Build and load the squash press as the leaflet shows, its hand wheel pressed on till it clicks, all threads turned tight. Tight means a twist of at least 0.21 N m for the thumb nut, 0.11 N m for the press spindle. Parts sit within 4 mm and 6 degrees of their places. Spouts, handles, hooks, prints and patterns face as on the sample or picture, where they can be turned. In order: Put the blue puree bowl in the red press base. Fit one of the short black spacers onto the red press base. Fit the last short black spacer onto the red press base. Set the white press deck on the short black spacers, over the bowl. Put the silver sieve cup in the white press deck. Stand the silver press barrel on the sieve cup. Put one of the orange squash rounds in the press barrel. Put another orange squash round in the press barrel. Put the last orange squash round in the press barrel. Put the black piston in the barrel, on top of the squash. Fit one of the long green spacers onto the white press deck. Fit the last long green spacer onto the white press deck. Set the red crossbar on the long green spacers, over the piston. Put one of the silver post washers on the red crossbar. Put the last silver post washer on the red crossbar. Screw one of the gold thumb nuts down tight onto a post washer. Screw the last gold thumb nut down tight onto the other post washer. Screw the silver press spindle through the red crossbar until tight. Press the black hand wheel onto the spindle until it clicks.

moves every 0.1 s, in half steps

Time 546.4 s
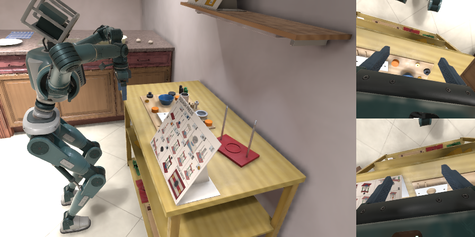C529 R438622528501600500465500594110e405560460 L419621596501600500464500593110e387579663

hold
R500494500 L500494500
R500482500e500482500 L500482500e500482500
R500466500e500464500 L500466500e500464500
R500452500e500454500 L500452500e500452500
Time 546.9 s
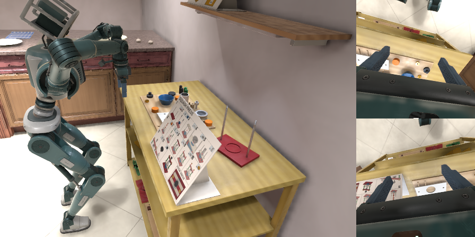C529 R438617528501600500465500594110e405556460 L419616596501600500465500593110e387575663

R500448500e498454500 L500448500e500452498
R500448500e498454500 L500448500e500454498
R500452500e500454500 L500452500e500456500
R500456500e500456500 L500456500e500456500
R500464500e502458500 L500464500e500458500
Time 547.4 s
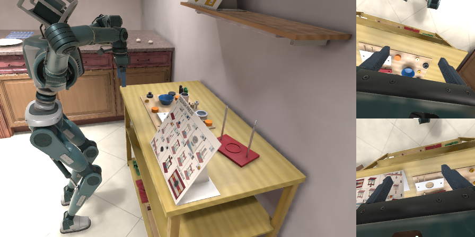C529 R438605528501600500465500594110e405544460 L419603596501600500464500593110e387563663

R500478500e504466501 L500478500e502468502
hold
hold
hold
hold
hold
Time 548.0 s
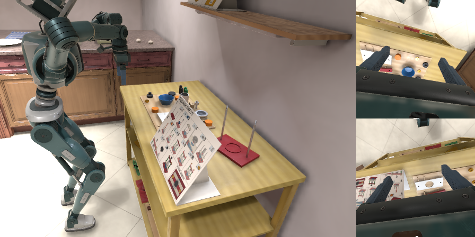C529 R438603528501600500465500594110e405540460 L419601596501600500464500593110e387559663

B502498496
B508491485
B515482471
B520477462
B520477463
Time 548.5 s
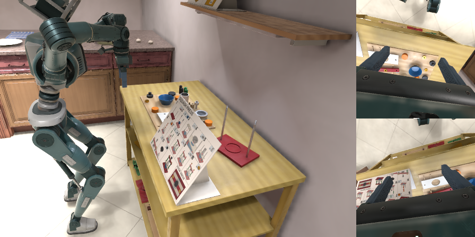C529 R442603517501600500472500596110e405540452 L429601586501600500471500596110e401559655

B514484474
hold
B501499498
B500500500
B501499497
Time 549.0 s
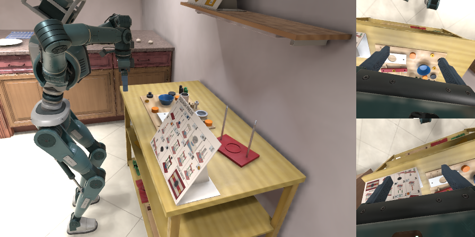C529 R445603510501600500477500597110e405540446 L435601579501600500476500597110e411559650

B502498495
B504496494
B504495493
B505495491
B505494490
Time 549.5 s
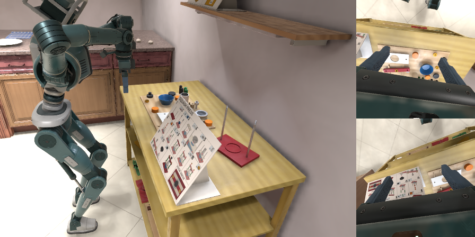C529 R446603506501600500479500598110e404540443 L438601576501600500478500598110e415559647

B506494490
B506493489
B507493488
B507492487
B507492487
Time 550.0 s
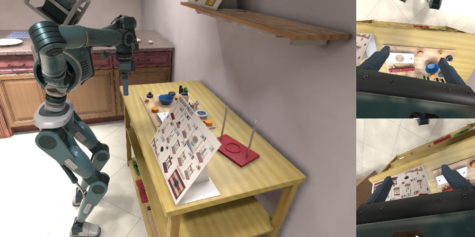C529 R448603499501600500483500599110e404540438 L442601569501600500482500598110e423559641

B507492486
B507492486
B507492486
B507492486
B508492486
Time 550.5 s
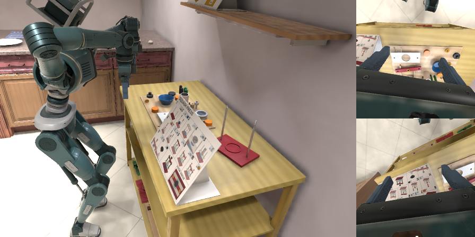C529 R450603491501600500488500599110e402540433 L448601561501600500487500599110e432559634

B508492487
B507492487
B506492488
B506493488
B506493489
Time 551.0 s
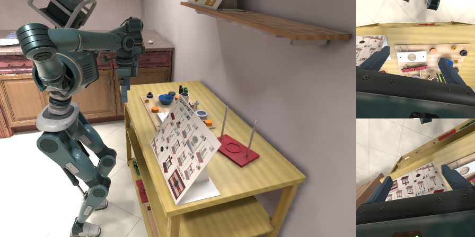C529 R451603483501600500493500600110e401540427 L452601554501600500492500600110e440559627

B506494490
B505494491
B504495492
B504496493
B503497494
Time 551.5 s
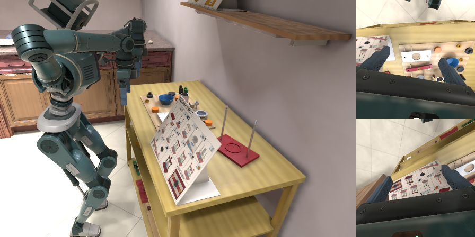C529 R452603478501600500496500600110e400540423 L455601548501600500495500600110e445559622

B502498495
B502498497
hold
hold
B500500499
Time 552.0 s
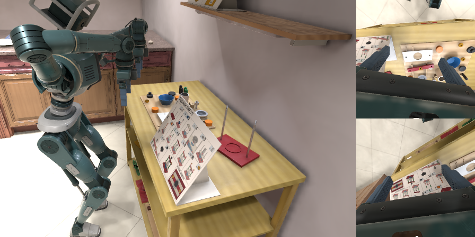C529 R453603476501600500497500600110e400540422 L457601546501600500496500600110e447559621

hold
B500499498
hold
B502498498
B502498497
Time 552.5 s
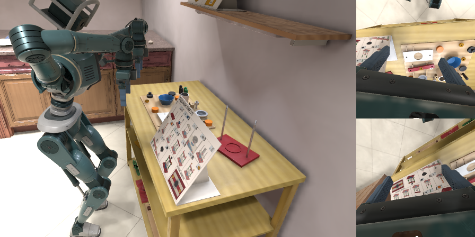C529 R452603476501600500497500600110e400540422 L457601546501600500496500600110e447559620

B502498496
B502498496
B502498496
B502497496
B503497496
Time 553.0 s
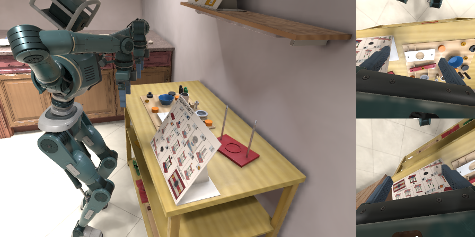C529 R453603473501600500499500600110e399540420 L458601543501600500498500600110e450559617

B503497495
B503497494
B503497494
B503496494
B503496494
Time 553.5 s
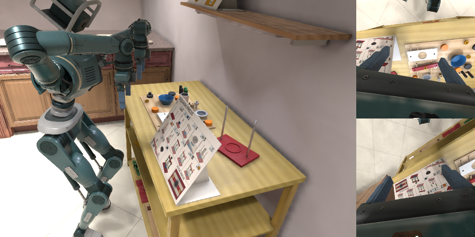C529 R453603470501600500501500600110e398540418 L460601540501600500500500600110e453559614

B504496494
B504496493
B504496493
B503496493
B504496493
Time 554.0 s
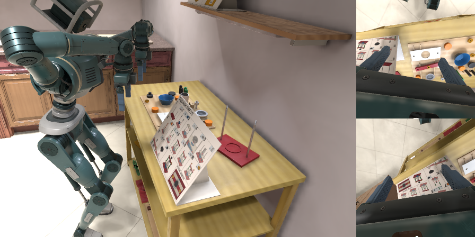C529 R453603466501600500503500600110e398540415 L462601535501600500502500600110e457559610

B504496493
B504496493
B504496493
B504496493
B504496493
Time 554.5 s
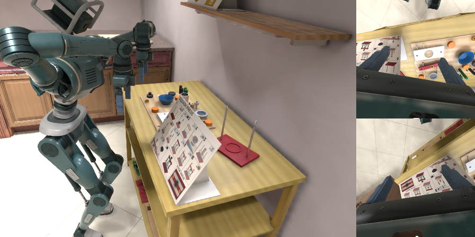C529 R453603462501600500506500600110e397540412 L464601531501600500505500600110e461559606

B503496493
B503496493
B503496493
B504496494
B504496494
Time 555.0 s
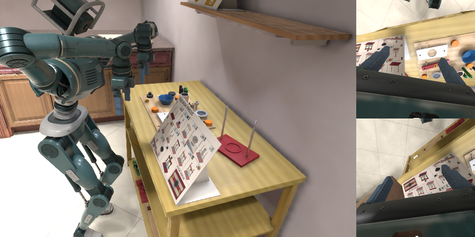C529 R453603457501600500508500600110e395540410 L465601527501600500507500600110e464559601

B503496494
B503497494
B503497495
B503497495
B502497496
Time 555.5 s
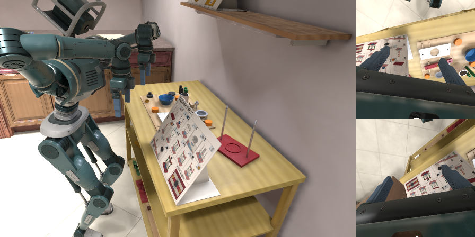C529 R453603454501600500510500599110e394540407 L467601523501600500509500600110e467559598

B502497496
B502498496
B502498496
B502498497
B501498498
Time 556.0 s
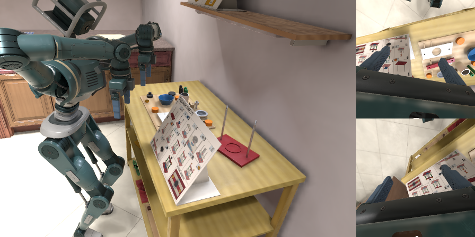C529 R453603452501600500512500599110e394540406 L468601521501600500511500599110e469559595

B501499498
hold
hold
B500500499
hold
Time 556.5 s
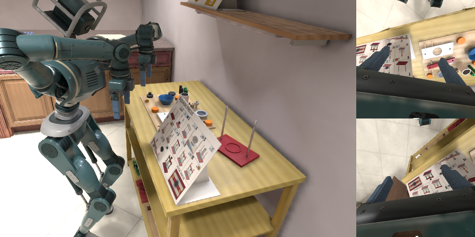C529 R453603451501600500512500599110e393540406 L468601520501600500511500599110e469559594

B501499498
B502498497
B503497495
B504496494
B504495492
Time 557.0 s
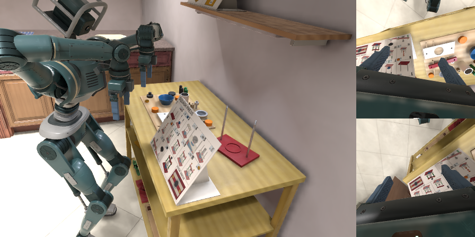C529 R453603449501600500513500599110e393540404 L469601517501600500512500599110e471559592

B505494491
B506493489
B507493488
B507493487
B507492487
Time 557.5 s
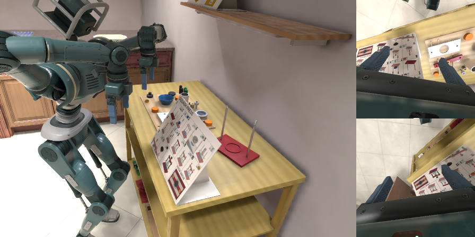C529 R453603442501600500517500599110e391540400 L471601510501600500516500599110e477559585

B507492487
B507492487
B507492487
B507492487
B507492487
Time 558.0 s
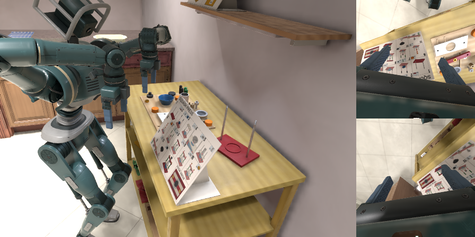C529 R452603434501600500522500598110e388540395 L473601501501600500521500598110e482559575

B506493488
B506494489
B505495490
B504495492
B503496494
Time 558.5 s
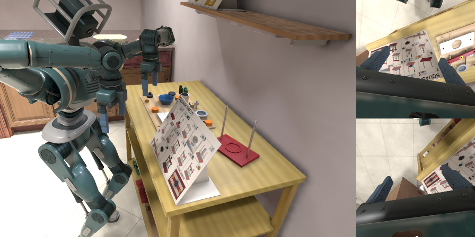C529 R451603428501600500526500597110e385540391 L475601494501600500525500597110e487559568

B503497495
B502498496
hold
B503496494
B509490484
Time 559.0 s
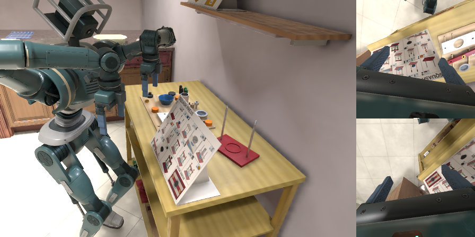C529 R450603426501600500527500596110e384540390 L475601491501600500526500597110e488559565

B517481469
B523474457
B527468449
B528466446
B527467447
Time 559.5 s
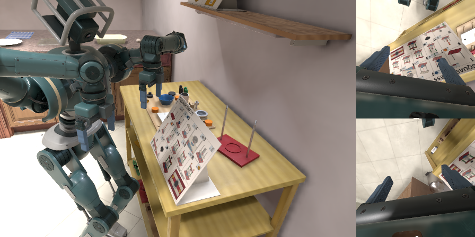C529 R444603401501600499541500591110e373540375 L478601462500600500540500591110e502559533

B524471453
B519477462
B513485475
B505494489
hold
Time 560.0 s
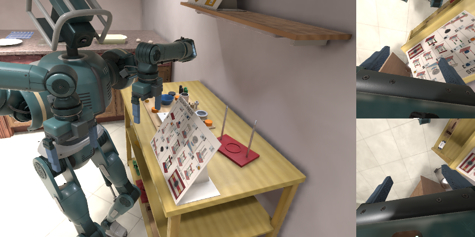C529 R436603382501600500552500585110e362540366 L477601438500600500551500586110e510559506

hold
hold
hold
hold
hold
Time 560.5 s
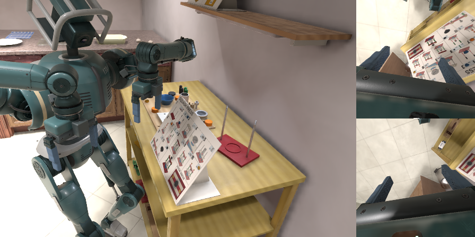C529 R436603383501600499552500586110e362540366 L477601440501600500551500586110e509559507

E502500
E515500
E540500
E573500
E606500
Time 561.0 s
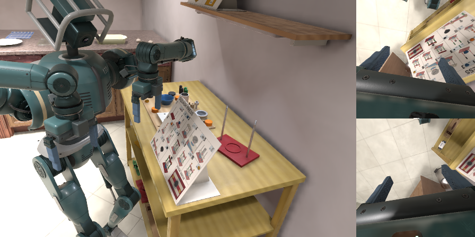C529 R436603383501600499552500586110e362540366 L477601440501600500551500586110e510559507

E633500
E650500
E657500
E652500
E636500
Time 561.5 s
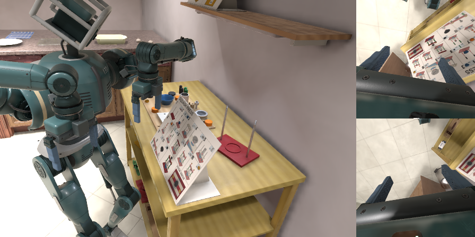C529 R436603383501600499552500586110e362540366 L477601440500600500551500586110e510559507

E610500
E576500
hold
hold
hold
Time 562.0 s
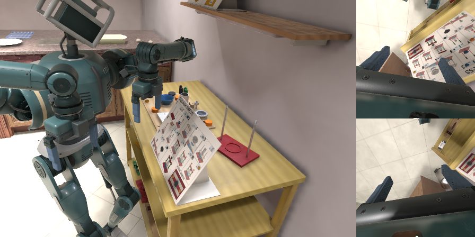C529 R436603383501600499552500586110e362540366 L477601440500600500551500586110e510559507

hold
hold
hold
hold
L503500517500492500500
L506502533500482500500
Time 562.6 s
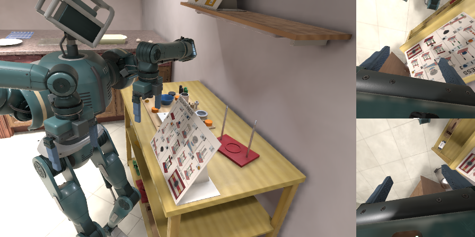C529 R436603383501600500552500586110e362540366 L478601442501600500548500588110e510559508

L511502548497472501500
L511502558497468501500
L513502567499464502500
L515504571499462502500
L517504572499460502500
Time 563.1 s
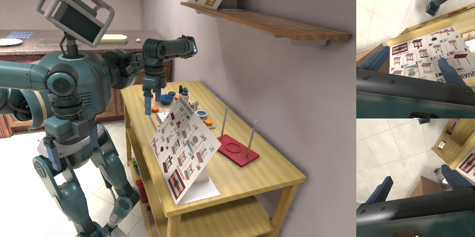C529 R436603383501600500552500586110e362540366 L481602458500600497518503598110e512560525

L515504571497460501494e492502584
L514504572498460499500
L514504572500460500490
L515502571500460500500
L515502571499460502496
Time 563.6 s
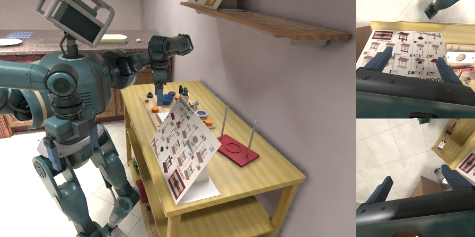C529 R436603383501600500552500586110e362540366 L485603476501600496482504598096e509563547

L515502571497460501500
L517504572498460499494
L517504572498460499500
L515504571500462500496
L515504571500462500500
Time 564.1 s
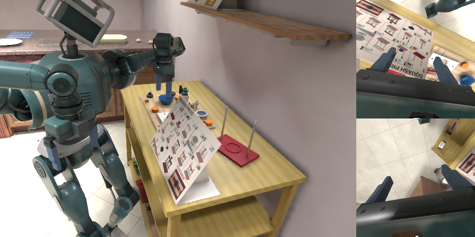C529 R436603383501600500552500586110e362540366 L490604495503600494449506586085e500571568

L517504572499460497494
L517502572499460497500
L517502572498460499496
L517504572498460499500
L517504572501460498494
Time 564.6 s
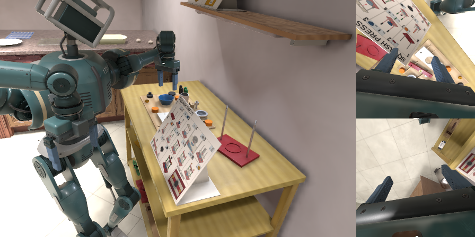C529 R436603383501600500552500586110e362540366 L494604514507600494422509561071e487581584

L515504571501462498500
L516504569499462497496
L514504558498468499500
Re500500500 L510502546501474498500e457510521
L508500539501480498500e461500519
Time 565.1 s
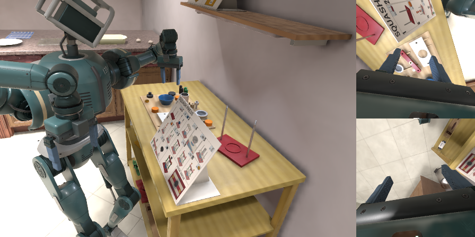C529 R436603383501600499552500586110e362540366 L498605529509599496407510536065e473589593

L508500542501478498495e458500520
L512502554501472498500e447502522
L516504566501464498494e437500522
L517504572499460497500e428494521
L515504571499460497496e426488520
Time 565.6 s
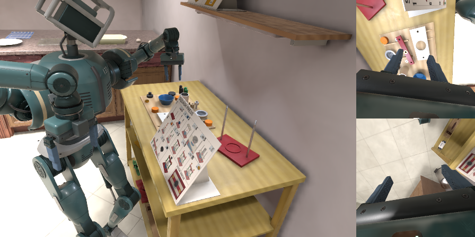C529 R436603383501600499552500586110e362540366 L501606545511599499401511508051e458589598

Re500500500 L517502572499460497500e426476513
L515502568501464498500e437472508
L508500542501478498500e462480503
L503500514
hold
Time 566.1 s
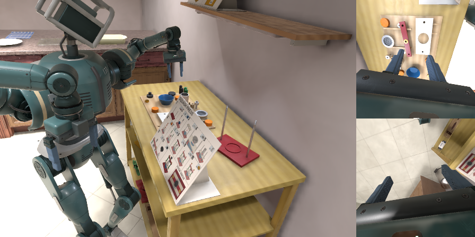C529 R436603383501600499552500586110e362540366 L503606556513599502402513488050e445584600

hold
L507502529501484498494e476484500
L514504558501468498490e450460500
L516502573501460498500e439448497
L516502573501460498494e450448493
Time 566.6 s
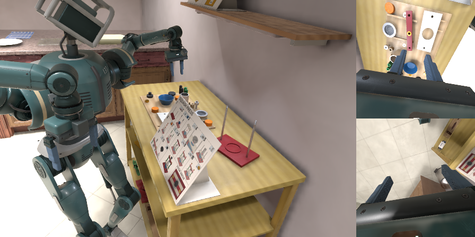C529 R436603383501600499552500586110e363540366 L506607568513599505407514467036e438577600

L516502573502460497500e464464493
L516502573502460497492
L515502575502460497500
L515504575501460498500
L513504574501460498500
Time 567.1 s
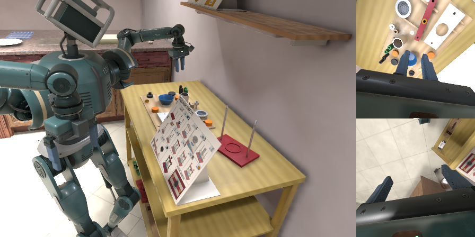C529 R436603383501600499552500586110e362540366 L510608587512599510425516436027e432571599

L514504572502460497500
L511504573504460498500
L504504573503460499500e503498499
L496504570504460498500
L486506568502462497500
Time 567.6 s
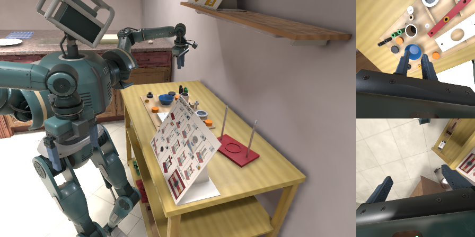C529 R436603383501600499552500586110e362540366 L511609606509598516453518414027e432570598

L468506555503462499500
L454508539503460499500
L449516521503460499500
L452524511503460499500e463502494
L459536506503460499500e469508496
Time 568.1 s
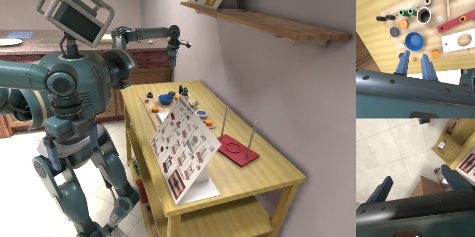C529 R436603383501600499552500586110e362540366 L499613613503598520486521403027e424569597

L469548503503460499500
L474564502502460501500
L480580501502460501500
L487594501502460501500e506520506
L493604500503462499500e512522508
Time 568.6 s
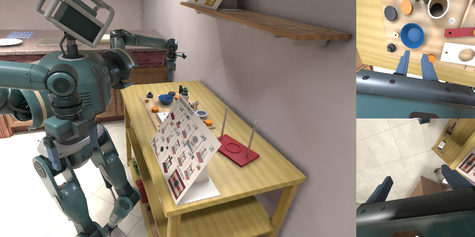C529 R436603383501600499552500586110e362540366 L494633614495597522521522405027e421572597

L496608499503468499500e520526509
L498608499502476501500e525526510
L500600500500486500500e523524508
L500586500e524522507
L498568499e514516505
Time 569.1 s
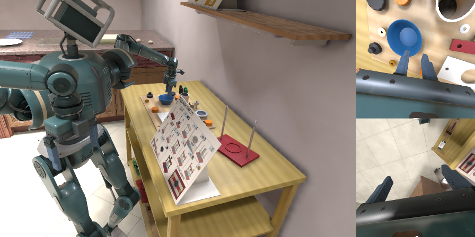C529 R436603383501600499552500586110e362540366 L494659614491597522535523409027e427578599

L498550499e512514503
L500528500
hold
hold
hold
hold
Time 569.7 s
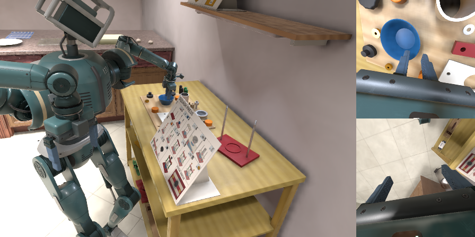C529 R436603383501600499552500586110e362540366 L494664614492597522535523409027e429580600

L506516506
L510532509502502501500
L509540508
L505540503
L500534500
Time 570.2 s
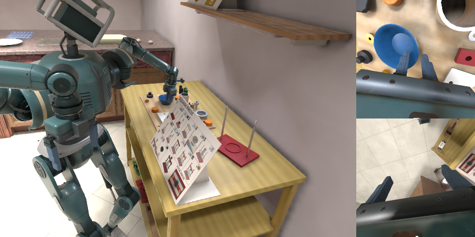C529 R436603383501600499552500586110e362540366 L495672615491597523534524409027e433582600

L500524500e502512501
L500512500
hold
hold
L500500500500500500495
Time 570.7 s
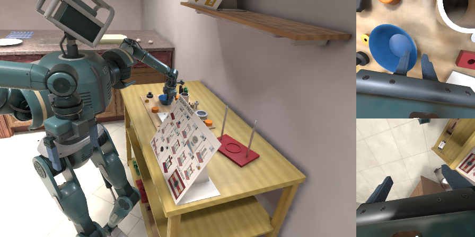C529 R436603383501600499552500586110e362540366 L495674615491597523534524409026e434583601

hold
L500500500500500500495
hold
L500500500500500500495
hold
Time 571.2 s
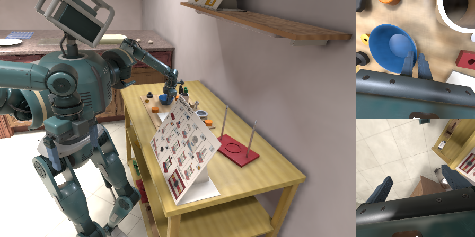C529 R436603383501600499552500586110e362540366 L495674615491597523534524409012e434583601

L500500500500500500497
hold
L500500500500500500497
hold
hold
hold
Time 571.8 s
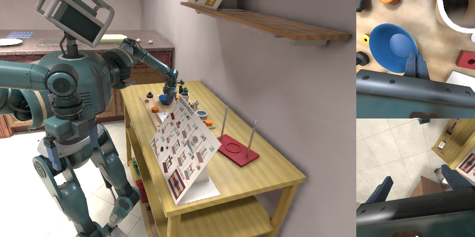C529 R436603383501600499552500586110e362540366 L495674615492597523534524409003e434583601

L500500500500500500497
hold
hold
L500476500500500500505
L500450500
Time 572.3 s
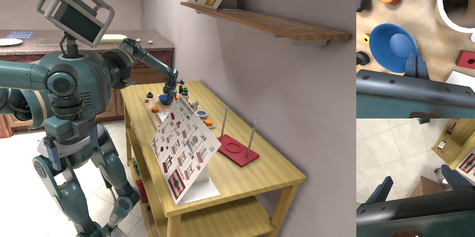C529 R436603383501600499552500586110e362540366 L495673615492597523534524409003e434583600

L499430497
L504418493500502500500e479480495
L512408482500510500500e479482495
L522402467500518500500e491482496
L535408449500524500500e508482498
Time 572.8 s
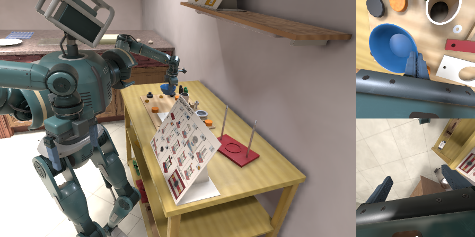C529 R436603383501600499552500586110e362540366 L497651612494597523528524407003e428577599

L545422434500528500500e523490501
L554440420500530500500
L559456412500530500500
L560464408499530502500
L561466406499528502500e574514501
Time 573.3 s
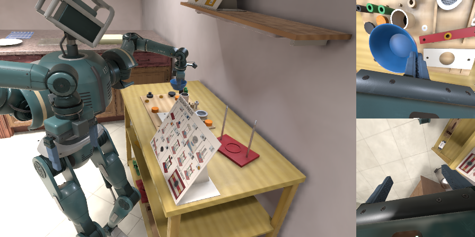C529 R436603383501600499552500586110e363540366 L511636591499597524503524403003e439575600

L563468407500528500500e582518497
L561468409500528500500e585520492
L560468408500530500500
L561468406500530500500
L563466407500530500500
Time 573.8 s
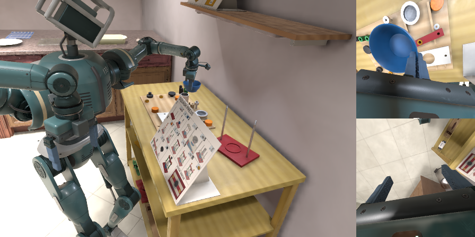C529 R436603383501600499552500586110e362540366 L527627566505597523478524405003e462580597

L563466407498528499500
L561468406498530499500
L561468406500532500500
L561466409501534498500
L561466406501534498500e587518431
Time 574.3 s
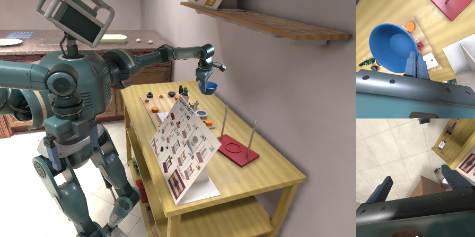C529 R436603383501600499552500586110e362540366 L543618542511597520453523415003e488588584

L561468406500532500500e582506425
L561468406500532500500e572496421
Re502500501 L561468406498534499500e562488419
L561470406499534497500e552474419
Re499498502 L561484406499532497500e544462424
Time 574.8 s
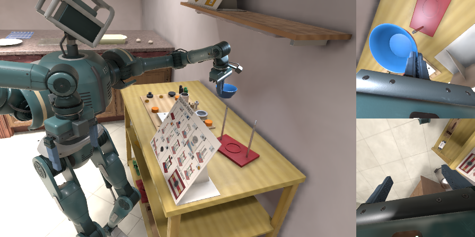C529 R436603383501600499552500586110e363540366 L559610517516597516429523433003e506586563

L558502407500530500500e536464425
L550540423500532500500e525486445
Re501504498 L539576442498536499500
L522604467498532499500e502532497
L510616485498526499500
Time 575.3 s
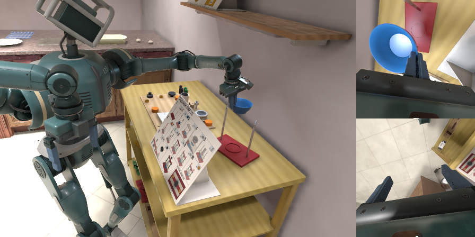C529 R436603383501600500552500586110e363540366 L570622499521597511413523456003e512585550

L502616497498522499500
L499618502500518500500
L499616502500514500500
L500612500500510500500
L500600500
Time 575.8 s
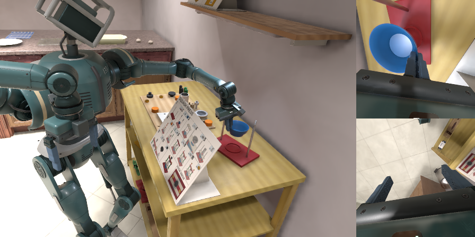C529 R436603383501600499552500586110e362540366 L570652499522597508408524470003e510595553

L500584500
L500566500
L500550500
L500528500
hold
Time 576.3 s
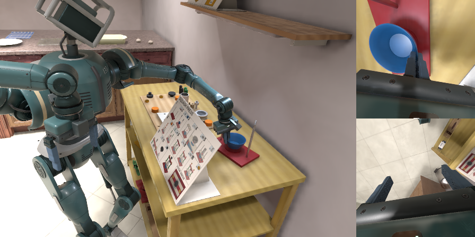C529 R436603383501600499552500586110e362540366 L570669499522597508407523471003e510601551

hold
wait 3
L499498502
hold
hold
hold
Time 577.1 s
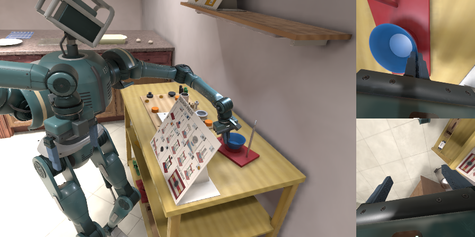C529 R436603383501600499552500586110e362540366 L570668499522597508407524471003e510601552

L500506500
L500512500
L500516500
L500514500
L500514500
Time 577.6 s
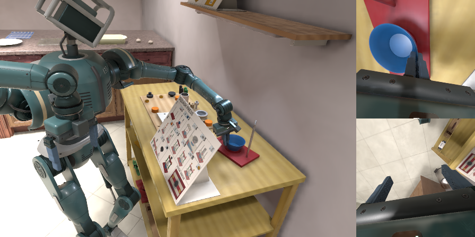C529 R436603383501600499552500586110e362540366 L570671499522597508407524471003e510602551

L500512500
hold
L500502500
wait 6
L500502500500500500518
hold
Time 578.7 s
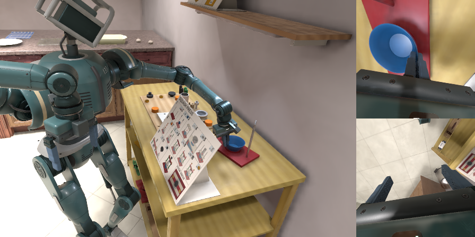C529 R436603383501600499552500586110e362540366 L570673499523597508407524471005e510602551

hold
hold
hold
hold
L500486500
L498464499
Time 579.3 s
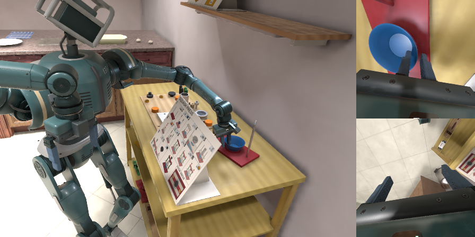C529 R436603383501600499552500586110e362540366 L570672499522597508407524471021e510602551

L491442496498498499500
L478434493496494499500
L455438489491486499500
L425452486487478498500
L413468507485474497500
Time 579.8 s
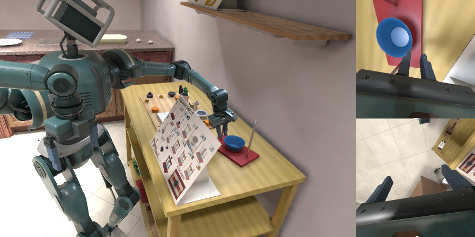C529 R436603383501600499552500586110e363540366 L561657497523597504411523461021e508597558

L421482546483474496500
L440490582483474496500
L458492602483474496500
L472492606483474496503
L476494607484474494500
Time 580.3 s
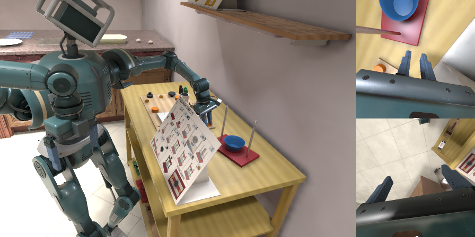C529 R436603383501600500552500586110e363540366 L547654516528596495424519438024e490591582

L477494610484474494500
L478492611486474493500
L481492610487476491500
L479492609487476491500e402468538
L479494609487476491504
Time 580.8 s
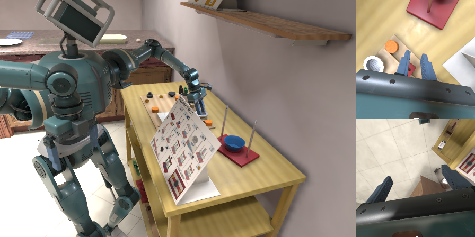C529 R436603383501600500552500586110e362540366 L541652545536593490441515421024e464580596

L479492609488474489500
L480492612491474489500
L481492610489476488500
L481492610489476488506
L480492612491476489500e428502502
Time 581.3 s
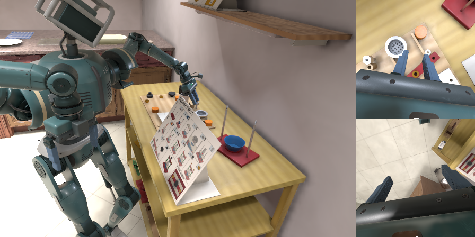C529 R436603383501600499552500586110e363540366 L536650574548587490462510408034e442574600

L480492612492476487500
L480492612493476486500
L480492612493476486500
L482490613493476486500
L481490615493476486500e455536496
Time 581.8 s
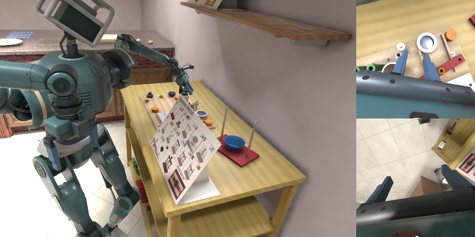C529 R436603383501600500552500586110e363540366 L531647603560580495483507402034e427578599

L479490614496476485500e462544496
L480492612496476485500
L480492612497476483500
L479492614497476483500
L478490615498476484500
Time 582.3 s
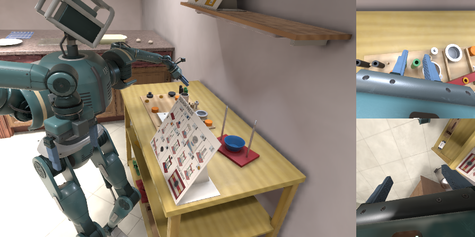C529 R436603383501600499552500586110e362540366 L525645633571571506505503400034e419590598

L481490615498476484500
L481494615501476484500
L480504612501476484500
L479520609502474482500
L483540593503478485500
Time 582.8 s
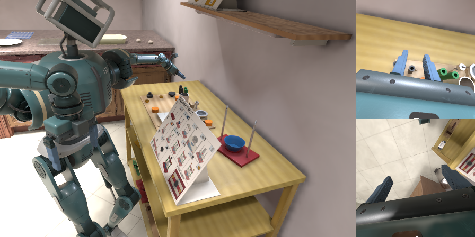C529 R436603383501600500552500586110e362540366 L520645662577560522527500404034e424602598

L488556564502482489500
L497558534502490494500
L498554513502494497500
L501538503
L500518500
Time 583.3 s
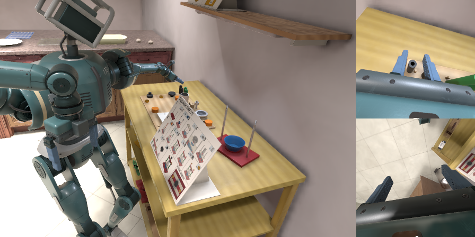C529 R436603383501600499552500586110e362540366 L518658671578555529535500406034e431613596

L500504500
hold
hold
L502516501
L502534501
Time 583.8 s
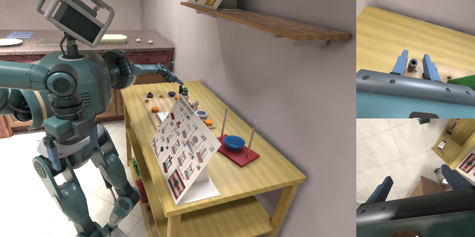C529 R436603383501600499552500586110e362540366 L518661671578555530535500406034e431614596

L500542500
L500540500
L498532499
L500524500
L499514502
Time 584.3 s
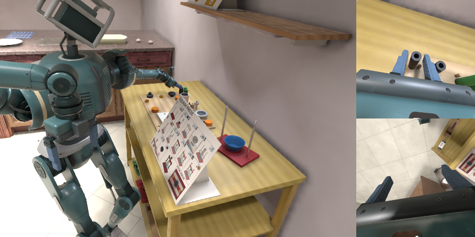C529 R436603383501600499552500586110e362540366 L518669672578555530535500406034e436620594

hold
hold
L500500500500500500466
hold
hold
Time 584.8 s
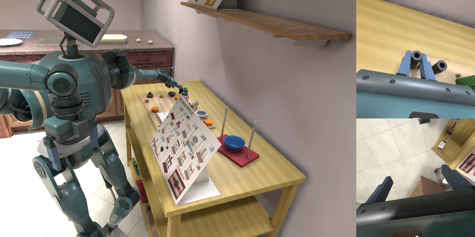C529 R436603383501600499552500586110e362540366 L518670672578555530535500406020e436620594

hold
hold
hold
L500476500
L500450500
L501430496e466464511
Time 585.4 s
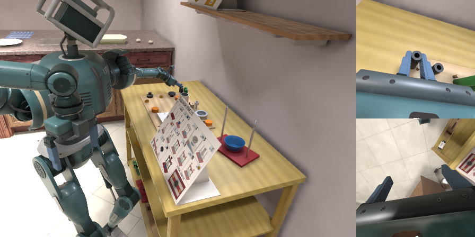C529 R436603383501600499552500586110e362540366 L518665672578555530535500406019e434617595

L501420491500502500500
L508410477500506500500
L515404460500510500500
L524412436500514500500
L530430419501520498500
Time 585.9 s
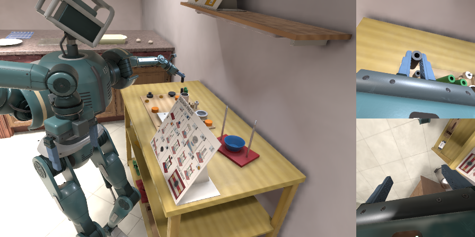C529 R436603383501600499552500586110e363540366 L521642663580555525529500404019e423603598

L536450404501522498500
L537466395500524500500e479482498
L538474390498526499500e488488499
L539478391498526499500e493486500
L540480390500526500500e501482503
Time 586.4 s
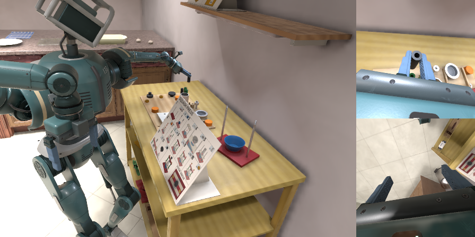C529 R436603383501600499552500586110e363540366 L531633637583555507509500400019e418596597

L539480389500526500500e505484503
L539478389500526500500e509484504
L538480390498526499500e514488505
L538480390498526499500e524486507
L538478390500526500500e529486507
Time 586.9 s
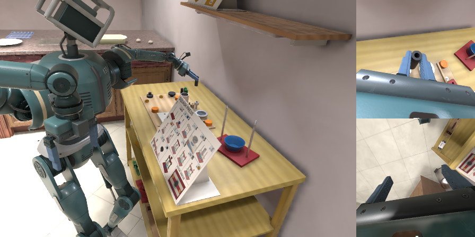C529 R436603383501600499552500586110e362540366 L541628608583554488486500401019e421592599

L539478389500526500500e536492507
L536480389500528500500
L536480389500528500500
L536480389500528500500
L536478389500528500500
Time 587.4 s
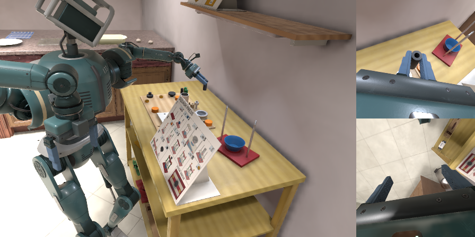C529 R436603383501600499552500586110e363539366 L550623579578555469462500407019e432589600

L535478391500528500500
L535478391497528501500e568504500
L535478391497528501500e573506496
L535478391500528500500e578504492
L535478391501528498500
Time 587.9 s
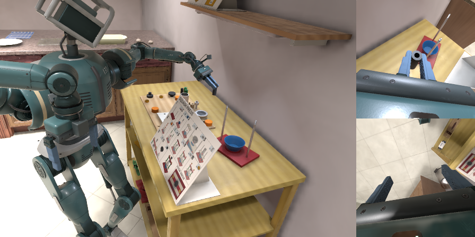C529 R436603383501600499552500586110e362540366 L560617550567555450440500420019e451588600

L534480393500528500500
L534480395498526499500
L530484405498524499500
L524490417500520500500
L519498436500514500500
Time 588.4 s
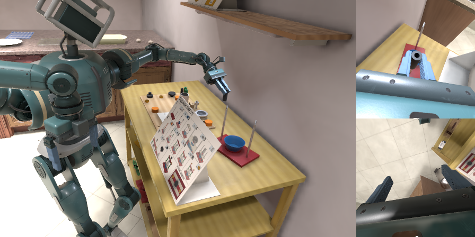C529 R436603383501600499552500586110e362540366 L568613524554555436424500435019e471588594

L514504454500510500500
L508504477500506500500
L503502492
hold
hold
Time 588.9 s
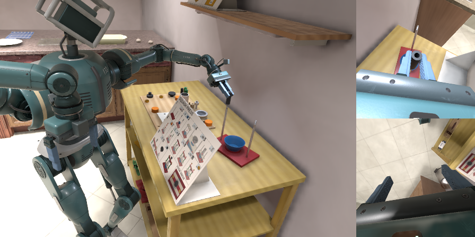C529 R436603383501600499552500586110e362540366 L570613518551555433421500439019e476587591

L499506502
L497514501
L498520499
L500524500
L500526500
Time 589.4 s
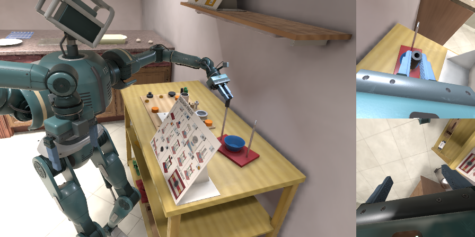C529 R436603383501600499552500586110e362540366 L569618518551555433421500439019e476587592

L500526500
L500528500
L500530500
L500536500
L500546500
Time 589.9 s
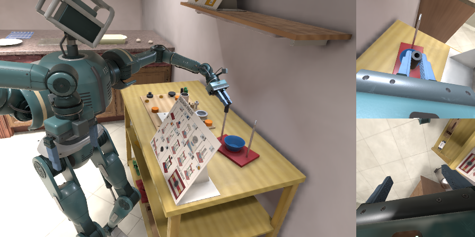C529 R436603383501600499552500586110e362540366 L569626518551555433421500439019e476588591

L500562500
L500574500
L500584500
L500590500
L500592500
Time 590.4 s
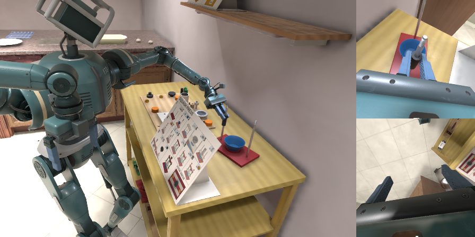C529 R436603383501600499552500586110e362540366 L569647517550555433420499439019e480589589

L500588500
L499580502
L499568502
L500554500
L500540500
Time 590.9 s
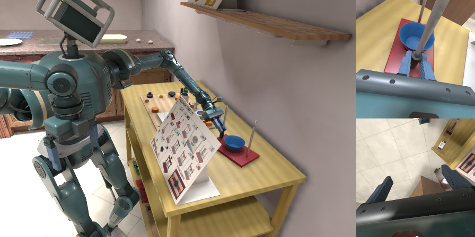C529 R436603383501600499552500586110e362540366 L569665518550555433420499440019e486592585

L500528500
L500522500
L500512500
hold
hold
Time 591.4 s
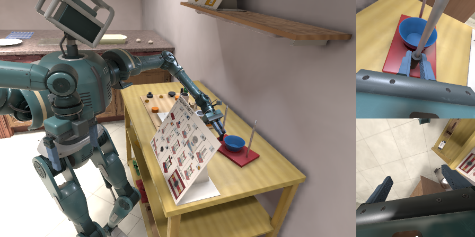C529 R436603383501600499552500586110e362540366 L569668518550555433420500440019e488593583

L500504500500500500512
hold
L500502500
hold
L499494502
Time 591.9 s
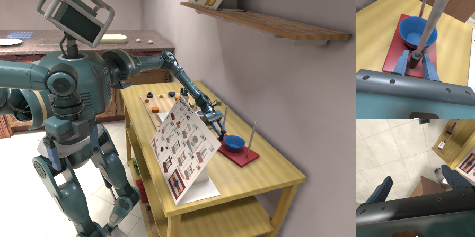C529 R436603383501600499552500586110e362540366 L569669518550555433420500440031e488594583

L500476500
L500452500
L499428497
L500414500
L500402500
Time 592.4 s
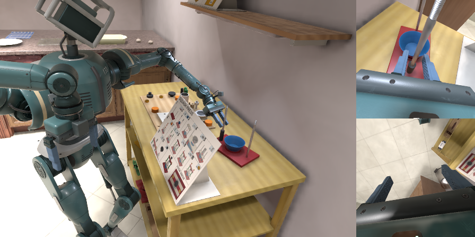C529 R436603383501600499552500586110e362540366 L569653518551555433420500439031e483590587

L502392501
Re498500499 L501386503500498500500e467496521
L498388511502494501500
L493394529500486500500
L484410552500480500500
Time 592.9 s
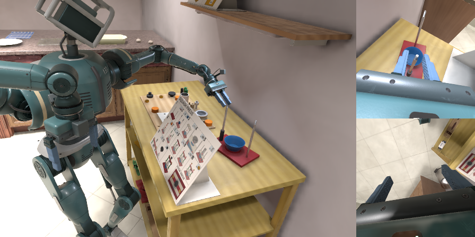C529 R436603383501600499552500586110e362540366 L568624522555555437425500434031e474588593

L475440580500478500500
L467474599499476502500
L466504607499476502500e414508524
L465520606500476500500e417510519
L465530606500476500500e418508515
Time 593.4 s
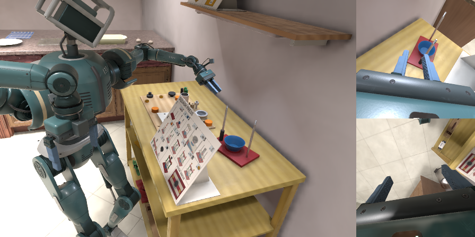C529 R436603383501600499552500586110e362540366 L560621548567555450441500419031e453589599

L463532608500474500500e421506510
L462530610500474500500
L462528610500474500500
L462530610500474500500
L463530608500476500500
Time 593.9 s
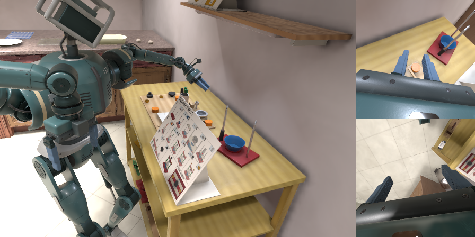C529 R436603383501600499552500586110e362540366 L550629576577555467461500408031e434591601

L463530608500476500500e447518493
L462530610500476500500e451526491
L462530610502476501500e458522491
L462530610502476501500e463526490
L461530609500478500500e471526490
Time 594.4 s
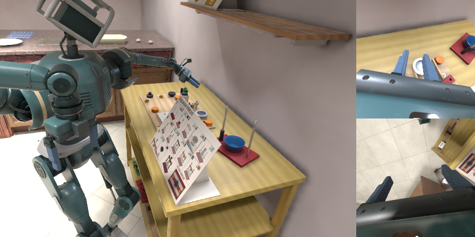C529 R436603383501600500552500586110e362540366 L540637605582555484481500402031e422597598

L461530609500478500500e480528491
L461530609500478500500
L461530609500478500500
L461528609500478500500
L461530609502478501500
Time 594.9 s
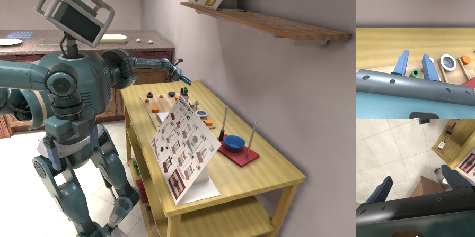C529 R436603383501600499552500586110e362540366 L530644633584555500500500400031e418604596

L461532609502478501500
L463534605500478500500
L467538591500480500500
L474542571500484500500
L484542545502490501500
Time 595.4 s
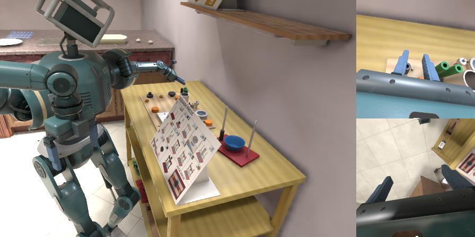C529 R436603383501600499552500586110e362540366 L521654656583555514517500401031e423611595

L490540525
L496524509
hold
hold
L500500500
hold
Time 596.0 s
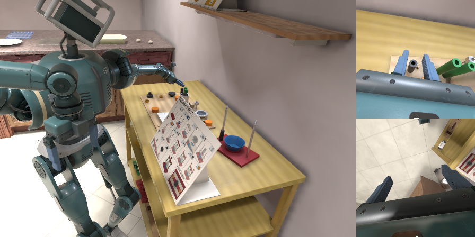C529 R436603383501600499552500586110e362540366 L520658658582555515518501402031e426614595

L500504500
L501518498
L500534500
L502542501
L502540501500498500500
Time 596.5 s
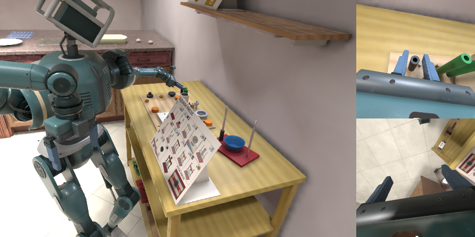C529 R436603383501600499552500586110e362540366 L520665658582555515518500402031e428617594

L500534500
L498524499
L498514499
hold
hold
L500500500500500500469
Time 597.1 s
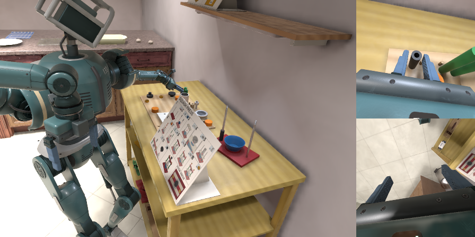C529 R436603383501600499552500586110e362540366 L520670658582555516518501402031e429621593

hold
hold
hold
hold
hold
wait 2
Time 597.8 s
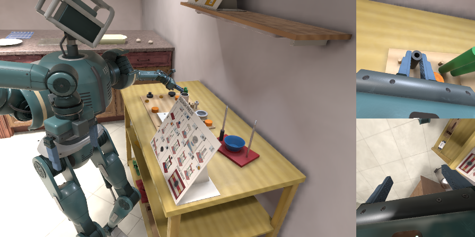C529 R436603383501600499552500586110e362540366 L520670658582555516518501402020e429621593

L500476500
L500450500
L501428498500502500500
L504416491500504500500e475456512
L511406473500514500500
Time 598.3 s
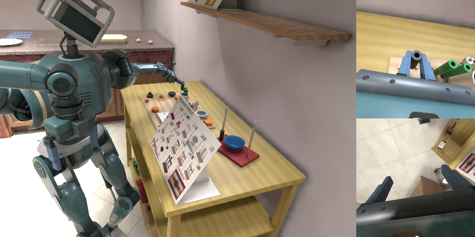C529 R436603383501600499552500586110e362540366 L521654657582555514516501401020e425613595

L520404453501524498500
L530416431499530497500
L538434412498532499500
L544454399500530500500
L547470392500528500500
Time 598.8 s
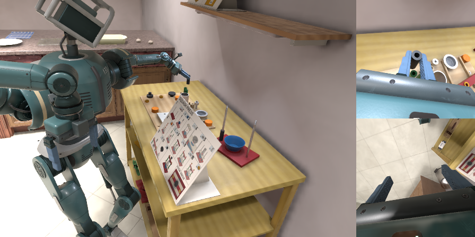C529 R436603383501600499552500586110e362540366 L530637636583555493491501400020e422603597

L546478389500526500500e505492503
L548482390500524500500e514494505
L547482392500522500500
L547482392498520499500
L545482390498518499500
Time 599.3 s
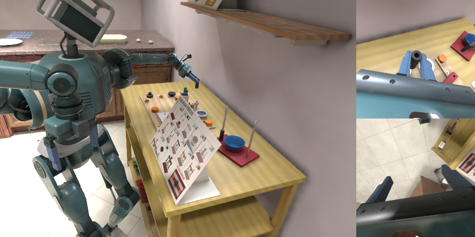C529 R436603383501600499552500586110e363540366 L542632607580555476471500404020e425600598

L547482392500518500500
L545482393500516500500e540482508
L545480393500514500500e546482507
L545480393500514500500
L545482393500512500500
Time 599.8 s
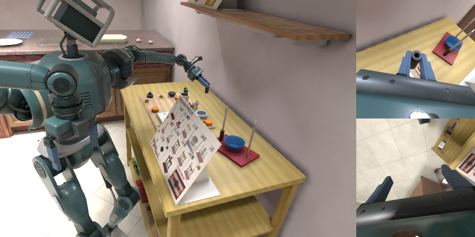C529 R436603383501600499552500586110e362540366 L554627579576555466458501409020e435594600

L545482393500510500500
L545482393500510500500
L547482394498510499500e572482493
L547482394498508499500e574490490
L547480394500506500500e579490483
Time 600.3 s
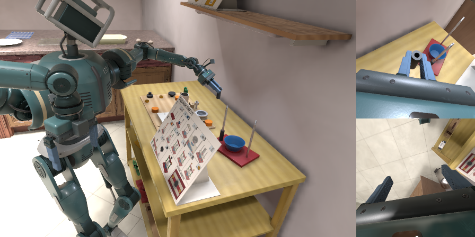C529 R436603383501600499552500586110e362540366 L566622551573555459451500413020e453587600

L544482395500506500500e581492480
L546482396500506500500e583500474
L548480397
L546482396500502500500
L547482394500502500500
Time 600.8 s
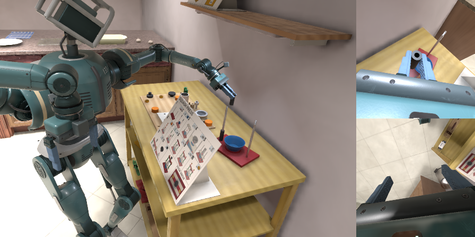C529 R436603383501600499552500586110e362540366 L578618524571555456448500415020e475587592

L546482396
L546482396501502498500
L546480396499502497500
L547482399
L543486408
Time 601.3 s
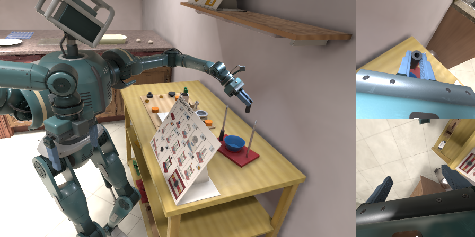C529 R436603383501600499552500586110e362540366 L590613496571554455446500416020e496588576

L536490421500500500500
L528498437e539496449
L519506455e527494463
L510506478
L503504492
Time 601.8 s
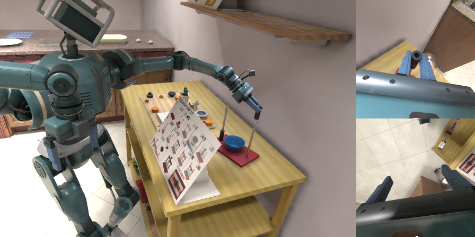C529 R436603383501600499552500586110e362540366 L596613484571555455446500416020e505588564

hold
L500500500
hold
L500504500
L500510500
L498518499
L500524500
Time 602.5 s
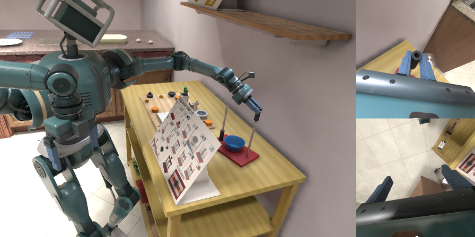C529 R436603383501600499552500586110e362540366 L596616484571554455446500416020e505588564

L499528502
L499526502
L500528500
L500528500
L500536500
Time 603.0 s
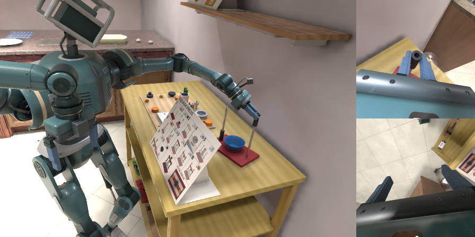C529 R436603383501600499552500586110e362540366 L596623484571554455446500416020e505590564

L500548500
L500562500
L500574500
L500584500
L500592500
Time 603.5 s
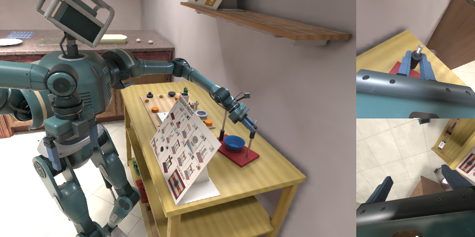C529 R436603383501600499552500586110e362540366 L596642484571555455446500416020e505596563

L498592499
L499590502e504532483
L500578500
L499568502
L498552499
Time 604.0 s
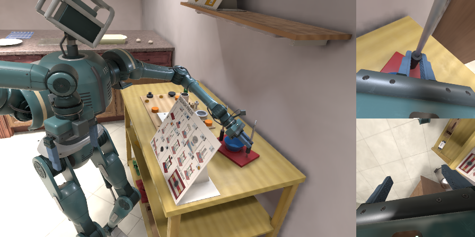C529 R436603383501600499552500586110e362540366 L596662484571554455446500416020e506605558

L499540502
L500528500
L499522502
L499512502
hold
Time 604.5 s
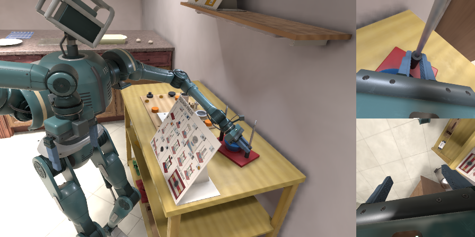C529 R436603383501600499552500586110e362540366 L595668484571554455446500416020e506609557

hold
L500502500500500500511
hold
hold
hold
L498494499
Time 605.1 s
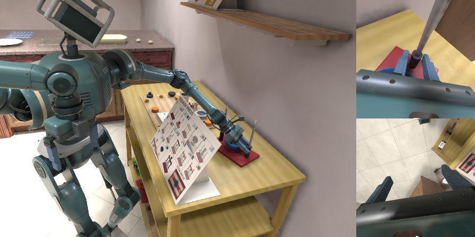C529 R436603383501600499552500586110e362540366 L595669484571554455446500416031e506609557

L500474500
L500452500
L500430500
L500418500e502450518
L502404501
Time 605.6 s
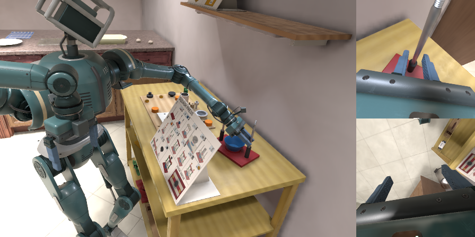C529 R436603383501600499552500586110e362540366 L595655484571554455446500416031e506602560

L500392500
L500386500
L500384500
L500386500
L500388500502502501500e499462504
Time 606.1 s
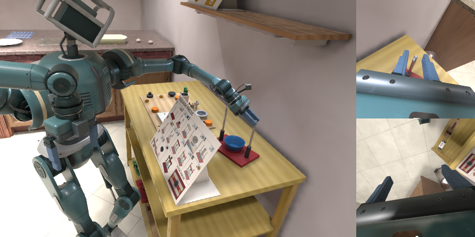C529 R436603383501600499552500586110e362540366 L595626484571554455446500416031e505592564

Re500494500 L495388504504504505500e500458500
L486394510506508509504
L461420529509514516500
L439450548513516521515
L423496564514518522500
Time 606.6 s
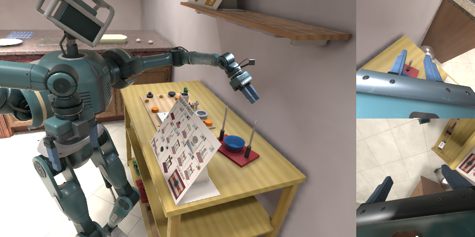C529 R436603383501600500552500586110e363539366 L588603490561564453439500421043e502583568

L416534567514518522516
L416558567517520521500
L418562565517520521513
L419564566517518521500
L418566568518516520511
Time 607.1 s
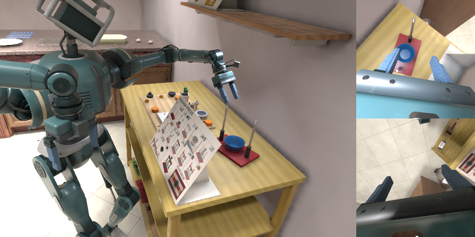C529 R436603383501600499552500586110e363539366 L567615507540580455427498432069e490585582

L418564568517516518500
L418564568515514517510
L421562567514514514500e442508540
L421560567514514514510e442508536
L421560567514514514500e440506532
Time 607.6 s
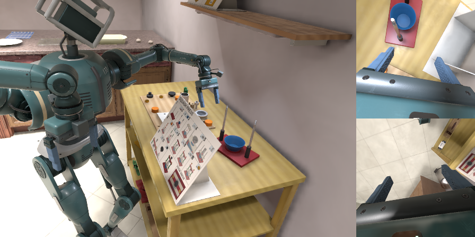C529 R436603383501600500552500586110e362540366 L546631525522590463419496442097e475587592

L421558567515514513511e439502529
L420560569517514514500e440500525
L420558569517514514500e439496522
L421558567515512513500e439496519
L421558567517512511500e439494515
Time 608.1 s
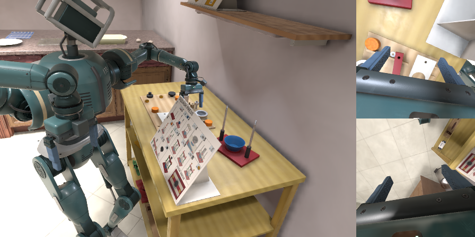C529 R436603383501600499552500586110e362540366 L525646542508596474413494451108e458587598

L423558568517514511500e444490511
L423558568517514511500e443486510
L423558568517512511500e448484506
L424558567518512510500e452480504
L434552559516512508500e463486501
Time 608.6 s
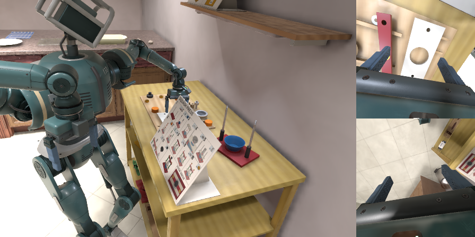C529 R436603383501600499552500586110e362540366 L505662560497599489408493461108e444583600

L445546550514510507500
L458540537510506507500
L470534526507504504500
L486520514
hold
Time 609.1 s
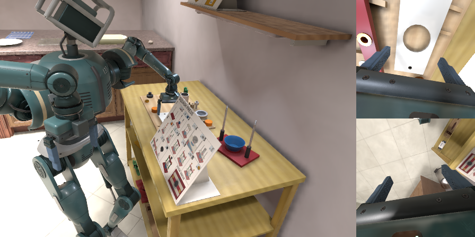C529 R436603383501600499552500586110e362540366 L495671569492600497407491465108e440581600

hold
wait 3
L501498498
hold
hold
hold
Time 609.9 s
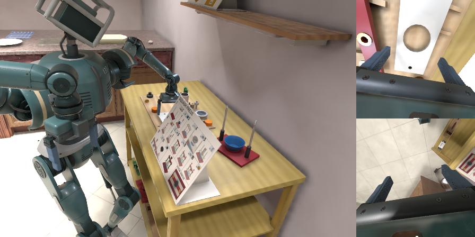C529 R436603383501600499552500586110e362540366 L495671569492600497407491465108e440581600

L500516500
L500530500
L502532501
L500528500
L498524499
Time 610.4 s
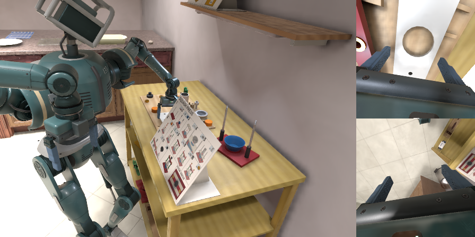C529 R436603383501600499552500586110e362540366 L495678569492600497407491465108e444581600

L500518500
L502510501
hold
hold
L498500499500500500460
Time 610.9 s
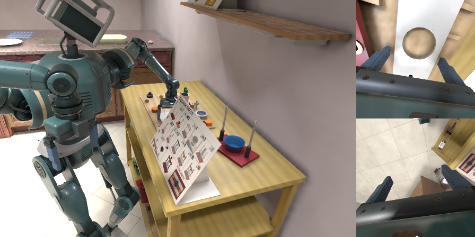C529 R436603383501600499552500586110e362540366 L495679569492600497407491465107e445582600

L500500500500500500460e494506501
L500500500500500500460
L500500500500500500460
L500500500500500500490
L500500500500500500490
L500500500500500500490
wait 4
L500476500
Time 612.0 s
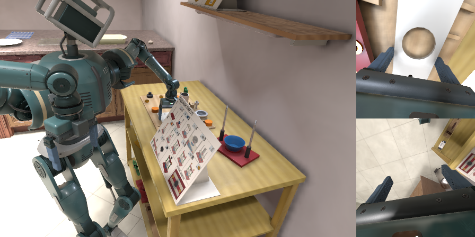C529 R436603383501600499552500586110e362540366 L495679569492600497407491465091e445583600

L500450500
L500428500
L500416500e460490499
L505404496e465494498
L514396490e476496500
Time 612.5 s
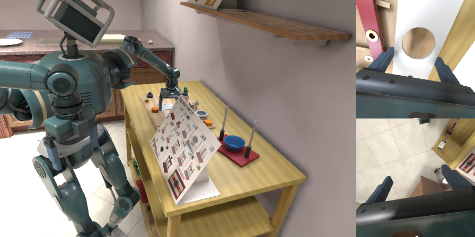C529 R436603383501600499552500586110e362540366 L496661569492600497407492465091e436580600

L527394477500498500500e507500500
L544400467501496498500e532502502
L559418455501494498500e565508500
L572432447501492498500e590512495
L582446439501492498500
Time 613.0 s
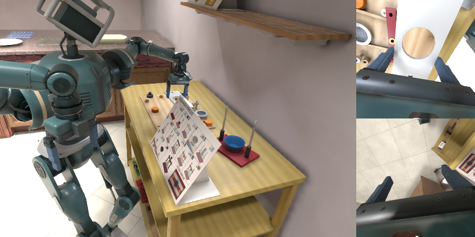C529 R436603383501600499552500586110e362540366 L508637560493600498408493461091e447581600

L587456436501492498500
L588462434499492497500
L588462434499492497500
L587462436501492496500
L587462436502490497500
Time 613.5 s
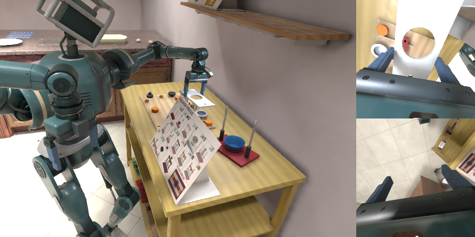C529 R436603383501600499552500586110e362540366 L530626542495600498411494454091e476585591

L589462437502490497500
L588462434501490496500
Re498500499 L587462436501490496500e584502422
L587460436501490496500e577492414
L587460436502492497500e570486407
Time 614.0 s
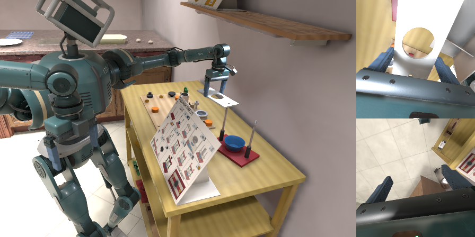C529 R436603383501600499552500586110e362540366 L553616526497600498416497446091e500587572

L588468434502492497500e564476401
L590480435503490495500e552470402
L589494437502490494500e543472401
L568524452501494496500
L547550469501496496500
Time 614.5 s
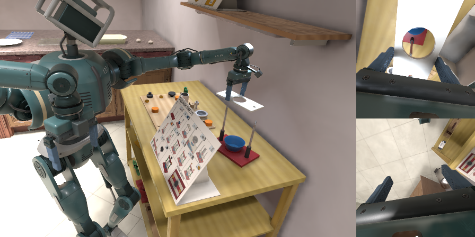C529 R436603383501600499552500586110e362540366 L574613509499600500420499440091e513581547

L525558488
L509550497
L500528500
L500510500
hold
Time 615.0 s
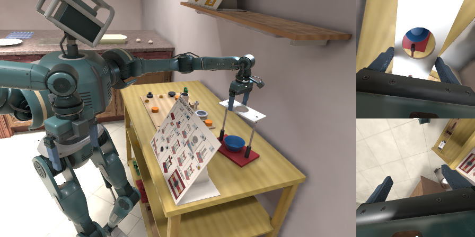C529 R436603383501600499552500586110e362540366 L577623507501600500421501439091e514585545

hold
L500504500
L500512500
L499518502
L499522502
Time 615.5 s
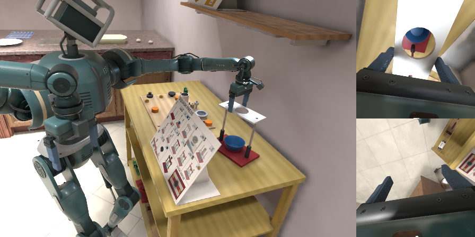C529 R436603383501600499552500586110e362540366 L577626507501600500421501439091e513586545

L500522500
L500524500
L500524500
L500524500
L500530500
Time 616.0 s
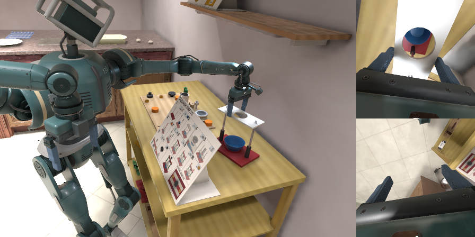C529 R436603383501600499552500586110e362540366 L577632507501600500421501439091e513589546

L500538500
L500550500
L500560500
L500570500
L500572500
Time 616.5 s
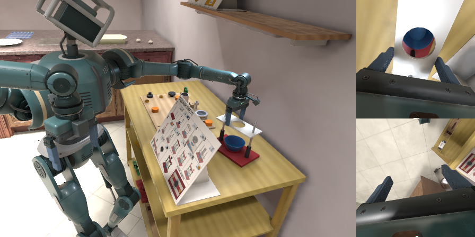C529 R436603383501600499552500586110e362540366 L577646507501600500421501439091e513594547

L500568500
L500558500
L500546500
L500534500
L500526500
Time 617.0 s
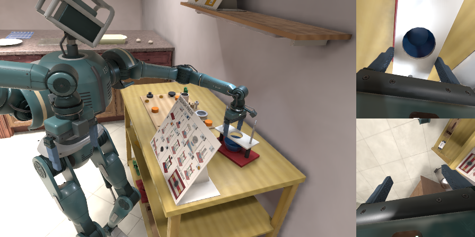C529 R436603383501600499552500586110e362540366 L577660507501600500421501439091e512600546

L500518500
L500510500
hold
L500500500
hold
L500500500499500502510
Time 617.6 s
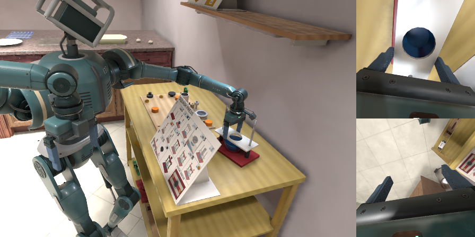C529 R436603383501600499552500586110e362540366 L577663507501600500421501439091e512601546

hold
L498500499500500500500
hold
L500496500
L502476501
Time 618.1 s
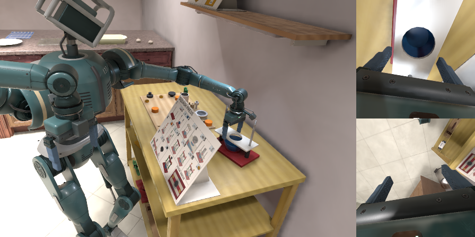C529 R436603383501600499552500586110e362540366 L577663507500600500421500439101e512601546

L500452500
L498432503500498500500
L496422509500494500500
L490418529500490500500
L481424553500488500500
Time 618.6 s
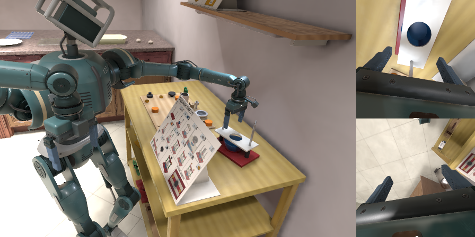C529 R436603383501600499552500586110e362540366 L576646510500600500423501436101e512594550

L471458579500486500500
L464496596500486500494
L462526602501486503500
L465538599499486502500
L464544596500486500500
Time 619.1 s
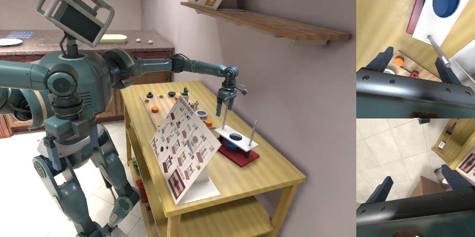C529 R436603383501600499552500586110e362540366 L568645533500600500432500427095e501593569

L463544598500486500500
L463544598500486500500
L464544596500486500500
L464544596500486500500
L463544598502488501500
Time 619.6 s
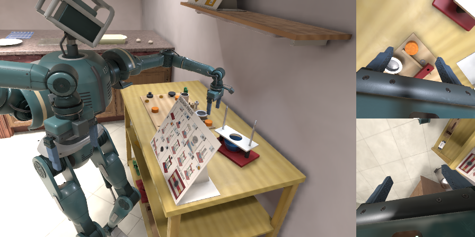C529 R436603383501600500552500586110e362540366 L558656559501600500441500419095e487590584

L465544599502488501500
L465544595500490500500
L470542584500490500500
L475538570500492500500
L480534551500494500500
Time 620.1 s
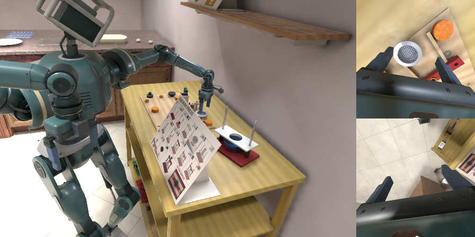C529 R436603383501600499552500586110e362540366 L550667582500600500449500414095e479586590

L485528536500496500500
L492518519
hold
hold
hold
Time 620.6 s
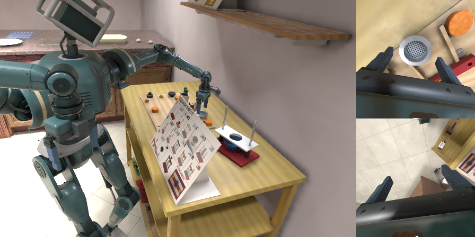C529 R436603383501600499552500586110e362540366 L548671587500600500451500413095e479586590

L500516500
L500530500
L500532500
L501522498
L500512500
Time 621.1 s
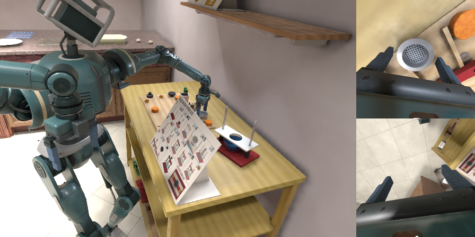C529 R436603383501600499552500586110e362540366 L548677586500600500450500413095e480588589

hold
hold
L500500500500498500460
L500500500500498500460
L500500500500500500460
hold
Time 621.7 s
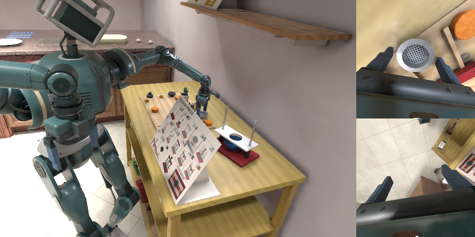C529 R436603383501600499552500586110e362540366 L548678587500600500451500413095e481588589

hold
hold
L500500500500500500460
L500500500500500500460
L500500500500500500490
L500500500500500500490
L500500500500500500490
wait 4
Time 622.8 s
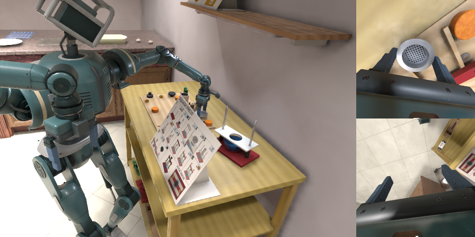C529 R436603383501600499552500586110e362540366 L548678587500600500451500413079e481588589

L499476497
L500452493
L500434476
L501432452
L501440426
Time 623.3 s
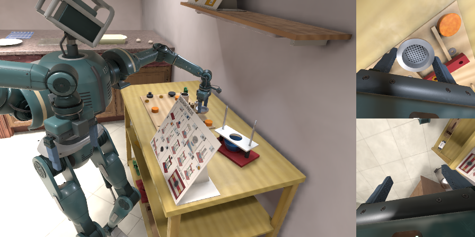C529 R436603383501600499552500586110e362540366 L548666581500600501451501413079e477585591

L502452405500502500500
L501464392
L501472387
L502478386497502501500
L502480386
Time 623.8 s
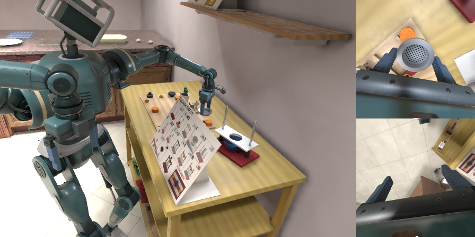C529 R436603383501600499552500586110e363540366 L548657554500600500450500413079e482587588

L501480387
L501480385500502500500
L501480385e551518457
L502480386e554512449
L501478387498502499500
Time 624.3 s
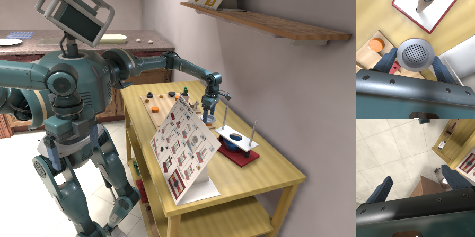C529 R436603383501600499552500586110e363539366 L549651525501600500449500414079e494592577

L501480387
L510478389
L524480393
L555484419500502500500
L584492450
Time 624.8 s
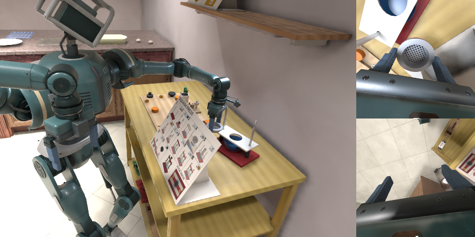C529 R436603383501600499552500586110e362540366 L554646497501600500448500415079e508596558

L602500492498502499500
L604510522
L592520535
L576528534
L551536525
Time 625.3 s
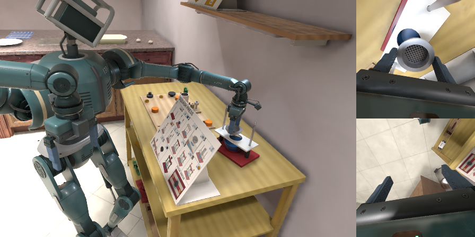C529 R436603383501600499552500586110e362540366 L577650500500600499447499415079e514597542

L527538513
L510526507
L504510505500502500500
hold
hold
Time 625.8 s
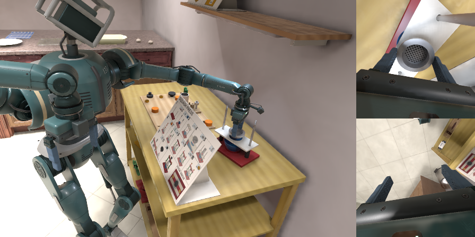C529 R436603383501600499552500586110e362540366 L581655502500600499446500416079e514598538

L500504500
L500510500
L500518500
L500522500
L500522500
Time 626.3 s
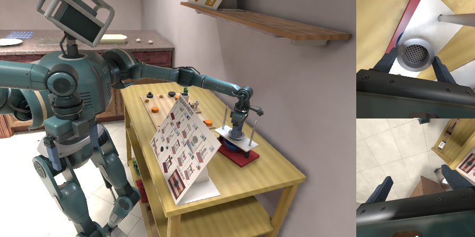C529 R436603383501600499552500586110e362540366 L581659502500600499446499416079e514600538

L500520500
L500512500
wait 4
L500500500500500500511
hold
hold
hold
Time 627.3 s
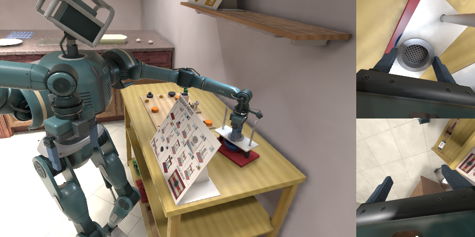C529 R436603383501600499552500586110e362540366 L581661502500600499446499416079e514601537

hold
hold
L499488502
L499466502
L500442500
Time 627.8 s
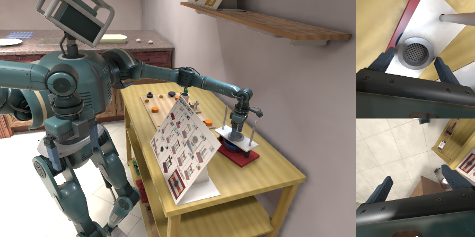C529 R436603383501600499552500586110e362540366 L581658502500600499446500416090e514600538

L501426498
L500414500
L499400502
L494394508
L488394521500504500500
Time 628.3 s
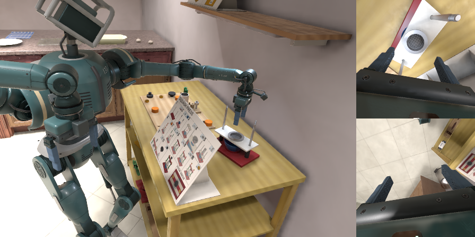C529 R436603383501600499552500586110e362540366 L581635503501600499446500416090e515590539

L477412545500506500500
L463440569500508500500
L454474587502508501496
L451502595502506501500
L450520596499506502500
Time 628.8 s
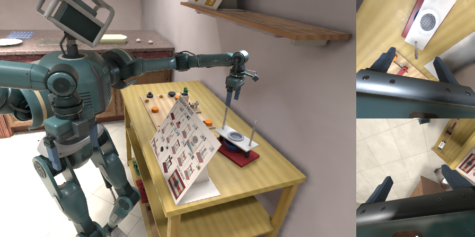C529 R436603383501600499552500586110e363540366 L572622520501600500441500419086e508587558

L448528595499508502500
L448528595500508500494
L448528595502508501500
L450528596502506501500
L450530596500506500500
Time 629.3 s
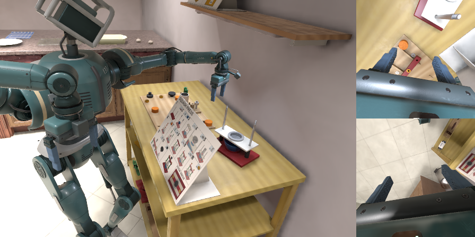C529 R436603383501600500552500586110e362540366 L558629545501600500436500423080e492588580

L448530595499508502491
L448530595501508503500
L451528595502506501500e429486544
L451528595500506500500e427490540
L448528595500506500500
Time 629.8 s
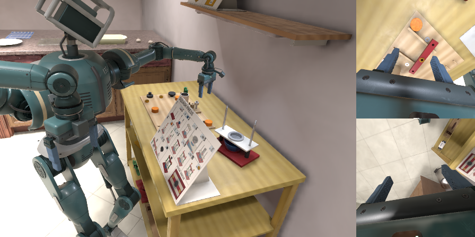C529 R436603383501600500552500586110e362540366 L545637570500600500431500427071e473585593

L448528595500506500500
L448530595502506501500
L451530595502506501500
L451528595500506500500
L451528595500506500500e449500511
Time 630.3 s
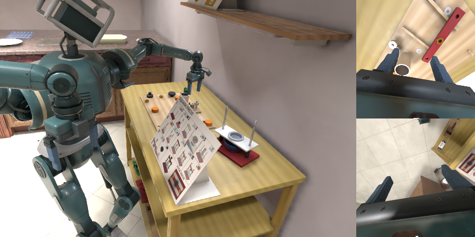C529 R436603383501600499552500586110e362540366 L532645595500600500427500431071e457581598

L452528589500506500500
L459528576500506500500
L467526560
L477526545502502501500
L487520527502502501500
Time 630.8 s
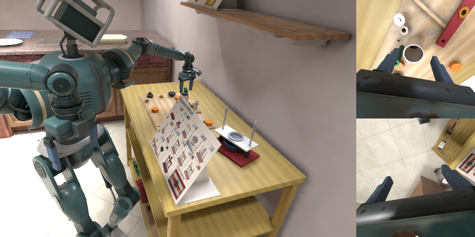C529 R436603383501600499552500586110e362540366 L522652614500600500424500434071e449581600

L494510513
hold
hold
hold
L501516498
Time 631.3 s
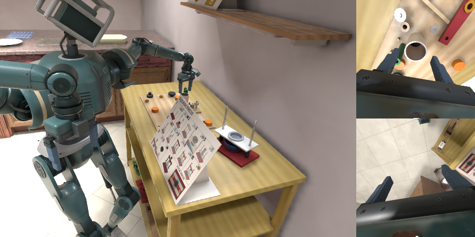C529 R436603383501600499552500586110e362540366 L521653615500600501424500435071e449581600

L501534498
L501540498
L500536500
L500530500
L500524500
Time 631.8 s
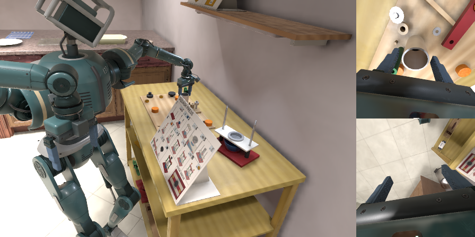C529 R436603383501600499552500586110e362540366 L521662615499600501424500435071e451582600

hold
L500504500
hold
L500500500500500500460
L500500500500500500460
L500500500500500500460
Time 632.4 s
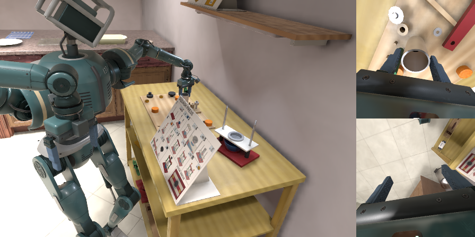C529 R436603383501600499552500586110e362540366 L521663615499600501424500435059e452583600

L500500500500500500460
L500500500500500500490
L500500500500500500490
L500500500500500500490
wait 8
L501478496e487502501
L503458485
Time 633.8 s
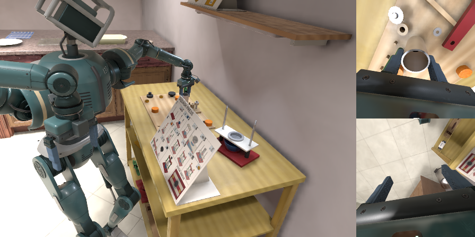C529 R436603383501600499552500586110e362540366 L521662615500600501424500435054e451583600

L507448464
L512454443
L519462419500502500500
L522470404
L524476396e521506497
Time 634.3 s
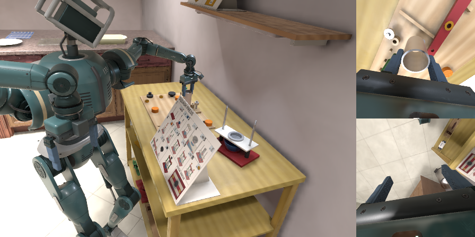C529 R436603383501600499552500586110e362540366 L525651598500600501424501436054e451580600

L524482393
L527484393
L524484393500502500500
L524482393
L524484393
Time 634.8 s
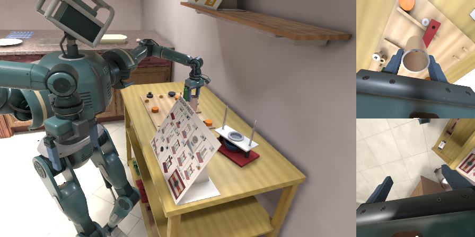C529 R436603383501600499552500586110e363540366 L531647571500600501423501436054e461582597

L524484393
L525484391497502501500
L525484391
L524484393
L524484393
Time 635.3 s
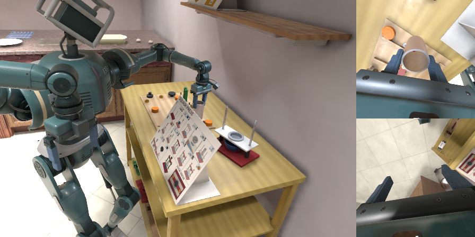C529 R436603383501600499552500586110e362540366 L538643542500600500423500437054e479586590

L524482393500502500500
L525482394
L525484394
L524484393e570506429
L524484393
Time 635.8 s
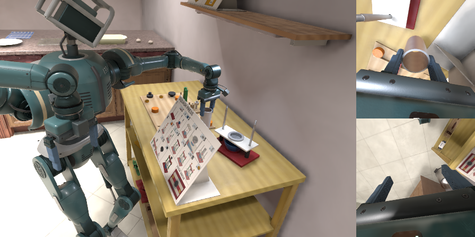C529 R436603383501600499552500586110e362540366 L544639514500600500422500437054e498590574

L532482396501502498500
L543486404
L565488425
L586492454498502499500
L597498495
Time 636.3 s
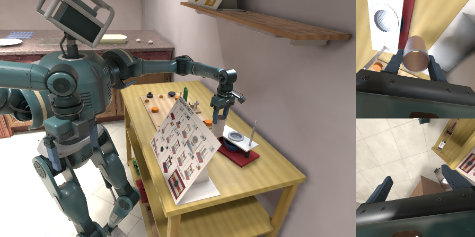C529 R436603383501600499552500586110e362540366 L558635493500600501421500438054e511590551

L599506528
L589508543
L574510540
L555514532
L538518526
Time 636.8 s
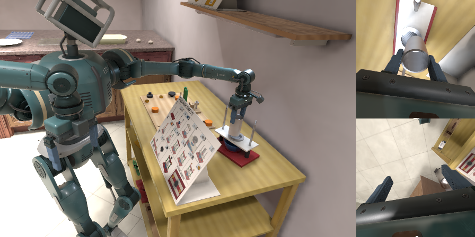C529 R436603383501600499552500586110e362540366 L578638500500600500421500438054e515590540

L520512516
L507504507
L502498501500502500500
hold
hold
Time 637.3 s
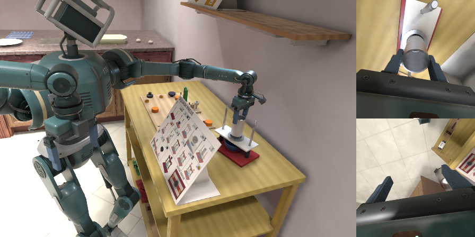C529 R436603383501600499552500586110e362540366 L581639502500600501421500439054e515590538

L502506501
L502510501
L500516500
L500518500
L500520500
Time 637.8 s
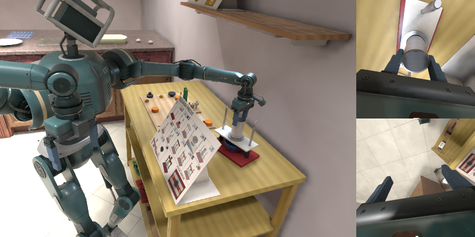C529 R436603383501600499552500586110e362540366 L581642502500600501421500439054e515591538

L500518500
L500518500
L500514500
L500508500
L500502500
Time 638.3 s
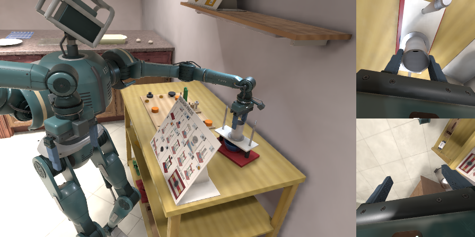C529 R436603383501600499552500586110e362540366 L581647502500600501421500439054e515593538

hold
hold
L500500500500500500511
hold
hold
hold
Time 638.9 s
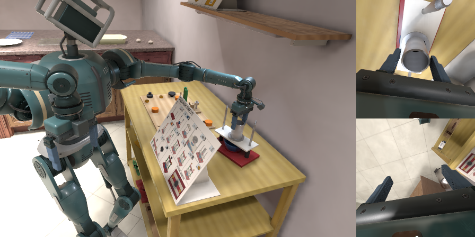C529 R436603383501600499552500586110e362540366 L581647502500600501421500439065e515593538

L499488502
L498466503
L489448517500498500500
L475446536
L460462560500496500500
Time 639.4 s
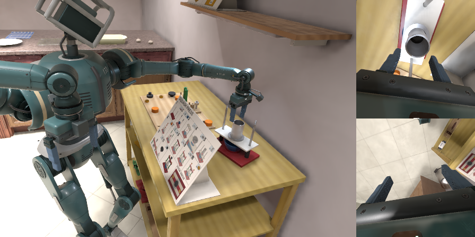C529 R436603383501600500552500586110e362540366 L578637507500600501421501438065e514590544

L449484579500496500500
L439504591502496501500
L436516595499496502500
L437522593499496502495
L437524593499494502500
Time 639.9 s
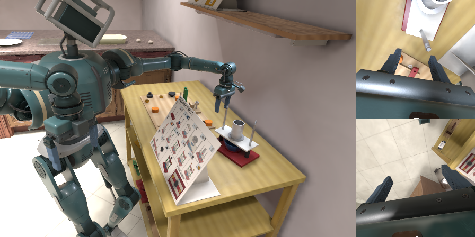C529 R436603383501600500552500586110e362540366 L562639531501600500424501435060e501590570

L437526593
L437526593500496500500
L439524594502496501500
L437524593502494501500
L437524593
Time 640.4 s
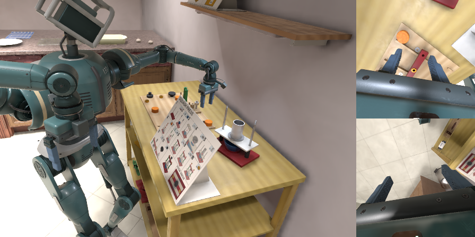C529 R436603383501600500552500586110e362540366 L546645555501600501427501432060e481587588

L437524593499496502500e418482546
L439524594499496502500
L440524592500496500500
L437524593500496500500
L437524593500496500500e423486521
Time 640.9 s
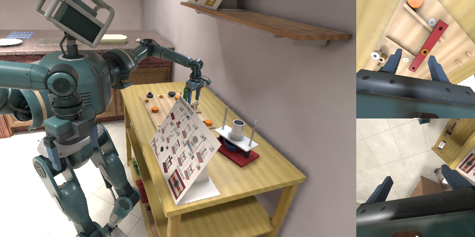C529 R436603383501600500552500586110e362540366 L530652580500600501429501430060e460581598

L437524593500494500500
L439524594
L439524594500496500500
L437522593500496500500
L437524593500496500500e450500503
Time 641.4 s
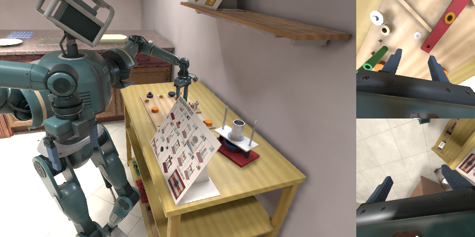C529 R436603383501600499552500586110e363539366 L514658604500600500432501427060e444578600

L439524594502496501500e456508501
L442524593502496501500
L445524596500496500500
L460526599500496500500
L484526603500496500500
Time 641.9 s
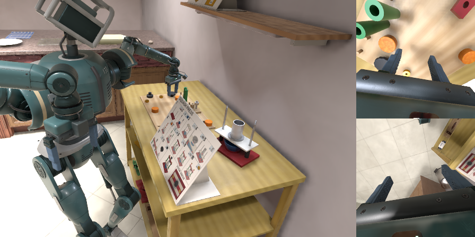C529 R436603383501600499552500586110e362540366 L501664629500600500434500425060e436581600

L518524587500496500500
L547520563e573538499
L558518539502498501500
L549520524
L533516512503498499500
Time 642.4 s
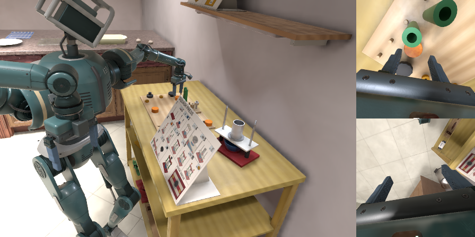C529 R436603383501600499552500586110e362540366 L511670642499600500436500423060e453589599

L516508506
hold
hold
hold
L500518500
L500532500
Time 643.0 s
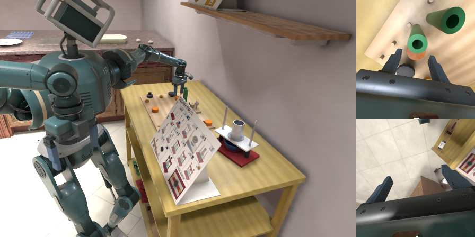C529 R436603383501600499552500586110e362540366 L512671643500600501437501423060e456590599

L501536498
L500526500
L500514500
hold
hold
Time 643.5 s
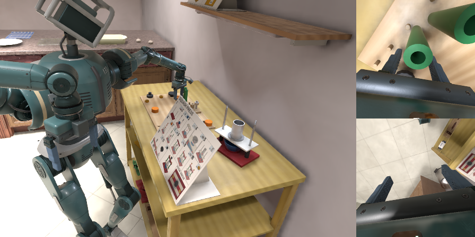C529 R436603383501600499552500586110e362540366 L512677643500600501437501423060e458593598

L498500499500500500497
hold
L500500500500500500497
hold
L500500500500500500497
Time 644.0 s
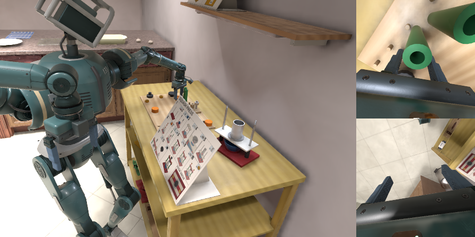C529 R436603383501600499552500586110e362540366 L512677643500600501436501423054e458592598

hold
L500500500500500500497
hold
L500500500500500500497
hold
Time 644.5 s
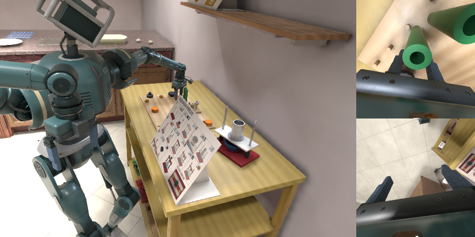C529 R436603383501600499552500586110e362540366 L512677643500600501436501423045e458592598

L500500500500500500497
hold
hold
hold
L500476500
L500450500
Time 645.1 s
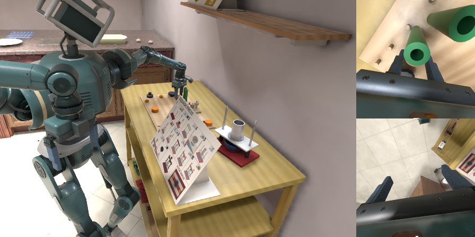C529 R436603383501600499552500586110e362540366 L512674642500600501436501423044e458592598

L499428502
L498416499e471476507
L503402492500502500500
L510394482498504499500
L518400462499508502500
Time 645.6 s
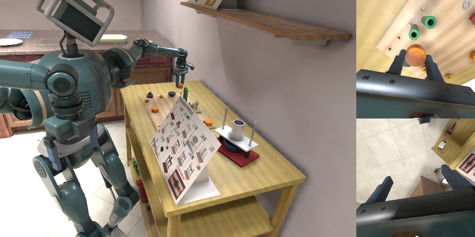C529 R436603383501600499552500586110e363539366 L513650640500600501435501424044e450583600

L527410441499512502500
L538432422500516500500
L544450409500518500500e506492499
L550468401500520500500
L552478398500522500500
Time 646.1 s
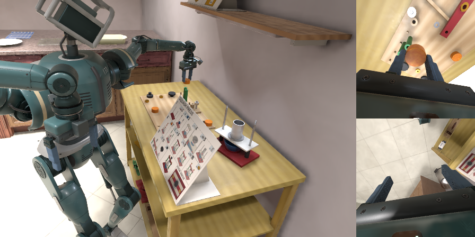C529 R436603383501600499552500586110e362540366 L524636618500600502424501435044e450579599

L550484397497522501500
L550486397497522501500
L552484398500522500500
L552484398500524500500e551516489
L550482397500524500500e556520485
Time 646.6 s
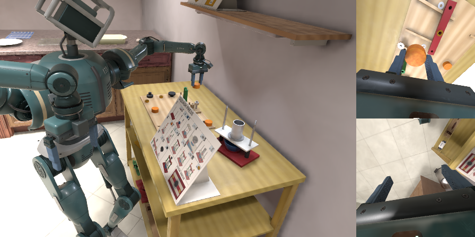C529 R436603383501600499552500586110e362540366 L537632591500600501412500452044e460579597

L550482397498524499500e564520480
L549484398500524500500
L552482398498524499500
L552484398500522500500
L550484397500522500500
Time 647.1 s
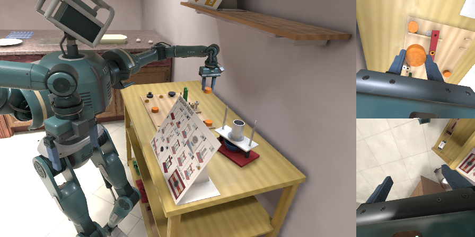C529 R436603383501600499552500586110e362540366 L551627564500600501404500471044e478585590

L550484397500524500500
L549482398500524500500
L551482399500522500500
L552482398500522500500
L550484397500524500500e565502421
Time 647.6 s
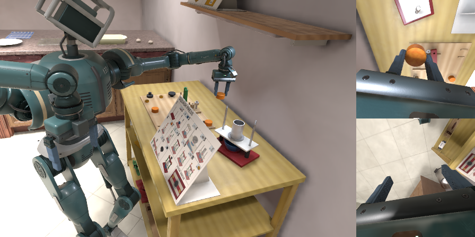C529 R436603383501600499552500586110e362540366 L564623537500600501400500492044e498590573

L550484397500524500500e560492415
L551484399498524499500
L550488397498524499500
L549502398500522500500
L548520404501522498500
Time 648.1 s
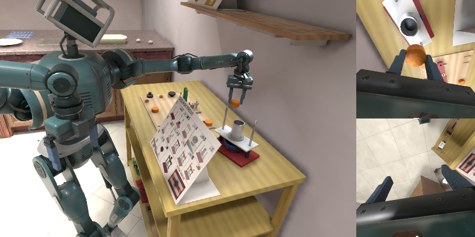C529 R436603383501600499552500586110e362540366 L576621511499600500401499513044e513587548

L536542428501518498500
L524558454499514497500
L512560479
L504552493500502500500
L500530500
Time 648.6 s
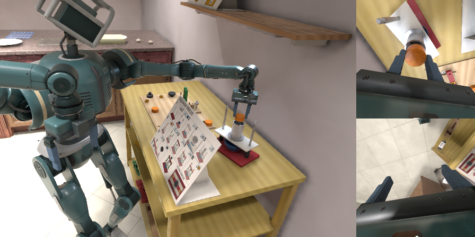C529 R436603383501600499552500586110e362540366 L581634502500600501402500521044e515591537

hold
hold
hold
L502504501
L502510501
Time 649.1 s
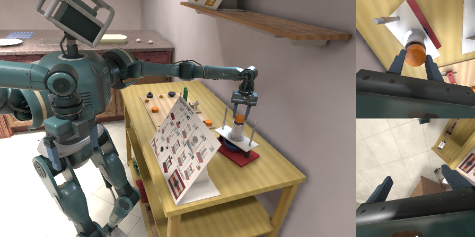C529 R436603383501600499552500586110e362540366 L581635502500600501402500521044e515592537

L502518501
L500522500
L500524500
L500520500
L500512500
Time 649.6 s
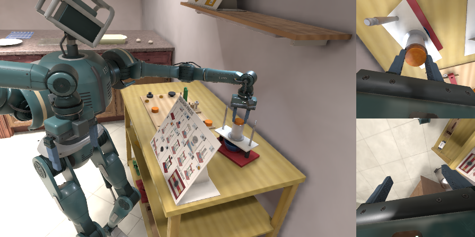C529 R436603383501600499552500586110e362540366 L581640502500600501402500521044e515594537

hold
L500500500
hold
L500500500500500500512
hold
hold
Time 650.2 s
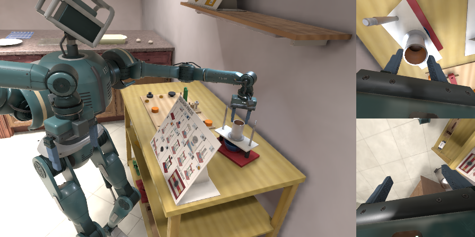C529 R436603383501600499552500586110e362540366 L581640502500600501402500521056e515594537

hold
L500496500500500500504
L500476500
L500452500
L496430502498502499500
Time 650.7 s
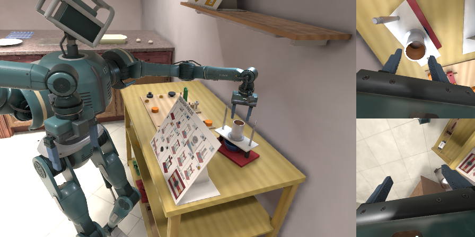C529 R436603383501600499552500586110e362540366 L581634502500600501402500521060e515592537

L491418506497504501500
L475414522497506501500
L456424540496510502500
L435456560496510502500
L420494569496510502500e458508616
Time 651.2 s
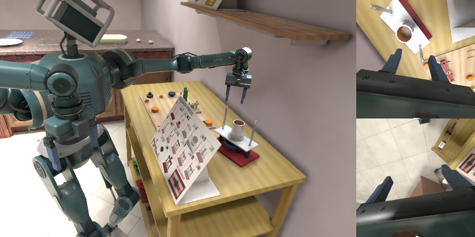C529 R436603383501600500552500586110e363540366 L571617511500600497404500528060e512587549

L415524573496510502500e443510621
L413536572495512504500
L416542571495512504500
L416544571495512504500
L416544571495512504500
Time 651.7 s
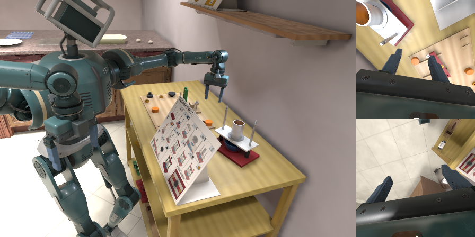C529 R436603383501600500552500586110e362540366 L549626530498600494407500538060e495589577

L417542569495510504500
L417540569495510504500
L416540571495510504500
L418540572496510502500
L419540571496510502500
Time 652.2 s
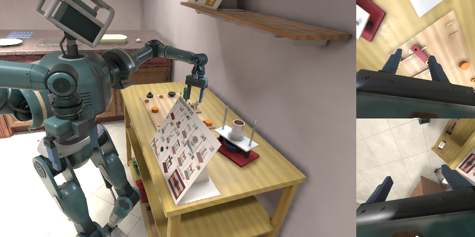C529 R436603383501600500552500586110e362540366 L528637549495599490411500546060e469582594

L419540571496510502500
L417540569496508502500
L419540571496508502500e403476515
L419540571498510503500e411480507
L419540571498510503500e414484502
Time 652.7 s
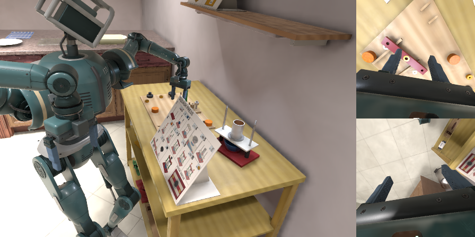C529 R436603383501600499552500586110e362540366 L506647567492599488416500554060e444574599

L416540571497508505500e417486497
L418538572496508502500e421488492
L419540571496510502500e425492490
L419542571498510503500e437496489
L423546568498510503500e449502490
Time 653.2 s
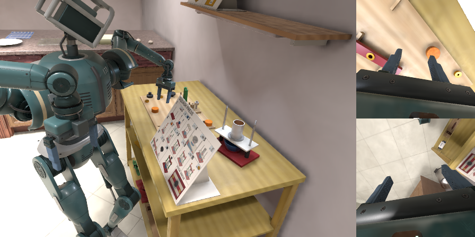C529 R436603383501600499552500586110e362540366 L485658586489598485420500560060e424572598

L434548559498508503500e460506492
L445548545499506502500e475508495
L467546528e500502500
L483540515e518490502
L493524507e518490502
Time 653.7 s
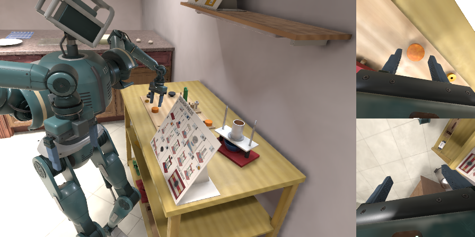C529 R436603383501600499552500586110e362540366 L474670594487598485423500563060e420572597

L498508503
L500500500500500500500
hold
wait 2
L500518500
L502534501
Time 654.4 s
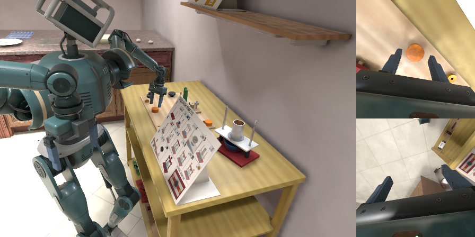C529 R436603383501600499552500586110e362540366 L474671595487598485423500563060e421572597

L502536501
L500526500
L498514499
hold
hold
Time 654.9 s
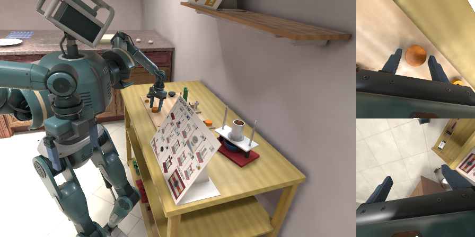C529 R436603383501600499552500586110e362540366 L474677595487598485423500564060e424575598

L500500500500500500497
hold
L500500500500500500496
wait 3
L500500500500500500497
hold
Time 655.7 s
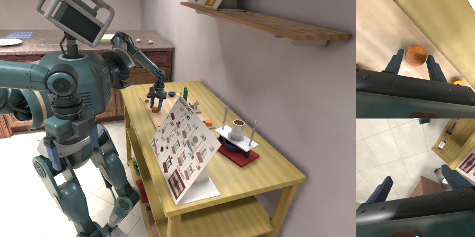C529 R436603383501600499552500586110e362540366 L474677595487598485423500564053e424575598

L500500500500500500497
hold
L500500500500500500497
hold
L500500500500500500497
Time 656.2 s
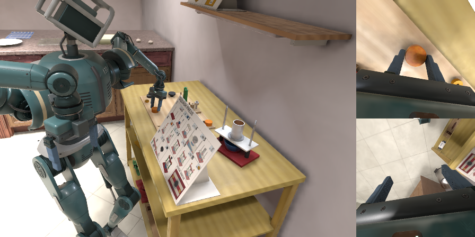C529 R436603383501600499552500586110e362540366 L474677595487598485423500564044e424575598

hold
L500500500500500500497
hold
hold
L500500500500500500496
L500500500500500500509
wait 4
L516488487500498500500
L533478472500496500500
L547470459500494500500e527498503
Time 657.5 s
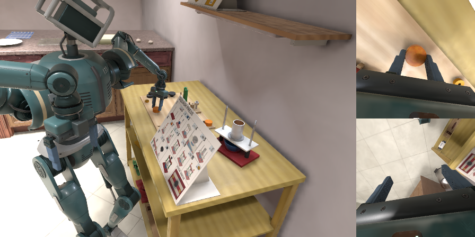C529 R436603383501600499552500586110e362540366 L478675592487598485422500562043e426574598

L554466452500492500500e531502504
L564458444500490500500e535500505
L573454438500488500500e547504505
L578452434500488500500e553504504
L579450433498488499500e555512504
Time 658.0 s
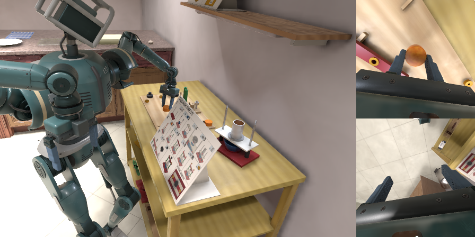C529 R436603383501600499552500586110e362540366 L495664577489598484416499555043e436574600

L576450433498488499500
L576450433500488500500
L576452433500488500500
L578452434500488500500
L578452434500488500500e575526488
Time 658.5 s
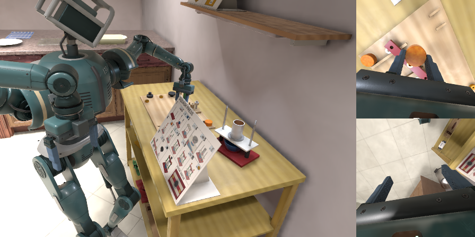C529 R436603383501600499552500586110e363540366 L515651560491598483411500545043e453577599

L578452434500488500500e579530483
L578450434498488499500e578528478
L576450433498488499500
L576452433500488500500
L578450434500488500500
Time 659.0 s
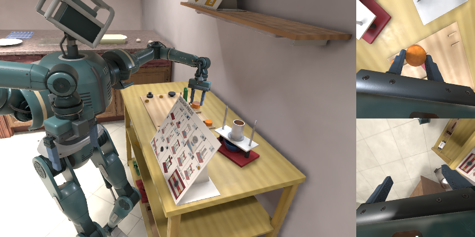C529 R436603383501600499552500586110e362540366 L535638542492598481406500535043e474585592

L578452434500486500500
L576452433501486498500
L576450433501486498500
L578450434499486497500e577502429
L578450434498484499500e572494421
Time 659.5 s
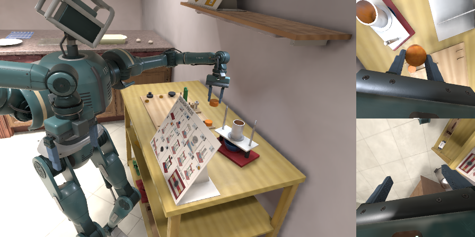C529 R436603383501600499552500586110e362540366 L555625525495598480403500523043e496589576

L578452434500484500500e568488413
L577458432501484498500
L580468431501486498500
L575502435501486498500
L567536444501486498500
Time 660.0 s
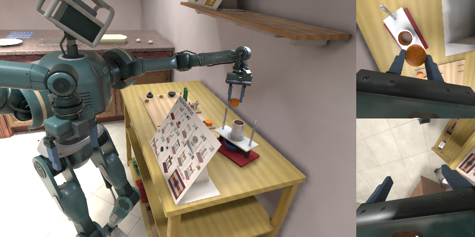C529 R436603383501600499552500586110e362540366 L575617507497598480400499510043e512585550

L546562464499490497500
L524572485499494497500
L508566498
L502552501
L500530500
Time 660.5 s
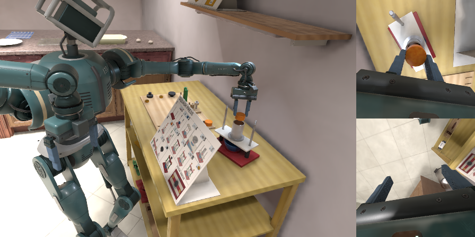C529 R436603383501600499552500586110e362540366 L581632502499598480400500504043e514590544

hold
hold
hold
L502504501
L502510501
L500518500
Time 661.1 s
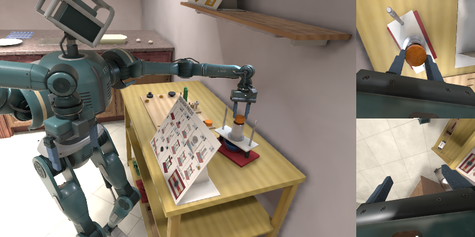C529 R436603383501600499552500586110e362540366 L581635502499598480400500504043e514591544

L498522499
L500524500
L500520500
L500512500
hold
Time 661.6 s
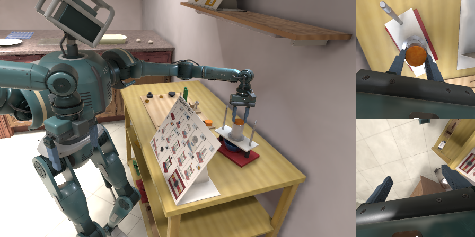C529 R436603383501600499552500586110e362540366 L581640502499598480400500505043e513594545

hold
hold
L500500500500500500513
hold
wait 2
L500488500500500500504
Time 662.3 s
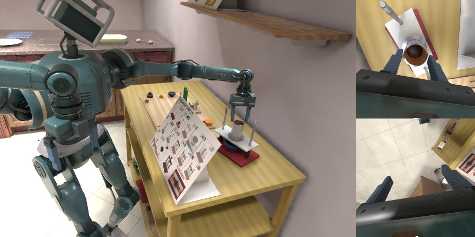C529 R436603383501600499552500586110e362540366 L581640502499598480400500504056e513594545

L500466500
L499442502500498500500
L499426504502494501500
L492422519504490501500
L482422541507488500500
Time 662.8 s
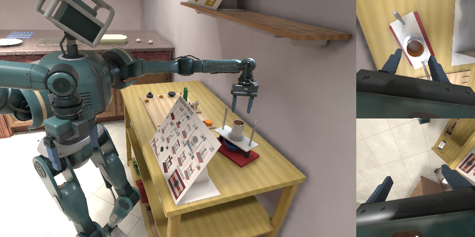C529 R436603383501600499552500586110e362540366 L581625504500598481400500501060e514587545

L470448569509484501500
L464490589509482501500
L461528597509482501500
L460548596509482501500
L460554591511482502500
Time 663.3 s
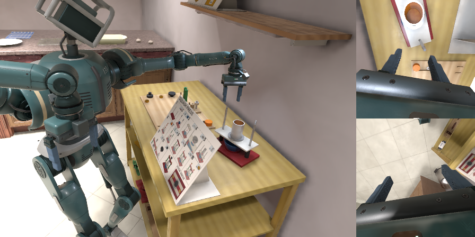C529 R436603383501600499552500586110e362540366 L572624525502599489401501485060e505588564

L460556591511482502500
L461556590508482503500
L461558590508484503500
L463564584508486503500
L465574577506488502500
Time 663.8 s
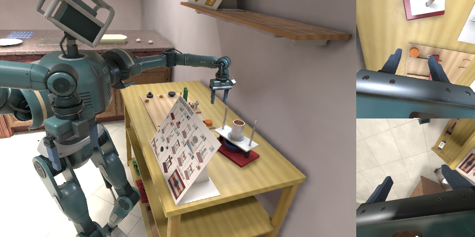C529 R436603383501600500552500586110e362540366 L562639549501600497404501471060e492590580

L471584565503490502500
L479594553503492502500
L485594536
L491586520502498501500
L495570511
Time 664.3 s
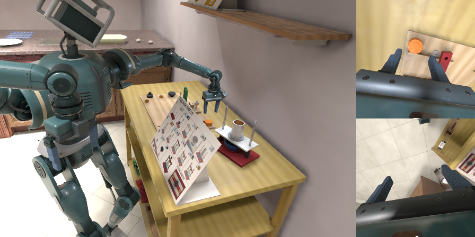C529 R436603383501600499552500586110e362540366 L556662561500600500406500465060e487590584

L498556503
L500538500
L501518498
hold
hold
hold
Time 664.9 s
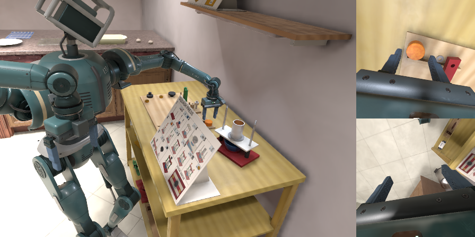C529 R436603383501600499552500586110e362540366 L556671561500600500406500465060e488592583

hold
hold
L500498500
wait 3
L500518500
L500534500
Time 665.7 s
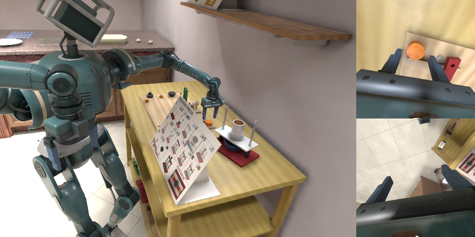C529 R436603383501600499552500586110e362540366 L556671561500600500406500465060e488592583

L500538500
L499528502
L500514500
hold
hold
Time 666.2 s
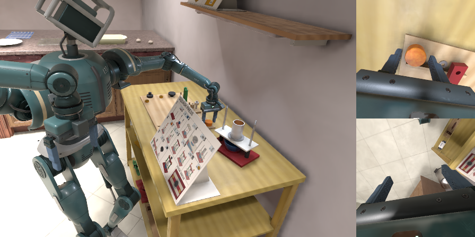C529 R436603383501600499552500586110e362540366 L556678561500600500406500465060e489594582

L500500500501500498497
L500500500501500498496
hold
L500500500499500502497
hold
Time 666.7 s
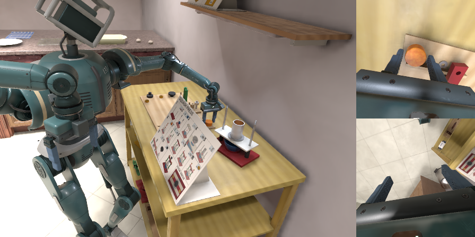C529 R436603383501600499552500586110e362540366 L556678561500600500406500465053e489594582

L500500500500500500497
hold
L500500500500500500497
hold
L500500500500500500497
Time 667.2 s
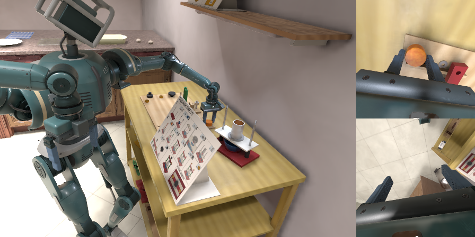C529 R436603383501600499552500586110e362540366 L556678561500600500406500465047e489594582

hold
L500500500500500500497
hold
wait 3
L502476501
L503452502500498500500
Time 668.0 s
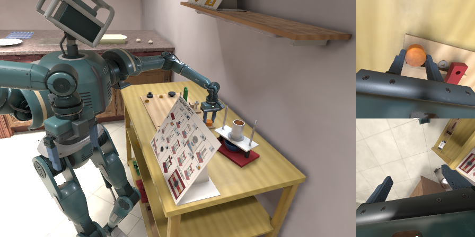C529 R436603383501600499552500586110e362540366 L556676561500600500406500465043e489594582

L514434507
L528432512500496500500
L558442517500490500500
L581454516500486500500e553510449
L578458480500486500500
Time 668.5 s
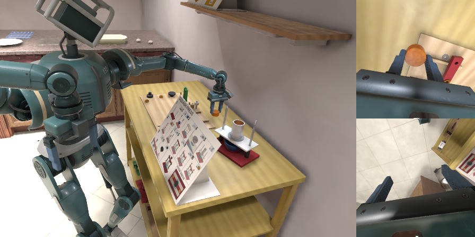C529 R436603383501600499552500586110e362540366 L567661564500600500409500459043e494594578

L562454440501486498500
L539454410503484499500
L523454402502484501500
L515456399500484500500
L512456397500482500500
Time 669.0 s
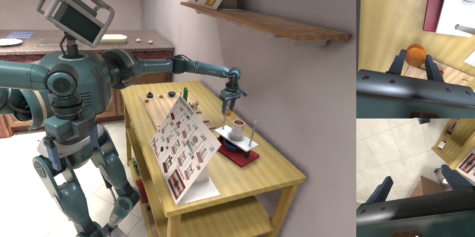C529 R436603383501600499552500586110e362540366 L577649543500600501415500447043e505593564

L512456397500482500500
L510456396500482500500
L510458399500480500500
L509458400500480500500
L508464409500484500500
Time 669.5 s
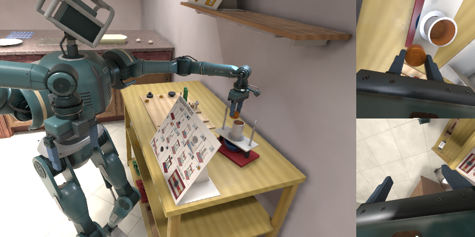C529 R436603383501600499552500586110e362540366 L580638517500600501426500433043e512590549

L509472422500486500500
L508484438500488500500
L505494453498492499500
L502500475
L501500491
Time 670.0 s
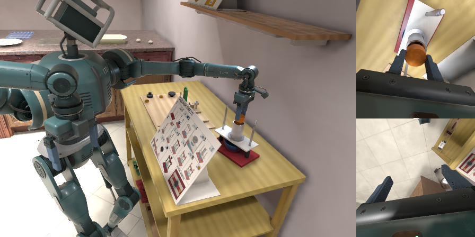C529 R436603383501600499552500586110e362540366 L581634502500600500432500426043e515588538

L500500500500500500500
hold
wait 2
L500506500
L500512500
L500520500
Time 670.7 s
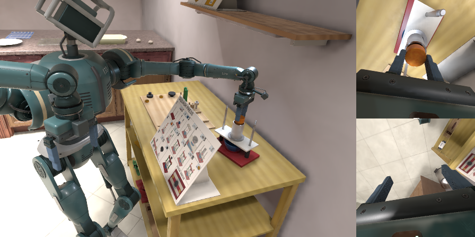C529 R436603383501600499552500586110e362540366 L581635502500600500432500426043e515589538

L499522502
L499524502
L500520500
L500512500
L500504500
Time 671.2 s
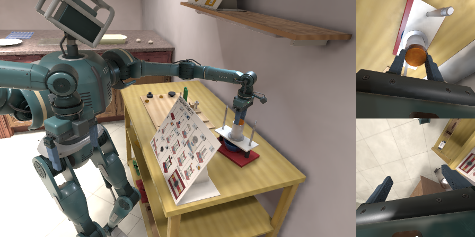C529 R436603383501600499552500586110e362540366 L581640502500600500432500426043e515591538

hold
hold
L500500500500500500512
hold
hold
hold
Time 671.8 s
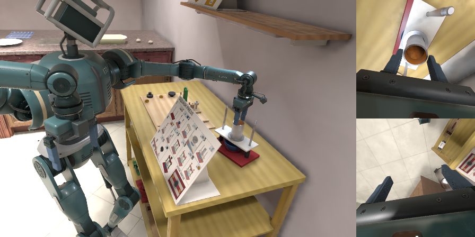C529 R436603383501600499552500586110e362540366 L581640502500600500432500426055e515591538

L499488502
L498466503500498500500
L489450512500494500500
L475446529500490500500
L458460551500486500500
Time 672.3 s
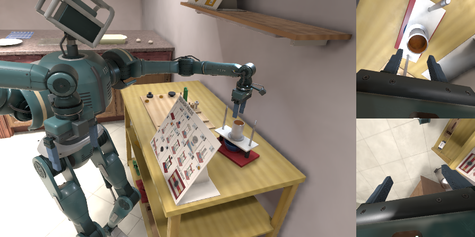C529 R436603383501600500552500586110e362540366 L578630506500600500436500423055e514588543

L442480572500482500500
L432502582502478501500
L429514585501478503500
L430522583499478502497
L431524584499478502496
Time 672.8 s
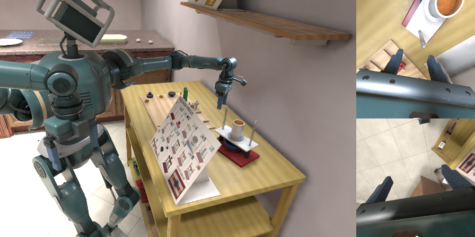C529 R436603383501600500552500586110e362540366 L561632527501600500452501412051e502589569

L430524586500476500500
L430524583500478500500
L430524583500478500497
L431522584499478502500
L430522586501476503500
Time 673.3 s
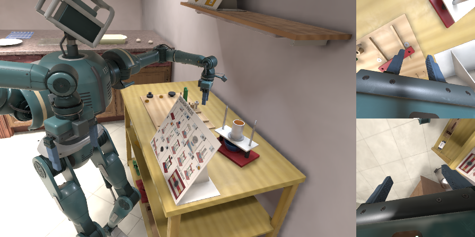C529 R436603383501600500552500586110e362540366 L543638549501600500471500404048e481586589

L431524584501478503500e413482547
L431524584500478500497e411486539
L431522584500478500496e404484534
L429522585500478500500e408482525
L430524583499480502500e410484519
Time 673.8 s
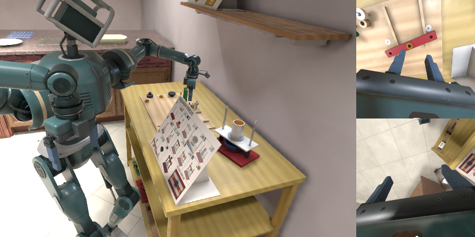C529 R436603383501600500552500586110e362540366 L525644571501600500490501400044e457582599

L431524584500480500497e412488513
L431522584500480500496e415490508
L431522584502480501500e418490503
L431522584502480501497e422490498
L430524586502480501500e427490494
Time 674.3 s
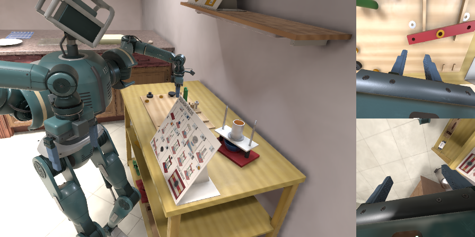C529 R436603383501600500552500586110e362540366 L507650593500600501508501400037e435579600

L431522584500480500497e431496492
L431522584500480500500e439498490
L431522584500480500500e445502489
L431522584500480500500e452506489
L430522583500480500500e461508490
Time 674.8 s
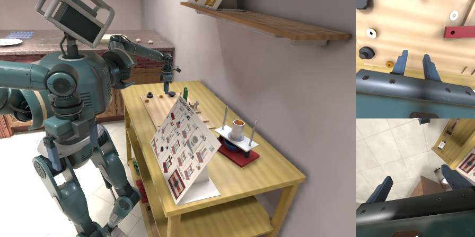C529 R436603383501600499552500586110e362540366 L488656616500600500526500403034e419579598

L431524584500480500500e465510491
L431524584502480501500e470514492
L431524584502480501500e476518493
L432524582500480500500e486506495
L437522576500482500500e504486501
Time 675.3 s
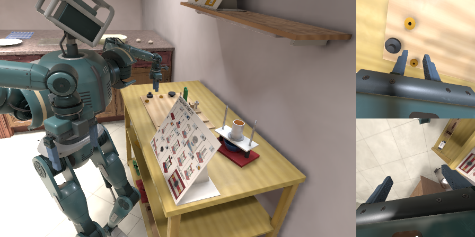C529 R436603383501600499552500586110e363539366 L470662637500600500543500410034e412582596

L445520567502484501500e515478503
L457520553502488501500e521480505
L469522539500492500500e518494505
L480518525500494500500
L492510512
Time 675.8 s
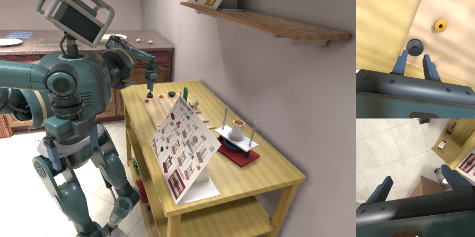C529 R436603383501600499552500586110e362540366 L461667648500600500551500414034e416580597

hold
hold
L498512499
L498526499
L500530500
L502526501
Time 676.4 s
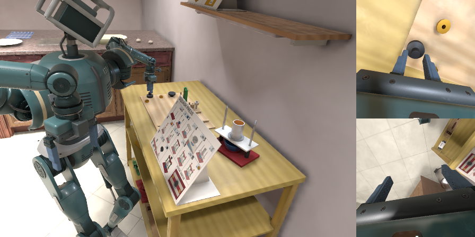C529 R436603383501600499552500586110e362540366 L461671648499600500551501414034e417582597

L500520500
L501516498
L500510500
hold
hold
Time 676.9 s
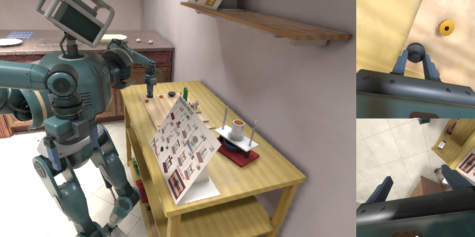C529 R436603383501600499552500586110e362540366 L461675648499600500551501414034e418584598

L500500500500500500466
hold
hold
hold
hold
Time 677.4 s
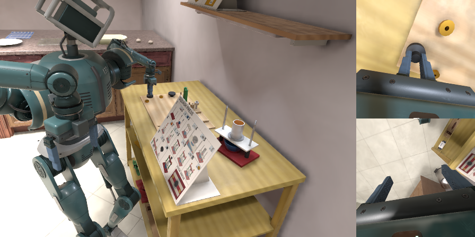C529 R436603383501600499552500586110e362540366 L461675648499600500551501414019e418584598

hold
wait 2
L514492483
L529482464500498500500
L541476450
L546472442500496500500e504466498
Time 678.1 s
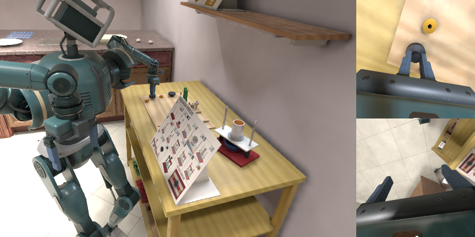C529 R436603383501600499552500586110e362540366 L467671641499600501552501414019e418580597

L556468431500496500500e505464496
L563464424500496500500e509464497
L566462419500496500500
L568462418498496499500
L566462419498496499500
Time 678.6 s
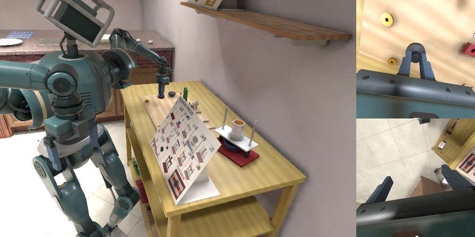C529 R436603383501600499552500586110e362540366 L484662620500600501555501416019e422570597

L566462419498496499500e531480501
L568462418500496500500e535486502
L568462418500494500500e539488502
L566462419e544492503
L566462419498496499500e548496504
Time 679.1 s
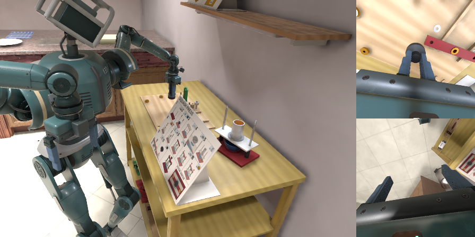C529 R436603383501600499552500586110e362540366 L502652599500600501558501419019e431566597

L566464419498496499500e554500502
L566462419500494500500e558508503
L566462419
L568462420500496500500
L568464418498496499500
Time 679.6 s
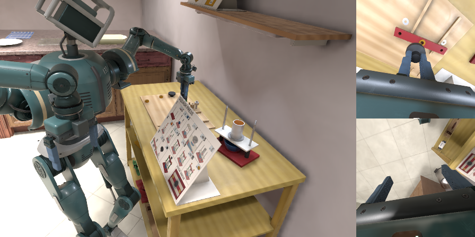C529 R436603383501600499552500586110e362540366 L519642578500600501562501421019e447567598

L568462418498494499500
L566462419
L568462420500496500500e585544485
L568462420500496500500e589556478
L566462419500496500500
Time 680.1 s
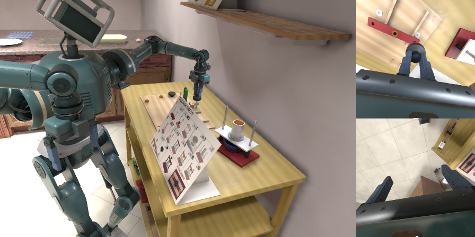C529 R436603383501600499552500586110e362540366 L537632557500600500565500424019e468577594

L566462419500496500500
L568464418500494500500
L569464419
L568462418500496500500e592544420
L566462419501494498500
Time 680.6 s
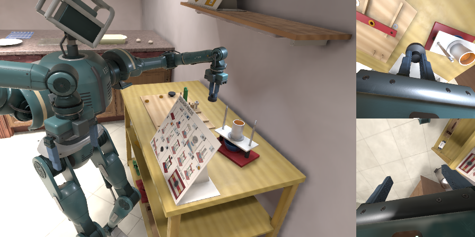C529 R436603383501600499552500586110e362540366 L554622535499600500568500427019e493592578

L568462418501494498500e576502409
L566464417498496499500e566484409
L568464418499496497500e558462411
Re500502500 L568470418501494498500e548452407
L569482419501494498500e543454396
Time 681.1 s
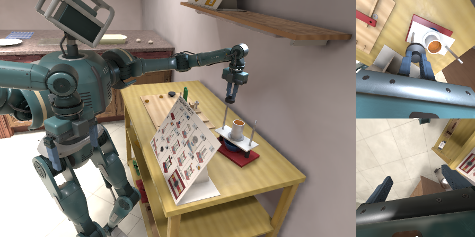C529 R436603383501600499552500586110e363540366 L571613514500600501572501431019e510587554

L563514424499496497500
L555548436499496497500
L537572460
L519576479500498500500
L508568496
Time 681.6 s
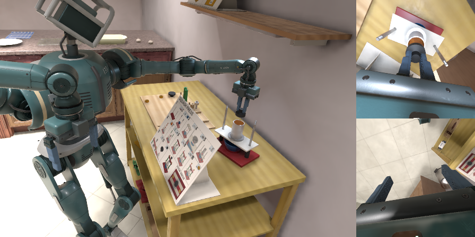C529 R436603383501600499552500586110e362540366 L581627502500600501574501433019e516587536

L502552501
L499530502
hold
hold
hold
L502506501
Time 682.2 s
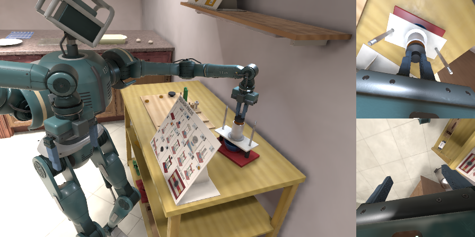C529 R436603383501600499552500586110e362540366 L581632502500600501574500433019e515590537

L502512501
L500518500
L498520499497500501500
L500524500
L500524500
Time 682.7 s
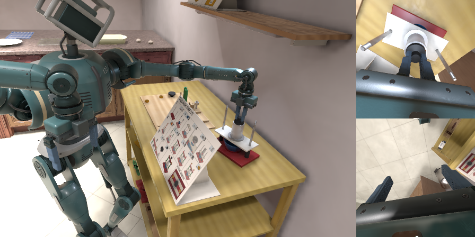C529 R436603383501600499552500586110e362540366 L581637502500600500574500433019e515592538

L500522500
L500520500
hold
L500504500
hold
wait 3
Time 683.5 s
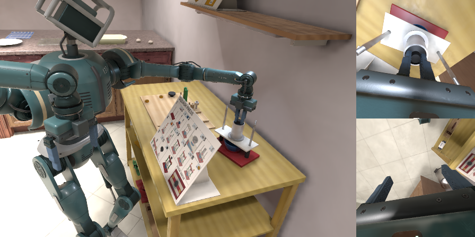C529 R436603383501600499552500586110e362540366 L581640502500600500574500433019e515594538

L500502500
hold
hold
L500502500500500500512
hold
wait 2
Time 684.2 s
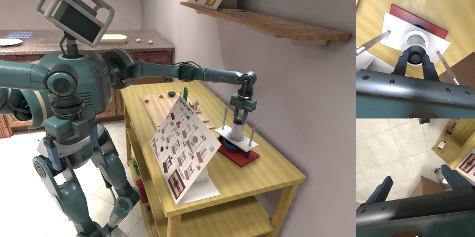C529 R436603383501600499552500586110e362540366 L581641502500600500574500433031e515594538

L500488500
L499464502
L497440508501498498500
L493426517504494498500
L485430540506490494500
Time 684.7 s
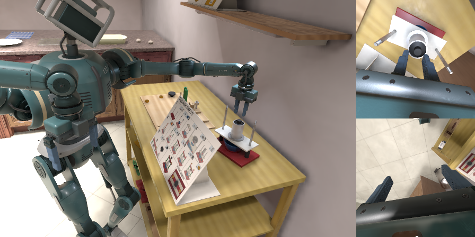C529 R436603383501600499552500586110e362540366 L580628504501600501576500435031e515589539

L472444570509486494500
L462468595509482494500
L457494604509482494500
L455512607509482494500
L455520607511484495500
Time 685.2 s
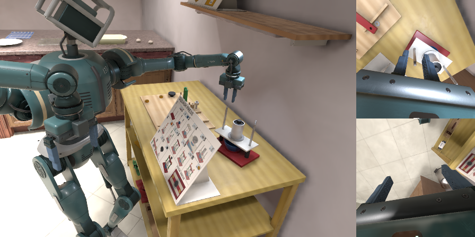C529 R436603383501600500552500586110e362540366 L570624530507599510585499447031e506589562

L455522607511484495500
L456524605511482495500
L456524605511482495500
L455522607511484495500
L455522607512484496500
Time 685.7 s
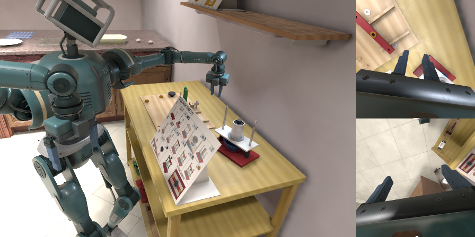C529 R436603383501600500552500586110e362540366 L558630557510597521592499460031e490588582

L455522607512482496500
L455522607511482498500
L455522607511482498500
L453522606511484498500e436484534
L453522606512484496500e434486530
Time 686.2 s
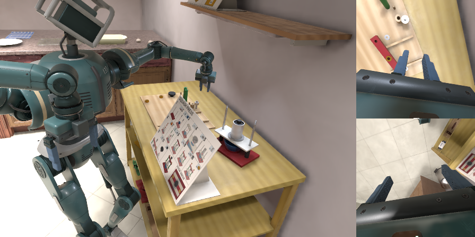C529 R436603383501600500552500586110e362540366 L546636585509594532597500475031e473583593

L453522606511484498500
L453522606511484498500
L453522606511484498500
L453520606511484498500
L453522606510486499500
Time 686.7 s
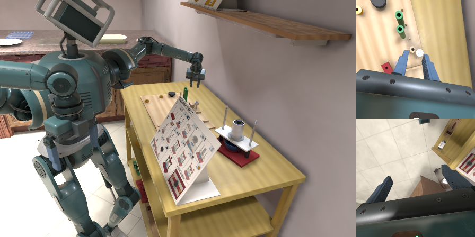C529 R436603383501600499552500586110e362540366 L534641613505590543599500489031e458579598

L454522604510486499500e467492506
L456522598510486499500e472498505
L462520585510488499500
L469520568507490500500
L478524550506492499500
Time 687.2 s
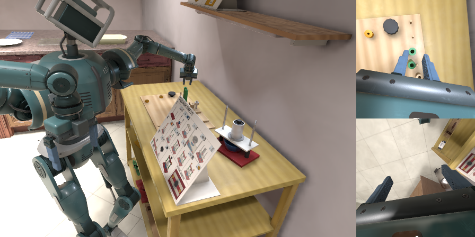C529 R436603383501600499552500586110e362540366 L524647635500587549600500499031e452577599

L486520532
L493510514503498499500
hold
hold
hold
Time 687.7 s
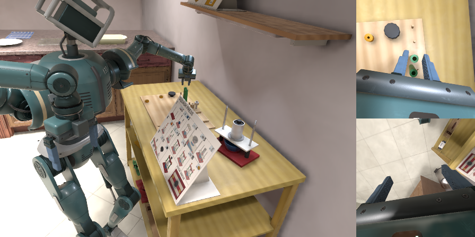C529 R436603383501600499552500586110e362540366 L523649638500586551600499501031e452577599

L503514499
L504528498
L501536498
L501536498
L500534500
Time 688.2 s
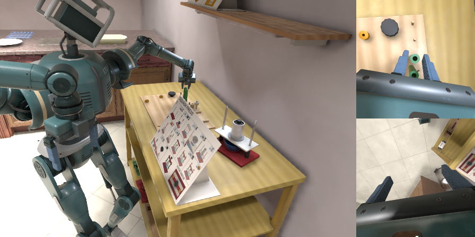C529 R436603383501600499552500586110e362540366 L523656638500586551600499501031e455578599

L500530500
L500524500
L500518500
L500510500
hold
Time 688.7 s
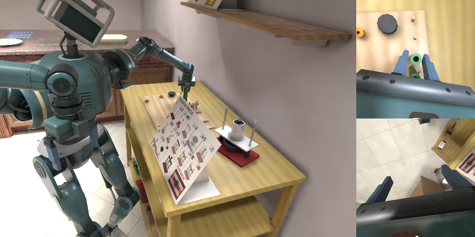C529 R436603383501600499552500586110e362540366 L523661638500586551600499501031e457579598

hold
L500500500500500500469
hold
hold
hold
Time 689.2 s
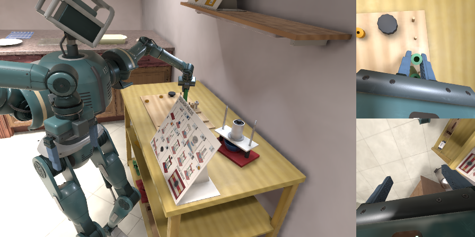C529 R436603383501600499552500586110e362540366 L523661638500586551600499501020e457579598

hold
hold
L500476500
L500452500e478496504
L498430499e472494505
L501420498
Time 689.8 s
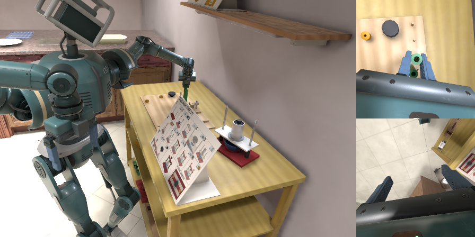C529 R436603383501600499552500586110e362540366 L523651638500586551600499501020e453579599

L502406494
L507398486499502502500
L512398467499506502500
L520408449500510500500e496494499
L529426428500512500500
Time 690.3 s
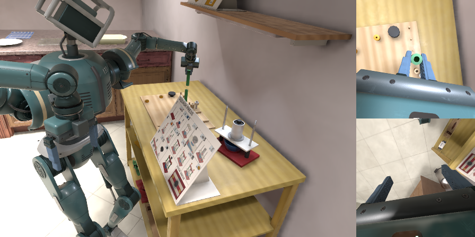C529 R436603383501600499552500586110e363540366 L526626630502586550600499496020e449574599

L538446412500516500500
L540464401502518501500
L540474397500518500500
L542480395500518500500
L543482396500518500500e553522490
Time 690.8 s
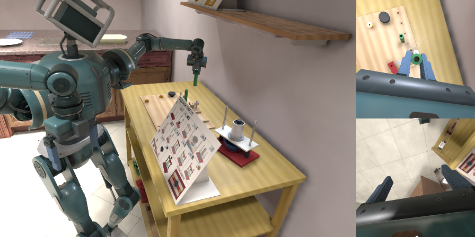C529 R436603383501600499552500586110e362540366 L537617603510586550598500480020e457575598

L543482396500520500500
L542480395498520499500
L542482395500520500500
L542482395500520500500
L543482394500520500500
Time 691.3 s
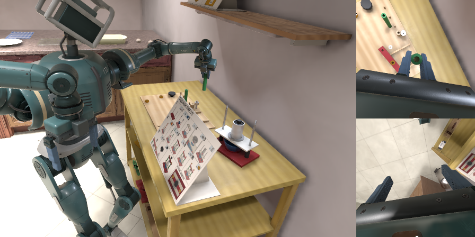C529 R436603383501600499552500586110e362540366 L548612576519586547593500463020e474582592

L541482400500518500500
L532486420500514500500
Re498500499 L524490444500512500500e538502472
L517492456500510500500e523490480
L519488455498510499500e522484478
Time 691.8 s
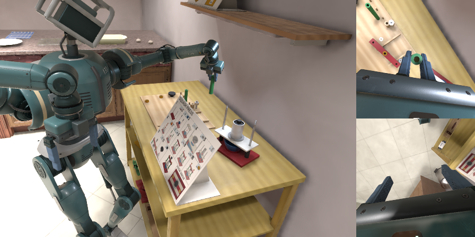C529 R436603383501600499552500586110e362540366 L555609558524586545588500453020e488586583

L520488449500510500500e528486473
L528488430500512500500e538486461
L537482406501518498500e550482447
L542478395501520498500
L540480397500520500500
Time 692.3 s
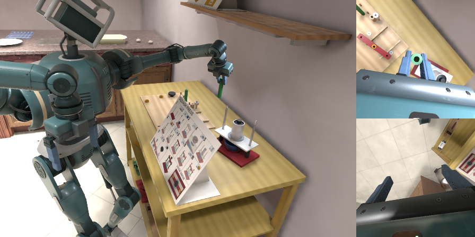C529 R436603383501600499552500586110e362540366 L563604537530586541581500441020e499582572

L535486408500518500500
L530492424498514499500
L523500441498510499500
L517506456500508500500
L508506477
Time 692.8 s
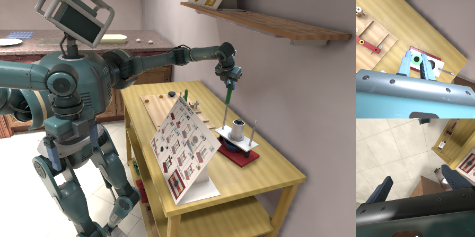C529 R436603383501600499552500586110e362540366 L569604520534586538574500433020e508580559

hold
L500500500
hold
L500502500
L499508502
L499512502
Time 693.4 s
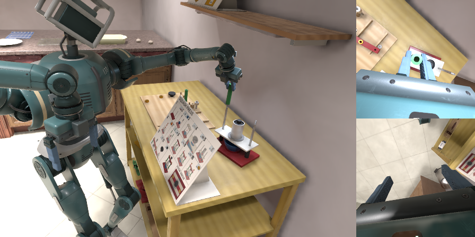C529 R436603383501600499552500586110e362540366 L569605520534586538574500433020e508580558

L500518500
L500522500
L500524500
L500524500
L500524500
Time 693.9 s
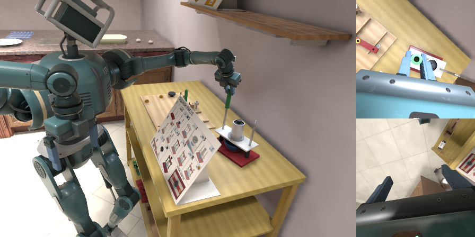C529 R436603383501600499552500586110e362540366 L569611520534586538574500433020e508582559

L500524500
L500530500
L500538500
L500548500
L500558500
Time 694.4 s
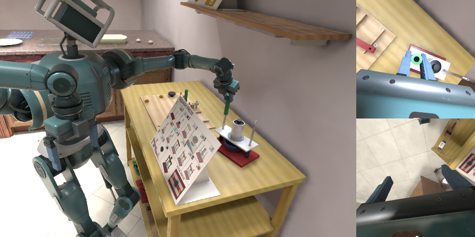C529 R436603383501600499552500586110e362540366 L569621520534586538574500433020e507585560

L500566500
L500570500
L499564502
L499554502
L500542500
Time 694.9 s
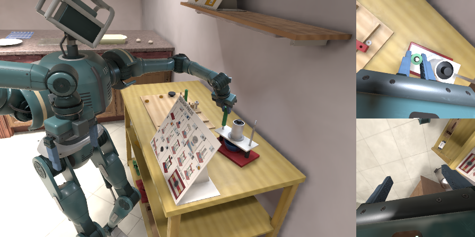C529 R436603383501600499552500586110e362540366 L569637520535586538574500433020e507590561

L500532500
L500524500
L500518500
L500512500
hold
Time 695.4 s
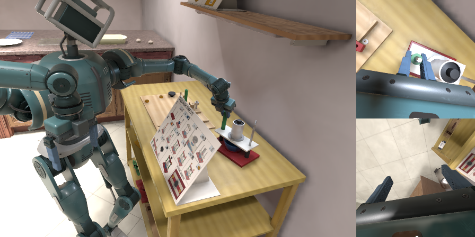C529 R436603383501600499552500586110e362540366 L569642520535586538574500433020e507592561

hold
L500500500500500500511
hold
hold
hold
L500494500
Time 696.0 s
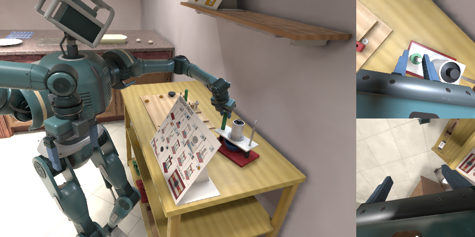C529 R436603383501600499552500586110e362540366 L569642520535586538574500433031e507592561

L500476500
L500452500
L499434502e499472504
L497424508500502500500e497470508
L489416527
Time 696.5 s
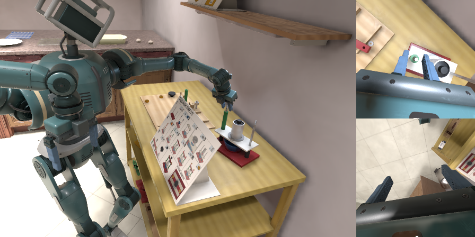C529 R436603383501600499552500586110e362540366 L569629521535586538574500432031e506587562

L480420547499502502500
L470444574500504500500
L463478591500504500500
L460508599
L460524599500502500500
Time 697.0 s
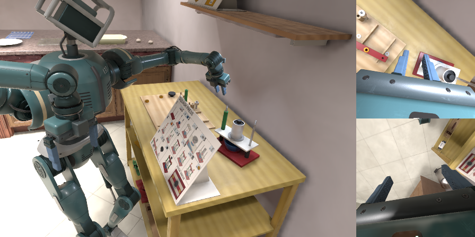C529 R436603383501600500552500586110e363540366 L561618540536586536572499431031e495586577

L460530599500504500500
L460530599
L461532597499502502500
L461532597500504500500
L461532597e412502542
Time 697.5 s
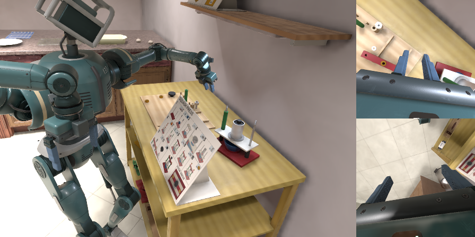C529 R436603383501600500552500586110e362540366 L551626566537586535570499428031e472586593

L460530599502502501500e413506536
L461530597499502502500e413506528
L460530596500504500500e416500521
L458532597e419500516
L460530599500502500500
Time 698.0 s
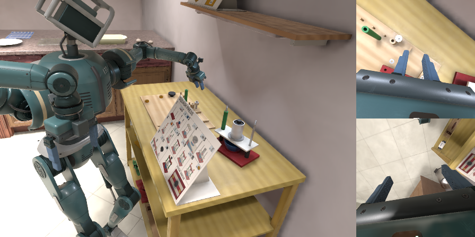C529 R436603383501600499552500586110e362540366 L541634591538586534568500426031e450587600

L460530599500502500500
L461532597500504500500
L460532596e446506502
L461532594500502500500e456512497
L467528581
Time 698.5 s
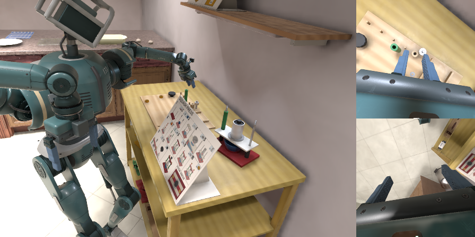C529 R436603383501600500552500586110e362540366 L531643617538586533566500425031e434588601

L472526566500502500500
L479526549
L487524534
L492514519
hold
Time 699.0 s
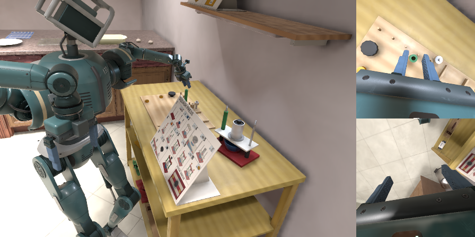C529 R436603383501600499552500586110e362540366 L526649629538586533565500424031e431589600

L500500500
hold
L501504498
L500516500
L500528500
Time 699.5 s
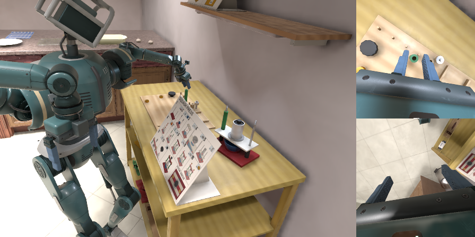C529 R436603383501600499552500586110e362540366 L526651629538586533565500424031e431589600

L500536500
L500536500
L500534500e507516500
L500530500
L501524498
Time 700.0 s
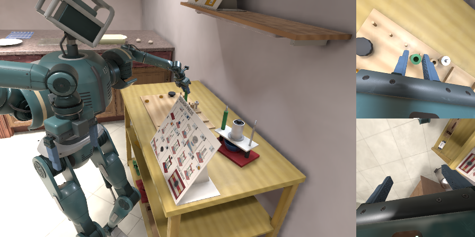C529 R436603383501600499552500586110e362540366 L526659629538586533565500424031e432592600

L501518498
L500510500
hold
hold
L500500500500500500469
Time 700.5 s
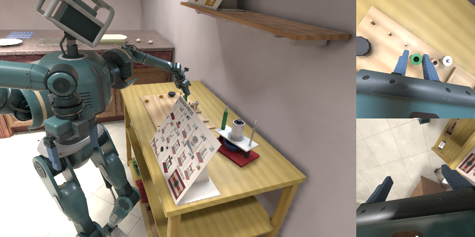C529 R436603383501600499552500586110e362540366 L526661629538586533565500424030e433592600

hold
hold
hold
hold
hold
L503476495
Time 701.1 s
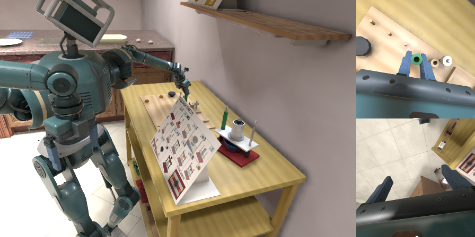C529 R436603383501600499552500586110e362540366 L526661628538586533565500424020e433592600

L506454487500502500500
L514444468500506500500
L526446447500508500500
L538450426500510500500e521494502
L545454412500512500500e535498502
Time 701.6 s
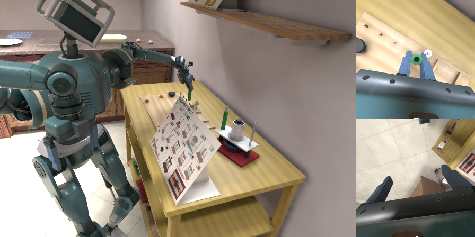C529 R436603383501600499552500586110e362540366 L532647616540586531560500420020e434589601

L548460404500514500500e542496502
L550464401500514500500e550496500
L550466401500514500500e557500498
L550466401500514500500e563498496
L550466401500514500500e565498493
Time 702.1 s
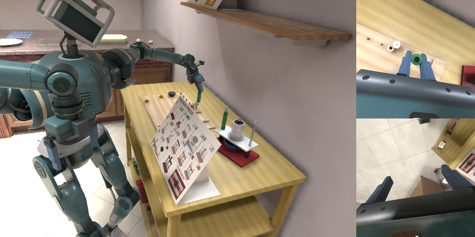C529 R436603383501600499552500586110e362540366 L545638590544586526550500413020e447588600

L550468401500514500500e570500489
L550466401500516500500e573500484
L550466401500516500500e577498482
L550466401498514499500e578498473
L550466401498514499500
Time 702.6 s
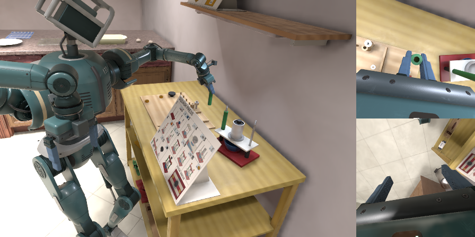C529 R436603383501600499552500586110e362540366 L558629564547586519538500408020e467588596

L548464400500514500500
L547466401500514500500
L549466403500514500500
L550466401500514500500
L550464401500516500500
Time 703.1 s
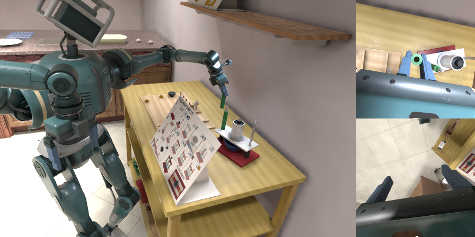C529 R436603383501600499552500586110e362540366 L570620538548587513526500403020e488586584

L548466400501516498500
L548466400499516497500
L548466400498516499500e560480425
L550464401500516500500
L550464401501518498500
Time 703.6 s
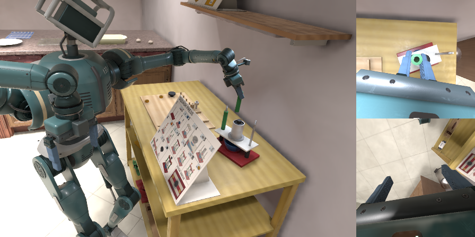C529 R436603383501600499552500586110e362540366 L583611512550587506512501401020e504582565

L547466401501518498500
L546468403498516499500
L543472411498514499500
L537478424498512499500
L530488441501510498500
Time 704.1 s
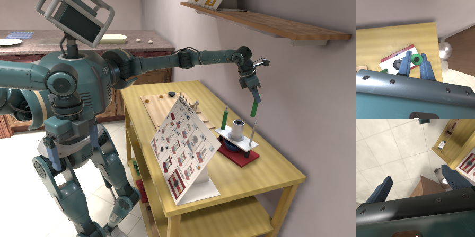C529 R436603383501600499552500586110e362540366 L594604489550587499499500400020e514578542

L522498457501508498500
L511502476
L503502492
hold
hold
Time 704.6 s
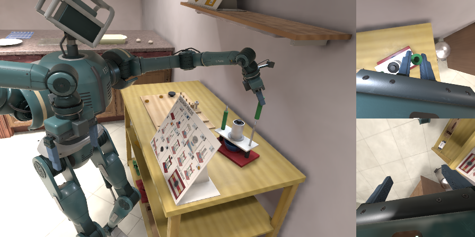C529 R436603383501600499552500586110e362540366 L596605485551586499496501400020e515577536

L500506500
L500512500
L500518500
L500522500499500502500
L500524500
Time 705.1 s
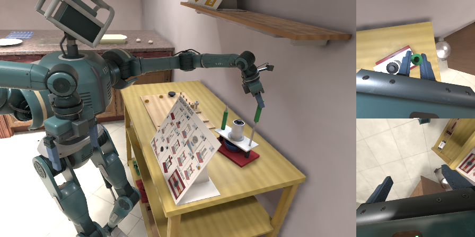C529 R436603383501600499552500586110e362540366 L596609485550587498496500400020e515579536

L501524503
L501524503
L500524500
L498530499
L500536500
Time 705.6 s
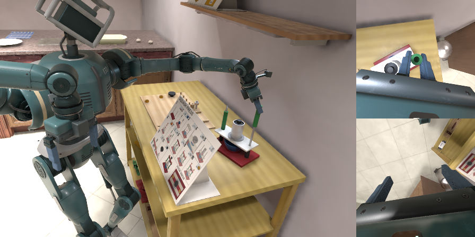C529 R436603383501600499552500586110e362540366 L596616485550587498496500400020e515582538

L500546500
L500556500
L500566500
L500570500
L500566500
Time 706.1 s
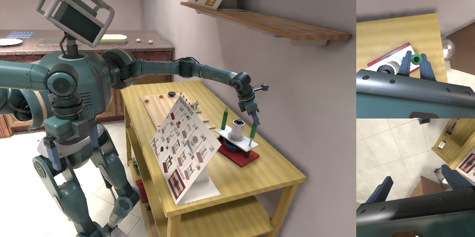C529 R436603383501600499552500586110e362540366 L596631485550587498496500400020e515588539

L500556500
L500542500
L500534500
L500524500
L500520500
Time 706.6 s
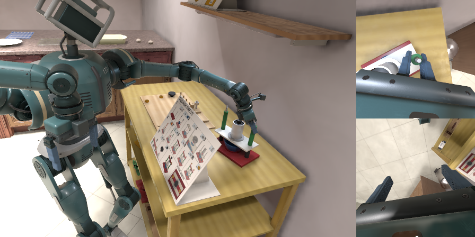C529 R436603383501600499552500586110e362540366 L596641485550587498496500400020e515593539

L500510500e499498502
Le500496500
hold
hold
L500500500500500500511
hold
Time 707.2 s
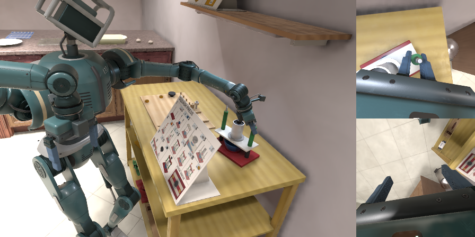C529 R436603383501600499552500586110e363540366 L596642485550587498496500400021e515593539

hold
hold
L500496500
L500476500
L500452500
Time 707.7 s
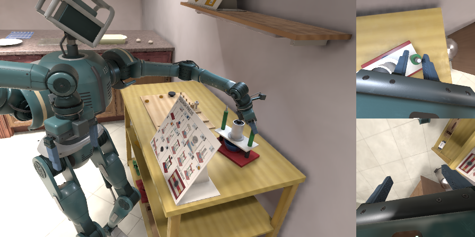C529 R436603383501600499552500586110e362540366 L596639485550586498496500400031e515592539

L500430500
L497416501500502500500
L491402506501508503500
L483400518502516508500
L463420540501522513500
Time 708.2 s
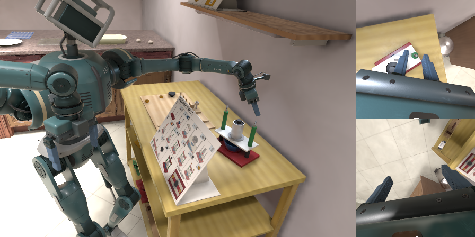C529 R436603383501600499552500586110e363540366 L593616487547588495488500401031e515583541

L445450564503526514504
L432490580504528515500
L427518583504530515500
L427540583504530515500
L427546583504530515505
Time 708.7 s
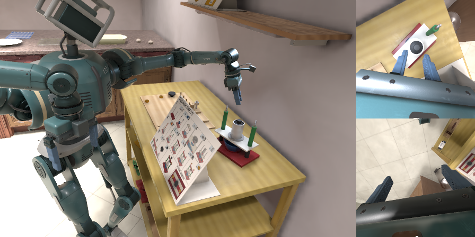C529 R436603383501600500552500586110e362540366 L576617507533593488463501407039e506584563

L426548585506530516500
L426546585507530514506
L426546585507528514500
L429546585508526513500
L429544585508524513500
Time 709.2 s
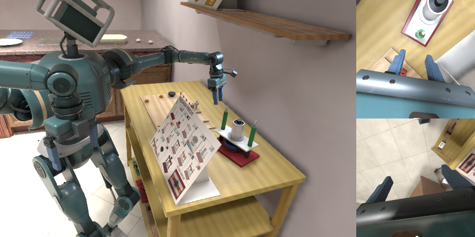C529 R436603383501600500552500586110e362540366 L557628530519597487441501419046e490587582

L429542585508524513500
L429542585509524511500
L430544586509524508500e427500545
L430544586509524508500e425500539
L430544586509524508500e426500535
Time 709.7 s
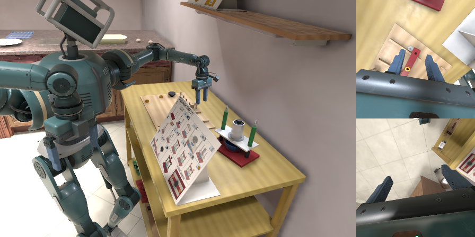C529 R436603383501600499552500586110e362540366 L539640552508599492425501434046e471586594

L431544584509524508500
L432550582509522508500
L439562577509520508500
L445572567510518507500
L460576548507514504500e475498505
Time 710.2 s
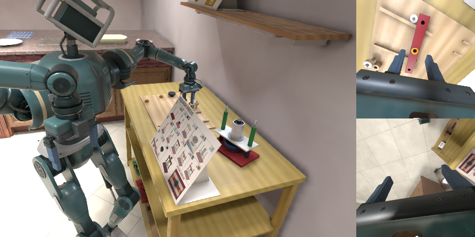C529 R436603383501600499552500586110e362540366 L523655572501600500414501449046e455584599

L474574531503510502500e492504502
L490564515
L496550507
L499528502
hold
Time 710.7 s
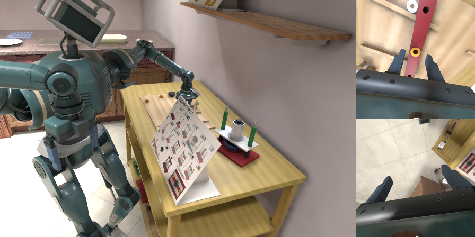C529 R436603383501600499552500586110e362540366 L520668575500600500412500452046e455584599

L501500498
hold
hold
hold
L500516500
L500530500
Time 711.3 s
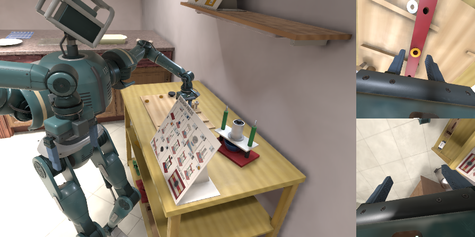C529 R436603383501600499552500586110e362540366 L521669574500600500412500452046e455584599

L502534501
L502530501
L500526500
L497520501
L500510500
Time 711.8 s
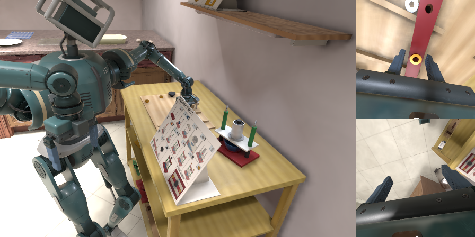C529 R436603383501600499552500586110e362540366 L521677575500600500412500452046e459585598

hold
hold
L500500500502500501460
L500500500500500500460
L500500500500500500460
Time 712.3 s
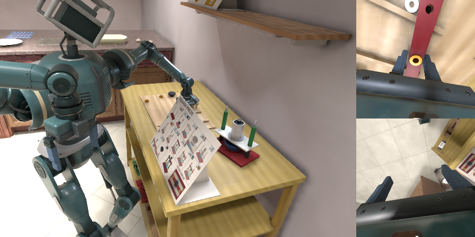C529 R436603383501600499552500586110e362540366 L521677574500600500412500452031e459585598

L499500502500500500464
L500500500
hold
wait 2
L504482491
L512462479
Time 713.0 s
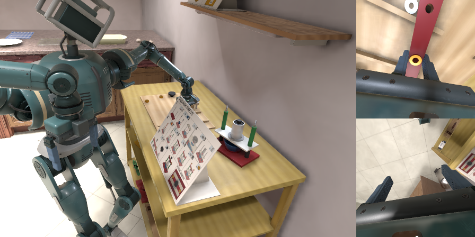C529 R436603383501600499552500586110e362540366 L521675573500600501412500452030e459584598

L521450461500498500500e508508498
L527448449
L536446435500498500500
L541446424500496500500
L544444416
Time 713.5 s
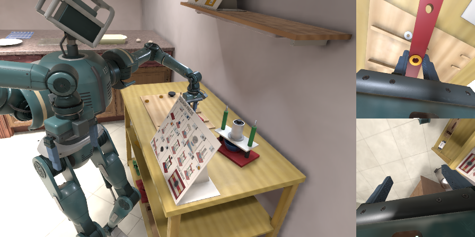C529 R436603383501600499552500586110e362540366 L530661558500600501414500449030e466586596

L545446415500496500500
L545446415
L545446415500498500500
L544446416500496500500
L544446416
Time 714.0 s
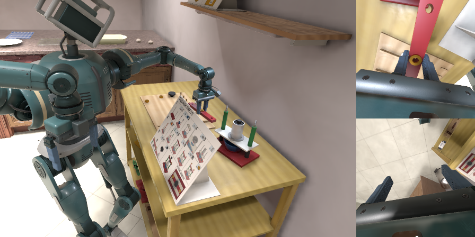C529 R436603383501600499552500586110e362540366 L541648535500600501415500447030e483588587

L547446416499496497500
L547446416e566492441
Re500494500 L544446416500496500500e564486434
L544446416500496500500e561486428
L544448416e555484426
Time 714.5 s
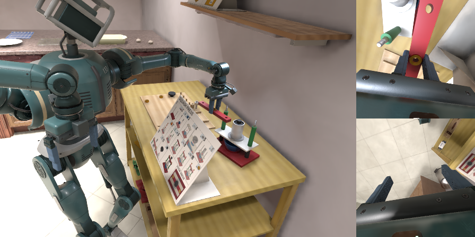C529 R436603383501600499552500586110e363539366 L553634513500600501417500444030e501586571

L547446416498496499500
L550444418498496499500
L555448426500496500500
L567456447501496498500
L579466472501496498500
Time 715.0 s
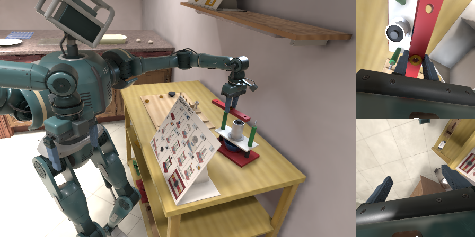C529 R436603383501600499552500586110e362540366 L568621496500600501419500441030e512581548

L577484508499496497500
L563502532498496499500
L545516540
L530520530501498498500
L516514516
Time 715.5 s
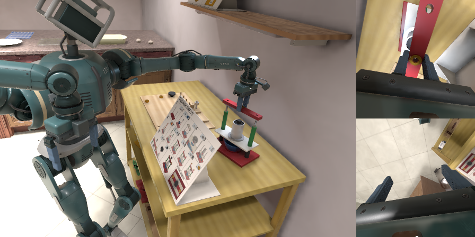C529 R436603383501600499552500586110e362540366 L581623502500600500421501439030e515580537

L507504504
hold
hold
L499504502
L499510502
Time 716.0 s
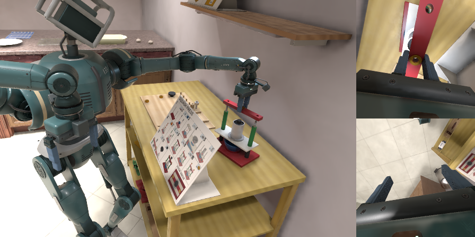C529 R436603383501600499552500586110e362540366 L581624502501600501421501439030e515580537

L500518500
L500520500
L500522500
L498522499
L498522499
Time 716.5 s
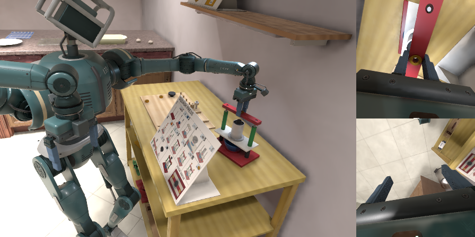C529 R436603383501600499552500586110e362540366 L581630502501600501421501439030e515583538

L500522500
L499522502
L499518502
L500510500
hold
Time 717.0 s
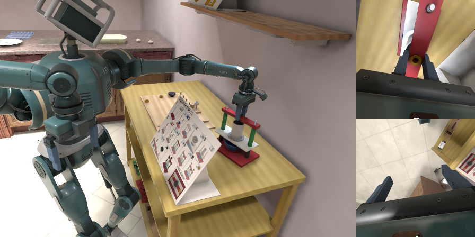C529 R436603383501600499552500586110e362540366 L581635502501600501421501439030e515585539

hold
hold
L500500500500500500510
hold
hold
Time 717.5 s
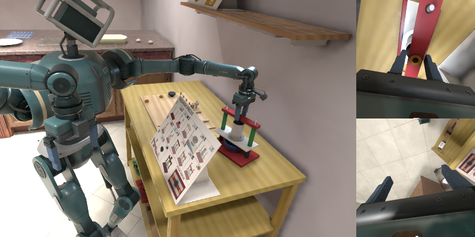C529 R436603383501600499552500586110e362540366 L581635502501600500421501439040e515585539

hold
L500498500
L499478502
L498454503
L494436508
L487434520
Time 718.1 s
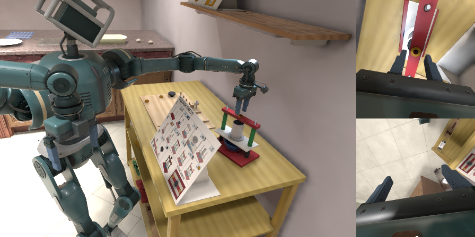C529 R436603383501600499552500586110e362540366 L580625503501600500421501439040e515582539

L470452548
L454480572
L445512586500498500500
L446534584499498502494
L445548581
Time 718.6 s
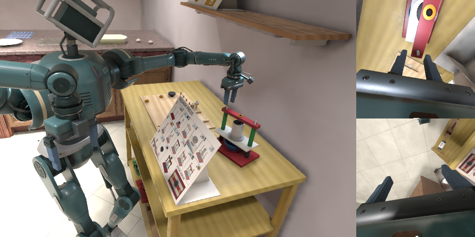C529 R436603383501600500552500586110e362540366 L568625522501600500421501438035e507583560

L448552581501498503500
L448552581
L448552581500498500500
L446552580
L446552580
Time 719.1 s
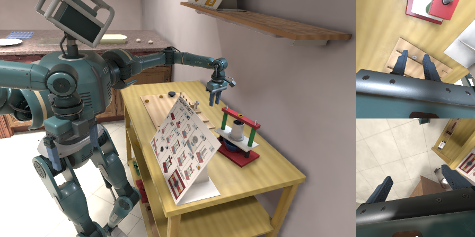C529 R436603383501600500552500586110e362540366 L555639543501600500422501437034e491587580

L448552581
L448552581500498500500
L448552581
Re498500499 L448550581e434502537
L448550581501498503500
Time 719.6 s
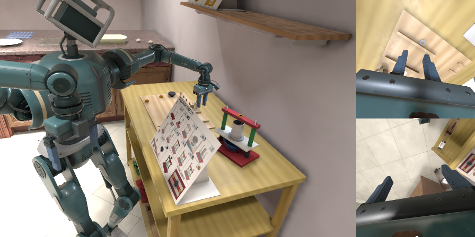C529 R436603383501600500552500586110e362540366 L541652564501600500423501436034e473587593

L448550581
L445552581
L446552580
L449552579500498500500
L450552577e452500514
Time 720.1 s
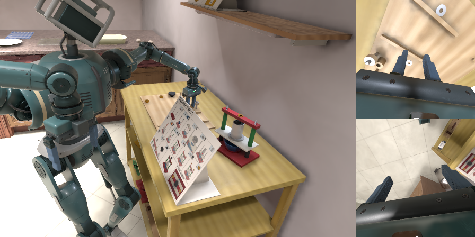C529 R436603383501600499552500586110e362540366 L528666585500600501424500435034e459586598

L456546569
L465540556
L472536541
L481530528
L490518515
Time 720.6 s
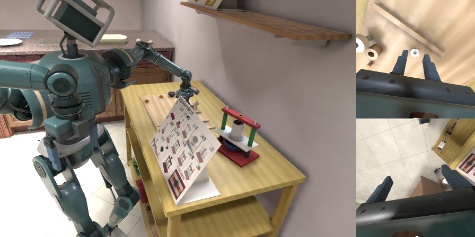C529 R436603383501600499552500586110e363539366 L520675597500600501424500436034e453586600

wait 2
L500500500
L500502500
L500512500
L500522500
L500524500
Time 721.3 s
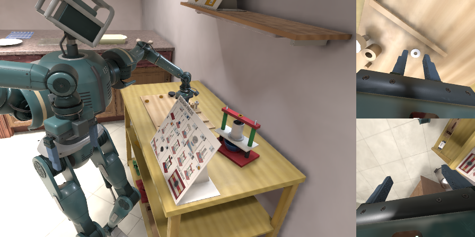C529 R436603383501600499552500586110e363539366 L520678597500600501424500435034e454586599

L500520500
L500512500
hold
hold
L500500500500500500466
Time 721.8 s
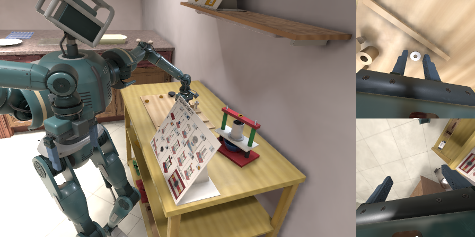C529 R436603383501600499552500586110e363539366 L520681597500600501424500435034e455586599

hold
hold
hold
hold
hold
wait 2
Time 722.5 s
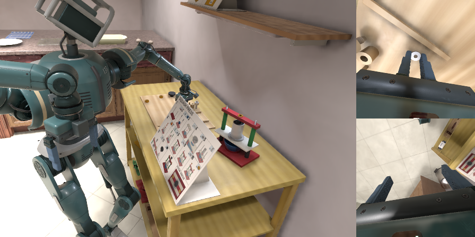C529 R436603383501600499552500586110e363539366 L520681597500600501424500435020e455586599

L507480490
L515460478500502500500e489502502
L522450464500504500500
L531450451500506500500
L541446436500510500500
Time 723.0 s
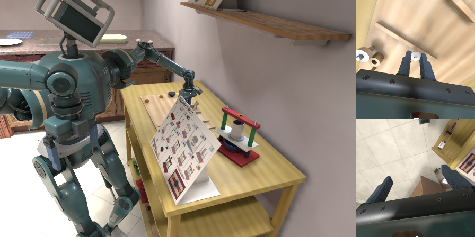C529 R436603383501600499552500586110e362540366 L525670589500600501422501438020e455586599

L549442424500510500500
L550442418500512500500
L550444418500512500500
L552444419500512500500
L553442418500510500500
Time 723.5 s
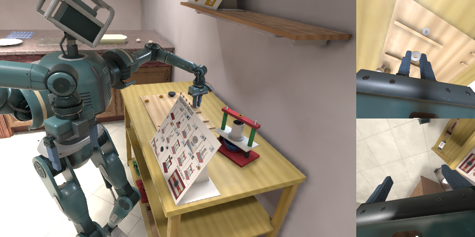C529 R436603383501600499552500586110e362540366 L538655568500600501416501446020e467586595

L553442418500510500500
L550444418500510500500
L550444418500512500500
L550444418500512500500
L552444419500512500500
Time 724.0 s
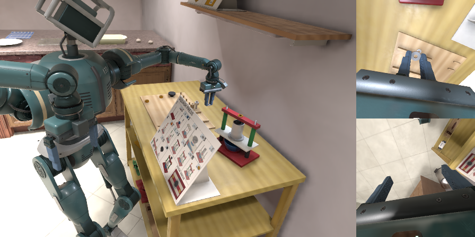C529 R436603383501600499552500586110e362540366 L551640546500600501411501455020e485587586

Re500500500 L552444419498512499500e567490444
L552444419498514499500e563482439
L549444420500514500500
L545452426500514500500
L541460436500512500500
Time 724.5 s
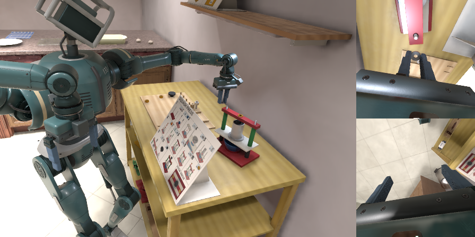C529 R436603383501600499552500586110e362540366 L564626526500600500406500466020e501584570

L532474449500510500500
L524488461500506500500
L515496478
hold
hold
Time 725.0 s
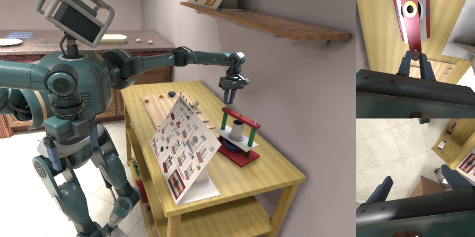C529 R436603383501600499552500586110e362540366 L568624519500600501405500469020e507582561

hold
hold
L500506500
L499514502
L499518502
L500520500
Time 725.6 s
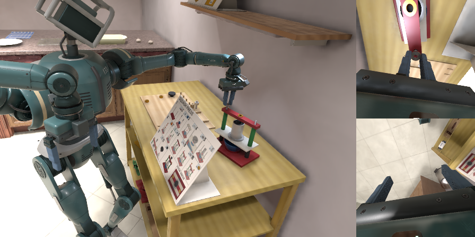C529 R436603383501600499552500586110e362540366 L568626519500600501405500469020e507583561

L500520500
L500520500
L500518500
L500516500
L500510500
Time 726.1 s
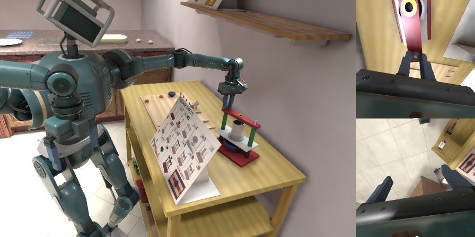C529 R436603383501600499552500586110e362540366 L568631519500600500405500469020e506584562

hold
hold
L500500500500502500513
hold
hold
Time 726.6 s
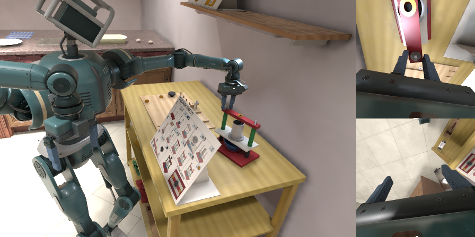C529 R436603383501600499552500586110e362540366 L568631519500600501405500470033e506584562

hold
L500492500
L500474500
L500460500
L500456500
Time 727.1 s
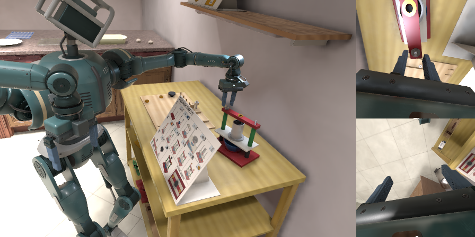C529 R436603383501600499552500586110e362540366 L568626519500600500405500470033e506583561

L500460500
L500462500
L500472500
hold
hold
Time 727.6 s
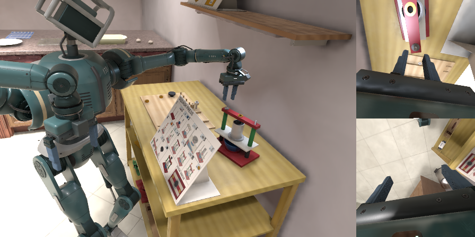C529 R436603383501600499552500586110e362540366 L568619519500600500405500470033e507581560

hold
B502498500
L500500500 B509493500
B519484500
B528476500
B534471501
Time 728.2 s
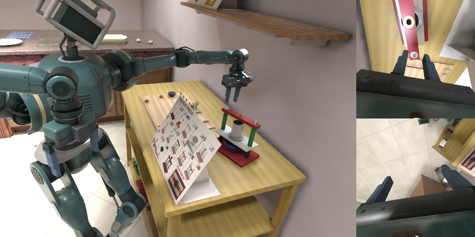C529 R439603375501600499552500586110e365540358 L571619512500600500405500470033e510581552

B537468501
B537468500
B534471500
B527477500
B518485500
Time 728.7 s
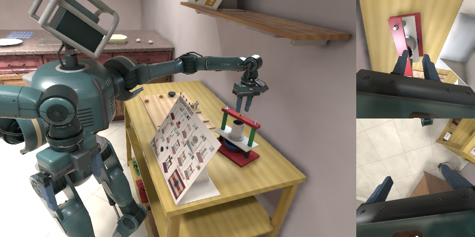C529 R446603352501600500552500586110e373540336 L578619489500600501405500470033e517581530

B508493500
hold
hold
hold
hold
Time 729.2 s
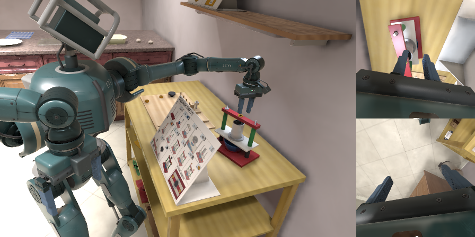C529 R447603350501600499552500586110e374540333 L579619487500600500405500470033e518581528

hold
hold
hold
L481498489
L459496479
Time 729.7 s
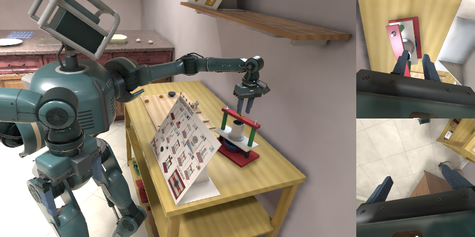C529 R447603350501600499552500586110e374540333 L577619485500600501405500470033e518581528

L440498479500498500500
L432506490
L428524517
L431540545500498500500
L444550568
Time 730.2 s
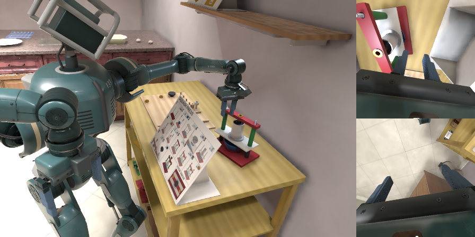C529 R447603350501600499552500586110e374540333 L560624489501600501405501468033e509584540

L458554580499498502500
L468558587
L472558587
L472556587500498500500
L472556587
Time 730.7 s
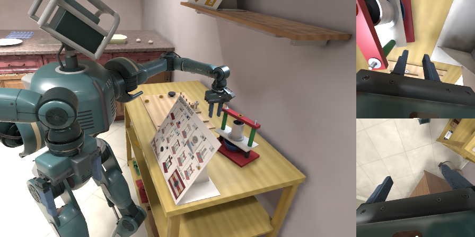C529 R447603350501600500552500586110e374540333 L551639512500600500406500467033e492587555

L474556589
L474556589500498500500
L474556589e443502527
L472556587e447504522
L472554587e452502518
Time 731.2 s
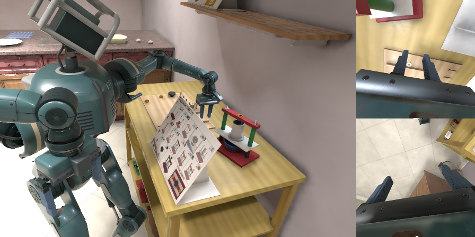C529 R447603350501600499552500586110e374540333 L544654535500600500406500466033e477587563

L474556589500498500500e458496515
L474558584e466498511
L475562580
L480558566503498499500
L485552550
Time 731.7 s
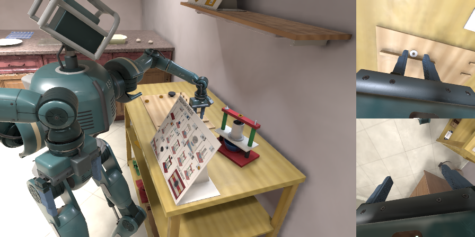C529 R447603350501600499552500586110e374540333 L538669555500600501406501465033e468587566

L490548532
L495542518500500500500
L498524506
L500508500
hold
hold
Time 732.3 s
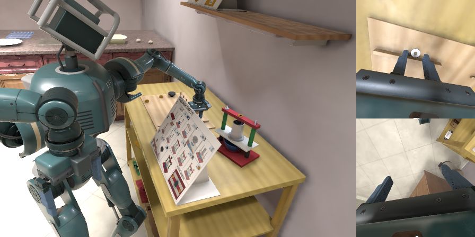C529 R447603350501600499552500586110e374540333 L537676558500600501406501465033e470587565

L500512500
L500522500
L500526500
L500520500
L501512498
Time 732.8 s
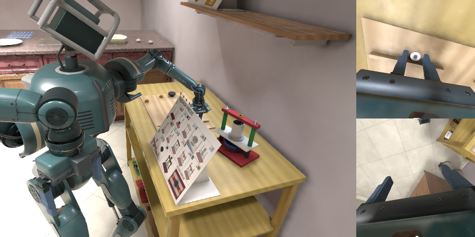C529 R447603350501600499552500586110e374540333 L537680558500600501406501465033e472587565

hold
hold
L500500500500500500467
hold
hold
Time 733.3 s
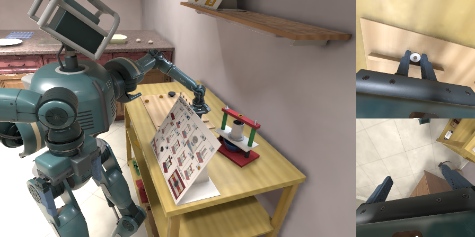C529 R447603350501600499552500586110e374540333 L537681558500600501406500465022e473587564

hold
hold
hold
hold
hold
L498476499e486502507
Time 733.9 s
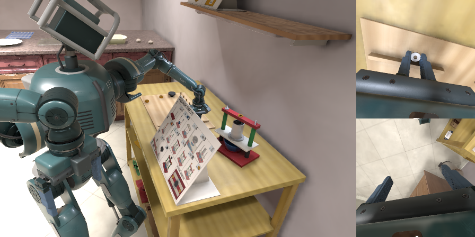C529 R447603350501600499552500586110e374540333 L537681558500600501406500465020e473587564

L497454498e471502507
L488438492500504500500
L478436483500510500500
L458442462500520500500
L445454441499526502500e448492509
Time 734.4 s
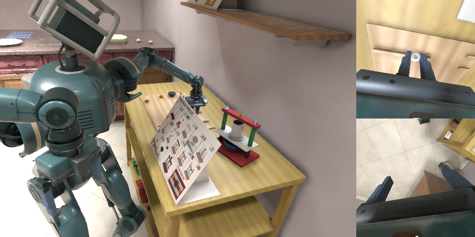C529 R447603350501600499552500586110e374540333 L531665552501600501403501475020e462585567

L471458425499530502500
L511456416499532502500
L544456417499530502500
L562456426500526500500
L572456433500524500500e582514478
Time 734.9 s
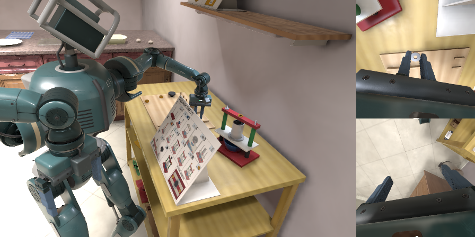C529 R447603350501600499552500586110e374539333 L538654532500600501400500500020e469585565

L575456435500522500500
L578456435500518500500
L579456437498514499500
L577456436498512499500
L577456436500512500500
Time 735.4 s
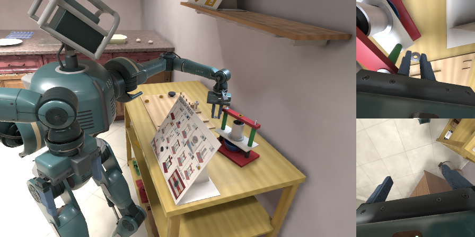C529 R447603350501600499552500586110e374540333 L558642515500600500401500514020e491587556

L577456436501510498500
L577456436501508498500
L583454438499506497500
L580458438500504500500
L585456442501502496500e565480414
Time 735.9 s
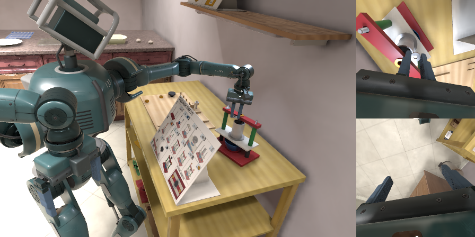C529 R447603350501600499552500586110e374540333 L576631498498600500402498521020e511587538

L586458445e560474408
L574466448
L559474453501500498500
L546482464
L535494473
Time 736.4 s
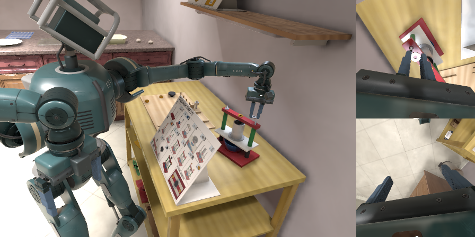C529 R447603350501600499552500586110e374540333 L592624486500600500402500521020e523581515

L519500486
L508500496
L502500501
hold
L500502500
L500506500
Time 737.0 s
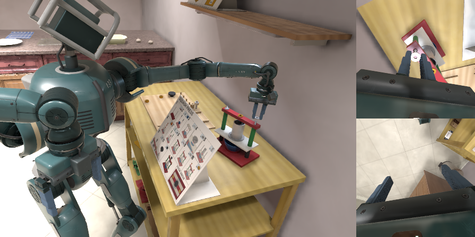C529 R447603350501600499552500586110e374540333 L594624485500600501402500521020e524581511

L500512500
L500516500
L500520500
L500520500
L500520500
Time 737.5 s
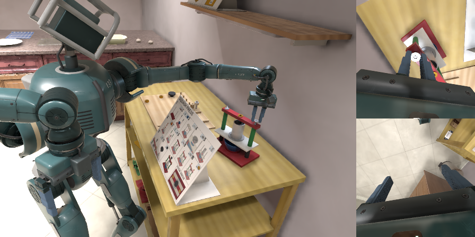C529 R447603350501600499552500586110e374540333 L594628485500600501402500521020e524583512

L500518500
L500516500
L500510500
hold
hold
hold
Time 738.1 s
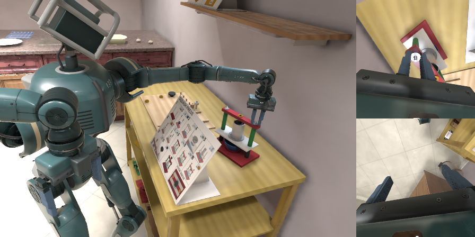C529 R447603350501600499552500586110e374540333 L594631485500600501402500521020e524584512

L500500500500500500513
hold
hold
hold
L500488500
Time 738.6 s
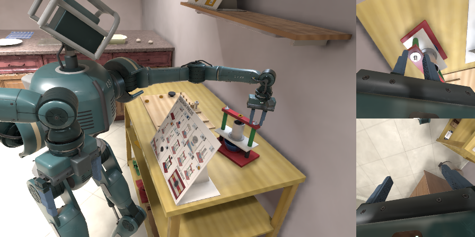C529 R447603350501600499552500586110e374540333 L594631485500600501402500521033e524584512

L500464500
L496444502500494500500
L492440509500482500500
L486444517500472500500
L479452527500466500500
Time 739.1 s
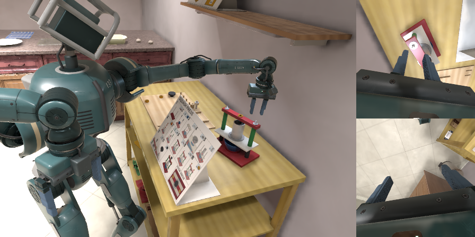C529 R447603350501600499552500586110e374540333 L592618487500600500400500507033e524579513

L473464537500462500500
L465480544500460500500
L463492547500460500500
L462504549500460500500
L463510547499460502500
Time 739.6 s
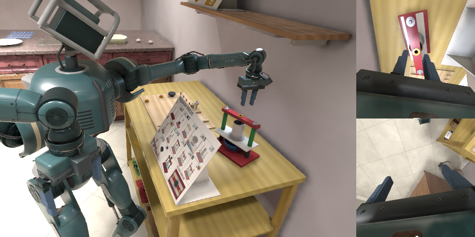C529 R447603350501600499552500586110e374540333 L583614499501600501404501471033e518580528

L463514547501460503500
L464516546502460501500
L464518546500460500500
L465518544500462500500
L465518544500462500500
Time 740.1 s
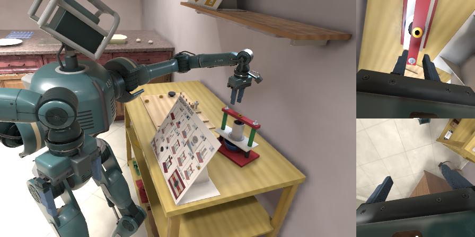C529 R447603350501600499552500586110e374540333 L574619511501600501420501440033e509583541

L465516544500460500500
L464516546499460502500
L464518546499460502500
L464518546500460500500
L465516544500460500500
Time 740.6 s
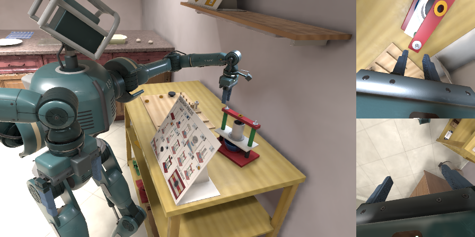C529 R447603350501600499552500586110e374540333 L565623523501600501447501415033e498586551

L465516544500462500500
L464518546500462500500
L464518546500460500500
L464518546500460500503
L463518547500460500500
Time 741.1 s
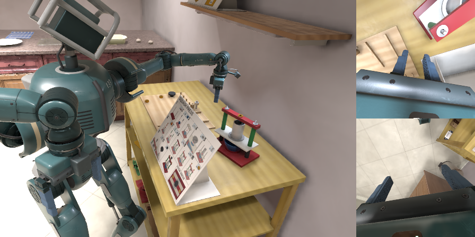C529 R447603350501600499552500586110e374540333 L556628534501600501480501402036e487587559

Re498500499 L462518549499462502500e454512522
L458520551499462502500
L460520552500460500504
L457520553502460501500
L459520554502460501500
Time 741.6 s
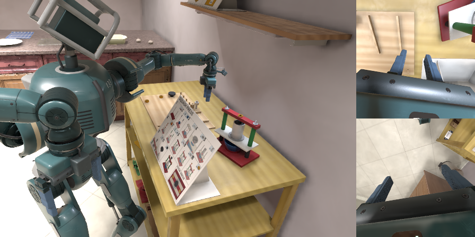C529 R447603350501600499552500586110e374540333 L545633548500600501515501401040e473589564

L459520554500462500500
L459520554500462500500e449508511
L457520553500460500500e453512509
L468516541500468500500
L484508520
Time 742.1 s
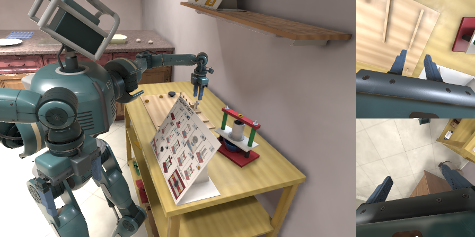C529 R447603350501600499552500586110e374540333 L535637561500600501546500411040e461591567

hold
hold
L500500500
L489504512500492500500
L476512532500476500500
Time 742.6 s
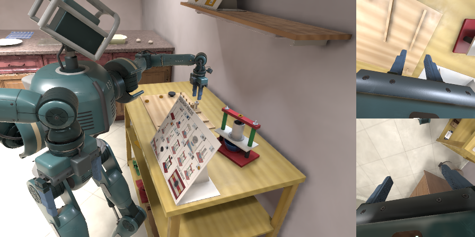C529 R447603350501600499552500586110e374540333 L534638562500600501549501413040e459591567

L462518549500464500500
L459520554500460500500e460510502
L457520553500460500500e458510501
L457522553500460500500e464508500
L456520555500460500500e462508499
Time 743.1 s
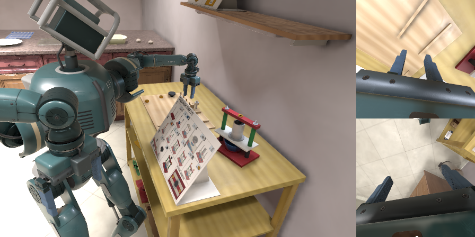C529 R447603350501600499552500586110e374540333 L523643576500600501577500436040e449593568

L459520554500460500500
L459520554500460500500
L460520552502462501500
L459520554502462501500e473506496
L457520553500460500500e478510497
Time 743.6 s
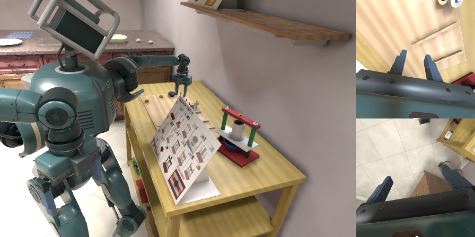C529 R447603350501600499552500586110e374540333 L512649590500600501594501466040e441594567

L457520553500460500500e475512495
L459520554500460500500
L460520552500462500500
L460520552500462500500
L457520553502460501500
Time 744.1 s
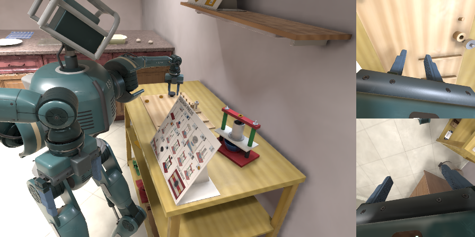C529 R447603350501600499552500586110e374540333 L501654604500600500600500502040e436596566

L459520554502460501500e493514496
L457520553500460500500e495514497
L458522551500460500500e498508499
L457522553502460501500e503510499
L459518554503462499500e506506502
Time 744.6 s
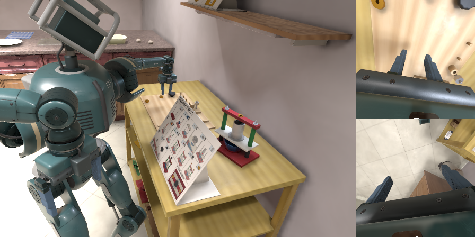C529 R447603350501600500552500586110e374540333 L490659618499600500593501537040e436599566

L459520554501462498500e511504502
L457520553500460500500e519506503
L458520551500460500500e523510501
L455522549502462501500
L448522542502462501500
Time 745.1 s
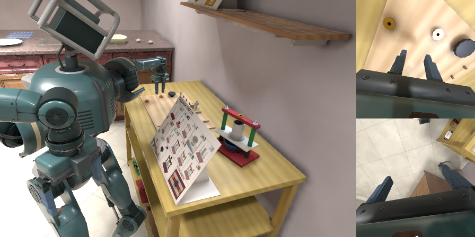C529 R447603350501600499552500586110e374540333 L478665631499600500574500567040e440601566

L443522534500460500500
L440520517500460500500
L441518494500460500500
L444514476502462501500
L450512466502466501500
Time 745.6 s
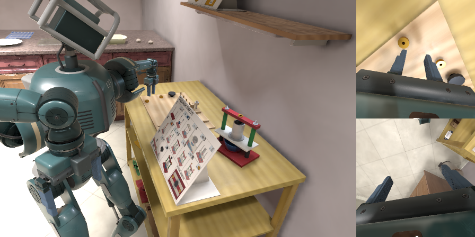C529 R447603350501600499552500586110e374540333 L463669631499600501546500589040e433603564

L463514465500472500500
L473518472500478500500
L482516483500486500500e475516488
L493510493
L499502497498498499500
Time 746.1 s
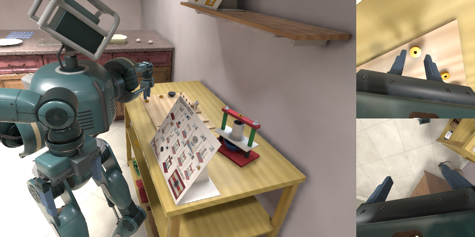C529 R447603350501600499552500586110e374540333 L458672626499600501534499594040e422605560

hold
L500500500
L500510500
L500526500
L500536500
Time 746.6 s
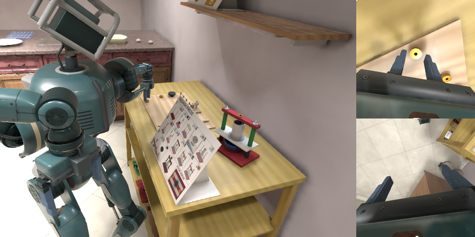C529 R447603350501600499552500586110e374540333 L458676626499600500533500594040e423607560

L500532500
L500520500
L500508500
hold
hold
L500500500500500500460
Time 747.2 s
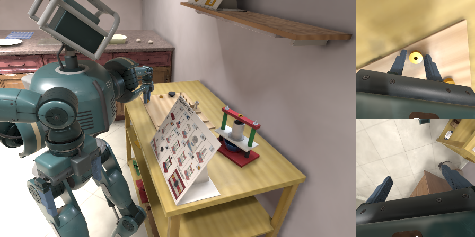C529 R447603350501600499552500586110e374540333 L458679626499600500533500594040e424609560

hold
hold
hold
hold
hold
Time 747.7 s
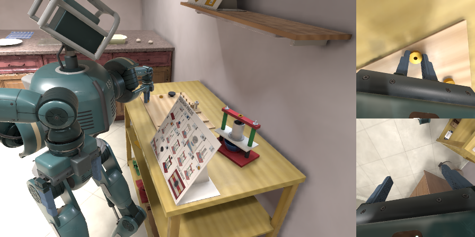C529 R447603350501600499552500586110e374540333 L458679626499600500533500594026e424609560

hold
hold
L510482509500502500500
L521466522500504500500
L540464537500506500500
L554474541500508500500
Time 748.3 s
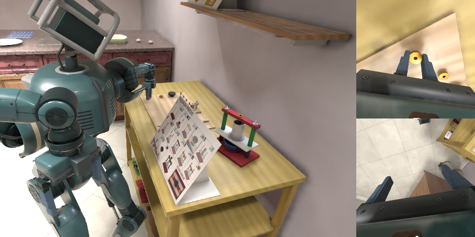C529 R447603350501600499552500586110e374540333 L462674630500600500536500593026e431606563

L576474523502512501500
L588470494502512501500
L587464460502512501500
L580464436500510500500e478492500
L570466422498510499500e469498496
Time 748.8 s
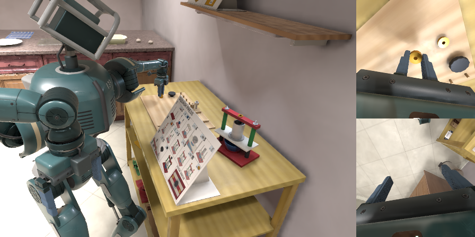C529 R447603350501600499552500586110e374540333 L483666626499600501545499589026e439602566

L569466416498510499500e476498496
L565466414498510499500
L568464413498510499500
L565466414498510499500
L568466413500510500500e517496504
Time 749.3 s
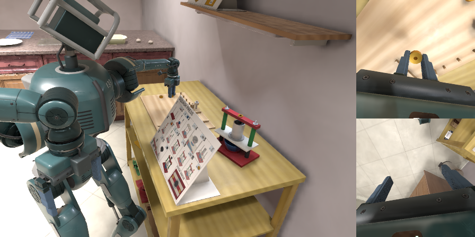C529 R447603350501600499552500586110e374540333 L501658604500600501553499585026e436600565

L565466414499508502500e524498504
L567466415500508500500e533498505
L567466415498508499500
L567466415498508499500
L567466415500506500500e550490505
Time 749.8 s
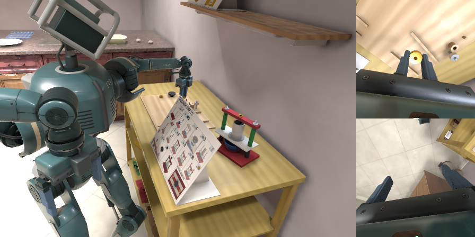C529 R447603350501600499552500586110e374540333 L518649582500600501559499581026e444598567

L567466415500506500500e561494503
L567466415498506499500e565492500
L567466415498506499500e567490497
L566466417500504500500e574484494
L567466415500504500500e577484489
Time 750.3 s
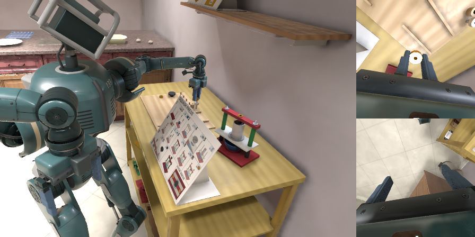C529 R447603350501600499552500586110e374540333 L536640560500600501563499578026e461596567

L567466415e581482484
L567464415498504499500e581476480
L566468417e583478474
L567466415500502500500
L567464415500502500500
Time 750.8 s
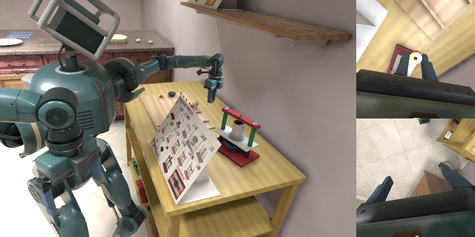C529 R447603350501600499552500586110e374540333 L553631538500600501564499576026e483590561

L567466415
L567466415500502500500
L567466415
L567466415500502500500
L566466417e567470429
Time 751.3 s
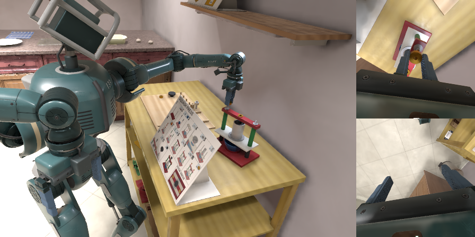C529 R447603350501600499552500586110e374540333 L571622515499600501566500575026e504584546

L566466417499502497500e564462423
L567466415e560466415
L567472415
L565484414
L557504427
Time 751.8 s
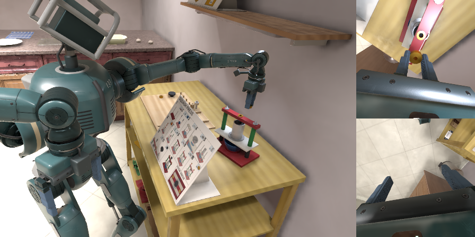C529 R447603350501600499552500586110e374540333 L588615493500600501566500575026e520576522

L544522445
L527538470
L512542489
L504528498
L500510500
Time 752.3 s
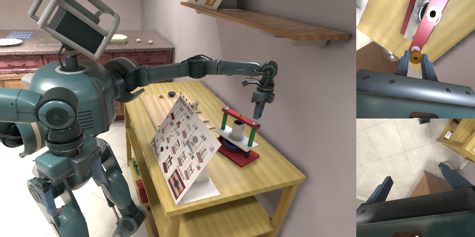C529 R447603350501600499552500586110e374540333 L594623485500600501566499575026e524578512

hold
hold
L499504502
L499510502
L500518500
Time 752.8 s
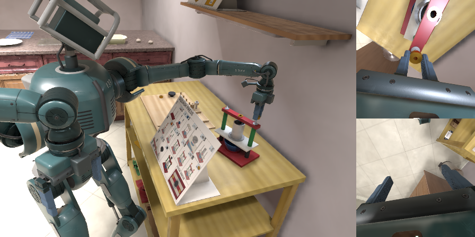C529 R447603350501600499552500586110e374540333 L594624485501600501566499575026e524579512

L500522500
L500522500
L500520500
hold
hold
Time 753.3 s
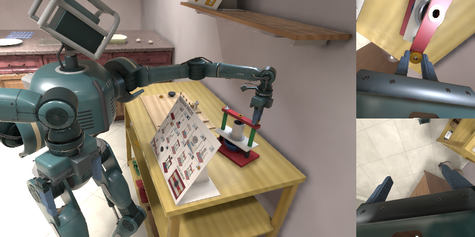C529 R447603350501600499552500586110e374540333 L594628485501600500566499575026e524580513

hold
L500502500500546500500
L500502500500592500500
L500502500500614500500
L500502500500614500500
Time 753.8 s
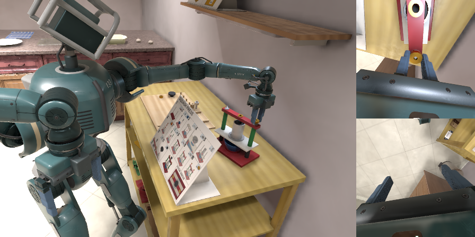C529 R447603350501600499552500586110e374540333 L594629485500600500595499532026e524581513

L500502500500614500500
L500502500500614500500
L500502500500616500500
L500502500500616500500
L500502500500614500500
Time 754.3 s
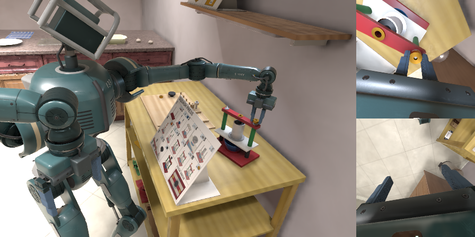C529 R447603350501600499552500586110e374540333 L594629485500600500577500436026e524581512

L500502500500614500500
L500502500500616500500
L500502500500616500500
L500502500500616500500e500492500
L500502500500614500500
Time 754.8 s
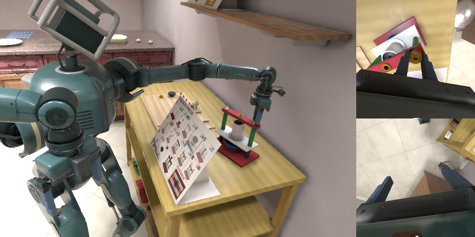C529 R447603350501600499552500586110e374540333 L594629485500600501485501401026e524581512

L500502500500614500500
L500502500500616500500
L500502500500616500500
L500502500500616500500
L500502500500614500500
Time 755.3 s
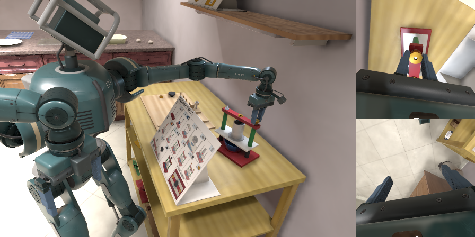C529 R447603350501600499552500586110e374540333 L594629485500600501408501462026e524581512

L500502500500614500500
L500502500500616500500
L500502500500616500500
L500502500500614500500
L500502500500616500500
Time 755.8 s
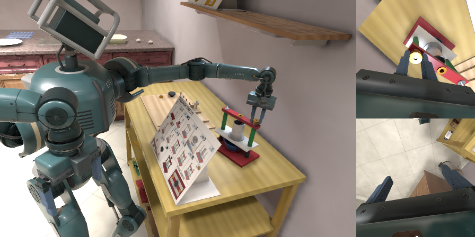C529 R447603350501600499552500586110e374540333 L594629485501600501419500559026e524581513

L500502500500616500500
L500502500500616500500
L500502500500614500500
L500502500500608500500
L500502500500570500500
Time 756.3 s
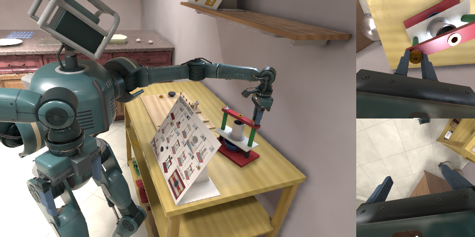C529 R447603350501600499552500586110e374540333 L594629485501600501507499600026e524582513

hold
L500502500500504500500
hold
L500502500500500500511
hold
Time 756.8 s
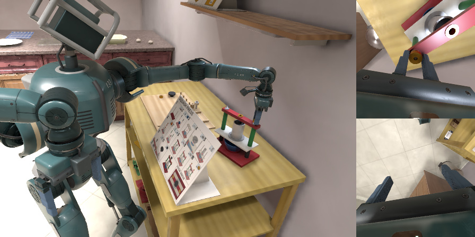C529 R447603350501600499552500586110e374540333 L594629485500600501520499598034e524582513

hold
hold
L500498500500492500500
L500500500500454500500
L500500500500412500500
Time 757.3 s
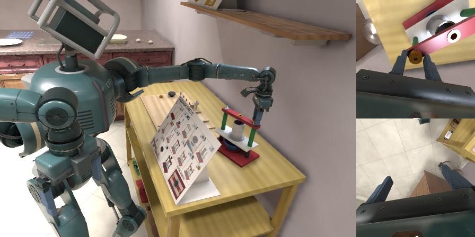C529 R447603350501600499552500586110e374540333 L594629485501600501499499600037e524582513

L500500500500390500500e501490498
L500500500500384500500
L500498500500384500500
L500500500500386500500
L500500500500386500500
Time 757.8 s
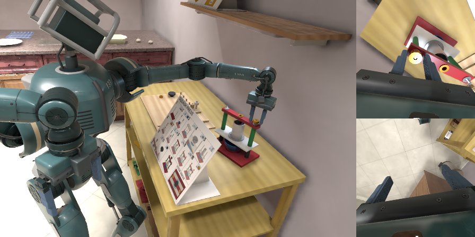C529 R447603350501600499552500586110e374540333 L594629485500600501414500551037e524581512

L498500499500384500500
L500500500500384500500
L500500500500384500500
L500500500500386500500
L500500500500386500500
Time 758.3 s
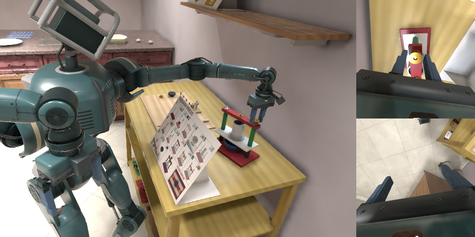C529 R447603350501600499552500586110e374540333 L594629485500600501412500453037e524581512

L500502500500384500500
L500502500500384500500
L500500500500386500500
L500498500500386500500
L500500500500384500500
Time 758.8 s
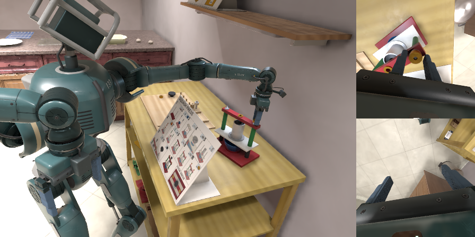C529 R447603350501600499552500586110e374540333 L594629485500600500495500400037e524581512

L500500500500384500500
L500500500500386500500
L500500500500386500500
L500500500502384501500
L500500500502384501500e499494497
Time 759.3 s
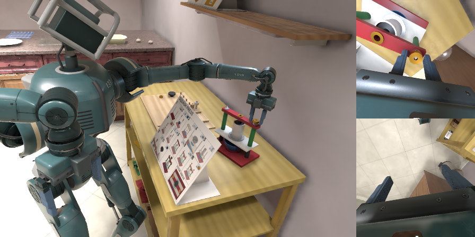C529 R447603350501600499552500586110e374540333 L594629485500600501583500445037e524582513

L500500500500386500500
L500500500500386500500
L500500500500384500500
L500500500500384500500
L500500500500386500500
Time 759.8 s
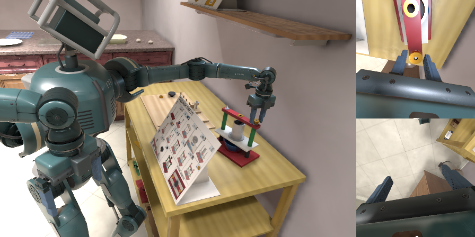C529 R447603350501600499552500586110e374540333 L594629485500600500591499542037e524581513

L500500500500392500500
L500500500500430500500
L500500500500472500500
hold
L500500500500500500463
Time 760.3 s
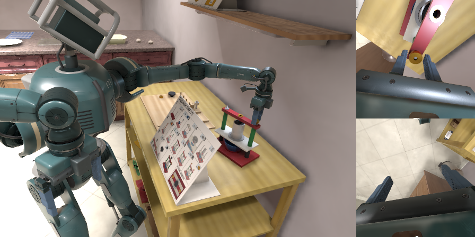C529 R447603350501600499552500586110e374540333 L594629485500600501566499575036e524581513

hold
hold
hold
hold
hold
L500500500500546500500
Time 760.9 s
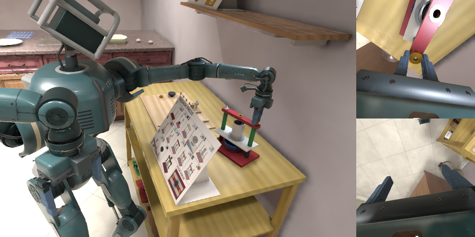C529 R447603350501600499552500586110e374540333 L594629485500600501567499574027e524581513

L500500500500592500500
L500500500500614500500
L500500500500614500500
L498500499500616500500
L498500499500616500500
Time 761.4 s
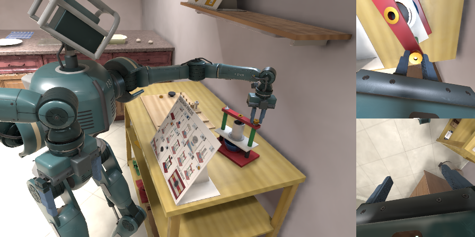C529 R447603350501600499552500586110e374540333 L594629485500600501598500483027e524581513

L498500499500616500500e499496502
L498500499500616500500
L500500500500616500500
L498500499500616500500
L498500499500614500500
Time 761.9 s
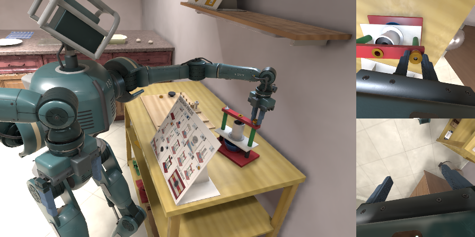C529 R447603350501600499552500586110e374540333 L594629485500600501536500407027e524581513

L498500499500614500500
L498500499500616500500
L498500499500616500500
L498500499500616500500
L500500500500616500500
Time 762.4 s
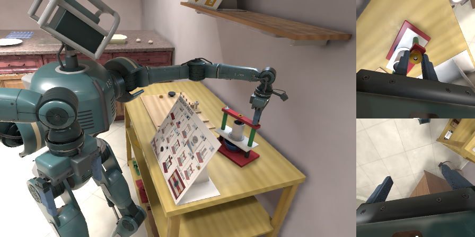C529 R447603350501600499552500586110e374540333 L594629485500600501438501421027e524581513

L500500500500616500500
L500500500500616500500
L500500500500616500500
L500500500500614500500e501494498
L500500500500614500500
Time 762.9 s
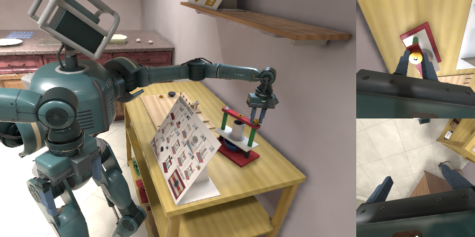C529 R447603350501600499552500586110e374540333 L594629485500600500401500512027e524581513

L500500500500616500500
L500500500500616500500
L500500500500616500500
L500500500500616500500
L500500500500616500500
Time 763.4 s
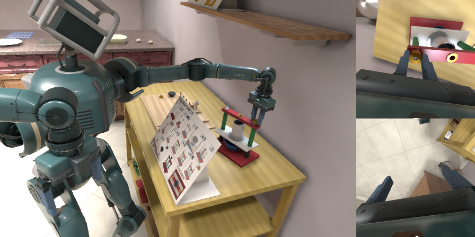C529 R447603350501600499552500586110e374540333 L594629485500600501460500591027e524581512

L500500500500614500500
L500500500500608500500
L500500500500570500500
L500500500500528500500
hold
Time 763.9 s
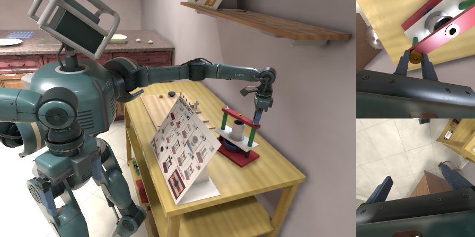C529 R447603350501600499552500586110e374540333 L594629485500600501520499598027e524582512

hold
L500500500500500500510
hold
hold
hold
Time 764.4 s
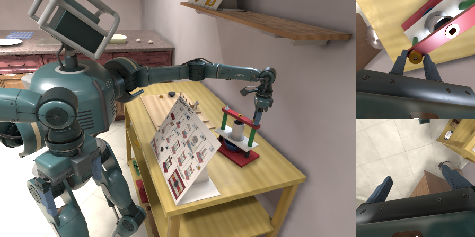C529 R447603350501600499552500586110e374540333 L594629485500600501520499598037e524582512

L500500500500492500500
L500500500500454500500
L500500500500412500500
L500500500500390500500
L500500500500386500500
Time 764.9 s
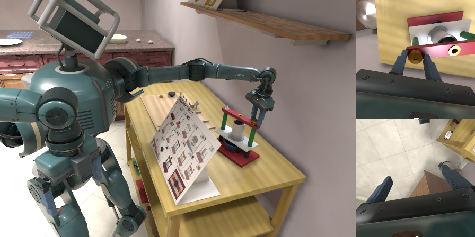C529 R447603350501600499552500586110e374540333 L594629485500600501460500592037e524582512

L500502500500384500500e500492500
L500502500500384500500
L500498500500384500500
L500498500500386500500
L500500500500386500500
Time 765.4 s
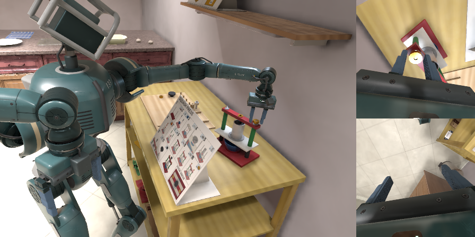C529 R447603350501600499552500586110e374540333 L594629485500600501401500513037e524581512

L500502500500384500500
L500502500500384500500
L500500500500384500500
L500500500500384500500
L499500502500386500500
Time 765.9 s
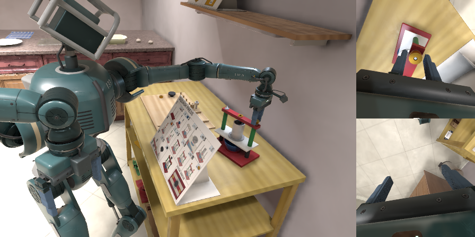C529 R447603350501600499552500586110e374540333 L594629485500600500438500421037e524581512

L499500502500386500500
L500500500500384500500
L500500500500384500500
L500500500500384500500
L500500500500386500500
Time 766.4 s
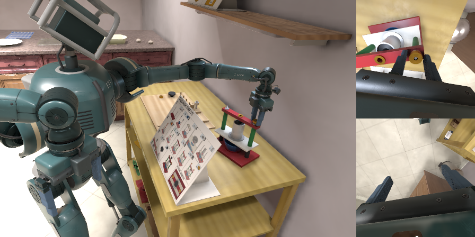C529 R447603350501600499552500586110e374540333 L594629485501600500536500407037e524582513

L500500500500386500500
L500500500500384500500
L500500500500384500500e500492500
L500500500500384500500
L500498500500384500500
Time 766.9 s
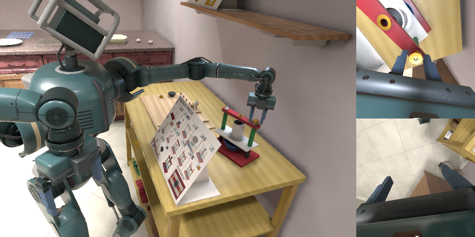C529 R447603350501600499552500586110e374540333 L594629485501600501598499483037e524581513

L500500500499384502500
L500500500499386502500
L500500500500386500500
L498500499500392500500
L500500500500430500500
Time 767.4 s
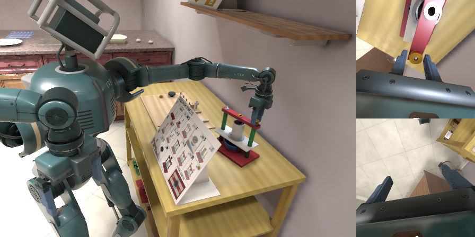C529 R447603350501600499552500586110e374540333 L594629485501600500569499572037e524581513

L500500500500472500500
hold
L500500500500500500463
hold
hold
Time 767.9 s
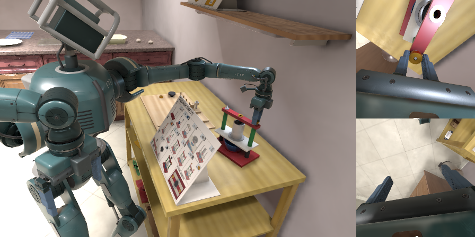C529 R447603350501600499552500586110e374540333 L594629485501600501565499576028e524581513

hold
hold
hold
L500500500500546500500
L500500500500592500500
L500500500500614500500
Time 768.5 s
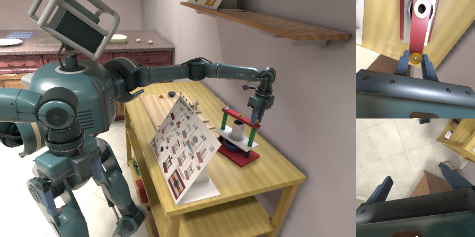C529 R447603350501600499552500586110e374540333 L594629485501600500590499543027e524581513

L500500500500614500500
L498500499500616500500
L498500499500616500500
L498500499500616500500
L498500499500616500500
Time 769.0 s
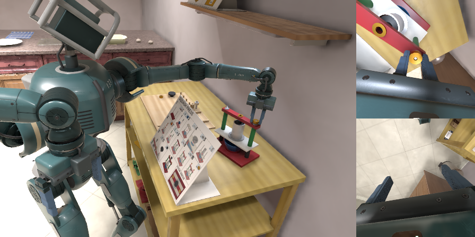C529 R447603350501600499552500586110e374540333 L594629485500600500583500445027e524581513

L498500499500616500500
L498502499500616500500
L498502499500616500500
L498502499500616500500e500492500
L498502499500616500500
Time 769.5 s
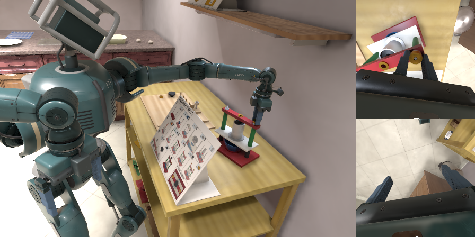C529 R447603350501600499552500586110e374540333 L594629485500600501495501400027e524581512

L498502499500616500500
L498502499500616500500
L497502501500614500500
L497502501500614500500
L497502501500616500500
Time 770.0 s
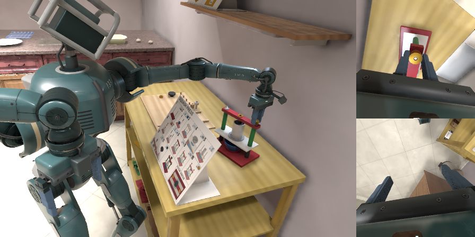C529 R447603350501600499552500586110e374540333 L594629485500600501412501452027e524581513

L499502502500616500500
L499502502500616500500
L500502500500616500500
L500502500500616500500
L500502500500616500500
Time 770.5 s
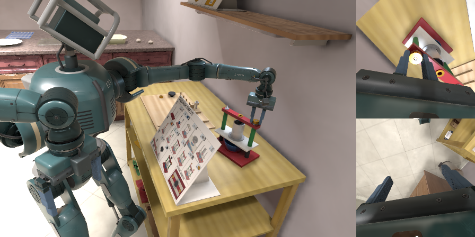C529 R447603350501600499552500586110e374540333 L594630485500600501414500551027e524581512

L500502500500614500500
L500502500500614500500
L500502500500616500500
L500502500500616500500
L500502500500608500500
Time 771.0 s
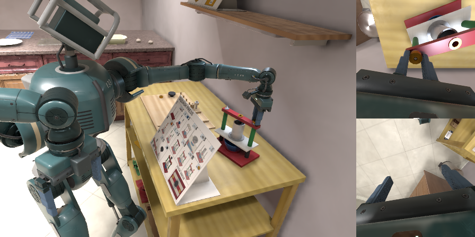C529 R447603350501600499552500586110e374540333 L594630485500600501499499600027e524582513

L500502500500570500500
L500502500500528500500
hold
hold
L500502500500500500510
hold
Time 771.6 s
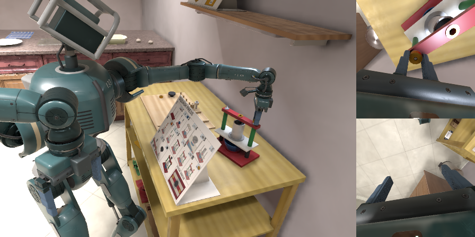C529 R447603350501600499552500586110e374540333 L594630485500600501520499598030e524582513

hold
hold
L500498500500492500500
L500498500500456500500
L500500500500416500500e500494500
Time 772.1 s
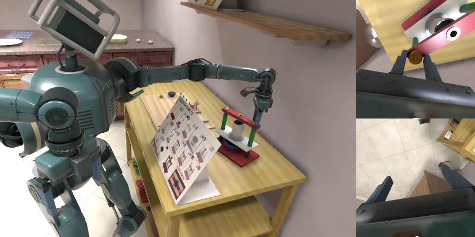C529 R447603350501600499552500586110e374540333 L594630485500600501508499600037e524582513

L500500500500396500500
L500500500500392500500
L500500500500390500500
L500500500500390500500
L500500500500390500500
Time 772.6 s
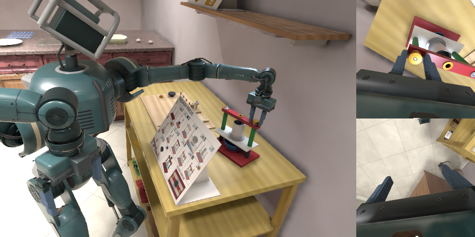C529 R447603350501600499552500586110e374540333 L594630485500600501423500564037e524581513

L500500500500390500500
L500500500500390500500
L500500500500390500500
L500500500500390500500
L500500500500390500500
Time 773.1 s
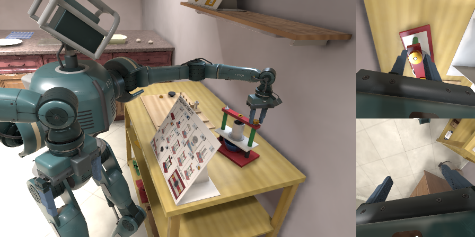C529 R447603350501600499552500586110e374540333 L594630485500600500404500472037e524582513

L500500500500390500500
L500500500500390500500e500492500
L500500500500390500500
L500498500500398500500
L500500500500434500500
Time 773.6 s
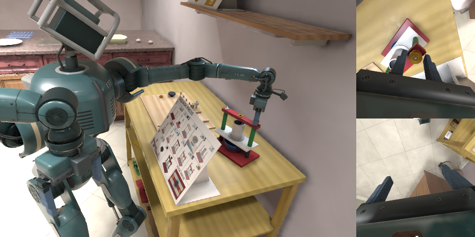C529 R447603350501600499552500586110e374540333 L594630485500600500468500405037e524581513

hold
L500500500500496500500
L500500500500500500463
hold
hold
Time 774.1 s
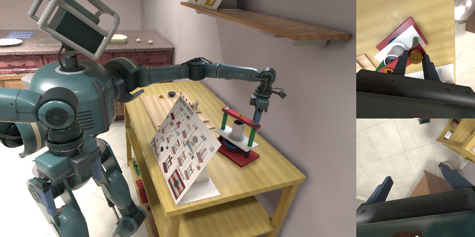C529 R447603350501600499552500586110e374540333 L594630485500600500480500402028e524581513

hold
hold
hold
L500500500500544500500
L500500500500586500500
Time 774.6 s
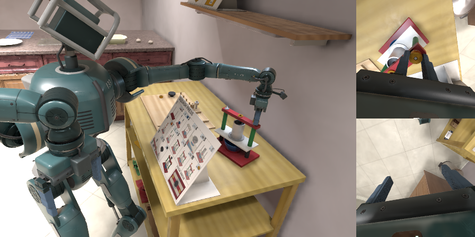C529 R447603350501600499552500586110e374540333 L594630485500600500461500408027e524581513

L500500500500608500500
L500500500500610500500
L500500500500610500500
L500500500500610500500
L500500500500610500500
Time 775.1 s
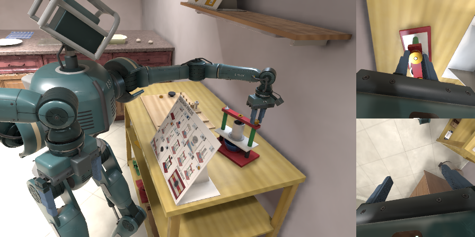C529 R447603350501600499552500586110e374540333 L594630485500600501402500481027e524581512

L498500499500610500500
L498500499500608500500
L498500499500608500500
L498500499500610500500
L498500499498610499500
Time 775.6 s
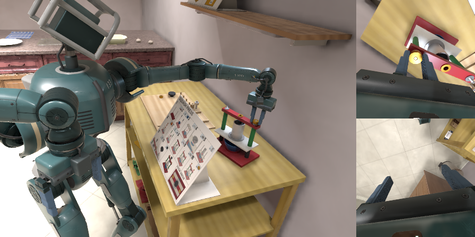C529 R447603350501600499552500586110e374540333 L594630485500600501429499570027e524582512

L498500499500610500500
L498500499500610500500
L498500499500610500500
L498500499500604500500
L497500501500568500500
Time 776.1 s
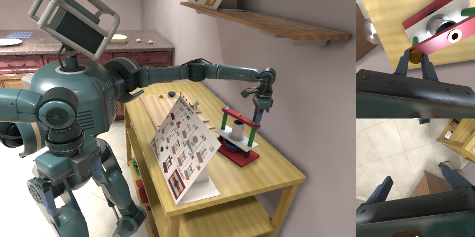C529 R447603350501600499552500586110e374540333 L594630485501600501515499599027e524582513

hold
hold
hold
L497500501499500502510
hold
L500500500500498500500
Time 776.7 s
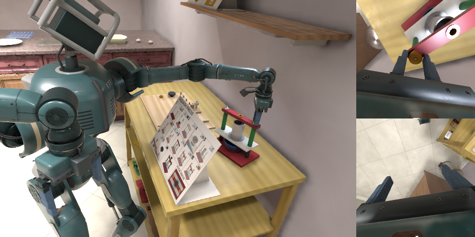C529 R447603350501600499552500586110e374540333 L594630485500600500520500598037e524582513

hold
L500502500500476500500e499494502
L500500500500434500500
L500498500500404500500
L500500500500392500500
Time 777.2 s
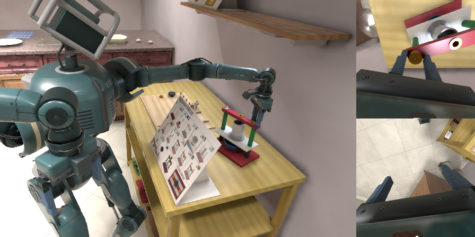C529 R447603350501600499552500586110e374540333 L594630485500600501480499598037e524581513

L500500500500390500500
L500500500500390500500
L500500500500390500500
L500500500500390500500
L500500500500390500500
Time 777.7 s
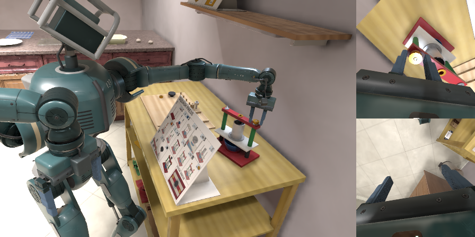C529 R447603350501600499552500586110e374540333 L594630485500600501408500538037e524582513

L500500500500390500500
L500500500500390500500
L500500500500390500500
L500500500500390500500e500496500
L500500500500390500500
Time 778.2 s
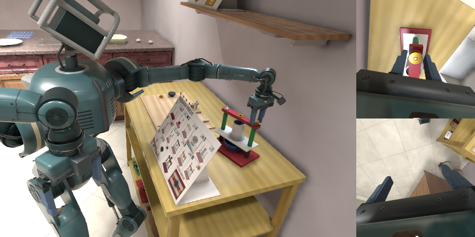C529 R447603350501600499552500586110e374540333 L594630485500600501417500444037e524582513

L500500500500390500500
L500500500500390500500
L500500500500414500500
L500500500500456500500
hold
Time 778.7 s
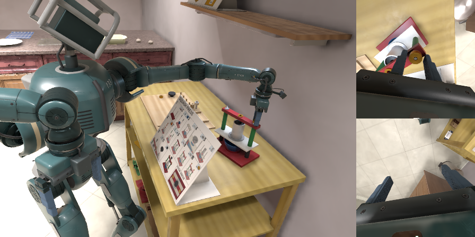C529 R447603350501600499552500586110e374540333 L594630485500600500480500402037e524582513

hold
L500500500500500500463
hold
hold
hold
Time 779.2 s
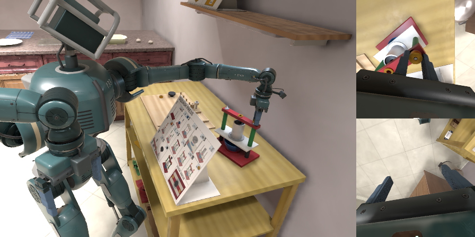C529 R447603350501600499552500586110e374540333 L594630485500600500481500402027e524582513

hold
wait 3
L500500500500540500500
L500500500500578500500
L500500500500596500500
L500500500500596500500
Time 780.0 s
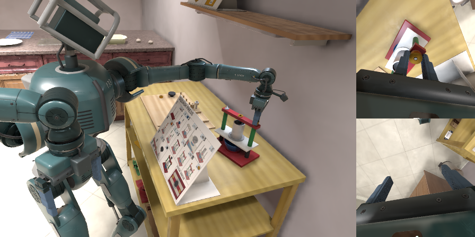C529 R447603350501600499552500586110e374540333 L594630485500600501441500419027e524582512

L500500500500598500500
L500500500500598500500
L500500500500598500500
L500500500500598500500
L500500500500598500500e496494502
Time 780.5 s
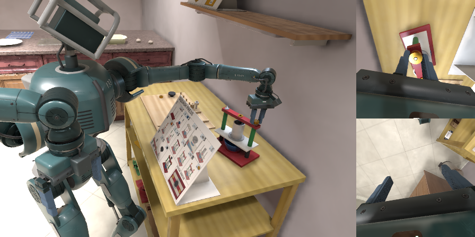C529 R447603350501600499552500586110e374540333 L594630485500600501400500493027e524582512

L500500500500598500500
L500500500500596500500
L500500500500592500500
L498500499500560500500
hold
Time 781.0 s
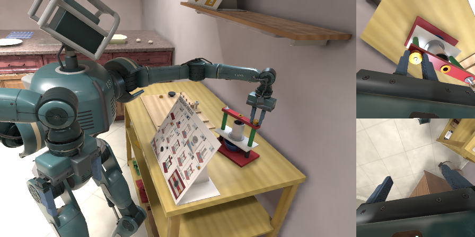C529 R447603350501600499552500586110e374540333 L594630485500600501422500563027e524581512

hold
L500500500500504500500
hold
hold
L500500500500504500511
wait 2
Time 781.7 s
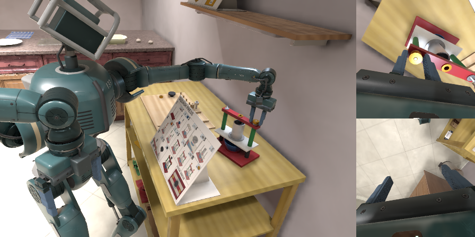C529 R447603350501600499552500586110e374540333 L594630485500600501424500565038e524581512

hold
L500498500
L500482500
L500466500
L498458499
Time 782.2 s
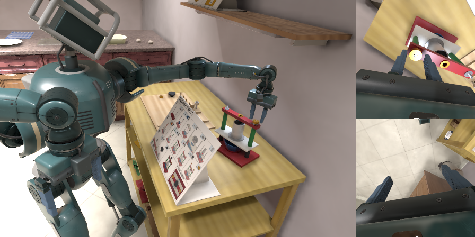C529 R447603350501600499552500586110e374540333 L594625485500600501425500566038e524580512

L500458500
L500462500
L500466500
L500480500
L500492500
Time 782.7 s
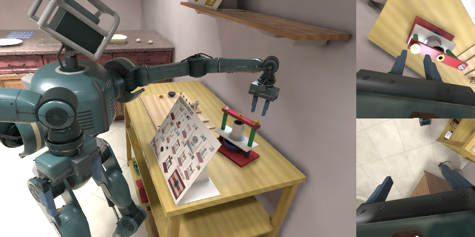C529 R447603350501600499552500586110e374540333 L594618485500600501425500566038e524576510

hold
hold
B498502500
B491508500
B482516500
B474523500
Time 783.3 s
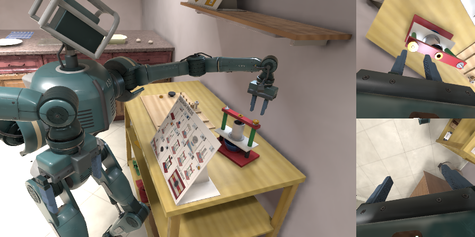C529 R446603354501600500552500586110e372540337 L593618489500600501425499566038e523576514

B467528500
B463532500
B462533500
B465532499
B469528499
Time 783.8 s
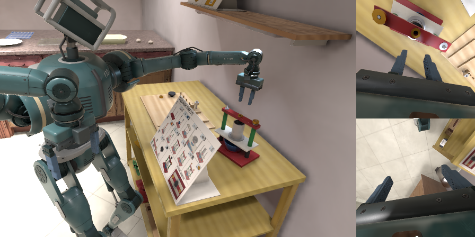C529 R438603378501600499552500586110e365540360 L585617513500600501425500566038e515576537

B476522500
B484514500
hold
hold
hold
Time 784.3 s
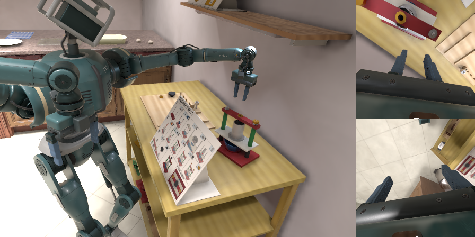C529 R435603387501600499552500586110e362540370 L582617521500600501425500566038e513576547

L493504507500492500500 B499501500
L487506520500482500500
L482510527500476500500
L480510525500472500500
L475514527500468500500
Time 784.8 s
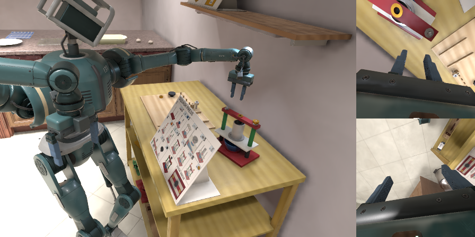C529 R435603387501600499552500586110e362540370 L579619526500600501415500553038e510578554

L472514534500464500500
L470516538500462500500
L470516538500460500500
L470516538500460500500
L470516538500460500500
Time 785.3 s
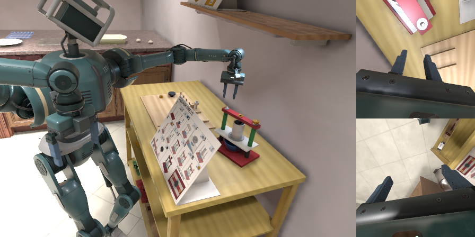C529 R435603387501600500552500586110e362540370 L572623535501600501402501522038e504581568

L470516538499462502500
L470516538499462502500
L471514536500460500500
L471514536500460500500
L470514538500462500500
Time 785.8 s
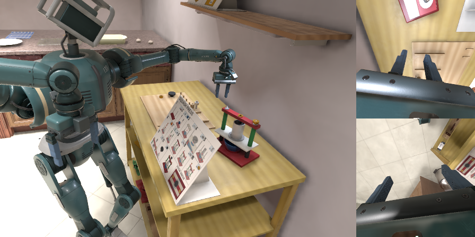C529 R435603387501600499552500586110e362540370 L564627545501600501401501486038e497584578

L470516538500462500500
L470516538500460500500
L471516536500460500500
L470516538500460500500
L468516536500462500500
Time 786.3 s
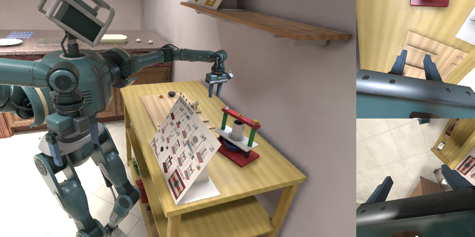C529 R435603387501600499552500586110e362540370 L556631555501600501412501452038e488586587

L466516540500462500500
L464518543500462500500
L464518546500460500500
L465518544500460500500
L465518544500462500500
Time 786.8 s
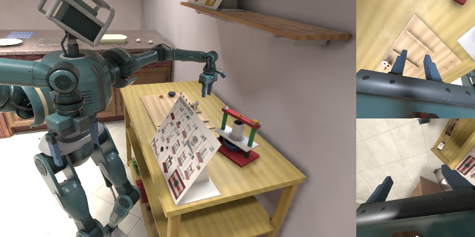C529 R435603387501600499552500586110e362540370 L547636566501600501434502425038e477588594

L463520545499462502500
L463520545499460502500e456512519
L464518543500460500500e457516517
L465518544500462500500
L468516541500464500500
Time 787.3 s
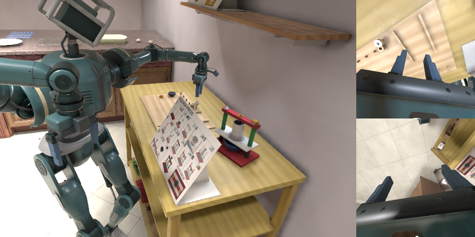C529 R435603387501600499552500586110e362540370 L538641577501600501464501407038e466590600

L478512526502476501500
L492504509
L500500500500500500500
hold
L498500503500498500500
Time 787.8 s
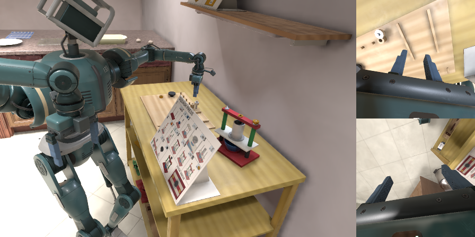C529 R435603387501600499552500586110e362540370 L535642581500600501474501403038e462591601

L486508517500484500500
L472514534500470500500
L465518544500462500500
L463520545500462500500
L463520545500462500500e456508509
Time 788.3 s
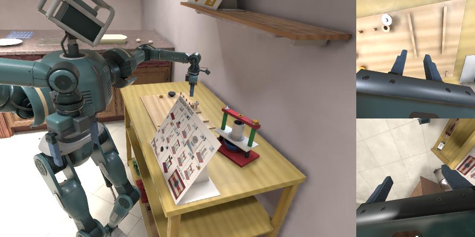C529 R435603387501600499552500586110e362540370 L528646589500600501499501400038e454591603

L465518544500460500500e457508507
L465518544500460500500e461510505
L464518543500460500500
L463520545500462500500
L464518546500462500500
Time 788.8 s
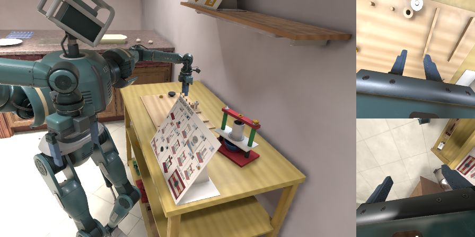C529 R435603387501600499552500586110e362540370 L519651601500600501534501406038e443593604

L465518544500460500500
L464518543500460500500e467512499
L464518543500462500500
L464518543500462500500
L465520544500460500500
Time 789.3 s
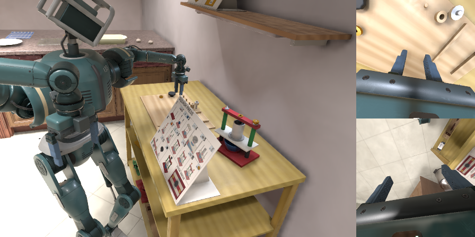C529 R435603387501600499552500586110e362540370 L510655612500600501564501423038e434595604

L464520543502460501500
L464518543502462501500e473510497
L464518546500462500500
L464518546500462500500
L464518543500460500500
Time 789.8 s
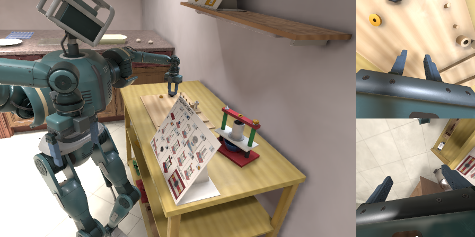C529 R435603387501600499552500586110e362540370 L500660624500600501587501450038e428596604

L464518543500460500500
L465518544501462498500e483514496
L464520546501462498500
L464520543500462500500
L464520543500460500500
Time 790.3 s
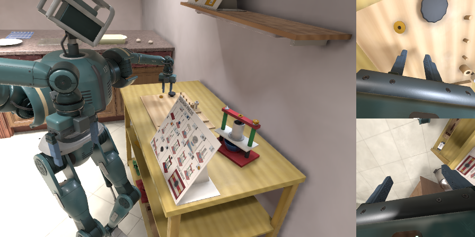C529 R435603387501600499552500586110e362540370 L491665635500600501599500484038e423599602

L465520544500462500500
L468520541502464501500
L471520536502468501500
L477522528500474500500e499518497
L483520522500482500500
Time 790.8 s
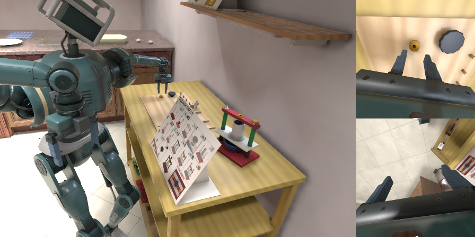C529 R435603387501600499552500586110e362540370 L483670645499600501599500514038e422601602

L491514510500490500500
hold
L500500500
hold
L500502500
L499512502
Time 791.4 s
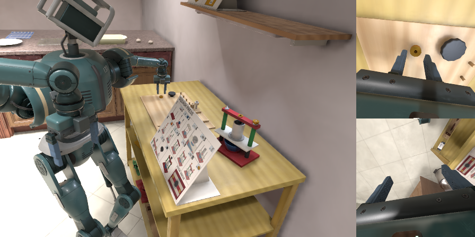C529 R435603387501600499552500586110e362540370 L482672647499600501598500519038e422602602

L501524503
L501528503
L502524501
L500520500
L500516500
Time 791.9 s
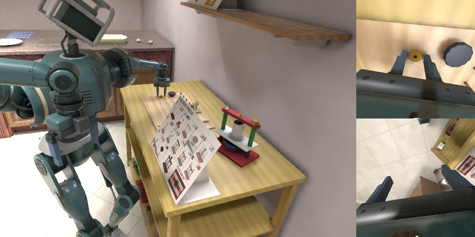C529 R435603387501600499552500586110e362540370 L482678647499600501598500518038e424605601

L500510500
hold
hold
L500500500500500500462
hold
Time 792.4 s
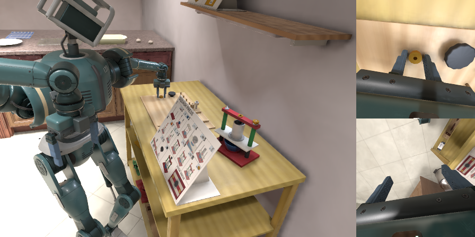C529 R435603387501600499552500586110e362540370 L482679647499600501598500518032e424605601

hold
hold
hold
hold
L511490483500498500500
L525482464
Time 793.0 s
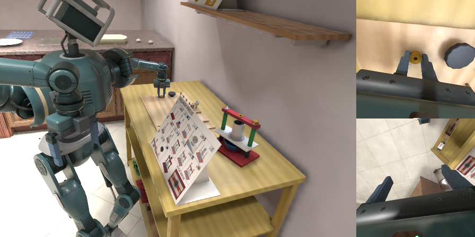C529 R435603387501600499552500586110e362540370 L482679646500600501598500519026e424605601

L535476449500496500500e493492500
L540472440500494500500e497496501
L548466429500494500500e503492502
L554462420500494500500e509488504
L557460415500494500500e520488506
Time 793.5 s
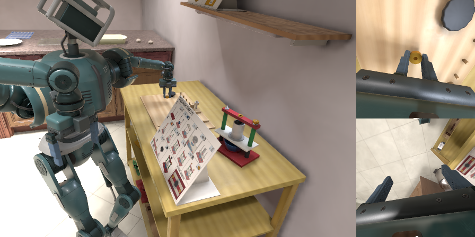C529 R435603387501600499552500586110e362540370 L494671629500600502597500523026e424602602

L558462414497492501500e527492506
L560460415497492501500e534492506
L560460415498494499500e540496505
L560460415500494500500e547494505
L557462415500492500500e553492504
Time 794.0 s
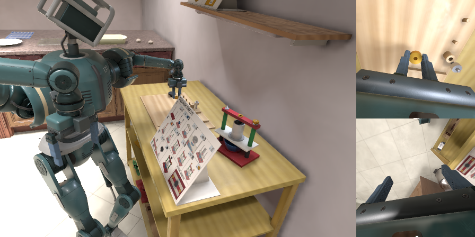C529 R435603387501600499552500586110e362540370 L509661607500600501596499530026e434600604

L557462415500492500500e558488503
L557460415498494499500e563492499
L557460415500494500500e570490496
L559460417500492500500e575488493
L558460414500492500500e577482489
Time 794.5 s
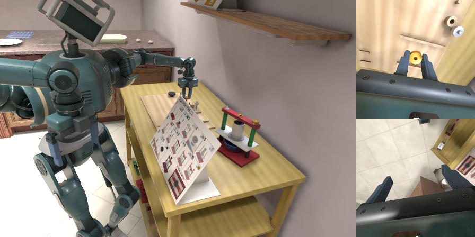C529 R435603387501600499552500586110e362540370 L524651585500600502593499536026e451598603

L557460415498494499500e582482483
L557462415498494499500
L559462417500492500500
L557460415500492500500
L557460415500494500500
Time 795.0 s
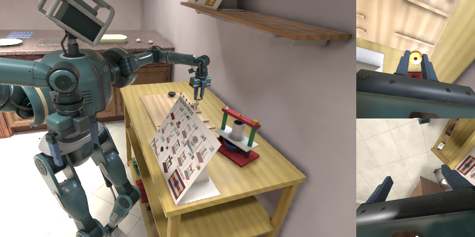C529 R435603387501600499552500586110e362540370 L539640562500600502591499542026e472591597

L557460415498492499500
L560460415498492499500
L559460417500492500500
L557460415500492500500
L557460415500490500500
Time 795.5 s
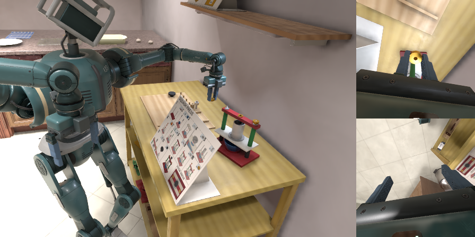C529 R435603387501600499552500586110e362540370 L554630540500600501587499548026e492583583

L556464417500492500500e563466424
L550468425501492498500e550466430
L545474436499494497500
L536486450498496499500
L526496462498496499500
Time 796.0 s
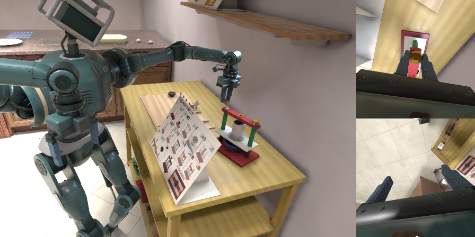C529 R435603387501600499552500586110e362540370 L566623522500600501584499554026e505576565

L513500480
L504500493
hold
hold
L500506500
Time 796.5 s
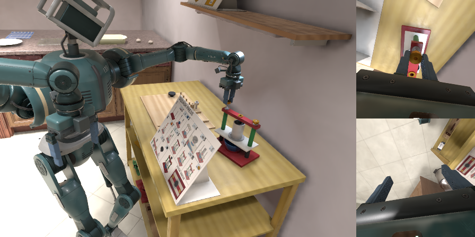C529 R435603387501600499552500586110e362540370 L568623519501600501584499555026e506576563

L501512503
L501518503
L499520502
L500522500
L500520500500508500500
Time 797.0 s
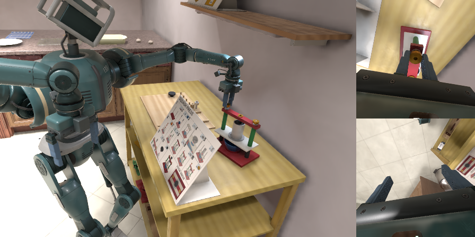C529 R435603387501600499552500586110e362540370 L568628519501600501584499555026e506577563

L500512500500546500500
L500502500500586500500
L500502500500610500500
L500502500500614500500
L500502500500614500500
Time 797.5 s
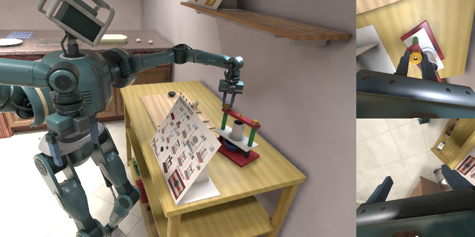C529 R435603387501600499552500586110e362540370 L568628519501600501597499477026e507579563

L500502500500616500500e501496498
L500502500500616500500
L500502500500614500500
L500502500500614500500
L500502500500614500500
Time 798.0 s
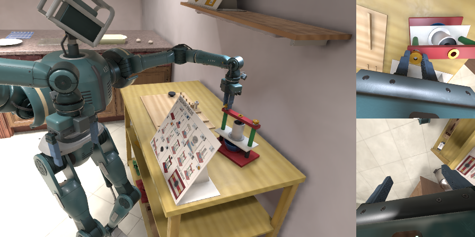C529 R435603387501600499552500586110e362540370 L568628519501600501531500405026e507579563

L500502500500614500500
L500502500500614500500
L500502500500616500500e500496500
L500502500500616500500
L500502500500616500500
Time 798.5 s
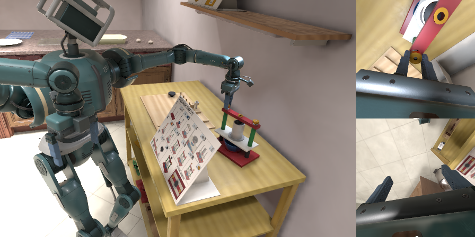C529 R435603387501600499552500586110e362540370 L568629519501600500435501424026e507579563

L500502500500614500500
L500502500500614500500
L500502500500614500500
L500502500500614500500
L500502500500614500500e501494498
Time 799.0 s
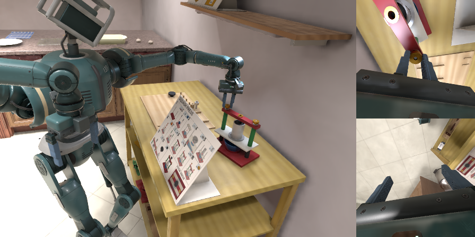C529 R435603387501600499552500586110e362540370 L568629519500600500401500516026e507580563

L500502500500616500500
L500502500500616500500
L500502500500614500500
L500502500500614500500
L500502500500614500500
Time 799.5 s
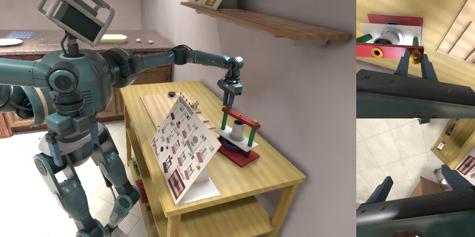C529 R435603387501600499552500586110e362540370 L568629519500600501463500593026e507580563

L500502500500616500500
L500502500500616500500
L500502500500608500500e500496500
L500502500500568500500
L500502500500528500500
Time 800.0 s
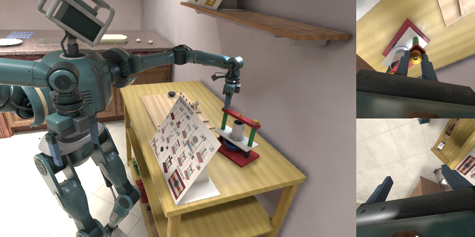C529 R435603387501600499552500586110e362540370 L568629519501600501542499591026e507580563

hold
hold
L500502500500498500511
hold
hold
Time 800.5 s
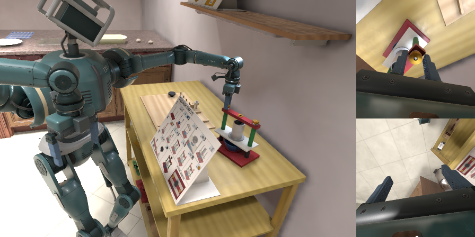C529 R435603387501600499552500586110e362540370 L568629519500600501543499590037e507580563

hold
L500500500500492500500
L500500500500454500500
L500500500500412500500
L500500500500390500500
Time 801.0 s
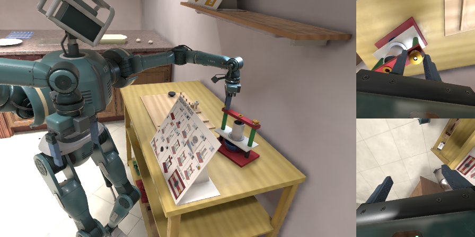C529 R435603387501600499552500586110e362540370 L568629519500600501503499600037e507580563

L500500500500386500500
L500500500500386500500
L500500500500384500500e501494498
L500500500500384500500
L501500498500384500500
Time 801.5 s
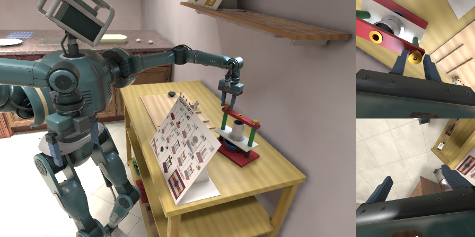C529 R435603387501600499552500586110e362540370 L568629519500600501416500554037e507580563

L500500500500386500500
L500500500500386500500
L500500500501384498500
L500500500501384498500e500494500
L500500500500386500500
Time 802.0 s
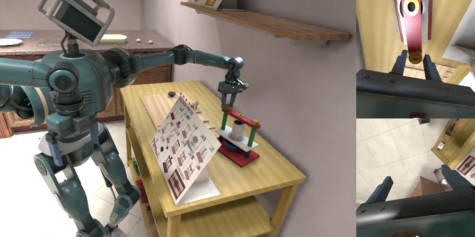C529 R435603387501600499552500586110e362540370 L568629519501600501410501456037e507580563

L500500500500386500500
L500500500500384500500
L500500500500384500500
L500500500500384500500
L500500500500384500500e501496498
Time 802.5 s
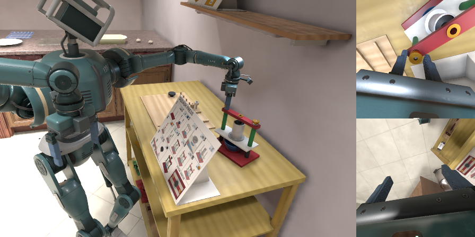C529 R435603387501600499552500586110e362540370 L568629519500600501492501400037e507580563

L500500500500386500500
L500500500500386500500
L500500500500386500500
L500500500500384500500e501494498
L500500500500384500500
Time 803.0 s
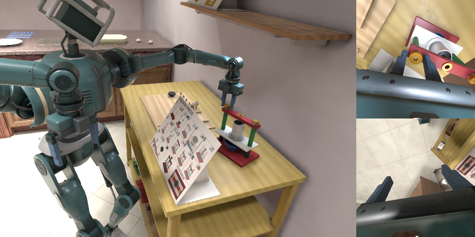C529 R435603387501600499552500586110e362540370 L568629519500600500581500442037e507579563

L500500500500384500500
L500500500500386500500
L500500500500386500500
L500500500500384500500
L500500500502392501500e499490497
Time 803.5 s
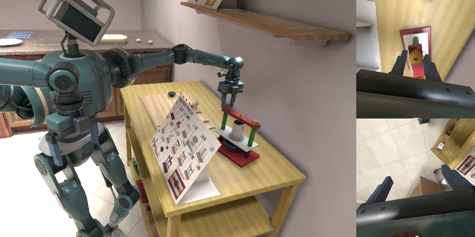C529 R435603387501600499552500586110e362540370 L568629519501600501592499539037e507579563

L500500500502430501500
L500498500500472500500
hold
L500500500500500500463
hold
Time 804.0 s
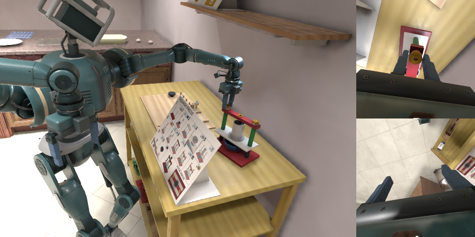C529 R435603387501600499552500586110e362540370 L568629519500600501582499558028e507578563

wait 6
L499500497
hold
hold
L499500497500546500500
L499500497500592500500
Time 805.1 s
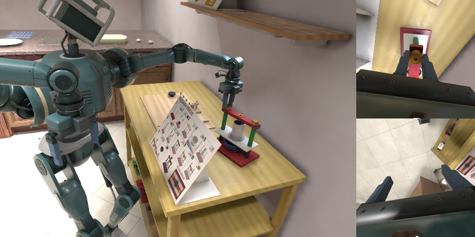C529 R435603387501600499552500586110e362540370 L568629519500600501592499540027e507578563

L499500497500616500500
L499500497500616500500
L499500497500618500500
L499500497499618502500
L499500497499618502500
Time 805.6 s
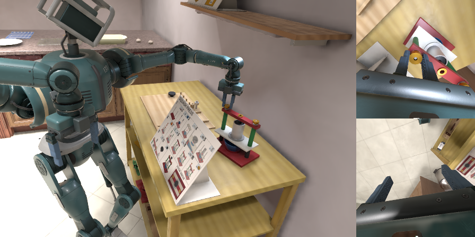C529 R435603387501600499552500586110e362540370 L568629519500600501581500442027e507579563

L499500497500616500500e501496498
L499500497500616500500
L499500497499616502500
L498500499499616502500
L498500499500618500500
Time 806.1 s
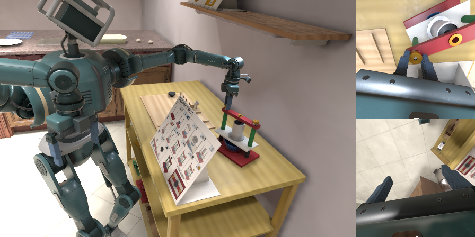C529 R435603387501600499552500586110e362540370 L568629519501600501492501400027e507579563

L498502499500616500500
L498502499500616500500
L498502499500616500500e500496500
L498502499500616500500
L498502499500616500500
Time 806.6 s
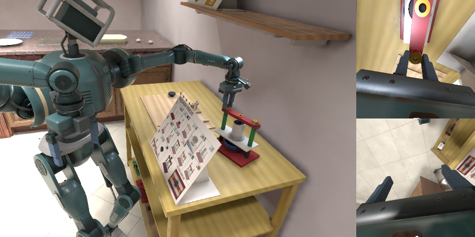C529 R435603387501600499552500586110e362540370 L568629519501600501410501456027e507579563

L498502499502616501500
L498502499502614501500
L498502499500614500500
L498502499499616502500
L498502499499616502500e501494498
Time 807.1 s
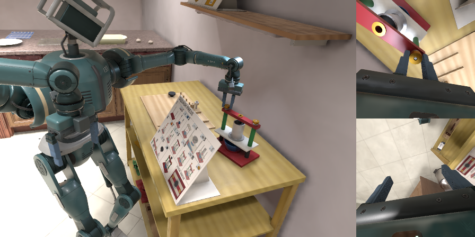C529 R435603387501600499552500586110e362540370 L568629519501600501416500554027e507580563

L498502499500616500500
L498502499500616500500
L498502499502616501500
L498502499501616503500
L499502497501616503500
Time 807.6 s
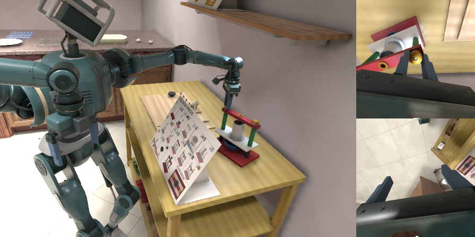C529 R435603387501600499552500586110e362540370 L568629519500600501503499600027e507580563

L501502498500608500500
L499500497500570500500
hold
hold
L499500497500500500500
L499500497500500500510
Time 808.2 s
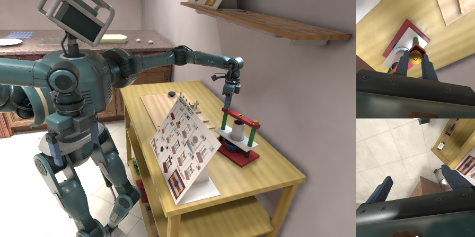C529 R435603387501600499552500586110e362540370 L568629519500600501543499590027e507581563

hold
hold
hold
L501500503500492500500
L502500501500454500500
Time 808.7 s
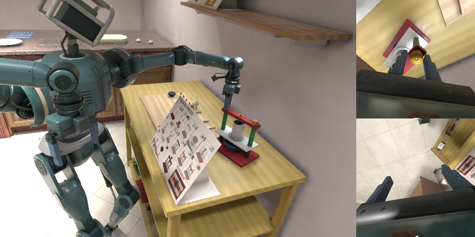C529 R435603387501600499552500586110e362540370 L568629519500600501542499591037e507581563

L500500500500412500500e501494498
L500500500500390500500
L500500500500386500500
L500502500500384500500
L500500500500384500500
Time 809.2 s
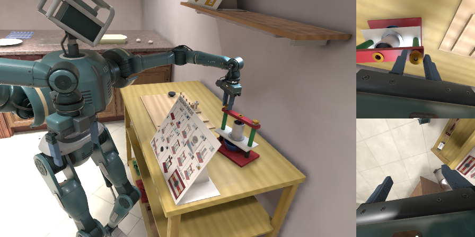C529 R435603387501600499552500586110e362540370 L568629519500600501454499589037e507580563

L500500500500386500500
L500500500501386498500e500496500
L500500500501384498500
L500500500500384500500
L500500500500386500500
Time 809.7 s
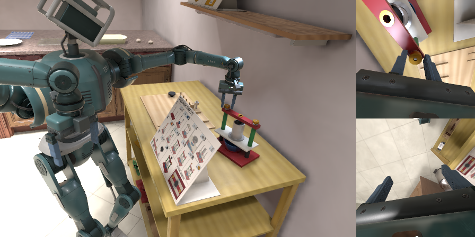C529 R435603387501600499552500586110e362540370 L568629519500600501400500506037e507580563

L500500500500386500500e496494502
L500500500500384500500
L500500500500384500500
L500500500500386500500
L500500500501386498500
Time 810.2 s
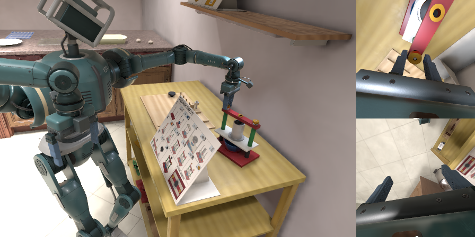C529 R435603387501600499552500586110e362540370 L568629519500600501443501418037e507579563

L500500500500384500500
L500500500500384500500e500496500
L500500500500384500500
L500500500500386500500
L500502500500386500500
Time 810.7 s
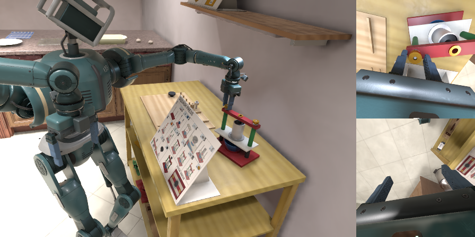C529 R435603387501600499552500586110e362540370 L568629519500600501541500409037e507579563

L500500500500386500500
L500500500500384500500e497490501
L499500502500384500500
L500498500500384500500
L500500500500386500500
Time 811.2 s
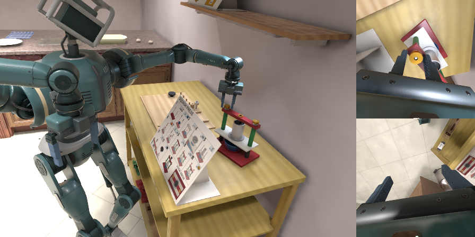C529 R435603387501600499552500586110e362540370 L568629519501600500599499488037e506578563

L500500500500386500500
L500500500500392500500
L500500500502430501500
L500500500502472501500
hold
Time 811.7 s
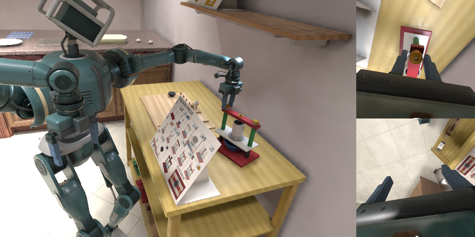C529 R435603387501600499552500586110e362540370 L568629519500600501583499556037e507578563

L500500500500500500463
hold
hold
hold
hold
hold
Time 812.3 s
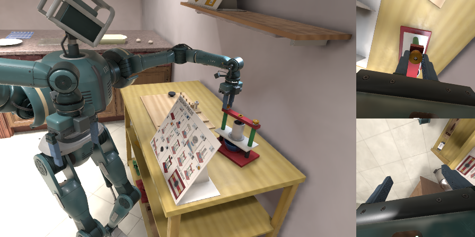C529 R435603387501600499552500586110e362540370 L568629519500600501582499557027e507578563

L498500499500546500500
L498500499500592500500
L498500499499614502500
L498500499499616502500e500498500
L498500499499616502500
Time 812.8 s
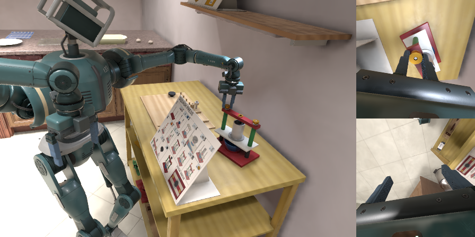C529 R435603387501600499552500586110e362540370 L568629519501600501599499488027e507579563

L498500499499616502500
L498500499499616502500
L498500499500616500500
L498500499500614500500
L498500499500614500500e500496500
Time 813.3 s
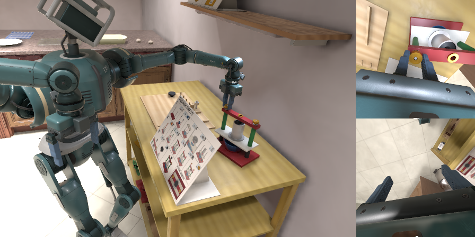C529 R435603387501600499552500586110e362540370 L568629519501600501541500409027e507580563

L498500499500616500500
L499500497502616501500
L499500497502616501500
L499500497500616500500
L499500497500616500500
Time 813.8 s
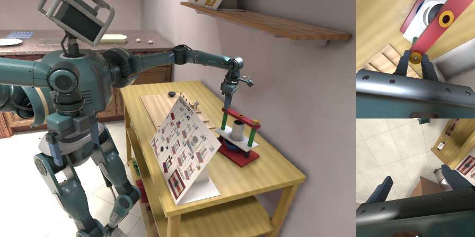C529 R435603387501600499552500586110e362540370 L568629519501600501443501418027e507580563

L499500497500616500500
L499500497500614500500e501498498
L499500497500614500500
L499500497500616500500
L499500497500616500500
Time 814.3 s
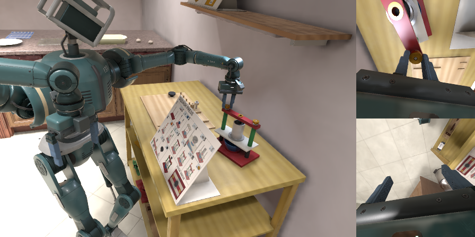C529 R435603387501600499552500586110e362540370 L568630519501600501400501506027e507580563

L499500497500616500500
L499500497500616500500e501496498
L499500497500616500500
L499500497500616500500
L499500497500616500500
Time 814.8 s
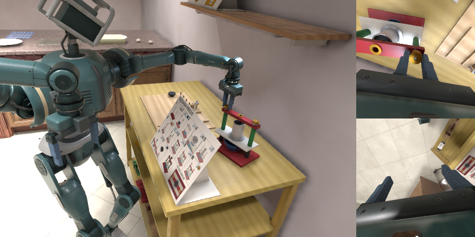C529 R435603387501600499552500586110e362540370 L568630519501600501454500589027e507580563

L498500499500614500500
L498500499500614500500
L498500499502608501500e502498497
L498500499500570500500
L498500499500528500500
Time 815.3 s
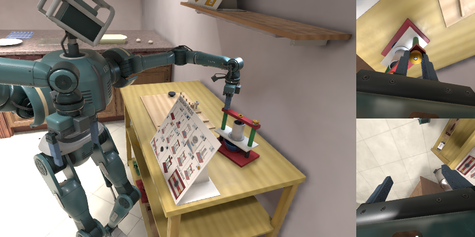C529 R435603387501600499552500586110e362540370 L568630519501600500541499591027e507580563

hold
hold
L498500499500500500510
hold
hold
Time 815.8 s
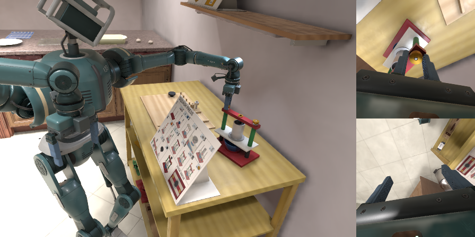C529 R435603387501600499552500586110e362540370 L568630519501600500544499590036e507581563

hold
L502500501500492500500
L500500500500456500500
L500500500500416500500
L500500500500394500500
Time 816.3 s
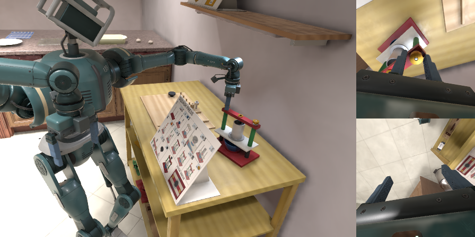C529 R435603387501600499552500586110e362540370 L568630519501600501515499599037e507581563

L500500500500390500500e501496498
L500500500500390500500
L500500500500390500500
L500502500500390500500
L500502500500390500500
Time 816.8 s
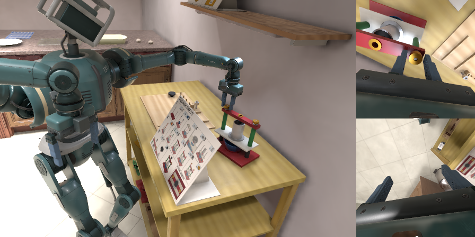C529 R435603387501600499552500586110e362540370 L568630519501600501426500568037e507580563

L500500500500390500500e501494498
L500498500500390500500
L500498500500390500500
L500500500500390500500
L500502500500390500500
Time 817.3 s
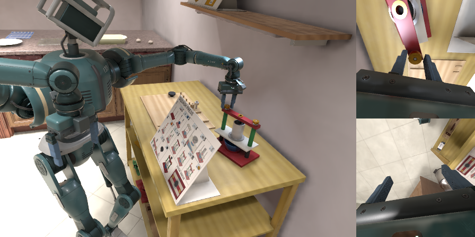C529 R435603387501600499552500586110e362540370 L568630519500600501403500476037e507580563

L500500500500390500500
L500500500500390500500e501494498
L500500500500398500500
L500500500501434498500
L500500500500474500500
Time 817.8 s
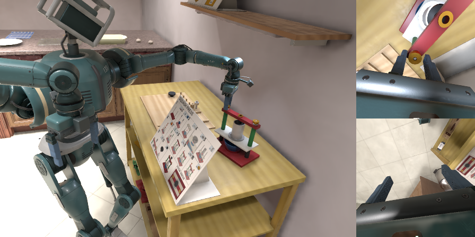C529 R435603387501600499552500586110e362540370 L568630519501600501455501411037e507579563

hold
L500500500500500500463
hold
hold
hold
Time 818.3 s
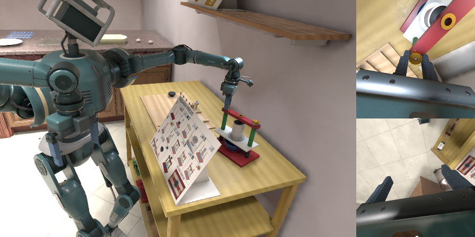C529 R435603387501600499552500586110e362540370 L568630519501600501457501410027e507579563

hold
hold
L498500499500544500500
L498500499500588500500
L498500499500610500500
L498500499500612500500
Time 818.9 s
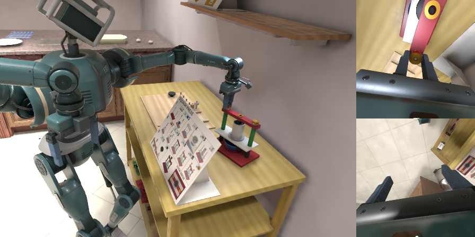C529 R435603387501600499552500586110e362540370 L568630519501600501420501440027e507580563

L498500499500612500500e500496500
L498500499500612500500
L498500499500610500500
L498500499500610500500
L498500499500612500500
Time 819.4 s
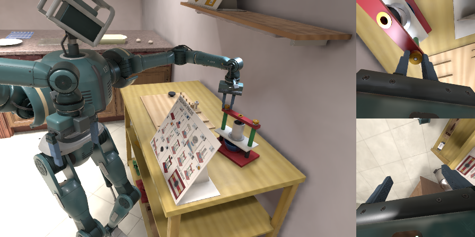C529 R435603387501600499552500586110e362540370 L568630519501600501406501533027e507580563

L498500499502612501500
L498500499502612501500
L498500499500612500500e500496500
L498500499500612500500
L498500499502610501500
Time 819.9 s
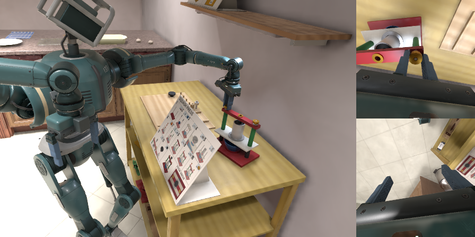C529 R435603387501600499552500586110e362540370 L568630519501600501476500597027e507580563

L498500499502610501500
L498500499502604501500
L498500499502568501500
hold
L499500497500506500500
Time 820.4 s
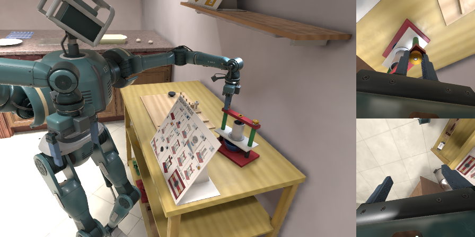C529 R435603387501600499552500586110e362540370 L568630519501600501543499590027e507581563

hold
hold
L498500499500500500510
hold
hold
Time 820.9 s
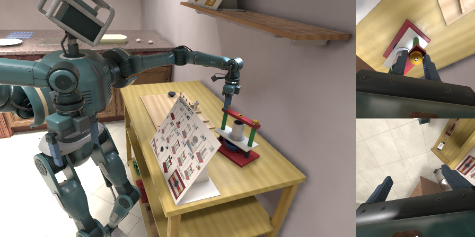C529 R435603387501600499552500586110e362540370 L568630519500600501544499590037e507581563

hold
L502500501500492500500
L502500501500456500500
L500500500500416500500e501494498
L500500500500394500500
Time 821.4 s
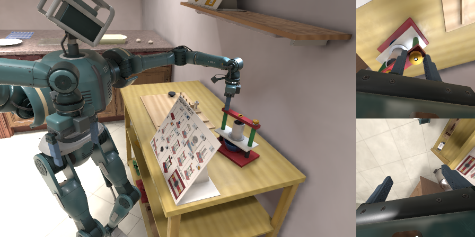C529 R435603387501600499552500586110e362540370 L568630519500600501515499599037e507581563

L501498498500390500500
L500500500500390500500
L500500500500390500500
L500502500500390500500
L500500500500390500500e501494498
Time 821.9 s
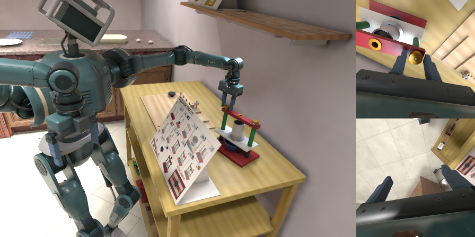C529 R435603387501600499552500586110e362540370 L568630519500600501426500568037e507581563

L500500500500390500500
L500498500500390500500
L500500500500390500500
L500500500500390500500
L500500500501390498500
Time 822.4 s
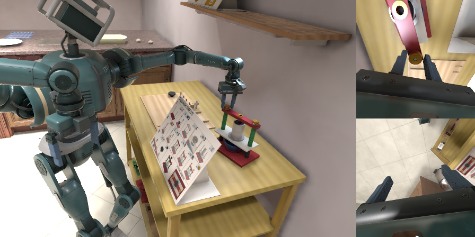C529 R435603387501600499552500586110e362540370 L568630519500600500403500476037e507580563

L500500500501390498500e500496500
L500500500500392500500
L500500500500398500500
L500500500500434500500
L498500499500474500500
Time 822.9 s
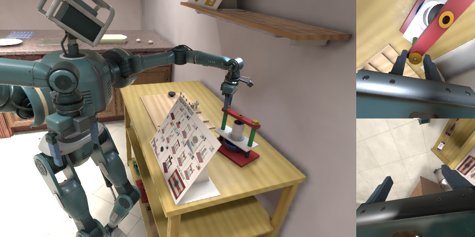C529 R435603387501600499552500586110e362540370 L568630519501600501455501411037e507580563

hold
L500500500500500500463
hold
hold
hold
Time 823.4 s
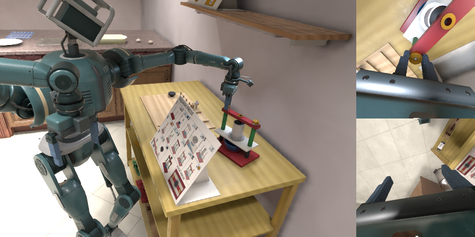C529 R435603387501600499552500586110e362540370 L568630519501600501457501410028e507580563

hold
hold
L498500499500542500500
L498500499500582500500
L498500499500602500500e500496500
L498500499500604500500
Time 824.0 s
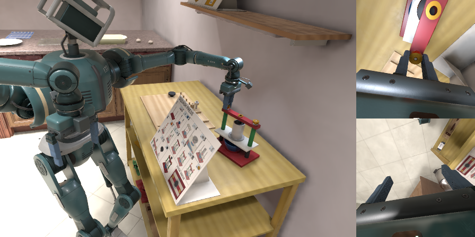C529 R435603387501600499552500586110e362540370 L568630519501600501422501438027e507580563

L498500499500604500500
L498500499500604500500
L498500499500604500500
L498500499500604500500
L498502499500604500500
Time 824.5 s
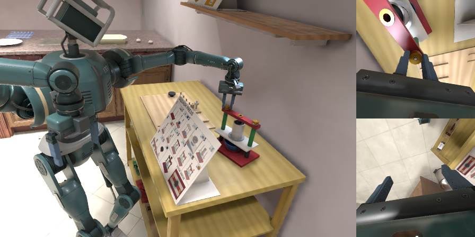C529 R435603387501600499552500586110e362540370 L568630519501600501403501524027e507580563

L498502499500604500500e500494500
L498502499502604501500
L498502499502596501500
L498502499500564500500
hold
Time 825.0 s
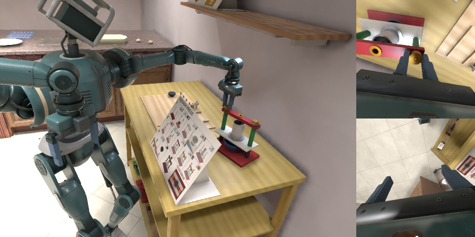C529 R435603387501600499552500586110e362540370 L568630519501600501449500586028e507580563

hold
L501500498499504502500
hold
hold
L500500500500526500500
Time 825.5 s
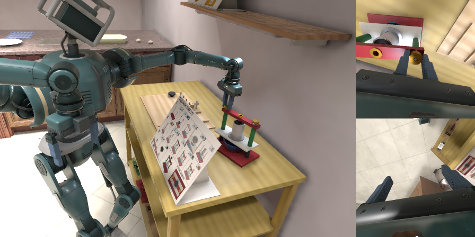C529 R435603387501600499552500586110e362540370 L568630519500600500452500588027e507580563

L500500500500544500500
L501500498500536500500
L501500498500516500500
hold
hold
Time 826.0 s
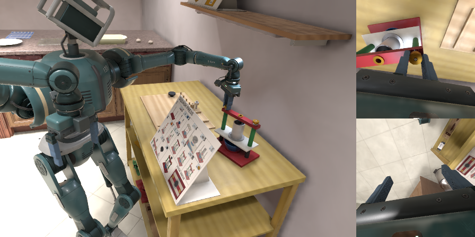C529 R435603387501600499552500586110e362540370 L568630519500600501472499596027e507580563

L501500498500546500500
L501500498500584500500
L501500498500568500500
hold
hold
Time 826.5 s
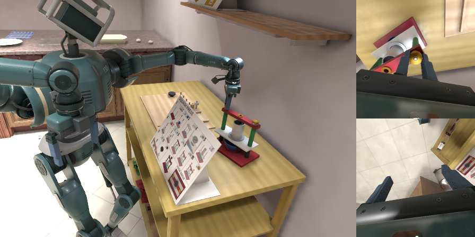C529 R435603387501600499552500586110e362540370 L568630519500600501510499599026e507581563

hold
L499500497500506500513
hold
hold
hold
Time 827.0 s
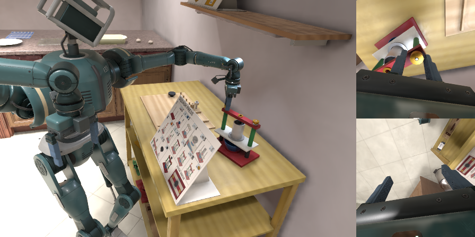C529 R435603387501600499552500586110e362540370 L568630519500600501513499599039e507581563

L499490504500498500500
L498468506500496500500
L499454509498488499500
L495460514500478500500
L494474523500470500500
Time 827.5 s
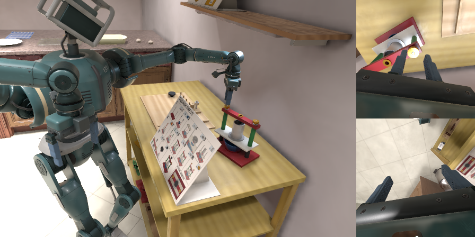C529 R435603387501600499552500586110e362540370 L567622521500600501501499600039e506579564

L494486527500464500500
L492492530500462500500
L490498532500460500500
L489504534500460500500
L489508534500462500500
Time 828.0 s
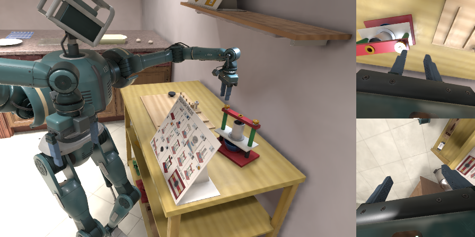C529 R435603387501600499552500586110e362540370 L565621529501600500467500594039e503579569

L490508532500462500500e484500523
L492510530500462500500
L493510529500462500500
L493512529502462501500
L493512529500460500500
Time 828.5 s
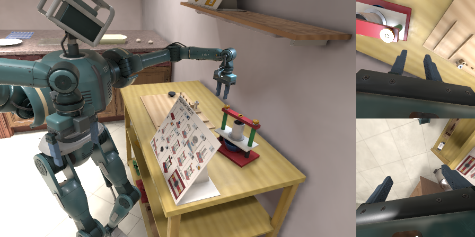C529 R435603387501600499552500586110e362540370 L563624537500600501437500577039e499580575

L491514528500460500500
L490514529500462500500
L491514528500462500500
L493514529500462500500
L493514529500462500500
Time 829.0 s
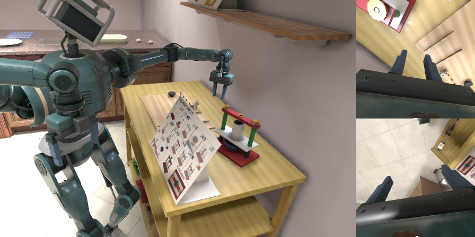C529 R435603387501600499552500586110e362540370 L561627545501600501414500551039e495583580

L493514529500462500500
L491512528500462500500
L491512528500462500500
L493514529500460500500
L493514529500460500500
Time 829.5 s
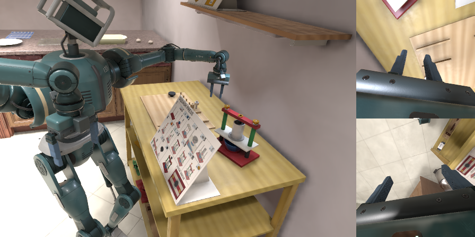C529 R435603387501600499552500586110e362540370 L559631552500600501402500518039e491584584

L493514529500462500500
L491514528500462500500
L491512528500462500500
L493510522500470500500
L498504511
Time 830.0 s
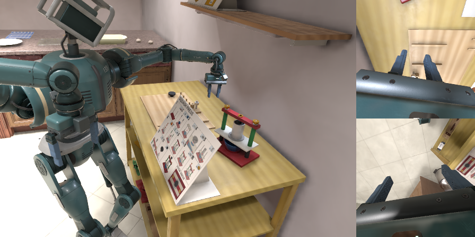C529 R435603387501600499552500586110e362540370 L557634559501600501401501487039e487586587

L501502503500496500500
hold
hold
L495504511500484500500
L492510523500470500500
L490516532500462500500
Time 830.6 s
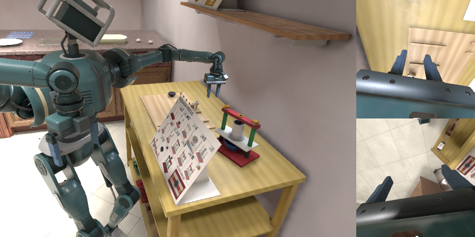C529 R435603387501600499552500586110e362540370 L556635561501600501403501476039e486586589

L491518535500462500500
L490518537500460500500
L490516537500460500500
L490516537500462500500
L490518537500462500500
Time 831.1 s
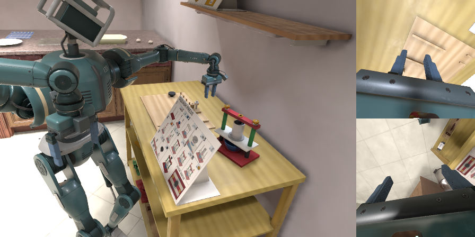C529 R435603387501600499552500586110e362540370 L554639570500600501417501444039e481588592

L490518537500462500500
L490518537502462501500
L490516537502462501500
L490516537500460500500
L488518535500460500500
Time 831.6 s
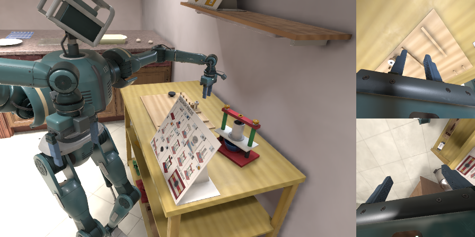C529 R435603387501600499552500586110e362540370 L551644580500600501441501419039e477588595

Re498500499 L488518535500462500500e482510509
L491518535500462500500
L491516535501462498500
L488518535500462500500
L488516535500462500500
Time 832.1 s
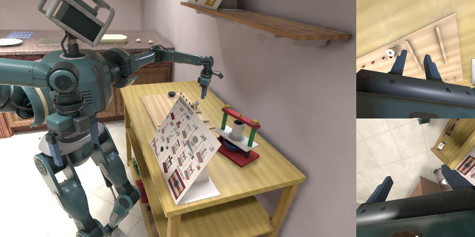C529 R435603387501600499552500586110e362540370 L548648589500600501473501404039e473590597

L490518537500460500500
L490518537500462500500
L490518537500462500500
L490518537500462500500
L490518537500462500500
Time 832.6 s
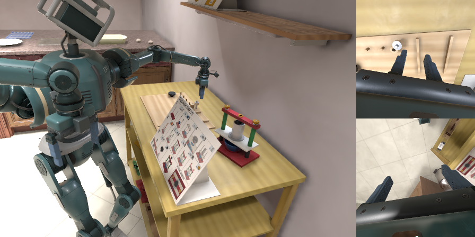C529 R435603387501600499552500586110e362540370 L545653599500600501508501400039e470590598

L490518537500462500500
L490520537501462498500e491508503
L489520534503462499500
L492518530500466500500
L492516526500472500500
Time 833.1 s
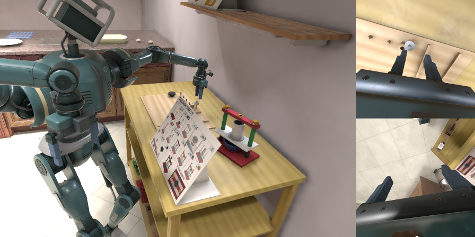C529 R435603387501600499552500586110e362540370 L543658608500600501540501408039e469591599

L494518520500480500500
L495518514500484500500
L497510508
L498504503
L500500500500500500500
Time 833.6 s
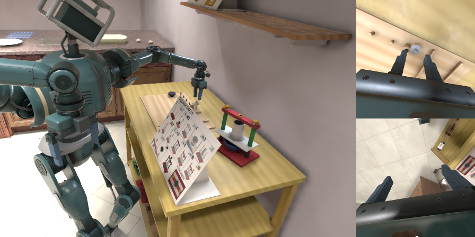C529 R435603387501600499552500586110e362540370 L542661611500600501551501414039e469591599

hold
L500502500
L502518501
L502534501
L503542499
L501538498
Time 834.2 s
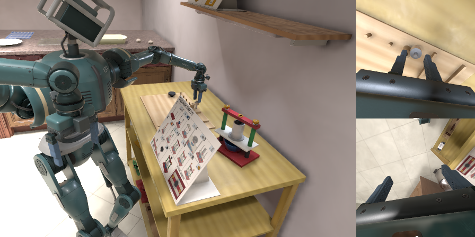C529 R435603387501600499552500586110e362540370 L542667611500600501551501414039e471591598

L500532500
L499524502
L500514500
hold
hold
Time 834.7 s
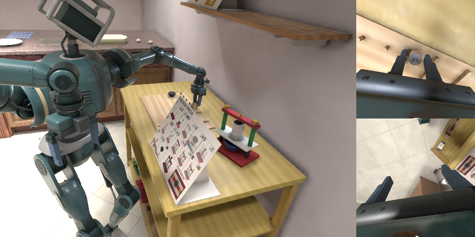C529 R435603387501600499552500586110e362540370 L542672611500600501551501414039e473591597

L500498500500500500461
hold
L500500500
hold
hold
hold
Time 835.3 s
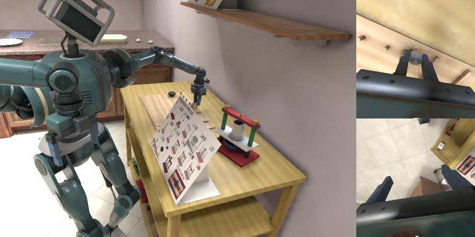C529 R435603387501600499552500586110e362540370 L542672611500600501551501414027e473591597

L502478494500498500500
L505456486500494500500
L512440472500486500500
L517438453500480500500
L524438432500472500500
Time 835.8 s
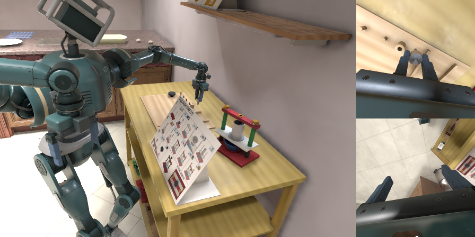C529 R435603387501600499552500586110e362540370 L544662605500600501558501419027e471590598

L530442416500464500500
L534446410500462500500
L534450410500460500500
L533452409500460500500
L533454409500460500500
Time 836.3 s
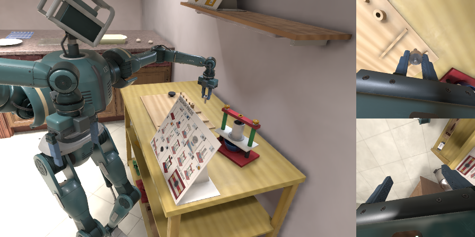C529 R435603387501600499552500586110e362540370 L552648583501600501582500443027e477589594

L534454407500460500500
L534454410499460502500
Re500498500 L533454409499460502500e550480461
L533452409500460500500
L534450410499462497500
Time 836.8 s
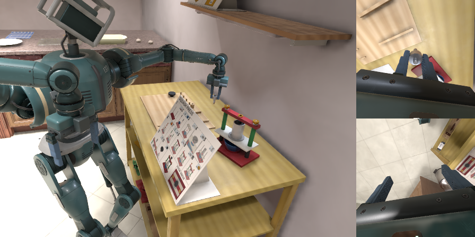C529 R435603387501600499552500586110e362540370 L561635559500600501597500475027e490585585

L533456411500462500500
L532456413500460500500
L530456416500460500500
L528460422498460499500
L528462427498460499500
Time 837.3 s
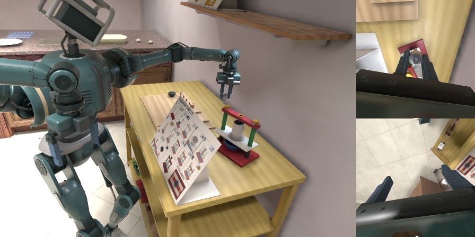C529 R435603387501600499552500586110e362540370 L569624537500600501599500510027e502579571

L525464430500462500500
L525464430500462500500
L524464429500460500500
L526466429501460498500
L528470427501462498500e522474421
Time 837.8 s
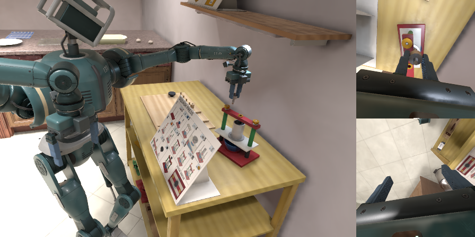C529 R435603387501600499552500586110e362540370 L576615518500600501590499544027e510574553

L528476427500462500500
L525494430498466499500
L521514440498474499500
L515532464500484500500
L506538484
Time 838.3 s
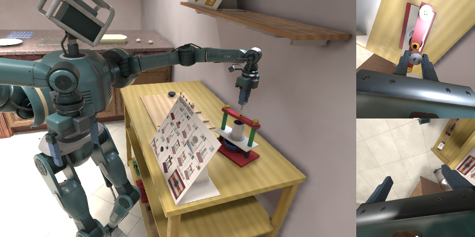C529 R435603387501600499552500586110e362540370 L581615502500600501575499566027e514572535

L501528498
L500510500
hold
hold
L499504502
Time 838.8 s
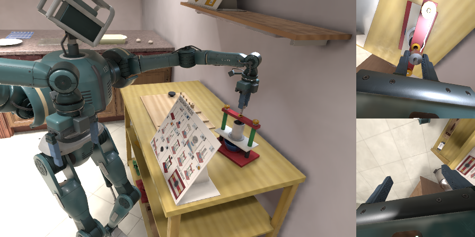C529 R435603387501600499552500586110e362540370 L581619502500600501575499566027e514574535

L499508502
L499516502
L500520500
L500520500
L500516500
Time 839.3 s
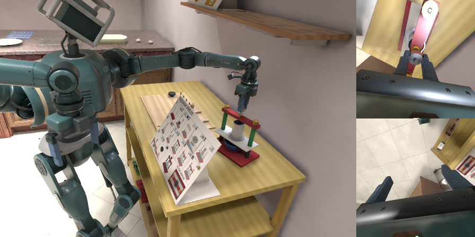C529 R435603387501600499552500586110e362540370 L581624502500600501575499566027e515576536

L500510500
hold
hold
L500504500500544500500
L500504500500590500500
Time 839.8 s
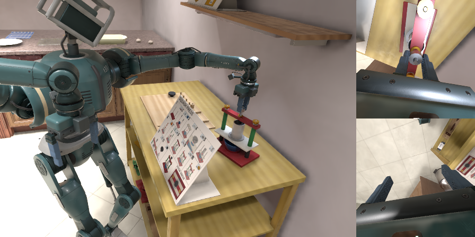C529 R435603387501600499552500586110e362540370 L581624502500600501586499551027e515576537

L500502500500614500500
L501502498500616500500
L501502498500616500500
L501502498500614500500
L501502498500614500500
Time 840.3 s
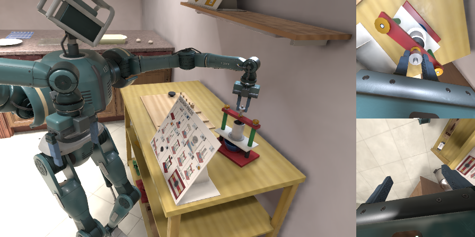C529 R435603387501600499552500586110e362540370 L581624502501600501588500453027e515577537

L501502498500616500500
L501502498500616500500
L501502498500614500500
L501502498500614500500
L501502498500616500500
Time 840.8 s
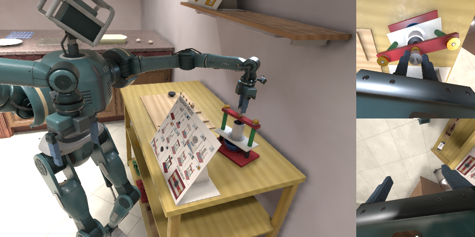C529 R435603387501600499552500586110e362540370 L581624502501600501505501400027e515578537

L501502498500616500500
L498502499500614500500
L498502499500614500500
L498502499500616500500e499492502
L498502499500616500500
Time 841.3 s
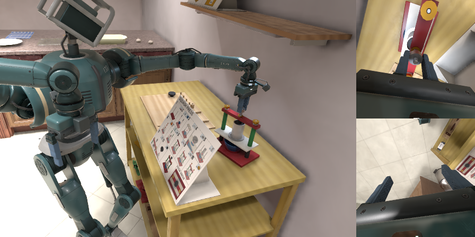C529 R435603387501600499552500586110e362540370 L581624502501600500417501444027e515577537

L500502500500614500500
L500502500500614500500
L500502500501614498500
L500502500501616498500
L500502500500616500500
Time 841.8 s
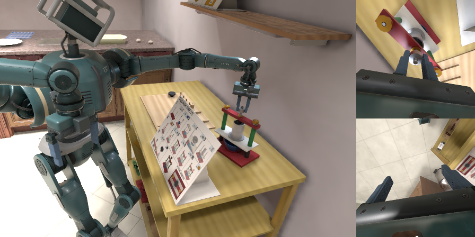C529 R435603387501600499552500586110e362540370 L581624502501600500409500542027e515578537

L500502500500614500500
L500502500500614500500
L500502500500616500500
L500502500500616500500
L500502500500614500500
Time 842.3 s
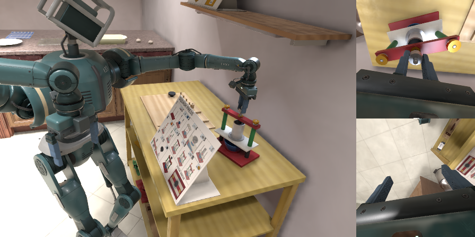C529 R435603387501600499552500586110e362540370 L581625502500600501489499599027e515578537

L500502500500606500500
L500502500500570500500
hold
hold
L500502500500500500500
hold
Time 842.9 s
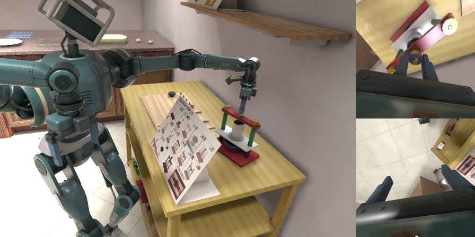C529 R435603387501600499552500586110e362540370 L581625502500600501529499596027e515578537

L500502500500500500510
hold
hold
hold
L502498501500492500500
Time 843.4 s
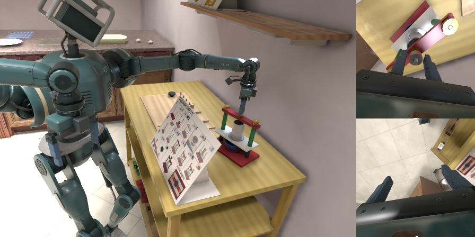C529 R435603387501600499552500586110e362540370 L581625502500600501529499596037e515579537

L502500501500456500500
L500500500500416500500
L498500499500396500500
L500500500500392500500
L500500500500390500500
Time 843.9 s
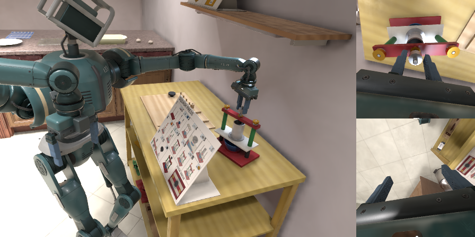C529 R435603387501600499552500586110e362540370 L581625502500600501453500588037e515579537

L500500500500390500500
L500500500500390500500
L500500500500390500500e499492502
L500500500500390500500
L500500500500390500500
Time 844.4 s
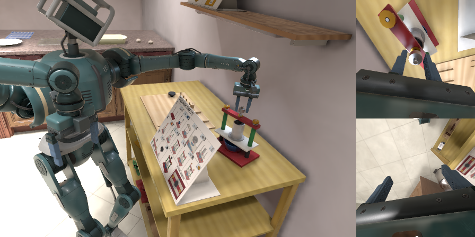C529 R435603387501600499552500586110e362540370 L581625502500600500401500510037e515578537

L500502500500390500500
L500500500500390500500
L500500500500390500500
L500500500500390500500
L500500500500390500500
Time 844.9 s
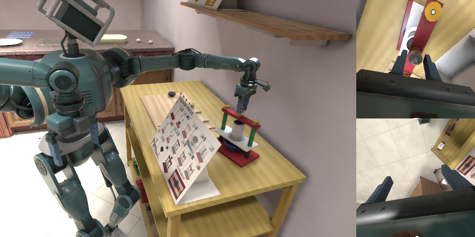C529 R435603387501600499552500586110e362540370 L581625502500600500436500423037e515578537

L500500500500390500500
L500500500500390500500
L500500500500390500500
L500500500500390500500
L500500500500390500500
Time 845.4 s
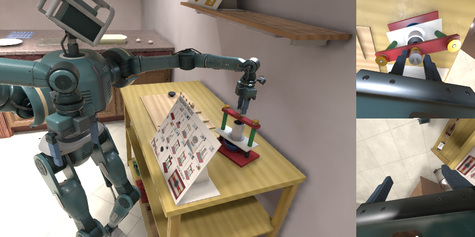C529 R435603387501600499552500586110e362540370 L581625502501600500529500404037e515578538

L500500500500390500500
L500500500500390500500
L500500500500390500500
L500500500500390500500e498490499
L500500500500392500500
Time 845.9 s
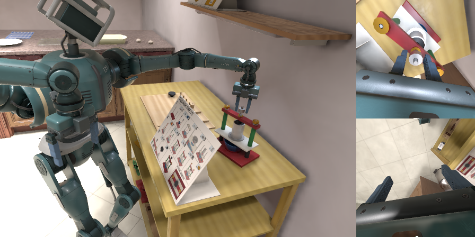C529 R435603387501600499552500586110e362540370 L581625502501600501596499471037e515577538

L500498500500392500500
L500500500499390502500
L500500500499396502500
L500500500500434500500
L498500499500474500500
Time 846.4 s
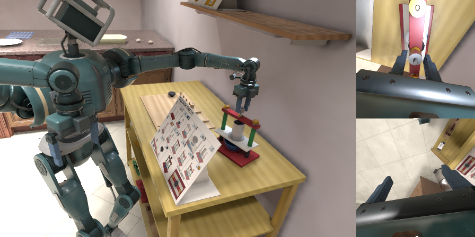C529 R435603387501600499552500586110e362540370 L581625502501600501588499547037e515577537

L500500500
L500500500500500500463
hold
hold
L500500500
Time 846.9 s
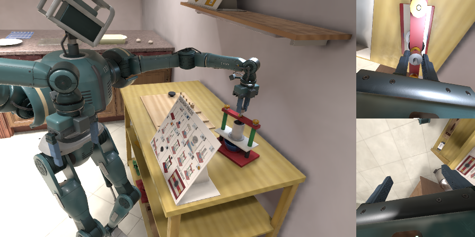C529 R435603387501600499552500586110e362540370 L581625502500600501588499547027e515577537

hold
hold
L500500500500544500500
L500500500500588500500
L500500500500608500500
L500500500500610500500
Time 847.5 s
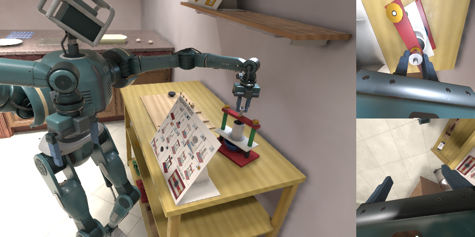C529 R435603387501600499552500586110e362540370 L581625502500600501600500490027e515577537

L500500500500610500500
L500500500500610500500
L500500500500610500500
L500500500500612500500
L500500500500612500500
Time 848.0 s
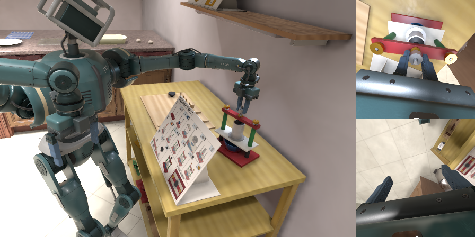C529 R435603387501600499552500586110e362540370 L581625502500600501546500411027e515578537

L500500500500610500500
L500500500500610500500
L500500500500610500500
L500500500500610500500
L500500500500610500500
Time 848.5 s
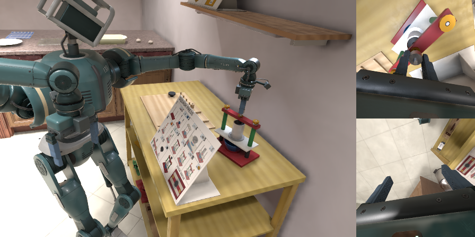C529 R435603387501600499552500586110e362540370 L581625502500600501452501412027e515578537

L500500500500610500500
L500500500500610500500
L500500500500610500500
L500500500500612500500
L500500500500612500500
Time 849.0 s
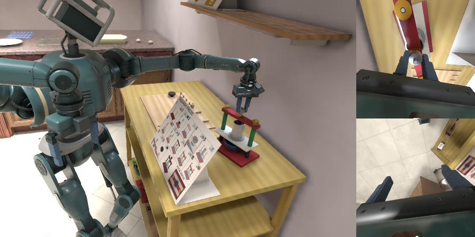C529 R435603387501600499552500586110e362540370 L581626502500600501400500492027e515579537

L500500500500610500500e496494502
L500500500500610500500
L500500500500610500500
L500500500500610500500
L500500500500610500500
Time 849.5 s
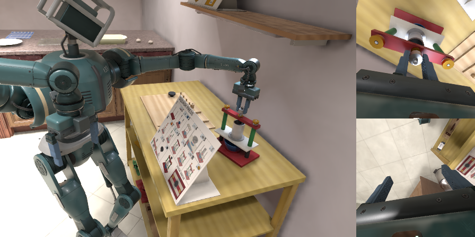C529 R435603387501600499552500586110e362540370 L581626502500600501438500578027e515578537

L500500500500612500500
L500500500500612500500
L500500500500610500500
L500500500500602500500
L500498500500566500500
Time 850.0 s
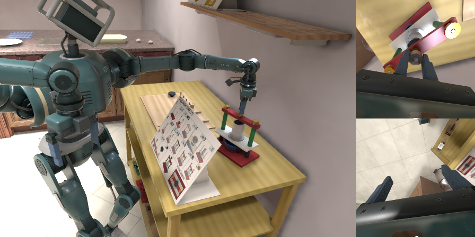C529 R435603387501600499552500586110e362540370 L581626502500600501526499596027e515579537

L500498500500528500500
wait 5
L500496500
hold
hold
L500496500500500500510
hold
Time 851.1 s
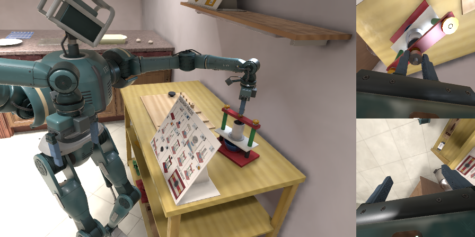C529 R435603387501600499552500586110e362540370 L581625502500600501532499595033e515579537

hold
hold
L500502500500476500500
L500502500500434500500
L499500502500404500500
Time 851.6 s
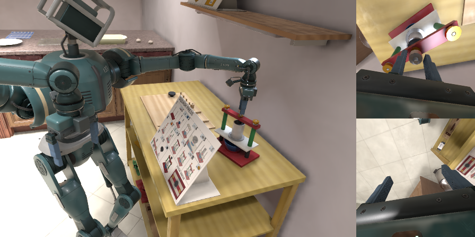C529 R435603387501600499552500586110e362540370 L581625502500600501502499600037e515579537

L500500500500392500500
L500500500500390500500
L500500500500390500500
L500500500500390500500
L500500500500390500500e500494500
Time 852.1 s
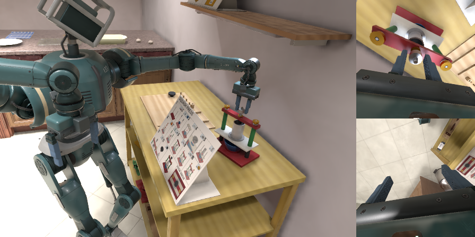C529 R435603387501600499552500586110e362540370 L581625502500600501418500558037e515579537

L500500500500390500500
L500500500500390500500
L500502500500390500500
L500500500500390500500
L500500500500390500500
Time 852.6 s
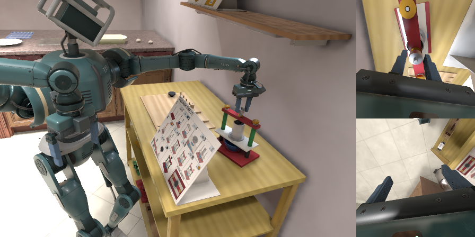C529 R435603387501600499552500586110e362540370 L581625502500600501407501464037e515578537

L500500500500390500500
L500500500500390500500
L500500500500390500500
L500500500500390500500
L500500500500390500500
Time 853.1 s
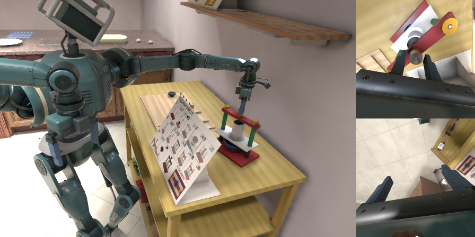C529 R435603387501600499552500586110e362540370 L581625502500600501478501402037e515578537

L500500500500390500500
L500500500500392500500e500494500
L500500500500390500500
L500500500500390500500
L500500500500390500500
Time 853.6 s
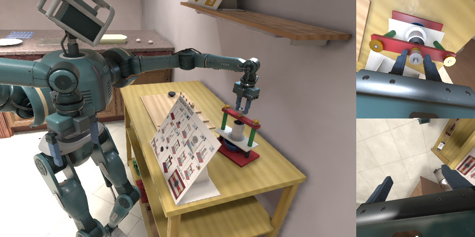C529 R435603387501600499552500586110e362540370 L581625502500600500569500427037e515578537

L500500500500390500500
L500500500500414500500
L500500500500456500500
hold
hold
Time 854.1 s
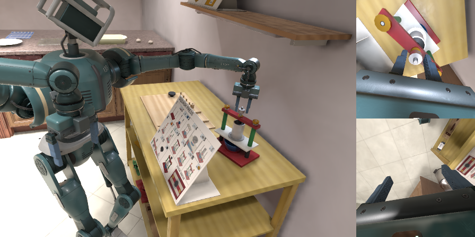C529 R435603387501600499552500586110e362540370 L581625502501600500595499469037e515578537

L500500500500500500463
hold
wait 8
L500502500
hold
hold
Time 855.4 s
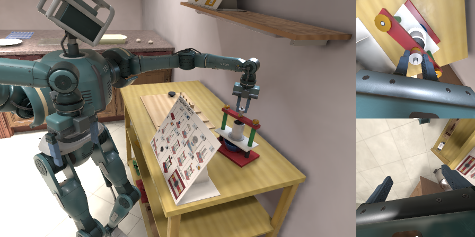C529 R435603387501600499552500586110e362540370 L581625502501600500595499469027e515578538

L500502500500544500500
L500502500500588500500
L500502500500608500500
L500502500500610500500
L500502500500610500500
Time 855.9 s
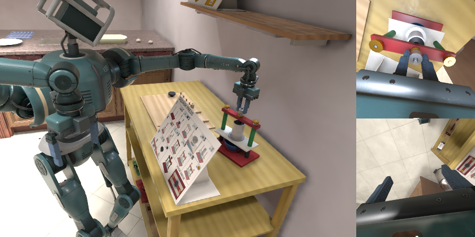C529 R435603387501600499552500586110e362540370 L581625502500600500553500415027e515578537

L500502500500610500500
L500502500501610498500
L500502500501610498500
L500502500500610500500
L500502500500610500500
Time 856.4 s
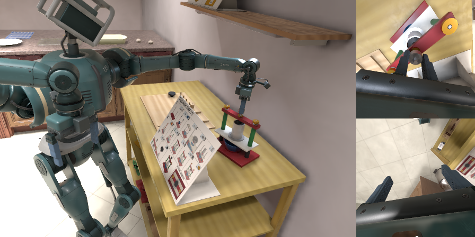C529 R435603387501600499552500586110e362540370 L581626502501600500459501409027e515579537

L500502500500610500500
L500502500500610500500e497492501
L500502500500610500500
L502502501500610500500
L502502501500610500500
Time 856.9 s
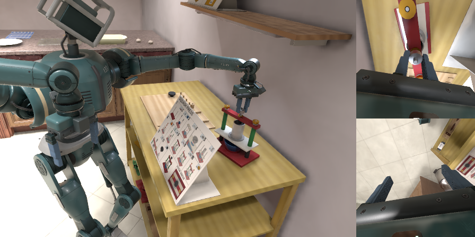C529 R435603387501600499552500586110e362540370 L581626502500600500401500483027e515578537

L502502501501610498500
L502502501501610498500
L502502501500610500500
L502502501500610500500
L502502501500610500500
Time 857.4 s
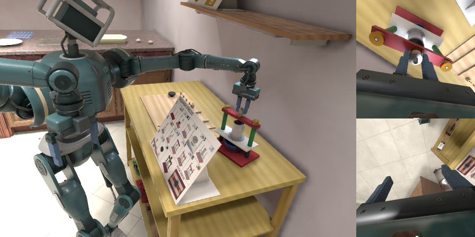C529 R435603387501600499552500586110e362540370 L581626502500600501431500572027e515578537

L502502501500610500500
L502502501500610500500
L502502501500610500500
L502502501500602500500
L502500501500566500500
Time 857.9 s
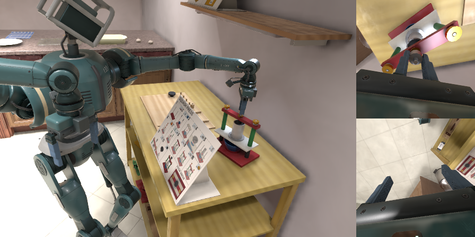C529 R435603387501600499552500586110e362540370 L581626502500600501520499598027e515579537

L502500501500526500500
hold
hold
L502500501500500500510
hold
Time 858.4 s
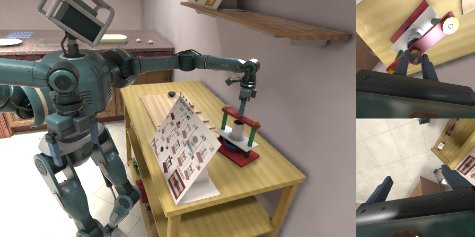C529 R435603387501600499552500586110e362540370 L581626502500600501532499595029e515579537

hold
hold
L499500497500492500500
L498500499500456500500
L500500500500416500500
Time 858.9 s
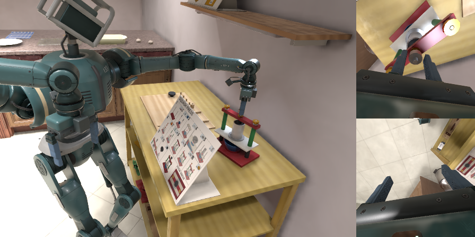C529 R435603387501600499552500586110e362540370 L581626502500600501520499598037e515579537

L500500500500394500500
L500500500500390500500
L500500500500390500500
L500500500500390500500
L500500500500390500500
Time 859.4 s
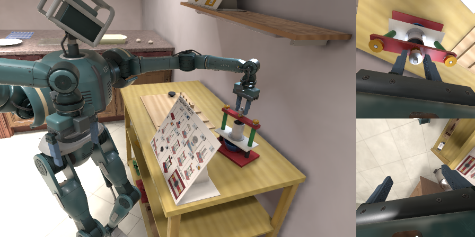C529 R435603387501600499552500586110e362540370 L581626502500600501431500572037e515579537

L500500500501392498500e497492505
L500500500501392498500
L500500500500390500500
L500500500500390500500
L500500500500390500500
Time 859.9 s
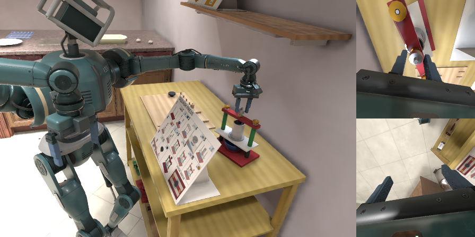C529 R435603387501600499552500586110e362540370 L581626502500600501401501483037e515578537

L500500500498390499500
L500500500498390499500
L500500500500390500500
L500500500500390500500
L500500500500390500500
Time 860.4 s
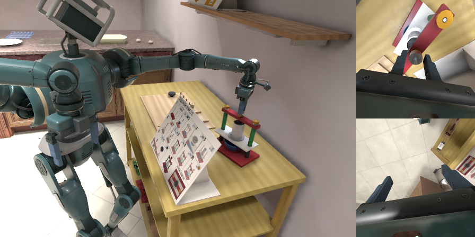C529 R435603387501600499552500586110e362540370 L581626502501600501459501409037e515578537

L500500500500390500500
L500500500500390500500
L500500500500390500500
L500500500500390500500
L500500500500390500500
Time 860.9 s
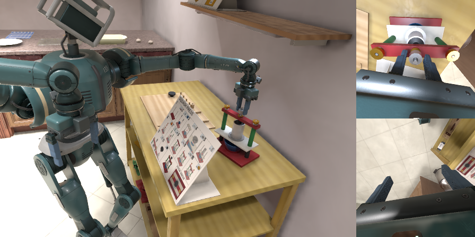C529 R435603387501600499552500586110e362540370 L581626502501600501553500415037e515578537

L500500500500390500500
L500500500500398500500e497492501
L500500500500434500500
L500500500500474500500
hold
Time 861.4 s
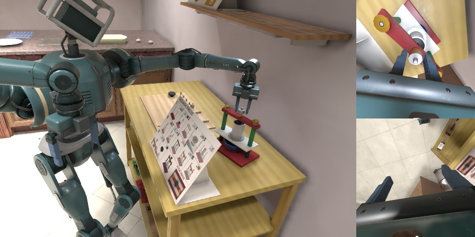C529 R435603387501600499552500586110e362540370 L581626502501600501595500468037e515577537

L500500500500500500463
L500500500
hold
hold
hold
hold
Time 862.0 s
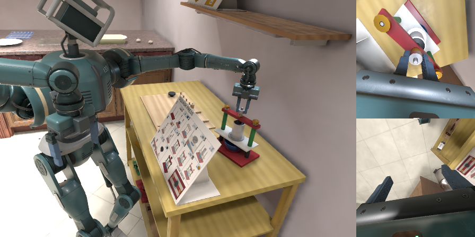C529 R435603387501600499552500586110e362540370 L581626502501600501595500468027e515577537

L500500500500544500500
L500500500500588500500
L500500500500608500500
L500500500500608500500
L500500500500610500500
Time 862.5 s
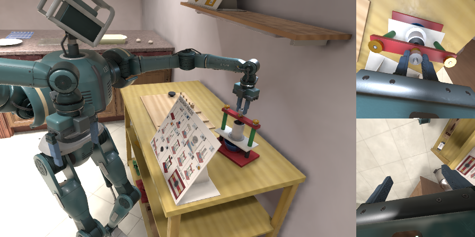C529 R435603387501600499552500586110e362540370 L581626502501600501554500416027e515578537

L500500500500610500500
L500500500500610500500
L500500500500610500500
L500500500500610500500
L500500500500610500500
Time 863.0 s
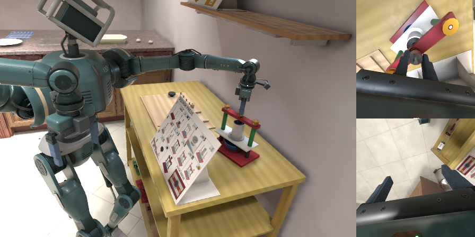C529 R435603387501600499552500586110e362540370 L581626502501600500459501409027e515579537

L500500500500610500500
L500500500500610500500
L500500500500610500500
L500500500500610500500
L502500501500610500500
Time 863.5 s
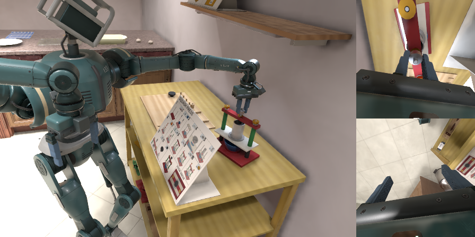C529 R435603387501600499552500586110e362540370 L581627502500600500401500483027e515579537

L502500501500610500500
L502500501501610498500
L502500501501610498500
L502500501500610500500
L502500501501610498500e499492502
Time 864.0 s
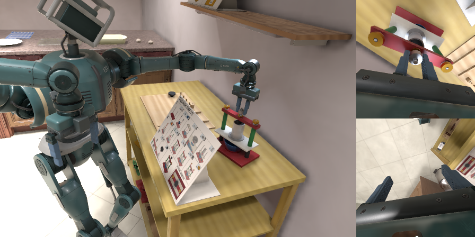C529 R435603387501600499552500586110e362540370 L581627502500600500431500573027e515580537

L502500501501608498500
L502500501500610500500
L502500501500610500500
L502500501500602500500
L502500501500566500500
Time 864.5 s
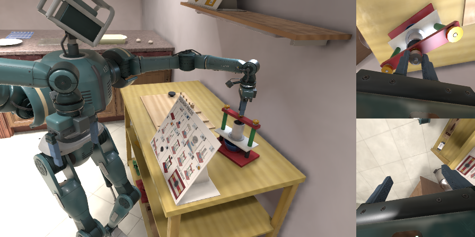C529 R435603387501600499552500586110e362540370 L581627502500600501520499598027e515579537

hold
hold
L502498501500500500500
hold
hold
L502498501500500500510
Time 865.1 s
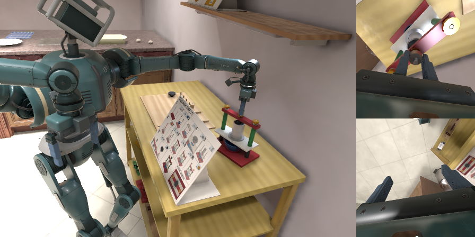C529 R435603387501600499552500586110e362540370 L581627502500600501532499595027e515579537

hold
hold
hold
L498500499500492500500
L498500499500456500500
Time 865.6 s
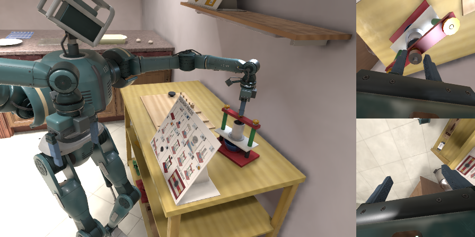C529 R435603387501600499552500586110e362540370 L581627502500600501527499596037e515579537

L500500500500416500500
L500500500500394500500
L500502500500390500500
L500502500500390500500
L500500500500390500500
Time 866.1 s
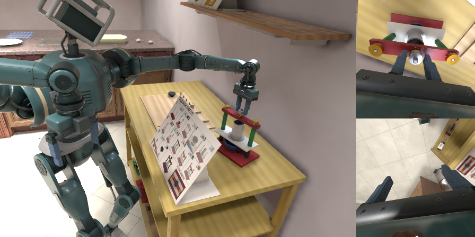C529 R435603387501600499552500586110e362540370 L581627502500600501438500579037e515579537

L500500500500390500500
L500500500500390500500
L500500500500390500500
L500500500500390500500
L500500500500390500500
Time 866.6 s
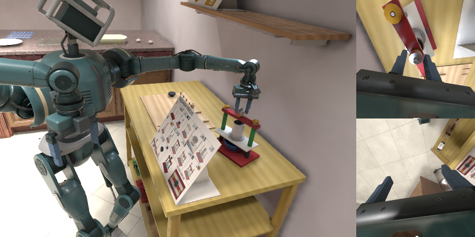C529 R435603387501600499552500586110e362540370 L581627502500600500400500492037e515579537

L500500500500390500500
L500500500500390500500e500492500
L500500500500390500500
L500498500500390500500
L500500500500390500500
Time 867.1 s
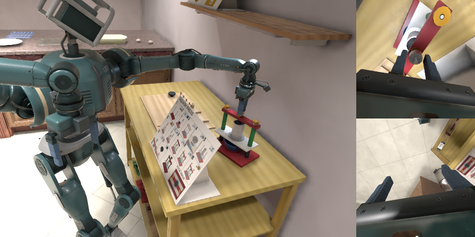C529 R435603387501600499552500586110e362540370 L581627502500600500451500413037e515578537

L500500500500392500500
L500500500500392500500
L500500500500390500500
L500500500500390500500
L500502500500390500500
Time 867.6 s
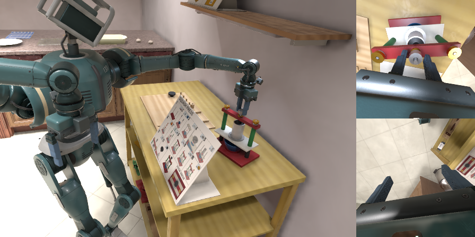C529 R435603387501600499552500586110e362540370 L581627502501600500545500411037e515578538

L500500500500390500500
L500500500500390500500
L500500500500398500500
L500500500500434500500
L500500500500472500500
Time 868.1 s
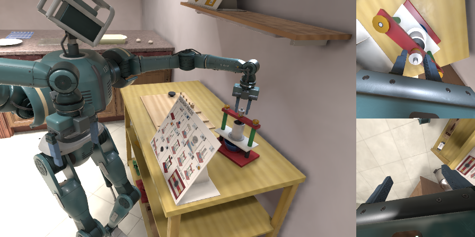C529 R435603387501600499552500586110e362540370 L581627502501600500595499468037e515578538

hold
L500500500500500500463
hold
hold
hold
hold
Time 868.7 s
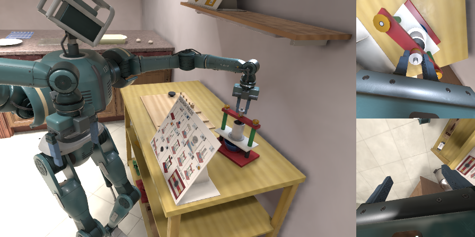C529 R435603387501600499552500586110e362540370 L581627502501600500595499469028e515578538

hold
hold
hold
L500500500500544500500
L500500500500588500500
L500500500500610500500
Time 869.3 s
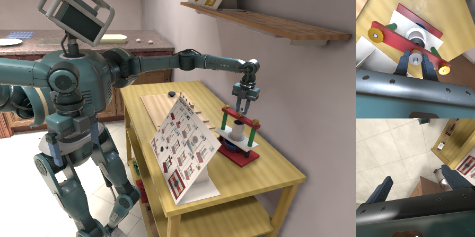C529 R435603387501600499552500586110e362540370 L581627502501600500576500435027e515578538

L500500500500610500500
L500500500500610500500
L500500500500610500500
L500500500500610500500
L500500500500610500500e498494499
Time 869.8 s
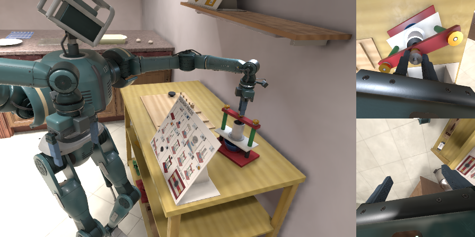C529 R435603387501600499552500586110e362540370 L581627502500600500488500401027e515579538

L500500500501610498500
L500500500501610498500
L500500500500610500500
L500500500500610500500
L500500500501610498500
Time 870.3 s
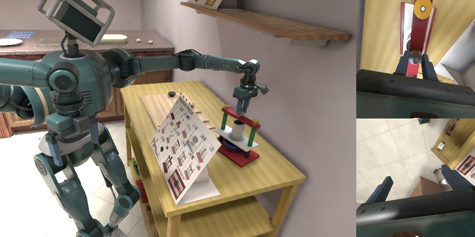C529 R435603387501600499552500586110e362540370 L581627502500600500411500455027e515579537

L502500501501610498500
L502500501500610500500
L502500501501610498500
L502500501501610498500
L502500501500610500500
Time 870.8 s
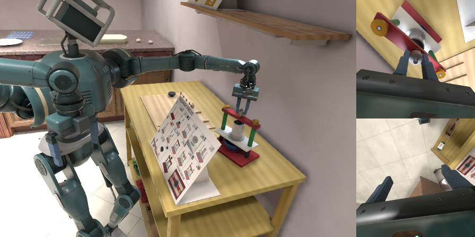C529 R435603387501600499552500586110e362540370 L581627502500600501413500549027e515579537

L502500501500610500500
L502500501500610500500
L502500501500612500500
L502500501500612500500
L502500501500610500500
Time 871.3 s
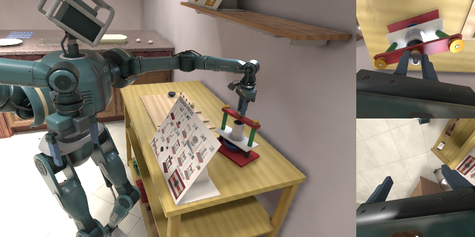C529 R435603387501600499552500586110e362540370 L581627502500600501494499600027e515580537

L502500501500602500500
L502500501500566500500
L502500501500528500500
hold
hold
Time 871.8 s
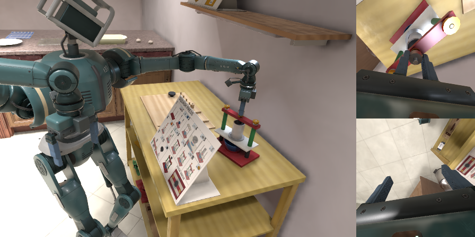C529 R435603387501600499552500586110e362540370 L581627502500600501533499594027e515580537

L502500501500498500510
hold
hold
hold
L498498499500492500500
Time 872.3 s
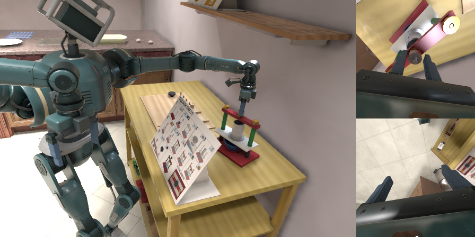C529 R435603387501600499552500586110e362540370 L581627502500600501532499595037e515580537

L498500499500456500500
L500500500500416500500e500494500
L500500500500396500500
L500500500500392500500
L500502500500390500500
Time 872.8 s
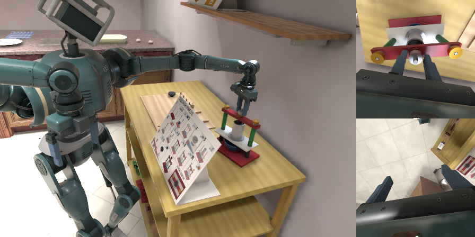C529 R435603387501600499552500586110e362540370 L581627502500600501456499590037e515579537

L502500501500390500500
L500500500500390500500
L500500500500390500500
L500500500500390500500
L500500500501390498500
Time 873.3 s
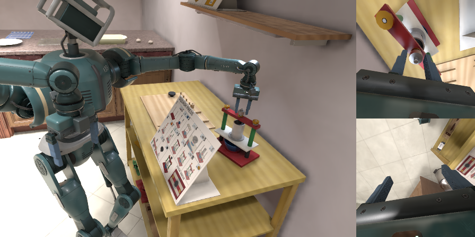C529 R435603387501600499552500586110e362540370 L581627502500600500401500513037e515579537

L500500500501390498500
L500500500500390500500
L500500500498390499500
L500500500500390500500e497492501
L500500500500390500500
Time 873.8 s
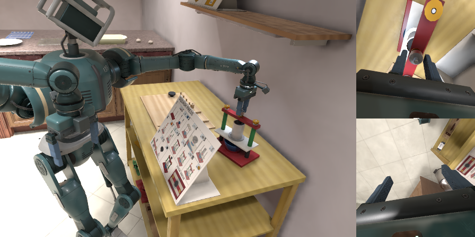C529 R435603387501600499552500586110e362540370 L581628502500600501434501425037e515579538

L501498498500390500500
L500500500500390500500
L500500500500390500500
L500500500500390500500
L500500500500390500500
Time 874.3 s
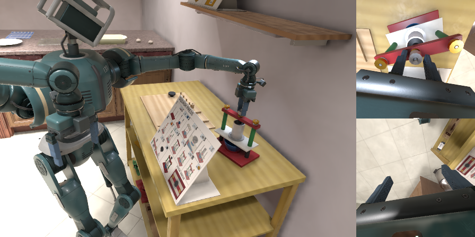C529 R435603387501600499552500586110e362540370 L581627502500600501526501403037e515578537

L500500500500390500500
L500500500500390500500
L500500500500390500500
L500500500500398500500
L500500500500434500500
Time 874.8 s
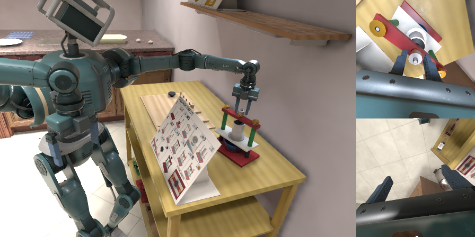C529 R435603387501600499552500586110e362540370 L581627502500600501593500463037e515578537

L500500500500474500500
hold
L500500500500500500463
hold
hold
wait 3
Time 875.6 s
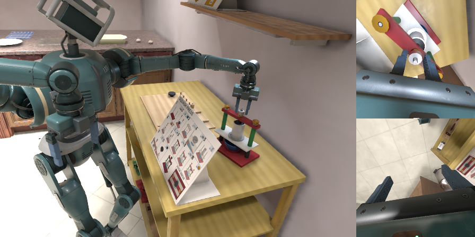C529 R435603387501600499552500586110e362540370 L581627502500600501595500468031e515578537

hold
hold
hold
hold
L500500500500546500500
L500502500500592500500
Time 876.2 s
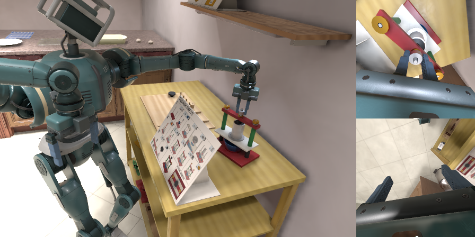C529 R435603387501600499552500586110e362540370 L581627502500600501591500458027e515579537

L500502500500614500500
L500502500500614500500
L500500500500614500500
L500500500500614500500
L500500500500616500500
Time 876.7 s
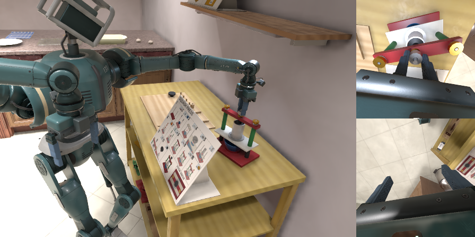C529 R435603387501600499552500586110e362540370 L581627502500600501512501401027e515579537

L500500500500616500500
L500500500500614500500
L499500502500614500500e498492503
L499500502500616500500
L499500502500616500500
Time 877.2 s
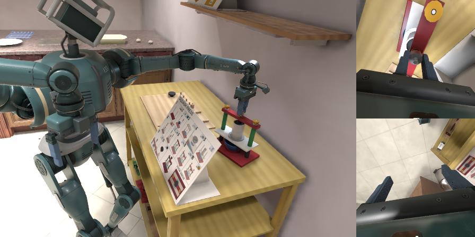C529 R435603387501600499552500586110e362540370 L581628502501600501421501439027e515578538

L499500502500614500500
L501500503500614500500
L501500503500616500500
L502500501500608500500
L501500498500572500500
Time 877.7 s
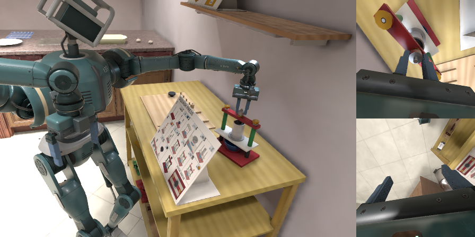C529 R435603387501600499552500586110e362540370 L581628502500600500405500532028e515579538

L499500497500532500500
hold
L500500500
L500500500500502500511
hold
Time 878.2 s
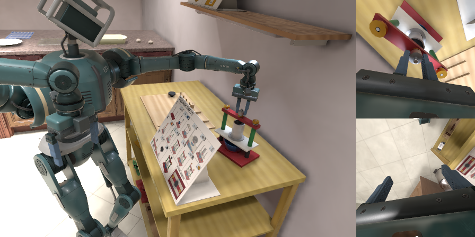C529 R435603387501600499552500586110e362540370 L581628502500600500410500544031e515579537

hold
hold
L499496502
L496480507
L490464518
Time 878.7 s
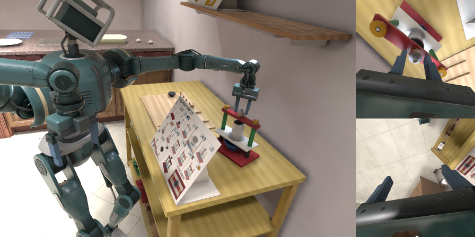C529 R435603387501600499552500586110e362540370 L581626503500600500411500545038e515579538

L480464540500498500500
L469478561500494500500
L458498580500492500500
L452512593500492500504
L449520598500492500500
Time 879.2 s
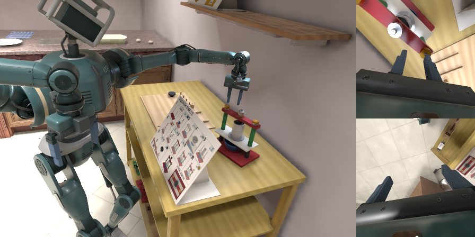C529 R435603387501600500552500586110e362540370 L573622519501600501409501541039e509578559

L448522598499490502500
L450524596499490502500
L450526596502490501507
L450526596502490501500
L450524596500490500503
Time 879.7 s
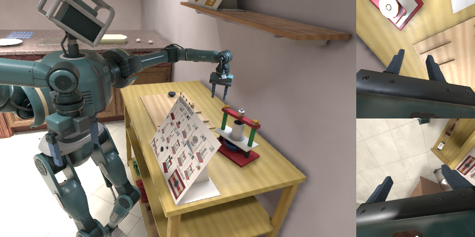C529 R435603387501600500552500586110e362540370 L560629544501600501405501532049e494584581

L450524596499492502500
L450524596499492502500
L450526596502490501500
L450526596502490501506
L450524596500492500500e430520535
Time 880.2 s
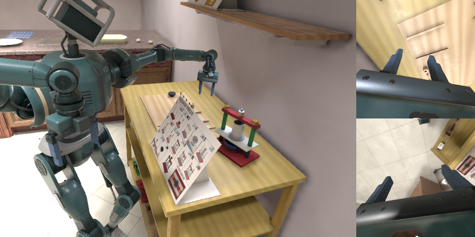C529 R435603387501600500552500586110e362540370 L546635570501600501403500524059e475589595

L450524596500492500500e431522531
L450524596500492500500e432522526
L450524596500492500509
L449526598502492501500
L449526598502490501500
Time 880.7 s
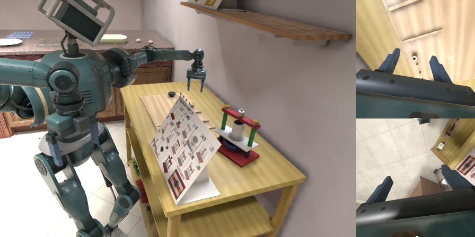C529 R435603387501600499552500586110e362540370 L533641595501600501402501517068e458593602

L450524596500492500500e447512510
L450524596500492500500e454514508
L450524596500492500500e462508506
L450524596502492501500e466506504
L450524596502492501500e470506502
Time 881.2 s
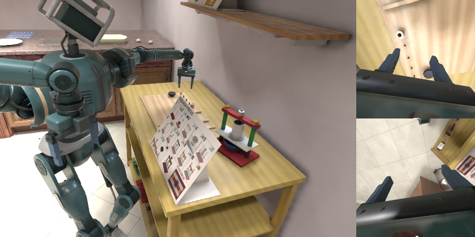C529 R435603387501600499552500586110e362540370 L520648620500600501400500510068e446596604

L450526596500492500500e480508501
L450526596500492500500
L451528595500492500500
L452534593503492499500
L455542588503492499500
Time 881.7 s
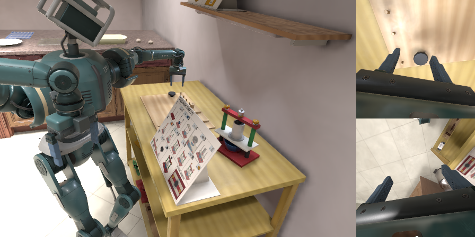C529 R435603387501600499552500586110e362540370 L507655645500600500400500503068e443597604

L465552570502494501500
L476556549500496500500e529526493
L489552524
L495544511
L501526503
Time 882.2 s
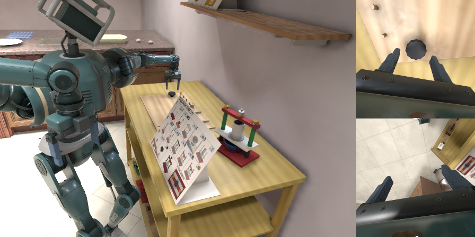C529 R435603387501600499552500586110e362540370 L501668657500600500400500500068e449602603

L502510501
hold
L500500500500498500500
hold
hold
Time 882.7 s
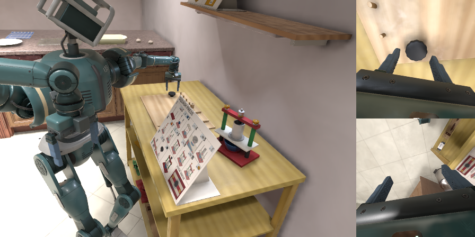C529 R435603387501600499552500586110e362540370 L501669657500600501400500499068e450602603

L498512499
L497526498
L497532498
L498526499
L500520500
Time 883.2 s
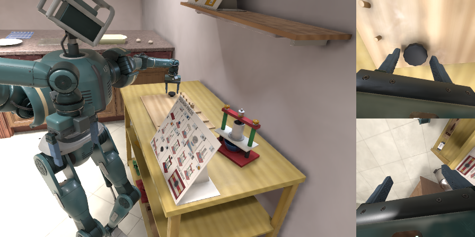C529 R435603387501600499552500586110e362540370 L500675657500600501400500499068e450604602

L501518498
hold
L500504500
hold
L500500500500500500460
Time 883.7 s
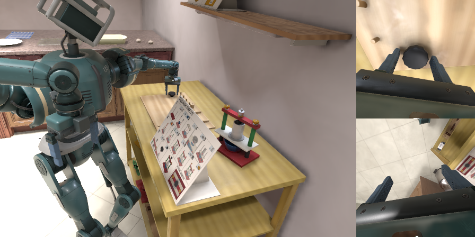C529 R435603387501600499552500586110e362540370 L500677657500600501400500499067e451605602

L500500500500500500460
L500500500500500500460
L500500500500500500460
L500500500500500500490
L500500500500500500490
L500500500500500500490
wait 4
L502478497
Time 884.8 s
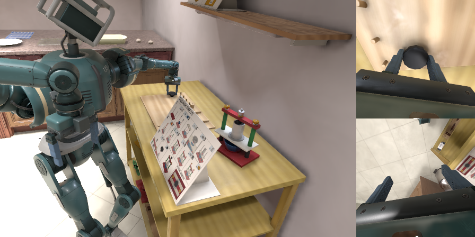C529 R435603387501600499552500586110e362540370 L500677657500600501400500499052e451605602

L506456487
L513446470
L524446454e468482508
L536450432e471488504
L544456416500502500500e482488505
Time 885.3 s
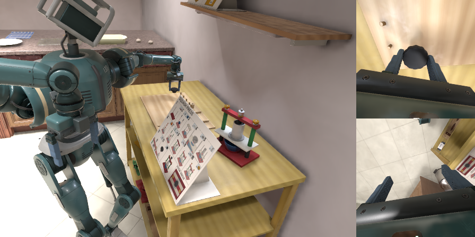C529 R435603387501600499552500586110e362540370 L506665647500600501400500499052e444601603

L547460409e493492503
L549464405
L551466406
L549468405
L549468405e530498498
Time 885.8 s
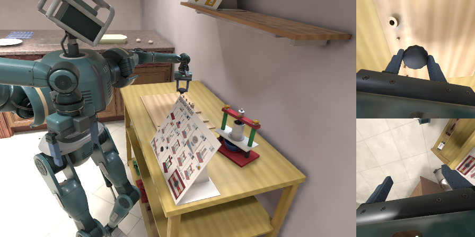C529 R435603387501600499552500586110e362540370 L518655623500600502400500500052e445597604

L548468407499502502500
L550466408
L551466406
L549466405e550494490
L548468407498502499500
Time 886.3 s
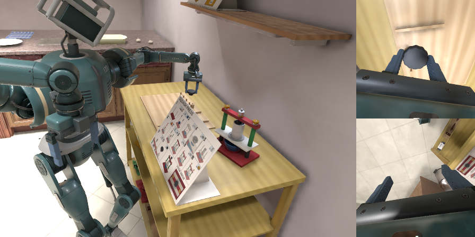C529 R435603387501600499552500586110e362540370 L531647598500600501400500500052e456595602

L550468408
L549468405
L549466405
L549466405
L548466407500502500500
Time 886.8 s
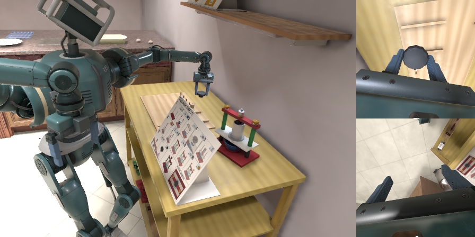C529 R435603387501600499552500586110e362540370 L544638574500600501400500501052e472590597

L550466408
L550466408
L549468405
L549468405
L549466405
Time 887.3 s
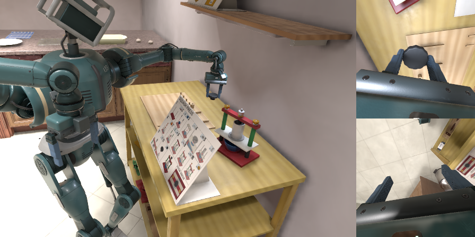C529 R435603387501600499552500586110e362540370 L557630549500600501400500502052e490584585

L550466408500502500500e560470432
L550466408e557468425
L550466408e555470419
L549466405
L549468405
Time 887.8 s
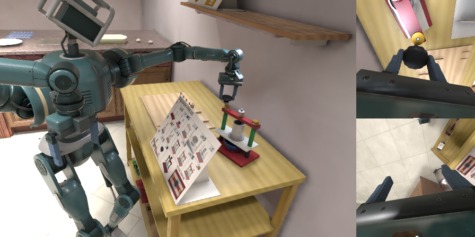C529 R435603387501600499552500586110e362540370 L569621525500600501400500503052e506577564

L548468407499502497500
L543474418
L537480431
L530490445
L521498458500500500500
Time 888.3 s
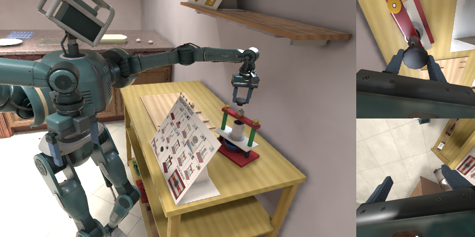C529 R435603387501600499552500586110e362540370 L580615505500600501400500504052e514573539

L512502479
L504502493
hold
hold
L500506500
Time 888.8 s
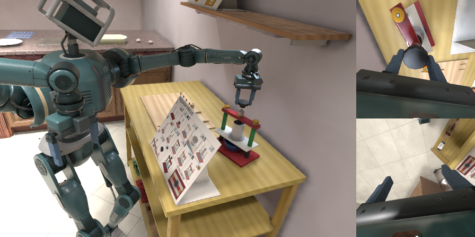C529 R435603387501600499552500586110e362540370 L581616502500600501400500504052e514573535

L500512500
L500516500
L500518500
L500520500
L500520500
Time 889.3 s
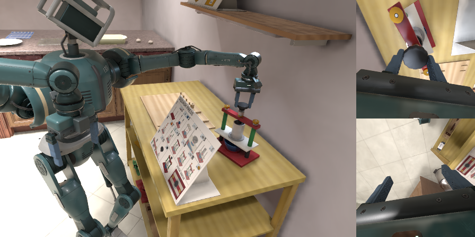C529 R435603387501600499552500586110e362540370 L581620502500600501400500504052e514575536

L500520500
L500524500
L502530501
L502540501
L502550501
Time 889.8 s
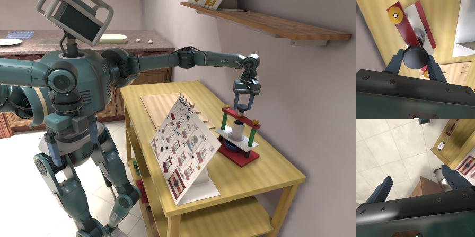C529 R434603387501600499552500586110e362540370 L581621502502600500400502504052e515576537

L502556501
L502558501
hold
hold
L501562503
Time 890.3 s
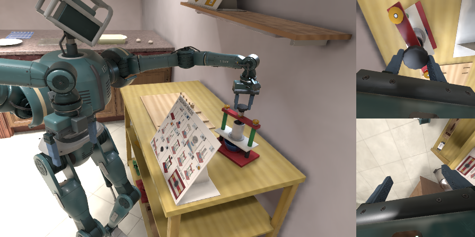C529 R434603387501600499552500586110e362540370 L581621502503600500400503504052e515576537

L501566503
hold
L502566501
hold
hold
L501548503
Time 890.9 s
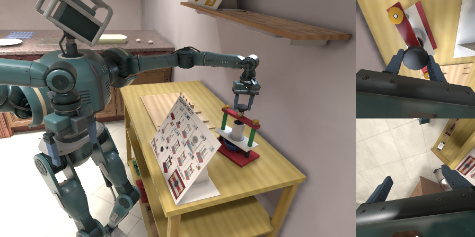C529 R434603387501600499552500586110e362540370 L581622502503600499400503504052e515576537

L501532503
L499518502
L499504502
L499498502
L499496502
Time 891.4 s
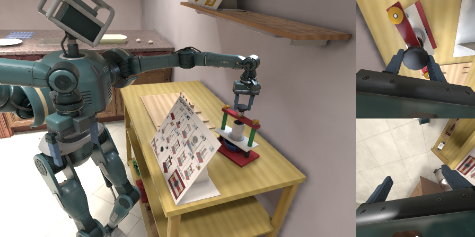C529 R435603387501600499552500586110e362540370 L581622502502600500400502504052e514576538

L499494502
hold
hold
L499494502502502504512
hold
hold
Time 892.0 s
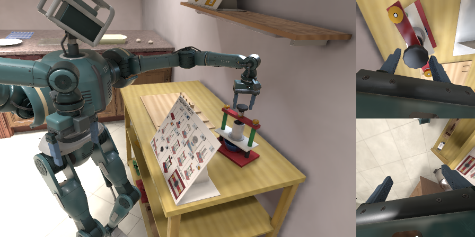C529 R435603387501600499552500586110e362540370 L581621502501600501400501505064e515576537

hold
L500492500
L500474500
L492458504
L481452511
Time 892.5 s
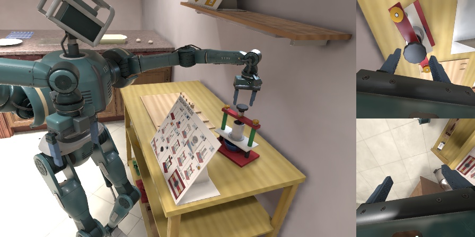C529 R435603387501600499552500586110e362540370 L580615502500600501400500505064e514573536

L462458525
L439470541
L422478551e466494612
L415482554
L415484551499498502516
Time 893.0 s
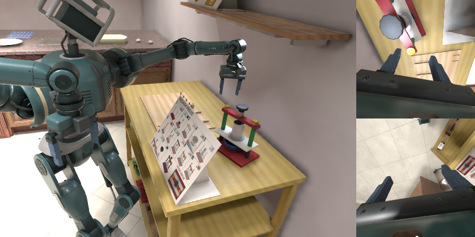C529 R435603387501600500552500586110e362540370 L563608514501600501400501504064e508571558

L418484551
L425486546499500502526
L437488540
L449490533501500503523
L458492527
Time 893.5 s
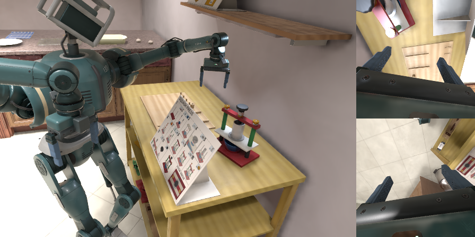C529 R435603387501600500552500586110e362540370 L547604524501600501400501504108e498575575

L472494517
L487498508500500500500
hold
hold
hold
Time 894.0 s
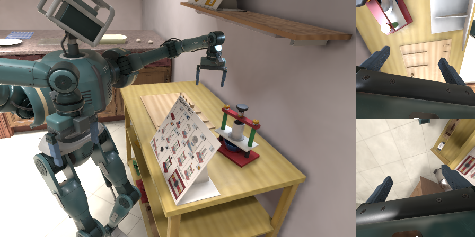C529 R435603387501600499552500586110e362540370 L544604526501600501400501504110e496576578

L500500500
hold
hold
hold
hold
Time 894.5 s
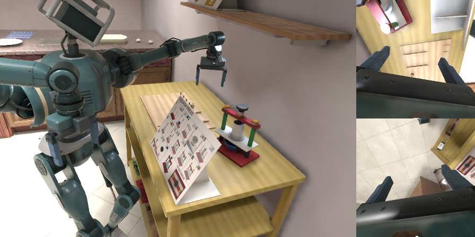C529 R435603387501600499552500586110e362540370 L544604526501600501400501504110e496576578

done
